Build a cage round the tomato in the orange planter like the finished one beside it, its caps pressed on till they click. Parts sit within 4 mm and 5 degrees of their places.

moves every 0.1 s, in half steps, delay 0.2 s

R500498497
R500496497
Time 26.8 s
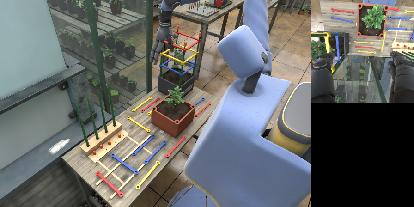C542 R516660539500600500436500423152t500408677i515590678m485590678e624555550

R500488497e501496504
R500480497e501486504
R501474494e501478504
R501468494e501474504
R500458497e503466503
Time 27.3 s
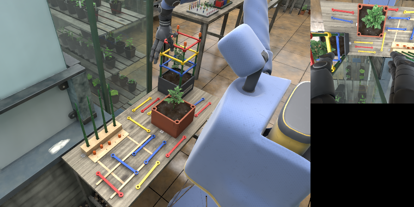C542 R516658540500600500436500423152t500408677i515590678m485590678e624553550

R500452497e501460502
R500446497e501458502
R500446497e501460502
R500452497e501462502
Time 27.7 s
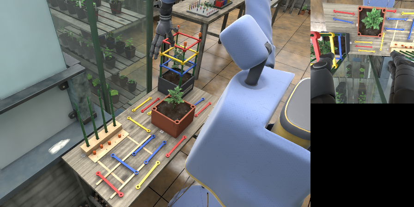C542 R516650539500600500436500423152t500408677i515590678m485590678e624545550

R500458497e500464503
R500458497e501464504
R499454496e501462504
R501458494e501462504
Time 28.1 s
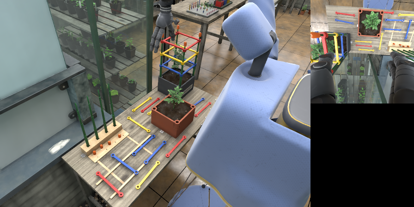C542 R516640539500600500436500423152t500408677i515590678m485590678e624536550

R502456496e501462504
R500454497e501462504
R500456497e501462504
R500454497e500460503
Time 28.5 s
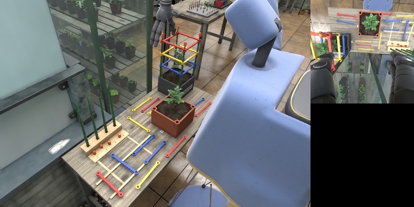C542 R516631539500600500436500423152t500408677i515590678m485590678e624527550

R499456496e501462504
R499454496e501462504
R502456496e501462504
R502452496e503460503
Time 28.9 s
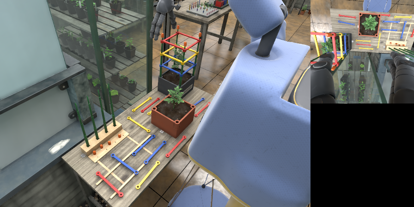C542 R516622539500600500436500423152t500408677i515590678m485590678e624517550

R500452497e503462503
R499456496e501464504
R499456496e500462503
R499458496e501464504
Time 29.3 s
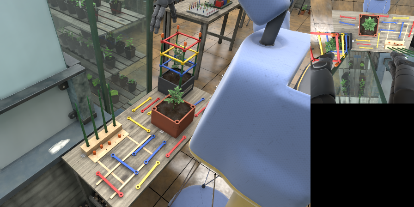C542 R516612540500600500436500423152t500408677i515590678m485590678e624508550

R502458496e501464504
R502458496e501464504
R500456497e501464504
R499456496e501464504
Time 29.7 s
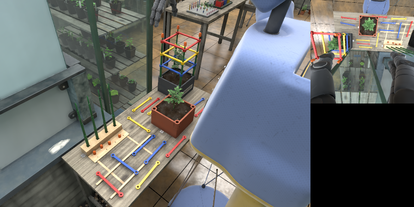C542 R516604539500600500436500423152t500408677i515590678m485590678e624499550

R499456496e501462504
R501456494e501462504
R502454496e503462503
R502456496e503464503
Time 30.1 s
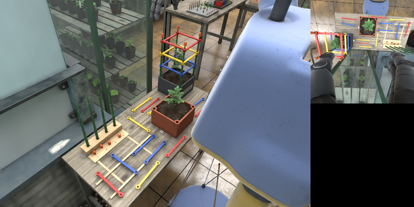C542 R516595539500600500436500423152t500408677i515590678m485590678e624490550

R500458497e501464504
R499464496e498466507
R499472496e499472508
R499482496e501482507
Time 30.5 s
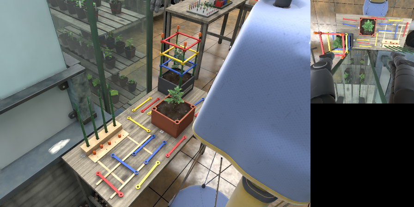C542 R516586539500600500436500423152t500408677i515590678m485590678e624482550

R502488496
hold
hold
R499496496
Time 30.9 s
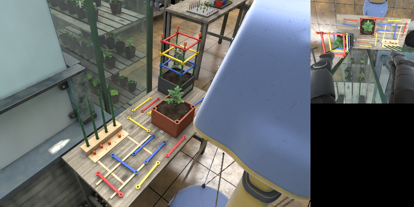C542 R516582539500600500436500423152t500408677i515590678m485590678e624477550

hold
Rt500501500i500499500m500499500
R495508491501496502500t500509500i500491500m500491500
R489524486501492502500t500512500i500488500m500488500
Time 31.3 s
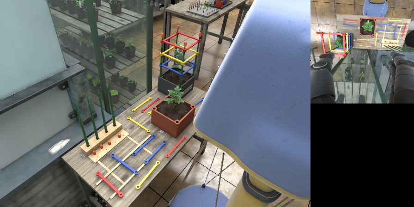C542 R516582539500600500436500423152t500408677i515590678m485590678e624477550

R481540482501488502500t500511500i500489500m500489500
R475550482501484502500t500509499i500490499m500490499
R471558477501482504500t500507500i500489500m500489500e469522519
R470564475501480504500t500506500i500489500m500489500e469532525
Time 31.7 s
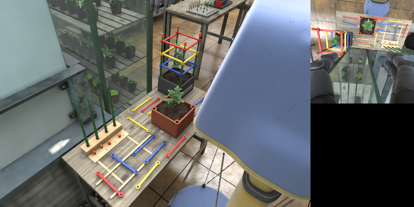C542 R513589537499600501441500419135t500421677i515578679m485578679e620478552

R470566473499480506500t500506500i500489500m500489500e464556542
R469568474499478506500t500507500i500489500m500489500e463562543
R470566475499478506500t500507500i500489500m500489500e463546530
R469568474501480504500t500508500i500489500m500489500e458536521
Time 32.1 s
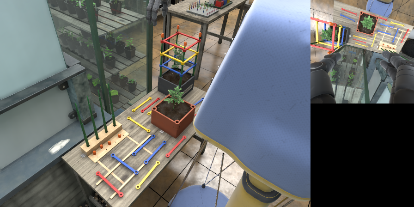C542 R506603533497600501454499411113t500429677i515564678m485564678e611485557

R469566474501480504500t500508500i500489500m500489500e457536520
R467566472499478506500t500509500i500488500m500488500e458538518
R469568474499478506500t500509500i500488500m500488500e460538517
R470568475499480506500t500509500i500488500m500488500e459540515
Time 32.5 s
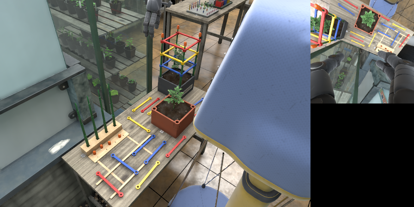C542 R499619528494600500469498405091t500438677i515551678m485551678e601493562

R470566475499480506500t500509500i500488500m500488500
R470566475499480506500t500510500i500488500m500488500e460570530
R470568475499480506500t500511500i500487500m500487500e462578533
R470568475499480506500t500512500i500494500m500494500
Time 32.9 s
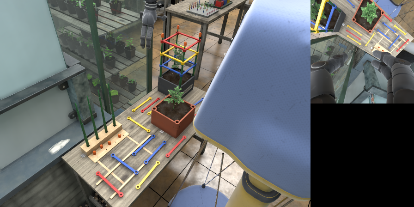C542 R492634523491600499484497401066t500449677i515537678m485537678e590500564

R467568475499478506500t500512500i500494500m500494500
R466566474499478506500t500513500
R467568472498480504500i500499500m500499500e457548507
R470568475498480504500t500509498i500491498m500491498e458546505
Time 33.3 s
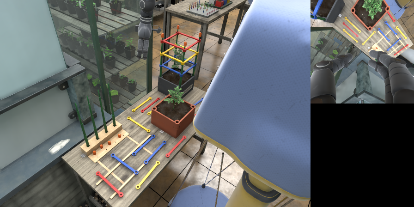C542 R485649519489599496500496400043t500463677i515528678m485528678e580513568

R468566477499480506500t500504500i500499500m500499500e461550506
R470566475498478507500t500509497i500493498m500493498e461552503
R470568475497478505500t500501501i500503501m500503501e459552500
R468566477498480504500
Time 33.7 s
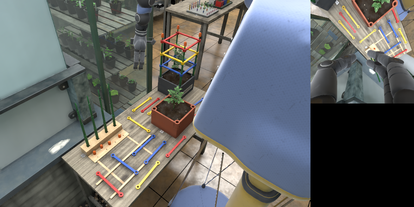C542 R478665514487599493516495401029t500472676i515523678m485523678e569523569

R467568475498480504500t500497501
R467568475498480504500i500502500m500502500
R467566475497480505500e462552495
R470566475497480505500e466560496
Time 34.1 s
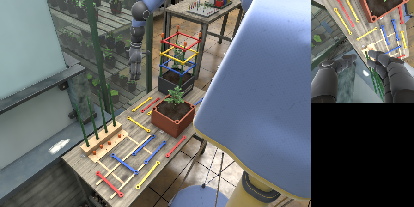C542 R470682509486598489533494406030t500473677i515525678m485525678e556537567

R469566474498480504500e477584506
R467566475498480504500e477586503
R468570477498480504500e469570494
R468568477498480504500e462556485
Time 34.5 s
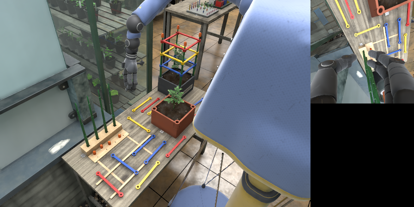C542 R463695504486598485545493411031t500473676i515526678m485526678e551547567

R467566475498480504500e463554483
R467566475498480504500e460554479
R468564477498480504500e464552480
R471564477495480504500
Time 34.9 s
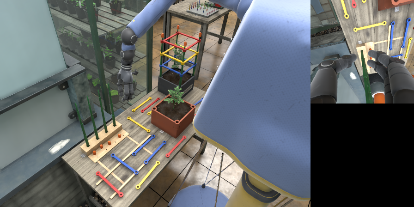C542 R456711500487597481559492419031t500473676i515526678m485526678e542560563

R475562479497482503500
R472548481498484504500e479562484
R479544481498486504500e488566489
R482538484498488501500
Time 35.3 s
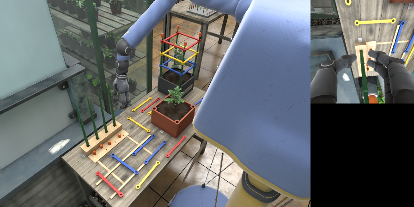C542 R450724496489597477570491429031t500473676i515526678m485526678e534571558

R484530487498490501500
R486526489500492503500
R491516492
hold
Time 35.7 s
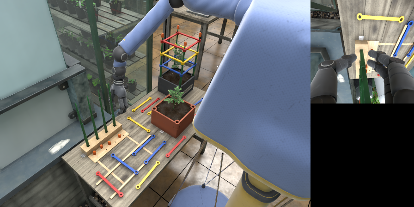C542 R446733493490596474576491436031t500473676i515526678m485526678e530581555

R502500496500500500500
R502498499
hold
R497498487
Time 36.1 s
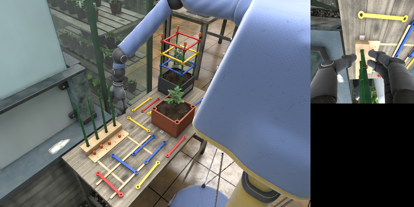C542 R445735492490596474577491437031t500473676i515526678m485526678e529583554

R490498469
R484498461
R480498465
R484498477
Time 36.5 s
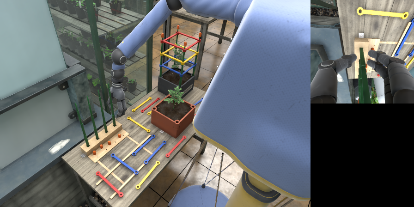C542 R444735488490596474577491437031t500473676i515526678m485526678e528584552

hold
R499496498
R500496500
hold
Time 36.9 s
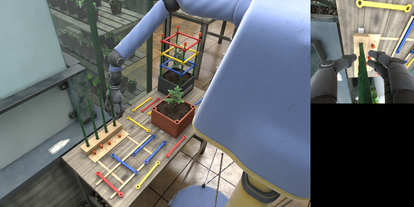C542 R441735485490596474577491437031t500473676i515526678m485526678e525585550

hold
hold
R499496496
hold
hold
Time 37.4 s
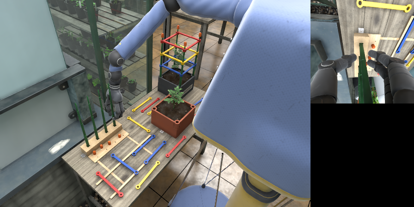C542 R441735485490596474577491437031t500473676i515526678m485526678e525585550

Ri500499500m500499500
Rt500505500i500495500m500495500
hold
Ri500495500m500495500
Rt500504500i500495500m500495500
Rt500504500i500495500m500495500
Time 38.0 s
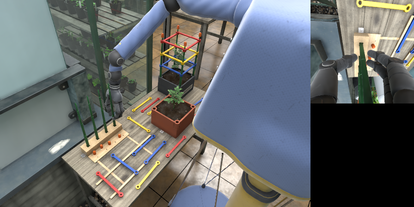C542 R441734485490596474577491437023t500477676i515522678m485522678e525585550

Rt500504500i500495500m500495500
Rt500504500i500495500m500495500
Rt500504500i500495500m500495500
Rt500504500i500495500m500495500
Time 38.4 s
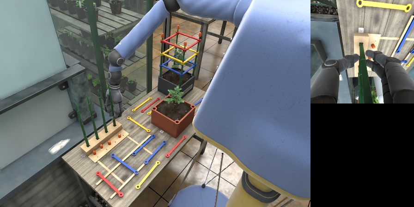C542 R441735485490596474577491437014t500481676i515517678m485517678e525585550

Rt500504500i500495500m500495500
Rt500499500i500495500m500495500
Rt500502499i500498499m500498499
Rt500507497i500496498m500496498
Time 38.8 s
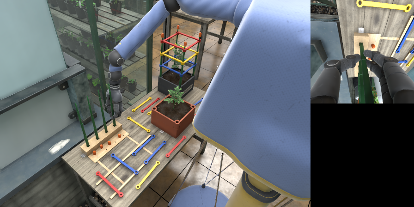C542 R441734485490596474577491437005t500484677i515512679m485512679e525585550

Rt500512495i500494497m500494497
Ri500493497
Rt500511496i500492497m500493497
hold
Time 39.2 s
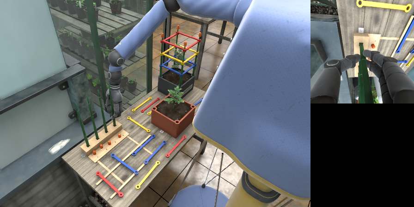C542 R441735485490596474577491437003t500485676i515511678m485511678e525585550

Rm500493497
Rt500509496
R500480497
R502456496
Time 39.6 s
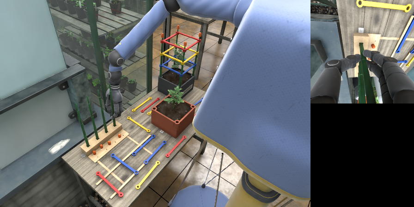C542 R441735485490596474577491437002t500486676i515511678m485511678e525585550

R502434499e505452509
R503422497
R503414497500498500500
R507414499499496498500
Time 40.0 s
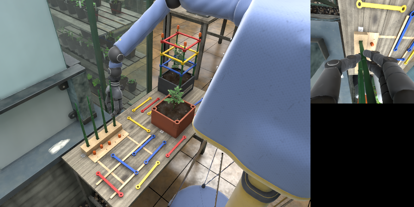C542 R441727485489596474577491437002t500486676i515511678m485510678e526579551

R514410501500494497500
R522408505502490499500e521436514
R529406507500486500500e528428516
R537402514499482498500e535422518
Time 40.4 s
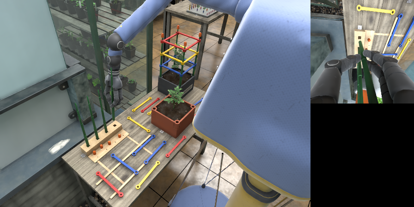C542 R443708485490596474578491438002t500486676i515511678m485510678e530566555

R546404519499478498500
R557412523499474498500
R569422529500472497500
R577434535500470497500i500491496e556438522
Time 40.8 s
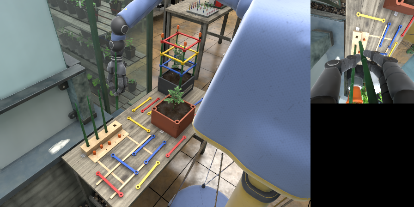C542 R451688489493596473585492449002t500486676i515511678m485510678e538549559

R585450539499468498500e562446522
R589462544499468498500e564454523
R593474545500468497500
R595480547502468499500e572492532
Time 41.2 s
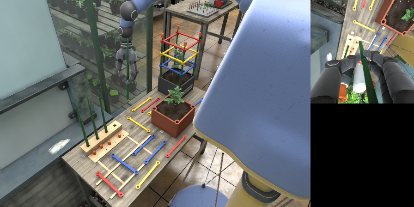C542 R467674496499596472595492468002t500486676i515511678m485510677e551535564

R595492547500468497500e578512540
R596502551500468497500e575516535
R591512552499470498500e574530535
R588522552502470499500e572538535
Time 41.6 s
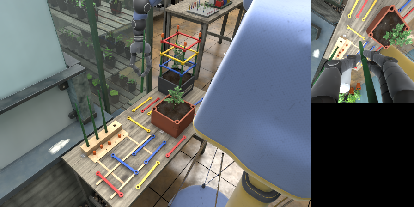C542 R488670507506596473599492491002t500486676i515511678m485510677e568532571

R587532551502472499500e569552532
R584538550502472499500e565546527
R581546550500474497500e561556525
R576550549502474499500e559556522
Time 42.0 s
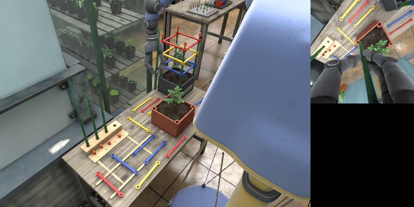C542 R507675518511596475599492513001t500486676i515511678m485510677e584539578

R576556549502476499500e555544517
R572552547502478499500e548534512
R564546541502480499500e551550513
R553540534502482499500e548548512
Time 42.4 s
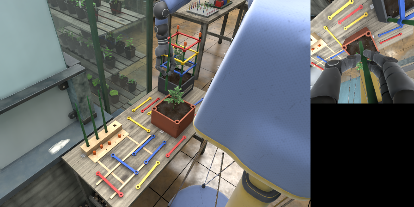C542 R525686530516596477594491532001t500486676i515511678m485510677e598549583

R544532526502486499500e531530506
R531522519503490500500e521510504
R519512511
R508502504500498500500
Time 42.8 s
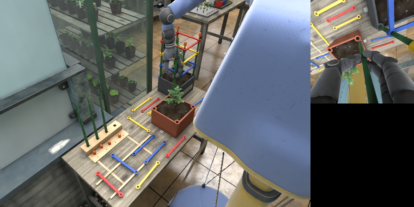C542 R537695538520596480589491544001t500486676i515511678m485510677e607557585

R502498499
hold
hold
R495500497
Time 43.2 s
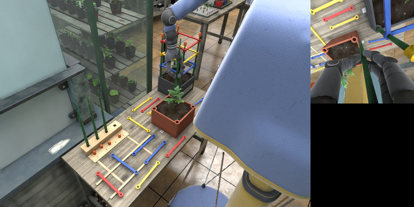C542 R539697540520596480588491546001t500486676i515511678m485510677e609558585

R485504494
R477506490
R476508489
R477508490
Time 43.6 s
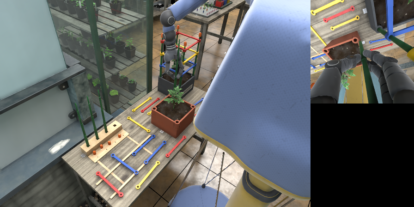C542 R537698539520596480588491546001t500486676i515511678m485510677e607558585

R480508491
R488508492
R497508493
R499508493
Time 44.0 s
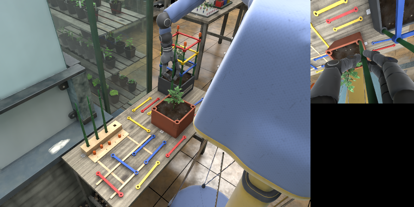C542 R533701538520596480588491546001t500486676i515511678m485510677e601560584

R499508493
R501508494
R502508496
R500504497
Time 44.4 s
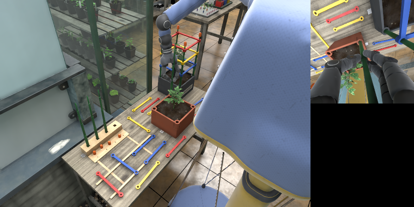C542 R532703537520596480588491546001t500486676i515511678m485510677e600561584

R500500497t500505498i500493497m500497499
hold
hold
R500498497503500500500t500506498
R498506491507500499500
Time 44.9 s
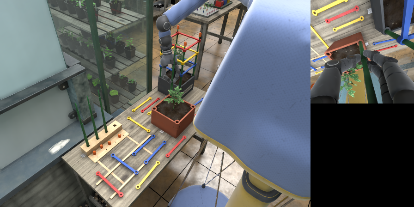C542 R532705537520596480588491546002t500486676i515511678m485510678e600563584

R497514487510500497500
R497526487509500498500
R498536491e479520496
R502538496i500494498m500495498
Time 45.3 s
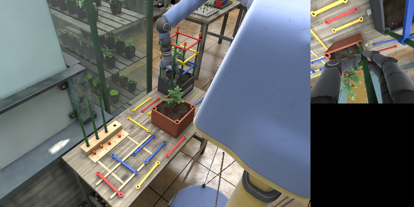C542 R532706536521597484588488546002t500486676i515511678m485510678e596563584

R503530497t500507497
R500514497
R500504497
R502504496502500499500t500507497i500493497m500495498
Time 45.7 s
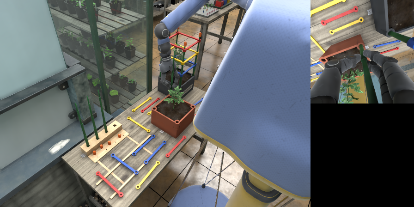C542 R532714535521597486588487546002t500486676i515511678m485510677e593567583

Rt500508497i500492497m500494498
R500502497t500509497
R500498497
hold
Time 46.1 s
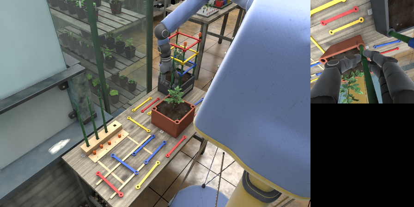C542 R532714535522597487588487546001t500487675i515511678m485509677e592568583

hold
hold
R500496497
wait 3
Rt500509496m500493497
R500498497t500506497i500494497m500496498
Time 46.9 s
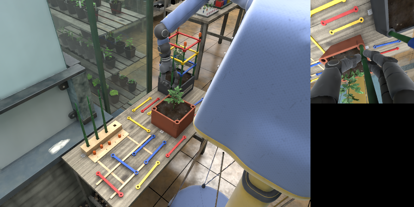C542 R532714535521597486588487546001t500487676i515511678m485510678e592567583

Rt500498499i500503499m500505499
Rt500489500i500512500m500513500
Rt500487501i500514501m500515501
Rt500488501i500514501m500515501
Rt500494501i500507501m500508501
Ri500502500m500503500
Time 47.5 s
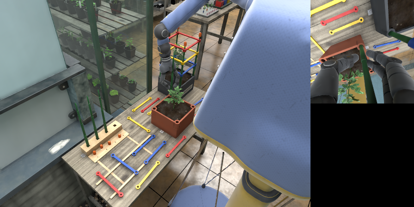C542 R532714535522597486588487546023t500477676i515522678m485521678e592568583

hold
R495498509m500499500
R484502531
R464506535
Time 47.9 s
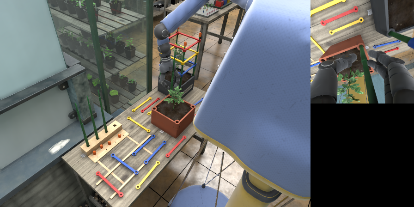C542 R532714536522597486588487546031t500473677i515526678m485526678e592567583

R440508525500502500500
R420508503500506500500
R409510476498510501500e425518481
R405514456500514503500
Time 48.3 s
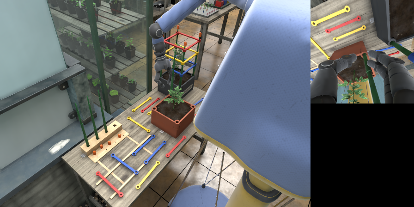C542 R522716542522597486589487545031t500473677i515526678m485526678e587569582

R410516446500516503500
R415516443498520501500
R417514441497522503500
R418514440497522503500
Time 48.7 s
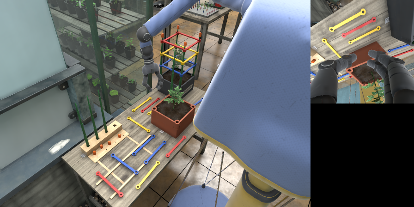C542 R502720533520596482593488535031t500473677i515526678m485526678e571573578

R418516437497524503500e445536473
R417516436498524504500e443534471
R417516436498522504500
R417514439500518503500
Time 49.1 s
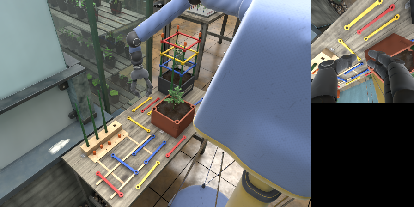C542 R484724521515596477598489518031t500473677i515526678m485526678e558581572

R417516436498516501500
R417516436498512501500
R417516439500510503500
R417516439500508503500
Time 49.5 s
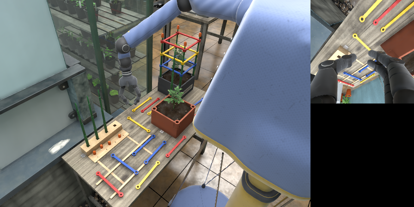C542 R465728508511596474599490505031t500473677i515526678m485526678e544589563

R417516439
R417516439500502503500e425520432
R419514442e432518432
R429510450
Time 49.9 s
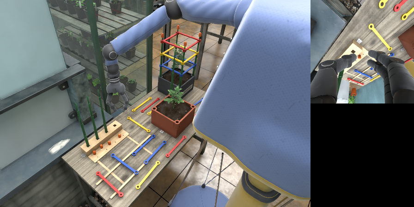C542 R447732495510596473600490501031t500473677i515526678m485526678e530595552

R442510457
R454508465
R465506472
R479502484
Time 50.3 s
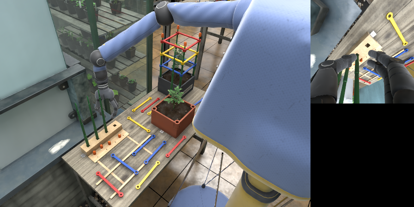C542 R432735485509596473600491501031t500473677i515526678m485526678e516599538

hold
hold
R501496494
R503494482
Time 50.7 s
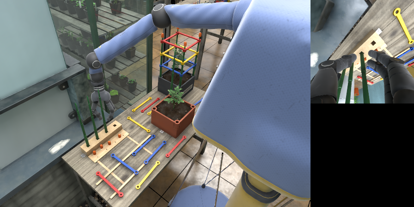C542 R428736482509596473600491501031t500473677i515526678m485526678e512600533

R508494468
R507494461
R505496458
R500496462
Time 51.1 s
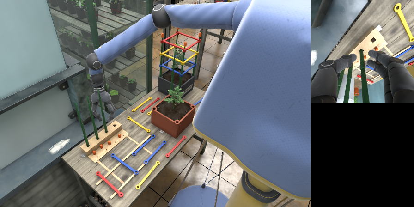C542 R429735478509596473600491501031t500473677i515526678m485526678e512600533

R499498470
R500498484
hold
hold
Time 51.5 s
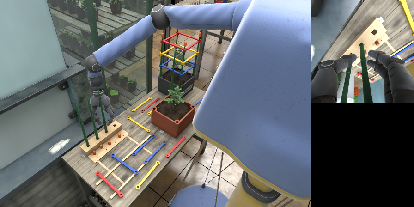C542 R429735471509596473600491501031t500473677i515526678m485526678e511601531

Rt500505500i500494500m500495500
hold
Rt500505500i500494500m500495500
Rt500505500i500494500m500495500
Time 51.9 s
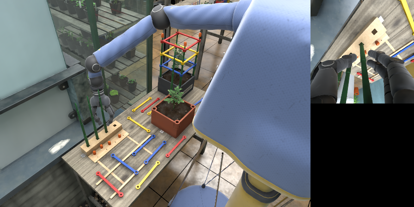C542 R429735471509596473600491501027t500475677i515524678m485524678e511601531

Rt500505500i500494500m500495500
Rt500505500i500494500m500495500
Rt500505500i500494500m500495500
Rt500505500i500494500m500495500
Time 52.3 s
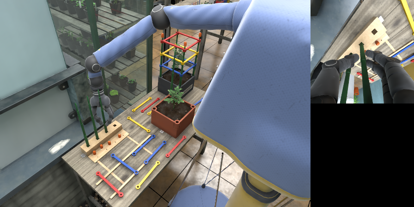C542 R429735471509596473600491501014t500481677i515517679m485518678e511601531

Rt500505500i500494500m500495500
Rt500500499i500499499m500495500
Rt500502499i500497498m500499499
Rt500506497i500495497m500497498
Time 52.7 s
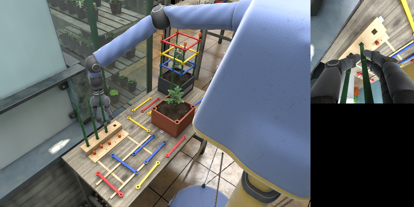C542 R429735471509596473600491501005t500485677i515512679m485513679e511601531

Rt500511496i500492497m500495497
Rt500509497i500493498m500495498
hold
hold
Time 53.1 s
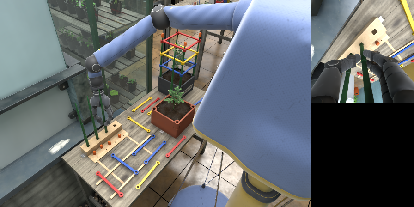C542 R429735471509596473600491501003t500486676i515511678m485512678e511601531

R500472497
R500446497
R500426497t500508497m500494498
R505422496
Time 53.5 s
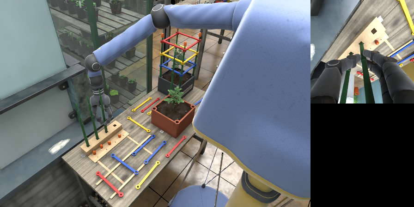C542 R429731471508596473600491501003t500486677i515511678m485512678e511600531

R507416499502494499500t500510496i500492497m500493497
R517420505502488499500t500510495i500491496m500493497
R528432509499478498500
R540452514499470498500m500493497e506448513
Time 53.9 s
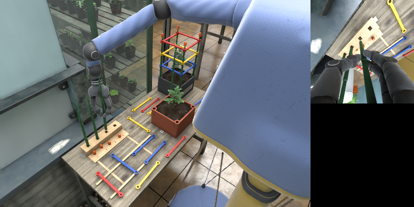C542 R430715472509596474600492503002t500487676i515511678m485511678e512590536

R549472517500466497500t500510496e505458509
R552484520502464499500e505466509
R559490519499462498500
R562490519499462498500
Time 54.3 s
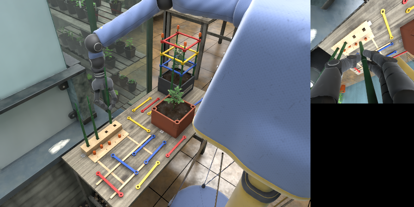C542 R440706475515596477596491525001t500487676i515510678m485511677e514579540

R569488522502464499500
R573486523502464499500
R577486522502464499500
R580488523502464499500
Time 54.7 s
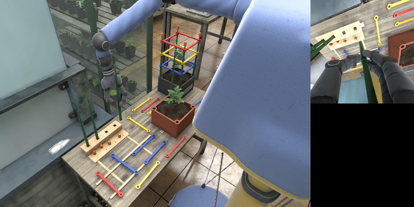C542 R454704480520596482586491551001t500487676i515510678m485511677e518572544

R584486525499464498500
R586486523499462498500
R585486526502462499500
R584488522502464499500
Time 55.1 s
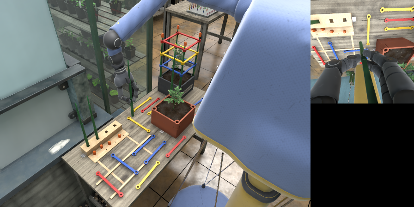C542 R471702486524596488569492572001t500487676i515510678m485511677e525565551

R580488520500466497500
R576488518500468497500e523470515
R567490516502472499500
R557490510502476499500
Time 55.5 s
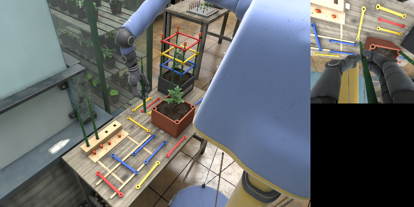C542 R489699491527596495547491588001t500487676i515510678m485511677e532559556

R545496508500482497500
R531494506499486498500
R517496502
R504496499502498499500
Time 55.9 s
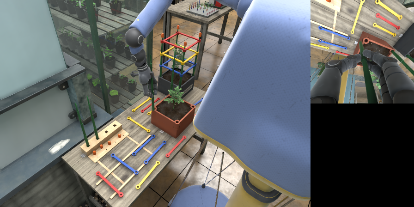C542 R501698494528596500532491594001t500487676i515510678m485511677e536554559

hold
hold
R496502508
R495506519
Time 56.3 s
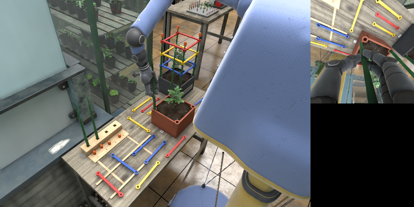C542 R502698495528596501530491595001t500487676i515510678m485511677e537553559

R494508525
R494508525
R497508515
R502508506
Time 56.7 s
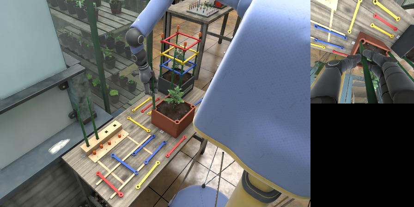C542 R501700499528596500530491595001t500487676i515510678m485511677e538554560

R504510499
R503510497
R503510497
R503510497
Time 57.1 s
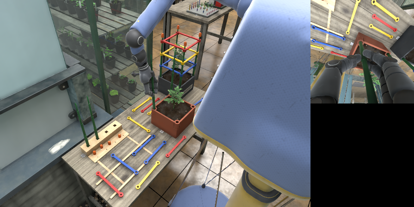C542 R501702501528596501530491595001t500487676i515510678m485511677e539556561

hold
hold
hold
R505502493504500505500
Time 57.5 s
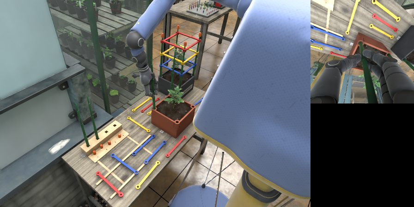C542 R501704501528596501530491595001t500487676i515510678m485511677e539557561

R507508489505500509500
R508516491505500509500
R507522492505500506500
R505528493
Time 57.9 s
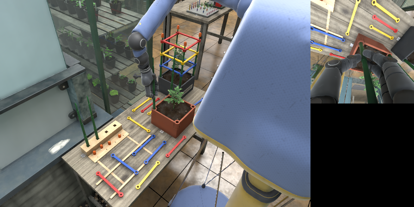C542 R502706501525597503530490595001t500487676i515510678m485511677e539558561

R502530496
R500528497
R500520497
R500510497
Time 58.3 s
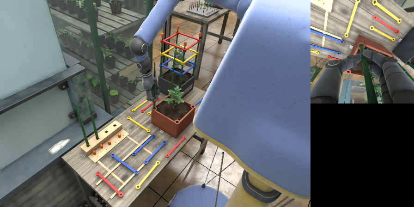C542 R503713500523597504530489595001t500487676i515510678m485511677e538563561

hold
hold
R500498497
hold
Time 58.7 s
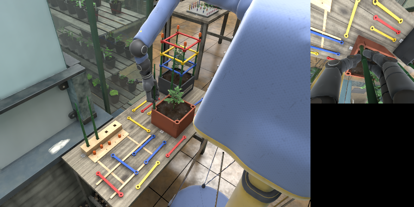C542 R503714500523597504531489595001t500487676i515510678m485511677e538565561

hold
R500498497
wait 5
Rt500507497i500494498m500496499
Rt500498499i500503499m500504500
Rt500489500i500512500m500512501
Rt500486501i500514500m500514501
Ri500515501m500514501
Ri500508500m500507500
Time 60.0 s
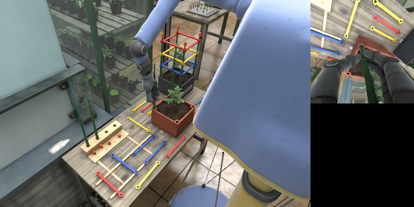C542 R503715500523597504530489595012t500482676i515516677m485517677e538565561

Ri500503500m500502500
hold
R486498501i500499500
R462498507
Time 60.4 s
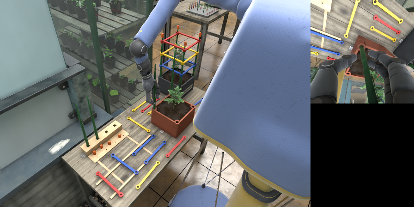C542 R503715500523597504530489595031t500473677i515526678m485526678e538565561

R449480513500500503500
R450450512499500506500
R463420509499500508500
R478398505499498511500
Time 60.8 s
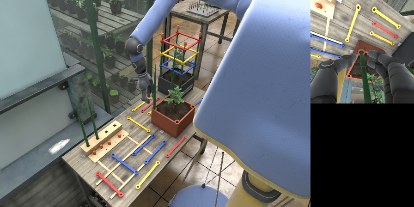C542 R495712503522598504531489595030t500473677i515526678m485526678e536564559

R487388503497498513500e548422521
R490386500497500513500e552422520
R492386499497500513500e552430517
R494388499497500513500e558432518
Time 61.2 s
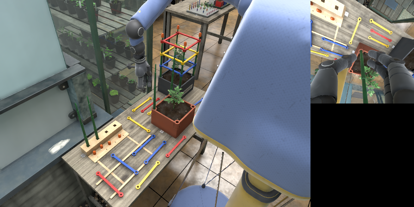C542 R490690504513599503531493595030t500473677i515526678m485526678e543549563

R499388498498500510500
R505386496498500510500
R511388494498500510500
R516396495e558438505
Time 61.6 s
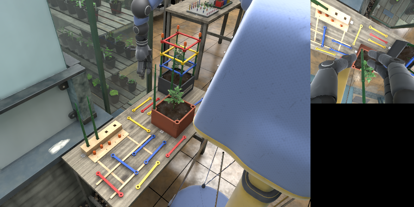C542 R489666504504600501531498595030t500473677i515526678m485526678e555533566

R518404493498500501500
R514418492
R511434494
R507452497
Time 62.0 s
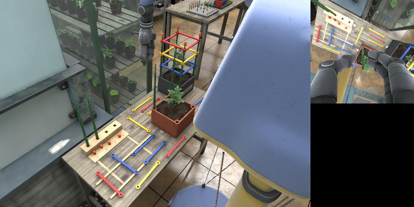C542 R492645504499600500531500595030t500473677i515526678m485526678e567520567

R506470498
hold
hold
hold
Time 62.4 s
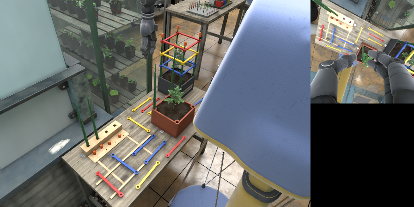C542 R493636503499600500531500595030t500473677i515526678m485526678e572514566

hold
R501498494
hold
R501498494
hold
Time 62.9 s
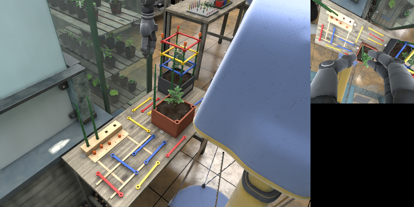C542 R493636503500600500531500595030t500473677i515526678m485526678e572514566

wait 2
B498502499
B493509495
B487518490
B481526486
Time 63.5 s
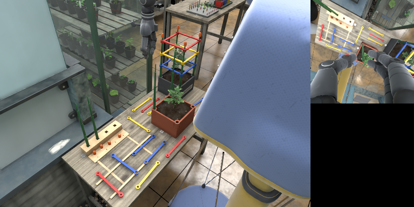C542 R494636503500600500531500595030t500473677i515526678m485526678e572514566

B476534482
B471541478
B466547475
B463551473
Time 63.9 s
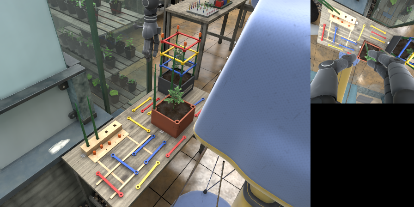C542 R497636494500600500535500594030t500473677i515526678m485526678e578513553

B461554471
B461555471
B462554471
B463553472
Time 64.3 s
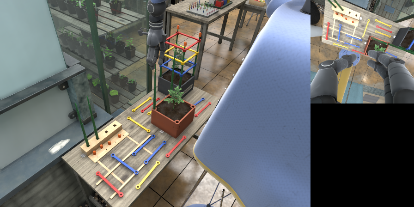C542 R504636474500600500542500591030t500473677i515526678m485526678e589513528

B465550474
B468544477
B472538480
B478530484
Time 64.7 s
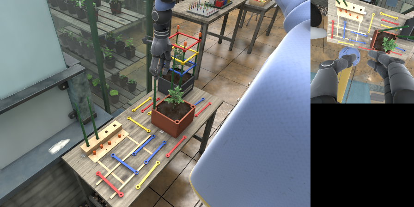C542 R508636454500600500550500587030t500473677i515526678m485526678e598514500

B484522488
B491513493
hold
hold
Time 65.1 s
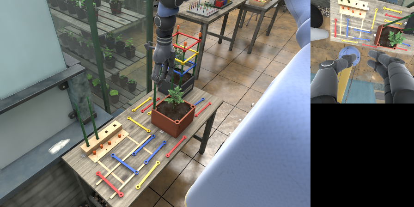C542 R510636441500600500554500584030t500473677i515526678m485526678e603514483

hold
hold
hold
R482514497501508498500
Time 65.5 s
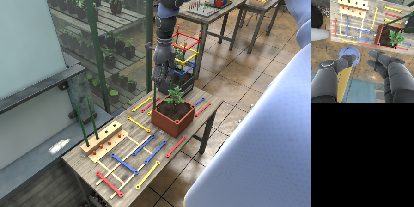C542 R511637442500600499554501584030t500473677i515526678m485526678e603514482

R465536507500518497500
R449556512498528496500
R440566518498534496500
R435570517499536494500
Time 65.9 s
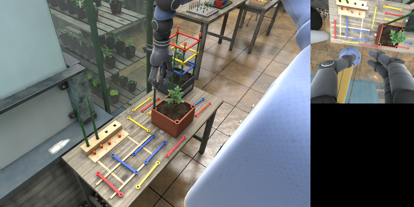C542 R507640442501600500560500580030t500473677i515526678m485526678e598516482

R435572514499536494500e429556502
R436570513498536496500e436554500
R437570516498536496500
R437568516497536498500
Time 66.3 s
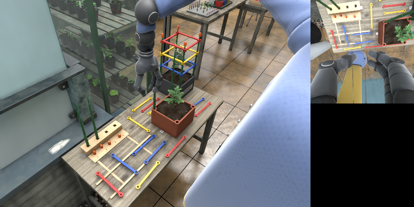C542 R494655446505600496578498562030t500473677i515526678m485526678e582528483

R435572517498536499500
R437572518498536499500
R435570517497536498500
R434570516497536498500
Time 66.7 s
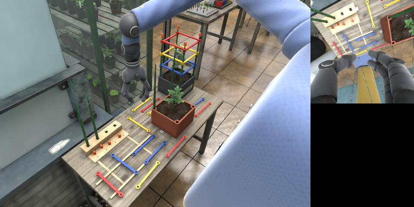C542 R478673450507599492593496536030t500473677i515526678m485526678e566545482

R437570516497536498500
R437570516496536499500
R438568517497536500500
R437570518497538500500
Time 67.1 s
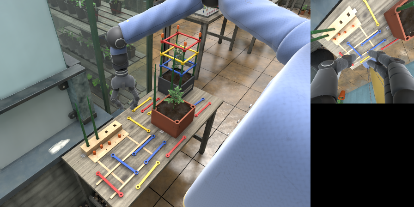C542 R466687454507599486599494513030t500473677i515526678m485526678e557557480

R435570517496538502500
R435570517496536502500e454574474
R437570516496536502500e452570470
R437570516496536502500
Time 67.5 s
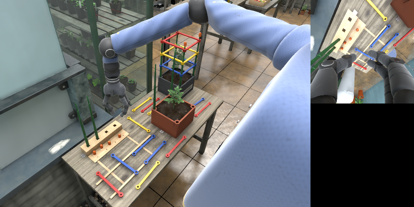C542 R453703458504598481599493486030t500473677i515526678m485526678e548573476

R438570517496536502500
R440566518496536502500
R444562516496534502500
R451554513498528503500
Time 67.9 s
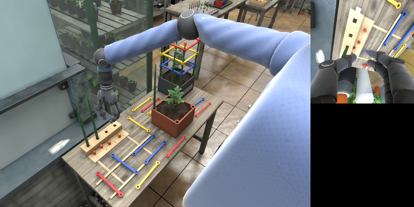C542 R439719462499597476592492461030t500473677i515525678m485526678e538588469

R457544511499524504500
R467532508500520503500
R478522506500514503500
R487510501
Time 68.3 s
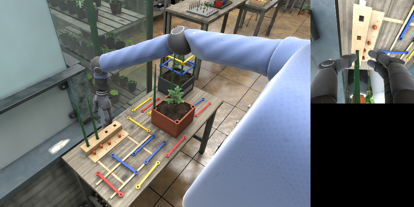C542 R428731466492596474581491442030t500473677i515525678m485526678e530600460

hold
R501496498500502500500
hold
hold
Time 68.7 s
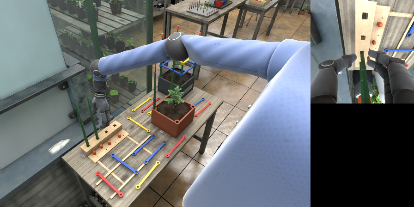C542 R425735467490596474577491437030t500473677i515525678m485526678e528604457

hold
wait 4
R497496483
R492496470
R486496465
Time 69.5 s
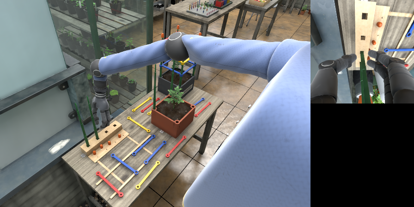C542 R425735467490596474577491436030t500473677i515525678m485526678e528604457

R479496467
R478498472
R482498477
R492498487
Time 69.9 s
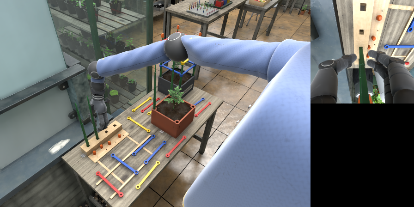C542 R422735461490596474577491436030t500473677i515525678m485526678e526604455

hold
hold
Rt500506500i500496500m500495500
hold
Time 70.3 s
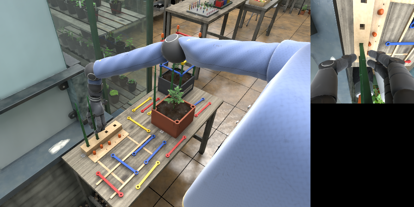C542 R420735458490596474577491436030t500473677i515525678m485526678e524605453

Rt500506500i500496500m500495500
Rt500506500i500496500m500495500
Rt500506500i500496500m500495500
Rt500506500i500496500m500495500
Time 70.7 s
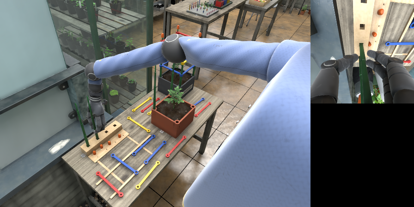C542 R420735458490596474577491436021t500478677i515522678m485521678e524605453

Rt500506500i500496500m500495500
Rt500506500i500496500m500495500
Rt500501500i500496500m500495500
Ri500495500m500500499
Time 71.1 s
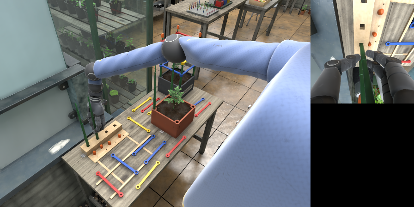C542 R420735458490596474577491436010t500485677i515518678m485516678e524605453

Ri500495500m500500499
Ri500495500
Rt500503499i500499500m500498500
Rt500507497i500497498m500495498
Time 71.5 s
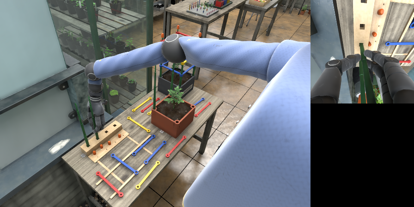C542 R420735458490596474577491436006t500485677i515513678m485515678e524605453

Rt500511495i500495497m500492497
Ri500494497
hold
Rt500507497i500496498m500494498
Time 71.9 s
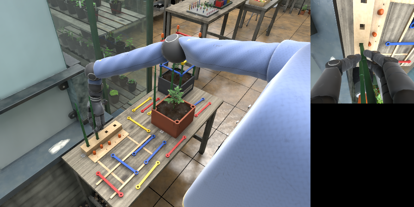C542 R420735458490596474577491436004t500487676i515512678m485514678e524605453

hold
hold
R502470497
R502442497
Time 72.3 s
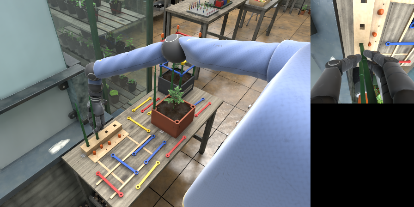C542 R420735458490596474577491436003t500488676i515512677m485514678e524605453

R501424498i500495498
R504420495t500508497i500494498m500493498
R513414499t500509497i500493498
R526416502t500510496m500492497
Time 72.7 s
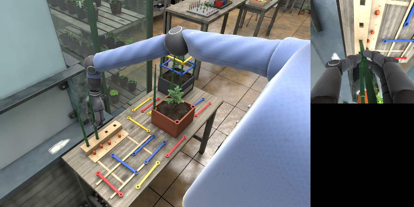C542 R420723458489596474577492436003t500488676i515512677m485514678e527599458

R546420504498502499500
R567428507
R585438510498504499500
R593448511498504499500e594470554
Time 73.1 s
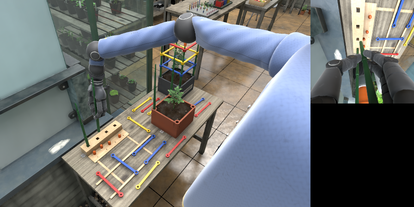C542 R427705459489596475576492435002t500488676i515512678m485513678e537588468

R597452514498504499500
R599454513498504499500
R598454512498504499500
R599454513498504499500
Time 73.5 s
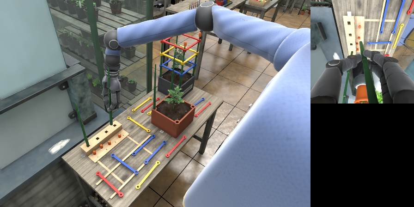C542 R447694462488596476574492433002t500488676i515512678m485513677e558581481

R601456512498504496500
R602456513498506496500
R599456513498506499500e601474522
R601458514498506499500
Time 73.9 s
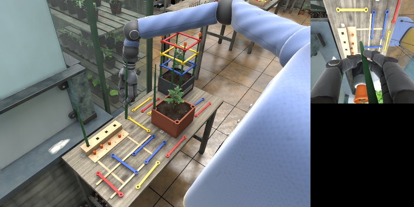C542 R469685465487596476571492430002t500488676i515512678m485513677e581576489

R602462513498506499500
R604466514498506499500
R603468516498508499500
R604472517498510499500
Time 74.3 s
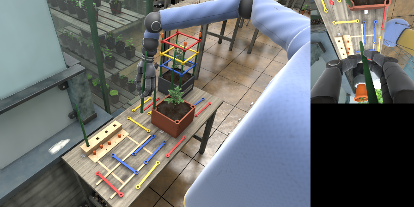C542 R494675469485596477567492426002t500488676i515512678m485513677e611570493

R604480517498510499500
R609486518500510497500
R609496518500512497500
R606506518498514499500e611498480
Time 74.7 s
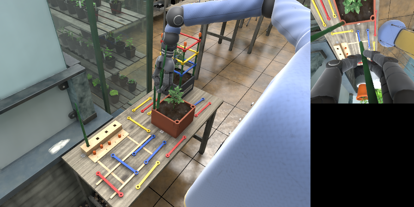C542 R514671473484596477562492422002t500488676i515512678m485513677e630569493

R605516522498516499500e609500473
R599522528498514499500e600512472
R596530535500512500500e594512470
R590538539500510500500t500507497i500496498m500495498
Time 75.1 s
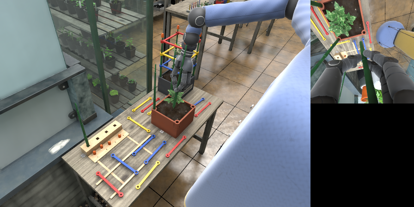C542 R537674478482596479553492416002t500488676i515512678m485513677e654569488

R585542547501508498500
R578550552501506498500
R567550557
R560550557
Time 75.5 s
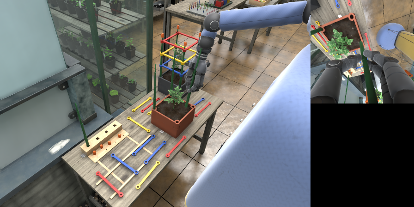C542 R556683487480596480547491412002t500488676i515512677m485513678e672572482

R551544549e520512490
R541536542t500508497i500494498m500494498e512506494
R534526532t500510496m500493498
R525518521t500508497m500494498
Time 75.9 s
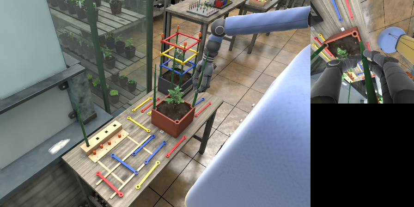C542 R569694499480596480547491412002t500488676i515512677m485513678e679575478

R513510509t500507497i500495498
Rm500495498
hold
hold
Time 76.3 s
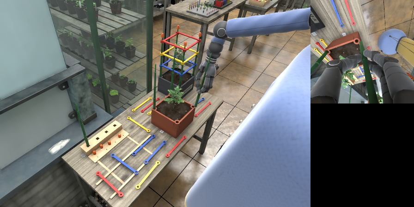C542 R573698504480596480547491412002t500488676i515512678m485513678e681576477

hold
hold
R498496496
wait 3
R495502506
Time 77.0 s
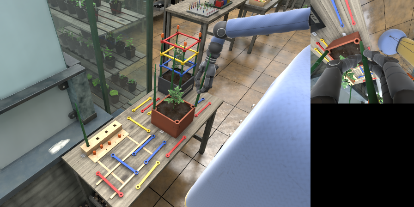C542 R573698504481596480547491412002t500488676i515512678m485513678e681576477

R492508514
R490510517
R491510516
R494510508
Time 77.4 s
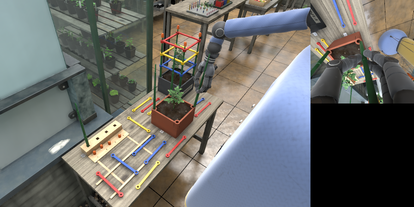C542 R572699506481596480547491412002t500488676i515512678m485513678e679577478

R496508499
R496506495
R496508495
R498508496
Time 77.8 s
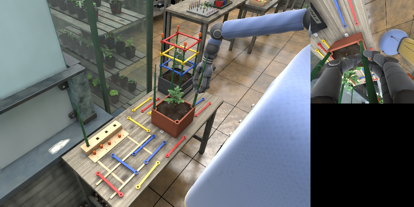C542 R571702508481596480547491412002t500488676i515512678m485513678e676578479

R498508496
hold
hold
hold
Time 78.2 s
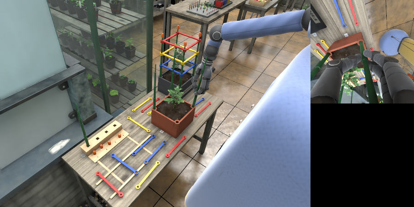C542 R570704507481596480547491412002t500488676i515512678m485513678e676579480

R494506498499500494500
R488516499500500490500
R488530499m500494498
R494536498500500497500
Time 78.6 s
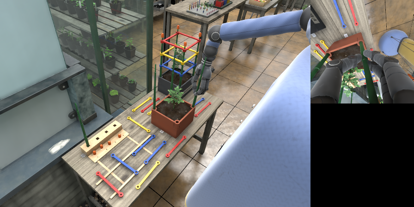C542 R569706508483596480546490412002t500488676i515512678m485513678e674579480

R500534497t500508497e480512507
R500526497t500507497
R500512497
Rm500495498
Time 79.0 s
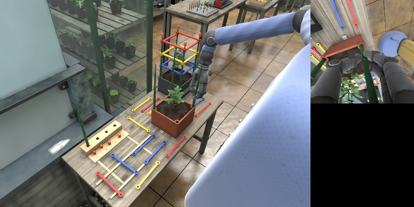C542 R569714508485597479546488412002t500488676i515512677m485513678e668582483

Rt500507497i500494498m500494498
Rt500508497i500493498m500493498
R500498497t500509496i500492497m500492497
hold
R500498497
hold
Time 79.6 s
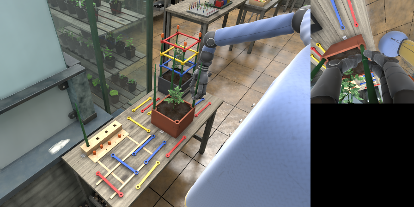C542 R568714508485597479546488412001t500489676i515512678m485513678e668582483

R500496497
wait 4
Rt500504499i500496499m500496499
Rt500499500i500501500m500501500
Rt500498500i500502500m500502500
Rt500497500i500503500m500503500
Rt500496500i500504500m500504500
Rt500490500i500510500m500509500
Rt500488500i500515500m500513499
Rt500490500m500512499
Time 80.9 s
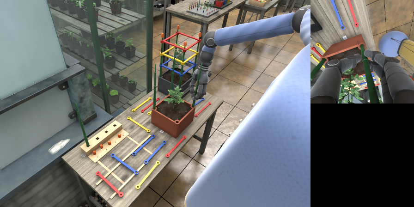C542 R568714508485597480546488412007t500486676i515515677m485516678e668582483

Ri500505500m500504500
Ri500499500
R515498503
R537500514m500498500
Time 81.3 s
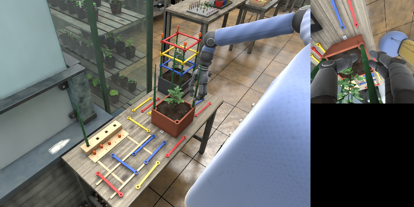C542 R568714508485597480546489412032t500474676i515528678m485528677e668582483

R546484526
R540454534500498500500
R526424536501496498500
R508404536501496498500
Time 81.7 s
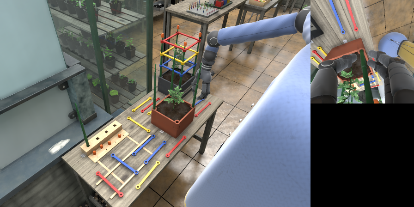C542 R575714511485597480546488412030t500473676i515526677m485526678e672581481

R498396533500496500500e493458510
R496392532498494499500
R496390532500494497500
R495392531501494498500
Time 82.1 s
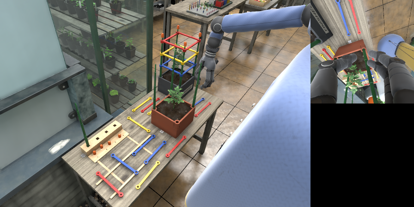C542 R578696520485597480548489413030t500473676i515526677m485526678e674574481

R483394523500494500500
R469392515500494500500
R452402502498492499500e457460518
R437412488498492499500e443458520
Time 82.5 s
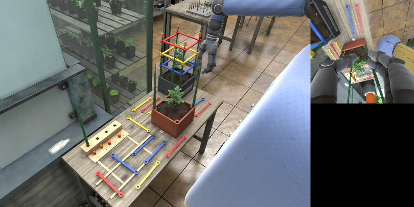C542 R576670527486597479552489416030t500473676i515526677m485526678e671563482

R425426477500492500500e440446518
R418436467500492500500e439424512
R412442461500492500500e430416511
R411454455500492500500e430424508
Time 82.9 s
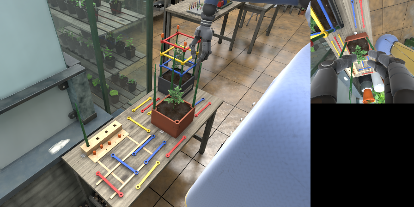C542 R564655526487597478557489418030t500473676i515526677m485526678e663555484

R408464450499492502500e430444508
R407470447499494502500e434468509
R406476446499494502500e428464507
R407482444499492502500e426468506
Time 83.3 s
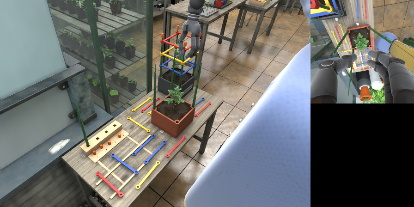C542 R545645517488597477561489422030t500473676i515526677m485526678e649538486

R405486443500492503500e428484507
R404490442500494503500e430498508
R404496442499494502500e424506509
R404504442499494502500e421506507
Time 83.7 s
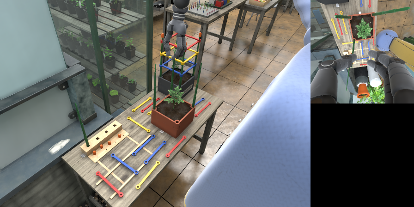C542 R524641506489597477566489425030t500473676i515526677m485526678e633531487

R405512443499494502500
R407516447500494503500
R407526447500496503500
R410532447500496503500
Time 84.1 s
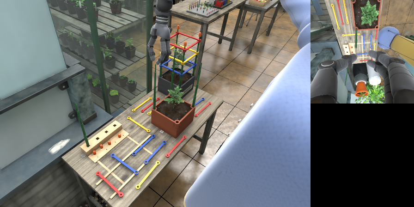C542 R503642494489596476569489428030t500473676i515526677m485526678e615532489

R412540451500496503500
R415546453500496503500
R417554454499496502500
R420558457
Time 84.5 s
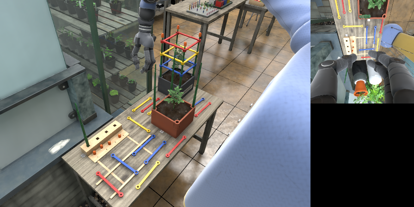C542 R484650484489596475572490431030t500473676i515526677m485526678e597537489

R424566459500498503500
R427570461502496501500
R433574463
R434578464502498501500
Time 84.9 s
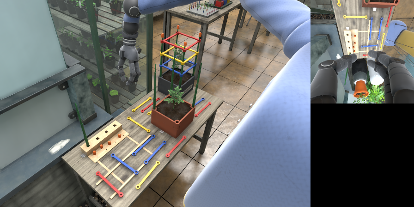C542 R466663475490596474573490433030t500473676i515526677m485526678e579546487

R438582470
R440584471
R441586472500500503500
R441588472
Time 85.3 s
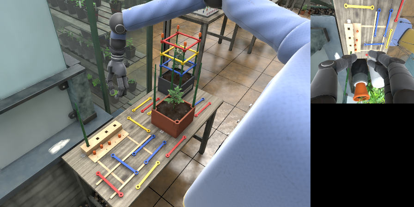C542 R451680468491596474575489434030t500473676i515525677m485526678e562558482

R446588473503498502500
R446586473e428562460
R444586471e425564453
R443586473e427566447
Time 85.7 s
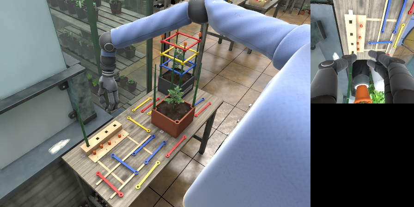C542 R439700463490596474575490435030t500473676i515525677m485526678e547572475

R444588474502500501500e428572440
R446582475
R452574477502500501500
R458564479
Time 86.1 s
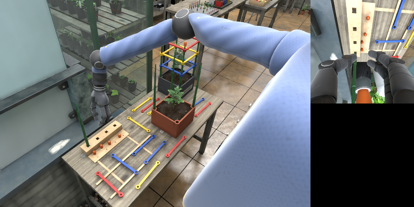C542 R426719458491596474576490436030t500473676i515525677m485526678e532585464

R467550484
R477538488502498501500
R485522494
hold
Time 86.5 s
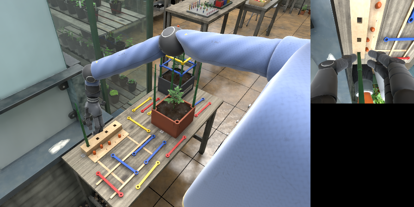C542 R417734453491596473576489436030t500473676i515525677m485526678e520597452

hold
R501496498
hold
hold
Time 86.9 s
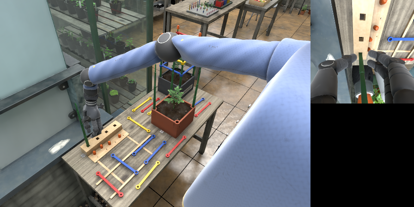C542 R415737453491596474577490437030t500473676i515525677m485526678e517600448

hold
R503498500
hold
hold
hold
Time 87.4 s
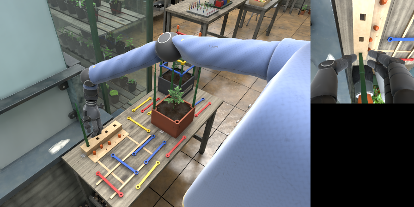C542 R415737453491596474577490437030t500473676i515525677m485526678e517600448

R493490485
R483484475
R475486467
R473494466
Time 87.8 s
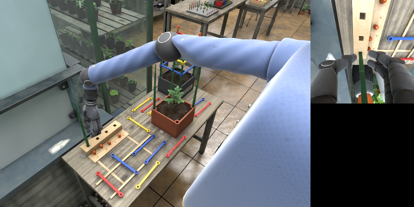C542 R414736452491596474577490437030t500473676i515525677m485526678e517600448

R477498471
R484496478
R492496487
hold
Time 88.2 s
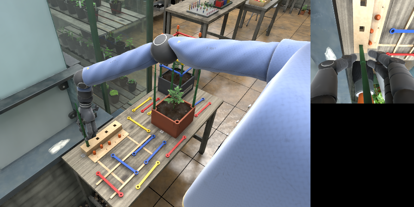C542 R409735446491596474577490437030t500473676i515525677m485526678e513600443

hold
R502498497t500503500i500497500m500496500
Rt500504500
Rt500504500i500496500m500496500
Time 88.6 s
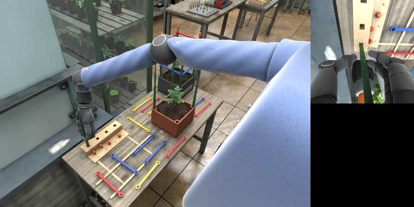C542 R408735445491596474577490437030t500473676i515525677m485526678e512600442

Rt500504500i500496500m500496500
Rt500504500m500496500
Rt500504500i500496500m500496500
Rt500504500m500496500
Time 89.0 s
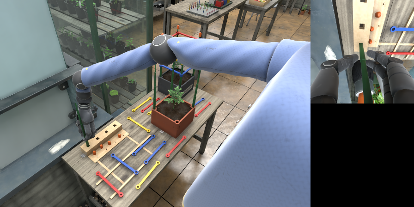C542 R408735445491596474577490437020t500478676i515521677m485521678e512600442

Rt500504500i500496500m500496500
Rt500504500m500496500
Rt500504500i500496500m500495500
Rt500504500m500495500
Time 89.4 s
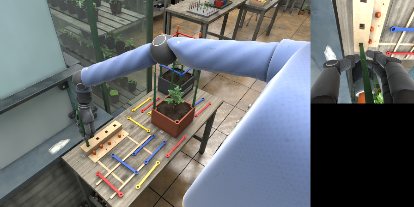C542 R408735445491596474577490437011t500483676i515517677m485516678e512600442

Rt500499500i500496500m500495500
Rt500499500i500496501m500501500
hold
Ri500496500
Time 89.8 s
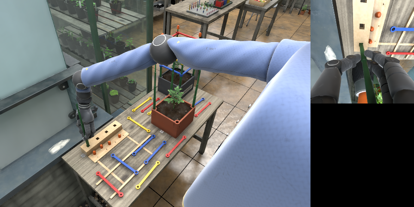C542 R408735445491596474577490437006t500485677i515514678m485512679e512600442

Rt500504499i500499499m500495499
Rt500507498i500496498m500492498
Rt500505498i500498498m500494498
Rt500505498i500497498
Rt500506497i500496498m500495498
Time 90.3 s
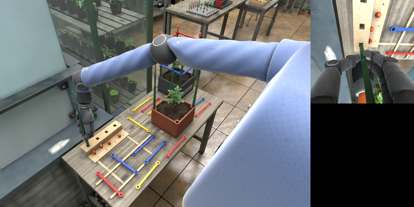C542 R408735445491596474577490437005t500485676i515512678m485512678e512600442

hold
Rt500506497m500494498
Rt500506498i500495498
R501492498
R501470498
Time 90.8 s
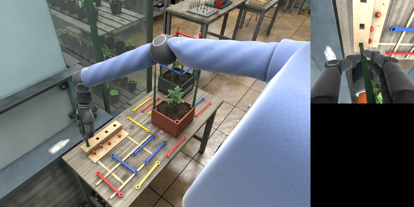C542 R408735445491596474577490437003t500486676i515512677m485512678e512600442

R502446497
R504426498
R507420498500502500500t500507497m500494498
R519416501500506500500t500508497i500494498m500493498
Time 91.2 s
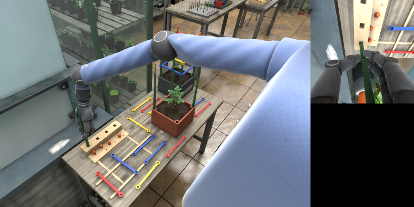C542 R408728445490596474577491436003t500486676i515511677m485511678e515593447

R535422503498512499500t500509496m500492497
R561438508498520499500
R582456510498526499500t500510496i500493497e597480578
R598472515497532500500e613492583
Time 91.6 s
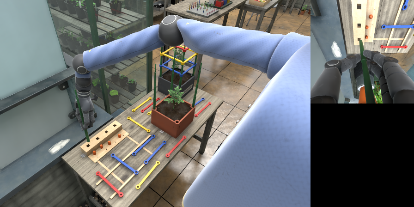C542 R413711446488596475572491431002t500486676i515511677m485511678e527583461

R604484517497536500500
R610492516498538499500
R608492515498538499500
R607492516498536499500
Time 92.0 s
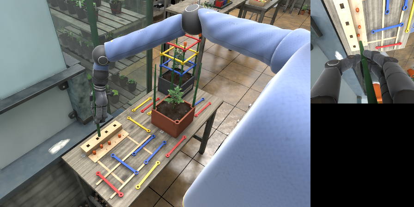C542 R431706449482596478556492418002t500487676i515511677m485510678e547582475

R605492515498536499500e614506541
R608492515498538499500
R605492515498536499500
R605492515498536499500
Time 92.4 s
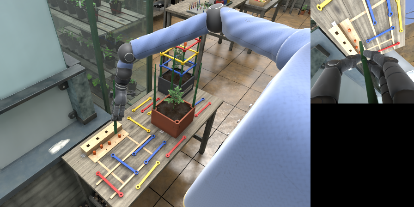C542 R455704453477596484531492405001t500487676i515511677m485510678e574583486

R605492515498536499500e613502518
R607492516498538499500e612502513
R605490515498538499500e608500508
R605492515498536499500e609500503
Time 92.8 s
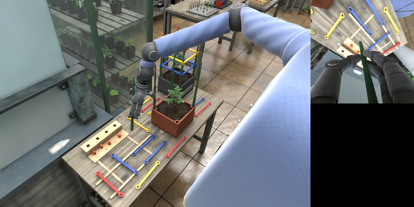C542 R478703457473596491503491400001t500487676i515511677m485510678e599585491

R605492515498536499500e606498498
R605492515500538497500
R605490515501538498500
R602492513500536500500
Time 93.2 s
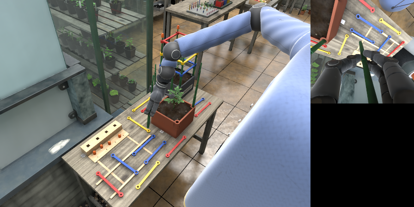C542 R501701461471596498475490404001t500487676i515511677m485510678e623584492

R599492513498534499500e602494483
R586492511498530499500e585488483
R570492509501526498500
R554494507501520498500
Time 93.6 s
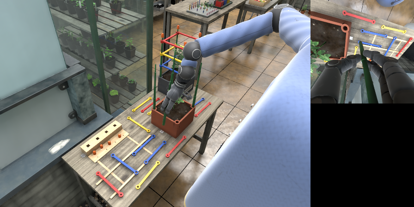C542 R524700464472596506450490414001t500487676i515511677m485510678e645583489

R539496504498514499500
R522496501498508499500
R506496499501502498500
hold
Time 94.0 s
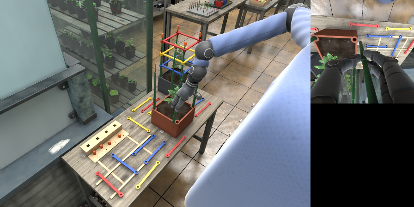C542 R537699466473596510437490423001t500487676i515511677m485510678e657582486

hold
hold
hold
hold
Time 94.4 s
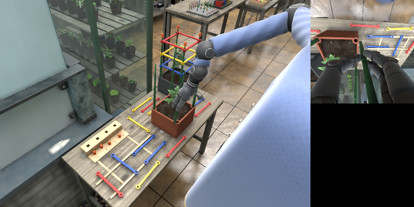C542 R537699467474596511436491424001t500487676i515511677m485510678e658582486

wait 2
R508498503
R519498509
R523500512
R521502513
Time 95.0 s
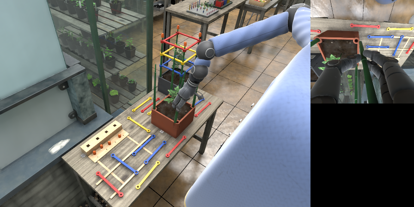C542 R539699468474596511436491424001t500487676i515511677m485510678e658582486

R511504508
R500508503
R496510499t500505498i500495498m500495498
R496508499
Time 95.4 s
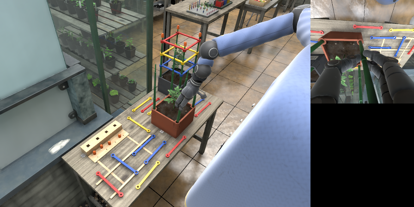C542 R542700470474596511436491424001t500487676i515511677m485510678e663582484

R498508499
R501508498
R501504498
hold
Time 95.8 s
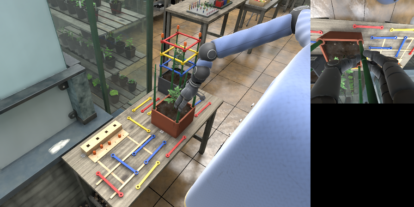C542 R542703471474596510436491424002t500487676i515511677m485510678e663584484

hold
hold
R496502502496500499500
R494508505492500497500
R492516507492500494500e482502507
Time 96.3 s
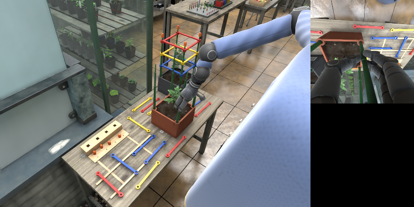C542 R542704471474596510436491424002t500487676i515511677m485510678e663584484

R494522505494500495500e481502506
R496526502
R500528497
R501526496
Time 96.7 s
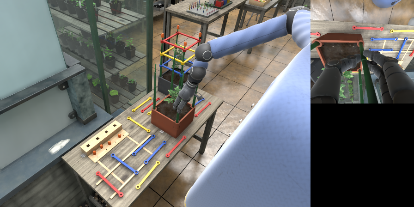C542 R540708473477597505436488424002t500486676i515511677m485510678e659584486

R500520497
R500512497
hold
hold
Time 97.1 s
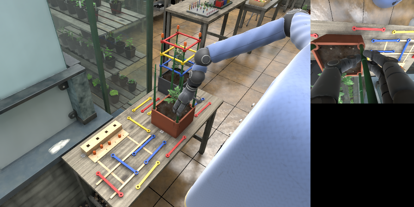C542 R541714473477597505436488424002t500486676i515511677m485510678e658588486

Rt500505498
Rt500495503i500506503m500506503
Rt500474508i500529507m500522506
Rt500445507i500563505m500552507
Rt500433500i500559502m500570500
Rt500453497i500551495m500549498
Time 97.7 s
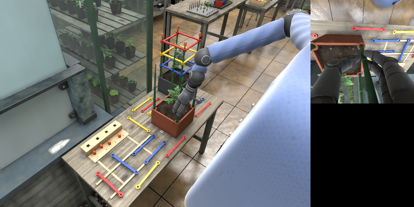C542 R541714473477597505436488424014t500480679i515518680m485516680e658588485

Rt500472493i500529493m500528495
Rt500486495m500517494
Rt500490496
R501496496t500499498i500499499m500504497
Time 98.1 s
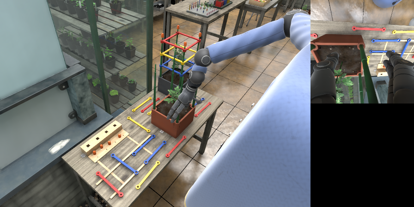C542 R541714473477597505436488424142t500417680i515583681m485578682e658588485

R510496490t500511499i500489500m500491499
R519498481i500489500m500489500
R525498479t500512499i500490499m500490499
R530498480498498499500t500508499i500490499m500490499
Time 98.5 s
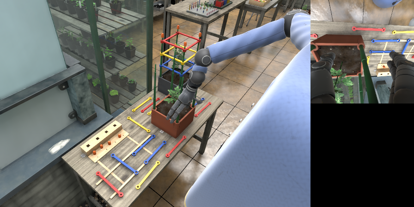C542 R541714472477597505436488424150t500413677i515585679m485585679e659588485

R535498483500494497500t500507500i500489500m500489500
R540500490500490497500t500505500i500488500m500488500
R545502493498488496500t500506500i500488500m500488500e537490487
R545502496499486494500t500507500i500488500m500488500e533488489
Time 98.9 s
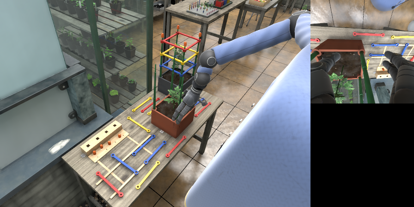C542 R549714468478597504438489422120t500427677i515570678m485569678e666588483

R546502501500484493500t500508500i500488500m500488500e530490490
R547502507500482493500t500508500i500488500m500488500e531492488
R543504512499480494500t500508500i500488498m500488498e531492488
R543508516501480496500t500509500i500488492m500488492e527494487
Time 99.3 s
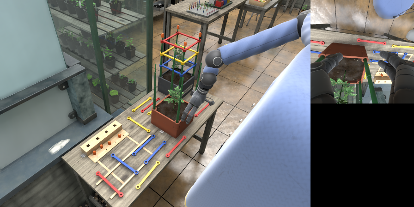C542 R558715468480598501445490417101t500434677i515557678m485557678e671586481

R539512518501480496500t500509500i500488487m500488487e520496490
R537516520501480496500t500510500i500487484m500488484
R535518523501480496500t500510498i500489489m500489489
R531520525501480496500t500512490i500489494m500489494
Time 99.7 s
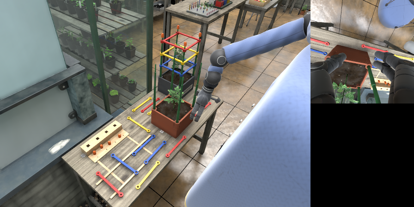C542 R567717472484599499458492410075t500444677i515541671m485541671e677584479

R529522528502480497500t500512486i500491499m500490499
R528524530502480497500t500512485i500488500m500488500
R526526532502480497500t500510490i500495500m500495500
R524528535501482498500t500508495i500494500m500494500
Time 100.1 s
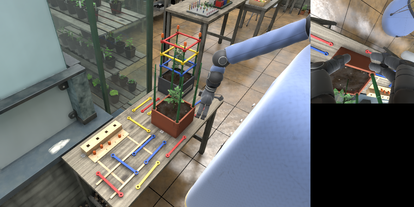C542 R574722477487599497472493404047t500458669i515528660m485528660e679585477

R524530535501480498500t500507499
R521530535501480498500t500506500e492502504
R520530537503480500500t500506500
R518528540503480500500t500507500
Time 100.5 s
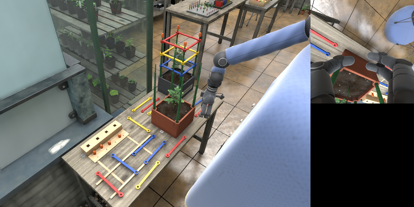C542 R580729485489599495487494401028t500470659i515520660m485520660e679586477

R516530539501480498500
R515530541501480498500t500502500
R515528541503480500500t500501499i500498499m500498499
R512526541503482500500t500502500i500499500m500500499
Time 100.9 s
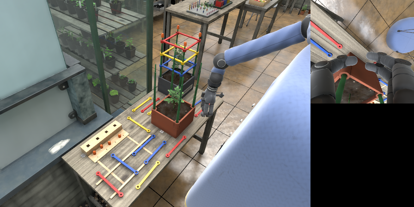C542 R584736494491599494502494400019t500477659i515519660m485519660e677587478

R508526543504480498500t500502499i500498499m500498499
R505526544504480498500t500502500i500501500m500501500
R505524544504480498500i500501500
R503524544504480498500e463510513
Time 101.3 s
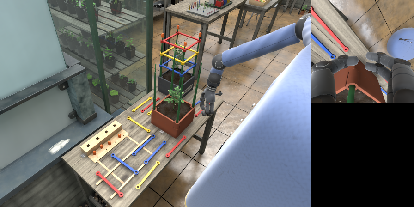C542 R587744505493600493519495402016t500479658i515518660m485518660e671590480

R500522547504480498500e457508515
R499520549504480498500
R497520548504480498500
R493520550504482498500
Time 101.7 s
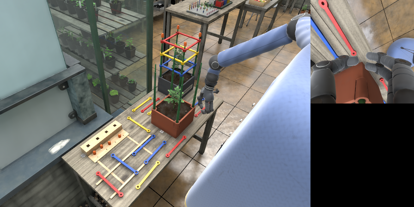C542 R588749514495600494532496405016t500480658i515519660m485519660e665591483

R492518549504482498500
R492516548504480498500
R491514546504480498500
R489514546506482499500
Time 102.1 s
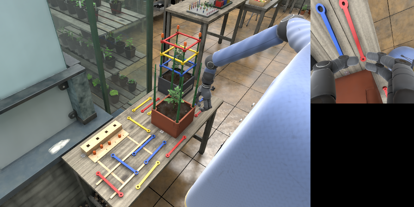C542 R587755525497600495545497411016t500480658i515519660m485519660e656593485

R491514543506484499500
R493512540504486498500
R492510534504486498500
R492510531504488498500
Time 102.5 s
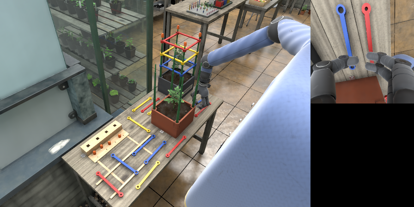C542 R585759536499600497557498418016t500480658i515519660m485519660e647596487

R494506525503490500500
R495504521503492500500
R497502518503492500500e470508503
R495502514503494500500
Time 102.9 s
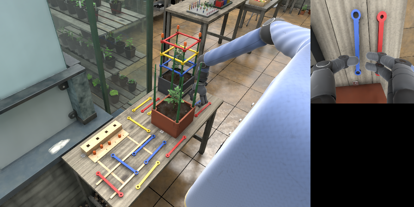C542 R584761543500600498564499424016t500480658i515519660m485519660e639598488

R497500508503496500500
R500498500
hold
hold
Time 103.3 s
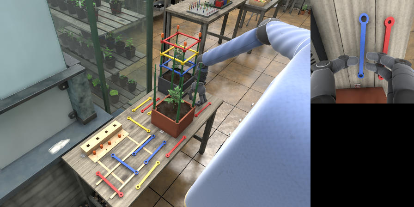C542 R583763547500600499568499427016t500480658i515519660m485519660e636599489

R501508498
R501520498
R500522497
R498516499503500500500
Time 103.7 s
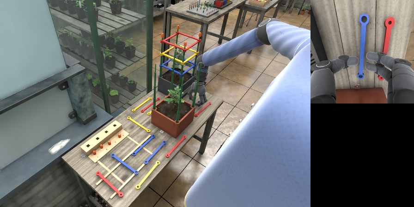C542 R583763547500600500568500427016t500480658i515519660m485519660e635599489

R500512497
R502510497
R501504498
hold
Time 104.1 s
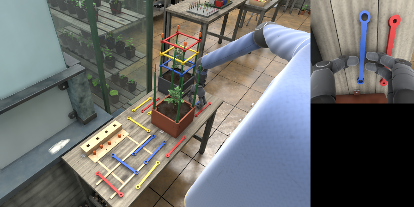C542 R583768547500600500568500427016t500480658i515519660m485519660e633603488

hold
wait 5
Rt500505500i500495500m500495500
hold
Ri500495500
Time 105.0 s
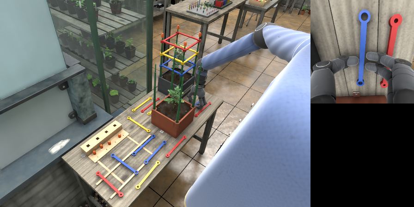C542 R584769547500600501568500427016t500480658i515519660m485519660e633604488

Rt500499500i500495500m500499500
Rt500500499i500499499
Rt500503498i500498498m500498499
Rt500506497i500498498m500496498
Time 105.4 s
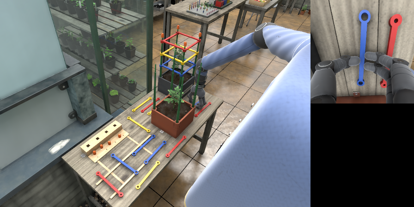C542 R584769547500600501568500427009t500483659i515515661m485515660e633604488

Rt500505497
R500494497t500505498i500496499m500495498
hold
Rt500502499i500498499m500498499
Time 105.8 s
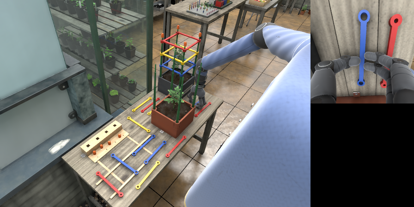C542 R584769547500600501568500427008t500484658i515514660m485514660e633604488

Rt500502499
hold
R500484497
R500458497
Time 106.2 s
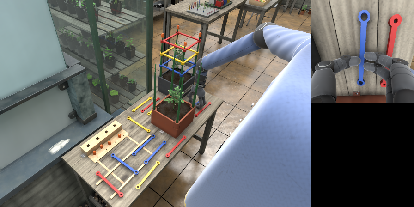C542 R584769547500600501568500427007t500484658i515514660m485514660e633603488

R498430496i500497499m500498499
R494408491t500503499m500497499
R491394489
R489392487t500504498i500496498m500497499e522438507
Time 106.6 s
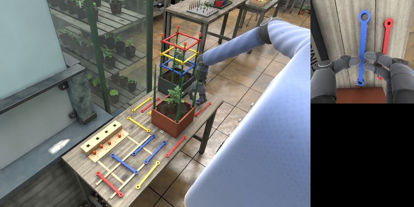C542 R583759546500600501568501427007t500484658i515514660m485514659e637598489

R488388486t500505497m500497499
R488390486m500496499
R488390486
R488388486t500505497
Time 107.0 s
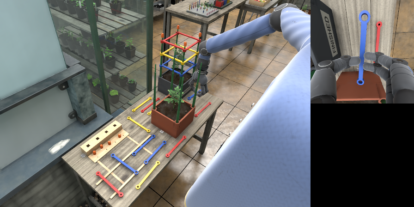C542 R581736544500600502568501427006t500484658i515513660m485513659e646583489

R488388486t500506497e516446499
R489388485
R487388483
R487390483
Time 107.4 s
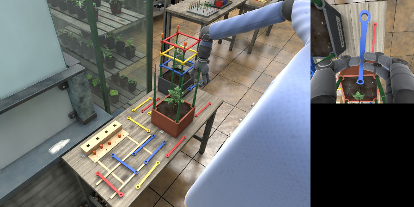C542 R578713542500600502568501427006t500485658i515513660m485513660e654571488

R487390483
R486390482e506452495
R485390479
R483390475
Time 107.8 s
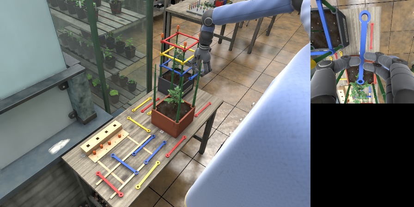C542 R576690539500600502568501427006t500485659i515513660m485513660e660560486

R484392468
R482392464e503456492
R481396459
R478402452497498498500
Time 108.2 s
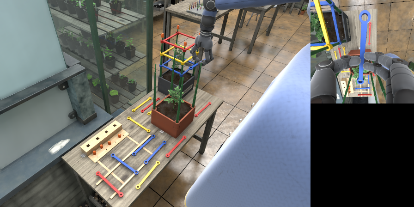C542 R573667533499600502568501427006t500485659i515513660m485513660e663550484

R476412438
R472426423498498499500
R471446407498496499500e499460492
R470466399e488436489
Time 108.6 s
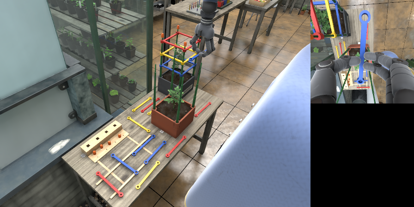C542 R568648522500600501569501427006t500485659i515513660m485513660e665542482

R470480396498496499500e481442491
R470490396497494500500e485470497
R475502405497492500500e489492502
R482514420497490500500
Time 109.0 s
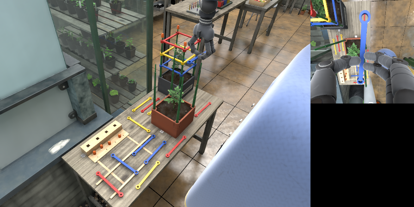C542 R562642502500600502571501430006t500485659i515513660m485513660e664531480

R487520436497490500500
R490518453497492500500
R491510469497494500500
R495502484
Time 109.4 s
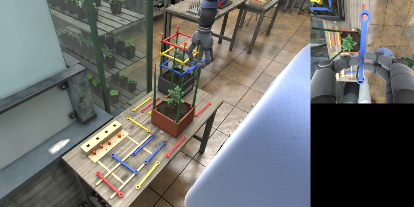C542 R558645487500600501575501434006t500485659i515513660m485513660e661530480

hold
hold
hold
hold
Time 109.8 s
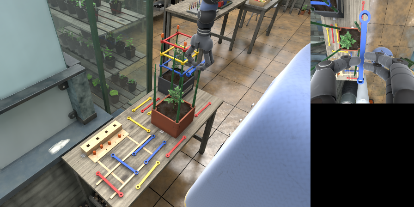C542 R558646484500600500577500436006t500485659i515513660m485513660e660530481

hold
R498498496
hold
hold
hold
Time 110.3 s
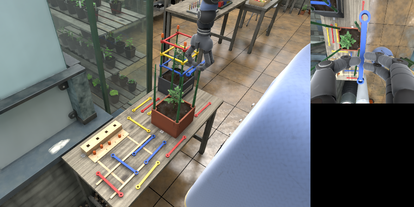C542 R557646484500600500577500436006t500485659i515513660m485513660e660530481

R492502501
R484508505i500497499m500495497
R479510509
R479508509499500502500
R484510505
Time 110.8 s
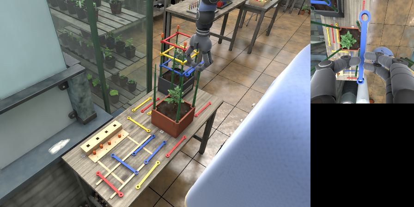C542 R556647485500600500577500436006t500485659i515513660m485513660e658531482

R492510501
R497512498e496504502
R498512496
R498512496
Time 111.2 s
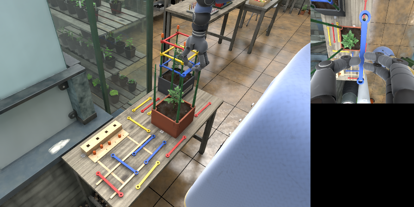C542 R553650487499600499577500436006t500485659i515513660m485513660e655532483

R500518497
R500532497
R500550497
R500570497
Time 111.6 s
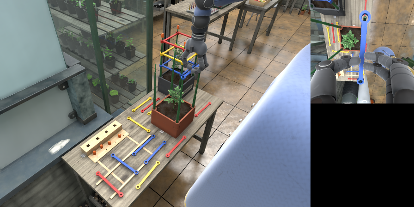C542 R552654487499600499577500436006t500485659i515513660m485513660e654533483

R500582497e486542512
R500590497e483544513
R498588496e483546513
R499590494e483552513
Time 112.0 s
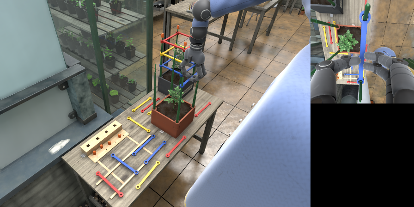C542 R552671487500600499577499436006t500485659i515513660m485513660e650542487

R501588496
R501582496507500508500e521574505
R501570496513500517500e545580496
R505558496516500522500e567568487
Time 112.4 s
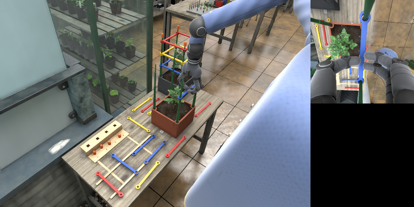C542 R552689487500600499577499436006t500485659i515513660m485513660e646550489

R504544495521500525500e573552482
R502534494523500527500
R500532493521500525500
R501532496518500523500
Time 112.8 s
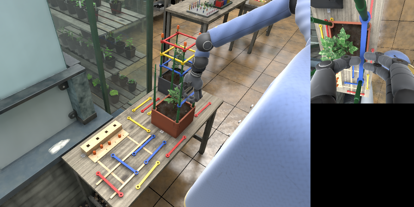C542 R553703487487599509576516437006t500485659i515513660m485513660e657564487

R501526496515500521500
R501518498513500517500
R502512497509500512500e546530481
R501504496505500506500e531524485
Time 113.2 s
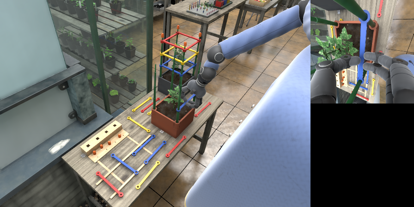C542 R552710487472593522572536440006t500484659i515513659m485513659e669572483

Re514514491
hold
R497498498
Rt500507495i500498500m500497499
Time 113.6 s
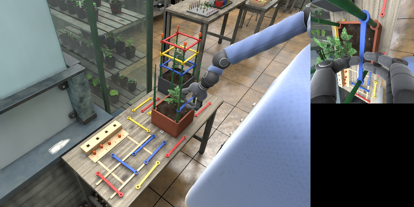C542 R553711487467591526570542442006t500484659i515513660m485512659e674576481

Rt500504497i500499500m500498499
Rt500500501i500499500m500499500
Rt500498500i500502500m500501500
Rt500497500i500503500m500503500
Rt500495500i500505500m500505500
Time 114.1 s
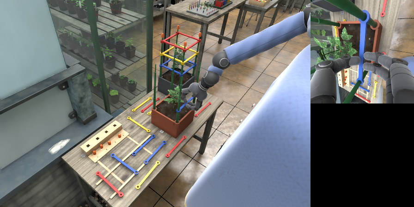C542 R553711487467591526570542442006t500484660i515513660m485512659e674576481

hold
Rt500498499i500503500
Rt500500499m500502501
R503484492
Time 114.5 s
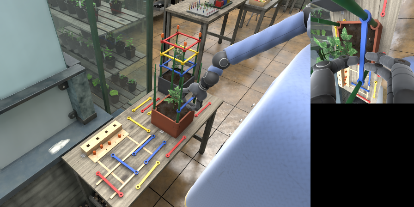C542 R553712487467591526570542442015t500479660i515517660m485517659e674577481

R512462484500502500500
R518440466498512499500
R516426445497524498500e499464502
R512420429495530494500e471458516
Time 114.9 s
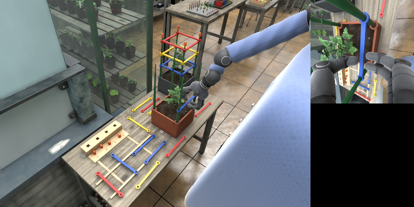C542 R554707485467591527569542441016t500479659i515518660m485518660e676575480

R510418423493534492500e452456522
R508420424493536492500e433452530
R504420426493536492500e412440532
R490422429492536491500e391444534
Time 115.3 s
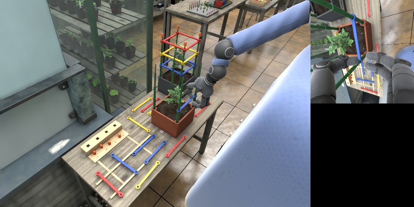C542 R557688469477593530552538423016t500479659i515518660m485518660e668564483

R473430428492536491500e368448535
R453442436493534492500
R429454445493530492500
R414470455493524492500
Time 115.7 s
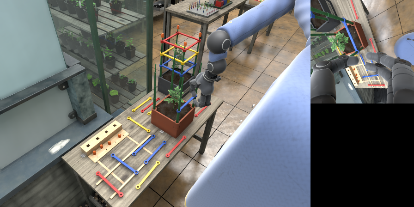C542 R554675456486595529534532412016t500479659i515518660m485518660e650556489

R403482464492520494500e363472504
R395492470492516497500e376468496
R393502476494512498500e371448483
R394512479494512498500e379458479
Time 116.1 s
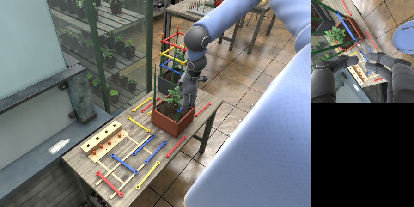C542 R535669448494596526519526405016t500479659i515518660m485518660e616546492

R395522480493514500500e399496483
R402536478494514501500e415528490
R409548478494516501500e418546490
R413558476493518502500e424558489
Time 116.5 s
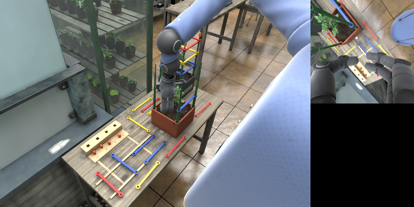C542 R513674444498598521510522403016t500479659i515518660m485518660e588539487

R421564477493520502500
R426572476493520502500
R433580473493520502500
R437584474493522502500e446580483
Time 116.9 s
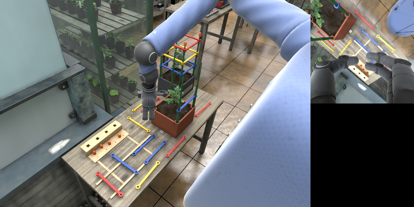C542 R494687440500599517496517401016t500479659i515518660m485518660e569550484

R442588475493522502500e447578481
R449588475496522502500
R452590475495522504500
R457594474495522504500
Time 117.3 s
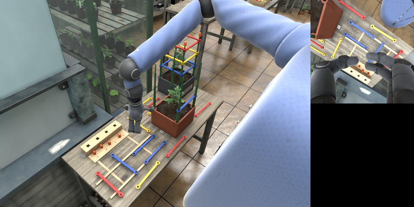C542 R481706435503599511480512403016t500479659i515518660m485518660e556566480

R458594476495522504500e472586477
R458594476495522504500e474584474
R458594476496522505500e478586472
R459592475496522505500e478582469
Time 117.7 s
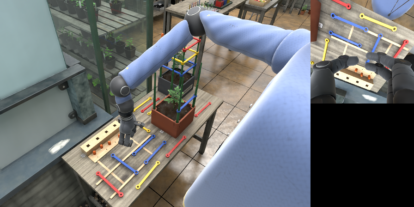C542 R471727430503600506464507407016t500479659i515518660m485518660e547584474

R461590476496520505500e481578469
R462582477495520506500e490582470
R468572479496518505500e498582472
R475558484498514503500
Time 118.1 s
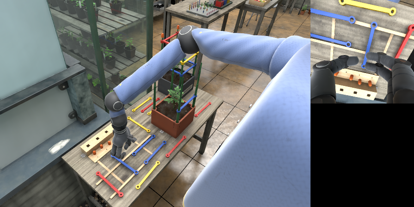C542 R462747425502600503449503414016t500479659i515518660m485518660e541601467

R481544489498510503500
R487530491498508503500
R494514495
hold
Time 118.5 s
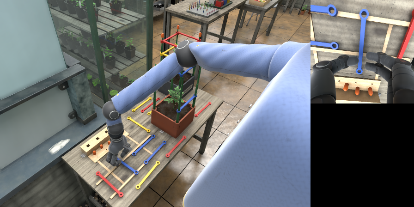C542 R457759422500600500441500420016t500479659i515518660m485518660e539615461

hold
hold
hold
R509506494
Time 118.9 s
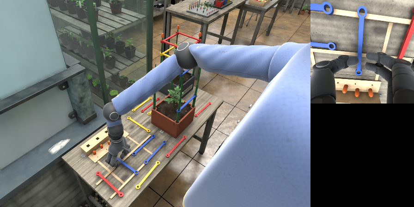C542 R456760422500600499440499420016t500479659i515518660m485518660e539616460

R520514490
R527520487
R525520489503502500500
R519518491
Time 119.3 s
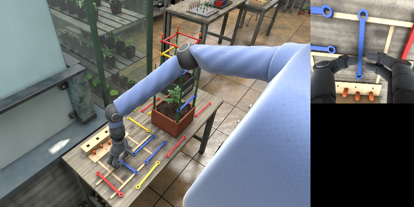C542 R459762421500600500440499420016t500479659i515518660m485518660e540618461

R510516493
R505514496
R501512498
R500506500
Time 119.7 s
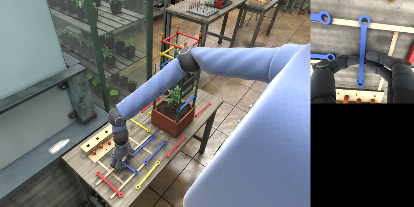C542 R463767419500600501439500421016t500479659i515518660m485518660e542621461

Rm500501501
Rm500502502
hold
Rt500505500i500496500m500498502
Rm500497502
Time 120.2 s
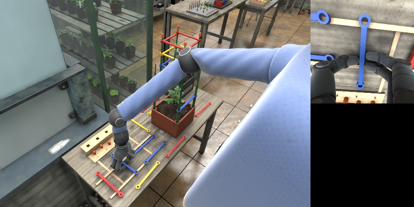C542 R463768419500600501439500421016t500479659i515518660m485518659e542622460

Rt500505500i500495501
Rt500499499i500500501m500500501
Rt500501498i500499499
Rt500503498i500498498m500499500
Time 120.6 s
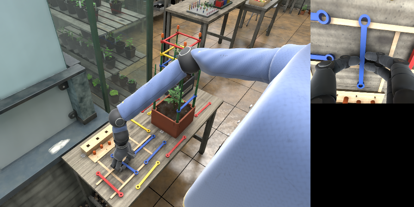C542 R462768419499600501439500421010t500483659i515515661m485516659e542622460

R501502498t500506497i500496497m500497499
Rt500505498
hold
hold
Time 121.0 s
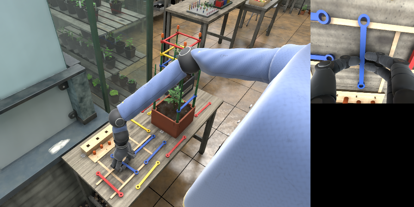C542 R463768419499600501439500421009t500484658i515515660m485516658e542622460

R503474500e498484506
R503446502500498500500e501462518
R511424513500492500500
R526414522500484497500
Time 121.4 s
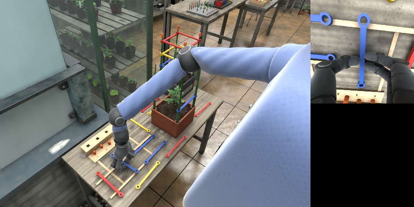C542 R463764419499600501439500421009t500484658i515515659m485516659e543621461

R534408532498478499500
R536406539498476499500e536424546
R538406540500474497500e534418542
R536408539500474497500e540424540
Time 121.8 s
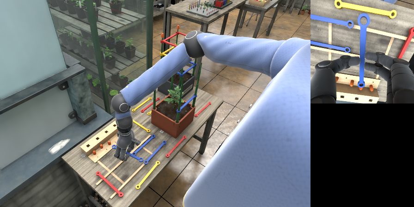C542 R469746425499600500450500413009t500484658i515515659m485516659e548607470

R536408539500474500500e544424537
R536408539500474500500
R537406537500476497500
R539406538500476497500
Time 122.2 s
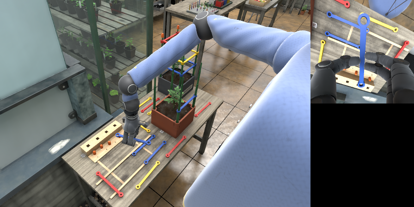C542 R477726434499600501468500405009t500484658i515515659m485516659e557590479

R538406540500474497500e549426524
R539408541500474497500e551424522
R539408541498474499500e556426519
R540410544500474500500i500496499m500496499e561428515
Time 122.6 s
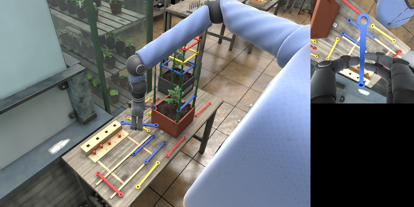C542 R485707443499600500486500401009t500484658i515515659m485516659e569574485

R540412544501474498500
R543414546500474497500
R541410550498474499500
R543418549498472499500
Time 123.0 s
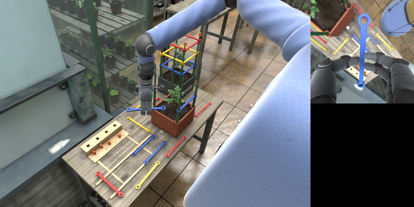C542 R494688453499600500506500400009t500484658i515515660m485515659e582558489

R544418555501472498500e566440501
R545422557501474498500e566442498
R548430560501474498500e568454498
R553436566501472498500e574462497
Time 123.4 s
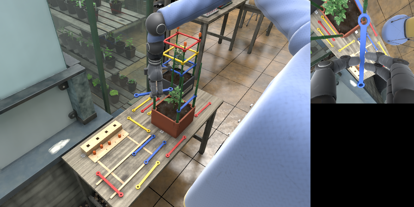C542 R504670465499600500526500403009t500484658i515515660m485515659e597544490

R553446573500472500500e572470496
R554454579500472500500e568476495
R549462583501472498500e556478494
R543464586501470498500t500504499i500495498m500496498
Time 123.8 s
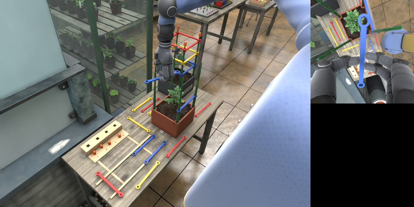C542 R515658480499600500545500411009t500484658i515515660m485515659e614535489

R531468587501470498500
R521474587501470498500
R508484578501474498500
R496488566503478500500
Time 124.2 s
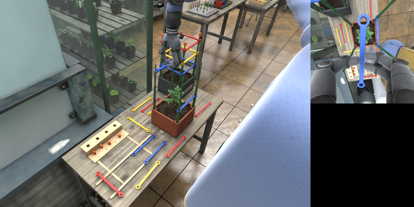C542 R524651499500600499564499423009t500483659i515514660m485515659e624530488

R491492550503482500500
R492494534502488501500e486496499
R497494515502494501500e490498500
R500494503
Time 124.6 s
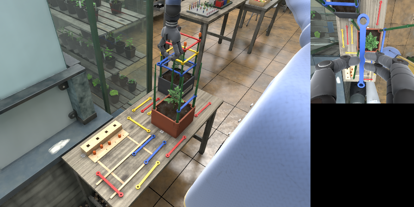C542 R524650513501600499575499434009t500483659i515514660m485515659e623529488

hold
hold
R489500502
R480504507499502502500
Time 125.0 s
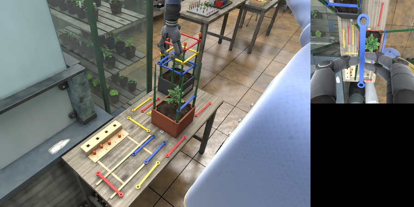C542 R524649515500600499576500436009t500483659i515514660m485515659e622528487

R479506509498504503500
R483508510498504503500
R490508503
R497510498
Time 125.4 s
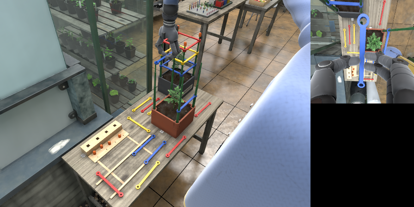C542 R520651517499600498575500434009t500483659i515514660m485515659e620530488

R500510497
R500514497
R500520497
R500530497
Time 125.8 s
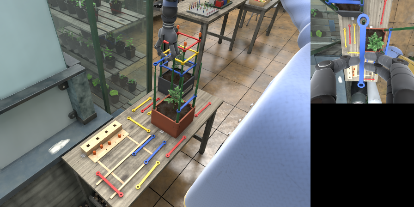C542 R519654518498600498575500434009t500483659i515514660m485515659e619532489

R500550497
R500570497e486540509
R500584497e480548510
R499588494e480554510
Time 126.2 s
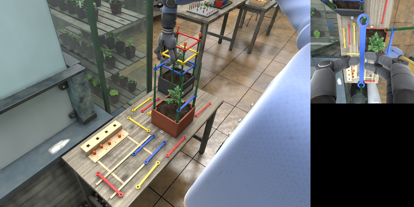C542 R519665518499600498575500434009t500483659i515514660m485515659e616538490

R499590494e483558510
R500586497500500500500e477556508
R501580498495502494500
R498572499488502486500
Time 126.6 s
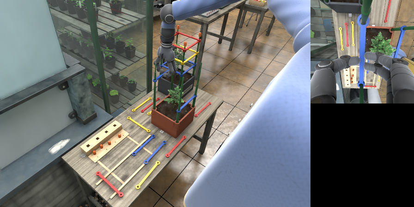C542 R519683518499600497575499434009t500483659i515514660m485515659e613546492

R497562498483500480500
R497554498482498477500
R497550498483500475500
R500548497483500475500
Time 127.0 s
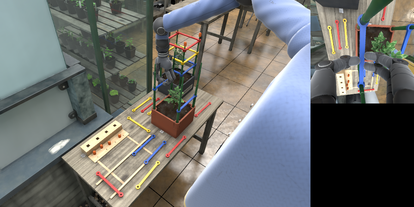C542 R519699518511599487574483435009t500483659i515514660m485515659e600557492

R497544498484500478500
R498536499486500482500
R500528497491500486500
R501520496494500491500
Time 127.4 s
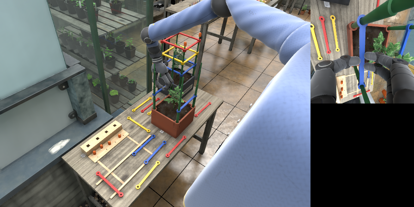C542 R520710518528592472569461439008t500484658i515514660m485515659e571570486

R502512497498498496500t500504498m500496498
hold
hold
R500496497500500500500
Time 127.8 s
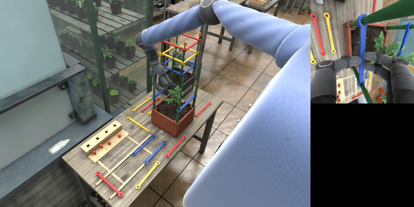C542 R519712518532590469567456440006t500485658i515513659m485514659e564575483

hold
hold
hold
hold
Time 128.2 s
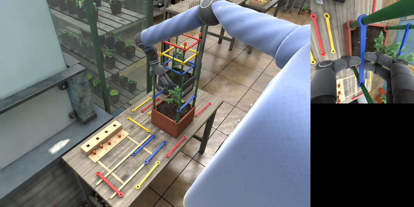C542 R519712518532589469566455440006t500485658i515513659m485514659e563575483

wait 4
Rt500503499i500498500
Rt500501500i500499500m500499499
Rt500499500i500501500m500501500
R501496496t500498500i500502500m500502500
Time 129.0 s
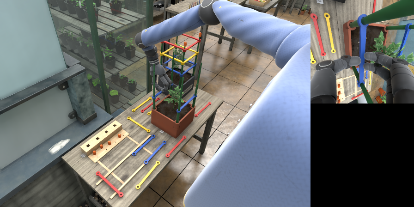C542 R519712518532590469567456440006t500485658i515514659m485514659e563575483

Rt500496500i500504500m500504500
Ri500503500
hold
hold
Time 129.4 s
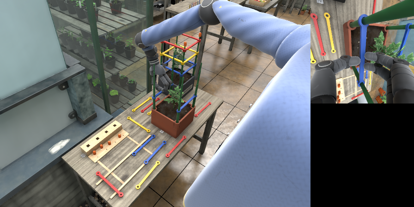C542 R519712518532590469567456440010t500483659i515515659m485515659e563575483

R500494497m500503501
R495478504m500504501
R491456509503500502500
R491424506506500505500m500500501
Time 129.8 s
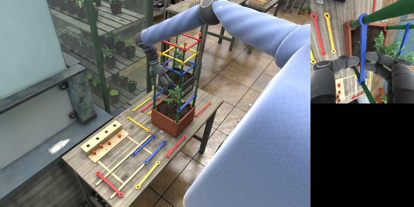C542 R519712518532590469567455440014t500481659i515517659m485517659e563574483

R496402502510500510500t500499500i500501501
R501388498512500514500
R506386495514500515500
R504384495514500515500
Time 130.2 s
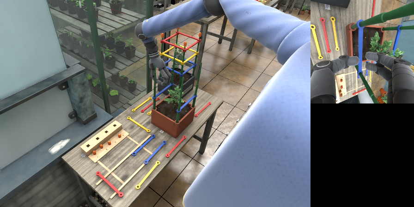C542 R517698520528592473568461438015t500481659i515517659m485519660e571563486

R501384496514500515500e578422505
R499386494512500514500e570428499
R500388493512500514500e570436496
R502390494512500514500e569444494
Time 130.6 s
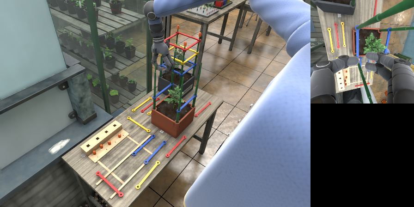C542 R517674520517597484572477435016t500480659i515518660m485518660e592543489

R504392495512500514500e566448491
R502408494511500513500e553458492
R499422494509500511500
R498440496507500508500
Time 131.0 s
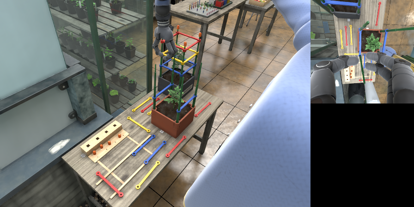C542 R518650519507600494574491434016t500480659i515518660m485518660e608529488

R500458497505500504500
R500476497
R501490496
hold
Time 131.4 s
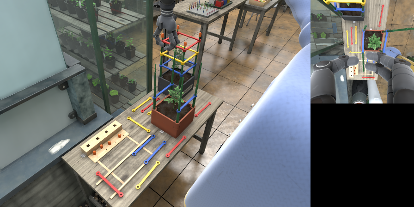C542 R517637519500600500574500433016t500480659i515518660m485518660e616523486

hold
hold
hold
hold
hold
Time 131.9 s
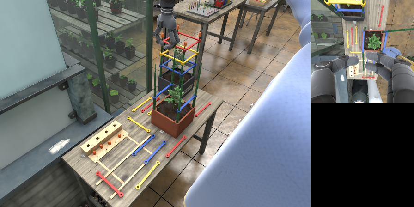C542 R518637519501600500574500433016t500480659i515518660m485518660e617522486

B497502500
B487509499
B474518498
R499488484502500501500 B463525498
R499486482 B457529499
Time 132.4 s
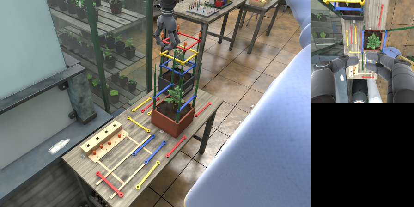C542 R518638516501600500574499433016t500480659i515518660m485518660e617522483

B456530499
B462526498
B472520498
B486511499
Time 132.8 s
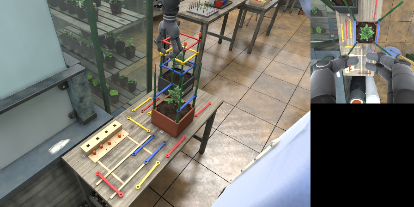C542 R519635492500600501574501433016t500480659i515518660m485518660e619522462

hold
hold
hold
hold
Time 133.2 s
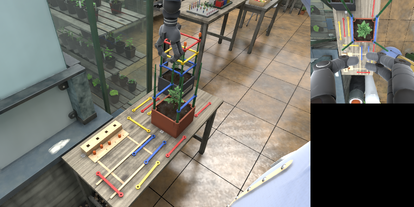C542 R520637488500600500574500432016t500480659i515518660m485518660e618523453

hold
hold
hold
hold
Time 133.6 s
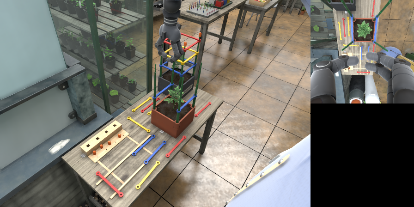C542 R520636487500600501574500432016t500480659i515518660m485518660e619522453

hold
R494522491
R488548479
R481574472
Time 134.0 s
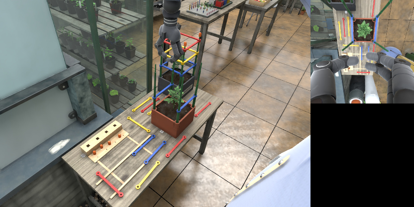C542 R520637488500600500574500432016t500480659i515518660m485518660e619523453

R477586471
R475596470e468554514
R476600468e469554512
R476596468502500504500e476558513
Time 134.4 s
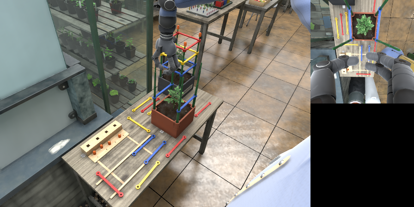C542 R515654482500600500574500433016t500480659i515518660m485518660e615531455

R476596468504500505500e481566513
R476596468504498508500e485564511
R476598465506498509500
R476596468506498512500
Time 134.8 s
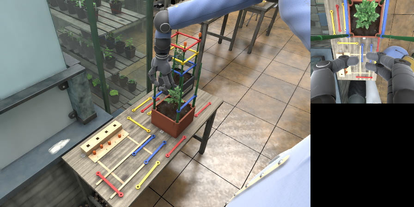C542 R510676476499600502574502433016t500480659i515518660m485518660e608542458

R476598468508498513500
R478598469508498513500e494570505
R477598466508496513500e490566503
R477598466508496513500
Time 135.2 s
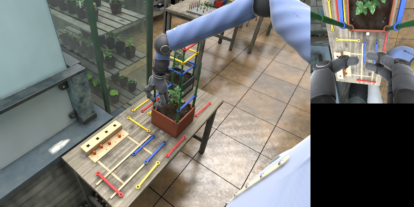C542 R505698470491599506575511434016t500480659i515518660m485518660e606556460

R478598469506498512500
R478596469504498508500
R476596468504498508500e469576492
R475598470e465574490
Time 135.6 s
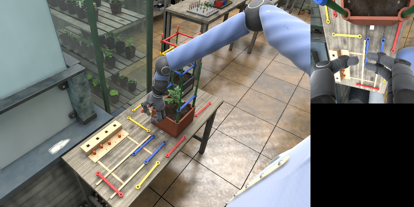C542 R500720464484598510575519436016t500480659i515518660m485518660e602571460

R475598470502500504500e461576486
R478596469e460576484
R478588472e461568482
R480578476
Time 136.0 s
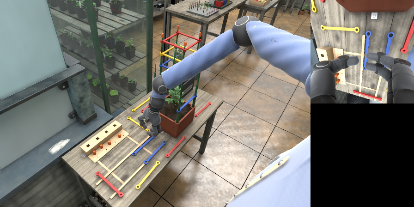C542 R494742458481598511575522437016t500480659i515518660m485518660e594586458

R484562478
R487546483
R492534487
R495516494
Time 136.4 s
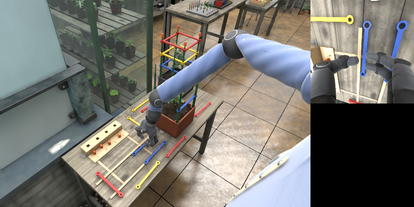C542 R491758453481598511575522437016t500480659i515518660m485518660e587599454

hold
hold
hold
R500498497
hold
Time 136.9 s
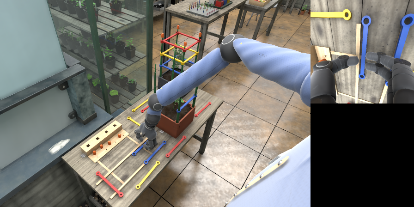C542 R490762452481597512575522437016t500480659i515518660m485518660e585603453

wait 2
R497508498
R495518497503502500500
R496522495
R498518496
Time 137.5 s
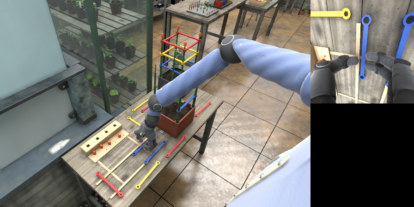C542 R489763452481597512574522437016t500480659i515518660m485518660e584603452

R500514497501500498500
R500510497
hold
hold
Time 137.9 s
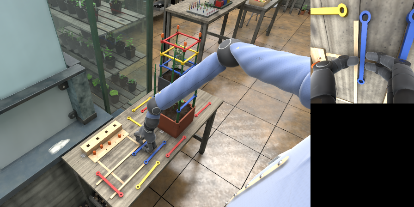C542 R489768452482597513574522437016t500480659i515518660m485518660e582607451

hold
hold
hold
R500498500
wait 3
Rt500505500i500495500m500495500
hold
Ri500495500m500495500
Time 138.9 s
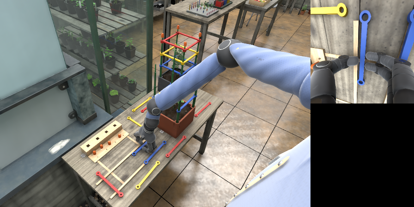C542 R489768452482597513574522437016t500480658i515518660m485518660e582607450

Rt500503500i500495500m500495500
Rt500498500i500499500m500499500
Rt500500499i500498499m500499499
Rt500503498i500497498m500498498
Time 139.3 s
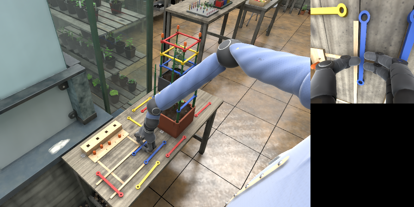C542 R489768452482597513574522437007t500484659i515513661m485513661e582607450

Rt500505498i500497498m500497498
Rt500505498i500497498
Rt500506498i500496498m500496499
Rm500496498
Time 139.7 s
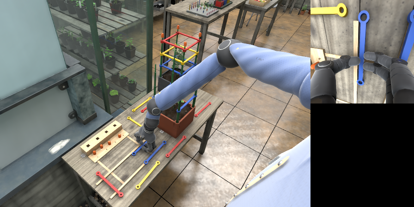C542 R489768452482597513574522437007t500484658i515513660m485513660e582607450

hold
Rt500505497i500495498m500495498
R502484497
R507460493
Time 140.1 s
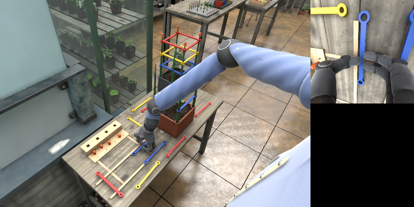C542 R489768452482597513574522437006t500484659i515513660m485513660e582607450

R510434497500506500500e518456516
R512414504500512500500
R512400511500516497500
R512396518498520496500
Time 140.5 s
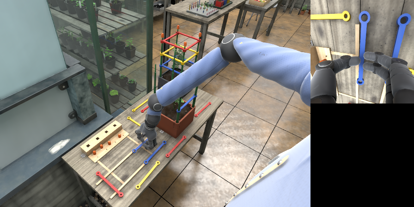C542 R490758452482597514572523435006t500484659i515512660m485513660e585602453

R508394520497522498500e520442514
R509392521497522498500e518436513
R509390521498522496500
R510392520498524496500
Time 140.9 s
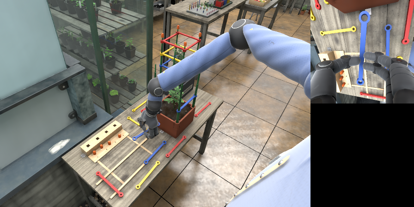C542 R493736456484598515562521425006t500484659i515512660m485513660e591589457

R509392521498524496500
R510394520498522496500e514442505
R509392521497522498500e516440504
R508392520497524498500e513444502
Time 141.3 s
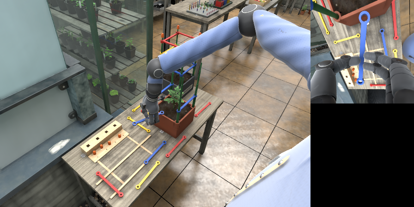C542 R495714461489598516549520415006t500484659i515512660m485513660e597576459

R511392523498524496500e514446500
R513392524498524496500e516444499
R515394523497524498500e518448498
R517392527497526498500e517448497
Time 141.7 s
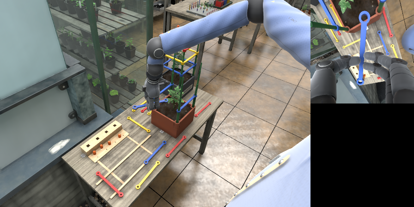C542 R498691466492598516533518407006t500484659i515512660m485513660e601562460

R521394532497528498500e515450496
R523402534497528498500e516450494
R528402537497530498500e513430489
R534406542494532498500e516414484
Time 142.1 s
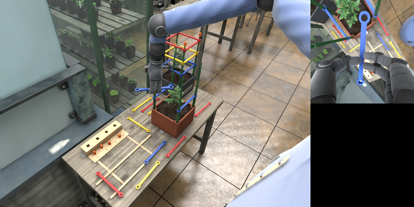C542 R503669473496599515515516402006t500484659i515512660m485513660e607550459

R542414548494534498500e519422484
R550422553494536498500e527444487
R558440559496536499500e527452487
R565458564496536499500e531468491
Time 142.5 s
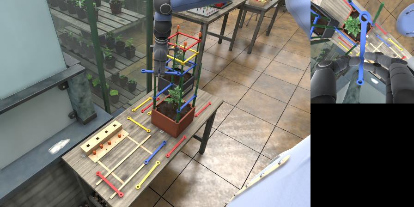C542 R511650483499599512491512401006t500484659i515512660m485513660e612533456

R570476567494536501500e538494498
R576492569494536501500
R576498569494534501500
R574502565494532501500
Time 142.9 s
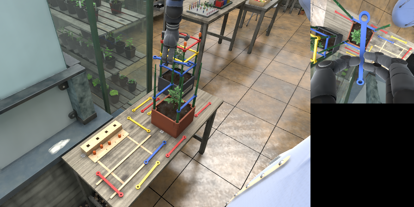C542 R526643497501600507464507407006t500484659i515512660m485513660e620526454

R566502559496530502500e526520504
R557502551497526500500
R540504541497520500500
R525510530497514500500
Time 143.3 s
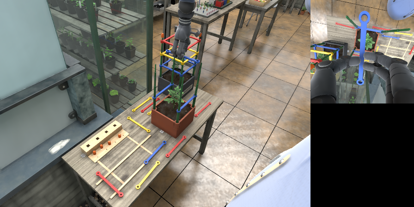C542 R541644512501600502443502418006t500484659i515512660m485513660e630530455

R512510518499510502500
hold
R500498497
hold
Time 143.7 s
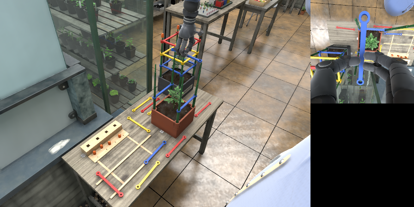C542 R546647518500600500435500424006t500484659i515512660m485513660e631533455

hold
hold
R500498497
R499498494
hold
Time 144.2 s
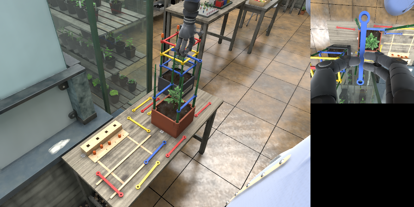C542 R546647518500600500435500424006t500484659i515512660m485513660e632533455

hold
hold
R505500503
R513504512498498499500
R518508516
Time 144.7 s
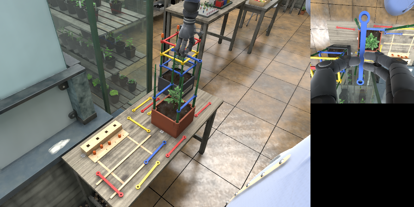C542 R546647518500600500435500424006t500484659i515512660m485513660e632534455

R515506513500500497500
R510508507
R503510500t500506496i500496498m500497498
R502512497
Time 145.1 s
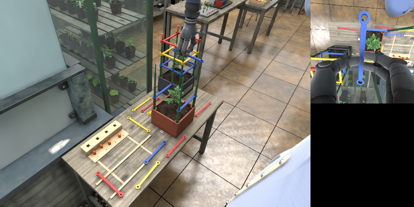C542 R549649521501600499436500423006t500484659i515512660m485513660e631535456

R501512496
R500518497
R498524496
R498544496e485526507
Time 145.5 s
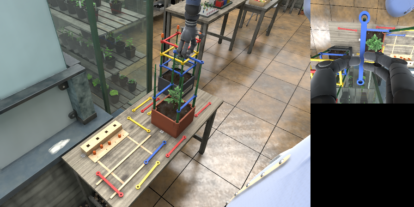C542 R550652521501600499436500423006t500485658i515513661m485513660e631537456

R498562496e481534509
R501580496e479550512
R501588498e482556512
R501592496e483556510
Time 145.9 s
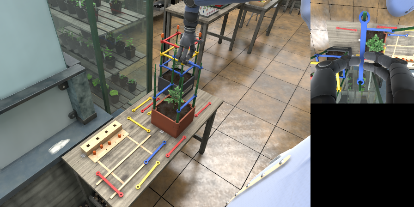C542 R549664521502600499436500423006t500485658i515513661m485513660e628543458

R501590496
R500588497498500503500
R500584497494500508500
R500568497488500513500
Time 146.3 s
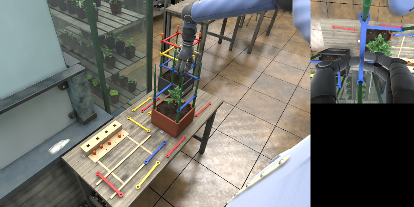C542 R550682521502600499436500423006t500485658i515513661m485513660e626552459

R503552500480498518500
R503542500476500523500
R503538500478500521500
R503534500479500519500
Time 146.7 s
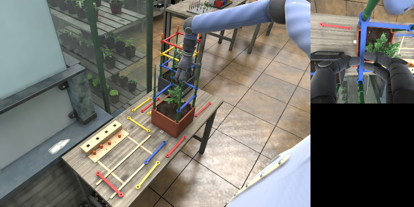C542 R550699522494599489437487424006t500485658i515513661m485513660e625564460

R498528499483500517500
R501522498486500512500
R502514497491500509500
R501504496
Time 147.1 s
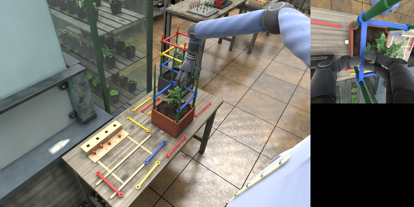C542 R550707522480594473440467428006t500485657i515513661m485514660e623574460

R501500496
R500496497500500500500
Rt500504498i500494496m500494497
hold
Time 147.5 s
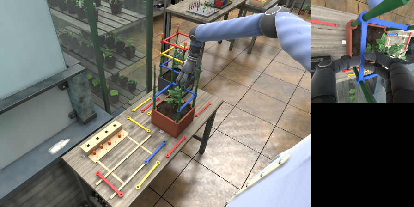C542 R550709522476592470441461429006t500485657i515514661m485514661e622577460

Rt500503499i500495497m500496498
Rt500501499i500498499m500499499
Rt500499500i500501500m500501500
Rt500498500i500503500m500503500
Rt500496500i500504500m500504500
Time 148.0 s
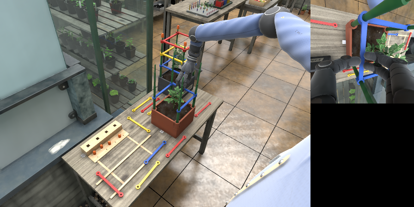C542 R550709522476592469441461429006t500485657i515513661m485514661e621577460

Ri500506500m500505500
Rt500497501i500504499m500503500
Ri500502499
R501492496
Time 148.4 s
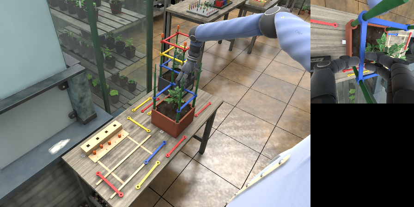C542 R550709522476592469441461429013t500482657i515517661m485517661e621577460

R506472502
R511446505e492472501
R511418498500498500500e504452501
R508398489500494500500
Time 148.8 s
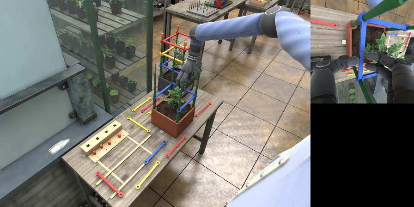C542 R550707522476592469441461429016t500480658i515519660m485519661e622576460

R504394478500492497500
R493392473500490497500
R474406454501484498500
R457418440502480497500
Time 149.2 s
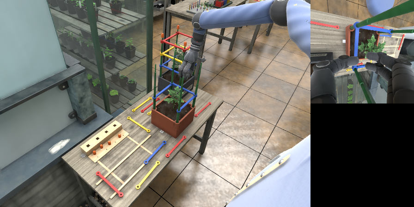C542 R552688521477592469443462427016t500480658i515519660m485519661e628563460

R444434430502476497500e470454498
R434446423502474497500e455454497
R429458420505472496500e452464498
R429466417505472496500e450472498
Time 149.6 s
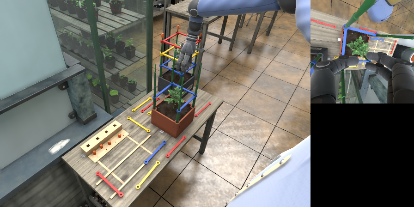C542 R544671510483593469453464419016t500480658i515519660m485519661e629550459

R432478417505472496500
R432494417507470497500
R436516415508466499500
R443534418507466500500
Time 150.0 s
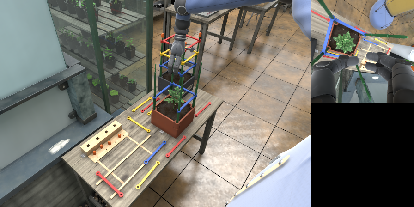C542 R529664494492595470470469410016t500480658i515519660m485519661e621542458

R452552423507464500500e440516501
R461566430507466500500e443520501
R469578433509466501500e447530502
R477584436509466501500e450536501
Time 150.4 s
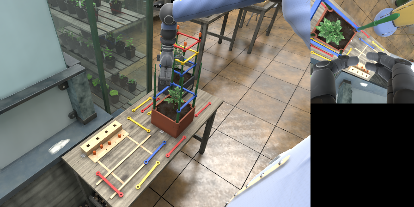C542 R517671477500597475495475403016t500480658i515519660m485519661e610542458

R481588444509468501500e454544502
R486592448508470503500e468562504
R491594451509472504500e479580505
R491598454509472504500e478574504
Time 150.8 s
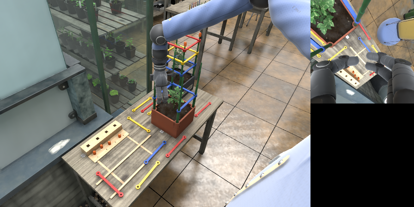C542 R511689464505598482520481404016t500480658i515519660m485519661e599549458

R493596458507472505500e470560501
R495596459507472505500e466556496
R493596458508474506500
R496598458508474506500e484580496
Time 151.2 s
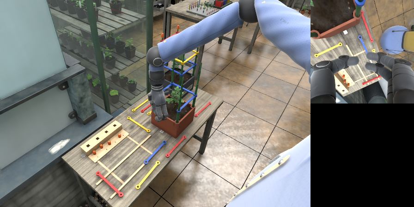C542 R510711455506599488540487410016t500480658i515519660m485519661e593563458

R495596459507472505500e495594494
R496598460507474505500e501606491
R496596460505474506500e501596488
R498590462505476506500e488572486
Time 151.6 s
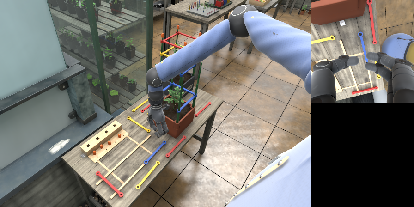C542 R508733447505600494559492419016t500480658i515519660m485519661e588578457

R496574468505478506500e492560487
R495564472505482506500e507570487
R498548479504486505500e513560489
R499534484502490504500
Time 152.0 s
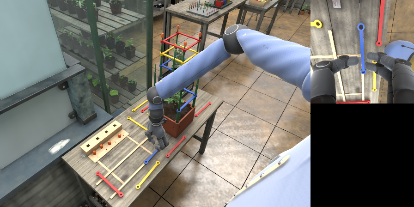C542 R507752440502600498573497431016t500480658i515519660m485519661e586595454

R500516490
R499504494
hold
hold
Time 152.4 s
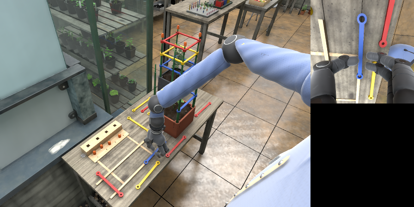C542 R507761436500600499578499437016t500480658i515519660m485519661e587604453

hold
hold
R501498498
R502498501
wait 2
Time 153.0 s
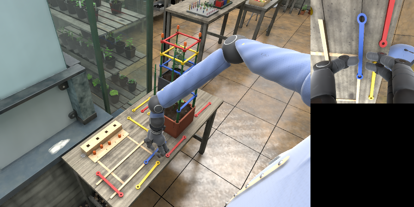C542 R507761437500600500578500437016t500480658i515519660m485519661e587604453

R500496497
hold
R500504500
R499518504503498500500
R499526504
R499524502503498500500
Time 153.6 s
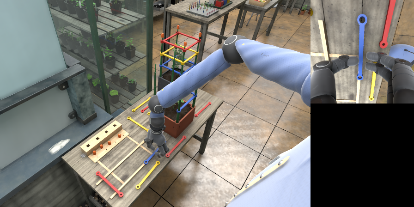C542 R507762437500600500578500437016t500480658i515519660m485519661e587604453

R500518503
R500514500500498500500
R500508497
R500502497
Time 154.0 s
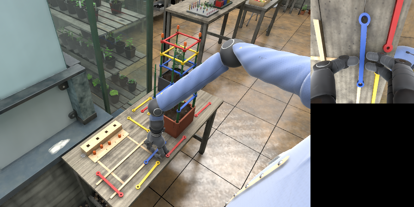C542 R507767439501600501579500438016t500480658i515519660m485519661e585607451

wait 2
Rt500505501i500495500m500494500
hold
Rt500505500i500495499
Rt500500499i500499499m500499499
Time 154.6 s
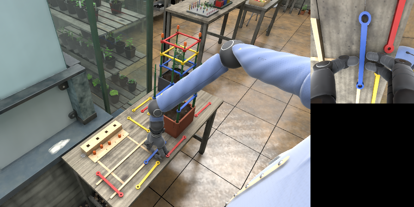C542 R507768438500600501579500439015t500481658i515518660m485518661e585608451

Rt500502498i500498499m500498498
Rt500504497i500497498m500496497
Rt500505497i500496498m500495497
hold
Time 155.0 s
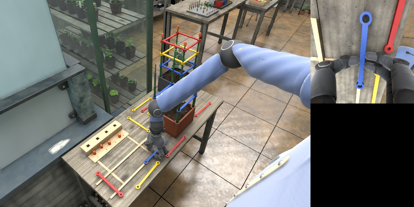C542 R507768438500600501579500439010t500483659i515516660m485515661e585608451

Rt500505498i500495498
hold
Ri500496498
hold
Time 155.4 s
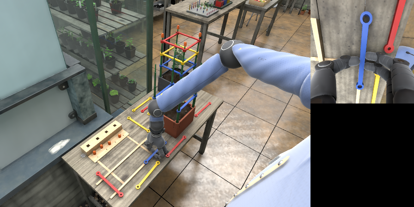C542 R507768438500600501579500439009t500484658i515515660m485515660e585608451

hold
R500472497
R500444500500504500500
R501420508500514500500e520454517
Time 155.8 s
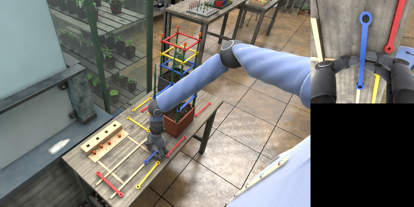C542 R507768438501600501579500439009t500484658i515515660m485515660e585608451

R503410512500524500500e524450517
R502402518500530500500
R504404522498534499500
R504402522498536499500
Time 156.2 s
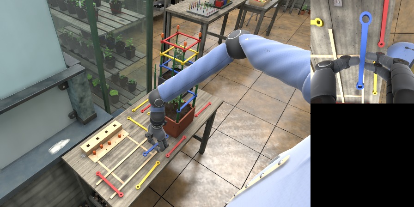C542 R508751441500600501571501429009t500484658i515515660m485515660e590599454

R503402524500538497500
R503404524498538499500e525454510
R501402523498538499500e527450510
R503402524498536499500e521452508
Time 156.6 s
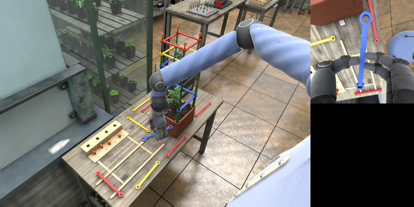C542 R508728447500600501546501411009t500484658i515515660m485515660e600586458

R504404522500536497500
R501402526501536498500
R503402524500536500500
R501404526498536499500
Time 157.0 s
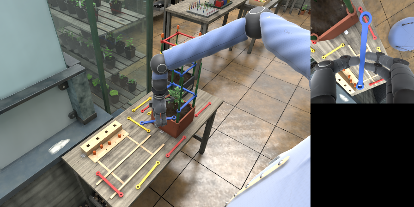C542 R509710452500600501523501403009t500484658i515515660m485515660e604578460

R501402526498536499500
R501402526500536497500e503422500
R501404526500536497500e493394495
R499400529500536500500e500404493
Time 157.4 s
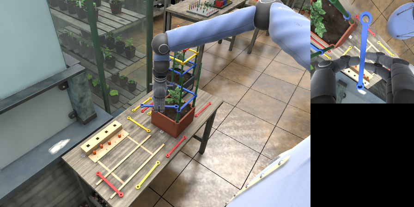C542 R510689458500600500496500400009t500484658i515515660m485515660e610569460

R503404530500536500500e510430493
R508406533500538500500e508422489
R512414535500536497500e508432489
R511418540501534498500e513458492
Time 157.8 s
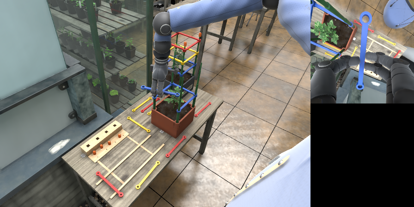C542 R510669465499600500469500405009t500484658i515515660m485515660e611549459

R516432543500532500500e511458491
R523450546498528499500e513456489
R526464546501524498500e515474493
R523478536501520498500e516496499
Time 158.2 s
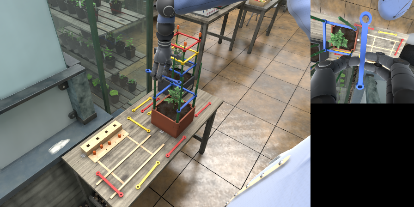C542 R514654474500600500446500416009t500484658i515515660m485515660e615536457

R517484527500514500500e512502501
R510490514
R503496502501502498500
hold
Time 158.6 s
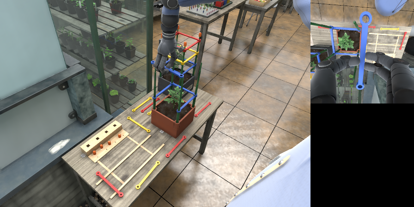C542 R518649482500600500435499424009t500484658i515515660m485515660e618532456

hold
hold
R500496497
R503498502
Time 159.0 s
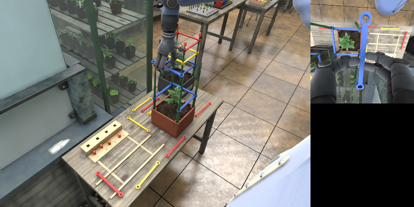C542 R519650482500600500435500424009t500484658i515515660m485515660e618532456

R509502509500498500500
R512506514
R513508517498498499500
R511508513
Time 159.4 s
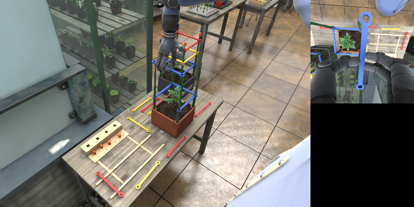C542 R520651485500600500436500423009t500484658i515515660m485515660e619532456

R504510505500498500500
R501512498
R501512496
R499514494
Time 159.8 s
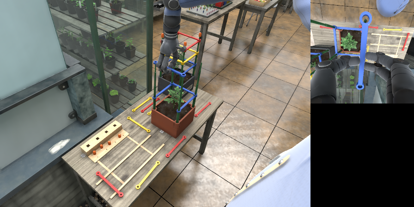C542 R522653487501600499437500422009t500484658i515515660m485515660e619534456

R498518496
R500534497i500496498m500496499e487520505
R500556497e485530507
R498572496
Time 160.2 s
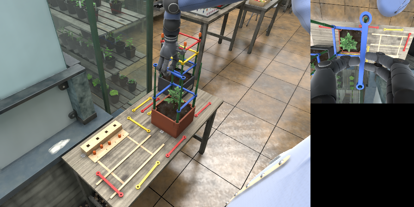C542 R522657487501600499437500422009t500484658i515515660m485515660e619536457

R500584497
R500588497505500496500
R500586497514500490500e449542505
R498582496520500485500e434534502
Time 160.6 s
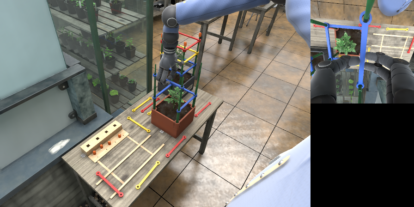C542 R522675487501600499437500422009t500484658i515515660m485515661e616544458

R497578493523500482500e424538500
R496576495526500481500e412540496
R500574497527500480500
R500570497526500481500
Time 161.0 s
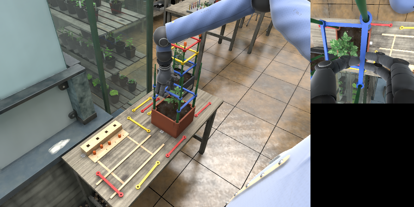C542 R522693487513598513438518424009t500484658i515515660m485515660e603551459

R501564496522500484500
R502550497518500486500
R502536497513500489500
R500522497509500494500
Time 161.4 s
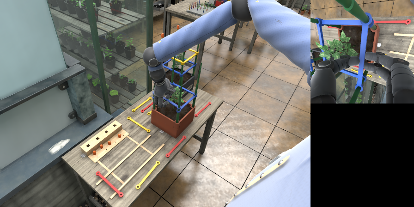C542 R522707487525593528442538428009t500483659i515515659m485514659e586560457

R501510498
hold
hold
hold
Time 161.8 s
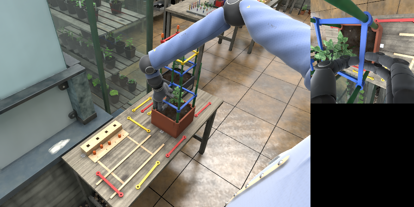C542 R522711487528590533443543430009t500482659i515514658m485514659e580564456

R500496497t500507495i500498500m500498500
hold
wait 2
R500496497
hold
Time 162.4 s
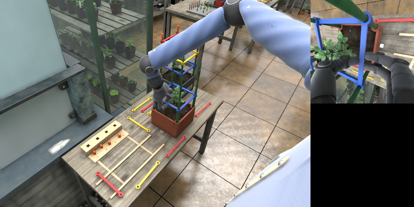C542 R522711487528590533443543430009t500483659i515514659m485514660e580564455

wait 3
Rt500504498i500499500m500499500
Rt500501500i500499500m500499500
Rt500498500i500501500m500501500
Rt500497499i500503500m500503500
Rt500498499
hold
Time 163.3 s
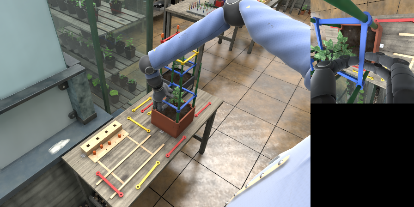C542 R522711487528590533443543430012t500480660i515515659m485515660e579564455

Rm500502500
hold
R497486493i500501501
R490466486t500501500
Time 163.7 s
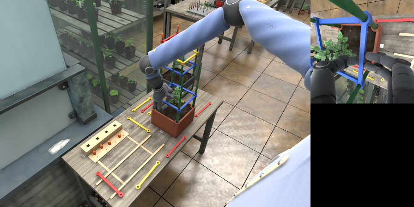C542 R522711487529590533443544430016t500479659i515517659m485517660e579564455

R486458475497492500500
R482466463493480503500
R483482458491472506500
R483492458490466507500
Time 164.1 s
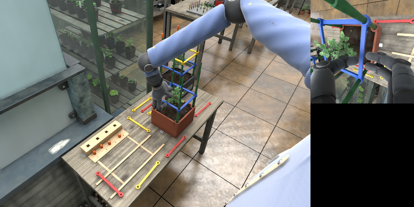C542 R520706485527590533445543429016t500480659i515518660m485518660e580561455

R486504458488464506500e540504509
R487512453487464505500e543530511
R486522451487466505500e542536510
R487528446488466506500
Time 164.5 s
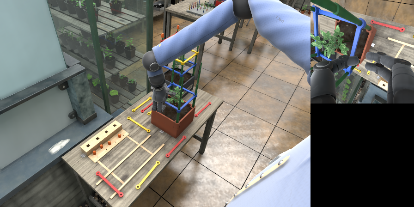C542 R516705476516594532462535414016t500480659i515518660m485518660e587558457

R486536441489464505500
R487542439489464502500
R487552436487464501500e514552505
R487558432487466501500e518570503
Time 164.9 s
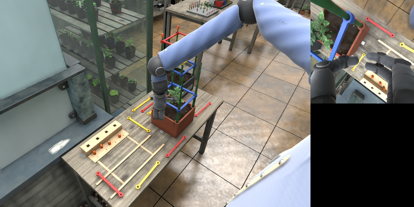C542 R513711465506596526485526405016t500480659i515518660m485518660e593563458

R490560431487466501500
R487560432489464502500
R482562428490464500500
R482560426491464499500
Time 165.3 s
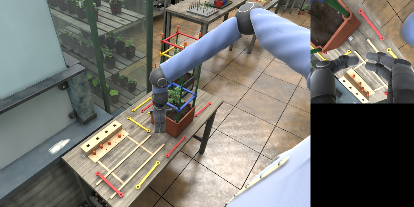C542 R510724451500598517511517402016t500480659i515518660m485518660e594575458

R482558426490464497500
R483560424490464497500e461540486
R480560422491464499500e467558484
R478558420494464498500e474574481
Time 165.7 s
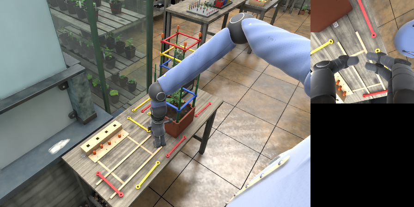C542 R506738436498600510537510408016t500480659i515518660m485518660e587584456

R478558420494464498500e466568478
R476554424495464497500
R478548430497468498500
R481542437497472498500
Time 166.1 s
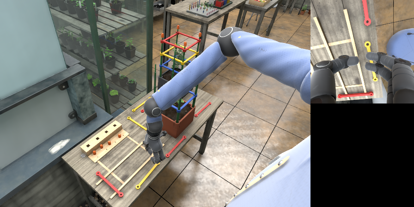C542 R502751419498600503561504421016t500480659i515518660m485518660e579597452

R484532450498478499500
R490524463498484499500
R495514477498490499500
hold
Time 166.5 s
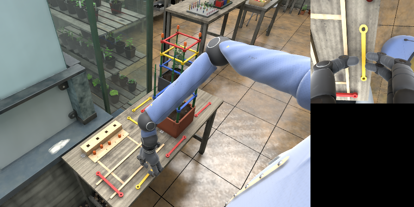C542 R498761406500600501577500436016t500480659i515518660m485518660e568604447

hold
hold
R496508495
R493520493500498503500e507530493
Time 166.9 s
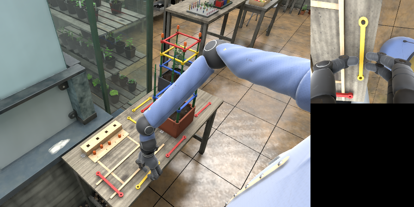C542 R497763403501600500579499439016t500480659i515518660m485518660e566606446

R495522494e516538494
R498518496e516536494
R498514496e509526494
R501512496
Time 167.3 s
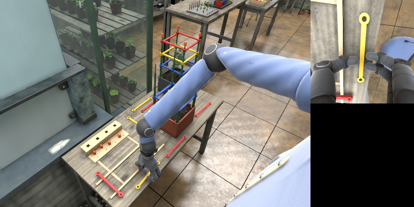C542 R496767403500600500580500440016t500480659i515518660m485518660e567610445

R498504499
hold
hold
R500498497
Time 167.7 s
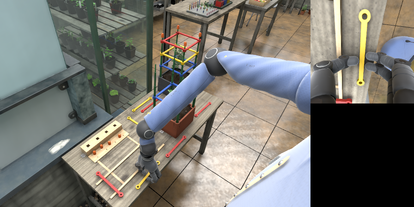C542 R496769402500600500580500440016t500480659i515518660m485518660e568614444

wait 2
Rt500505500i500496501m500495501
hold
Rt500505500i500495500m500495500
Rt500499500i500494500m500499500
Rt500501499i500498499m500498499
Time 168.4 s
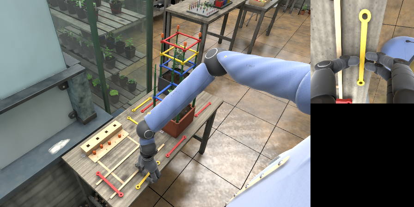C542 R496769402500600500580500440010t500483659i515516661m485516661e568614444

Rt500503497i500497498m500497498
Rt500506496i500497497m500495497
hold
Rt500506497
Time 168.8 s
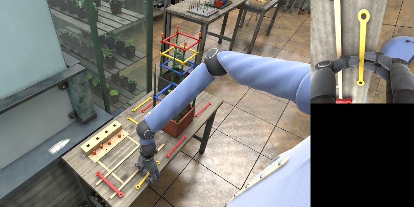C542 R496769402500600500580500440009t500483659i515514661m485514661e568614444

hold
Rt500505498i500496498
hold
hold
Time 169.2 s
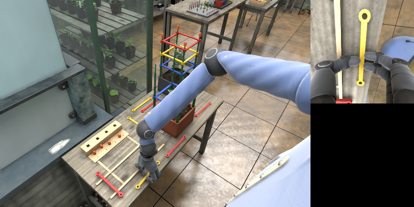C542 R496769402500600500580500440007t500484658i515514660m485514660e568614444

R501472498
R504442501
R512418511
R525410520
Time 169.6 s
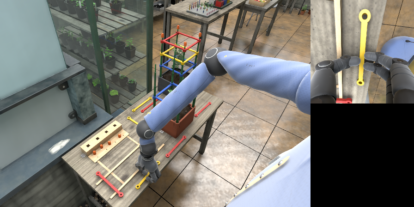C542 R496768402500600500580500440007t500484658i515514660m485514660e569613444

R533402529e544428534
R538402530500502497500e548428532
R538402530e551428529
R538402530e555424527
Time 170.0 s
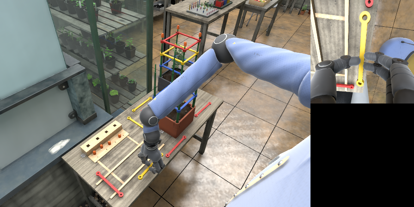C542 R501749407499600501580501440006t500484658i515513659m485513660e576599451

R542402535
R545404537498502499500
R548408537
R549408538500502497500
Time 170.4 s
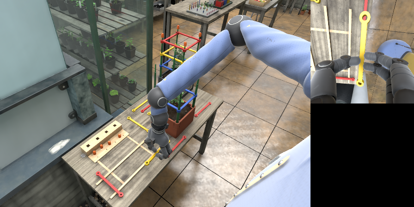C542 R509728414499600501579501439006t500484658i515513659m485513660e589583457

R551410539e569434510
R551410542
R553412543
R554416541e584444499
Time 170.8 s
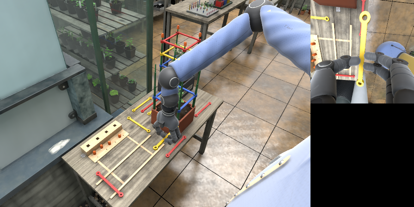C542 R521706423500600500578500438006t500484658i515513659m485513660e609565460

R557416544501502498500e585442495
R557416544e587446491
R557416544e585454487
R556418545e585460485
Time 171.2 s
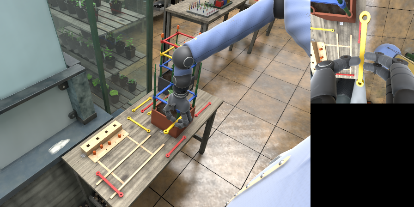C542 R532690432499600500578501438006t500484658i515513659m485513660e623556460

R558420549500502497500t500506497m500496499e587462481
R554422551e581464479
R552422554e572468478
R548422559e568470477
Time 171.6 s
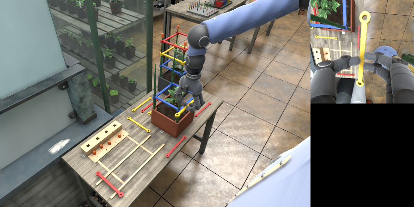C542 R545673442499600500578501437006t500484658i515513660m485513660e642546456

R543426568e557476479
R534434576501502498500e542480483
R518446584e514466488
R503460588e490458493
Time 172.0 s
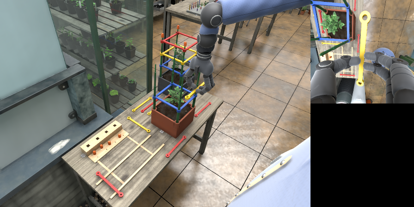C542 R556657456500600500577500437006t500485659i515513660m485513660e657539451

R493472581e478470499
R491482567e478488504
R493486551e482498504
R494490535e488500503
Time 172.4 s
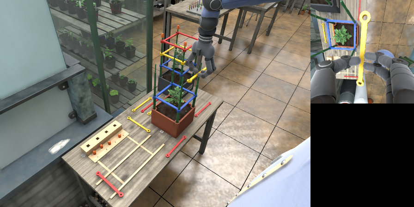C542 R558648474500600499577500436006t500485659i515513660m485513660e657532449

R497492518
hold
hold
hold
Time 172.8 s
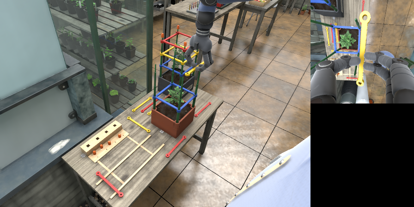C542 R557647484500600500577499436006t500485659i515513660m485513660e654531450

hold
hold
R498498496
hold
hold
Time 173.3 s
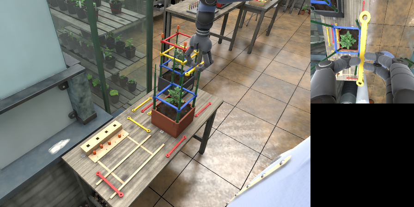C542 R557647484500600500577500436006t500485659i515513660m485513660e654530450

R499496494
hold
hold
R496500499503500502500
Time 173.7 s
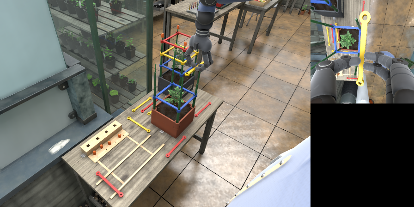C542 R556647483500600500577500436006t500485659i515513660m485513660e654531450

R492502504507500505500
R491504506508500506500
R489504505508500506500
R490504503508500506500
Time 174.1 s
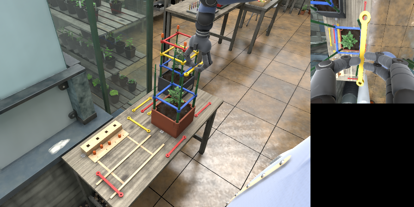C542 R555648485498600503577503436006t500485659i515513660m485513660e655531450

R490504503508500506500
R492504504507500505500
R493506503507500505500
R496510499
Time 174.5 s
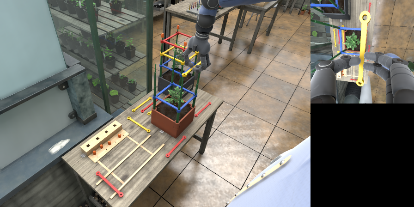C542 R553649486495599509577510436006t500485659i515513660m485513660e657533450

R500512497
R500512497
R500516497
R498524496
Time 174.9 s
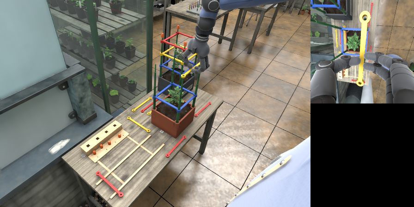C542 R553652487493599511576512437006t500485659i515513660m485513660e658535450

R500534497t500506496i500497500e494514505
R500554497
R498574496
R499588494
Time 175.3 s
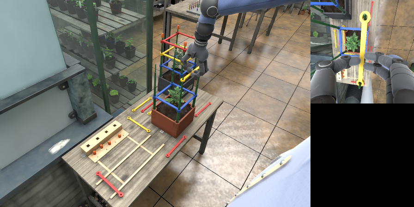C542 R553659487493599511576512437006t500485659i515513660m485513660e656537451

R500588497
R500576497e495558511
R499564494e499560509
R501546496
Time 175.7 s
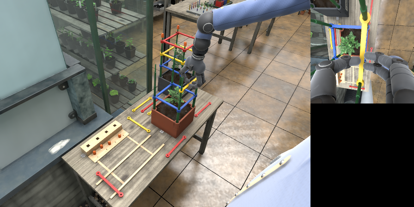C542 R553678487493599510576512437006t500485659i515513661m485513660e653546454

R500530497
R500516497
hold
hold
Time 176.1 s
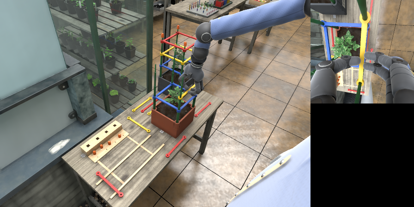C542 R553688487493599511576512437006t500485658i515513661m485513660e652554455

Rt500504497m500497499
Rt500501499i500499500m500499500
Rt500499500i500501500m500501500
Rt500498500i500503500m500503500
Rt500496500i500504500m500504500
Rt500496500i500505500m500505500
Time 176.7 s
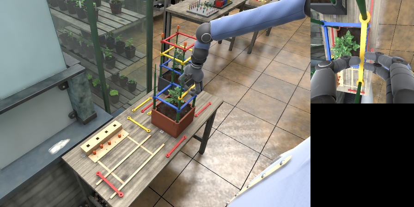C542 R553688487493599511576512437007t500484658i515513660m485513660e652555455

hold
Rt500499500m500502500
R499490494
R500470493
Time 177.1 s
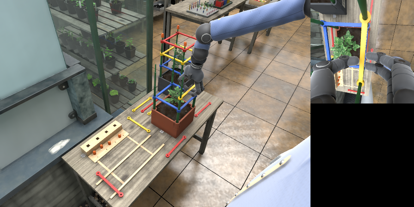C542 R553688487493599511576512437015t500480658i515518660m485518660e652555455

R502444494498500499500
R502416494497500498500
R501398496495500497500e503452492
R500388497493500495500
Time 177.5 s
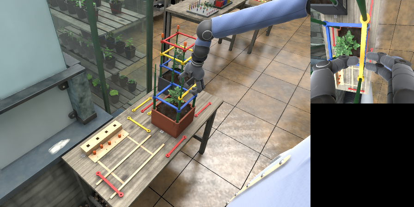C542 R553683486493599510576512437016t500480658i515519660m485519660e654552454

R497388498492498494500
R498392499493498493500
R498398499493500493500e485450494
R498408499492500494500e478434489
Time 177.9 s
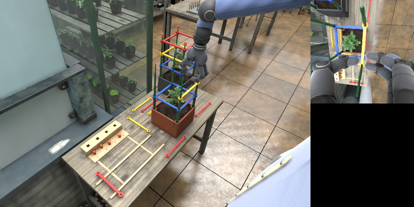C542 R553660486495600506577508437016t500480658i515519660m485519660e655542452

R500422497493500495500e478438489
R498438496496500495500e483458493
R498456496e485476497
R498476499498500499500e490494500
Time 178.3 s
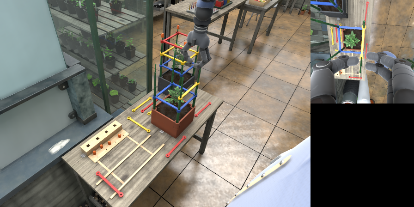C542 R553642486499600501577502437016t500480658i515519660m485519660e653529450

R501490498498500499500
hold
hold
hold
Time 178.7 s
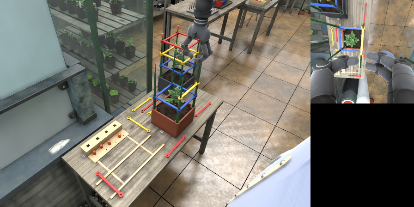C542 R553636487500600500577500437016t500480658i515519660m485519660e651526449

B501498502
R498498496 B503493505
B505488509
B507484512
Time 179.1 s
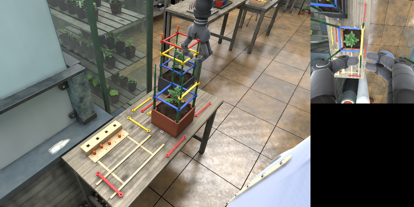C542 R553636486500600500577500437016t500480658i515519660m485519660e651525450

B508479516
B510475519
B513471522
B514467525
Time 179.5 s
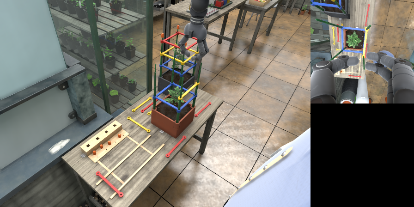C542 R549636492500600500580500439016t500480658i515519660m485519660e649526458

B515464528
B517461530
B519459531
B519456533
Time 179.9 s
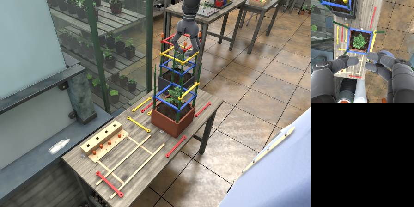C542 R541636502500600500584500446016t500480658i515519660m485519660e642526476

B519455534
B520454535
B521453536
B521454536
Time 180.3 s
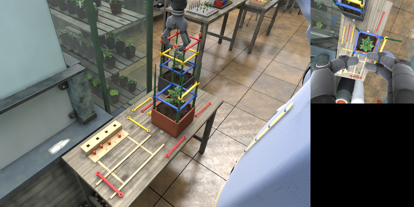C542 R529636515500600500589500454016t500480658i515519660m485519660e632526499

R499496496 B521454536
B520454535
B519456534
B519457533
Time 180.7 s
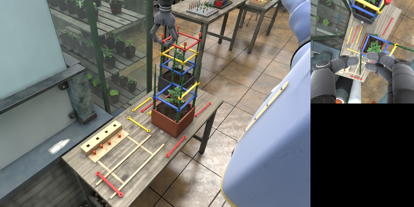C542 R513636527500600500593500464016t500480658i515519660m485519660e618526522

B518460530
B516463528
B515466526
B514469524
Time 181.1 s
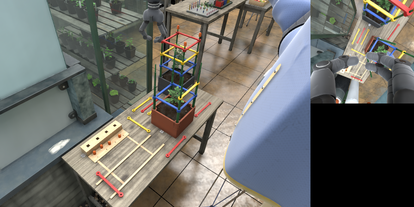C542 R499636537500600500596500473016t500480658i515519660m485519660e604525542

B512473521
B509477518
B507482514
B506486510
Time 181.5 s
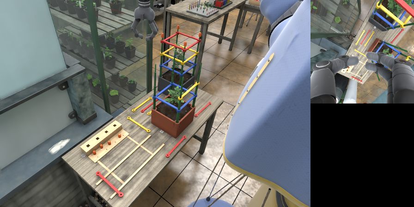C542 R488636543500600500598500480016t500480658i515519660m485519660e592525556

B504491506
B502496503
hold
hold
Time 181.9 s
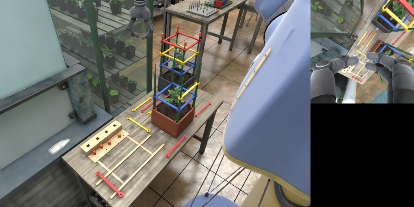C542 R483636545500600500599500484016t500480658i515519660m485519660e586525562

hold
hold
R502526499500504500500
R501556497500508500500
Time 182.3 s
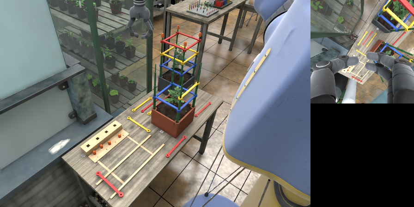C542 R482636545500600500599500484016t500480658i515519660m485519660e586525562

R499584498500510500500
R499598498501512502500e482550508
R500608496501514502500e479554507
R500610496501514502500e479558507
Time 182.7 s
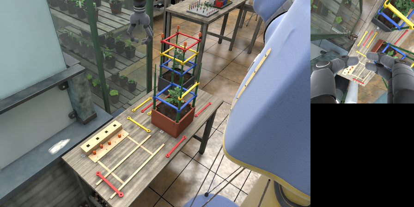C542 R482647546500600500598499479016t500480658i515519660m485519660e584531563

R501606497501514502500e478558505
R501610497501514502500
R499608498501514502500
R499610498501514502500
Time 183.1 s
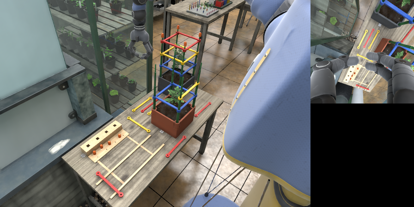C542 R482671545501600500595499469016t500480658i515519660m485519660e579542564

R499608498501514502500e476566500
R501606497501514502500e474562496
R501608497501514502500e476564496
R501610497499514503500
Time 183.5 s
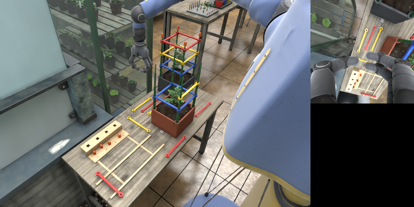C542 R482696546501600500591499459016t500480658i515519660m485519660e573556565

R498606496499514503500
R499606498501514502500e467570486
R499608498501514502500e466570483
R498606496501514502500
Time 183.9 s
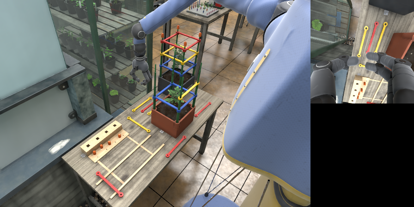C542 R481720546501600499586499450016t500480658i515519660m485519660e567570563

R501606497501514502500
R499600498502512504500
R499588498502512504500
R499574498501510502500e477556478
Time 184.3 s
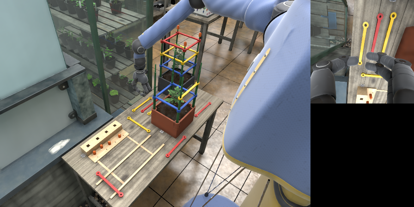C542 R481744546501600499581499441016t500480658i515519660m485519660e561585559

R499554498501506502500
R501538497501504502500
R501518497
hold
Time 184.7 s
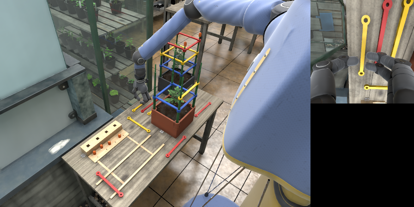C542 R481761546501600499576499435016t500480658i515519660m485519660e557596555

hold
hold
hold
R499496498
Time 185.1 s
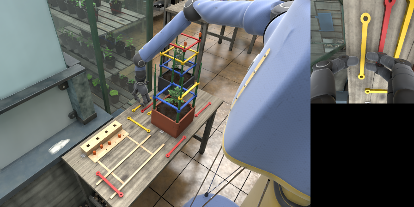C542 R481764546500600500576500435016t500480658i515519660m485519660e557599554

R500496500
hold
hold
hold
R505510496502502499500
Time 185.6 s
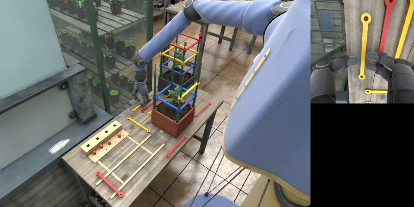C542 R481764546500600500576500435016t500480658i515519660m485519660e557599554

R506522495
R506526495502500499500
R502518499
hold
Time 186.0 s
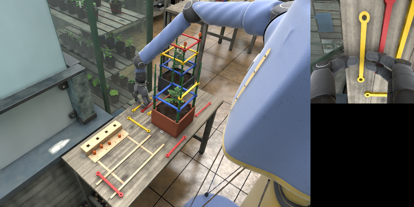C542 R482767546500600500575500434016t500480658i515519660m485519660e556601554

hold
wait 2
R501498497t500505501i500495500m500495500
hold
Rt500505500i500495500m500495500
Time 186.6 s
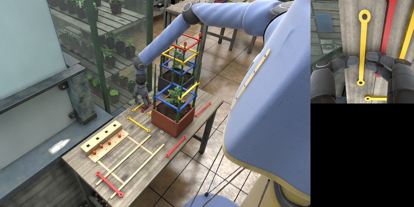C542 R482769546500600501575500434016t500480658i515519660m485519660e555602553

Rt500501500i500495500m500495500
Rt500500499i500499499m500499499
Rt500502498i500498498m500498498
hold
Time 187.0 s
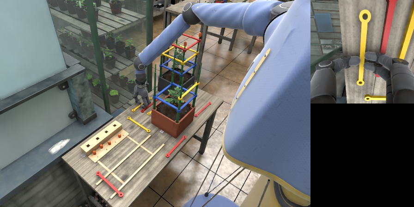C542 R482769546500600501575500434008t500483659i515514661m485514661e555602553

Rt500504498i500498499m500498499
R501496497
hold
Rt500503499
R501482497
R501458497e516492510
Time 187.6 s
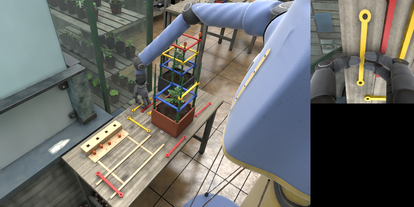C542 R482769546500600501575500434008t500484658i515514660m485514660e555603553

R505432496i500497499m500497499e531482521
R516412491t500503499
R522398486i500496499m500496499
R525396482t500504498
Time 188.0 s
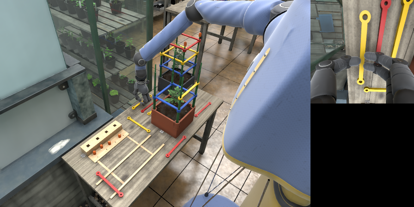C542 R483759545500600501575500434006t500485658i515513660m485513660e560599556

R526394479t500505497i500496498m500496498
R526394479t500506497i500495498m500495498
R527394481e535442519
R527394481e532442516
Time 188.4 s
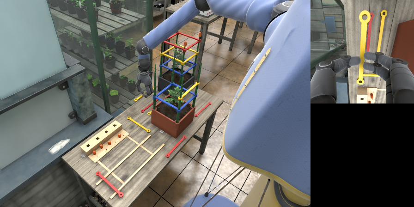C542 R488737542499600501575501434006t500485659i515513660m485513660e570587563

R527392481e531446515
R528394480e537450514
R528394480
R528392479498500496500
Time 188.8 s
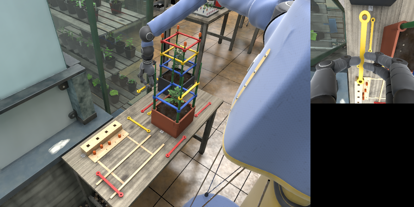C542 R493715538499600501575501434006t500485659i515513660m485513660e579574567

R528400479e529452506
R522408481e524446504
R523412483e523452503
R524406480e530456504
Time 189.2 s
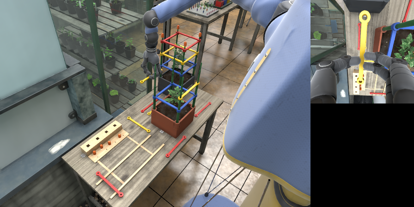C542 R499693534499600501575501434006t500485659i515513660m485513660e589563570

R527400477e531456501
R529396476
R530394475
R531394473
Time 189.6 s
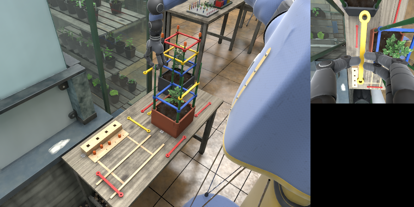C542 R504673531500600501575501434006t500485659i515513660m485513660e595553570

R534398469499498498500e531460497
R539410460
R543424454499498498500
R543458450e520468495
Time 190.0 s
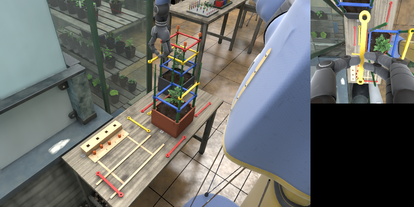C542 R511652525499600501576501435006t500485659i515513660m485513660e604544570

R540494449e509458491
R531510457e502460490
R523512468e501472493
R513506481e505486498
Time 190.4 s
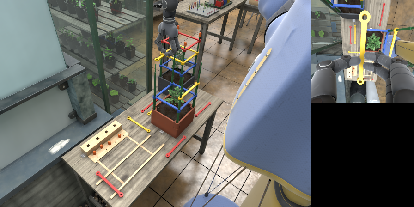C542 R520646515499600501576501435006t500485659i515513660m485513660e608536569

hold
hold
Ri500495497m500496498
R499496498
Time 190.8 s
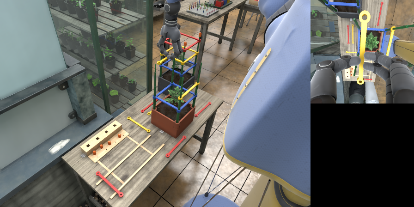C542 R522647512500600500576500435006t500485659i515513660m485513660e608531568

R492498501500498500500
R484500509
R482502513
R483504512502500499500
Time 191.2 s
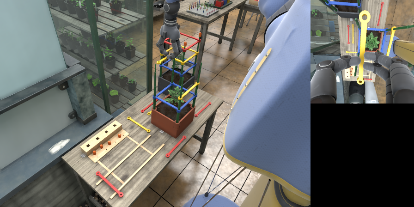C542 R521647513500600500577500436006t500485659i515513660m485513660e607532568

R488506508
R493508503
R497510499
R501510497
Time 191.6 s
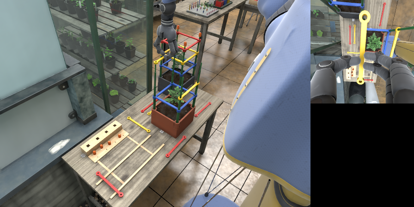C542 R517649516501600500577500436006t500485659i515513660m485513660e605532568

R503512497
R503516497
R501528497
R501542497e493520503
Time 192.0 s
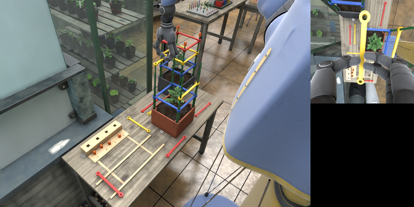C542 R517653516501600501577500436006t500485659i515513660m485513660e604534568

R501562497e489528505
R501578497e485538507
R500582496e484546507
R502580495
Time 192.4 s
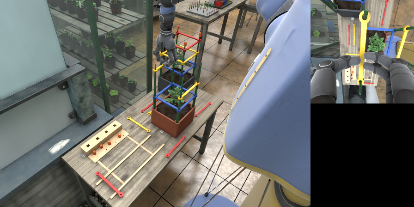C542 R517664516501600501577500436006t500485659i515513660m485513660e601537568

R503570497e495562509
R501558497e505560511
R501542497
R500530496
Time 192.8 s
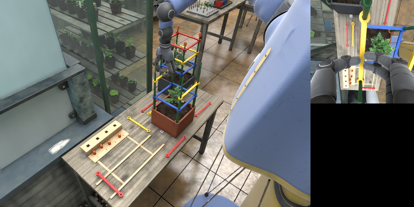C542 R517681516501600501577500436006t500485659i515513660m485513660e596548570

R500514496i500494496
R503502497
hold
hold
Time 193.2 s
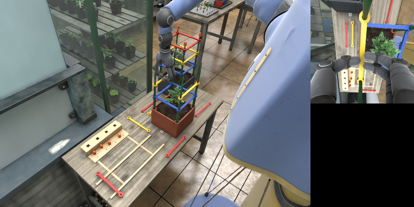C542 R517687516501600501577500436006t500485659i515513660m485513660e595553570

Rt500504498i500496498m500497499
Rt500501499i500499499m500499499
Rt500499500i500501500m500501500
Rt500498500i500503500m500503500
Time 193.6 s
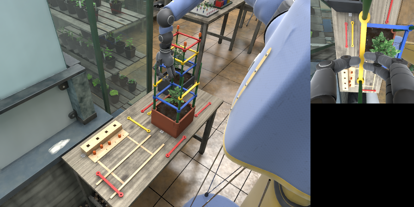C542 R518687516500600501577500436006t500485659i515513660m485513660e595553570

Rt500496500i500504500m500504500
Rt500495500i500505500m500505500
Rt500497500m500504500
Rt500499499
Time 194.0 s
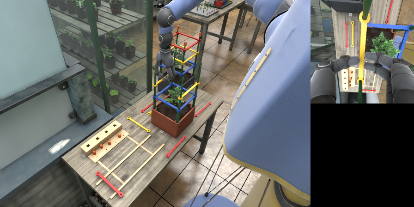C542 R517687516500600501577500436011t500482659i515515660m485515660e595553570

hold
hold
R499492498
R497472499
R492448501
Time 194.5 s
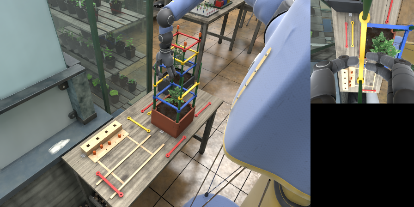C542 R517687516501600501577500436016t500480658i515518660m485519660e595553570

R474428510500502500500
R454416521500506500500e494458492
R444414527500508500500
R439416525500510500500
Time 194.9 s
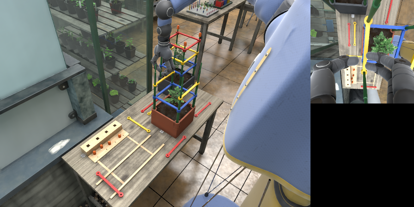C542 R513675518500600500576500435016t500480658i515518660m485519660e597549570

R433430517501516497500
R422446507502524499500
R420480488500530500500e429486479
R426514472500534500500
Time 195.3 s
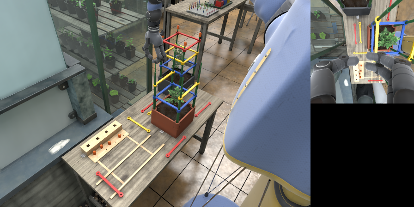C542 R497658524501600500567500426016t500480658i515518660m485519660e588539566

R433540460500536500500
R443554456501536502500
R452564456501536502500
R458574455501536502500e431546479
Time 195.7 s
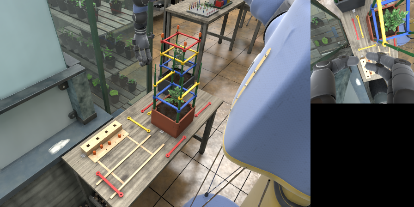C542 R482665517501600500545499411016t500480658i515518660m485519660e571542562

R466582458501536502500
R473584464501536502500
R481592469501536502500
R488596473501536502500e466566489
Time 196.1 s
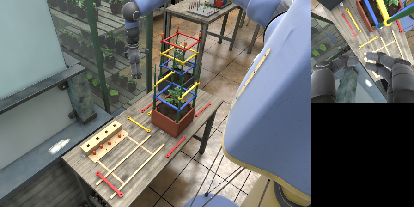C542 R474680510501600500523500403016t500480658i515518660m485519660e560549558

R494602476499536503500e473572488
R497600479499534503500e479572492
R505602482501534502500e482576490
R507600486501534502500e490576492
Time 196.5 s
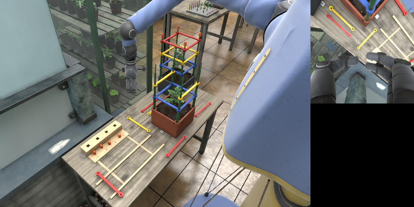C542 R471702505501600500496500400016t500480658i515518660m485519660e551563555

R511604486501532502500e494578492
R512602488501532502500e499574492
R513602490499532503500e500580489
R514602492501532502500e501576488
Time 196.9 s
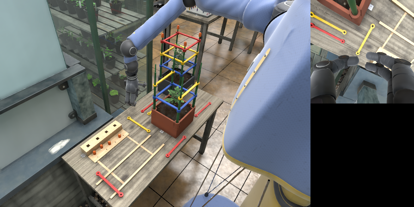C542 R472725502501600500471500404016t500480658i515518660m485519660e547579552

R513600490501530502500e500576485
R511592491501528502500e502572484
R512580492501524502500e502564484
R510566493501522502500e502552486
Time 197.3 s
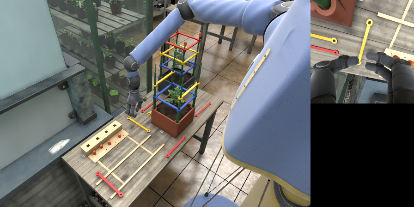C542 R475747500501600500450500413016t500480658i515518660m485519660e546595549

R507550492501516502500e501540488
R504534494501512502500
R505518496
hold
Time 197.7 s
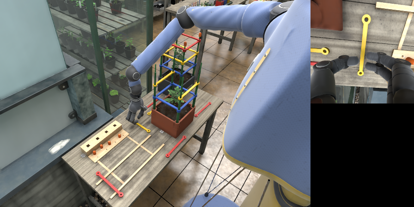C542 R476761499500600500438500422016t500480658i515518660m485519660e546606546

hold
hold
R500508496
R500522496501502502500
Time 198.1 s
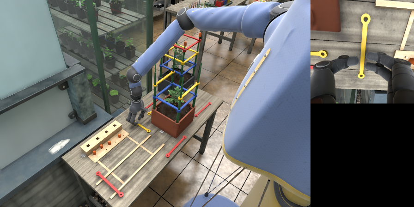C542 R477762499500600500436500423016t500480658i515518660m485519660e547608546

R502524495
R502518495
R500514496
R501512497
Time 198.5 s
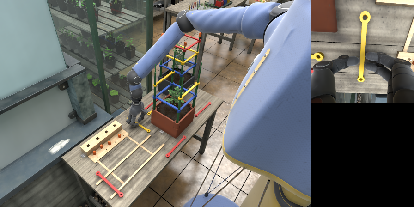C542 R477767499499600500436500423016t500480658i515518660m485519660e546611545

hold
hold
hold
Rt500506500i500495500m500495500
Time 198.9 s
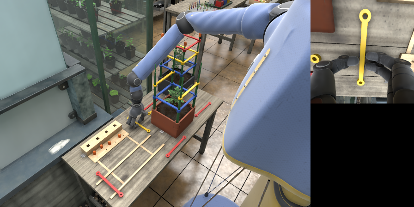C542 R477769499499600500436500423016t500480658i515518660m485519660e546613544

hold
Ri500495500m500495500
Rt500499500i500499500m500498500
Rt500500499i500498499m500498499
Rt500503498i500497498m500497498
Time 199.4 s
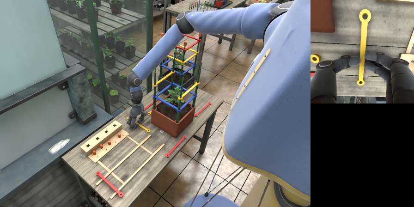C542 R477769499499600500436500423009t500483659i515515661m485515661e546613544

Rt500505497i500496497m500496497
Rt500504498i500497498m500497498
Rt500503499i500498499m500498499
hold
hold
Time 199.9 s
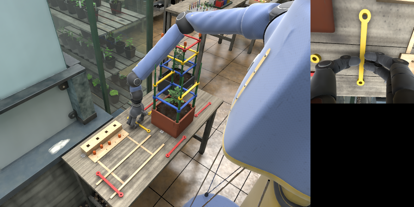C542 R477769499499600500436500423008t500484658i515514660m485514660e546613544

R499470498
R500440496e505466515
R500414489i500497499m500497499e502450519
R498402481t500503498e502446519
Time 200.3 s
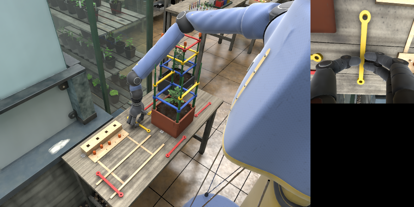C542 R477765499499600500436500423006t500485658i515514660m485514660e547612544

R496392476499500498500e498444516
R496390471t500504498i500496499m500496499e498442514
R498390470t500505497i500496498m500496498e496444511
R497388469i500495498m500495498e495444509
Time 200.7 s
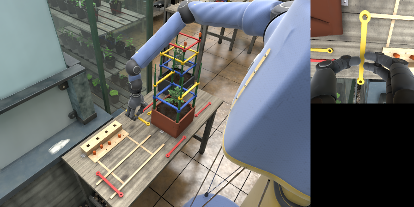C542 R476744495499600500436499423006t500485658i515514660m485513660e548599549

R501388469e497446508
R507388468e500442509
R515390469e501442508
R523392468e507442510
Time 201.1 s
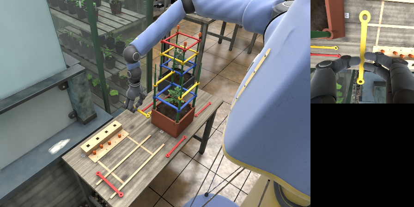C542 R476721489498600500436499423006t500485658i515513660m485513660e548587552

R532394468e511446510
R539396469e513446509
R548400470
R555402471
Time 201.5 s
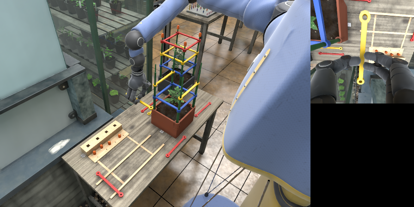C542 R481698482498600500436499423006t500485658i515513660m485513660e549574554

R558404474
R561404479500500496500e530446513
R563406489e541444517
R565408497e554446522
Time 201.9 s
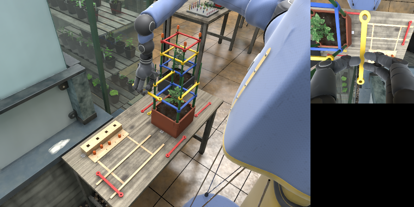C542 R492677477498600500436499423006t500485658i515513660m485513660e555563557

R566412510e567454527
R565418521e575454525
R558430526e578438522
R548444524e569424511
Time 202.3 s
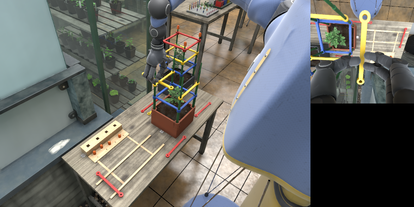C542 R506659478498600500436499423006t500485658i515513660m485513660e565551561

R535454519e556426503
R524466513e544442500
R513482505e527472501
Re515494504
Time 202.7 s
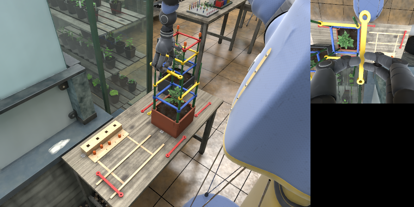C542 R515648483499600500436499423006t500485658i515513660m485513660e579536563

hold
hold
R501496497
hold
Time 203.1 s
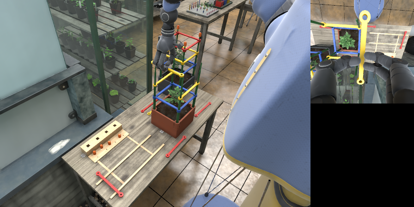C542 R516647484500600500436499424006t500485658i515513660m485513660e582532563

R504500500
R512504508e522500505
R517508512e529494506
R517510512e529494506
R513512509e523500507
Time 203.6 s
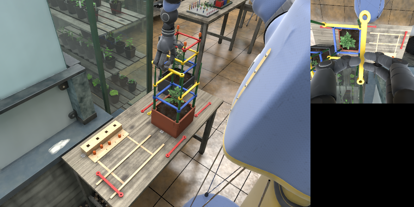C542 R517647485500600500436500424006t500485658i515513660m485513660e583531563

R505510502e511506506
R501510497e504510505
R500514496
R501518497
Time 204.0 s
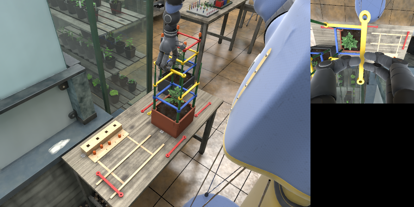C542 R520650488500600500436499424006t500485658i515513660m485513660e586530564

R501524497
R501538497
R501560497e491542509
R501578497e486548508
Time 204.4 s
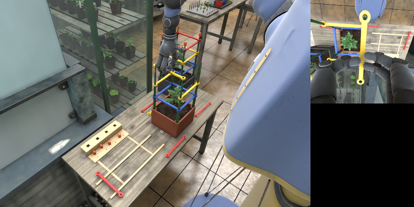C542 R520655488500600500436500424006t500485658i515513660m485513660e584533564

R500584496e484554507
R500580496e489566509
R503570497e499566512
R503556497e502548510
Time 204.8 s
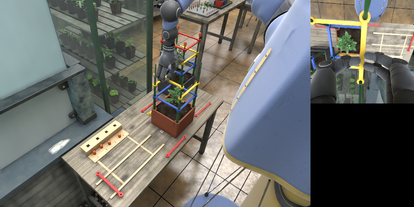C542 R520671488500600500436500423006t500485658i515513660m485513660e579542565

R503540497
R500522496
hold
R501500497
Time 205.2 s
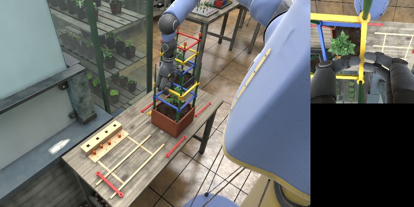C542 R520684488500600500436500423006t500485658i515513660m485513660e576552565

hold
hold
Rt500503499i500497499m500498499
Rt500499500i500499500m500499500
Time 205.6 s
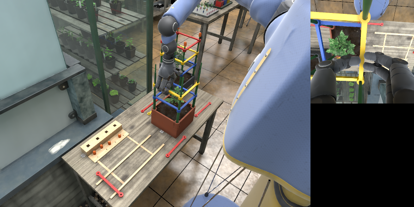C542 R520685488500600500436500423006t500485658i515513660m485513660e576553565

Rt500498500i500502500m500502500
Rt500497500i500503500m500503500
Rt500496500i500505500m500505500
Rt500492500i500509500m500509500
Rt500485500i500516500m500516500
Rt500482504i500522507m500522507
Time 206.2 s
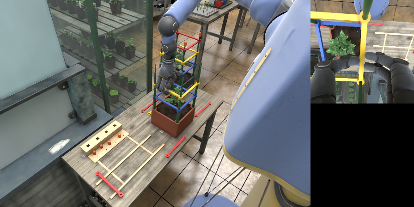C542 R520685488500600500436500423011t500482659i515516660m485516660e576553565

Rt500481513i500525517m500525517
Rt500476517i500522515m500522515
Rt500474513i500522509m500522509
Rt500472506i500528504m500528504
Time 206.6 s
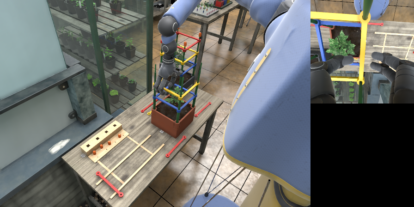C542 R520685488500600500436500423051t500464663i515537668m485537668e576553565

Rt500469502i500529502m500531502
Rt500469500i500531501m500532501
Ri500517501m500519500
Ri500512499m500510499
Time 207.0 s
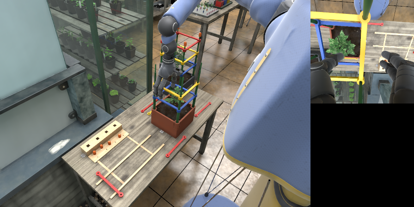C542 R520685488500600500436500423117t500430677i515570679m485570679e576553565

Rt500496500
Rt500499500
Rm500501500
hold
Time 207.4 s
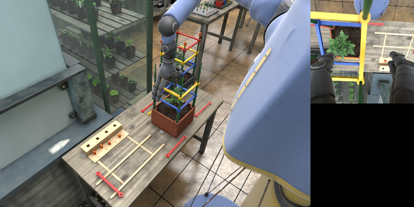C542 R520685488500600500436500423152t500408677i515589678m485590678e576553565

R499482498
R497458499
R490430498497498499500
R479408498496498495500e522448501
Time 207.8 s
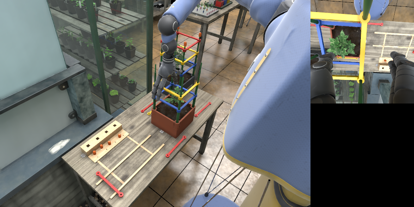C542 R519683488500600500436500423152t500408677i515590678m485591678e577553565

R472398502495498494500e515440493
R467394504495498494500e514440492
R464398512495498494500e517450494
R458402528495498494500e516452493
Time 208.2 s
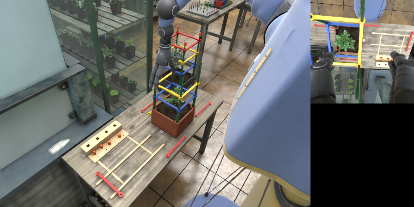C542 R514661489503600496437499422152t500408677i515590678m485591678e581539564

R456424548494498492500e516448491
R453450572494496492500e516452493
R455480589495496494500e512478497
R462506594496498495500e505504502
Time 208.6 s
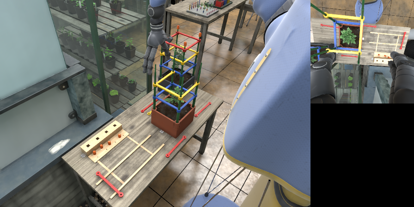C542 R506646497507599492438498422152t500408677i515590678m485591678e583530563

R471532590496498495500e499522507
R479554580498498496500e493536510
R489572567499498498500e490554511
R495584553499498498500
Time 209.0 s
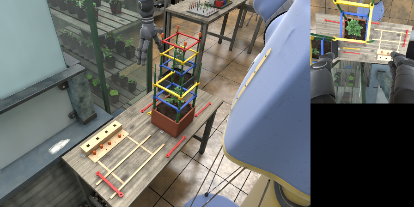C542 R498649517512598487440497420152t500408677i515590678m485591678e584529563

R502594543
R507600534502498499500
R511604528500498500500e485552505
R512606521500500500500
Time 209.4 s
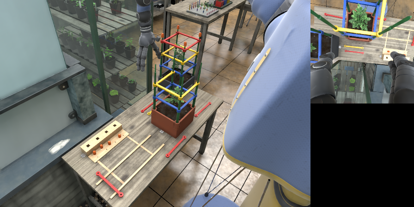C542 R498668529514598486441497420152t500408677i515590678m485591678e582540565

R514606516500500500500
R516604510
R518604510e482554499
R518604510501498502500
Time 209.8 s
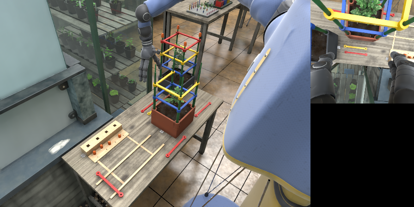C542 R500692534516597485441497419152t500408677i515590678m485591678e578551566

R519604507500498500500
R518604505
R518604505e482564495
R519604507500500500500e478562490
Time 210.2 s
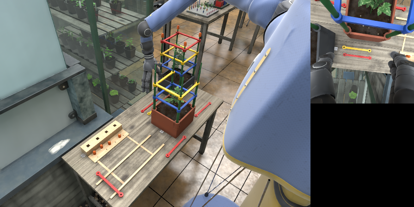C542 R504715537517597485442497419152t500408677i515590678m485591678e574563565

R519600507e480562489
R518598505e482564489
R515590504501498502500e489572490
R513576505e506578493
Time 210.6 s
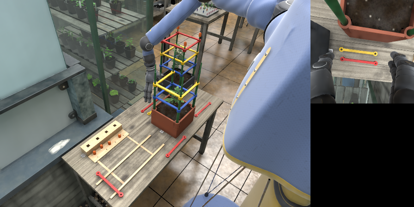C542 R507738539518597484442497419152t500408677i515590678m485591678e570576564

R512564503e513574494
R510546502
R506528499500500500500
R502510499
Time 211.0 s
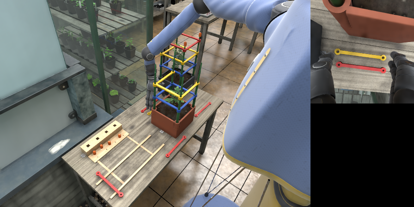C542 R510754540518597484443497418152t500408677i515590678m485591678e570590562

hold
hold
hold
R505510496
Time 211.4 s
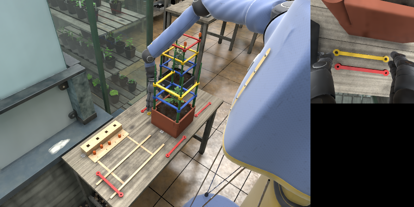C542 R510757540519597484443497418152t500408677i515590678m485591678e569594561

R507524492501500502500
R508524494
R505516496
R503512497
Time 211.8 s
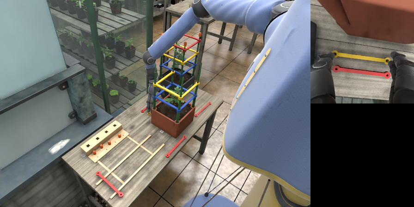C542 R511760540518597484443497418152t500408677i515590678m485591678e569596561

R501510497
hold
R498500496
R490500487
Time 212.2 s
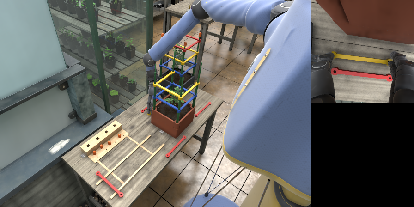C542 R512763540518597485443498418152t500407676i515590678m485591678e569598560

R478500477
R468498468t500502501
R461498463
R458500460t500503501e461512478
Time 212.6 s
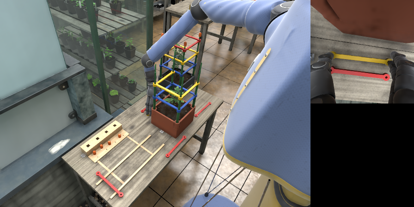C542 R508763537518597485443498418152t500406676i515590678m485590678e567599559

R458498460e459510477
R457498458e461512476
R457500458t500503501e462514475
R457498458t500503502e462514475
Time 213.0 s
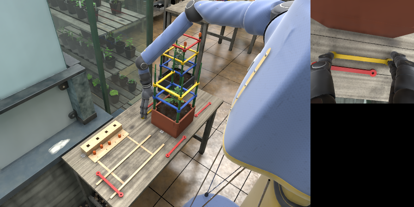C542 R499763529518597485443498418152t500407676i515590678m485590678e559600555

R457498458e464514474
R458498460t500503502e462514473
R458498460
R462498465
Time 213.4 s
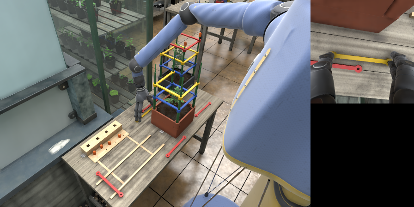C542 R490763521518597485443498418152t500408677i515590678m485590678e551602550

R468498468t500503501
R477500473
R482496480
R489484490
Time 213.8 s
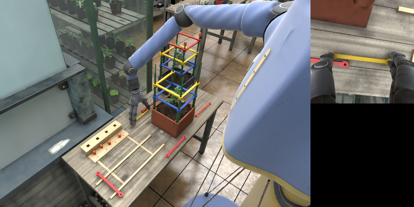C542 R482763515518597485443498418152t500408677i515590678m485590678e544603545

R495470498
R496462502t500499499
R496460502t500498499
R498474501
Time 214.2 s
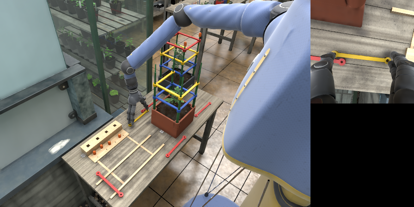C542 R479759513518597485443497418152t500410678i515590678m485590678e542602545

R500488500
Re493500494
hold
hold
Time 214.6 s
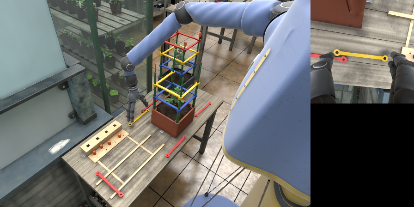C542 R479755514518597484443497418152t500408677i515590678m485590678e543599546

hold
hold
R501492497500498500500t500508500i500491500m500492500
R501484497500494500500t500512500i500488500m500488500
R501482497501492502500t500511500i500488500m500489500
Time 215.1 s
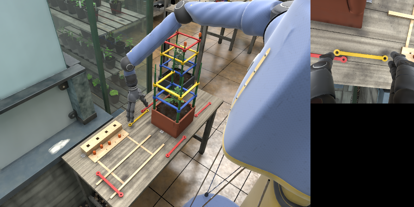C542 R479755514518597484443497418152t500409677i515590678m485590678e543599546

R500484496501490502500t500509499i500489499m500490499
R500488496503486501500t500507500i500488500m500490500
R500492496503484503500t500506500i500488500m500489500
R500496496502482504500t500506500i500487500m500489500
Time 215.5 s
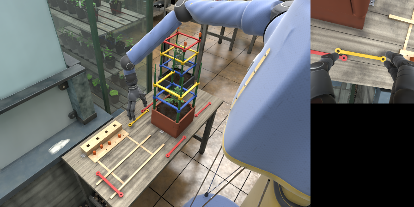C542 R479752513518597486449497414130t500423677i515574678m485575678e543597546

R503498497501480502500t500506500i500488500m500489500
R503498497503480501500t500507500i500488500m500489500
R500496496503482503500t500508500i500488500m500489500
R500494496502482504500t500509500i500488499m500489500
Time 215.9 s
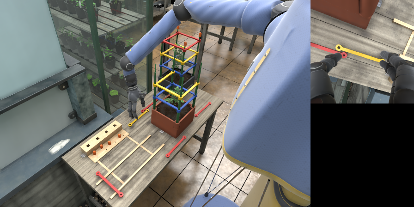C542 R479752513518598489461497408108t500430677i515559678m485562678e541595546

R500496496502482504500t500509500i500488494m500488499e489490494
R502496495502482504500t500509499i500488488m500488493
R500496496502480504500t500509499i500487483m500488488
R501496497502480504500t500509500i500489488m500487484
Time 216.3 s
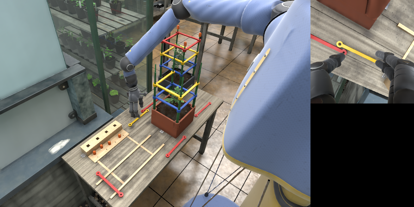C542 R478752513517598493474498403084t500440677i515544675m485549678e539593545

R500496496502482504500t500511494i500490493m500489488e502510499
R500496496502482504500t500512490i500490498m500490493e510520502
R503498497501482502500t500512486i500487500m500491498
R503498497500482504500t500513487i500493500m500488499
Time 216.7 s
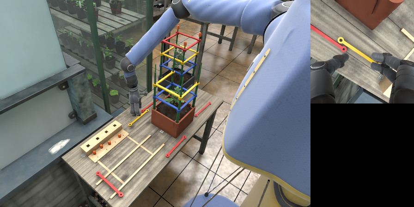C542 R478752512515599497491498400053t500455672i515529660m485531661e539592545

R500498496500480504500t500510492i500495500m500493500
R499496498502480504500t500508496i500497500m500495500
R498496496502482504500t500506499m500496500e505512502
R501498497500482504500t500505500i500498500e517524508
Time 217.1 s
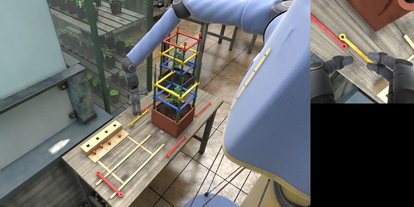C542 R478752512513599498504498400031t500468659i515521660m485522660e540592545

R503498497500482504500t500508500
R499496498500482504500
R497496497500480504500t500506500
R499498498502480504500t500500499i500499499
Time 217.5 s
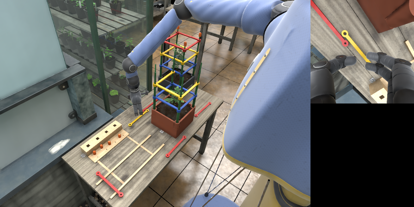C542 R478752512510600500517498402021t500475659i515519660m485519660e542593547

R499498498500480504500t500501499i500498499m500498499e514514507
R499498498499482503500i500499500m500499500e521528508
R502500499499482503500t500503499i500498499m500498499
R499498498500482504500t500502500i500501500m500501500
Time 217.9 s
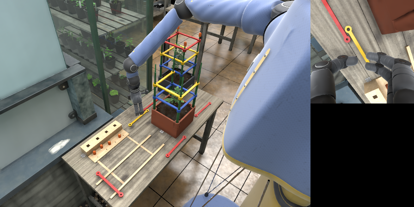C542 R478752512507600501532499405017t500478658i515518660m485518660e543593547

R498500496500482504500
R499500498500480504500t500500501
R499500498500480504500
R500502500499482503500
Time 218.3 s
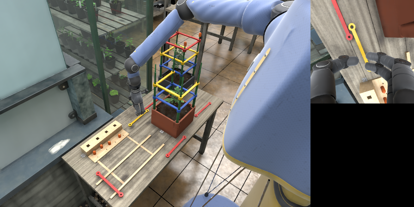C542 R477752512505600502545499411016t500480658i515518660m485518660e545595548

R500502500497482503500
R499504498497482503500
R501506497499482503500e510516502
R501510497499482503500e512526501
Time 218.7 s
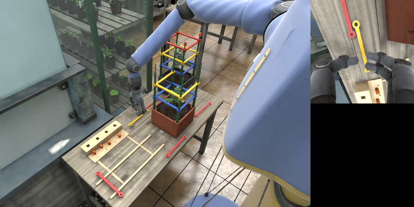C542 R477754513502600501557499418016t500480659i515518660m485518660e546594549

R503512497499482503500e512524501
R503512497501484502500e504518498
R503514497501486502500
R504516494500488500500
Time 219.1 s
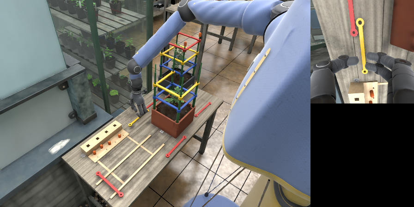C542 R477756512501600500568500427016t500480659i515518660m485518660e548597549

R505516496500488500500
R505514496500490500500
R505510496501492502500
R503508497501494502500
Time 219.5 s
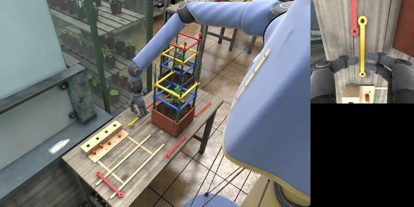C542 R477760512501600500574500433016t500480659i515518660m485518660e547599549

R503506497500494500500
R501502497500496500500
hold
hold
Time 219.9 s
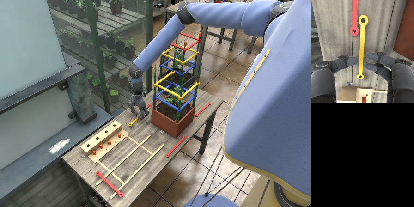C542 R478763512500600500578500437016t500480659i515518660m485518660e547601548

hold
R499508498
R498520496
R498522496
R498518496
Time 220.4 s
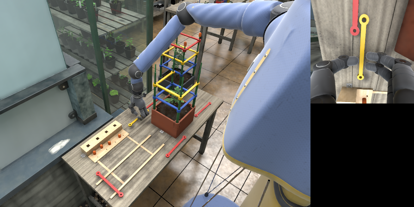C542 R478765512500600500578500437016t500480659i515518660m485518660e546603547

R501514497
R501510497
hold
hold
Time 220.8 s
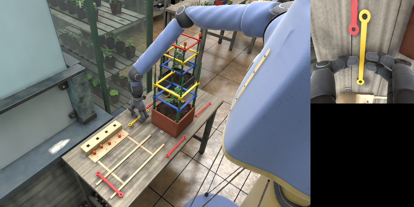C542 R478769511500600500578500437016t500480659i515518660m485518660e545605546

R502498499
R502498499502500499500
hold
hold
Rt500505500i500496500m500496500
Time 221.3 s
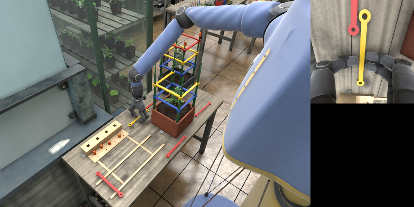C542 R478769512501600500578500437016t500480659i515518660m485518660e545606545

Rm500495500
Rt500505500i500496500
Rt500504500i500496500m500495500
Rt500500499i500499500m500499500
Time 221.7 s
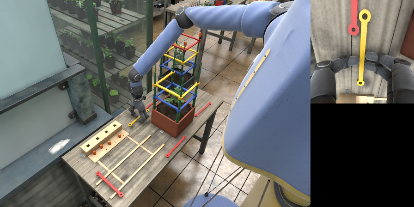C542 R478769512501600501578500437011t500483659i515516660m485516660e545605545

Rt500501498i500498499m500498499
Rt500504497i500497498m500497498
Rt500505497
Rt500506497i500496498m500496498
Rt500503499i500497499m500497499
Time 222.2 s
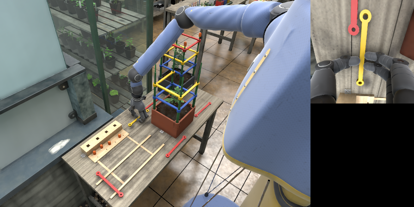C542 R478769512501600501578500437008t500484658i515514660m485514660e545605545

Rt500502499i500498499m500498499
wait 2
R501472497
R502442499500502500500e507464515
R500416504500512500500t500502499m500498499e515450524
R503404507500522500500t500503499i500498499m500497499e524448529
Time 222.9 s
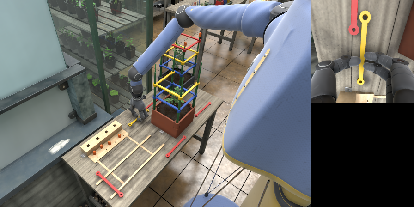C542 R477766511500600501578500437006t500485658i515514659m485514660e545604546

R502396510499528498500i500497499e528450529
R502392514499532498500t500504498m500496498e530448528
R502394514499534498500t500505498i500496499e531452525
R504392514499536498500t500505497e530452524
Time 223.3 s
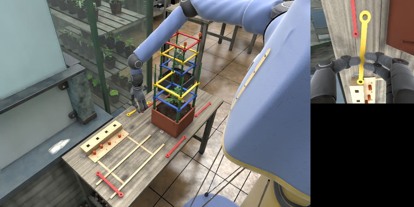C542 R478745514500600500566500425006t500485658i515514659m485513660e551592552

R501390513499536498500m500495498e530450522
R504390514499536498500i500496498e531452521
R504392514499534498500e530454517
R508392514501536497500e529452515
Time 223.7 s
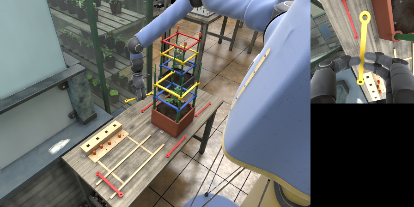C542 R478722517500600500544500410006t500485658i515513660m485513660e559581558

R509392511499536498500e529452515
R516394510499536498500
R520394511499536498500
R526398510501536497500
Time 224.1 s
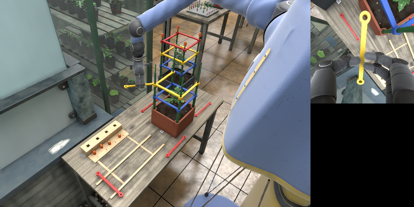C542 R480699520500600500518500402006t500485658i515513660m485513660e567570563

R533398509501536497500e541456512
R539402509499538498500e547458512
R549408506499538498500e557464514
R562412505499536498500e563472513
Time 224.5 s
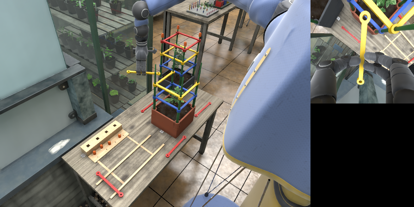C542 R486678523500600500491500400006t500485658i515513660m485513660e577560566

R570414504499536498500e575474516
R577426500499534498500e576480514
R584434497499532498500
R592438494498530496500e586484509
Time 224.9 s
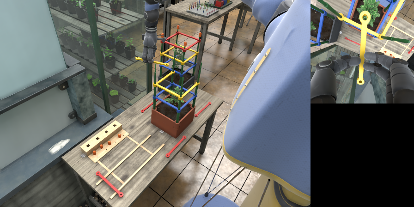C542 R499660525499600500464500407006t500485658i515513660m485513660e592553570

R597448491500528496500e586474505
R598462488501524497500e589472502
R600478483499518498500e590486499
R598490480499514498500e590494499
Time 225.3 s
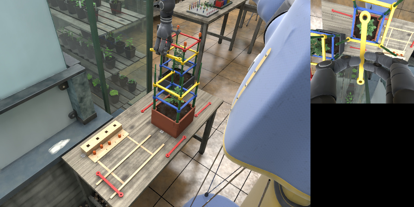C542 R519648524499600500445500416006t500485658i515513660m485513660e610548571

R588500480498510496500e575500497
R571502483498506496500e565504497
R554502484499504498500e551510497
R538500487e540506497
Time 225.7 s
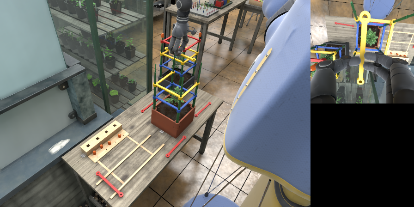C542 R538646520499600500437499422006t500485658i515513660m485513660e628545571

R521498493499502498500
hold
hold
hold
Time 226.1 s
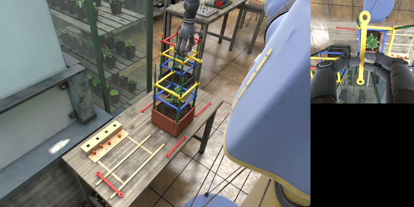C542 R545647519499600500436499423006t500485658i515513660m485513660e636546571

R510502502
R518506510
R521510512499498498500e532514499
R517510512e525506497
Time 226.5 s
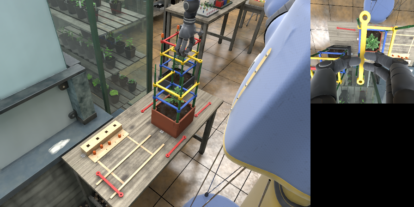C542 R546648519500600499436499423006t500485658i515513660m485513660e637546571

R509510505
R502510499
R501512497
R501514497
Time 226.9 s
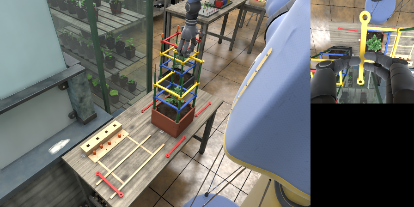C542 R549650522501600499436500423006t500485658i515513660m485513660e641547570

R502520495
R501528497
R501548497
R501568497
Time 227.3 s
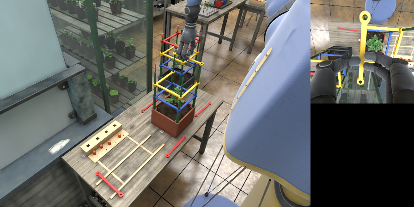C542 R549655522501600499436500423006t500485658i515513660m485513660e640549571

R501582497e493526503
R501584497e488522503
R501578497e488524503
R501564497
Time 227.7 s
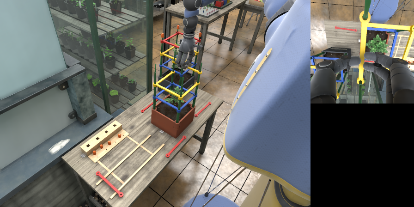C542 R549671522502600499436500423006t500485658i515513660m485513660e637553571

R502548495e508532503
R502532495e507534501
R501514497e509524500
R501502497
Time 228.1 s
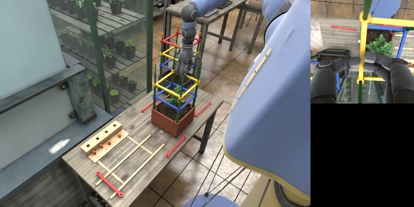C542 R549684522501600499436500423006t500485658i515513660m485513660e633557572

hold
hold
R501498497
hold
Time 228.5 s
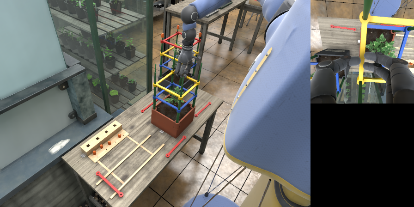C542 R549685522501600499436500423006t500485658i515513660m485513660e633560573

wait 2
Rm500496498
Rt500502499i500498499m500498499
Rt500499500i500501500m500501500
Rt500498500i500502500m500502500
Rt500496500i500504500m500504500
Rt500496500i500504500m500504500
Rm500504500
Ri500502500
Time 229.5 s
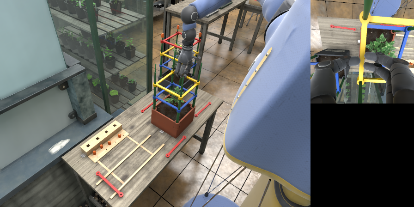C542 R549685522501600499436500423009t500483658i515515660m485515660e633560573

R501494497
R498476495
R492450493500498500500
R477426482500490500500
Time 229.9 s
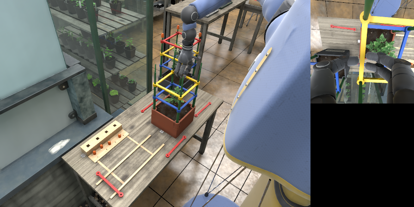C542 R549685522501600499436500423015t500480658i515518660m485519660e634560572

R461412472502482499500e463460501
R449408464502476499500e445450499
R440408466500474500500e443448495
R433418478500472500500e442452493
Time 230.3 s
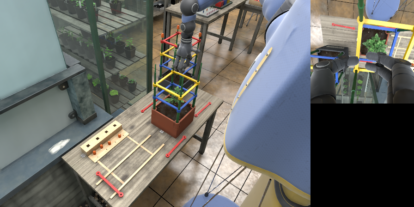C542 R544671519500600499442500419016t500480658i515518660m485519660e630555572

R422430493500468500500e434454490
R413460517500466500500e436458490
R409488537500464500500e439472491
R412516549500464500500e442494493
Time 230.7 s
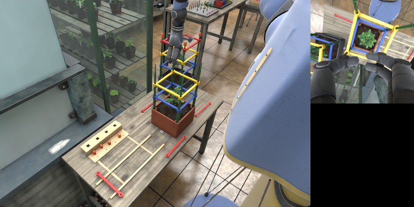C542 R529654515500600500461500408016t500480658i515518660m485519660e615543571

R422542551501464502500e447512495
R438568548501464502500e456528500
R453584541502466504500e461536500
R467598533502468504500e465540500
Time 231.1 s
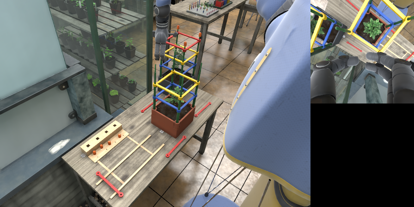C542 R511657525502600499487500401016t500480658i515518660m485519660e601539569

R477604526502468504500
R481606522502468504500
R487608519502470504500
R492608517502472504500e471548500
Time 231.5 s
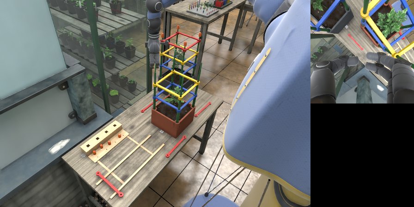C542 R502677533502600500512499401016t500480658i515518660m485519660e592546569

R493608514502472504500
R496610511502472504500
R500612509501472502500
R500610511501472502500e468558493
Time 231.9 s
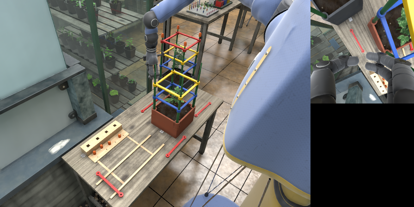C542 R499700538501600500533500406016t500480658i515518660m485519660e583556568

R500610511500474504500e467556491
R500610509500474504500e471560489
R502608510501474502500e467564486
R501606508501474502500e461564482
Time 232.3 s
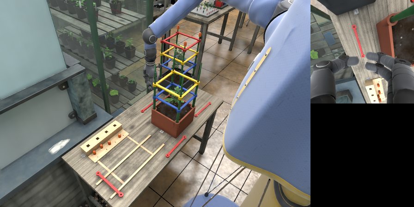C542 R498725540501600500552499415016t500480658i515518660m485519660e576568566

R501604508502476504500
R499588507502478504500e487570486
R501576506501480502500e504582489
R502558504501486502500e512576492
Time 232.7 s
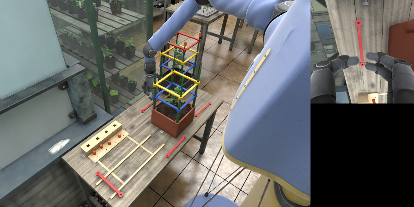C542 R497748543501600500568499426016t500480658i515518660m485519660e568581562

R503546503501490502500e517564494
R501522502e509538496
R502506499501498502500e508516499
hold
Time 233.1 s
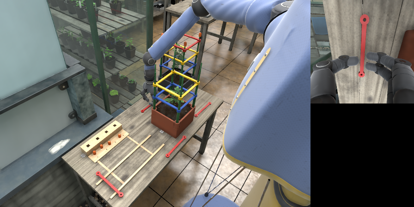C542 R497762545501600500576499435016t500480658i515518660m485519660e569595561

hold
R502512495e502526495
R504526494502502499500e505544491
R505528496e502540490
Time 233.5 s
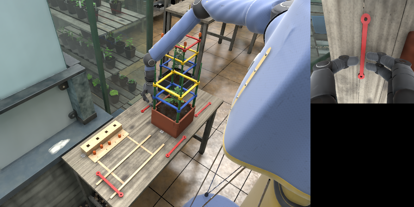C542 R497763545500600500577500436016t500480658i515518660m485519660e570597561

R501518497
hold
R501500497
hold
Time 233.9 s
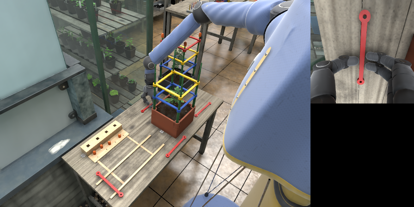C542 R498769545500600500576500435016t500480658i515518660m485519660e571603559

hold
Rt500505500i500496500m500496500
R501496497i500495500m500495500
Rt500505500m500495500
Rt500499500i500495500m500495500
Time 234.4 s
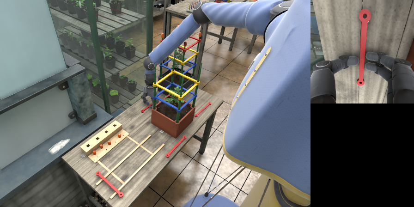C542 R498769545500600501576500435015t500481658i515518660m485518660e571604559

Rt500500499i500499499m500499499
Rt500502498i500498498m500498498
Rt500506497i500498498m500498498
hold
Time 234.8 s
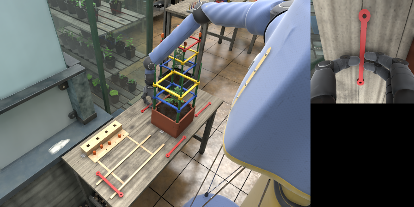C542 R498769544500600501576500435009t500483659i515514660m485514661e571604559

Ri500497499m500497499
Rt500503499i500498499m500498499
Rt500502499
Ri500498499
hold
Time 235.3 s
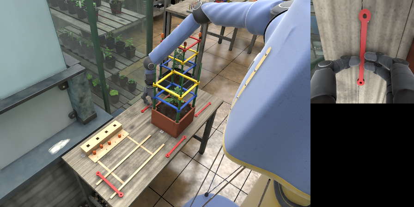C542 R498769544500600501576500435007t500485658i515514660m485515660e571604559

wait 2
R501472497
R501442497502500499500
R503416497
R505402491t500503499i500498499m500498499
R505394491i500497499m500497499e530442522
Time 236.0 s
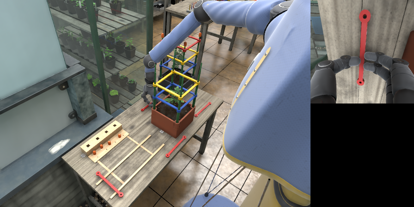C542 R498761544500600501576501435007t500485658i515514659m485514659e574598562

R505390491t500504498e529440520
R507388490t500505498i500496499m500496499e523442516
R507390490e526446514
R507388490t500505497e525446513
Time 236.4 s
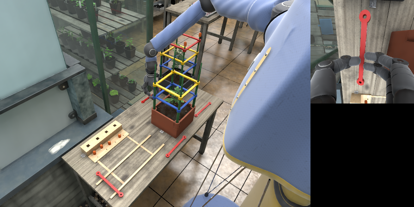C542 R499742543499600502576501435007t500485658i515514659m485514659e580588566

R507390490t500506497i500495498m500496498e522448510
R507388490
R506388489
R506388489
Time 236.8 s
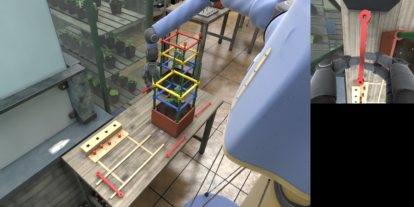C542 R500719541500600502576501435006t500485659i515513660m485514660e587575569

R508390488
R509388485e521450503
R510390484e515448500
R509390481e521454502
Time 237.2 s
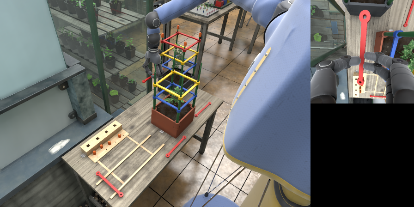C542 R501696539499600501576502435006t500485659i515513660m485514660e594566571

R514392478e522460501
R515392476e522458501
R520394471e519462498
R527400462e519466498
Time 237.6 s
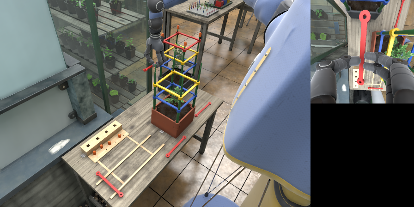C542 R503673536499600501576502435006t500485659i515513660m485514660e599555571

R534408449e522470499
R543424439e522474499
R548442432e519476498
R547470435e515464495
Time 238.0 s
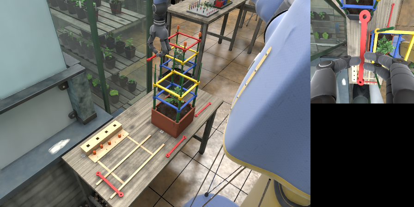C542 R509652528499600502576502435006t500485659i515513660m485514660e604547571

R541496444498498496500e511458495
R533510456e506464495
R524512470e507474497
R514506483e508486499
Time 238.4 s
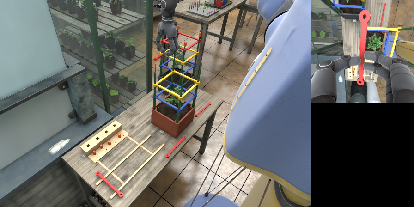C542 R519645516499600502576502436006t500485659i515513660m485514660e607539570

Re507500501
hold
hold
hold
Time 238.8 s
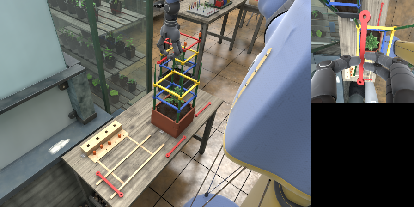C542 R522647512500600501577501436006t500485659i515513660m485514660e607534569

hold
R500498496
hold
R502498495
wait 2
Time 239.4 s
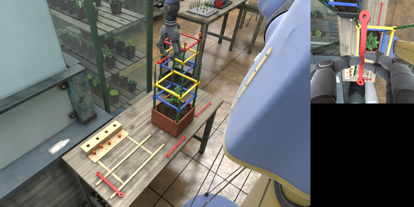C542 R522647512500600501577500436006t500485659i515513660m485514660e606535569

Rt500506496m500497499
R499498498501500502500
R496498502502500505500
R493500503505500506500
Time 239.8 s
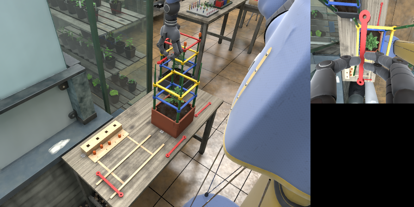C542 R522647512500600501577500436006t500485659i515513660m485514660e606535569

R493500503505500506500
R493502503505500506500
R494502505508500507500
R494500505508500507500
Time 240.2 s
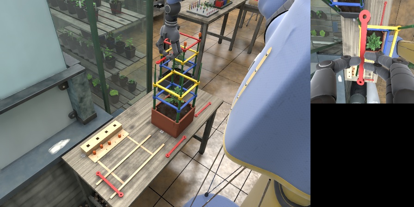C542 R520648513496600504577505436006t500485659i515514660m485514660e607535569

R493500503506500508500
R493500503505500506500
R495502504505500506500e509504500
R495504502505500506500
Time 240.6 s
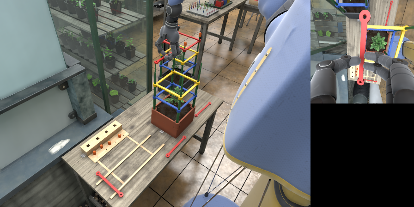C542 R518649515490599508576513436006t500485659i515514660m485514660e608536569

R497508499
R501510497
R501512497
R501516497
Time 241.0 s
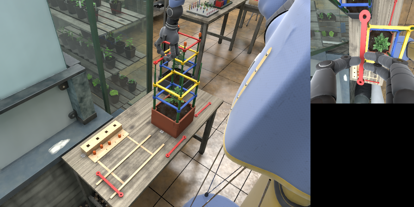C542 R517651516487599511576517437006t500485659i515514660m485514660e608536569

R500518496
R502524495
R503536497
R501542497e495524502
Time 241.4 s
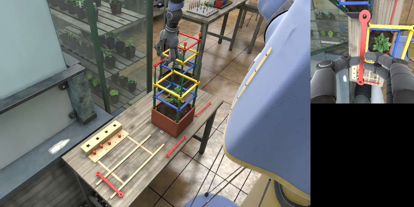C542 R517656516488599511576517437006t500485659i515514660m485514660e607539570

R499536498e496516502
R501520497
R502508495
hold
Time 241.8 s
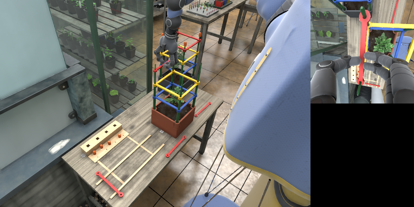C542 R517663516488599511576516437006t500485659i515514660m485514660e605542570

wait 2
Rt500503498i500498499m500498500
Rt500500501i500499500m500499500
Rt500498500i500502500m500502500
Rt500497500i500503500m500503500
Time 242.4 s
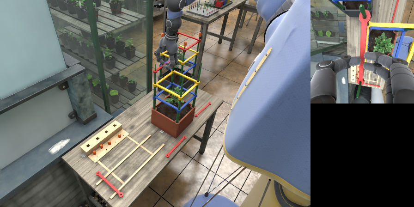C542 R517664516487599511576517437006t500485659i515514660m485514660e604542570

Rt500495500i500505500m500505500
Rt500491500i500509500m500509500
Rt500485500i500516500m500516500
Rt500482504i500520506m500520506
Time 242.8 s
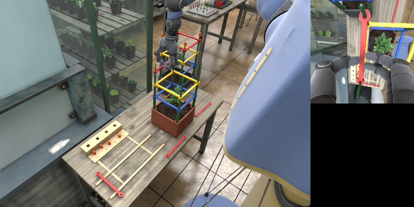C542 R517664516487599511576517437012t500482659i515516660m485516660e604542570

Rt500486504i500516506
hold
hold
hold
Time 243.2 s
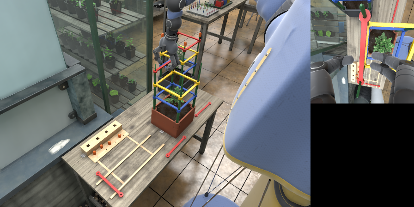C542 R517664516487599511576517437048t500464662i515535665m485535665e604542570

R503482497
R506458493
R506432493499500498500
R504414494497500493500
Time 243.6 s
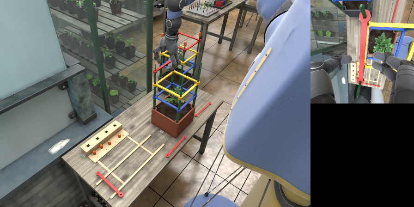C542 R517663516487599511576517437054t500461663i515538666m485538666e605542570

R500410496492500488500e517458494
R498418496489500485500e509442487
R497432499489500485500e504442485
R499450498490500487500e502462490
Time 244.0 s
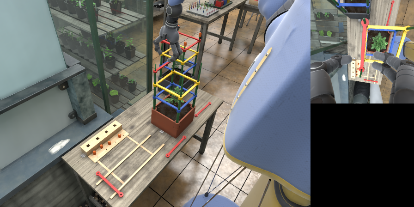C542 R518647515491599508576512437054t500461663i515538666m485538666e608535569

R499466498494500492500
hold
R501494497499500498500
hold
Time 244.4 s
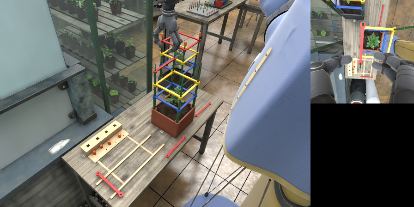C542 R518636515499600501577501436054t500461663i515538666m485538666e608525566

hold
B500502498
B498509493
B497519486
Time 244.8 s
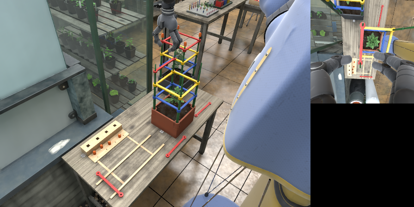C542 R518635516500600500577500436054t500461663i515538666m485538666e608525566

B495528479
B494537472
B493546466
B492554460
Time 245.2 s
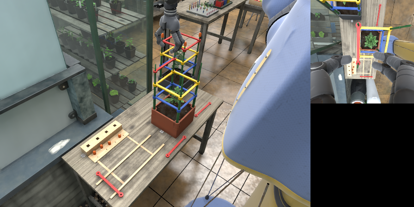C542 R521636512500600500574500433054t500461663i515538666m485538666e613525559

B491559456
B491563453
B491566450
B490569448
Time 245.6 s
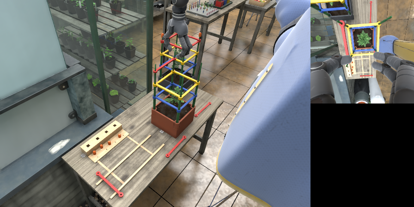C542 R531635500500600500566500425054t500461663i515538666m485538666e627525536

B490568449
B491566451
B491563453
B491559456
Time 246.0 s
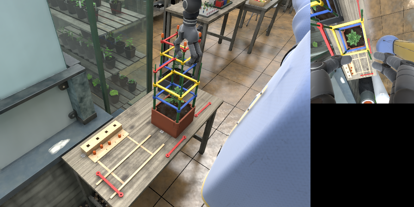C542 R542635483500600500554500416054t500461663i515538666m485538666e643525504

B492554460
B493546466
B494538472
B496529478
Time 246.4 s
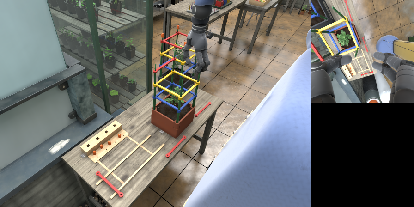C542 R549635467500600500542500409054t500461663i515538666m485538666e652525474

B497519486
B498508494
hold
hold
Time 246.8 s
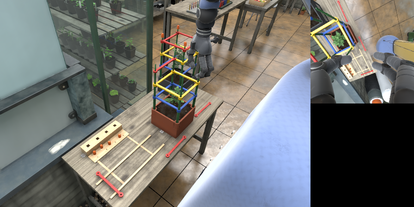C542 R551635458500600500536500407054t500461663i515538666m485538666e655525458

hold
hold
R495516479498500503500
R496542468495500506500
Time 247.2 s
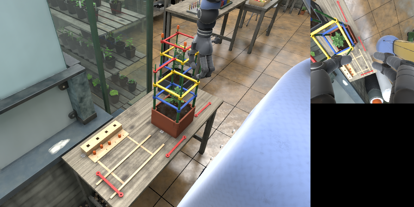C542 R552636459500600500536500407054t500461663i515538666m485538666e655525458

R500566460490502510500
R499580454488502513500e539564501
R497588453485502517500e547570497
R496592455484502518500e549574494
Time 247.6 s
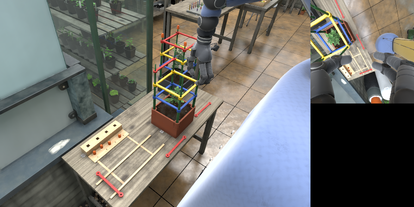C542 R551644453496600496535498407054t500461663i515538666m485538666e658531459

R492594460484504518500e545570493
R489594464488504516500e532564497
R485596469491502513500e513562502
R482598474492502511500e500556507
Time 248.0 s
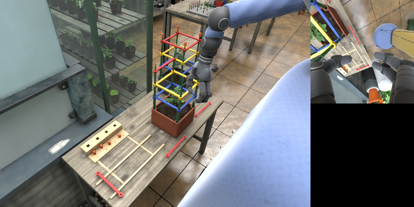C542 R550664444485598485534491406054t500461663i515538666m485538666e664545459

R481598479493502510500e490554510
R477598481496502509500e485550514
R477600481496502509500e475554514
R477598481497502508500
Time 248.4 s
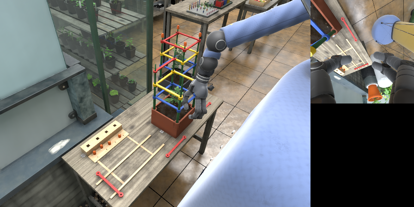C542 R546686438478595479534487407054t500461663i515538666m485538666e662556462

R477598481498500506500
R475600484498500506500e458558516
R473596485498502506500e455558514
R472598484498502506500e456562512
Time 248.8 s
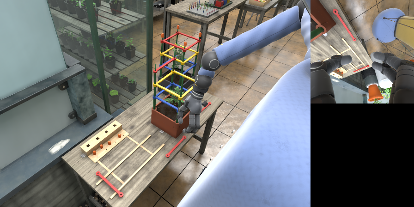C542 R541707434474593476534486407054t500461663i515538666m485538666e653568466

R473600483498502506500e457562511
R475596484
R477594483499502504500
R477588483499502504500
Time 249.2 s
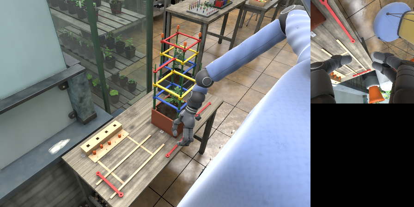C542 R535732431470592474533484407054t500461663i515538666m485538666e639583470

R481576486499500504500e482574491
R481562489499500504500e503578482
R487548491e511568481
R492534494499502502500e505548486
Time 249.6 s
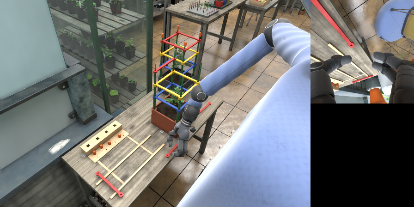C542 R531748428468591473533484407054t500461663i515538666m485538666e634594469

R494516498
R497502498
hold
R500498497
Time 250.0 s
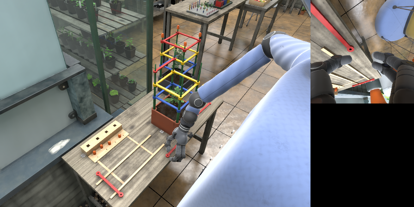C542 R529756427467590472533483407054t500461663i515538666m485538666e635605467

hold
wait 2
R500498500
hold
R501498498
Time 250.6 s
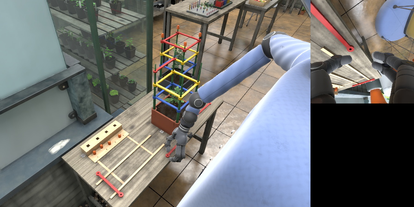C542 R529756427467590472533483407054t500461663i515538666m485538666e635605467

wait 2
R498514493
R496530489502500501500
R496532489
R499526492
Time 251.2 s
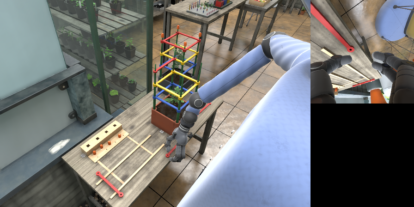C542 R529758427467590472533483407054t500461663i515538666m485538666e635606467

R499518494
R500512497
R501506498
R504502495
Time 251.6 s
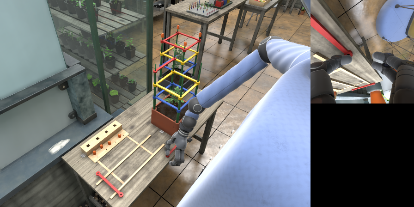C542 R528764426467590472533484407054t500461663i515538666m485538666e633610466

R508502486t500498501
R512502474
R516502462e504504498
R512502457t500497502
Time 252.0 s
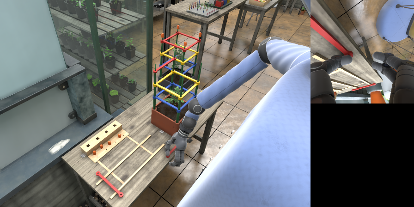C542 R529765425466590473533484407053t500462662i515538666m485538666e634611465

R493502470t500496503
R477500491
R470496503
R476494505t500500501
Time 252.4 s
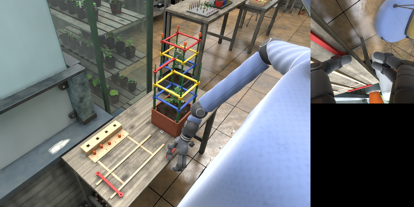C542 R530765418466590473533484407055t500460663i515538666m485538666e633612465

R489482504t500501500
R502470504
R509464504
R511466505
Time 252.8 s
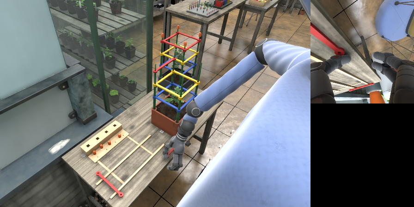C542 R525764420467590472533484407057t500459665i515538666m485538666e630612466

R508476503
hold
hold
hold
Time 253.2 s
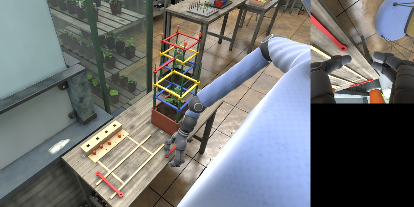C542 R527758421466590473533484407056t500460665i515538666m485538666e634608466

R501486498500504500500
R503474500500510500500
R502480504500518500500e520490497
R500496510498524499500
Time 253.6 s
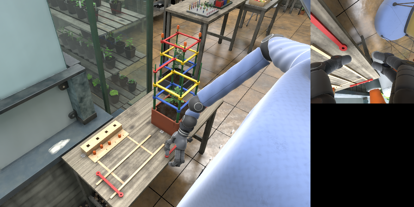C542 R527757421466590473532484407056t500460665i515538666m485538666e635607466

R495508514498524499500
R495512516500520500500
R495510514500516500500
R497506508500512500500
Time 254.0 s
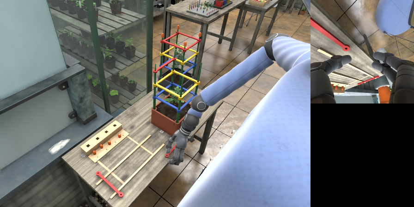C542 R527756423463590477517483403056t500460664i515538666m485538666e638607465

R499502502
hold
hold
R494512495502502501500
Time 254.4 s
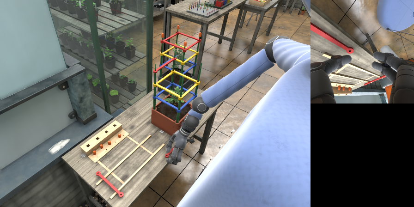C542 R526757426461590481509483402056t500460664i515538666m485538666e639609464

R489526492
R489528492
R492522497
R497516498
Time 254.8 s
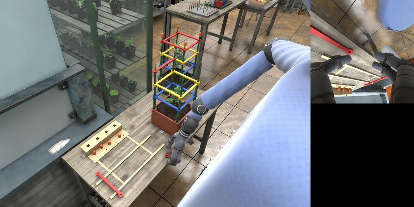C542 R525761425461590481508483402056t500460664i515538666m485538666e638611464

R500510497
hold
R502504494t500499501
R505504484
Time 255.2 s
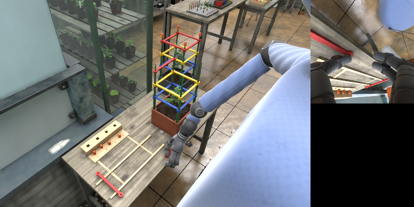C542 R524764425460590482508483402055t500461664i515538666m485538666e636614463

R510504470e501504498
R514504453t500498502
R513504445
R498504449
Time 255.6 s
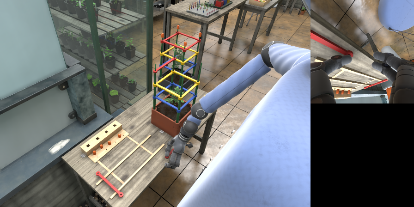C542 R525764423460590482508484402055t500461663i515538666m485538666e636614463

R479504457t500498502
R465504477
R460504490
R466504500t500497503
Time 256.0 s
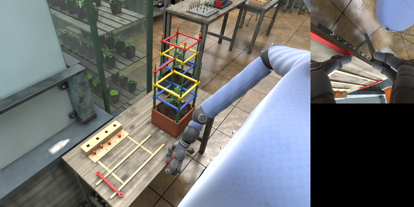C542 R525764414460590483508485401055t500460664i515538666m485538666e635617462

R474500501498500499500e474502505
R487488501e488492506
R499476502t500495503e506484505
R509466502t500499500e519476504
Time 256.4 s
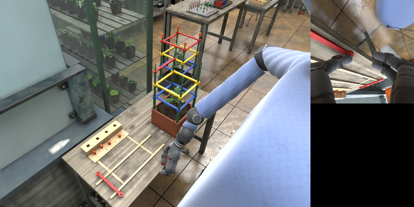C542 R518764413461590483507485401054t500462664i515538666m485538666e630618463

R513464502t500501498
R510478500t500502498
R503490500
hold
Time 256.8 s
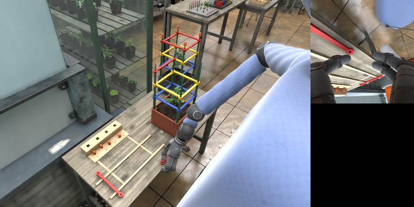C542 R519759414461590482507484402057t500459666i515538666m485538666e632614464

hold
R505494504500494500500t500502497i500496494m500497494
R513490509501488498500t500512494i500488494m500489494
R515494516505480494500m500489495
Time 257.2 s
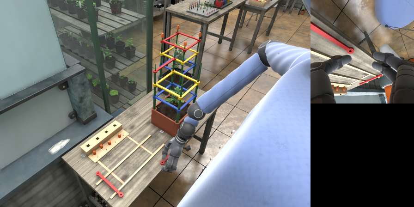C542 R519758414461590482508484402056t500460665i515538666m485538666e633614464

R516500519507474488500i500490498m500490498
R512498524509470487500i500489499m500489499
R512496524511468486500t500502500i500495500m500494500
R512494524511468486500t500502500i500495500m500495500e447470518
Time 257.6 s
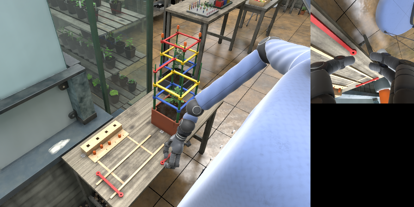C542 R523757418467592479520486403034t500471659i515527660m485527661e630610466

R513494527512470487500t500506500i500497500m500497500e445470517
R511496526514470488500t500505500
R512498524514470488500t500505500
R511500526514470488500t500500499e462498504
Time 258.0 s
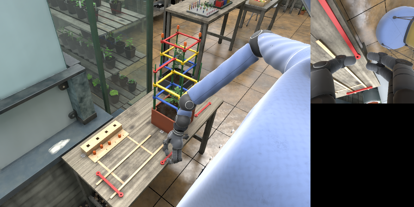C542 R526756424480596481541490409024t500474659i515520660m485520660e620604470

R511506526516470489500t500501498i500498499m500498499e473510500
R508512526515472489500t500502500i500500501m500499500e468514499
R505516526517474490500t500502500i500499500
R502518524515478493500t500504499i500498499m500497499
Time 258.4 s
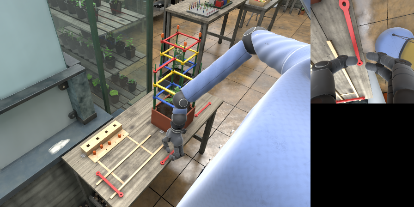C542 R529757430492599487560495420019t500477658i515518660m485519660e613602471

R502518521512482494500t500501500i500501500m500501500
R503516517511486496500i500501500m500501500e480512497
R500512510508490496500e494518495
R501506506
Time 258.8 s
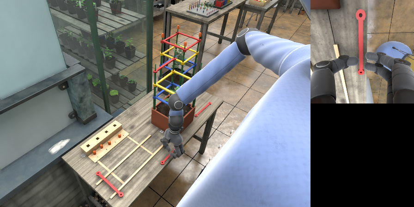C542 R530762436499600496572498431014t500481658i515517659m485517660e606604471

R502500501503498500500
hold
hold
R501510496
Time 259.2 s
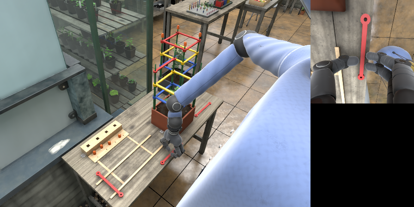C542 R530764438500600500576500435016t500480658i515518660m485518660e605606471

R502524494500502500500
R501526496
R500518497
hold
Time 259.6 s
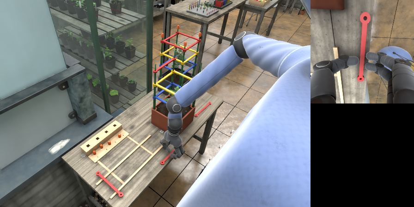C542 R531766437500600500575500434016t500480658i515518660m485518660e604608470

R500500497
hold
hold
Rt500505500i500495500m500495500
hold
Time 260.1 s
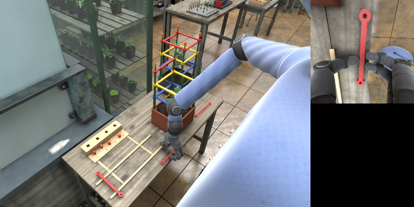C542 R531769437500600500575500434016t500480658i515518660m485518660e604610470

hold
Rt500499500i500499500m500499500
Rt500500499i500499499m500499499
Rt500503498i500497498m500497498
Rt500505497i500496498m500496498
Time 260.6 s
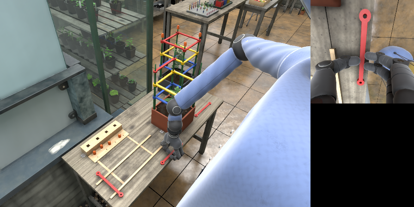C542 R531769437500600500575500434009t500483659i515515660m485515660e604610470

hold
hold
Rt500502500i500498500m500498500
hold
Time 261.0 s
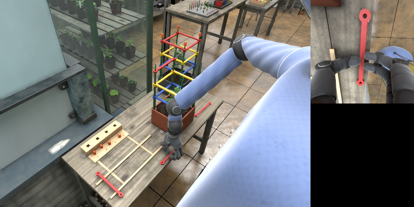C542 R531769437500600500575500434007t500484657i515514659m485514659e604610470

hold
R501472498i500498499m500498499
R503444500
R512422504t500502499i500497499m500497499e528450513
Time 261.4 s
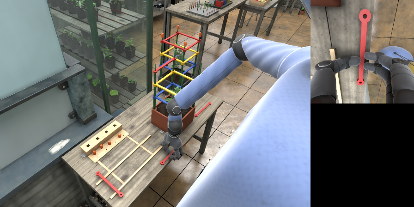C542 R531769437500600500575500434007t500484658i515514660m485514660e604610470

R524410505t500502499e538440513
R524420505t500503501i500496501m500496501
R513458502t500503501i500496501m500496501
Rt500503502i500496501m500496501
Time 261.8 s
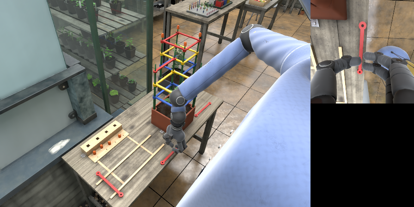C542 R534752439500600501575501434002t500487657i515511659m485511659e610600472

Rt500501501i500500501m500499500
R497504498500500500500t500499500i500501500
R494522495t500496500i500504500m500504500
R489540492t500493500i500508500m500508500
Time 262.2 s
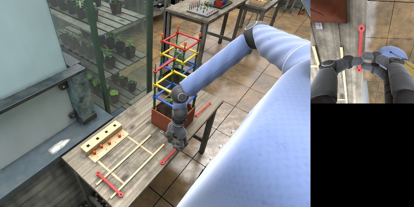C542 R535749439500600500575500434000t500490659i515508660m485508660e613596473

R485548494t500492500i500509500m500510500
R485548494
R488540493i500504500
R492526494
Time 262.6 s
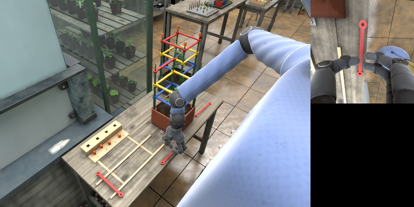C542 R532758438500600500575500434011t500482659i515516660m485515660e609602472

R495510496
hold
hold
R501512496501502498500e488506499
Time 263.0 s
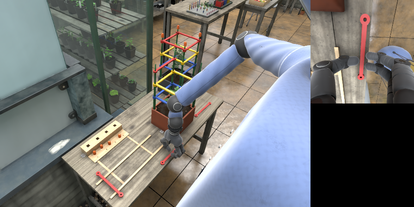C542 R531764438500600500575500434015t500481658i515518660m485518660e606607470

R501528496
R498528496
R500518497
R501508498
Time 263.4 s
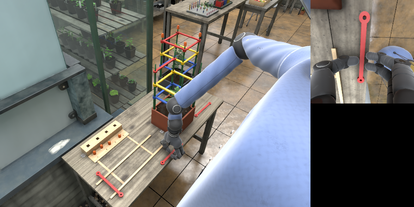C542 R531768437501600500575500433015t500481658i515518660m485518660e604608470

hold
hold
Rt500499500i500501500
Rt500505500i500496500m500496500
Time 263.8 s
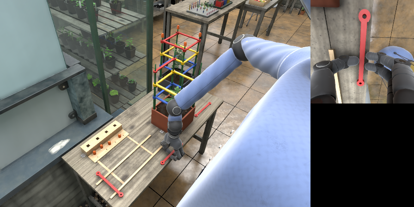C542 R531769437501600500575500433015t500480658i515518660m485518660e604610469

Rt500506500m500495500
Rt500505500
Rt500499500i500500501m500500501
Rt500500499i500499499m500499499
Rt500503498i500497498m500497498
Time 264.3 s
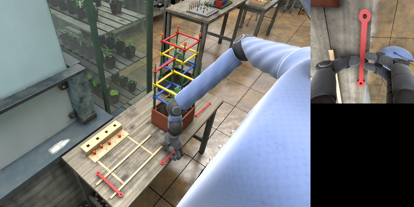C542 R531769437501600500575500433009t500484659i515515660m485515660e604610469

Rt500505497i500496498
hold
Rm500496499
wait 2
R500472497
R501444498
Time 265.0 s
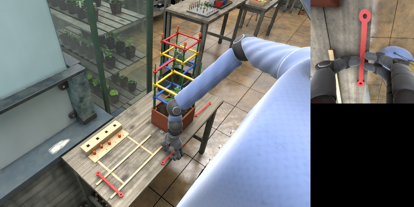C542 R531770437501600500575500433008t500484658i515515659m485515659e604610469

R509422504
R522410507e541442512
R531400513e551430512
R535400513e554434508
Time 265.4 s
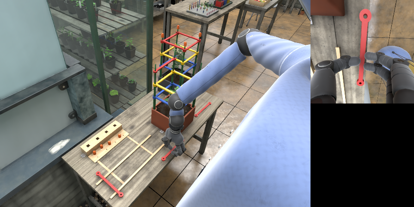C542 R533757438500600501575500433008t500484658i515515659m485514660e608604471

R535400516e561434505
R535400516e562436501
R535400516e564436497
R537402517e565440493
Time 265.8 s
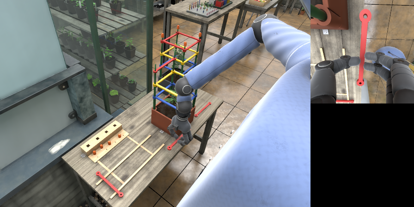C542 R540736441500600501575501433008t500484658i515515659m485514660e620589473

R539400518e567438490
R539400518
R539402521498498499500
R539404524
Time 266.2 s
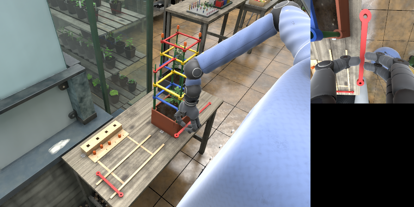C542 R548715446499600501574501433008t500484658i515515659m485514660e635575472

R539404524e568450475
R538404526500498497500e566452474
R537402530e566458471
R534402535e559460471
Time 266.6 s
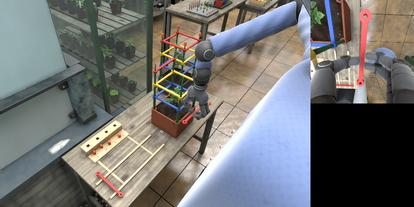C542 R557695451499600500575501434008t500484658i515515659m485514660e651564467

R525404543e546464474
R514406548e537468480
R501408556500498497500e518468489
R491414563e505470496
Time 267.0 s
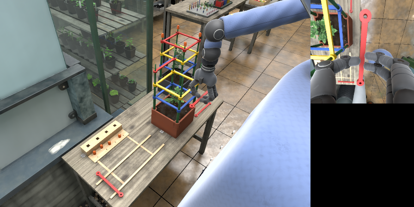C542 R563674459499600500576501435008t500484658i515515659m485514660e663555461

R481422566e489468502
R474432563e481464506
R474440555e474456505
R478450546e473444503
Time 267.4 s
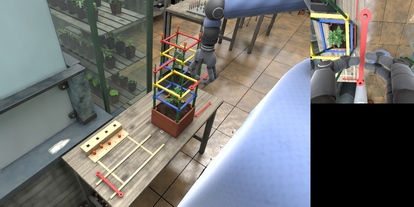C542 R561657473500600500576500435008t500484658i515515659m485514660e664548459

R485460534e478446499
R488470523e486464499
R495484511502500501500
hold
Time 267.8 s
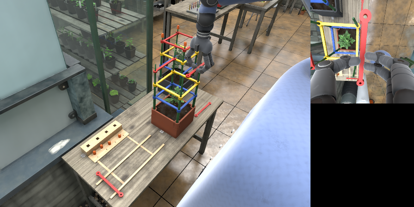C542 R557648483500600500576499435008t500484658i515515659m485514660e658537460

R500498497
Rt500504499i500496499m500496498
hold
hold
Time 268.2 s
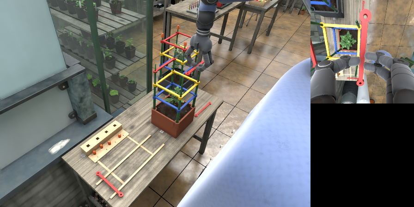C542 R557647484500600500576500435008t500484658i515515659m485514660e658535460

R499496494
R498496493
Rt500505497i500496498
Rm500496499
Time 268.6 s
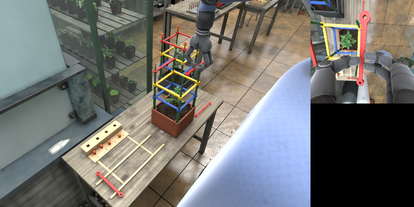C542 R557647484500600500576500435006t500485658i515513660m485513659e658535460

hold
R500496497t500505497
R496498499501500498500
R488504506502498497500
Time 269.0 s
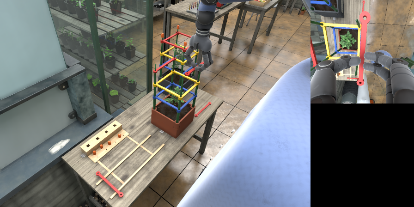C542 R556647484500600500576500435006t500485658i515513660m485513660e657535460

R481508509505498496500
R480510510505498496500
R485508507505500496500
R493508502
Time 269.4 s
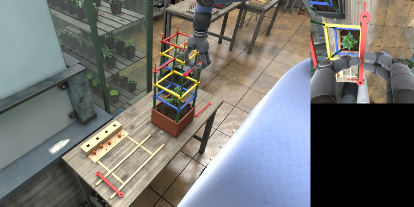C542 R554649486502600502577500436006t500485658i515513660m485513660e653534462

R500510497
R501512496
R501514496
R498516496
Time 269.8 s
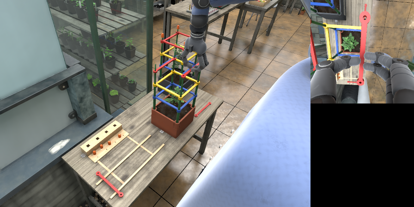C542 R553651487503600504577500436006t500485658i515513660m485513660e650535463

R498524496
R498536496e496514505
R500542497
R500534497
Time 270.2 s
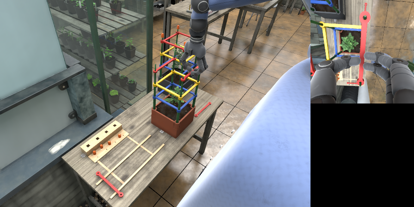C542 R553657487503600504577500436006t500485658i515513660m485513660e649537464

R500520497
R501506496
R501500496
hold
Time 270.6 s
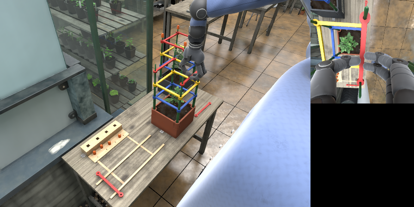C542 R552664487503600504577500436006t500485658i515513660m485513660e648539465

hold
Rt500503499i500498500m500498499
Rt500500499i500499500m500499500
Rt500498500i500502500m500502500
Rt500497500i500503500m500503500
Rt500496500i500505500m500505500
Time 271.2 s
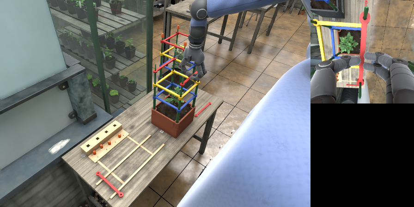C542 R552664487503600504577500436006t500485658i515513660m485513660e648540465

hold
Rt500498500
hold
R501482498
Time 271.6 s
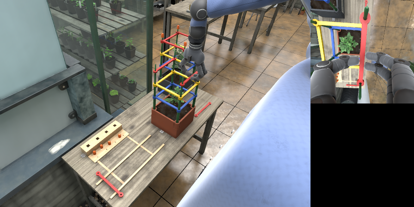C542 R553664487503600504577500436014t500481658i515517660m485517660e648540465

R502458501
R511438516499502502500
R526428536498506503500e533480482
R544434555496508502500
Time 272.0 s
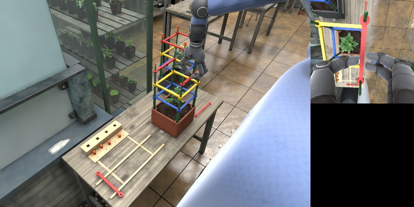C542 R553660487503600504577500436015t500480658i515518660m485518660e649539464

R559452565497506500500
R569474571499504502500
R575490570499504502500e542514484
R574510565e531514488
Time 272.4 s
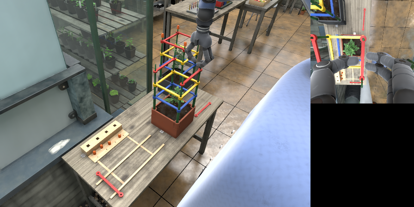C542 R562647499501600501574500433015t500480658i515518660m485518660e658536460

R564536557e522522494
R553562546e512532501
R542578538e502538507
R533590529502502501500e498540509
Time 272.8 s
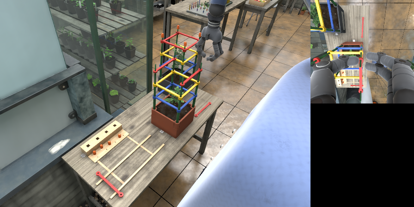C542 R577651513500600500573500431015t500480658i515518660m485518660e665539457

R525598523e492540511
R519598519e485538514
R515600516
R513602512
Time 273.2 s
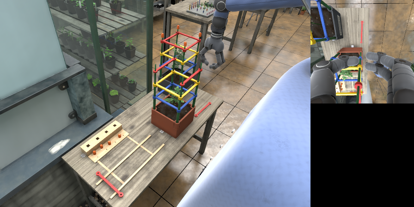C542 R586670521500600499572499431015t500480658i515518660m485518660e665546459

R512604511
R508604509e469544519
R507604508e463546520
R504602508e464548518
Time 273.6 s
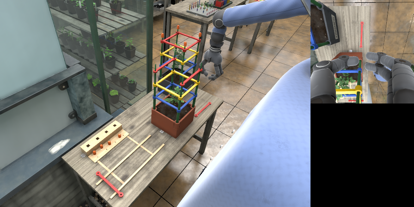C542 R589692525500600499572499431015t500480658i515518660m485518660e661555462

R505604506e464554518
R505602506e461558519
R505602506e458560516
R506606505e454564516
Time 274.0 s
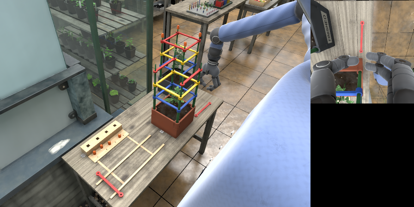C542 R591715527501600499572499431015t500480658i515518660m485518660e654564466

R504604505
R504600505
R504598505
R504586505502500501500
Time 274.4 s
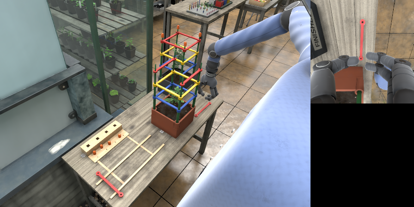C542 R593737530500600499572499431015t500480658i515518660m485518660e645576469

R503574502e475580494
R502558501e488580489
R506544499e490564490
R502526501
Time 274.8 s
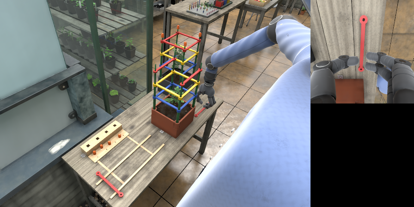C542 R594757532500600499572499431015t500480658i515518660m485518660e637591469

hold
R497498498
hold
hold
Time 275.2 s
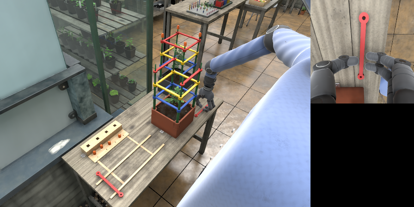C542 R595764533500600499572499431015t500480658i515518660m485518660e636598468

hold
hold
R501496498
hold
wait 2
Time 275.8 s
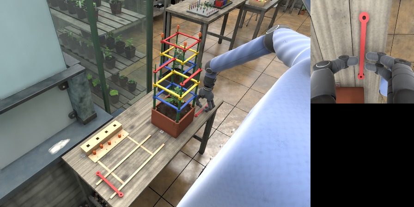C542 R595764533500600500572500431015t500480658i515518660m485518660e637598468

R501510498500498500500
R502522501
R503524500
R501516498
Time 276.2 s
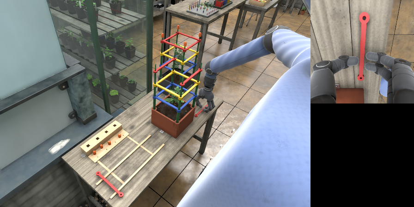C542 R595766533500600500573500431015t500480658i515518660m485518660e636599468

hold
R500498497
hold
hold
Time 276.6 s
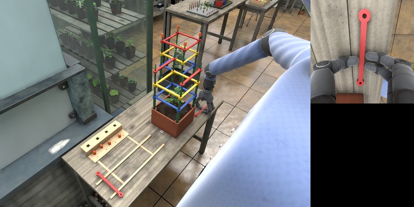C542 R595769533500600500573500431015t500480658i515518660m485518660e634602468

Rt500505500i500496500m500496500
Rt500506500
Ri500496500m500496500
Rt500499500i500501500m500500501
Rt500500499i500499499m500499499
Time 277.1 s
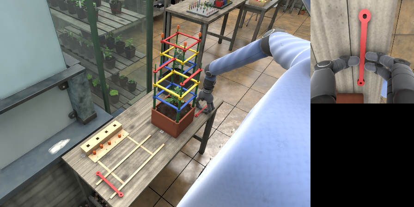C542 R595769533500600500573500431010t500483658i515516660m485516660e634602468

Rt500503497i500497498m500497498
Rt500505497i500496498m500496497
hold
Rm500496499
hold
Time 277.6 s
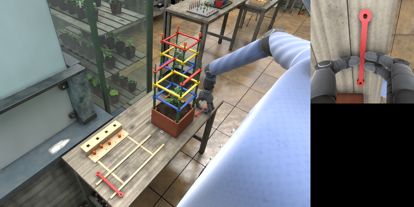C542 R595769533500600500573500431009t500484658i515515659m485515659e634602468

Ri500496499
R500492497t500504498
R500470497502498501500
R500442500502496501500
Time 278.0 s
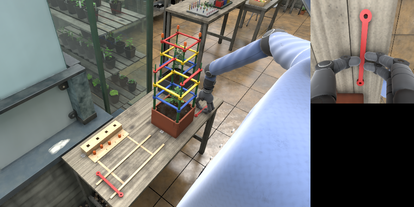C542 R595769533500600500573500431008t500484658i515515659m485514660e634602468

R502416501500488500500
R498400503500478497500
R496392505501470498500e529446501
R498390506500464500500e530452500
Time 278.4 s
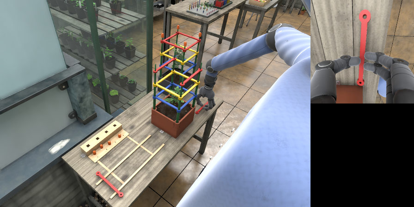C542 R595759533500600500576501435007t500485658i515514659m485514660e639595468

R500390507498462499500e524450498
R497388508498462499500e514444501
R497388508498464499500
R497388508498464499500
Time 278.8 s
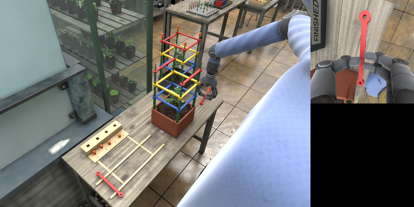C542 R595736535500600501589501455007t500485658i515514659m485514660e648581467

R496390505498462499500e518468496
R495388506498462499500
R495390504498464499500
R492388501500462500500
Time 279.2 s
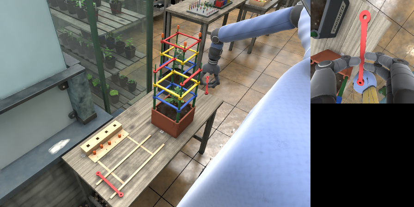C542 R594713537500600501598500482007t500485658i515514659m485514660e655569465

R491390498498462499500
R487390498500464497500
R480392493500464497500
R477394488498462499500e494454498
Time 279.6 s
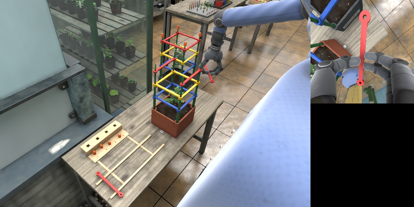C542 R593690538499600501600500510007t500485658i515514659m485514660e660560463

R465400480498464499500
R453404473498464499500
R439416465498462499500e471454506
R430428463498462499500e461452509
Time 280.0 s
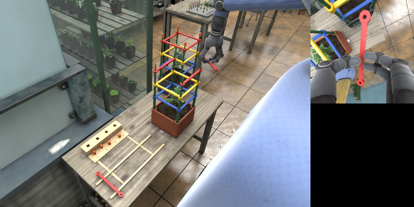C542 R587668536500600501593500536007t500485658i515514659m485514660e661550461

R421442462498464499500e453464513
R418456462498466499500t500505498i500496498m500496498e452476514
R427466468500472500500e452480514
R439474472500476500500
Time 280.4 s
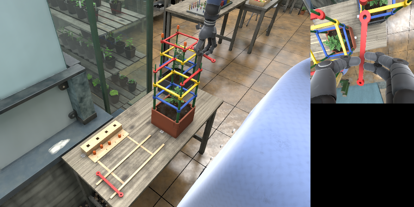C542 R573653529500600501580500561007t500485658i515514659m485514660e654540463

R452480477500482500500
R464484481500486500500
R481490489
R492494494499498502500
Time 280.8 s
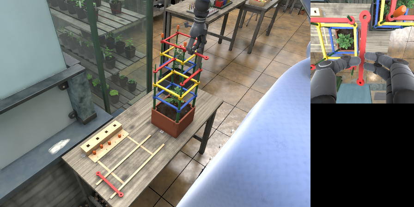C542 R559648524500600501567499574007t500485658i515514659m485514660e646536465

hold
hold
R494502488
R489506482502498501500
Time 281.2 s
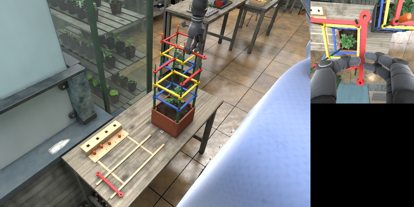C542 R557647523500600500565500576007t500485658i515514659m485514660e645535465

R485508479
R485508479502498501500
R487508483
R493510490
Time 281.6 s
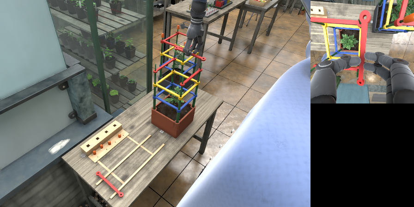C542 R555649521499600501564500577007t500485658i515514659m485514660e645536465

R498510496
R500512497
R500512497
R501516496502500501500
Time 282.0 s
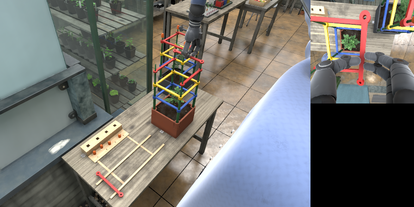C542 R553651519499600501563500577007t500485658i515514659m485514660e644537466

R501524496
R501532496
R498534496e487516508
R498528496e488510506
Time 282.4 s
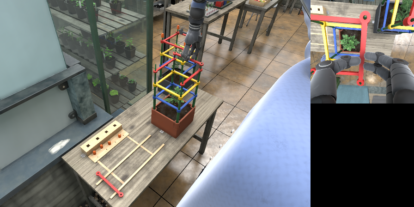C542 R553656519499600502563499577006t500485658i515514659m485514659e645540466

R498514496
R500500497
hold
hold
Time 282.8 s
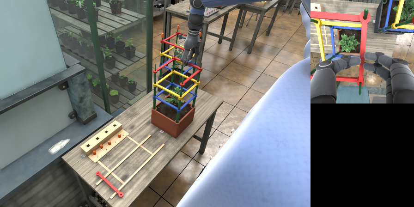C542 R553662519499600502563500577006t500485658i515514659m485514659e643541467

hold
Rt500504498i500497499m500497499
Rt500501500i500499500m500499500
Rt500499500i500501500m500501500
Rt500498500i500502500m500502500
Rt500496500i500504500m500504500
hold
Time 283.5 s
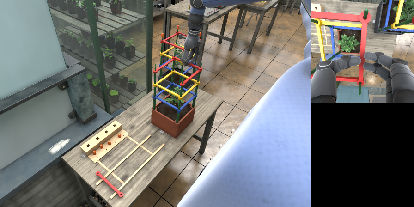C542 R553662519498600502563500577006t500485658i515514660m485514659e644541467

Rt500497500
Ri500502500
R499492494m500501500
R494474491
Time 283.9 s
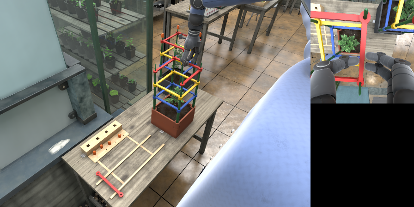C542 R553662519498600502563500577014t500481658i515517660m485517659e644542467

R484456481498500499500
R456462458498502499500
R430484436498502499500
R420506426497502498500e441498516
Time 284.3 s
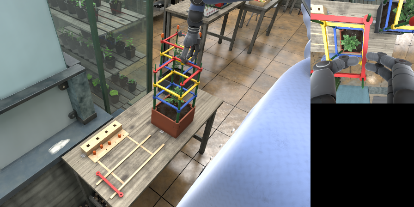C542 R551657516498600502564500577015t500480658i515518660m485518659e644540466

R418520422
R423528426
R427534427
R431542425e439520515
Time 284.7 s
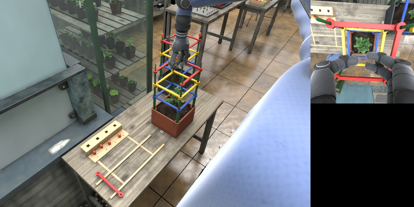C542 R534659501500600500565500576016t500480658i515518660m485518659e633538469

R436546425
R439552425500500500500
R440554426
R444558424
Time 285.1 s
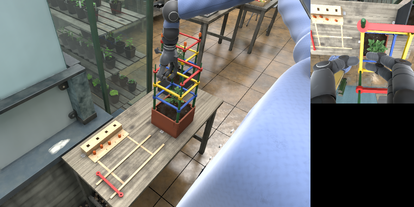C542 R519669486500600501565500576016t500480658i515518660m485518659e619542472

R446560425e437534508
R447560426499500502500
R447560424
R447560426
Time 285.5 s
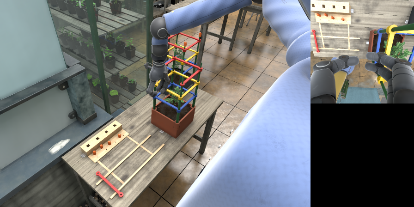C542 R507682471500600500565499576016t500480658i515518660m485518659e605549475

R447562426
R449562428
R450562426e428546494
R450564426
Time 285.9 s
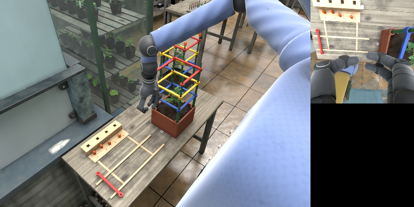C542 R495696456500600500565500576016t500480658i515518660m485518659e589558475

R450564426
R452566427
R452562427
R450564426
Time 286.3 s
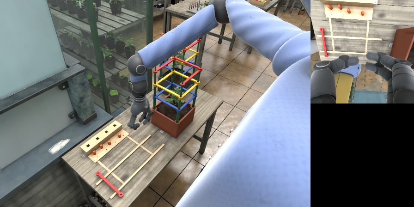C542 R484711440500600500565500576016t500480658i515518660m485518659e572568473

R450564426
R452564427500500500500
R452564427e426556465
R452562427
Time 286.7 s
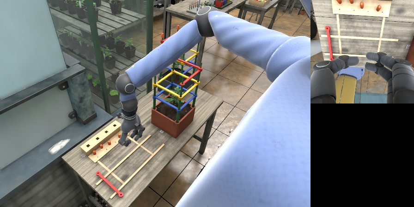C542 R474725425500600500565500576016t500480658i515518660m485518659e556581468

R452562427
R452564427
R451564429
R452562430
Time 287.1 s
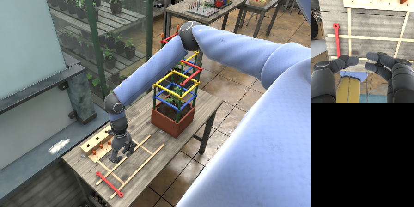C542 R462741408501600500565500576016t500480658i515518660m485518659e536597457

R454560431
R459552440
R467540451
R477530463
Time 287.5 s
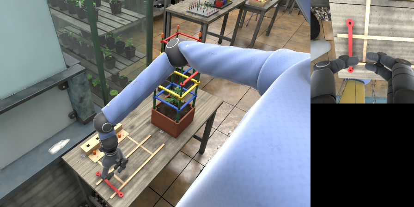C542 R453753396501600500565500576016t500480658i515518660m485518659e527606449

R481522471
R490512483
hold
hold
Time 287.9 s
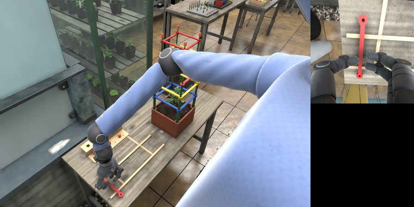C542 R448760388501600500565500576016t500480658i515518660m485518659e520613441

R500512497499502502500
R500528497
R500532497
R500526497502500501500
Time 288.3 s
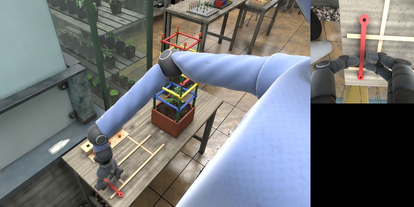C542 R448762388500600499565501576016t500480658i515518660m485518659e520615441

R500520497
R501514498
R501508498
hold
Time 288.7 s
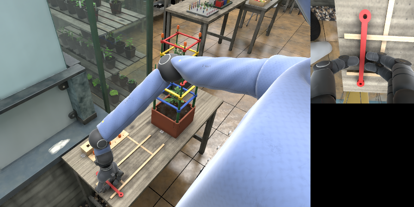C542 R447768388500600500565500576016t500480658i515518660m485518659e520619439

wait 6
Rt500505500i500496500m500496500
hold
R500500497t500505500i500496500
Rt500499500i500501500m500501500
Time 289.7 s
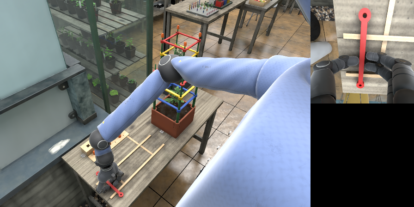C542 R448769388499600500565501576014t500481658i515518660m485518659e520619438

Rt500501498i500499499m500499499
Rt500503497i500497498m500497498
Rt500505497i500496498m500496498
hold
Rt500504499
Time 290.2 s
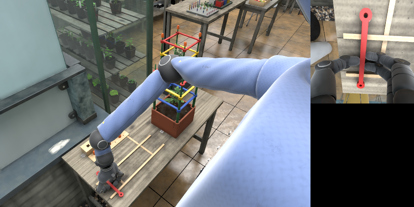C542 R448769388499600500565501576010t500483658i515516659m485516659e520620438

Rm500496499
Ri500496499
hold
hold
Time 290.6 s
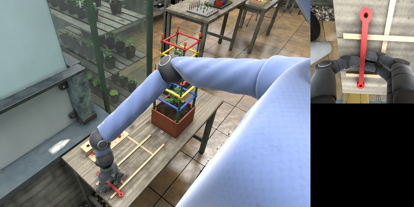C542 R448769388499600500565501576009t500484658i515516659m485516659e520620438

R501470498
R505442504
R516424522
R532418538
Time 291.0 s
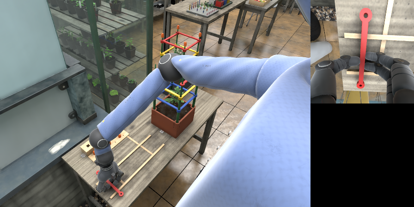C542 R448765388499600500565501576009t500484658i515515660m485515660e520618439

R540416550
R545416553
R547418557
R547416557e556430549
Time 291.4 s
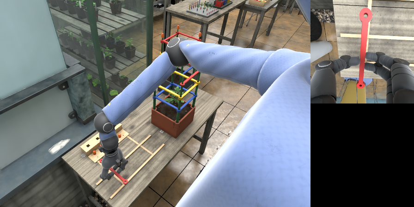C542 R455748397498600500565501576009t500484658i515515660m485515660e528606449

R546418556e557430544
R546416556
R547418557
R547416557
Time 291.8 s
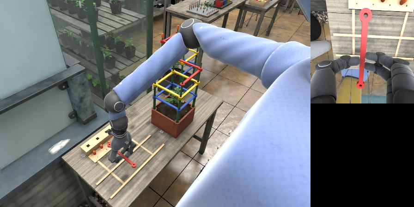C542 R465730410498600500565501576009t500484658i515515660m485515660e540591460

R546418556
R546418556
R546418556
R546418556
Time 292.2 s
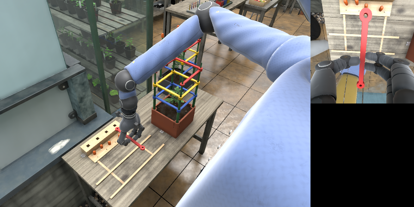C542 R477710424498600500565501576009t500484658i515515660m485515660e560574470

R546418556e573438516
R547416557e575436513
R547418557e573442509
R547418557
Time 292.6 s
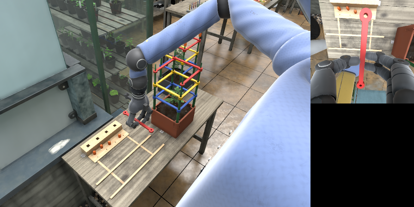C542 R486695435498600500565501576009t500484658i515515660m485515660e573563473

R547420557
R547420557
R548418560
R546420559
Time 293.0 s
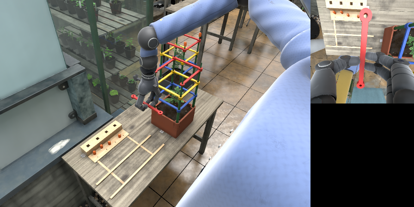C542 R496678448499600500565501576009t500484658i515515660m485515660e590551475

R547422557e564456490
R549424558
R551426562
R551430565e558464485
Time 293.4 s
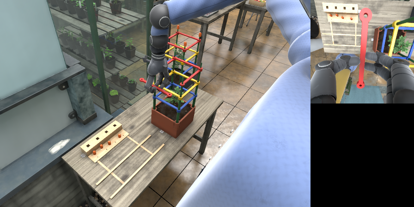C542 R507661461499600500565501576009t500484658i515515660m485515660e606541473

R553440569502500497500e549446481
R553452569e546454482
R548478560e538482488
R542502554
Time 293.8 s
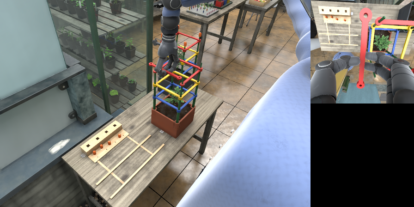C542 R519648476499600500565500576009t500484658i515515660m485515660e620531470

R530514540
R521514528
R511508513
hold
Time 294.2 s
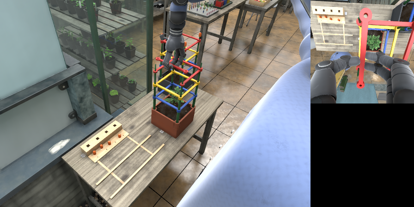C542 R527649487500600500565500576009t500484658i515515660m485515660e628530468

hold
hold
hold
hold
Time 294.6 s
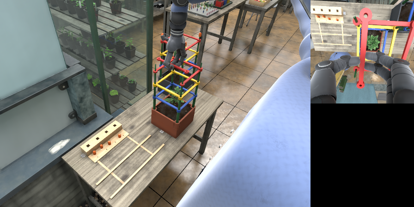C542 R528650488500600500565500576009t500484658i515515660m485515660e628531468

R493502490500498500500
R485506484
R481506481502496501500
R481508481
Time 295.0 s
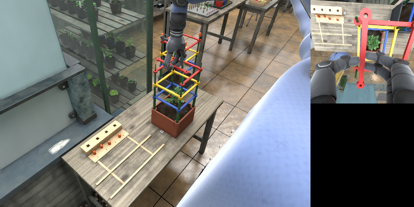C542 R527650487500600500565500576009t500484658i515515660m485515660e628531468

R489510484
R493510490i500495498m500495498
R498510493
R498512496
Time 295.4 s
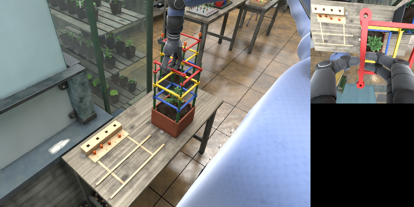C542 R524653485500600501564500577009t500484658i515515660m485515660e625532469

R500514497
R500514497
R501524496
R501534496
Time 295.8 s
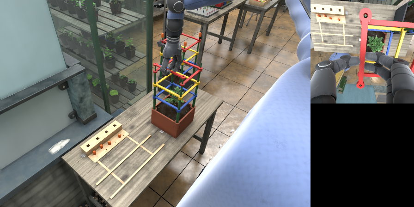C542 R524656485500600501564500577009t500484658i515515660m485515659e624534470

R500536497e496516505
R497526498
R498512496
hold
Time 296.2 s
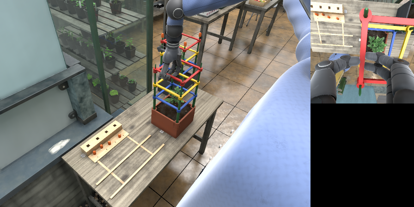C542 R524663485500600501564500577009t500484658i515515660m485515659e623537471

hold
hold
R500498497t500504499i500496498m500496498
Rt500498505i500502503m500502503
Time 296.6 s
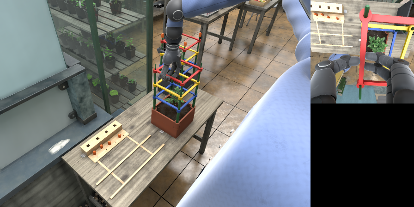C542 R524665485500600501564500577009t500484658i515515660m485515659e623537471

Rt500472520i500529519m500529519
Rt500444522i500558522m500558522
Rt500434512i500569513m500569513
Rt500452501i500550501m500550501
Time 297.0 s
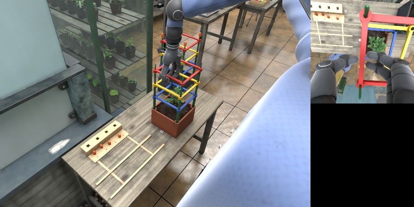C542 R524665485499600501564500577035t500471671i515528672m485528672e623537471

hold
Rt500489497i500509497m500509497
Rm500503499
R500494497t500502498i500497499m500497499
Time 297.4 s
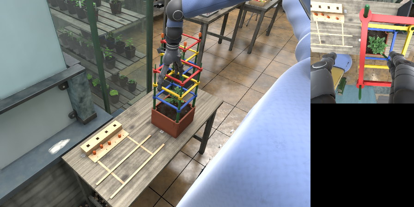C542 R524665485499600501564500577152t500412678i515588679m485588679e623538471

R500480497t500511499i500488500m500488500
R498464496t500513500i500488500m500488500
R498454493t500511500i500489500m500489500
R493450492500502500500t500507500i500489500m500489500
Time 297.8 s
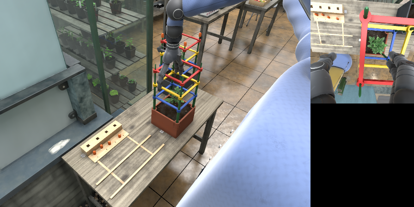C542 R524662485499600501564500577142t500417677i515582679m485582678e623537471

R487448491500504500500t500505500i500489500m500489500
R482452487500506500500t500505500i500489500m500489500
R465458480500512500500t500506500i500489500m500489500
R449466472498518499500t500507500i500489500m500489500e452480502
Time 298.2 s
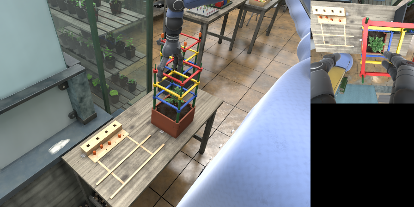C542 R522652484499600501565500576119t500427677i515569678m485568678e624533470

R439478468498520499500t500508500i500489500m500489500e438486504
R435490467500518500500t500508500i500489500m500488500
R435504467500516500500t500509500i500488500m500488500
R437512471500514500500t500509500i500488500m500488500
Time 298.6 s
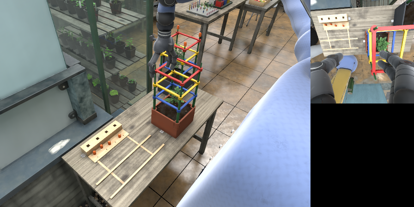C542 R511647479499600500574500567098t500435677i515556678m485556678e615528470

R441528476500510500500t500509500i500488500m500488500
R445544480500508500500t500509500i500488500m500488500
R450552483500506500500t500509500i500488500m500488500
R455556487t500511500i500487500m500488500
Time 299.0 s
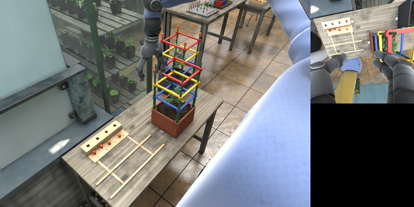C542 R498652473500600500580500560074t500445677i515542678m485542678e601531471

R459560488500502503500t500512500i500487500m500487500e452536504
R464562488500502503500t500512500i500494500m500494500
R466564490502502501500t500512500i500494500m500494500
R466564492502502501500t500513500
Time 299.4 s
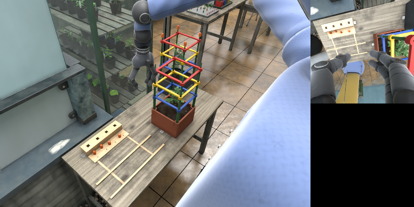C542 R488665471500600500582500558047t500458677i515528678m485527678e589537472

R466566492t500502499i500498499m500498499
R468566493t500503499i500496499m500496499
R469566492t500504500i500499500m500499500
R469564492t500504500i500498500m500499500
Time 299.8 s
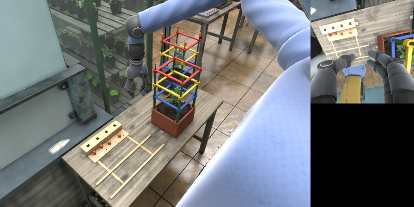C542 R481680470500600500582500557033t500469677i515524678m485524678e579547473

R469566492500502500500t500506499i500497499m500497499
R469566495t500503500i500501500m500501500e459544495
R470568493t500502500i500499500m500499500
R472566494t500504499i500498500m500498500
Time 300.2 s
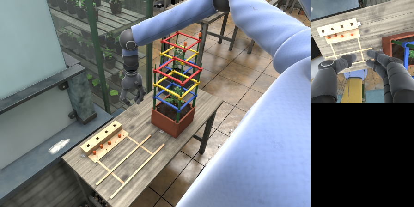C542 R474695469501600499583500556025t500474676i515521677m485521677e570557472

R472566494t500500501i500502500m500502500
R471566496
R469566495t500499501
R470568493
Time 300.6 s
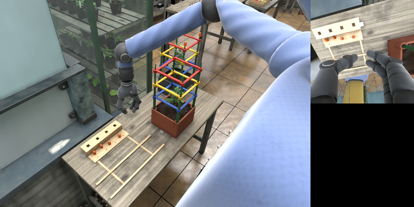C542 R468710469501600499583500556023t500476676i515521678m485522677e561566470

R472568494
R472566494
R472566494
R472564494
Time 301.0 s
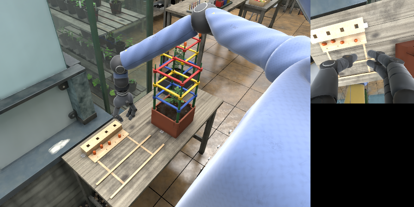C542 R462725468501600499583500556026t500475677i515524678m485524678e552578467

R472564494
R474560495
R476554495502500504500
R479546495
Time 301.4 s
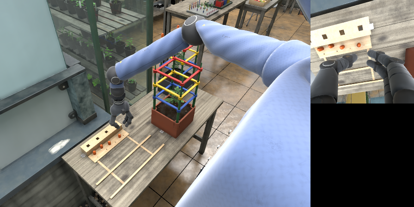C542 R456740468501600499583500556026t500475677i515524678m485524678e544589462

R484538495502500501500
R484534495
R487526498
R491522496
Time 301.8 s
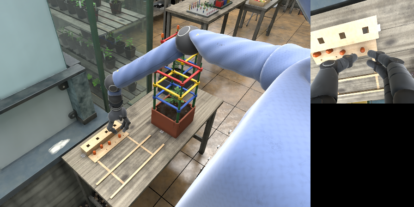C542 R451750467500600500583500556026t500475677i515524678m485524678e538597458

R495510496
hold
R501498498
hold
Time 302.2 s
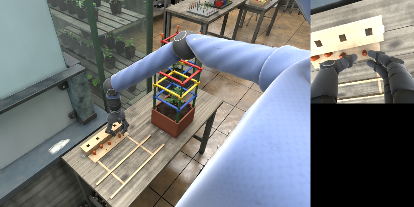C542 R450754467500600500583500556026t500475677i515524678m485524678e535601455

R501498498
R506508502
R512518504
R509524502
R503522500
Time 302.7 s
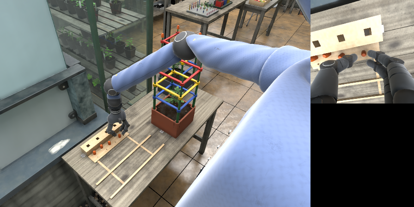C542 R451756468500600500583500556026t500475677i515524678m485524678e535602455

R500520497
R498518499
hold
R500502497
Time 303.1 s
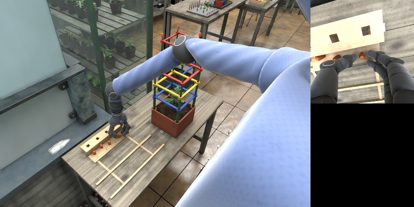C542 R451761468500600500583500556026t500475677i515524678m485524678e535606454

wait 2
Rt500505500i500497501m500497501
Rt500506500i500496501m500496501
Ri500496500m500496500
Rt500506500i500494500m500494500
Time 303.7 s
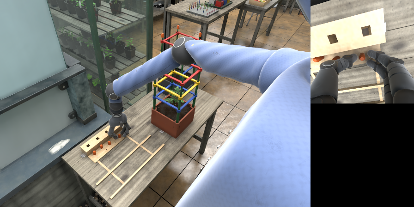C542 R451763468500600500583500556025t500476677i515524678m485524678e535607453

Rt500506500i500494500m500494500
Rt500506500
Rt500506500i500494500m500494500
Rt500500499i500499499m500494499
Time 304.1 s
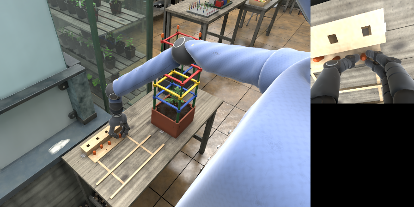C542 R451763468500600500583500556012t500483677i515518678m485518678e535607453

Rm500494500
Rm500494500
Rt500502499i500498499m500500499
Rt500506498i500495499m500499499
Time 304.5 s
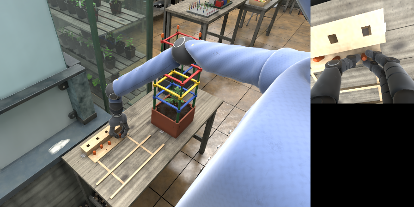C542 R451763468500600500583500556007t500484677i515517679m485511678e535607453

Rt500510497i500493498m500497498
Rt500507498i500494499m500497499
Ri500493498
Rt500506497i500492497m500496498
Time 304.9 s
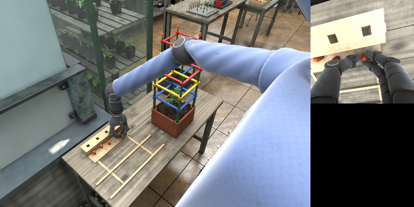C542 R451763468500600500583500556005t500486676i515517678m485510678e535607453

hold
Rt500507497i500491496
Ri500491497
R501492498t500508497
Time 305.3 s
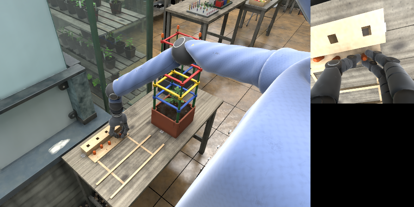C542 R451763468500600500583500556003t500487676i515516679m485508677e535607453

R501472498
R501448498i500490497
R507426500i500490496m500496499
R519414501
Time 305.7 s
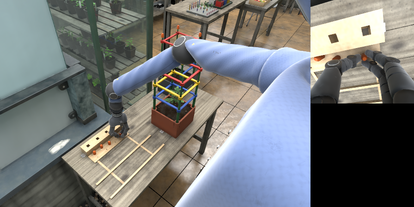C542 R451761468500600500583500556003t500487676i515517679m485508677e535605454

R529406504t500509497i500489496
R538404506i500489496e545430533
R541402508t500510496e545426530
R541402508e547432527
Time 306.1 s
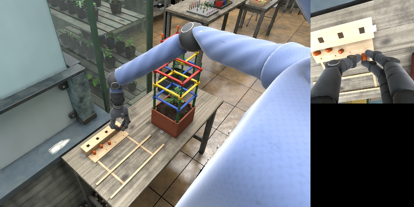C542 R455743469499600501583500556003t500487676i515516678m485508677e543593461

R541402508498502499500
R541402508498504499500
R544402508500508497500
R546402509500508497500
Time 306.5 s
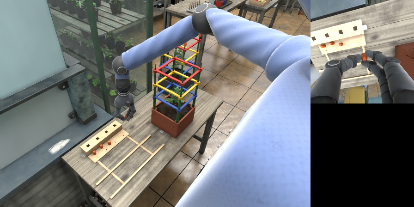C542 R464723471499600501583501556002t500487676i515516678m485508677e555576468

R546404509498510499500
R546404509498512499500
R546406509497514498500
R546406509498516496500e551446505
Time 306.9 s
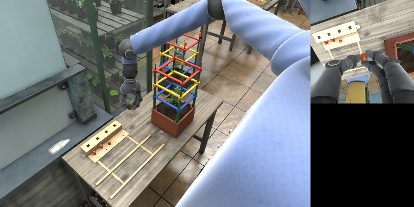C542 R473702473499600501586501550002t500487676i515516678m485508677e569563472

R547404510500518497500e550446502
R547404510500518497500e556450501
R550404510498518499500e560452499
R549406511498520499500
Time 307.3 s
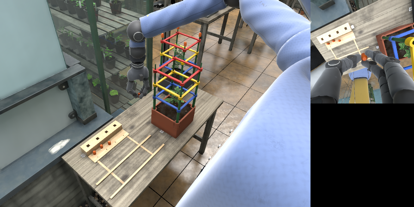C542 R483682476499600501592501540002t500487676i515516678m485508677e582551474

R547406514498520499500
R547408520500520497500e548456493
R545414526500520497500e538434486
R541422532498518499500e536438484
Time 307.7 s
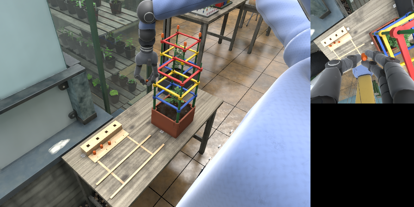C542 R494662479499600501596501527002t500487676i515516678m485508677e596540473

R532440541498516499500t500509496i500488495e527466490
R524464548500514497500e515490496
R515480543501510498500e506498499
R508488533501506498500
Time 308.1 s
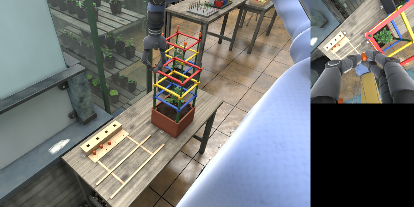C542 R504646487499600500599501512002t500487676i515516678m485508677e606528470

R504492515
hold
hold
hold
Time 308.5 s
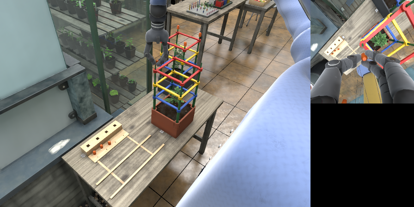C542 R506644494500600500600500508002t500487676i515516678m485508677e607528470

hold
R498498499
R496498505
R495500514
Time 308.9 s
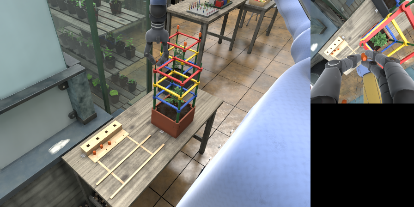C542 R506644494500600500600500509002t500487676i515516678m485508677e607528470

R492502521
R491502526
R493504520
R496508509
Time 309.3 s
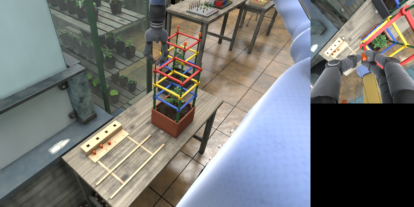C542 R505645497500600500600500509002t500487676i515516678m485508677e605528470

R498510503
R498510499
R500510497
R501510496
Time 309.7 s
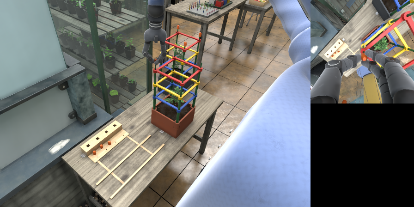C542 R504647501500600500600500509002t500487676i515516678m485508677e603530471

R500506497
hold
hold
hold
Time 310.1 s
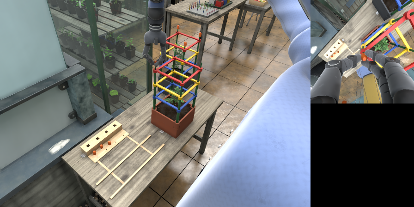C542 R504649501500600500600500509002t500487676i515516678m485508677e603531471

hold
hold
R499496494
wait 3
Rt500504499i500493498m500499500
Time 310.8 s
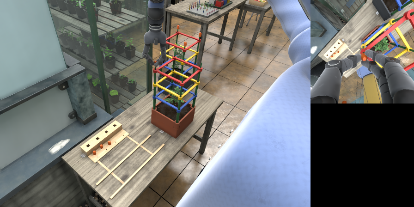C542 R504649500500600500600500509002t500487676i515516678m485508677e603531471

Rt500501500i500499500m500499500
Rt500498500i500501500m500502500
Rt500497500i500503500m500503500
Rt500496499i500504499m500505499
Rt500492499i500508499m500513500
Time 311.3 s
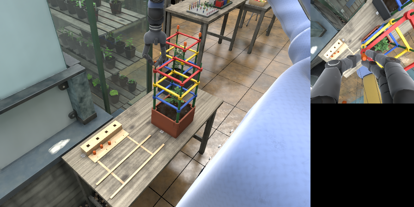C542 R504649500500600500600500509005t500486677i515518679m485508677e603531471

Rt500492500i500509499m500517501
Rt500493500i500508499m500517501
Rt500496501m500514502
Ri500499500m500505501
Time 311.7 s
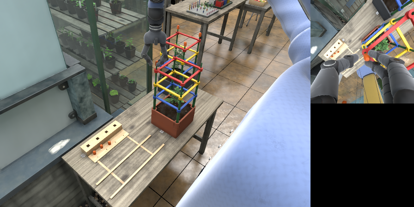C542 R504649500500600500600500509023t500478676i515527678m485520677e603531471

R498484496i500495501m500498501
R496460495m500495500
R481446489500490500500i500496500m500495500
R457448478500478500500e462470492
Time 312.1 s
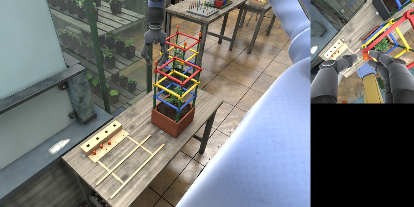C542 R503647500500600500600500509030t500475677i515526678m485527678e603531471

R436476465500472500500e440482493
R424514454500474500500e431506499
R428554449500482500500e432530505
R438570452500488500500e438542507
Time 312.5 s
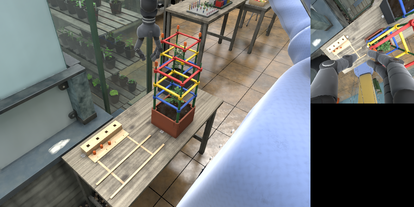C542 R493640495500600500597500524027t500475677i515524678m485524678e596525469

R447580454499492502500e444546506
R452580457500494503500e446552505
R453582456502494501500e446558505
R455586457502494501500e443560503
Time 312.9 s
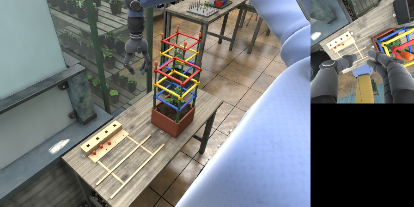C542 R479658485500600500594500533026t500475677i515524678m485524678e579534470

R454586461500494503500e447560501
R456590462499494502500e442562497
R456590465500494500500
R458590466502494501500
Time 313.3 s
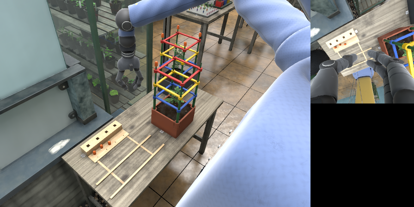C542 R470675478500600500593500537026t500475677i515524678m485524678e570543470

R459588465500492503500
R460590466500492503500
R459590468502492501500
R461590469502492501500
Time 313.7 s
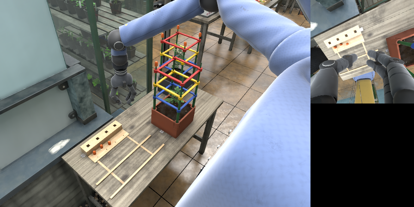C542 R461696471500600499591500542026t500475677i515524678m485523678e557556469

R461592469502492501500
R461590469502494501500
R459592468500494503500
R461594469500492503500e440570466
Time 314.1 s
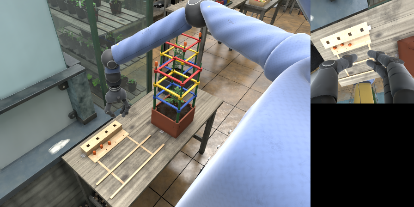C542 R452716465501600499588500547026t500475677i515524678m485523678e545570465

R461590472502492501500e444568461
R461584472503492502500e447570461
R467578473502494501500
R472566477502494501500
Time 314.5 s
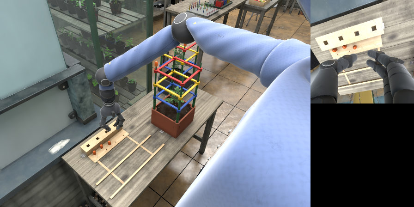C542 R444737459500600499585500552026t500475677i515524678m485523678e533584457

R477552481
R483538485502498501500
R488524489502498501500
hold
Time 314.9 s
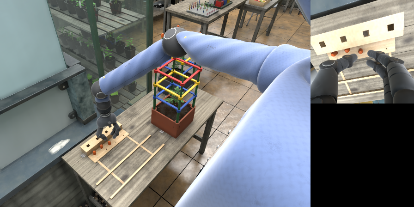C542 R438751455500600499584500555026t500475677i515524678m485523678e524596450

hold
hold
hold
hold
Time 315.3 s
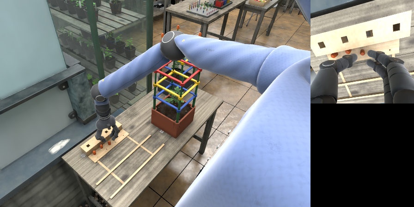C542 R437753454500600500583500556026t500475677i515524678m485523678e522599448

R501498498
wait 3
R500504497500494500500
R501512496500488500500
R502516497500486500500
R502516497500488500500
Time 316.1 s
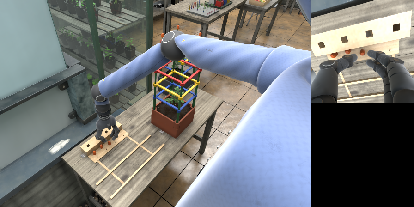C542 R437753455500600500582500557026t500475677i515524678m485523678e522599448

R500520497500492500500
R500524497
R501522498
R501518498502500501500e500532490
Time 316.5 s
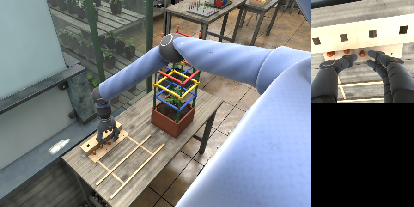C542 R437758454500600499577500564026t500475677i515524678m485523678e521601446

R500512497
hold
hold
hold
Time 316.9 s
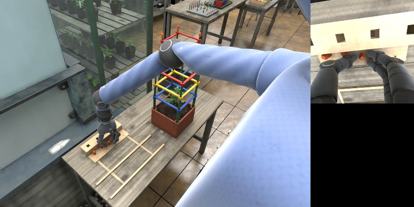C542 R438763454500600500577500564026t500475677i515524678m485523678e521606445

Rt500505500i500496500m500496500
Ri500495500m500495500
Rt500506500m500495500
Rt500506500i500495500m500495500
Rt500505500i500495500m500495500
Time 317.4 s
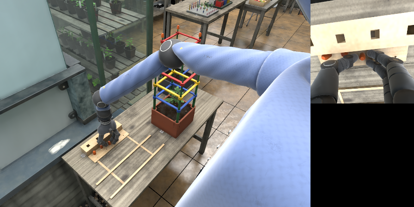C542 R437763454500600500577500564021t500478677i515521678m485521678e521606445

Rt500505500i500495500m500495500
Rt500503500i500499500m500494500
Rt500500499m500494500
Rm500494500
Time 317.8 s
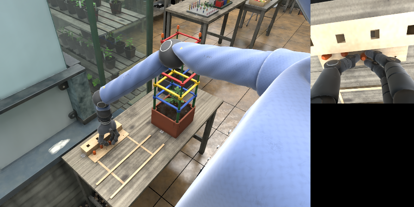C542 R437763454500600500577500564010t500484677i515517678m485515678e521606445

Rt500502499m500498499
Rt500505499i500496499m500499499
Rt500508498i500494498m500497498
hold
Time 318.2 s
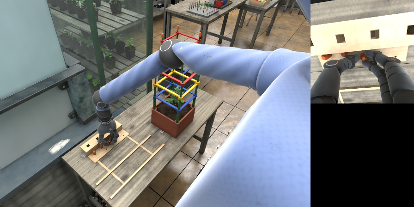C542 R437763454500600500577500564008t500483676i515517678m485509678e521606445

Rt500506498i500493498
Rt500506497i500492497
Rt500507497m500497499
Ri500491497
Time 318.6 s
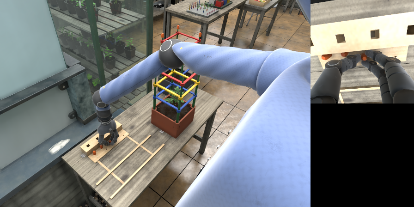C542 R437763454500600500577500564004t500486676i515517678m485508677e521606445

R500494497
R501472498
R504444498500502500500
R515424496500510500500t500508497i500490496
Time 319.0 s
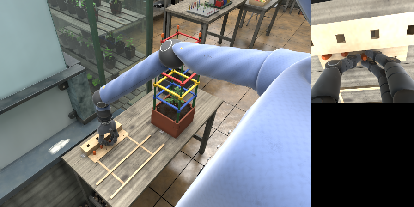C542 R437762454500600500577500564003t500487676i515517678m485507677e521606445

R529418494500518500500i500489496m500497499
R544418495498528499500t500509497
R552424494498536499500
R556428491498538499500
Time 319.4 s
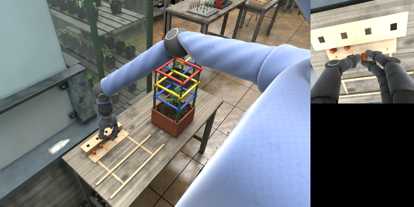C542 R440748454499600501581501558003t500487676i515517678m485507677e528595452

R556426494500538497500i500488496
R557430497498536496500
R556430499498538499500
R557430500498538499500
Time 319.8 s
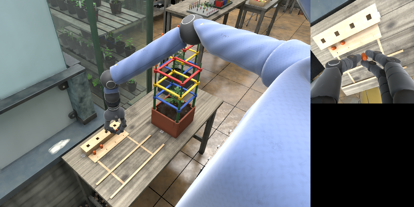C542 R452732453499600501594501535002t500488676i515517678m485506677e542586462

R558430503498538499500
R556428504498538499500e558466523
R558432503498538496500
R555430503498536496500
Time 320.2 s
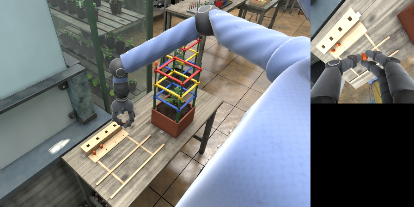C542 R464717454498600501600502507002t500488676i515517679m485506676e558579469

R556430504498536499500
R558432505498536499500
R558430505500538497500
R556432504500538497500
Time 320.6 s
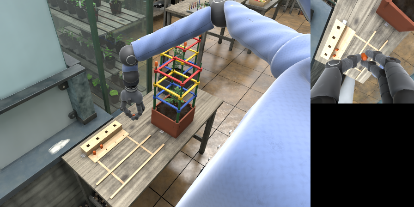C542 R476703455499600501598501480002t500488676i515517679m485506676e573571473

R555430506500536497500e560464507
R557432507498536499500e559442504
R556430509498538499500e553430499
R557430507500538497500i500487495e552426496
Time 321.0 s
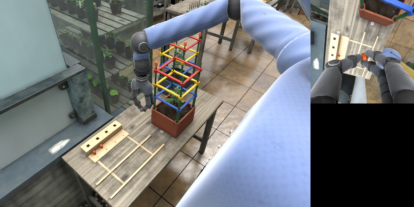C542 R489688457499600501588501453002t500488676i515517679m485506676e587564475

R557432507500536497500e556432494
R556430509498536499500e560446492
R557432510498538499500e566460491
R557434510500538497500e561448488
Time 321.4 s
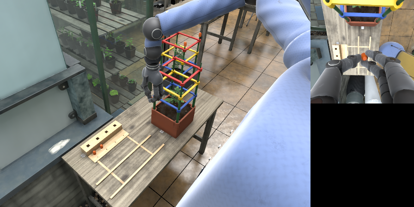C542 R501674459499600501572501431002t500488676i515517679m485506676e600548475

R557434510500536497500e561444485
R553436512498536499500e563460485
R554438515498536499500e563474485
R554442518500536497500e561458481
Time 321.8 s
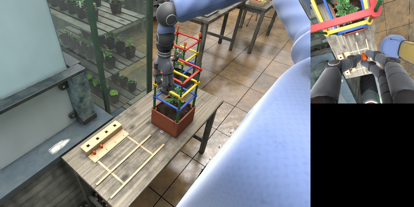C542 R514659461499600501550501413002t500488676i515517678m485506676e614537472

R551450522501534498500e553458479
R542460524501530498500e546478484
R534472525498526499500e540496490
R526480522498520499500m500499500
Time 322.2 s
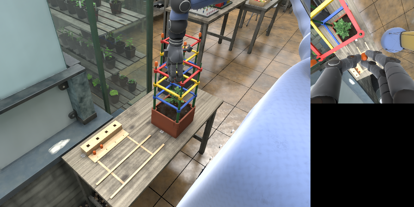C542 R526648466499600501525501403002t500488676i515517678m485506676e628528468

R518486516501514498500
R508490506
R501494498
hold
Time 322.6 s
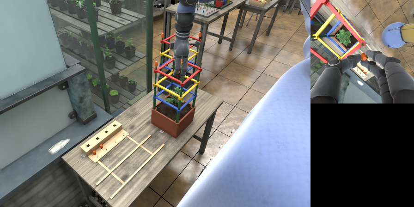C542 R532644471500600500509500400002t500488676i515517678m485506677e635527466

hold
R511502498
R523506502i500486494m500500499
R528506503
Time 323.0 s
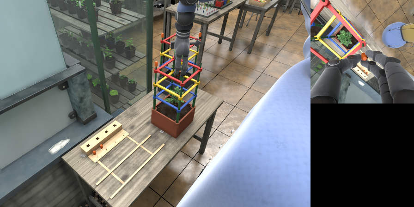C542 R532643471500600501509501400002t500488676i515517678m485506677e635527466

R525506503
R516508502
R508510499
R502510497
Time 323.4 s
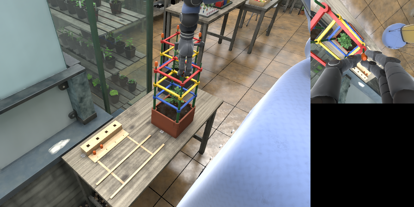C542 R538645472500600501509501400002t500488676i515517678m485506676e640529465

R498510496
R498510496
R500510497
hold
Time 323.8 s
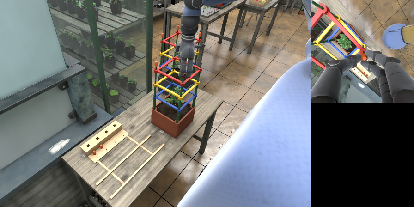C542 R539648472500600500509500400002t500488676i515517678m485506676e641531465

hold
hold
hold
hold
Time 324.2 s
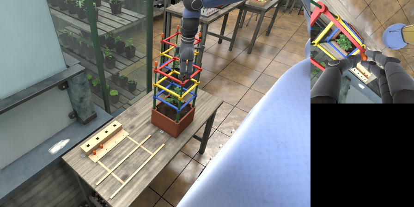C542 R539650473500600501509501400002t500488676i515517678m485506676e640532466

hold
R498496496
hold
hold
R499498494t500508497i500486494m500500501
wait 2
R500496497t500506497i500488495m500502501
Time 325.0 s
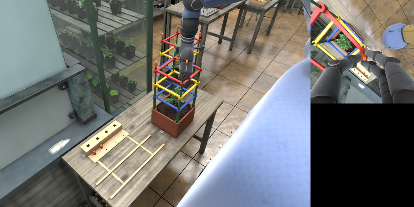C542 R538650472500600501509501400002t500488676i515517678m485506676e640532466

Rt500503499i500494498m500501500
Rt500501500i500499500m500500499
Rt500499500i500501500m500502500
Rt500497500i500502500m500503500
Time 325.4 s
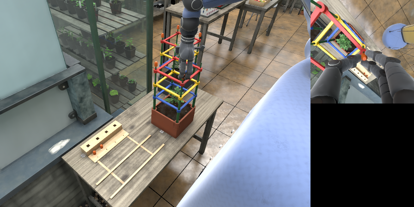C542 R538649472500600501509501400003t500487676i515517678m485506677e640532466

Rt500496500i500503500m500505501
Rt500492500i500507499m500513501
Rt500493500i500507499m500516501
Ri500506499m500517501
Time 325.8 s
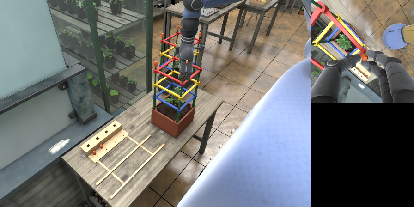C542 R538649472500600501509501400009t500484677i515521679m485509676e640532466

Ri500504499m500513501
Rt500499500i500499500m500503501
R498484496i500495500m500497500
R495460494500498500500i500494500m500495500e502482494
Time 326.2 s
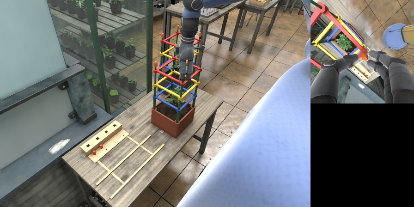C542 R538649472500600501509501400027t500478677i515528678m485526678e640532466

R479454482500490500500i500495500e488474496
R453470466500476500500e459478505
R432498457500466500500e431488513
R417524461500462500500e414500519
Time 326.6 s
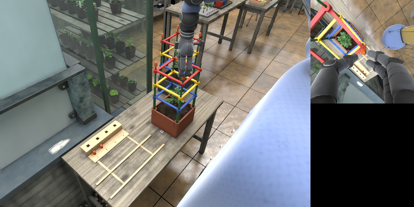C542 R535643470500600501514501401023t500477677i515522678m485522678e639528465

R412542468500462500500e407512521
R411552472500462500500e403520520
R410556474499462502500e405524517
R412558475499462502500e403528513
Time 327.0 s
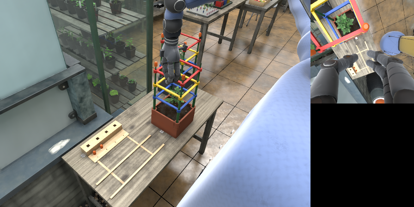C542 R518649463501600500541500409022t500477677i515522678m485522678e620526468

R415562474500464503500e406532510
R418564477500464503500
R420570481500462503500
R426572483500462503500
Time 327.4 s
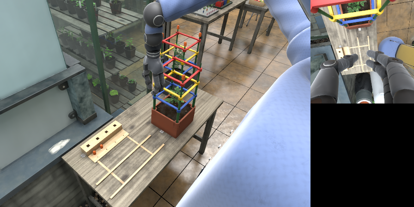C542 R499663459501600500565499424022t500477677i515521678m485522678e598531471

R430574483500462503500
R433572486500462503500e418544494
R433574486502462501500e417542491
R436574485503462502500e419546488
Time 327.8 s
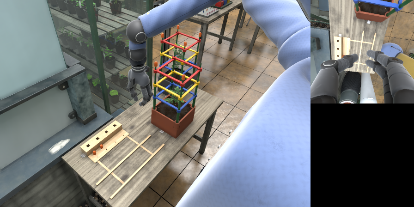C542 R481681455501600499586499449022t500477677i515521678m485522678e573542471

R436576485502462504500e423550486
R438576487500462503500e429554485
R439578488500462503500e425552480
R441578489500462503500
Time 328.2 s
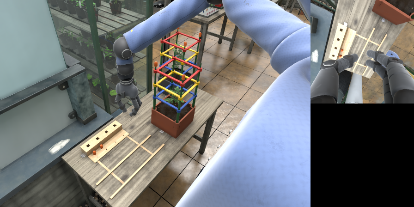C542 R468696453500600499596499472022t500477677i515521678m485522678e559548468

R441576489503462502500
R444576489503462502500
R442578487500462503500e443580476
R444578489500464503500e447586474
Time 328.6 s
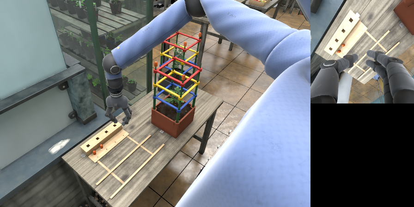C542 R455713451500600499600500500022t500477677i515521678m485522678e542559463

R446580490502464501500e444578464
R442578487503462502500e444586461
R445578487502462501500e449586458
R447574488500464503500e447574454
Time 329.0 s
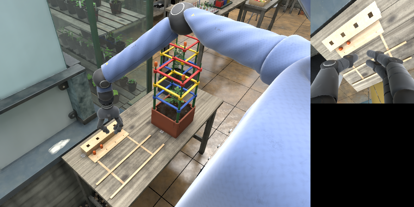C542 R441733449501600499595500532022t500477677i515521678m485522678e526579454

R448566489502468504500e452578454
R457558491503472502500e460570456
R469546495502478501500
R475532497502482501500e475540467
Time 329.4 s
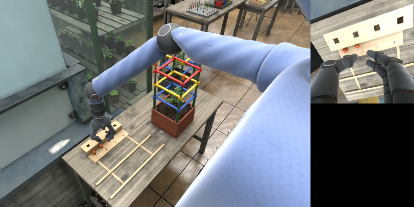C542 R432747447500600499586500552022t500477677i515521678m485522678e518591447

R485520497502488501500e487536478
R494508498
hold
hold
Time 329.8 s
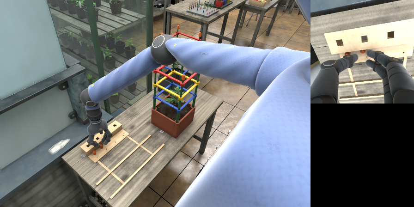C542 R427754446500600499579500562022t500477677i515521678m485522678e513599440

R500496497
R498504499
R499516502
R502526501
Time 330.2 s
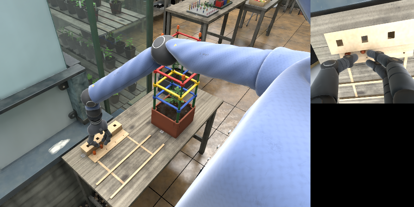C542 R427754446500600499579500561022t500477677i515521678m485522678e513600440

R500526500
R498524499
R498522499i500500501
R500514500
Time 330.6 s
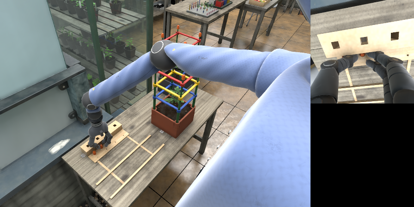C542 R427759447500600499579500561022t500477677i515522678m485522678e512604438

hold
R498504499m500501501
Rm500501502
hold
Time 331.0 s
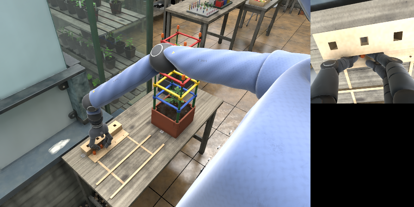C542 R427761447500600499579500562022t500477677i515522678m485521677e511606437

R498502499m500502502
R498498499m500502502
R498496499
Rt500499500i500500499
Rm500503502
hold
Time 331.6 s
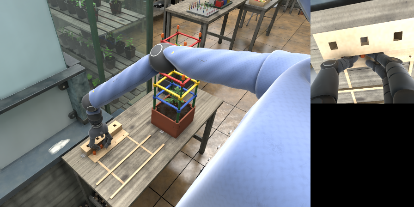C542 R427761447501600499579500562022t500477677i515522679m485521678e511606437

hold
Rt500505500i500495500m500495500
Rm500494500
hold
Rt500505500i500494500m500494500
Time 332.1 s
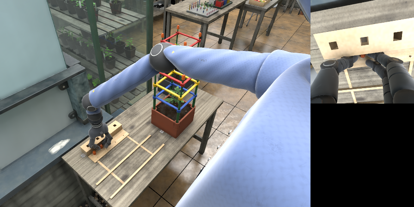C542 R427761447501600499579500562021t500477677i515522678m485521678e511606437

Rt500505500i500494500m500494500
Rt500505500i500494499m500494499
Rt500499500i500498499m500494500
Rt500502499i500495498m500498499
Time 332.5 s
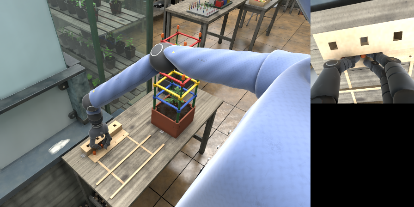C542 R427761447500600499579500561010t500484677i515519679m485513679e511606437

Rt500506497i500492497m500497498
Rt500511496i500489496m500495497
Rt500511496i500488496
Rt500509497
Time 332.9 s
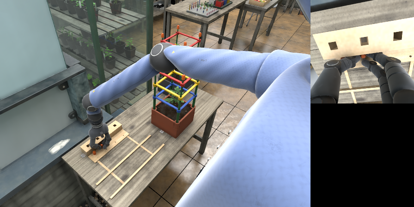C542 R427761447500600499579500561006t500485676i515519679m485508677e511606437

Rm500498499
Rt500507497
hold
R498482499
R500458500
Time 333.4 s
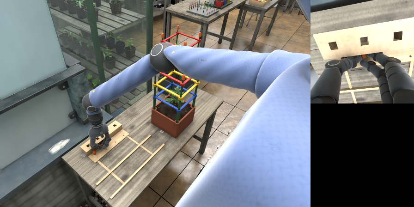C542 R427761447500600499579500561002t500488676i515519679m485504675e511606437

R505430506500504500500i500486495
R514412515500512500500
R524404528500524500500
R534404535500532500500
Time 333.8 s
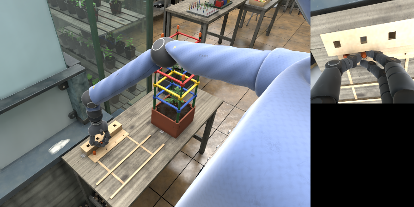C542 R427754447500600499580500560001t500488676i515519679m485504675e514600441

R539404541498536499500
R540402544498538499500
R540404544498538499500
R540402544498538499500
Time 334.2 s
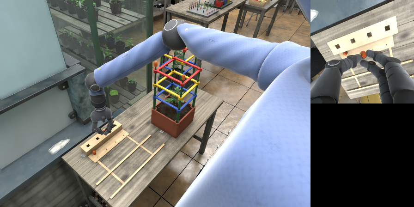C542 R434734455499600500591501542001t500488676i515519679m485504675e525587452

R538404543498538499500
R538406543500538497500
R538406543500538497500e543454522
R540406544498538499500
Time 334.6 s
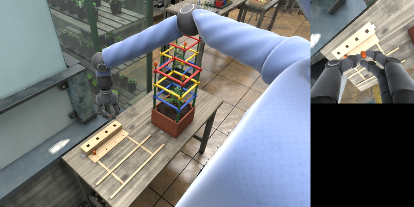C542 R442714465498600500599502514001t500488676i515519679m485504675e539576462

R541406545498538499500
R544410545498538499500
R544410545498538499500
R546412546500538497500e542454511
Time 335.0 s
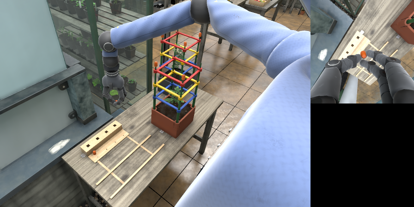C542 R451694475499600500599501486001t500488676i515519679m485504675e552565467

R549412548500538497500e538432506
R551412552498536499500e544432505
R554416552498536499500e544448505
R558422553500538497500t500505498e544442500
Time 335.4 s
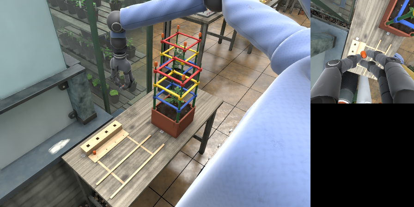C542 R461675485499600500591501458001t500488676i515519679m485504675e563554470

R562426558501538498500t500504499i500487496m500501501e547446500
R563430559501536498500t500505498i500486495m500500501e549460501
R569438558498534499500i500488496m500501501e544456498
R572444561498534499500t500505498i500490496e544462498
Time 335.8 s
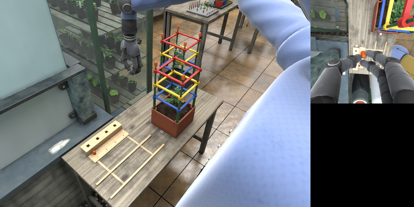C542 R474659498498600500576501435002t500487676i515519679m485504675e575540471

R575450563501534498500t500503499i500491497m500503501e550476500
R579456561501534498500
R584462562501536498500
R586470558500536500500
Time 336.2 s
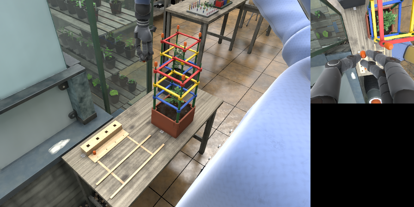C542 R489647511498600500556501417003t500486676i515518679m485505676e588532471

R588484555498536499500
R589496548500534497500i500492497e549508501
R582504540501530498500
R573506532501526498500
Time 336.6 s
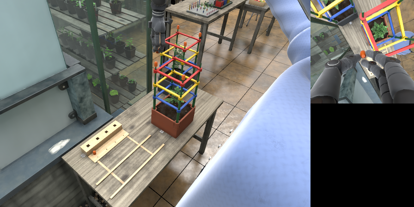C542 R508641525498600500532500405005t500485677i515518679m485507677e602532471

R559506524501522498500
R544506518501516498500
R527504510500510500500
hold
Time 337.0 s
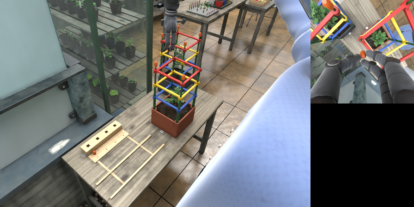C542 R525643533499600500513500401005t500485677i515518679m485507677e613534471

hold
R498496496501500498500
hold
R505498496
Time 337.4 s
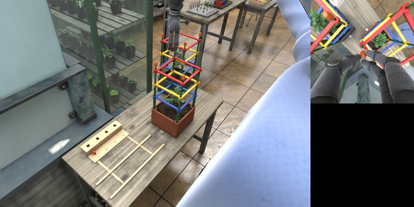C542 R528644534499600500508500400005t500485677i515518679m485507677e615535471

R517500500
R520504503
R513508502
R506510499
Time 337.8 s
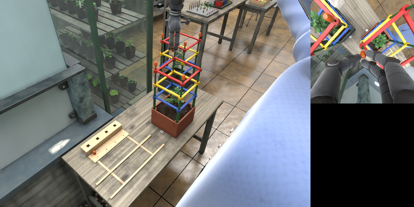C542 R530644535499600500508500400005t500485677i515518679m485507677e616535471

R501510496
R499508494
R500508497
R500506497
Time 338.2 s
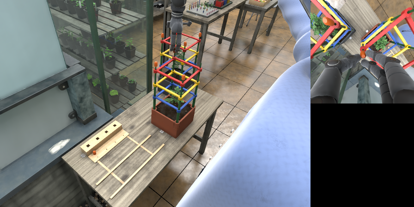C542 R532647535499600500508500400005t500485677i515518679m485507677e617536472

hold
Rt500505498
Rt500506498i500491497m500499500
Rt500507497i500490497m500498499
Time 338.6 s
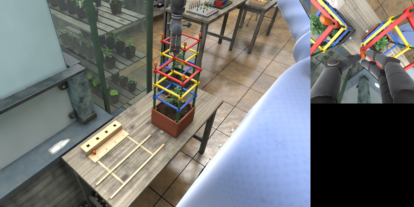C542 R532649535499600500508500400005t500485677i515518679m485507677e617537472

Rt500503499i500495499m500499500
Rt500499500i500499500m500501500
Rt500498500i500501500m500503500
Rt500497500i500503500m500504500
Rt500496500i500504500m500505501
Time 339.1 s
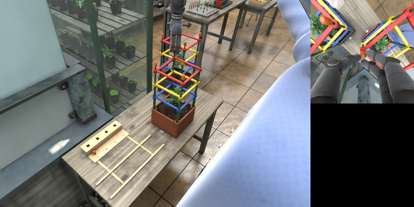C542 R532649535499600500508500400005t500485677i515518679m485506677e617537472

Rt500492500i500508499m500512501
Rt500492500i500506499m500513501
Rt500495500i500502499m500511501
hold
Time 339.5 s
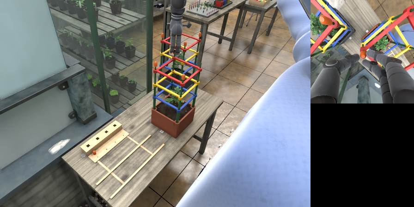C542 R532649535499600500508500400014t500480677i515522679m485512677e617538472

Ri500498500
R499484494
R499460494m500501500
R488444476500494500500e490456490
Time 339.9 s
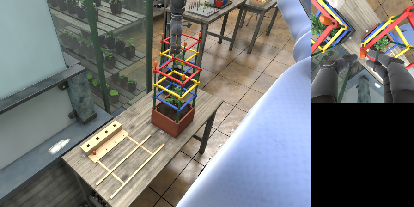C542 R532649535499600500508500400026t500475677i515524678m485522678e617537472

R471446444500488500500e487446488
R457454421500484500500e487460491
R446468411500482500500e481476496
R437478414498478499500
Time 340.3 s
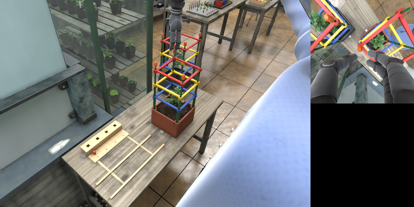C542 R529640530499600500512501401026t500475677i515524678m485523678e617529470

R430490419498476499500
R425500423498474499500
R421506422500474500500e442498502
R423514426500472500500e439500502
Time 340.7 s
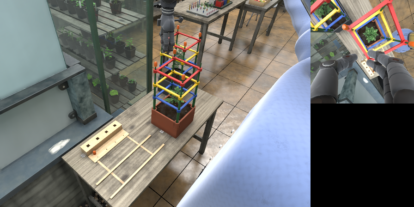C542 R514635511499600501530501405026t500475677i515524678m485523678e609524469

R423526429499470502500e433508503
R426540435499468502500
R431554439500466500500
R434562444500466500500
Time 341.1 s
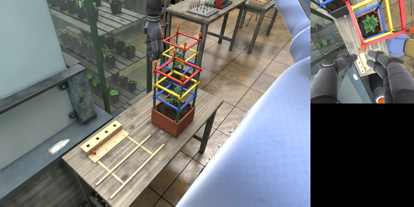C542 R499639497500600501547501412026t500475677i515524678m485523678e599523469

R436568445499466502500
R436570448499466502500e438550507
R441570449499466502500
R442574450502464501500
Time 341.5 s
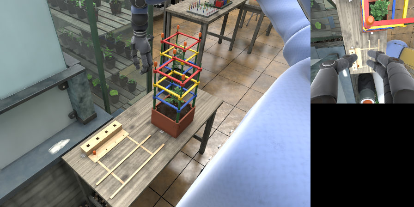C542 R484653486500600500568500427026t500475677i515524678m485523678e584529470

R443574453502466501500
R444576454500466503500
R447578454500466503500
R449580455502466501500
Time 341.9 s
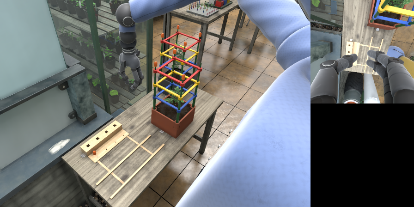C542 R471669476500600500585500447026t500475677i515524678m485523678e569538469

R448580456502466501500e427546484
R446580455502466501500
R448582456500466503500
R449582458500466503500
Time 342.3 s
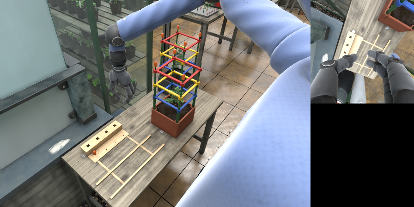C542 R459687467500600500596500471026t500475677i515524678m485523678e554548467

R451582459502464501500
R449582458502464501500
R448582456502466501500
R448580459502466501500
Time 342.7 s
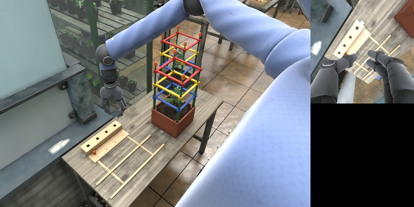C542 R448706458500600500600500497026t500475677i515524678m485523678e539559461

R451582459500466503500
R448582459500466503500e439578458
R448582459502466501500e449592455
R451580459502466501500e450588450
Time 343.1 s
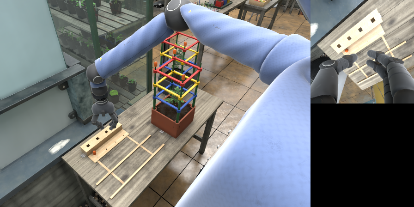C542 R437724450500600499597500523026t500475677i515524678m485523678e523571453

R454576461502468501500e450576446
R457568464500472503500e460578450
R462560467500476503500e466572452
R471548476503480502500e474558458
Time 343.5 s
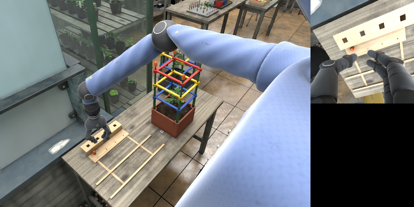C542 R426742442501600499588500547026t500475677i515524678m485523678e512588442

R477534481503484502500e482554467
R485522487502490501500e491544476
hold
R500500497
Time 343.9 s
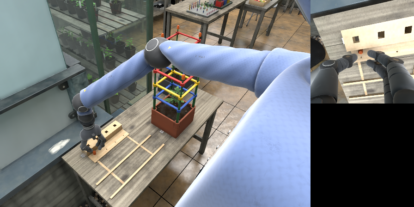C542 R419754436500600500580500560026t500475677i515524678m485523678e506601434

hold
hold
hold
hold
R503498500
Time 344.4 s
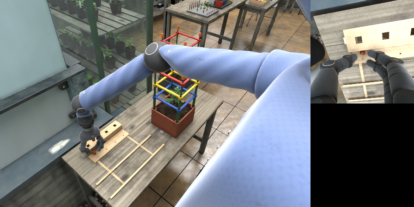C542 R418755436500600500579500561026t500475677i515524678m485523678e506603433

hold
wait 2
R500508497
R498518496
R498522496
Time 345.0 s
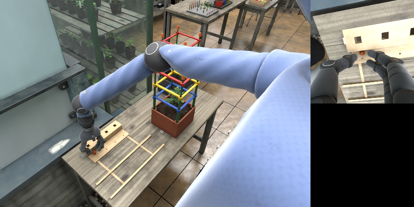C542 R419755436500600500579500561026t500475677i515524678m485523678e506603433

R498520499
R500518497
R500516497
R500508497
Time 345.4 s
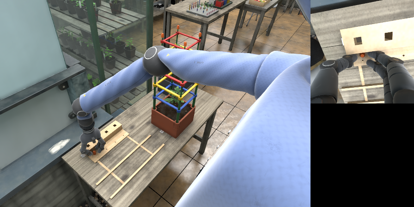C542 R418760436500600500579500561026t500475677i515524678m485523678e505607431

hold
hold
Rt500505500i500496500m500496500
Ri500495500m500495500
R501498498t500506500i500495500m500495500
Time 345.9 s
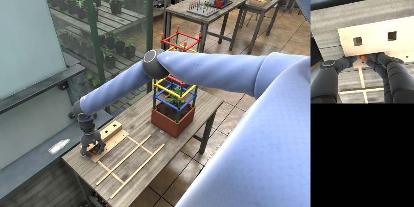C542 R418762436500600500579500561026t500475677i515524678m485523678e505609430

Rt500506500i500495500m500495500
Rt500505500i500495500m500495500
Rt500505500i500495500m500495500
Rt500500499i500499500m500495500
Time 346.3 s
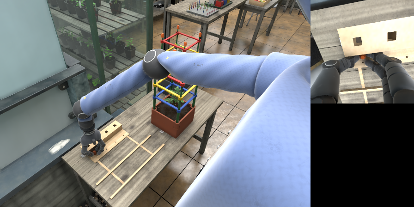C542 R418762436500600500579500561014t500481677i515519678m485518678e505609430

Rt500500499i500500499m500495500
Rm500495500
Rm500495500
Rt500502499i500497499m500499499
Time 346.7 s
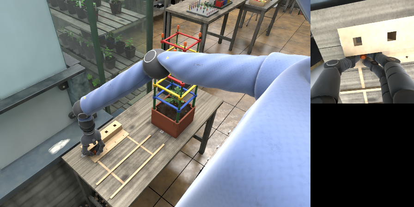C542 R418762436500600500579500561010t500483677i515518679m485512678e505609430

Rt500506498i500494498m500497498
Rt500509496i500491497m500495497
Rt500510496i500490497
Rm500495498
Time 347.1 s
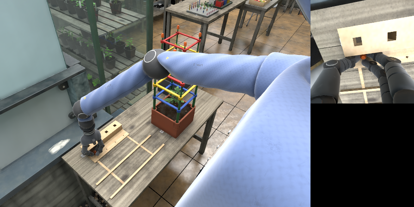C542 R418762436500600500579500561007t500484676i515518678m485509677e505609430

Rt500504499i500492497m500498499
Ri500491497
Rm500501500
hold
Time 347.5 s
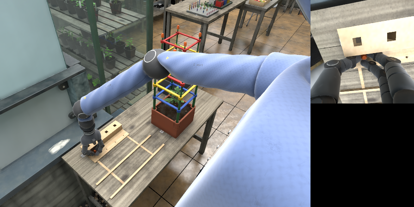C542 R418762436500600500579500561003t500486675i515518678m485505676e505609430

R500492497
R501472498
R504446498
R514426505500508500500t500505498m500499500
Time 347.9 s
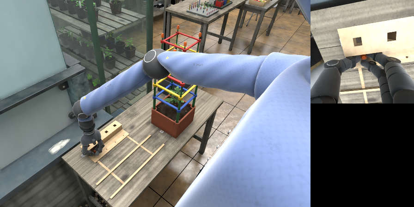C542 R418762436500600500579500561004t500485676i515518678m485506676e505609430

R529416511498516499500t500506498i500490497m500498500
R547414520498524499500t500507497m500497499
R558414525498530499500t500508497i500489496m500497499
R563416526498534499500
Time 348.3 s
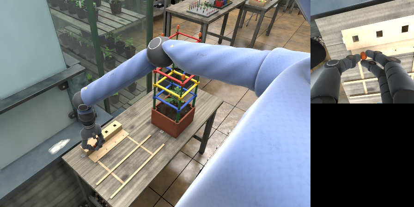C542 R421748437499600500582500557004t500485676i515517678m485506676e510598439

R564414527498534499500
R564416525500534497500
R564416525500534497500
R561416525498534499500
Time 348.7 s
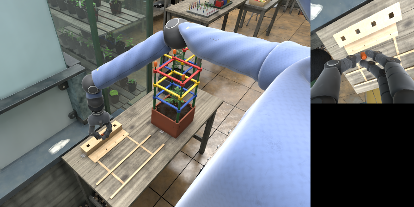C542 R434730443499600501593501536002t500486675i515518678m485503675e527586453

R563414526497534498500
R563416526498536496500
R563414526500536497500e565454530
R564416525500534497500
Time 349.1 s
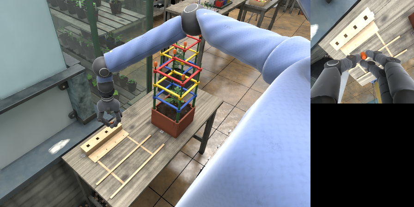C542 R449709450499600500600501508002t500486675i515518678m485503675e547574465

R564414527498534499500
R564416527497534498500
R566420529498534496500e565440516
R567420530500536497500e562426511
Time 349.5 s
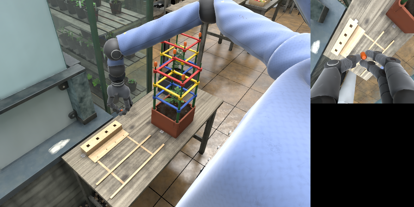C542 R461694455499600501599501485002t500486675i515518678m485503675e560566470

R567422530500536497500e572440511
R572424531500536497500e572438506
R575426533498534499500e572432501
R576428536498534499500i500488496e577444500
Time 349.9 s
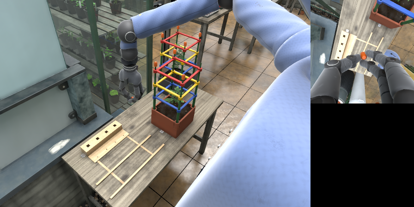C542 R476677462499600501592501460002t500486675i515518678m485503675e576553473

R578432535498536499500e584464500
R578438535500536497500e578458495
R582442538500534497500e577448490
R583448539500532497500e584462490
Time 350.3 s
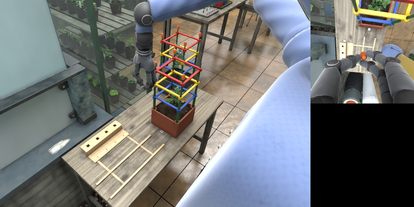C542 R492662469499600500578501438002t500486675i515518679m485503675e594540473

R588452542501534498500t500505498m500501500e592482490
R590460544498534499500t500506498m500499500e592496490
R591468545498532499500t500507498i500487495e588500488
R593478546501530498500
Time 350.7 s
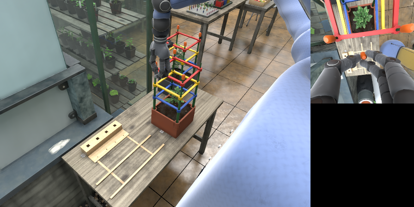C542 R513650479499600500557501418002t500486676i515517679m485503675e618532470

R593484546501530498500t500507498i500489496m500501500
R594488547500530497500t500505498
R593490546501528498500t500504498i500490496m500502501e573508482
R588490545501528498500t500505498i500489496e562484476
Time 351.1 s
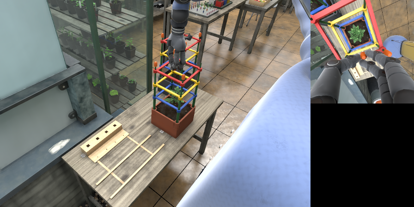C542 R531647489499600500539500408002t500486676i515517678m485502675e633533468

R584490542501526498500t500505498i500490497e557488477
R574490537501522498500t500504498i500492497m500501500e550504482
R561492532501518498500t500503499m500502501e542512486
R544494528501512498500i500493497e526510492
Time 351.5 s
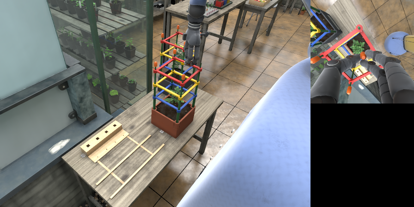C542 R551645499499600500519500402003t500485676i515517678m485504676e649532463

R527494520500508500500t500503499
R511494508
R503496500501502498500
R500496497
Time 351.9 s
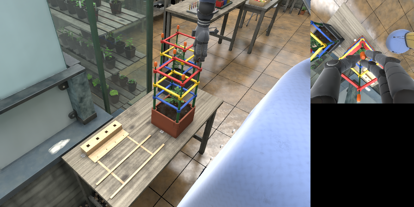C542 R561644505499600500509500400004t500484677i515517678m485506677e656533460

hold
hold
hold
R498496496
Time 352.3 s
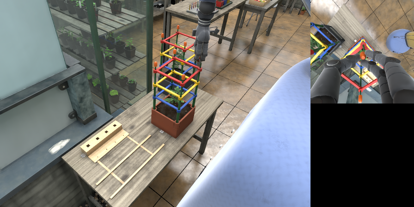C542 R562644506500600500508500400005t500484677i515516678m485506677e656533460

hold
hold
R498496496
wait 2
R510500497
R518504496
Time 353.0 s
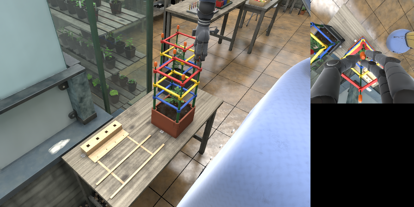C542 R562644506500600500508500400005t500484677i515516678m485506677e656533460

R522508497
R520508497
R510508497
R501508496
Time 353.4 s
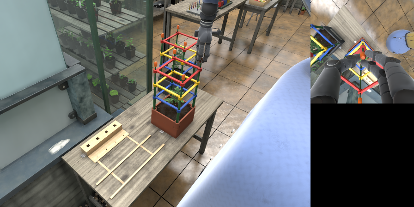C542 R565646506500600500508500400005t500484677i515516678m485506677e659535459

R498508496
R500508497
R500508497
R501508496
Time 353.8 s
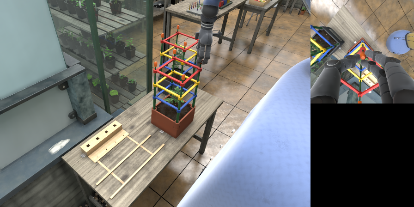C542 R566648506500600500508500400005t500484677i515516678m485506677e659536459

hold
hold
Rt500505498i500494498
hold
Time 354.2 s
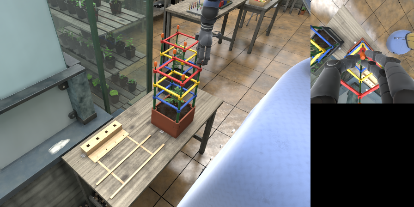C542 R566650506500600500508500400005t500484677i515516678m485506677e659537460

Rt500504499i500495499
Rt500501500i500498500
Rt500499500i500501500m500501500
Rt500497500i500502500m500503500
Rt500496500i500503500m500504500
Rt500495500i500504500m500505500
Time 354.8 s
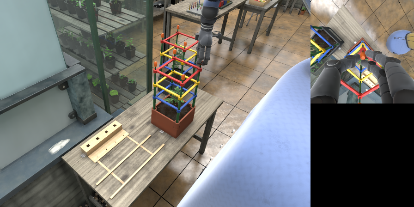C542 R566650506500600500508500400006t500483677i515518678m485506677e659537460

Rt500489500i500512500m500513501
Rt500484500i500515500m500522501
Rt500476500i500524500m500529501
Rt500479501i500520501m500531501
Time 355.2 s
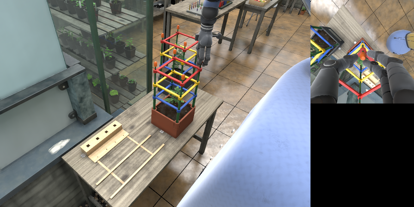C542 R566650506500600500508500400022t500475677i515525678m485515677e659537460

R500498497t500475500i500528500m500533500
R500516497t500472500i500526500m500530500
R502538497t500469499i500528499m500531499e496514505
R505558496t500470499i500530499m500525500e498522506
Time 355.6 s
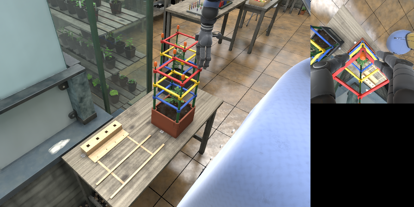C542 R566651506500600500508500400082t500448677i515552679m485551679e659537460

R505568496t500476499i500525499m500520501e493530510
R505568496e493532510
R504558498e494528508
R504544495t500498500m500506499e495526506
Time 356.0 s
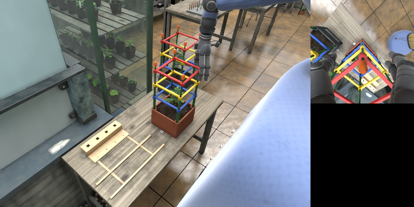C542 R567664506500600500508500400151t500412677i515587678m485583679e658541461

R502532494e496518505
R501516496
hold
hold
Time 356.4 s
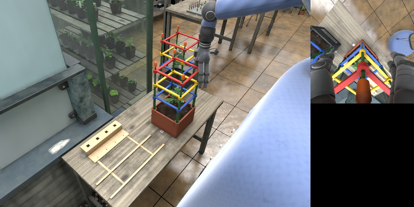C542 R568674506500600500508500400152t500408676i515590678m485589678e657545462

R496502495
R498508493
R499510494
R498510496e503522502
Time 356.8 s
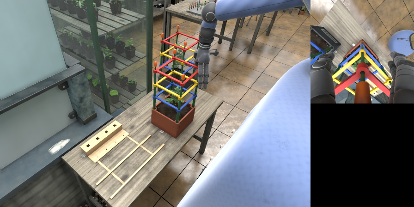C542 R568675506500600500508500400152t500408676i515590678m485590678e657546462

R500510497e506530502
R502516497e503526502
R504520498e500520503
R506522499
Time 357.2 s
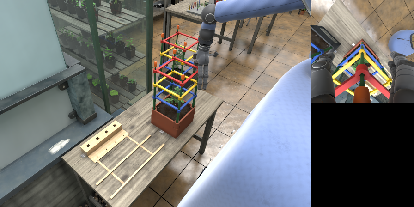C542 R567676505500600500508500400152t500408677i515590678m485590678e658549463

R507522498
R505522496
hold
hold
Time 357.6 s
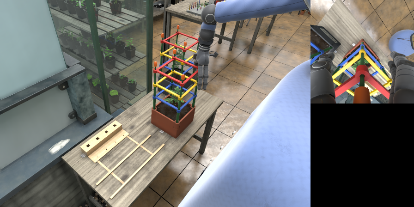C542 R567677506500600501508501400152t500408677i515590678m485590678e658550463

R506500495
R505476494
R499448492
R493422485
R487406473e506466492
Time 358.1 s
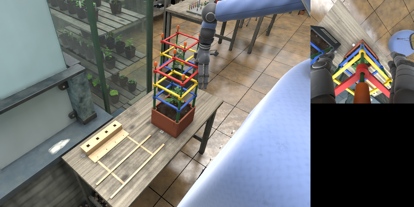C542 R568674506500600500508500400152t500408677i515590678m485590678e659550462

R482404464498500499500e496462495
R472418450e492466497
R462442437
R455474427
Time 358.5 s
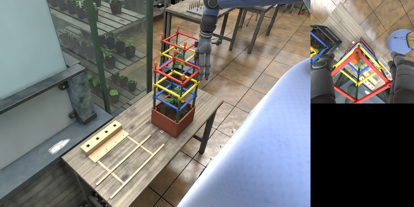C542 R565655500499600500508500400152t500408677i515590678m485590678e661543460

R449506420
R447536424
R447552434e452510522
R450560446
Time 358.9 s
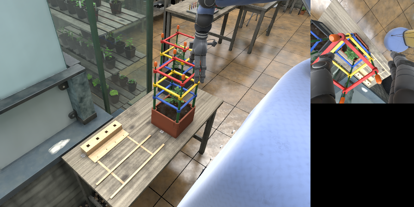C542 R555652485500600500508500400152t500408677i515590678m485590678e657540461

R455562457
R462558467
R469550472
R477536478499500502500
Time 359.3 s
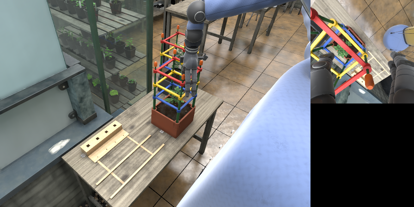C542 R544666475500600500508500400152t500408677i515590678m485590678e646543466

R483524483
R490510490
hold
R500498497500500500500
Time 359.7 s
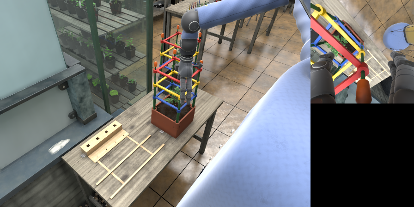C542 R540673471500600499508499400152t500408677i515590678m485590678e639547469

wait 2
R498504496
R498510496
R500512497e499504502
R500510497
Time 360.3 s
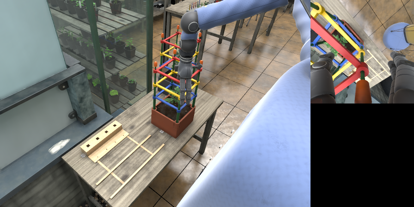C542 R540674471500600499508499400152t500408677i515590678m485590678e638547469

R501512498
R501516498
R502520501
R502526501
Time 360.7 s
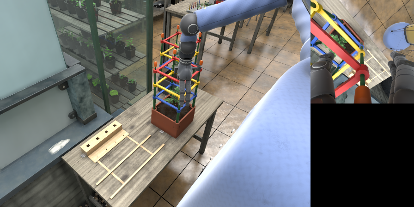C542 R539676471500600499508499400152t500408677i515590678m485590678e637548470

hold
hold
R504500495
R501472498
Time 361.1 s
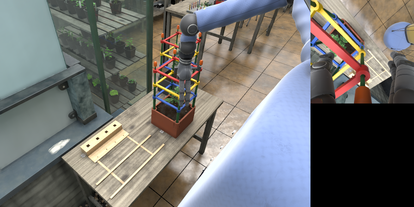C542 R539676472500600500508500400152t500408677i515590678m485590678e637548470

R486444509e498472496
R469420519e480458497
R450416530
R436422543
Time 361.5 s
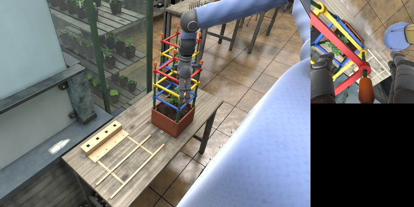C542 R538671473500600499508499400152t500408677i515590678m485590678e637545469

R425434551
R423450557e420470508
R421472561
R422500559
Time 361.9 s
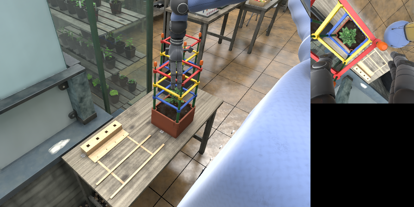C542 R526655482500600499508499400152t500408677i515590678m485590678e627537470

R438540547
R456572532
R475580521
R485570514e471542509
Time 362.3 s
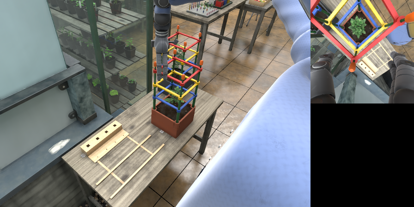C542 R510656495501600498508498400152t500408677i515590678m485590678e609537472

R490554507e474530505
R492538504
R497518500
hold
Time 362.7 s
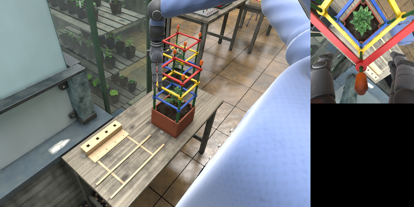C542 R505672500501600499508499400152t500408677i515590678m485590678e601545474

R501498496
hold
hold
hold
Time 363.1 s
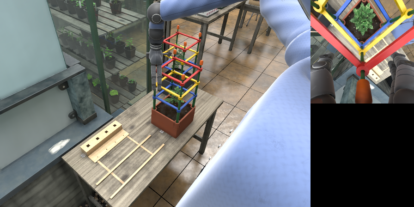C542 R505674500500600499508499400152t500408677i515590678m485590678e601546474

R500502497
R498508496
R499512494
R501510496
R501510498
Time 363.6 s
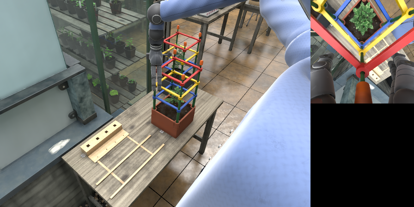C542 R505675500500600499508499400152t500408677i515590678m485590678e601547474

R501516498
R501520496
R502524497
R502524497
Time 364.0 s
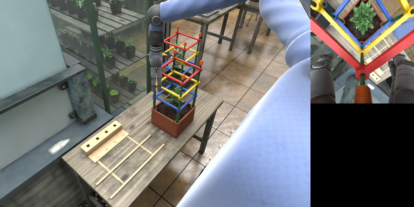C542 R505676500500600499508499400152t500408677i515590678m485590678e600548475

hold
hold
hold
R504500495
R504474495
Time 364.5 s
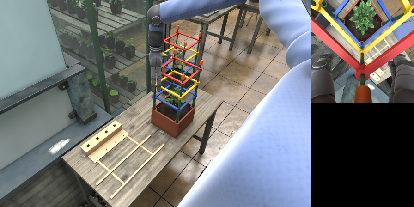C542 R504677500500600500508500400152t500408677i515590678m485590678e600548475

R504444498
R504416501e510456493
R511402506
R517400515501498498500
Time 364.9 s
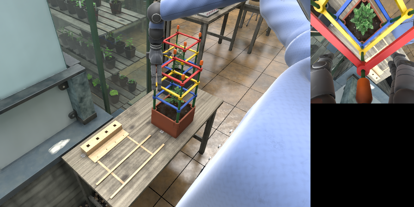C542 R505672501500600499508499400152t500408677i515590678m485590678e602545474

R533418537
R546444559
R557476574e525490496
R559502575
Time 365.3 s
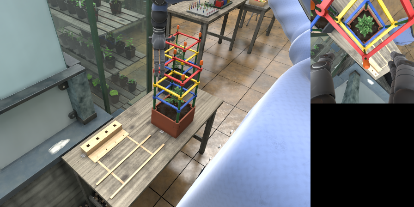C542 R509652505500600500509500400152t500408677i515590678m485590678e607535472

R556528569
R552550561
R545564550
R539566541
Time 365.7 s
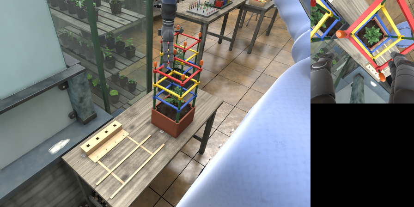C542 R522652521501600499509499400152t500408677i515590678m485590678e612535472

R533562532
R527550525e499528504
R518536516
R512524511
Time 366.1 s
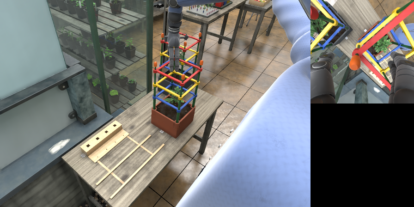C542 R531668532501600499509499400152t500408677i515590678m485590678e614545473

R508514503
R503504500502500501500
hold
hold
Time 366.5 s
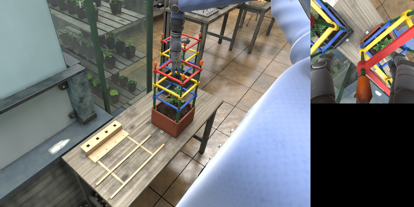C542 R534673535501600499509499400152t500408677i515590678m485590678e614546474

R500502493
R500508493
R500512493
R501512496
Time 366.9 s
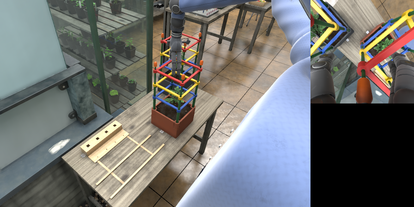C542 R534674535500600500509500400152t500408677i515590678m485590678e615547474

R500512497
R500514497
R501518496
R501522496
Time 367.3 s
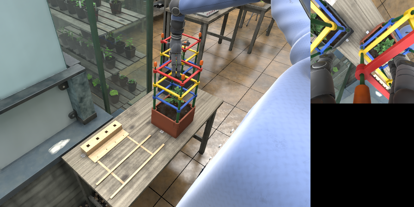C542 R534676535500600500509500400152t500408677i515590678m485590678e614548474

R502524497
hold
hold
hold
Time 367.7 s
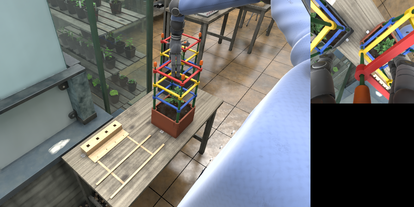C542 R534677534500600500509500400152t500408677i515590678m485590678e614549474

R504496495
R504470495
R504438495
R505406494e512454491
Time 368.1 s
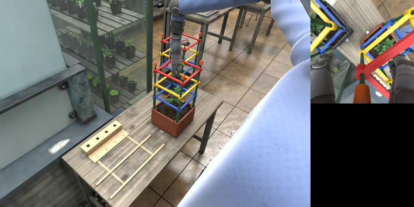C542 R534676535501600500509500400152t500408677i515590678m485590678e614549474

R509390492
R512386494
R514390495
R516392499e504452488
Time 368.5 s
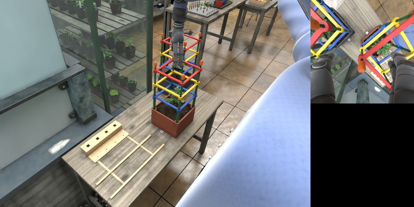C542 R536657534500600500509500400152t500408677i515590678m485590678e619539472

R520394500
R524396501e505446484
R529412501e501442481
R529428501e502454484
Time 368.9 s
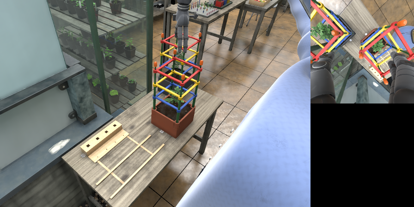C542 R540634535500600500509500400152t500408677i515590678m485590678e623529469

R524446501
R520464500
R510480500
hold
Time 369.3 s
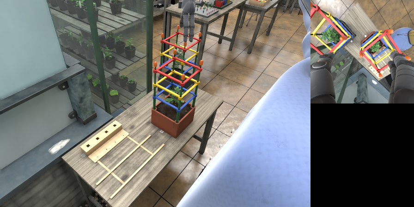C542 R545620535500600500509500400152t500408677i515590678m485590678e626518465

R498496496501500498500
hold
hold
hold
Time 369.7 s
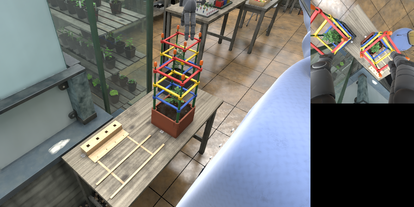C542 R546619536501600500509500400152t500408677i515590678m485590678e627517464

R501498496
hold
hold
hold
hold
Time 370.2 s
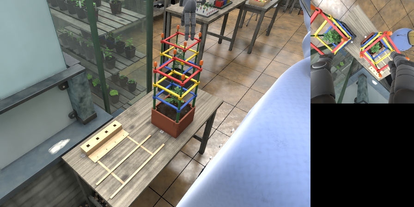C542 R546619536501600500509500400152t500408677i515590678m485590678e627517464

hold
hold
hold
hold
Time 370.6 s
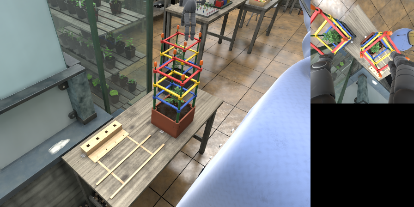C542 R546619536501600500509500400152t500408677i515590678m485590678e627517464

hold
hold
hold
hold
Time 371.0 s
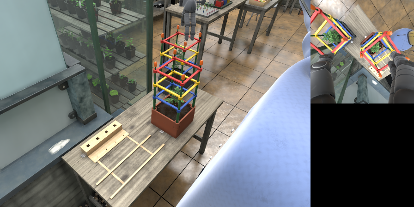C542 R546619536501600500509500400152t500408677i515590678m485590678e627517464

done
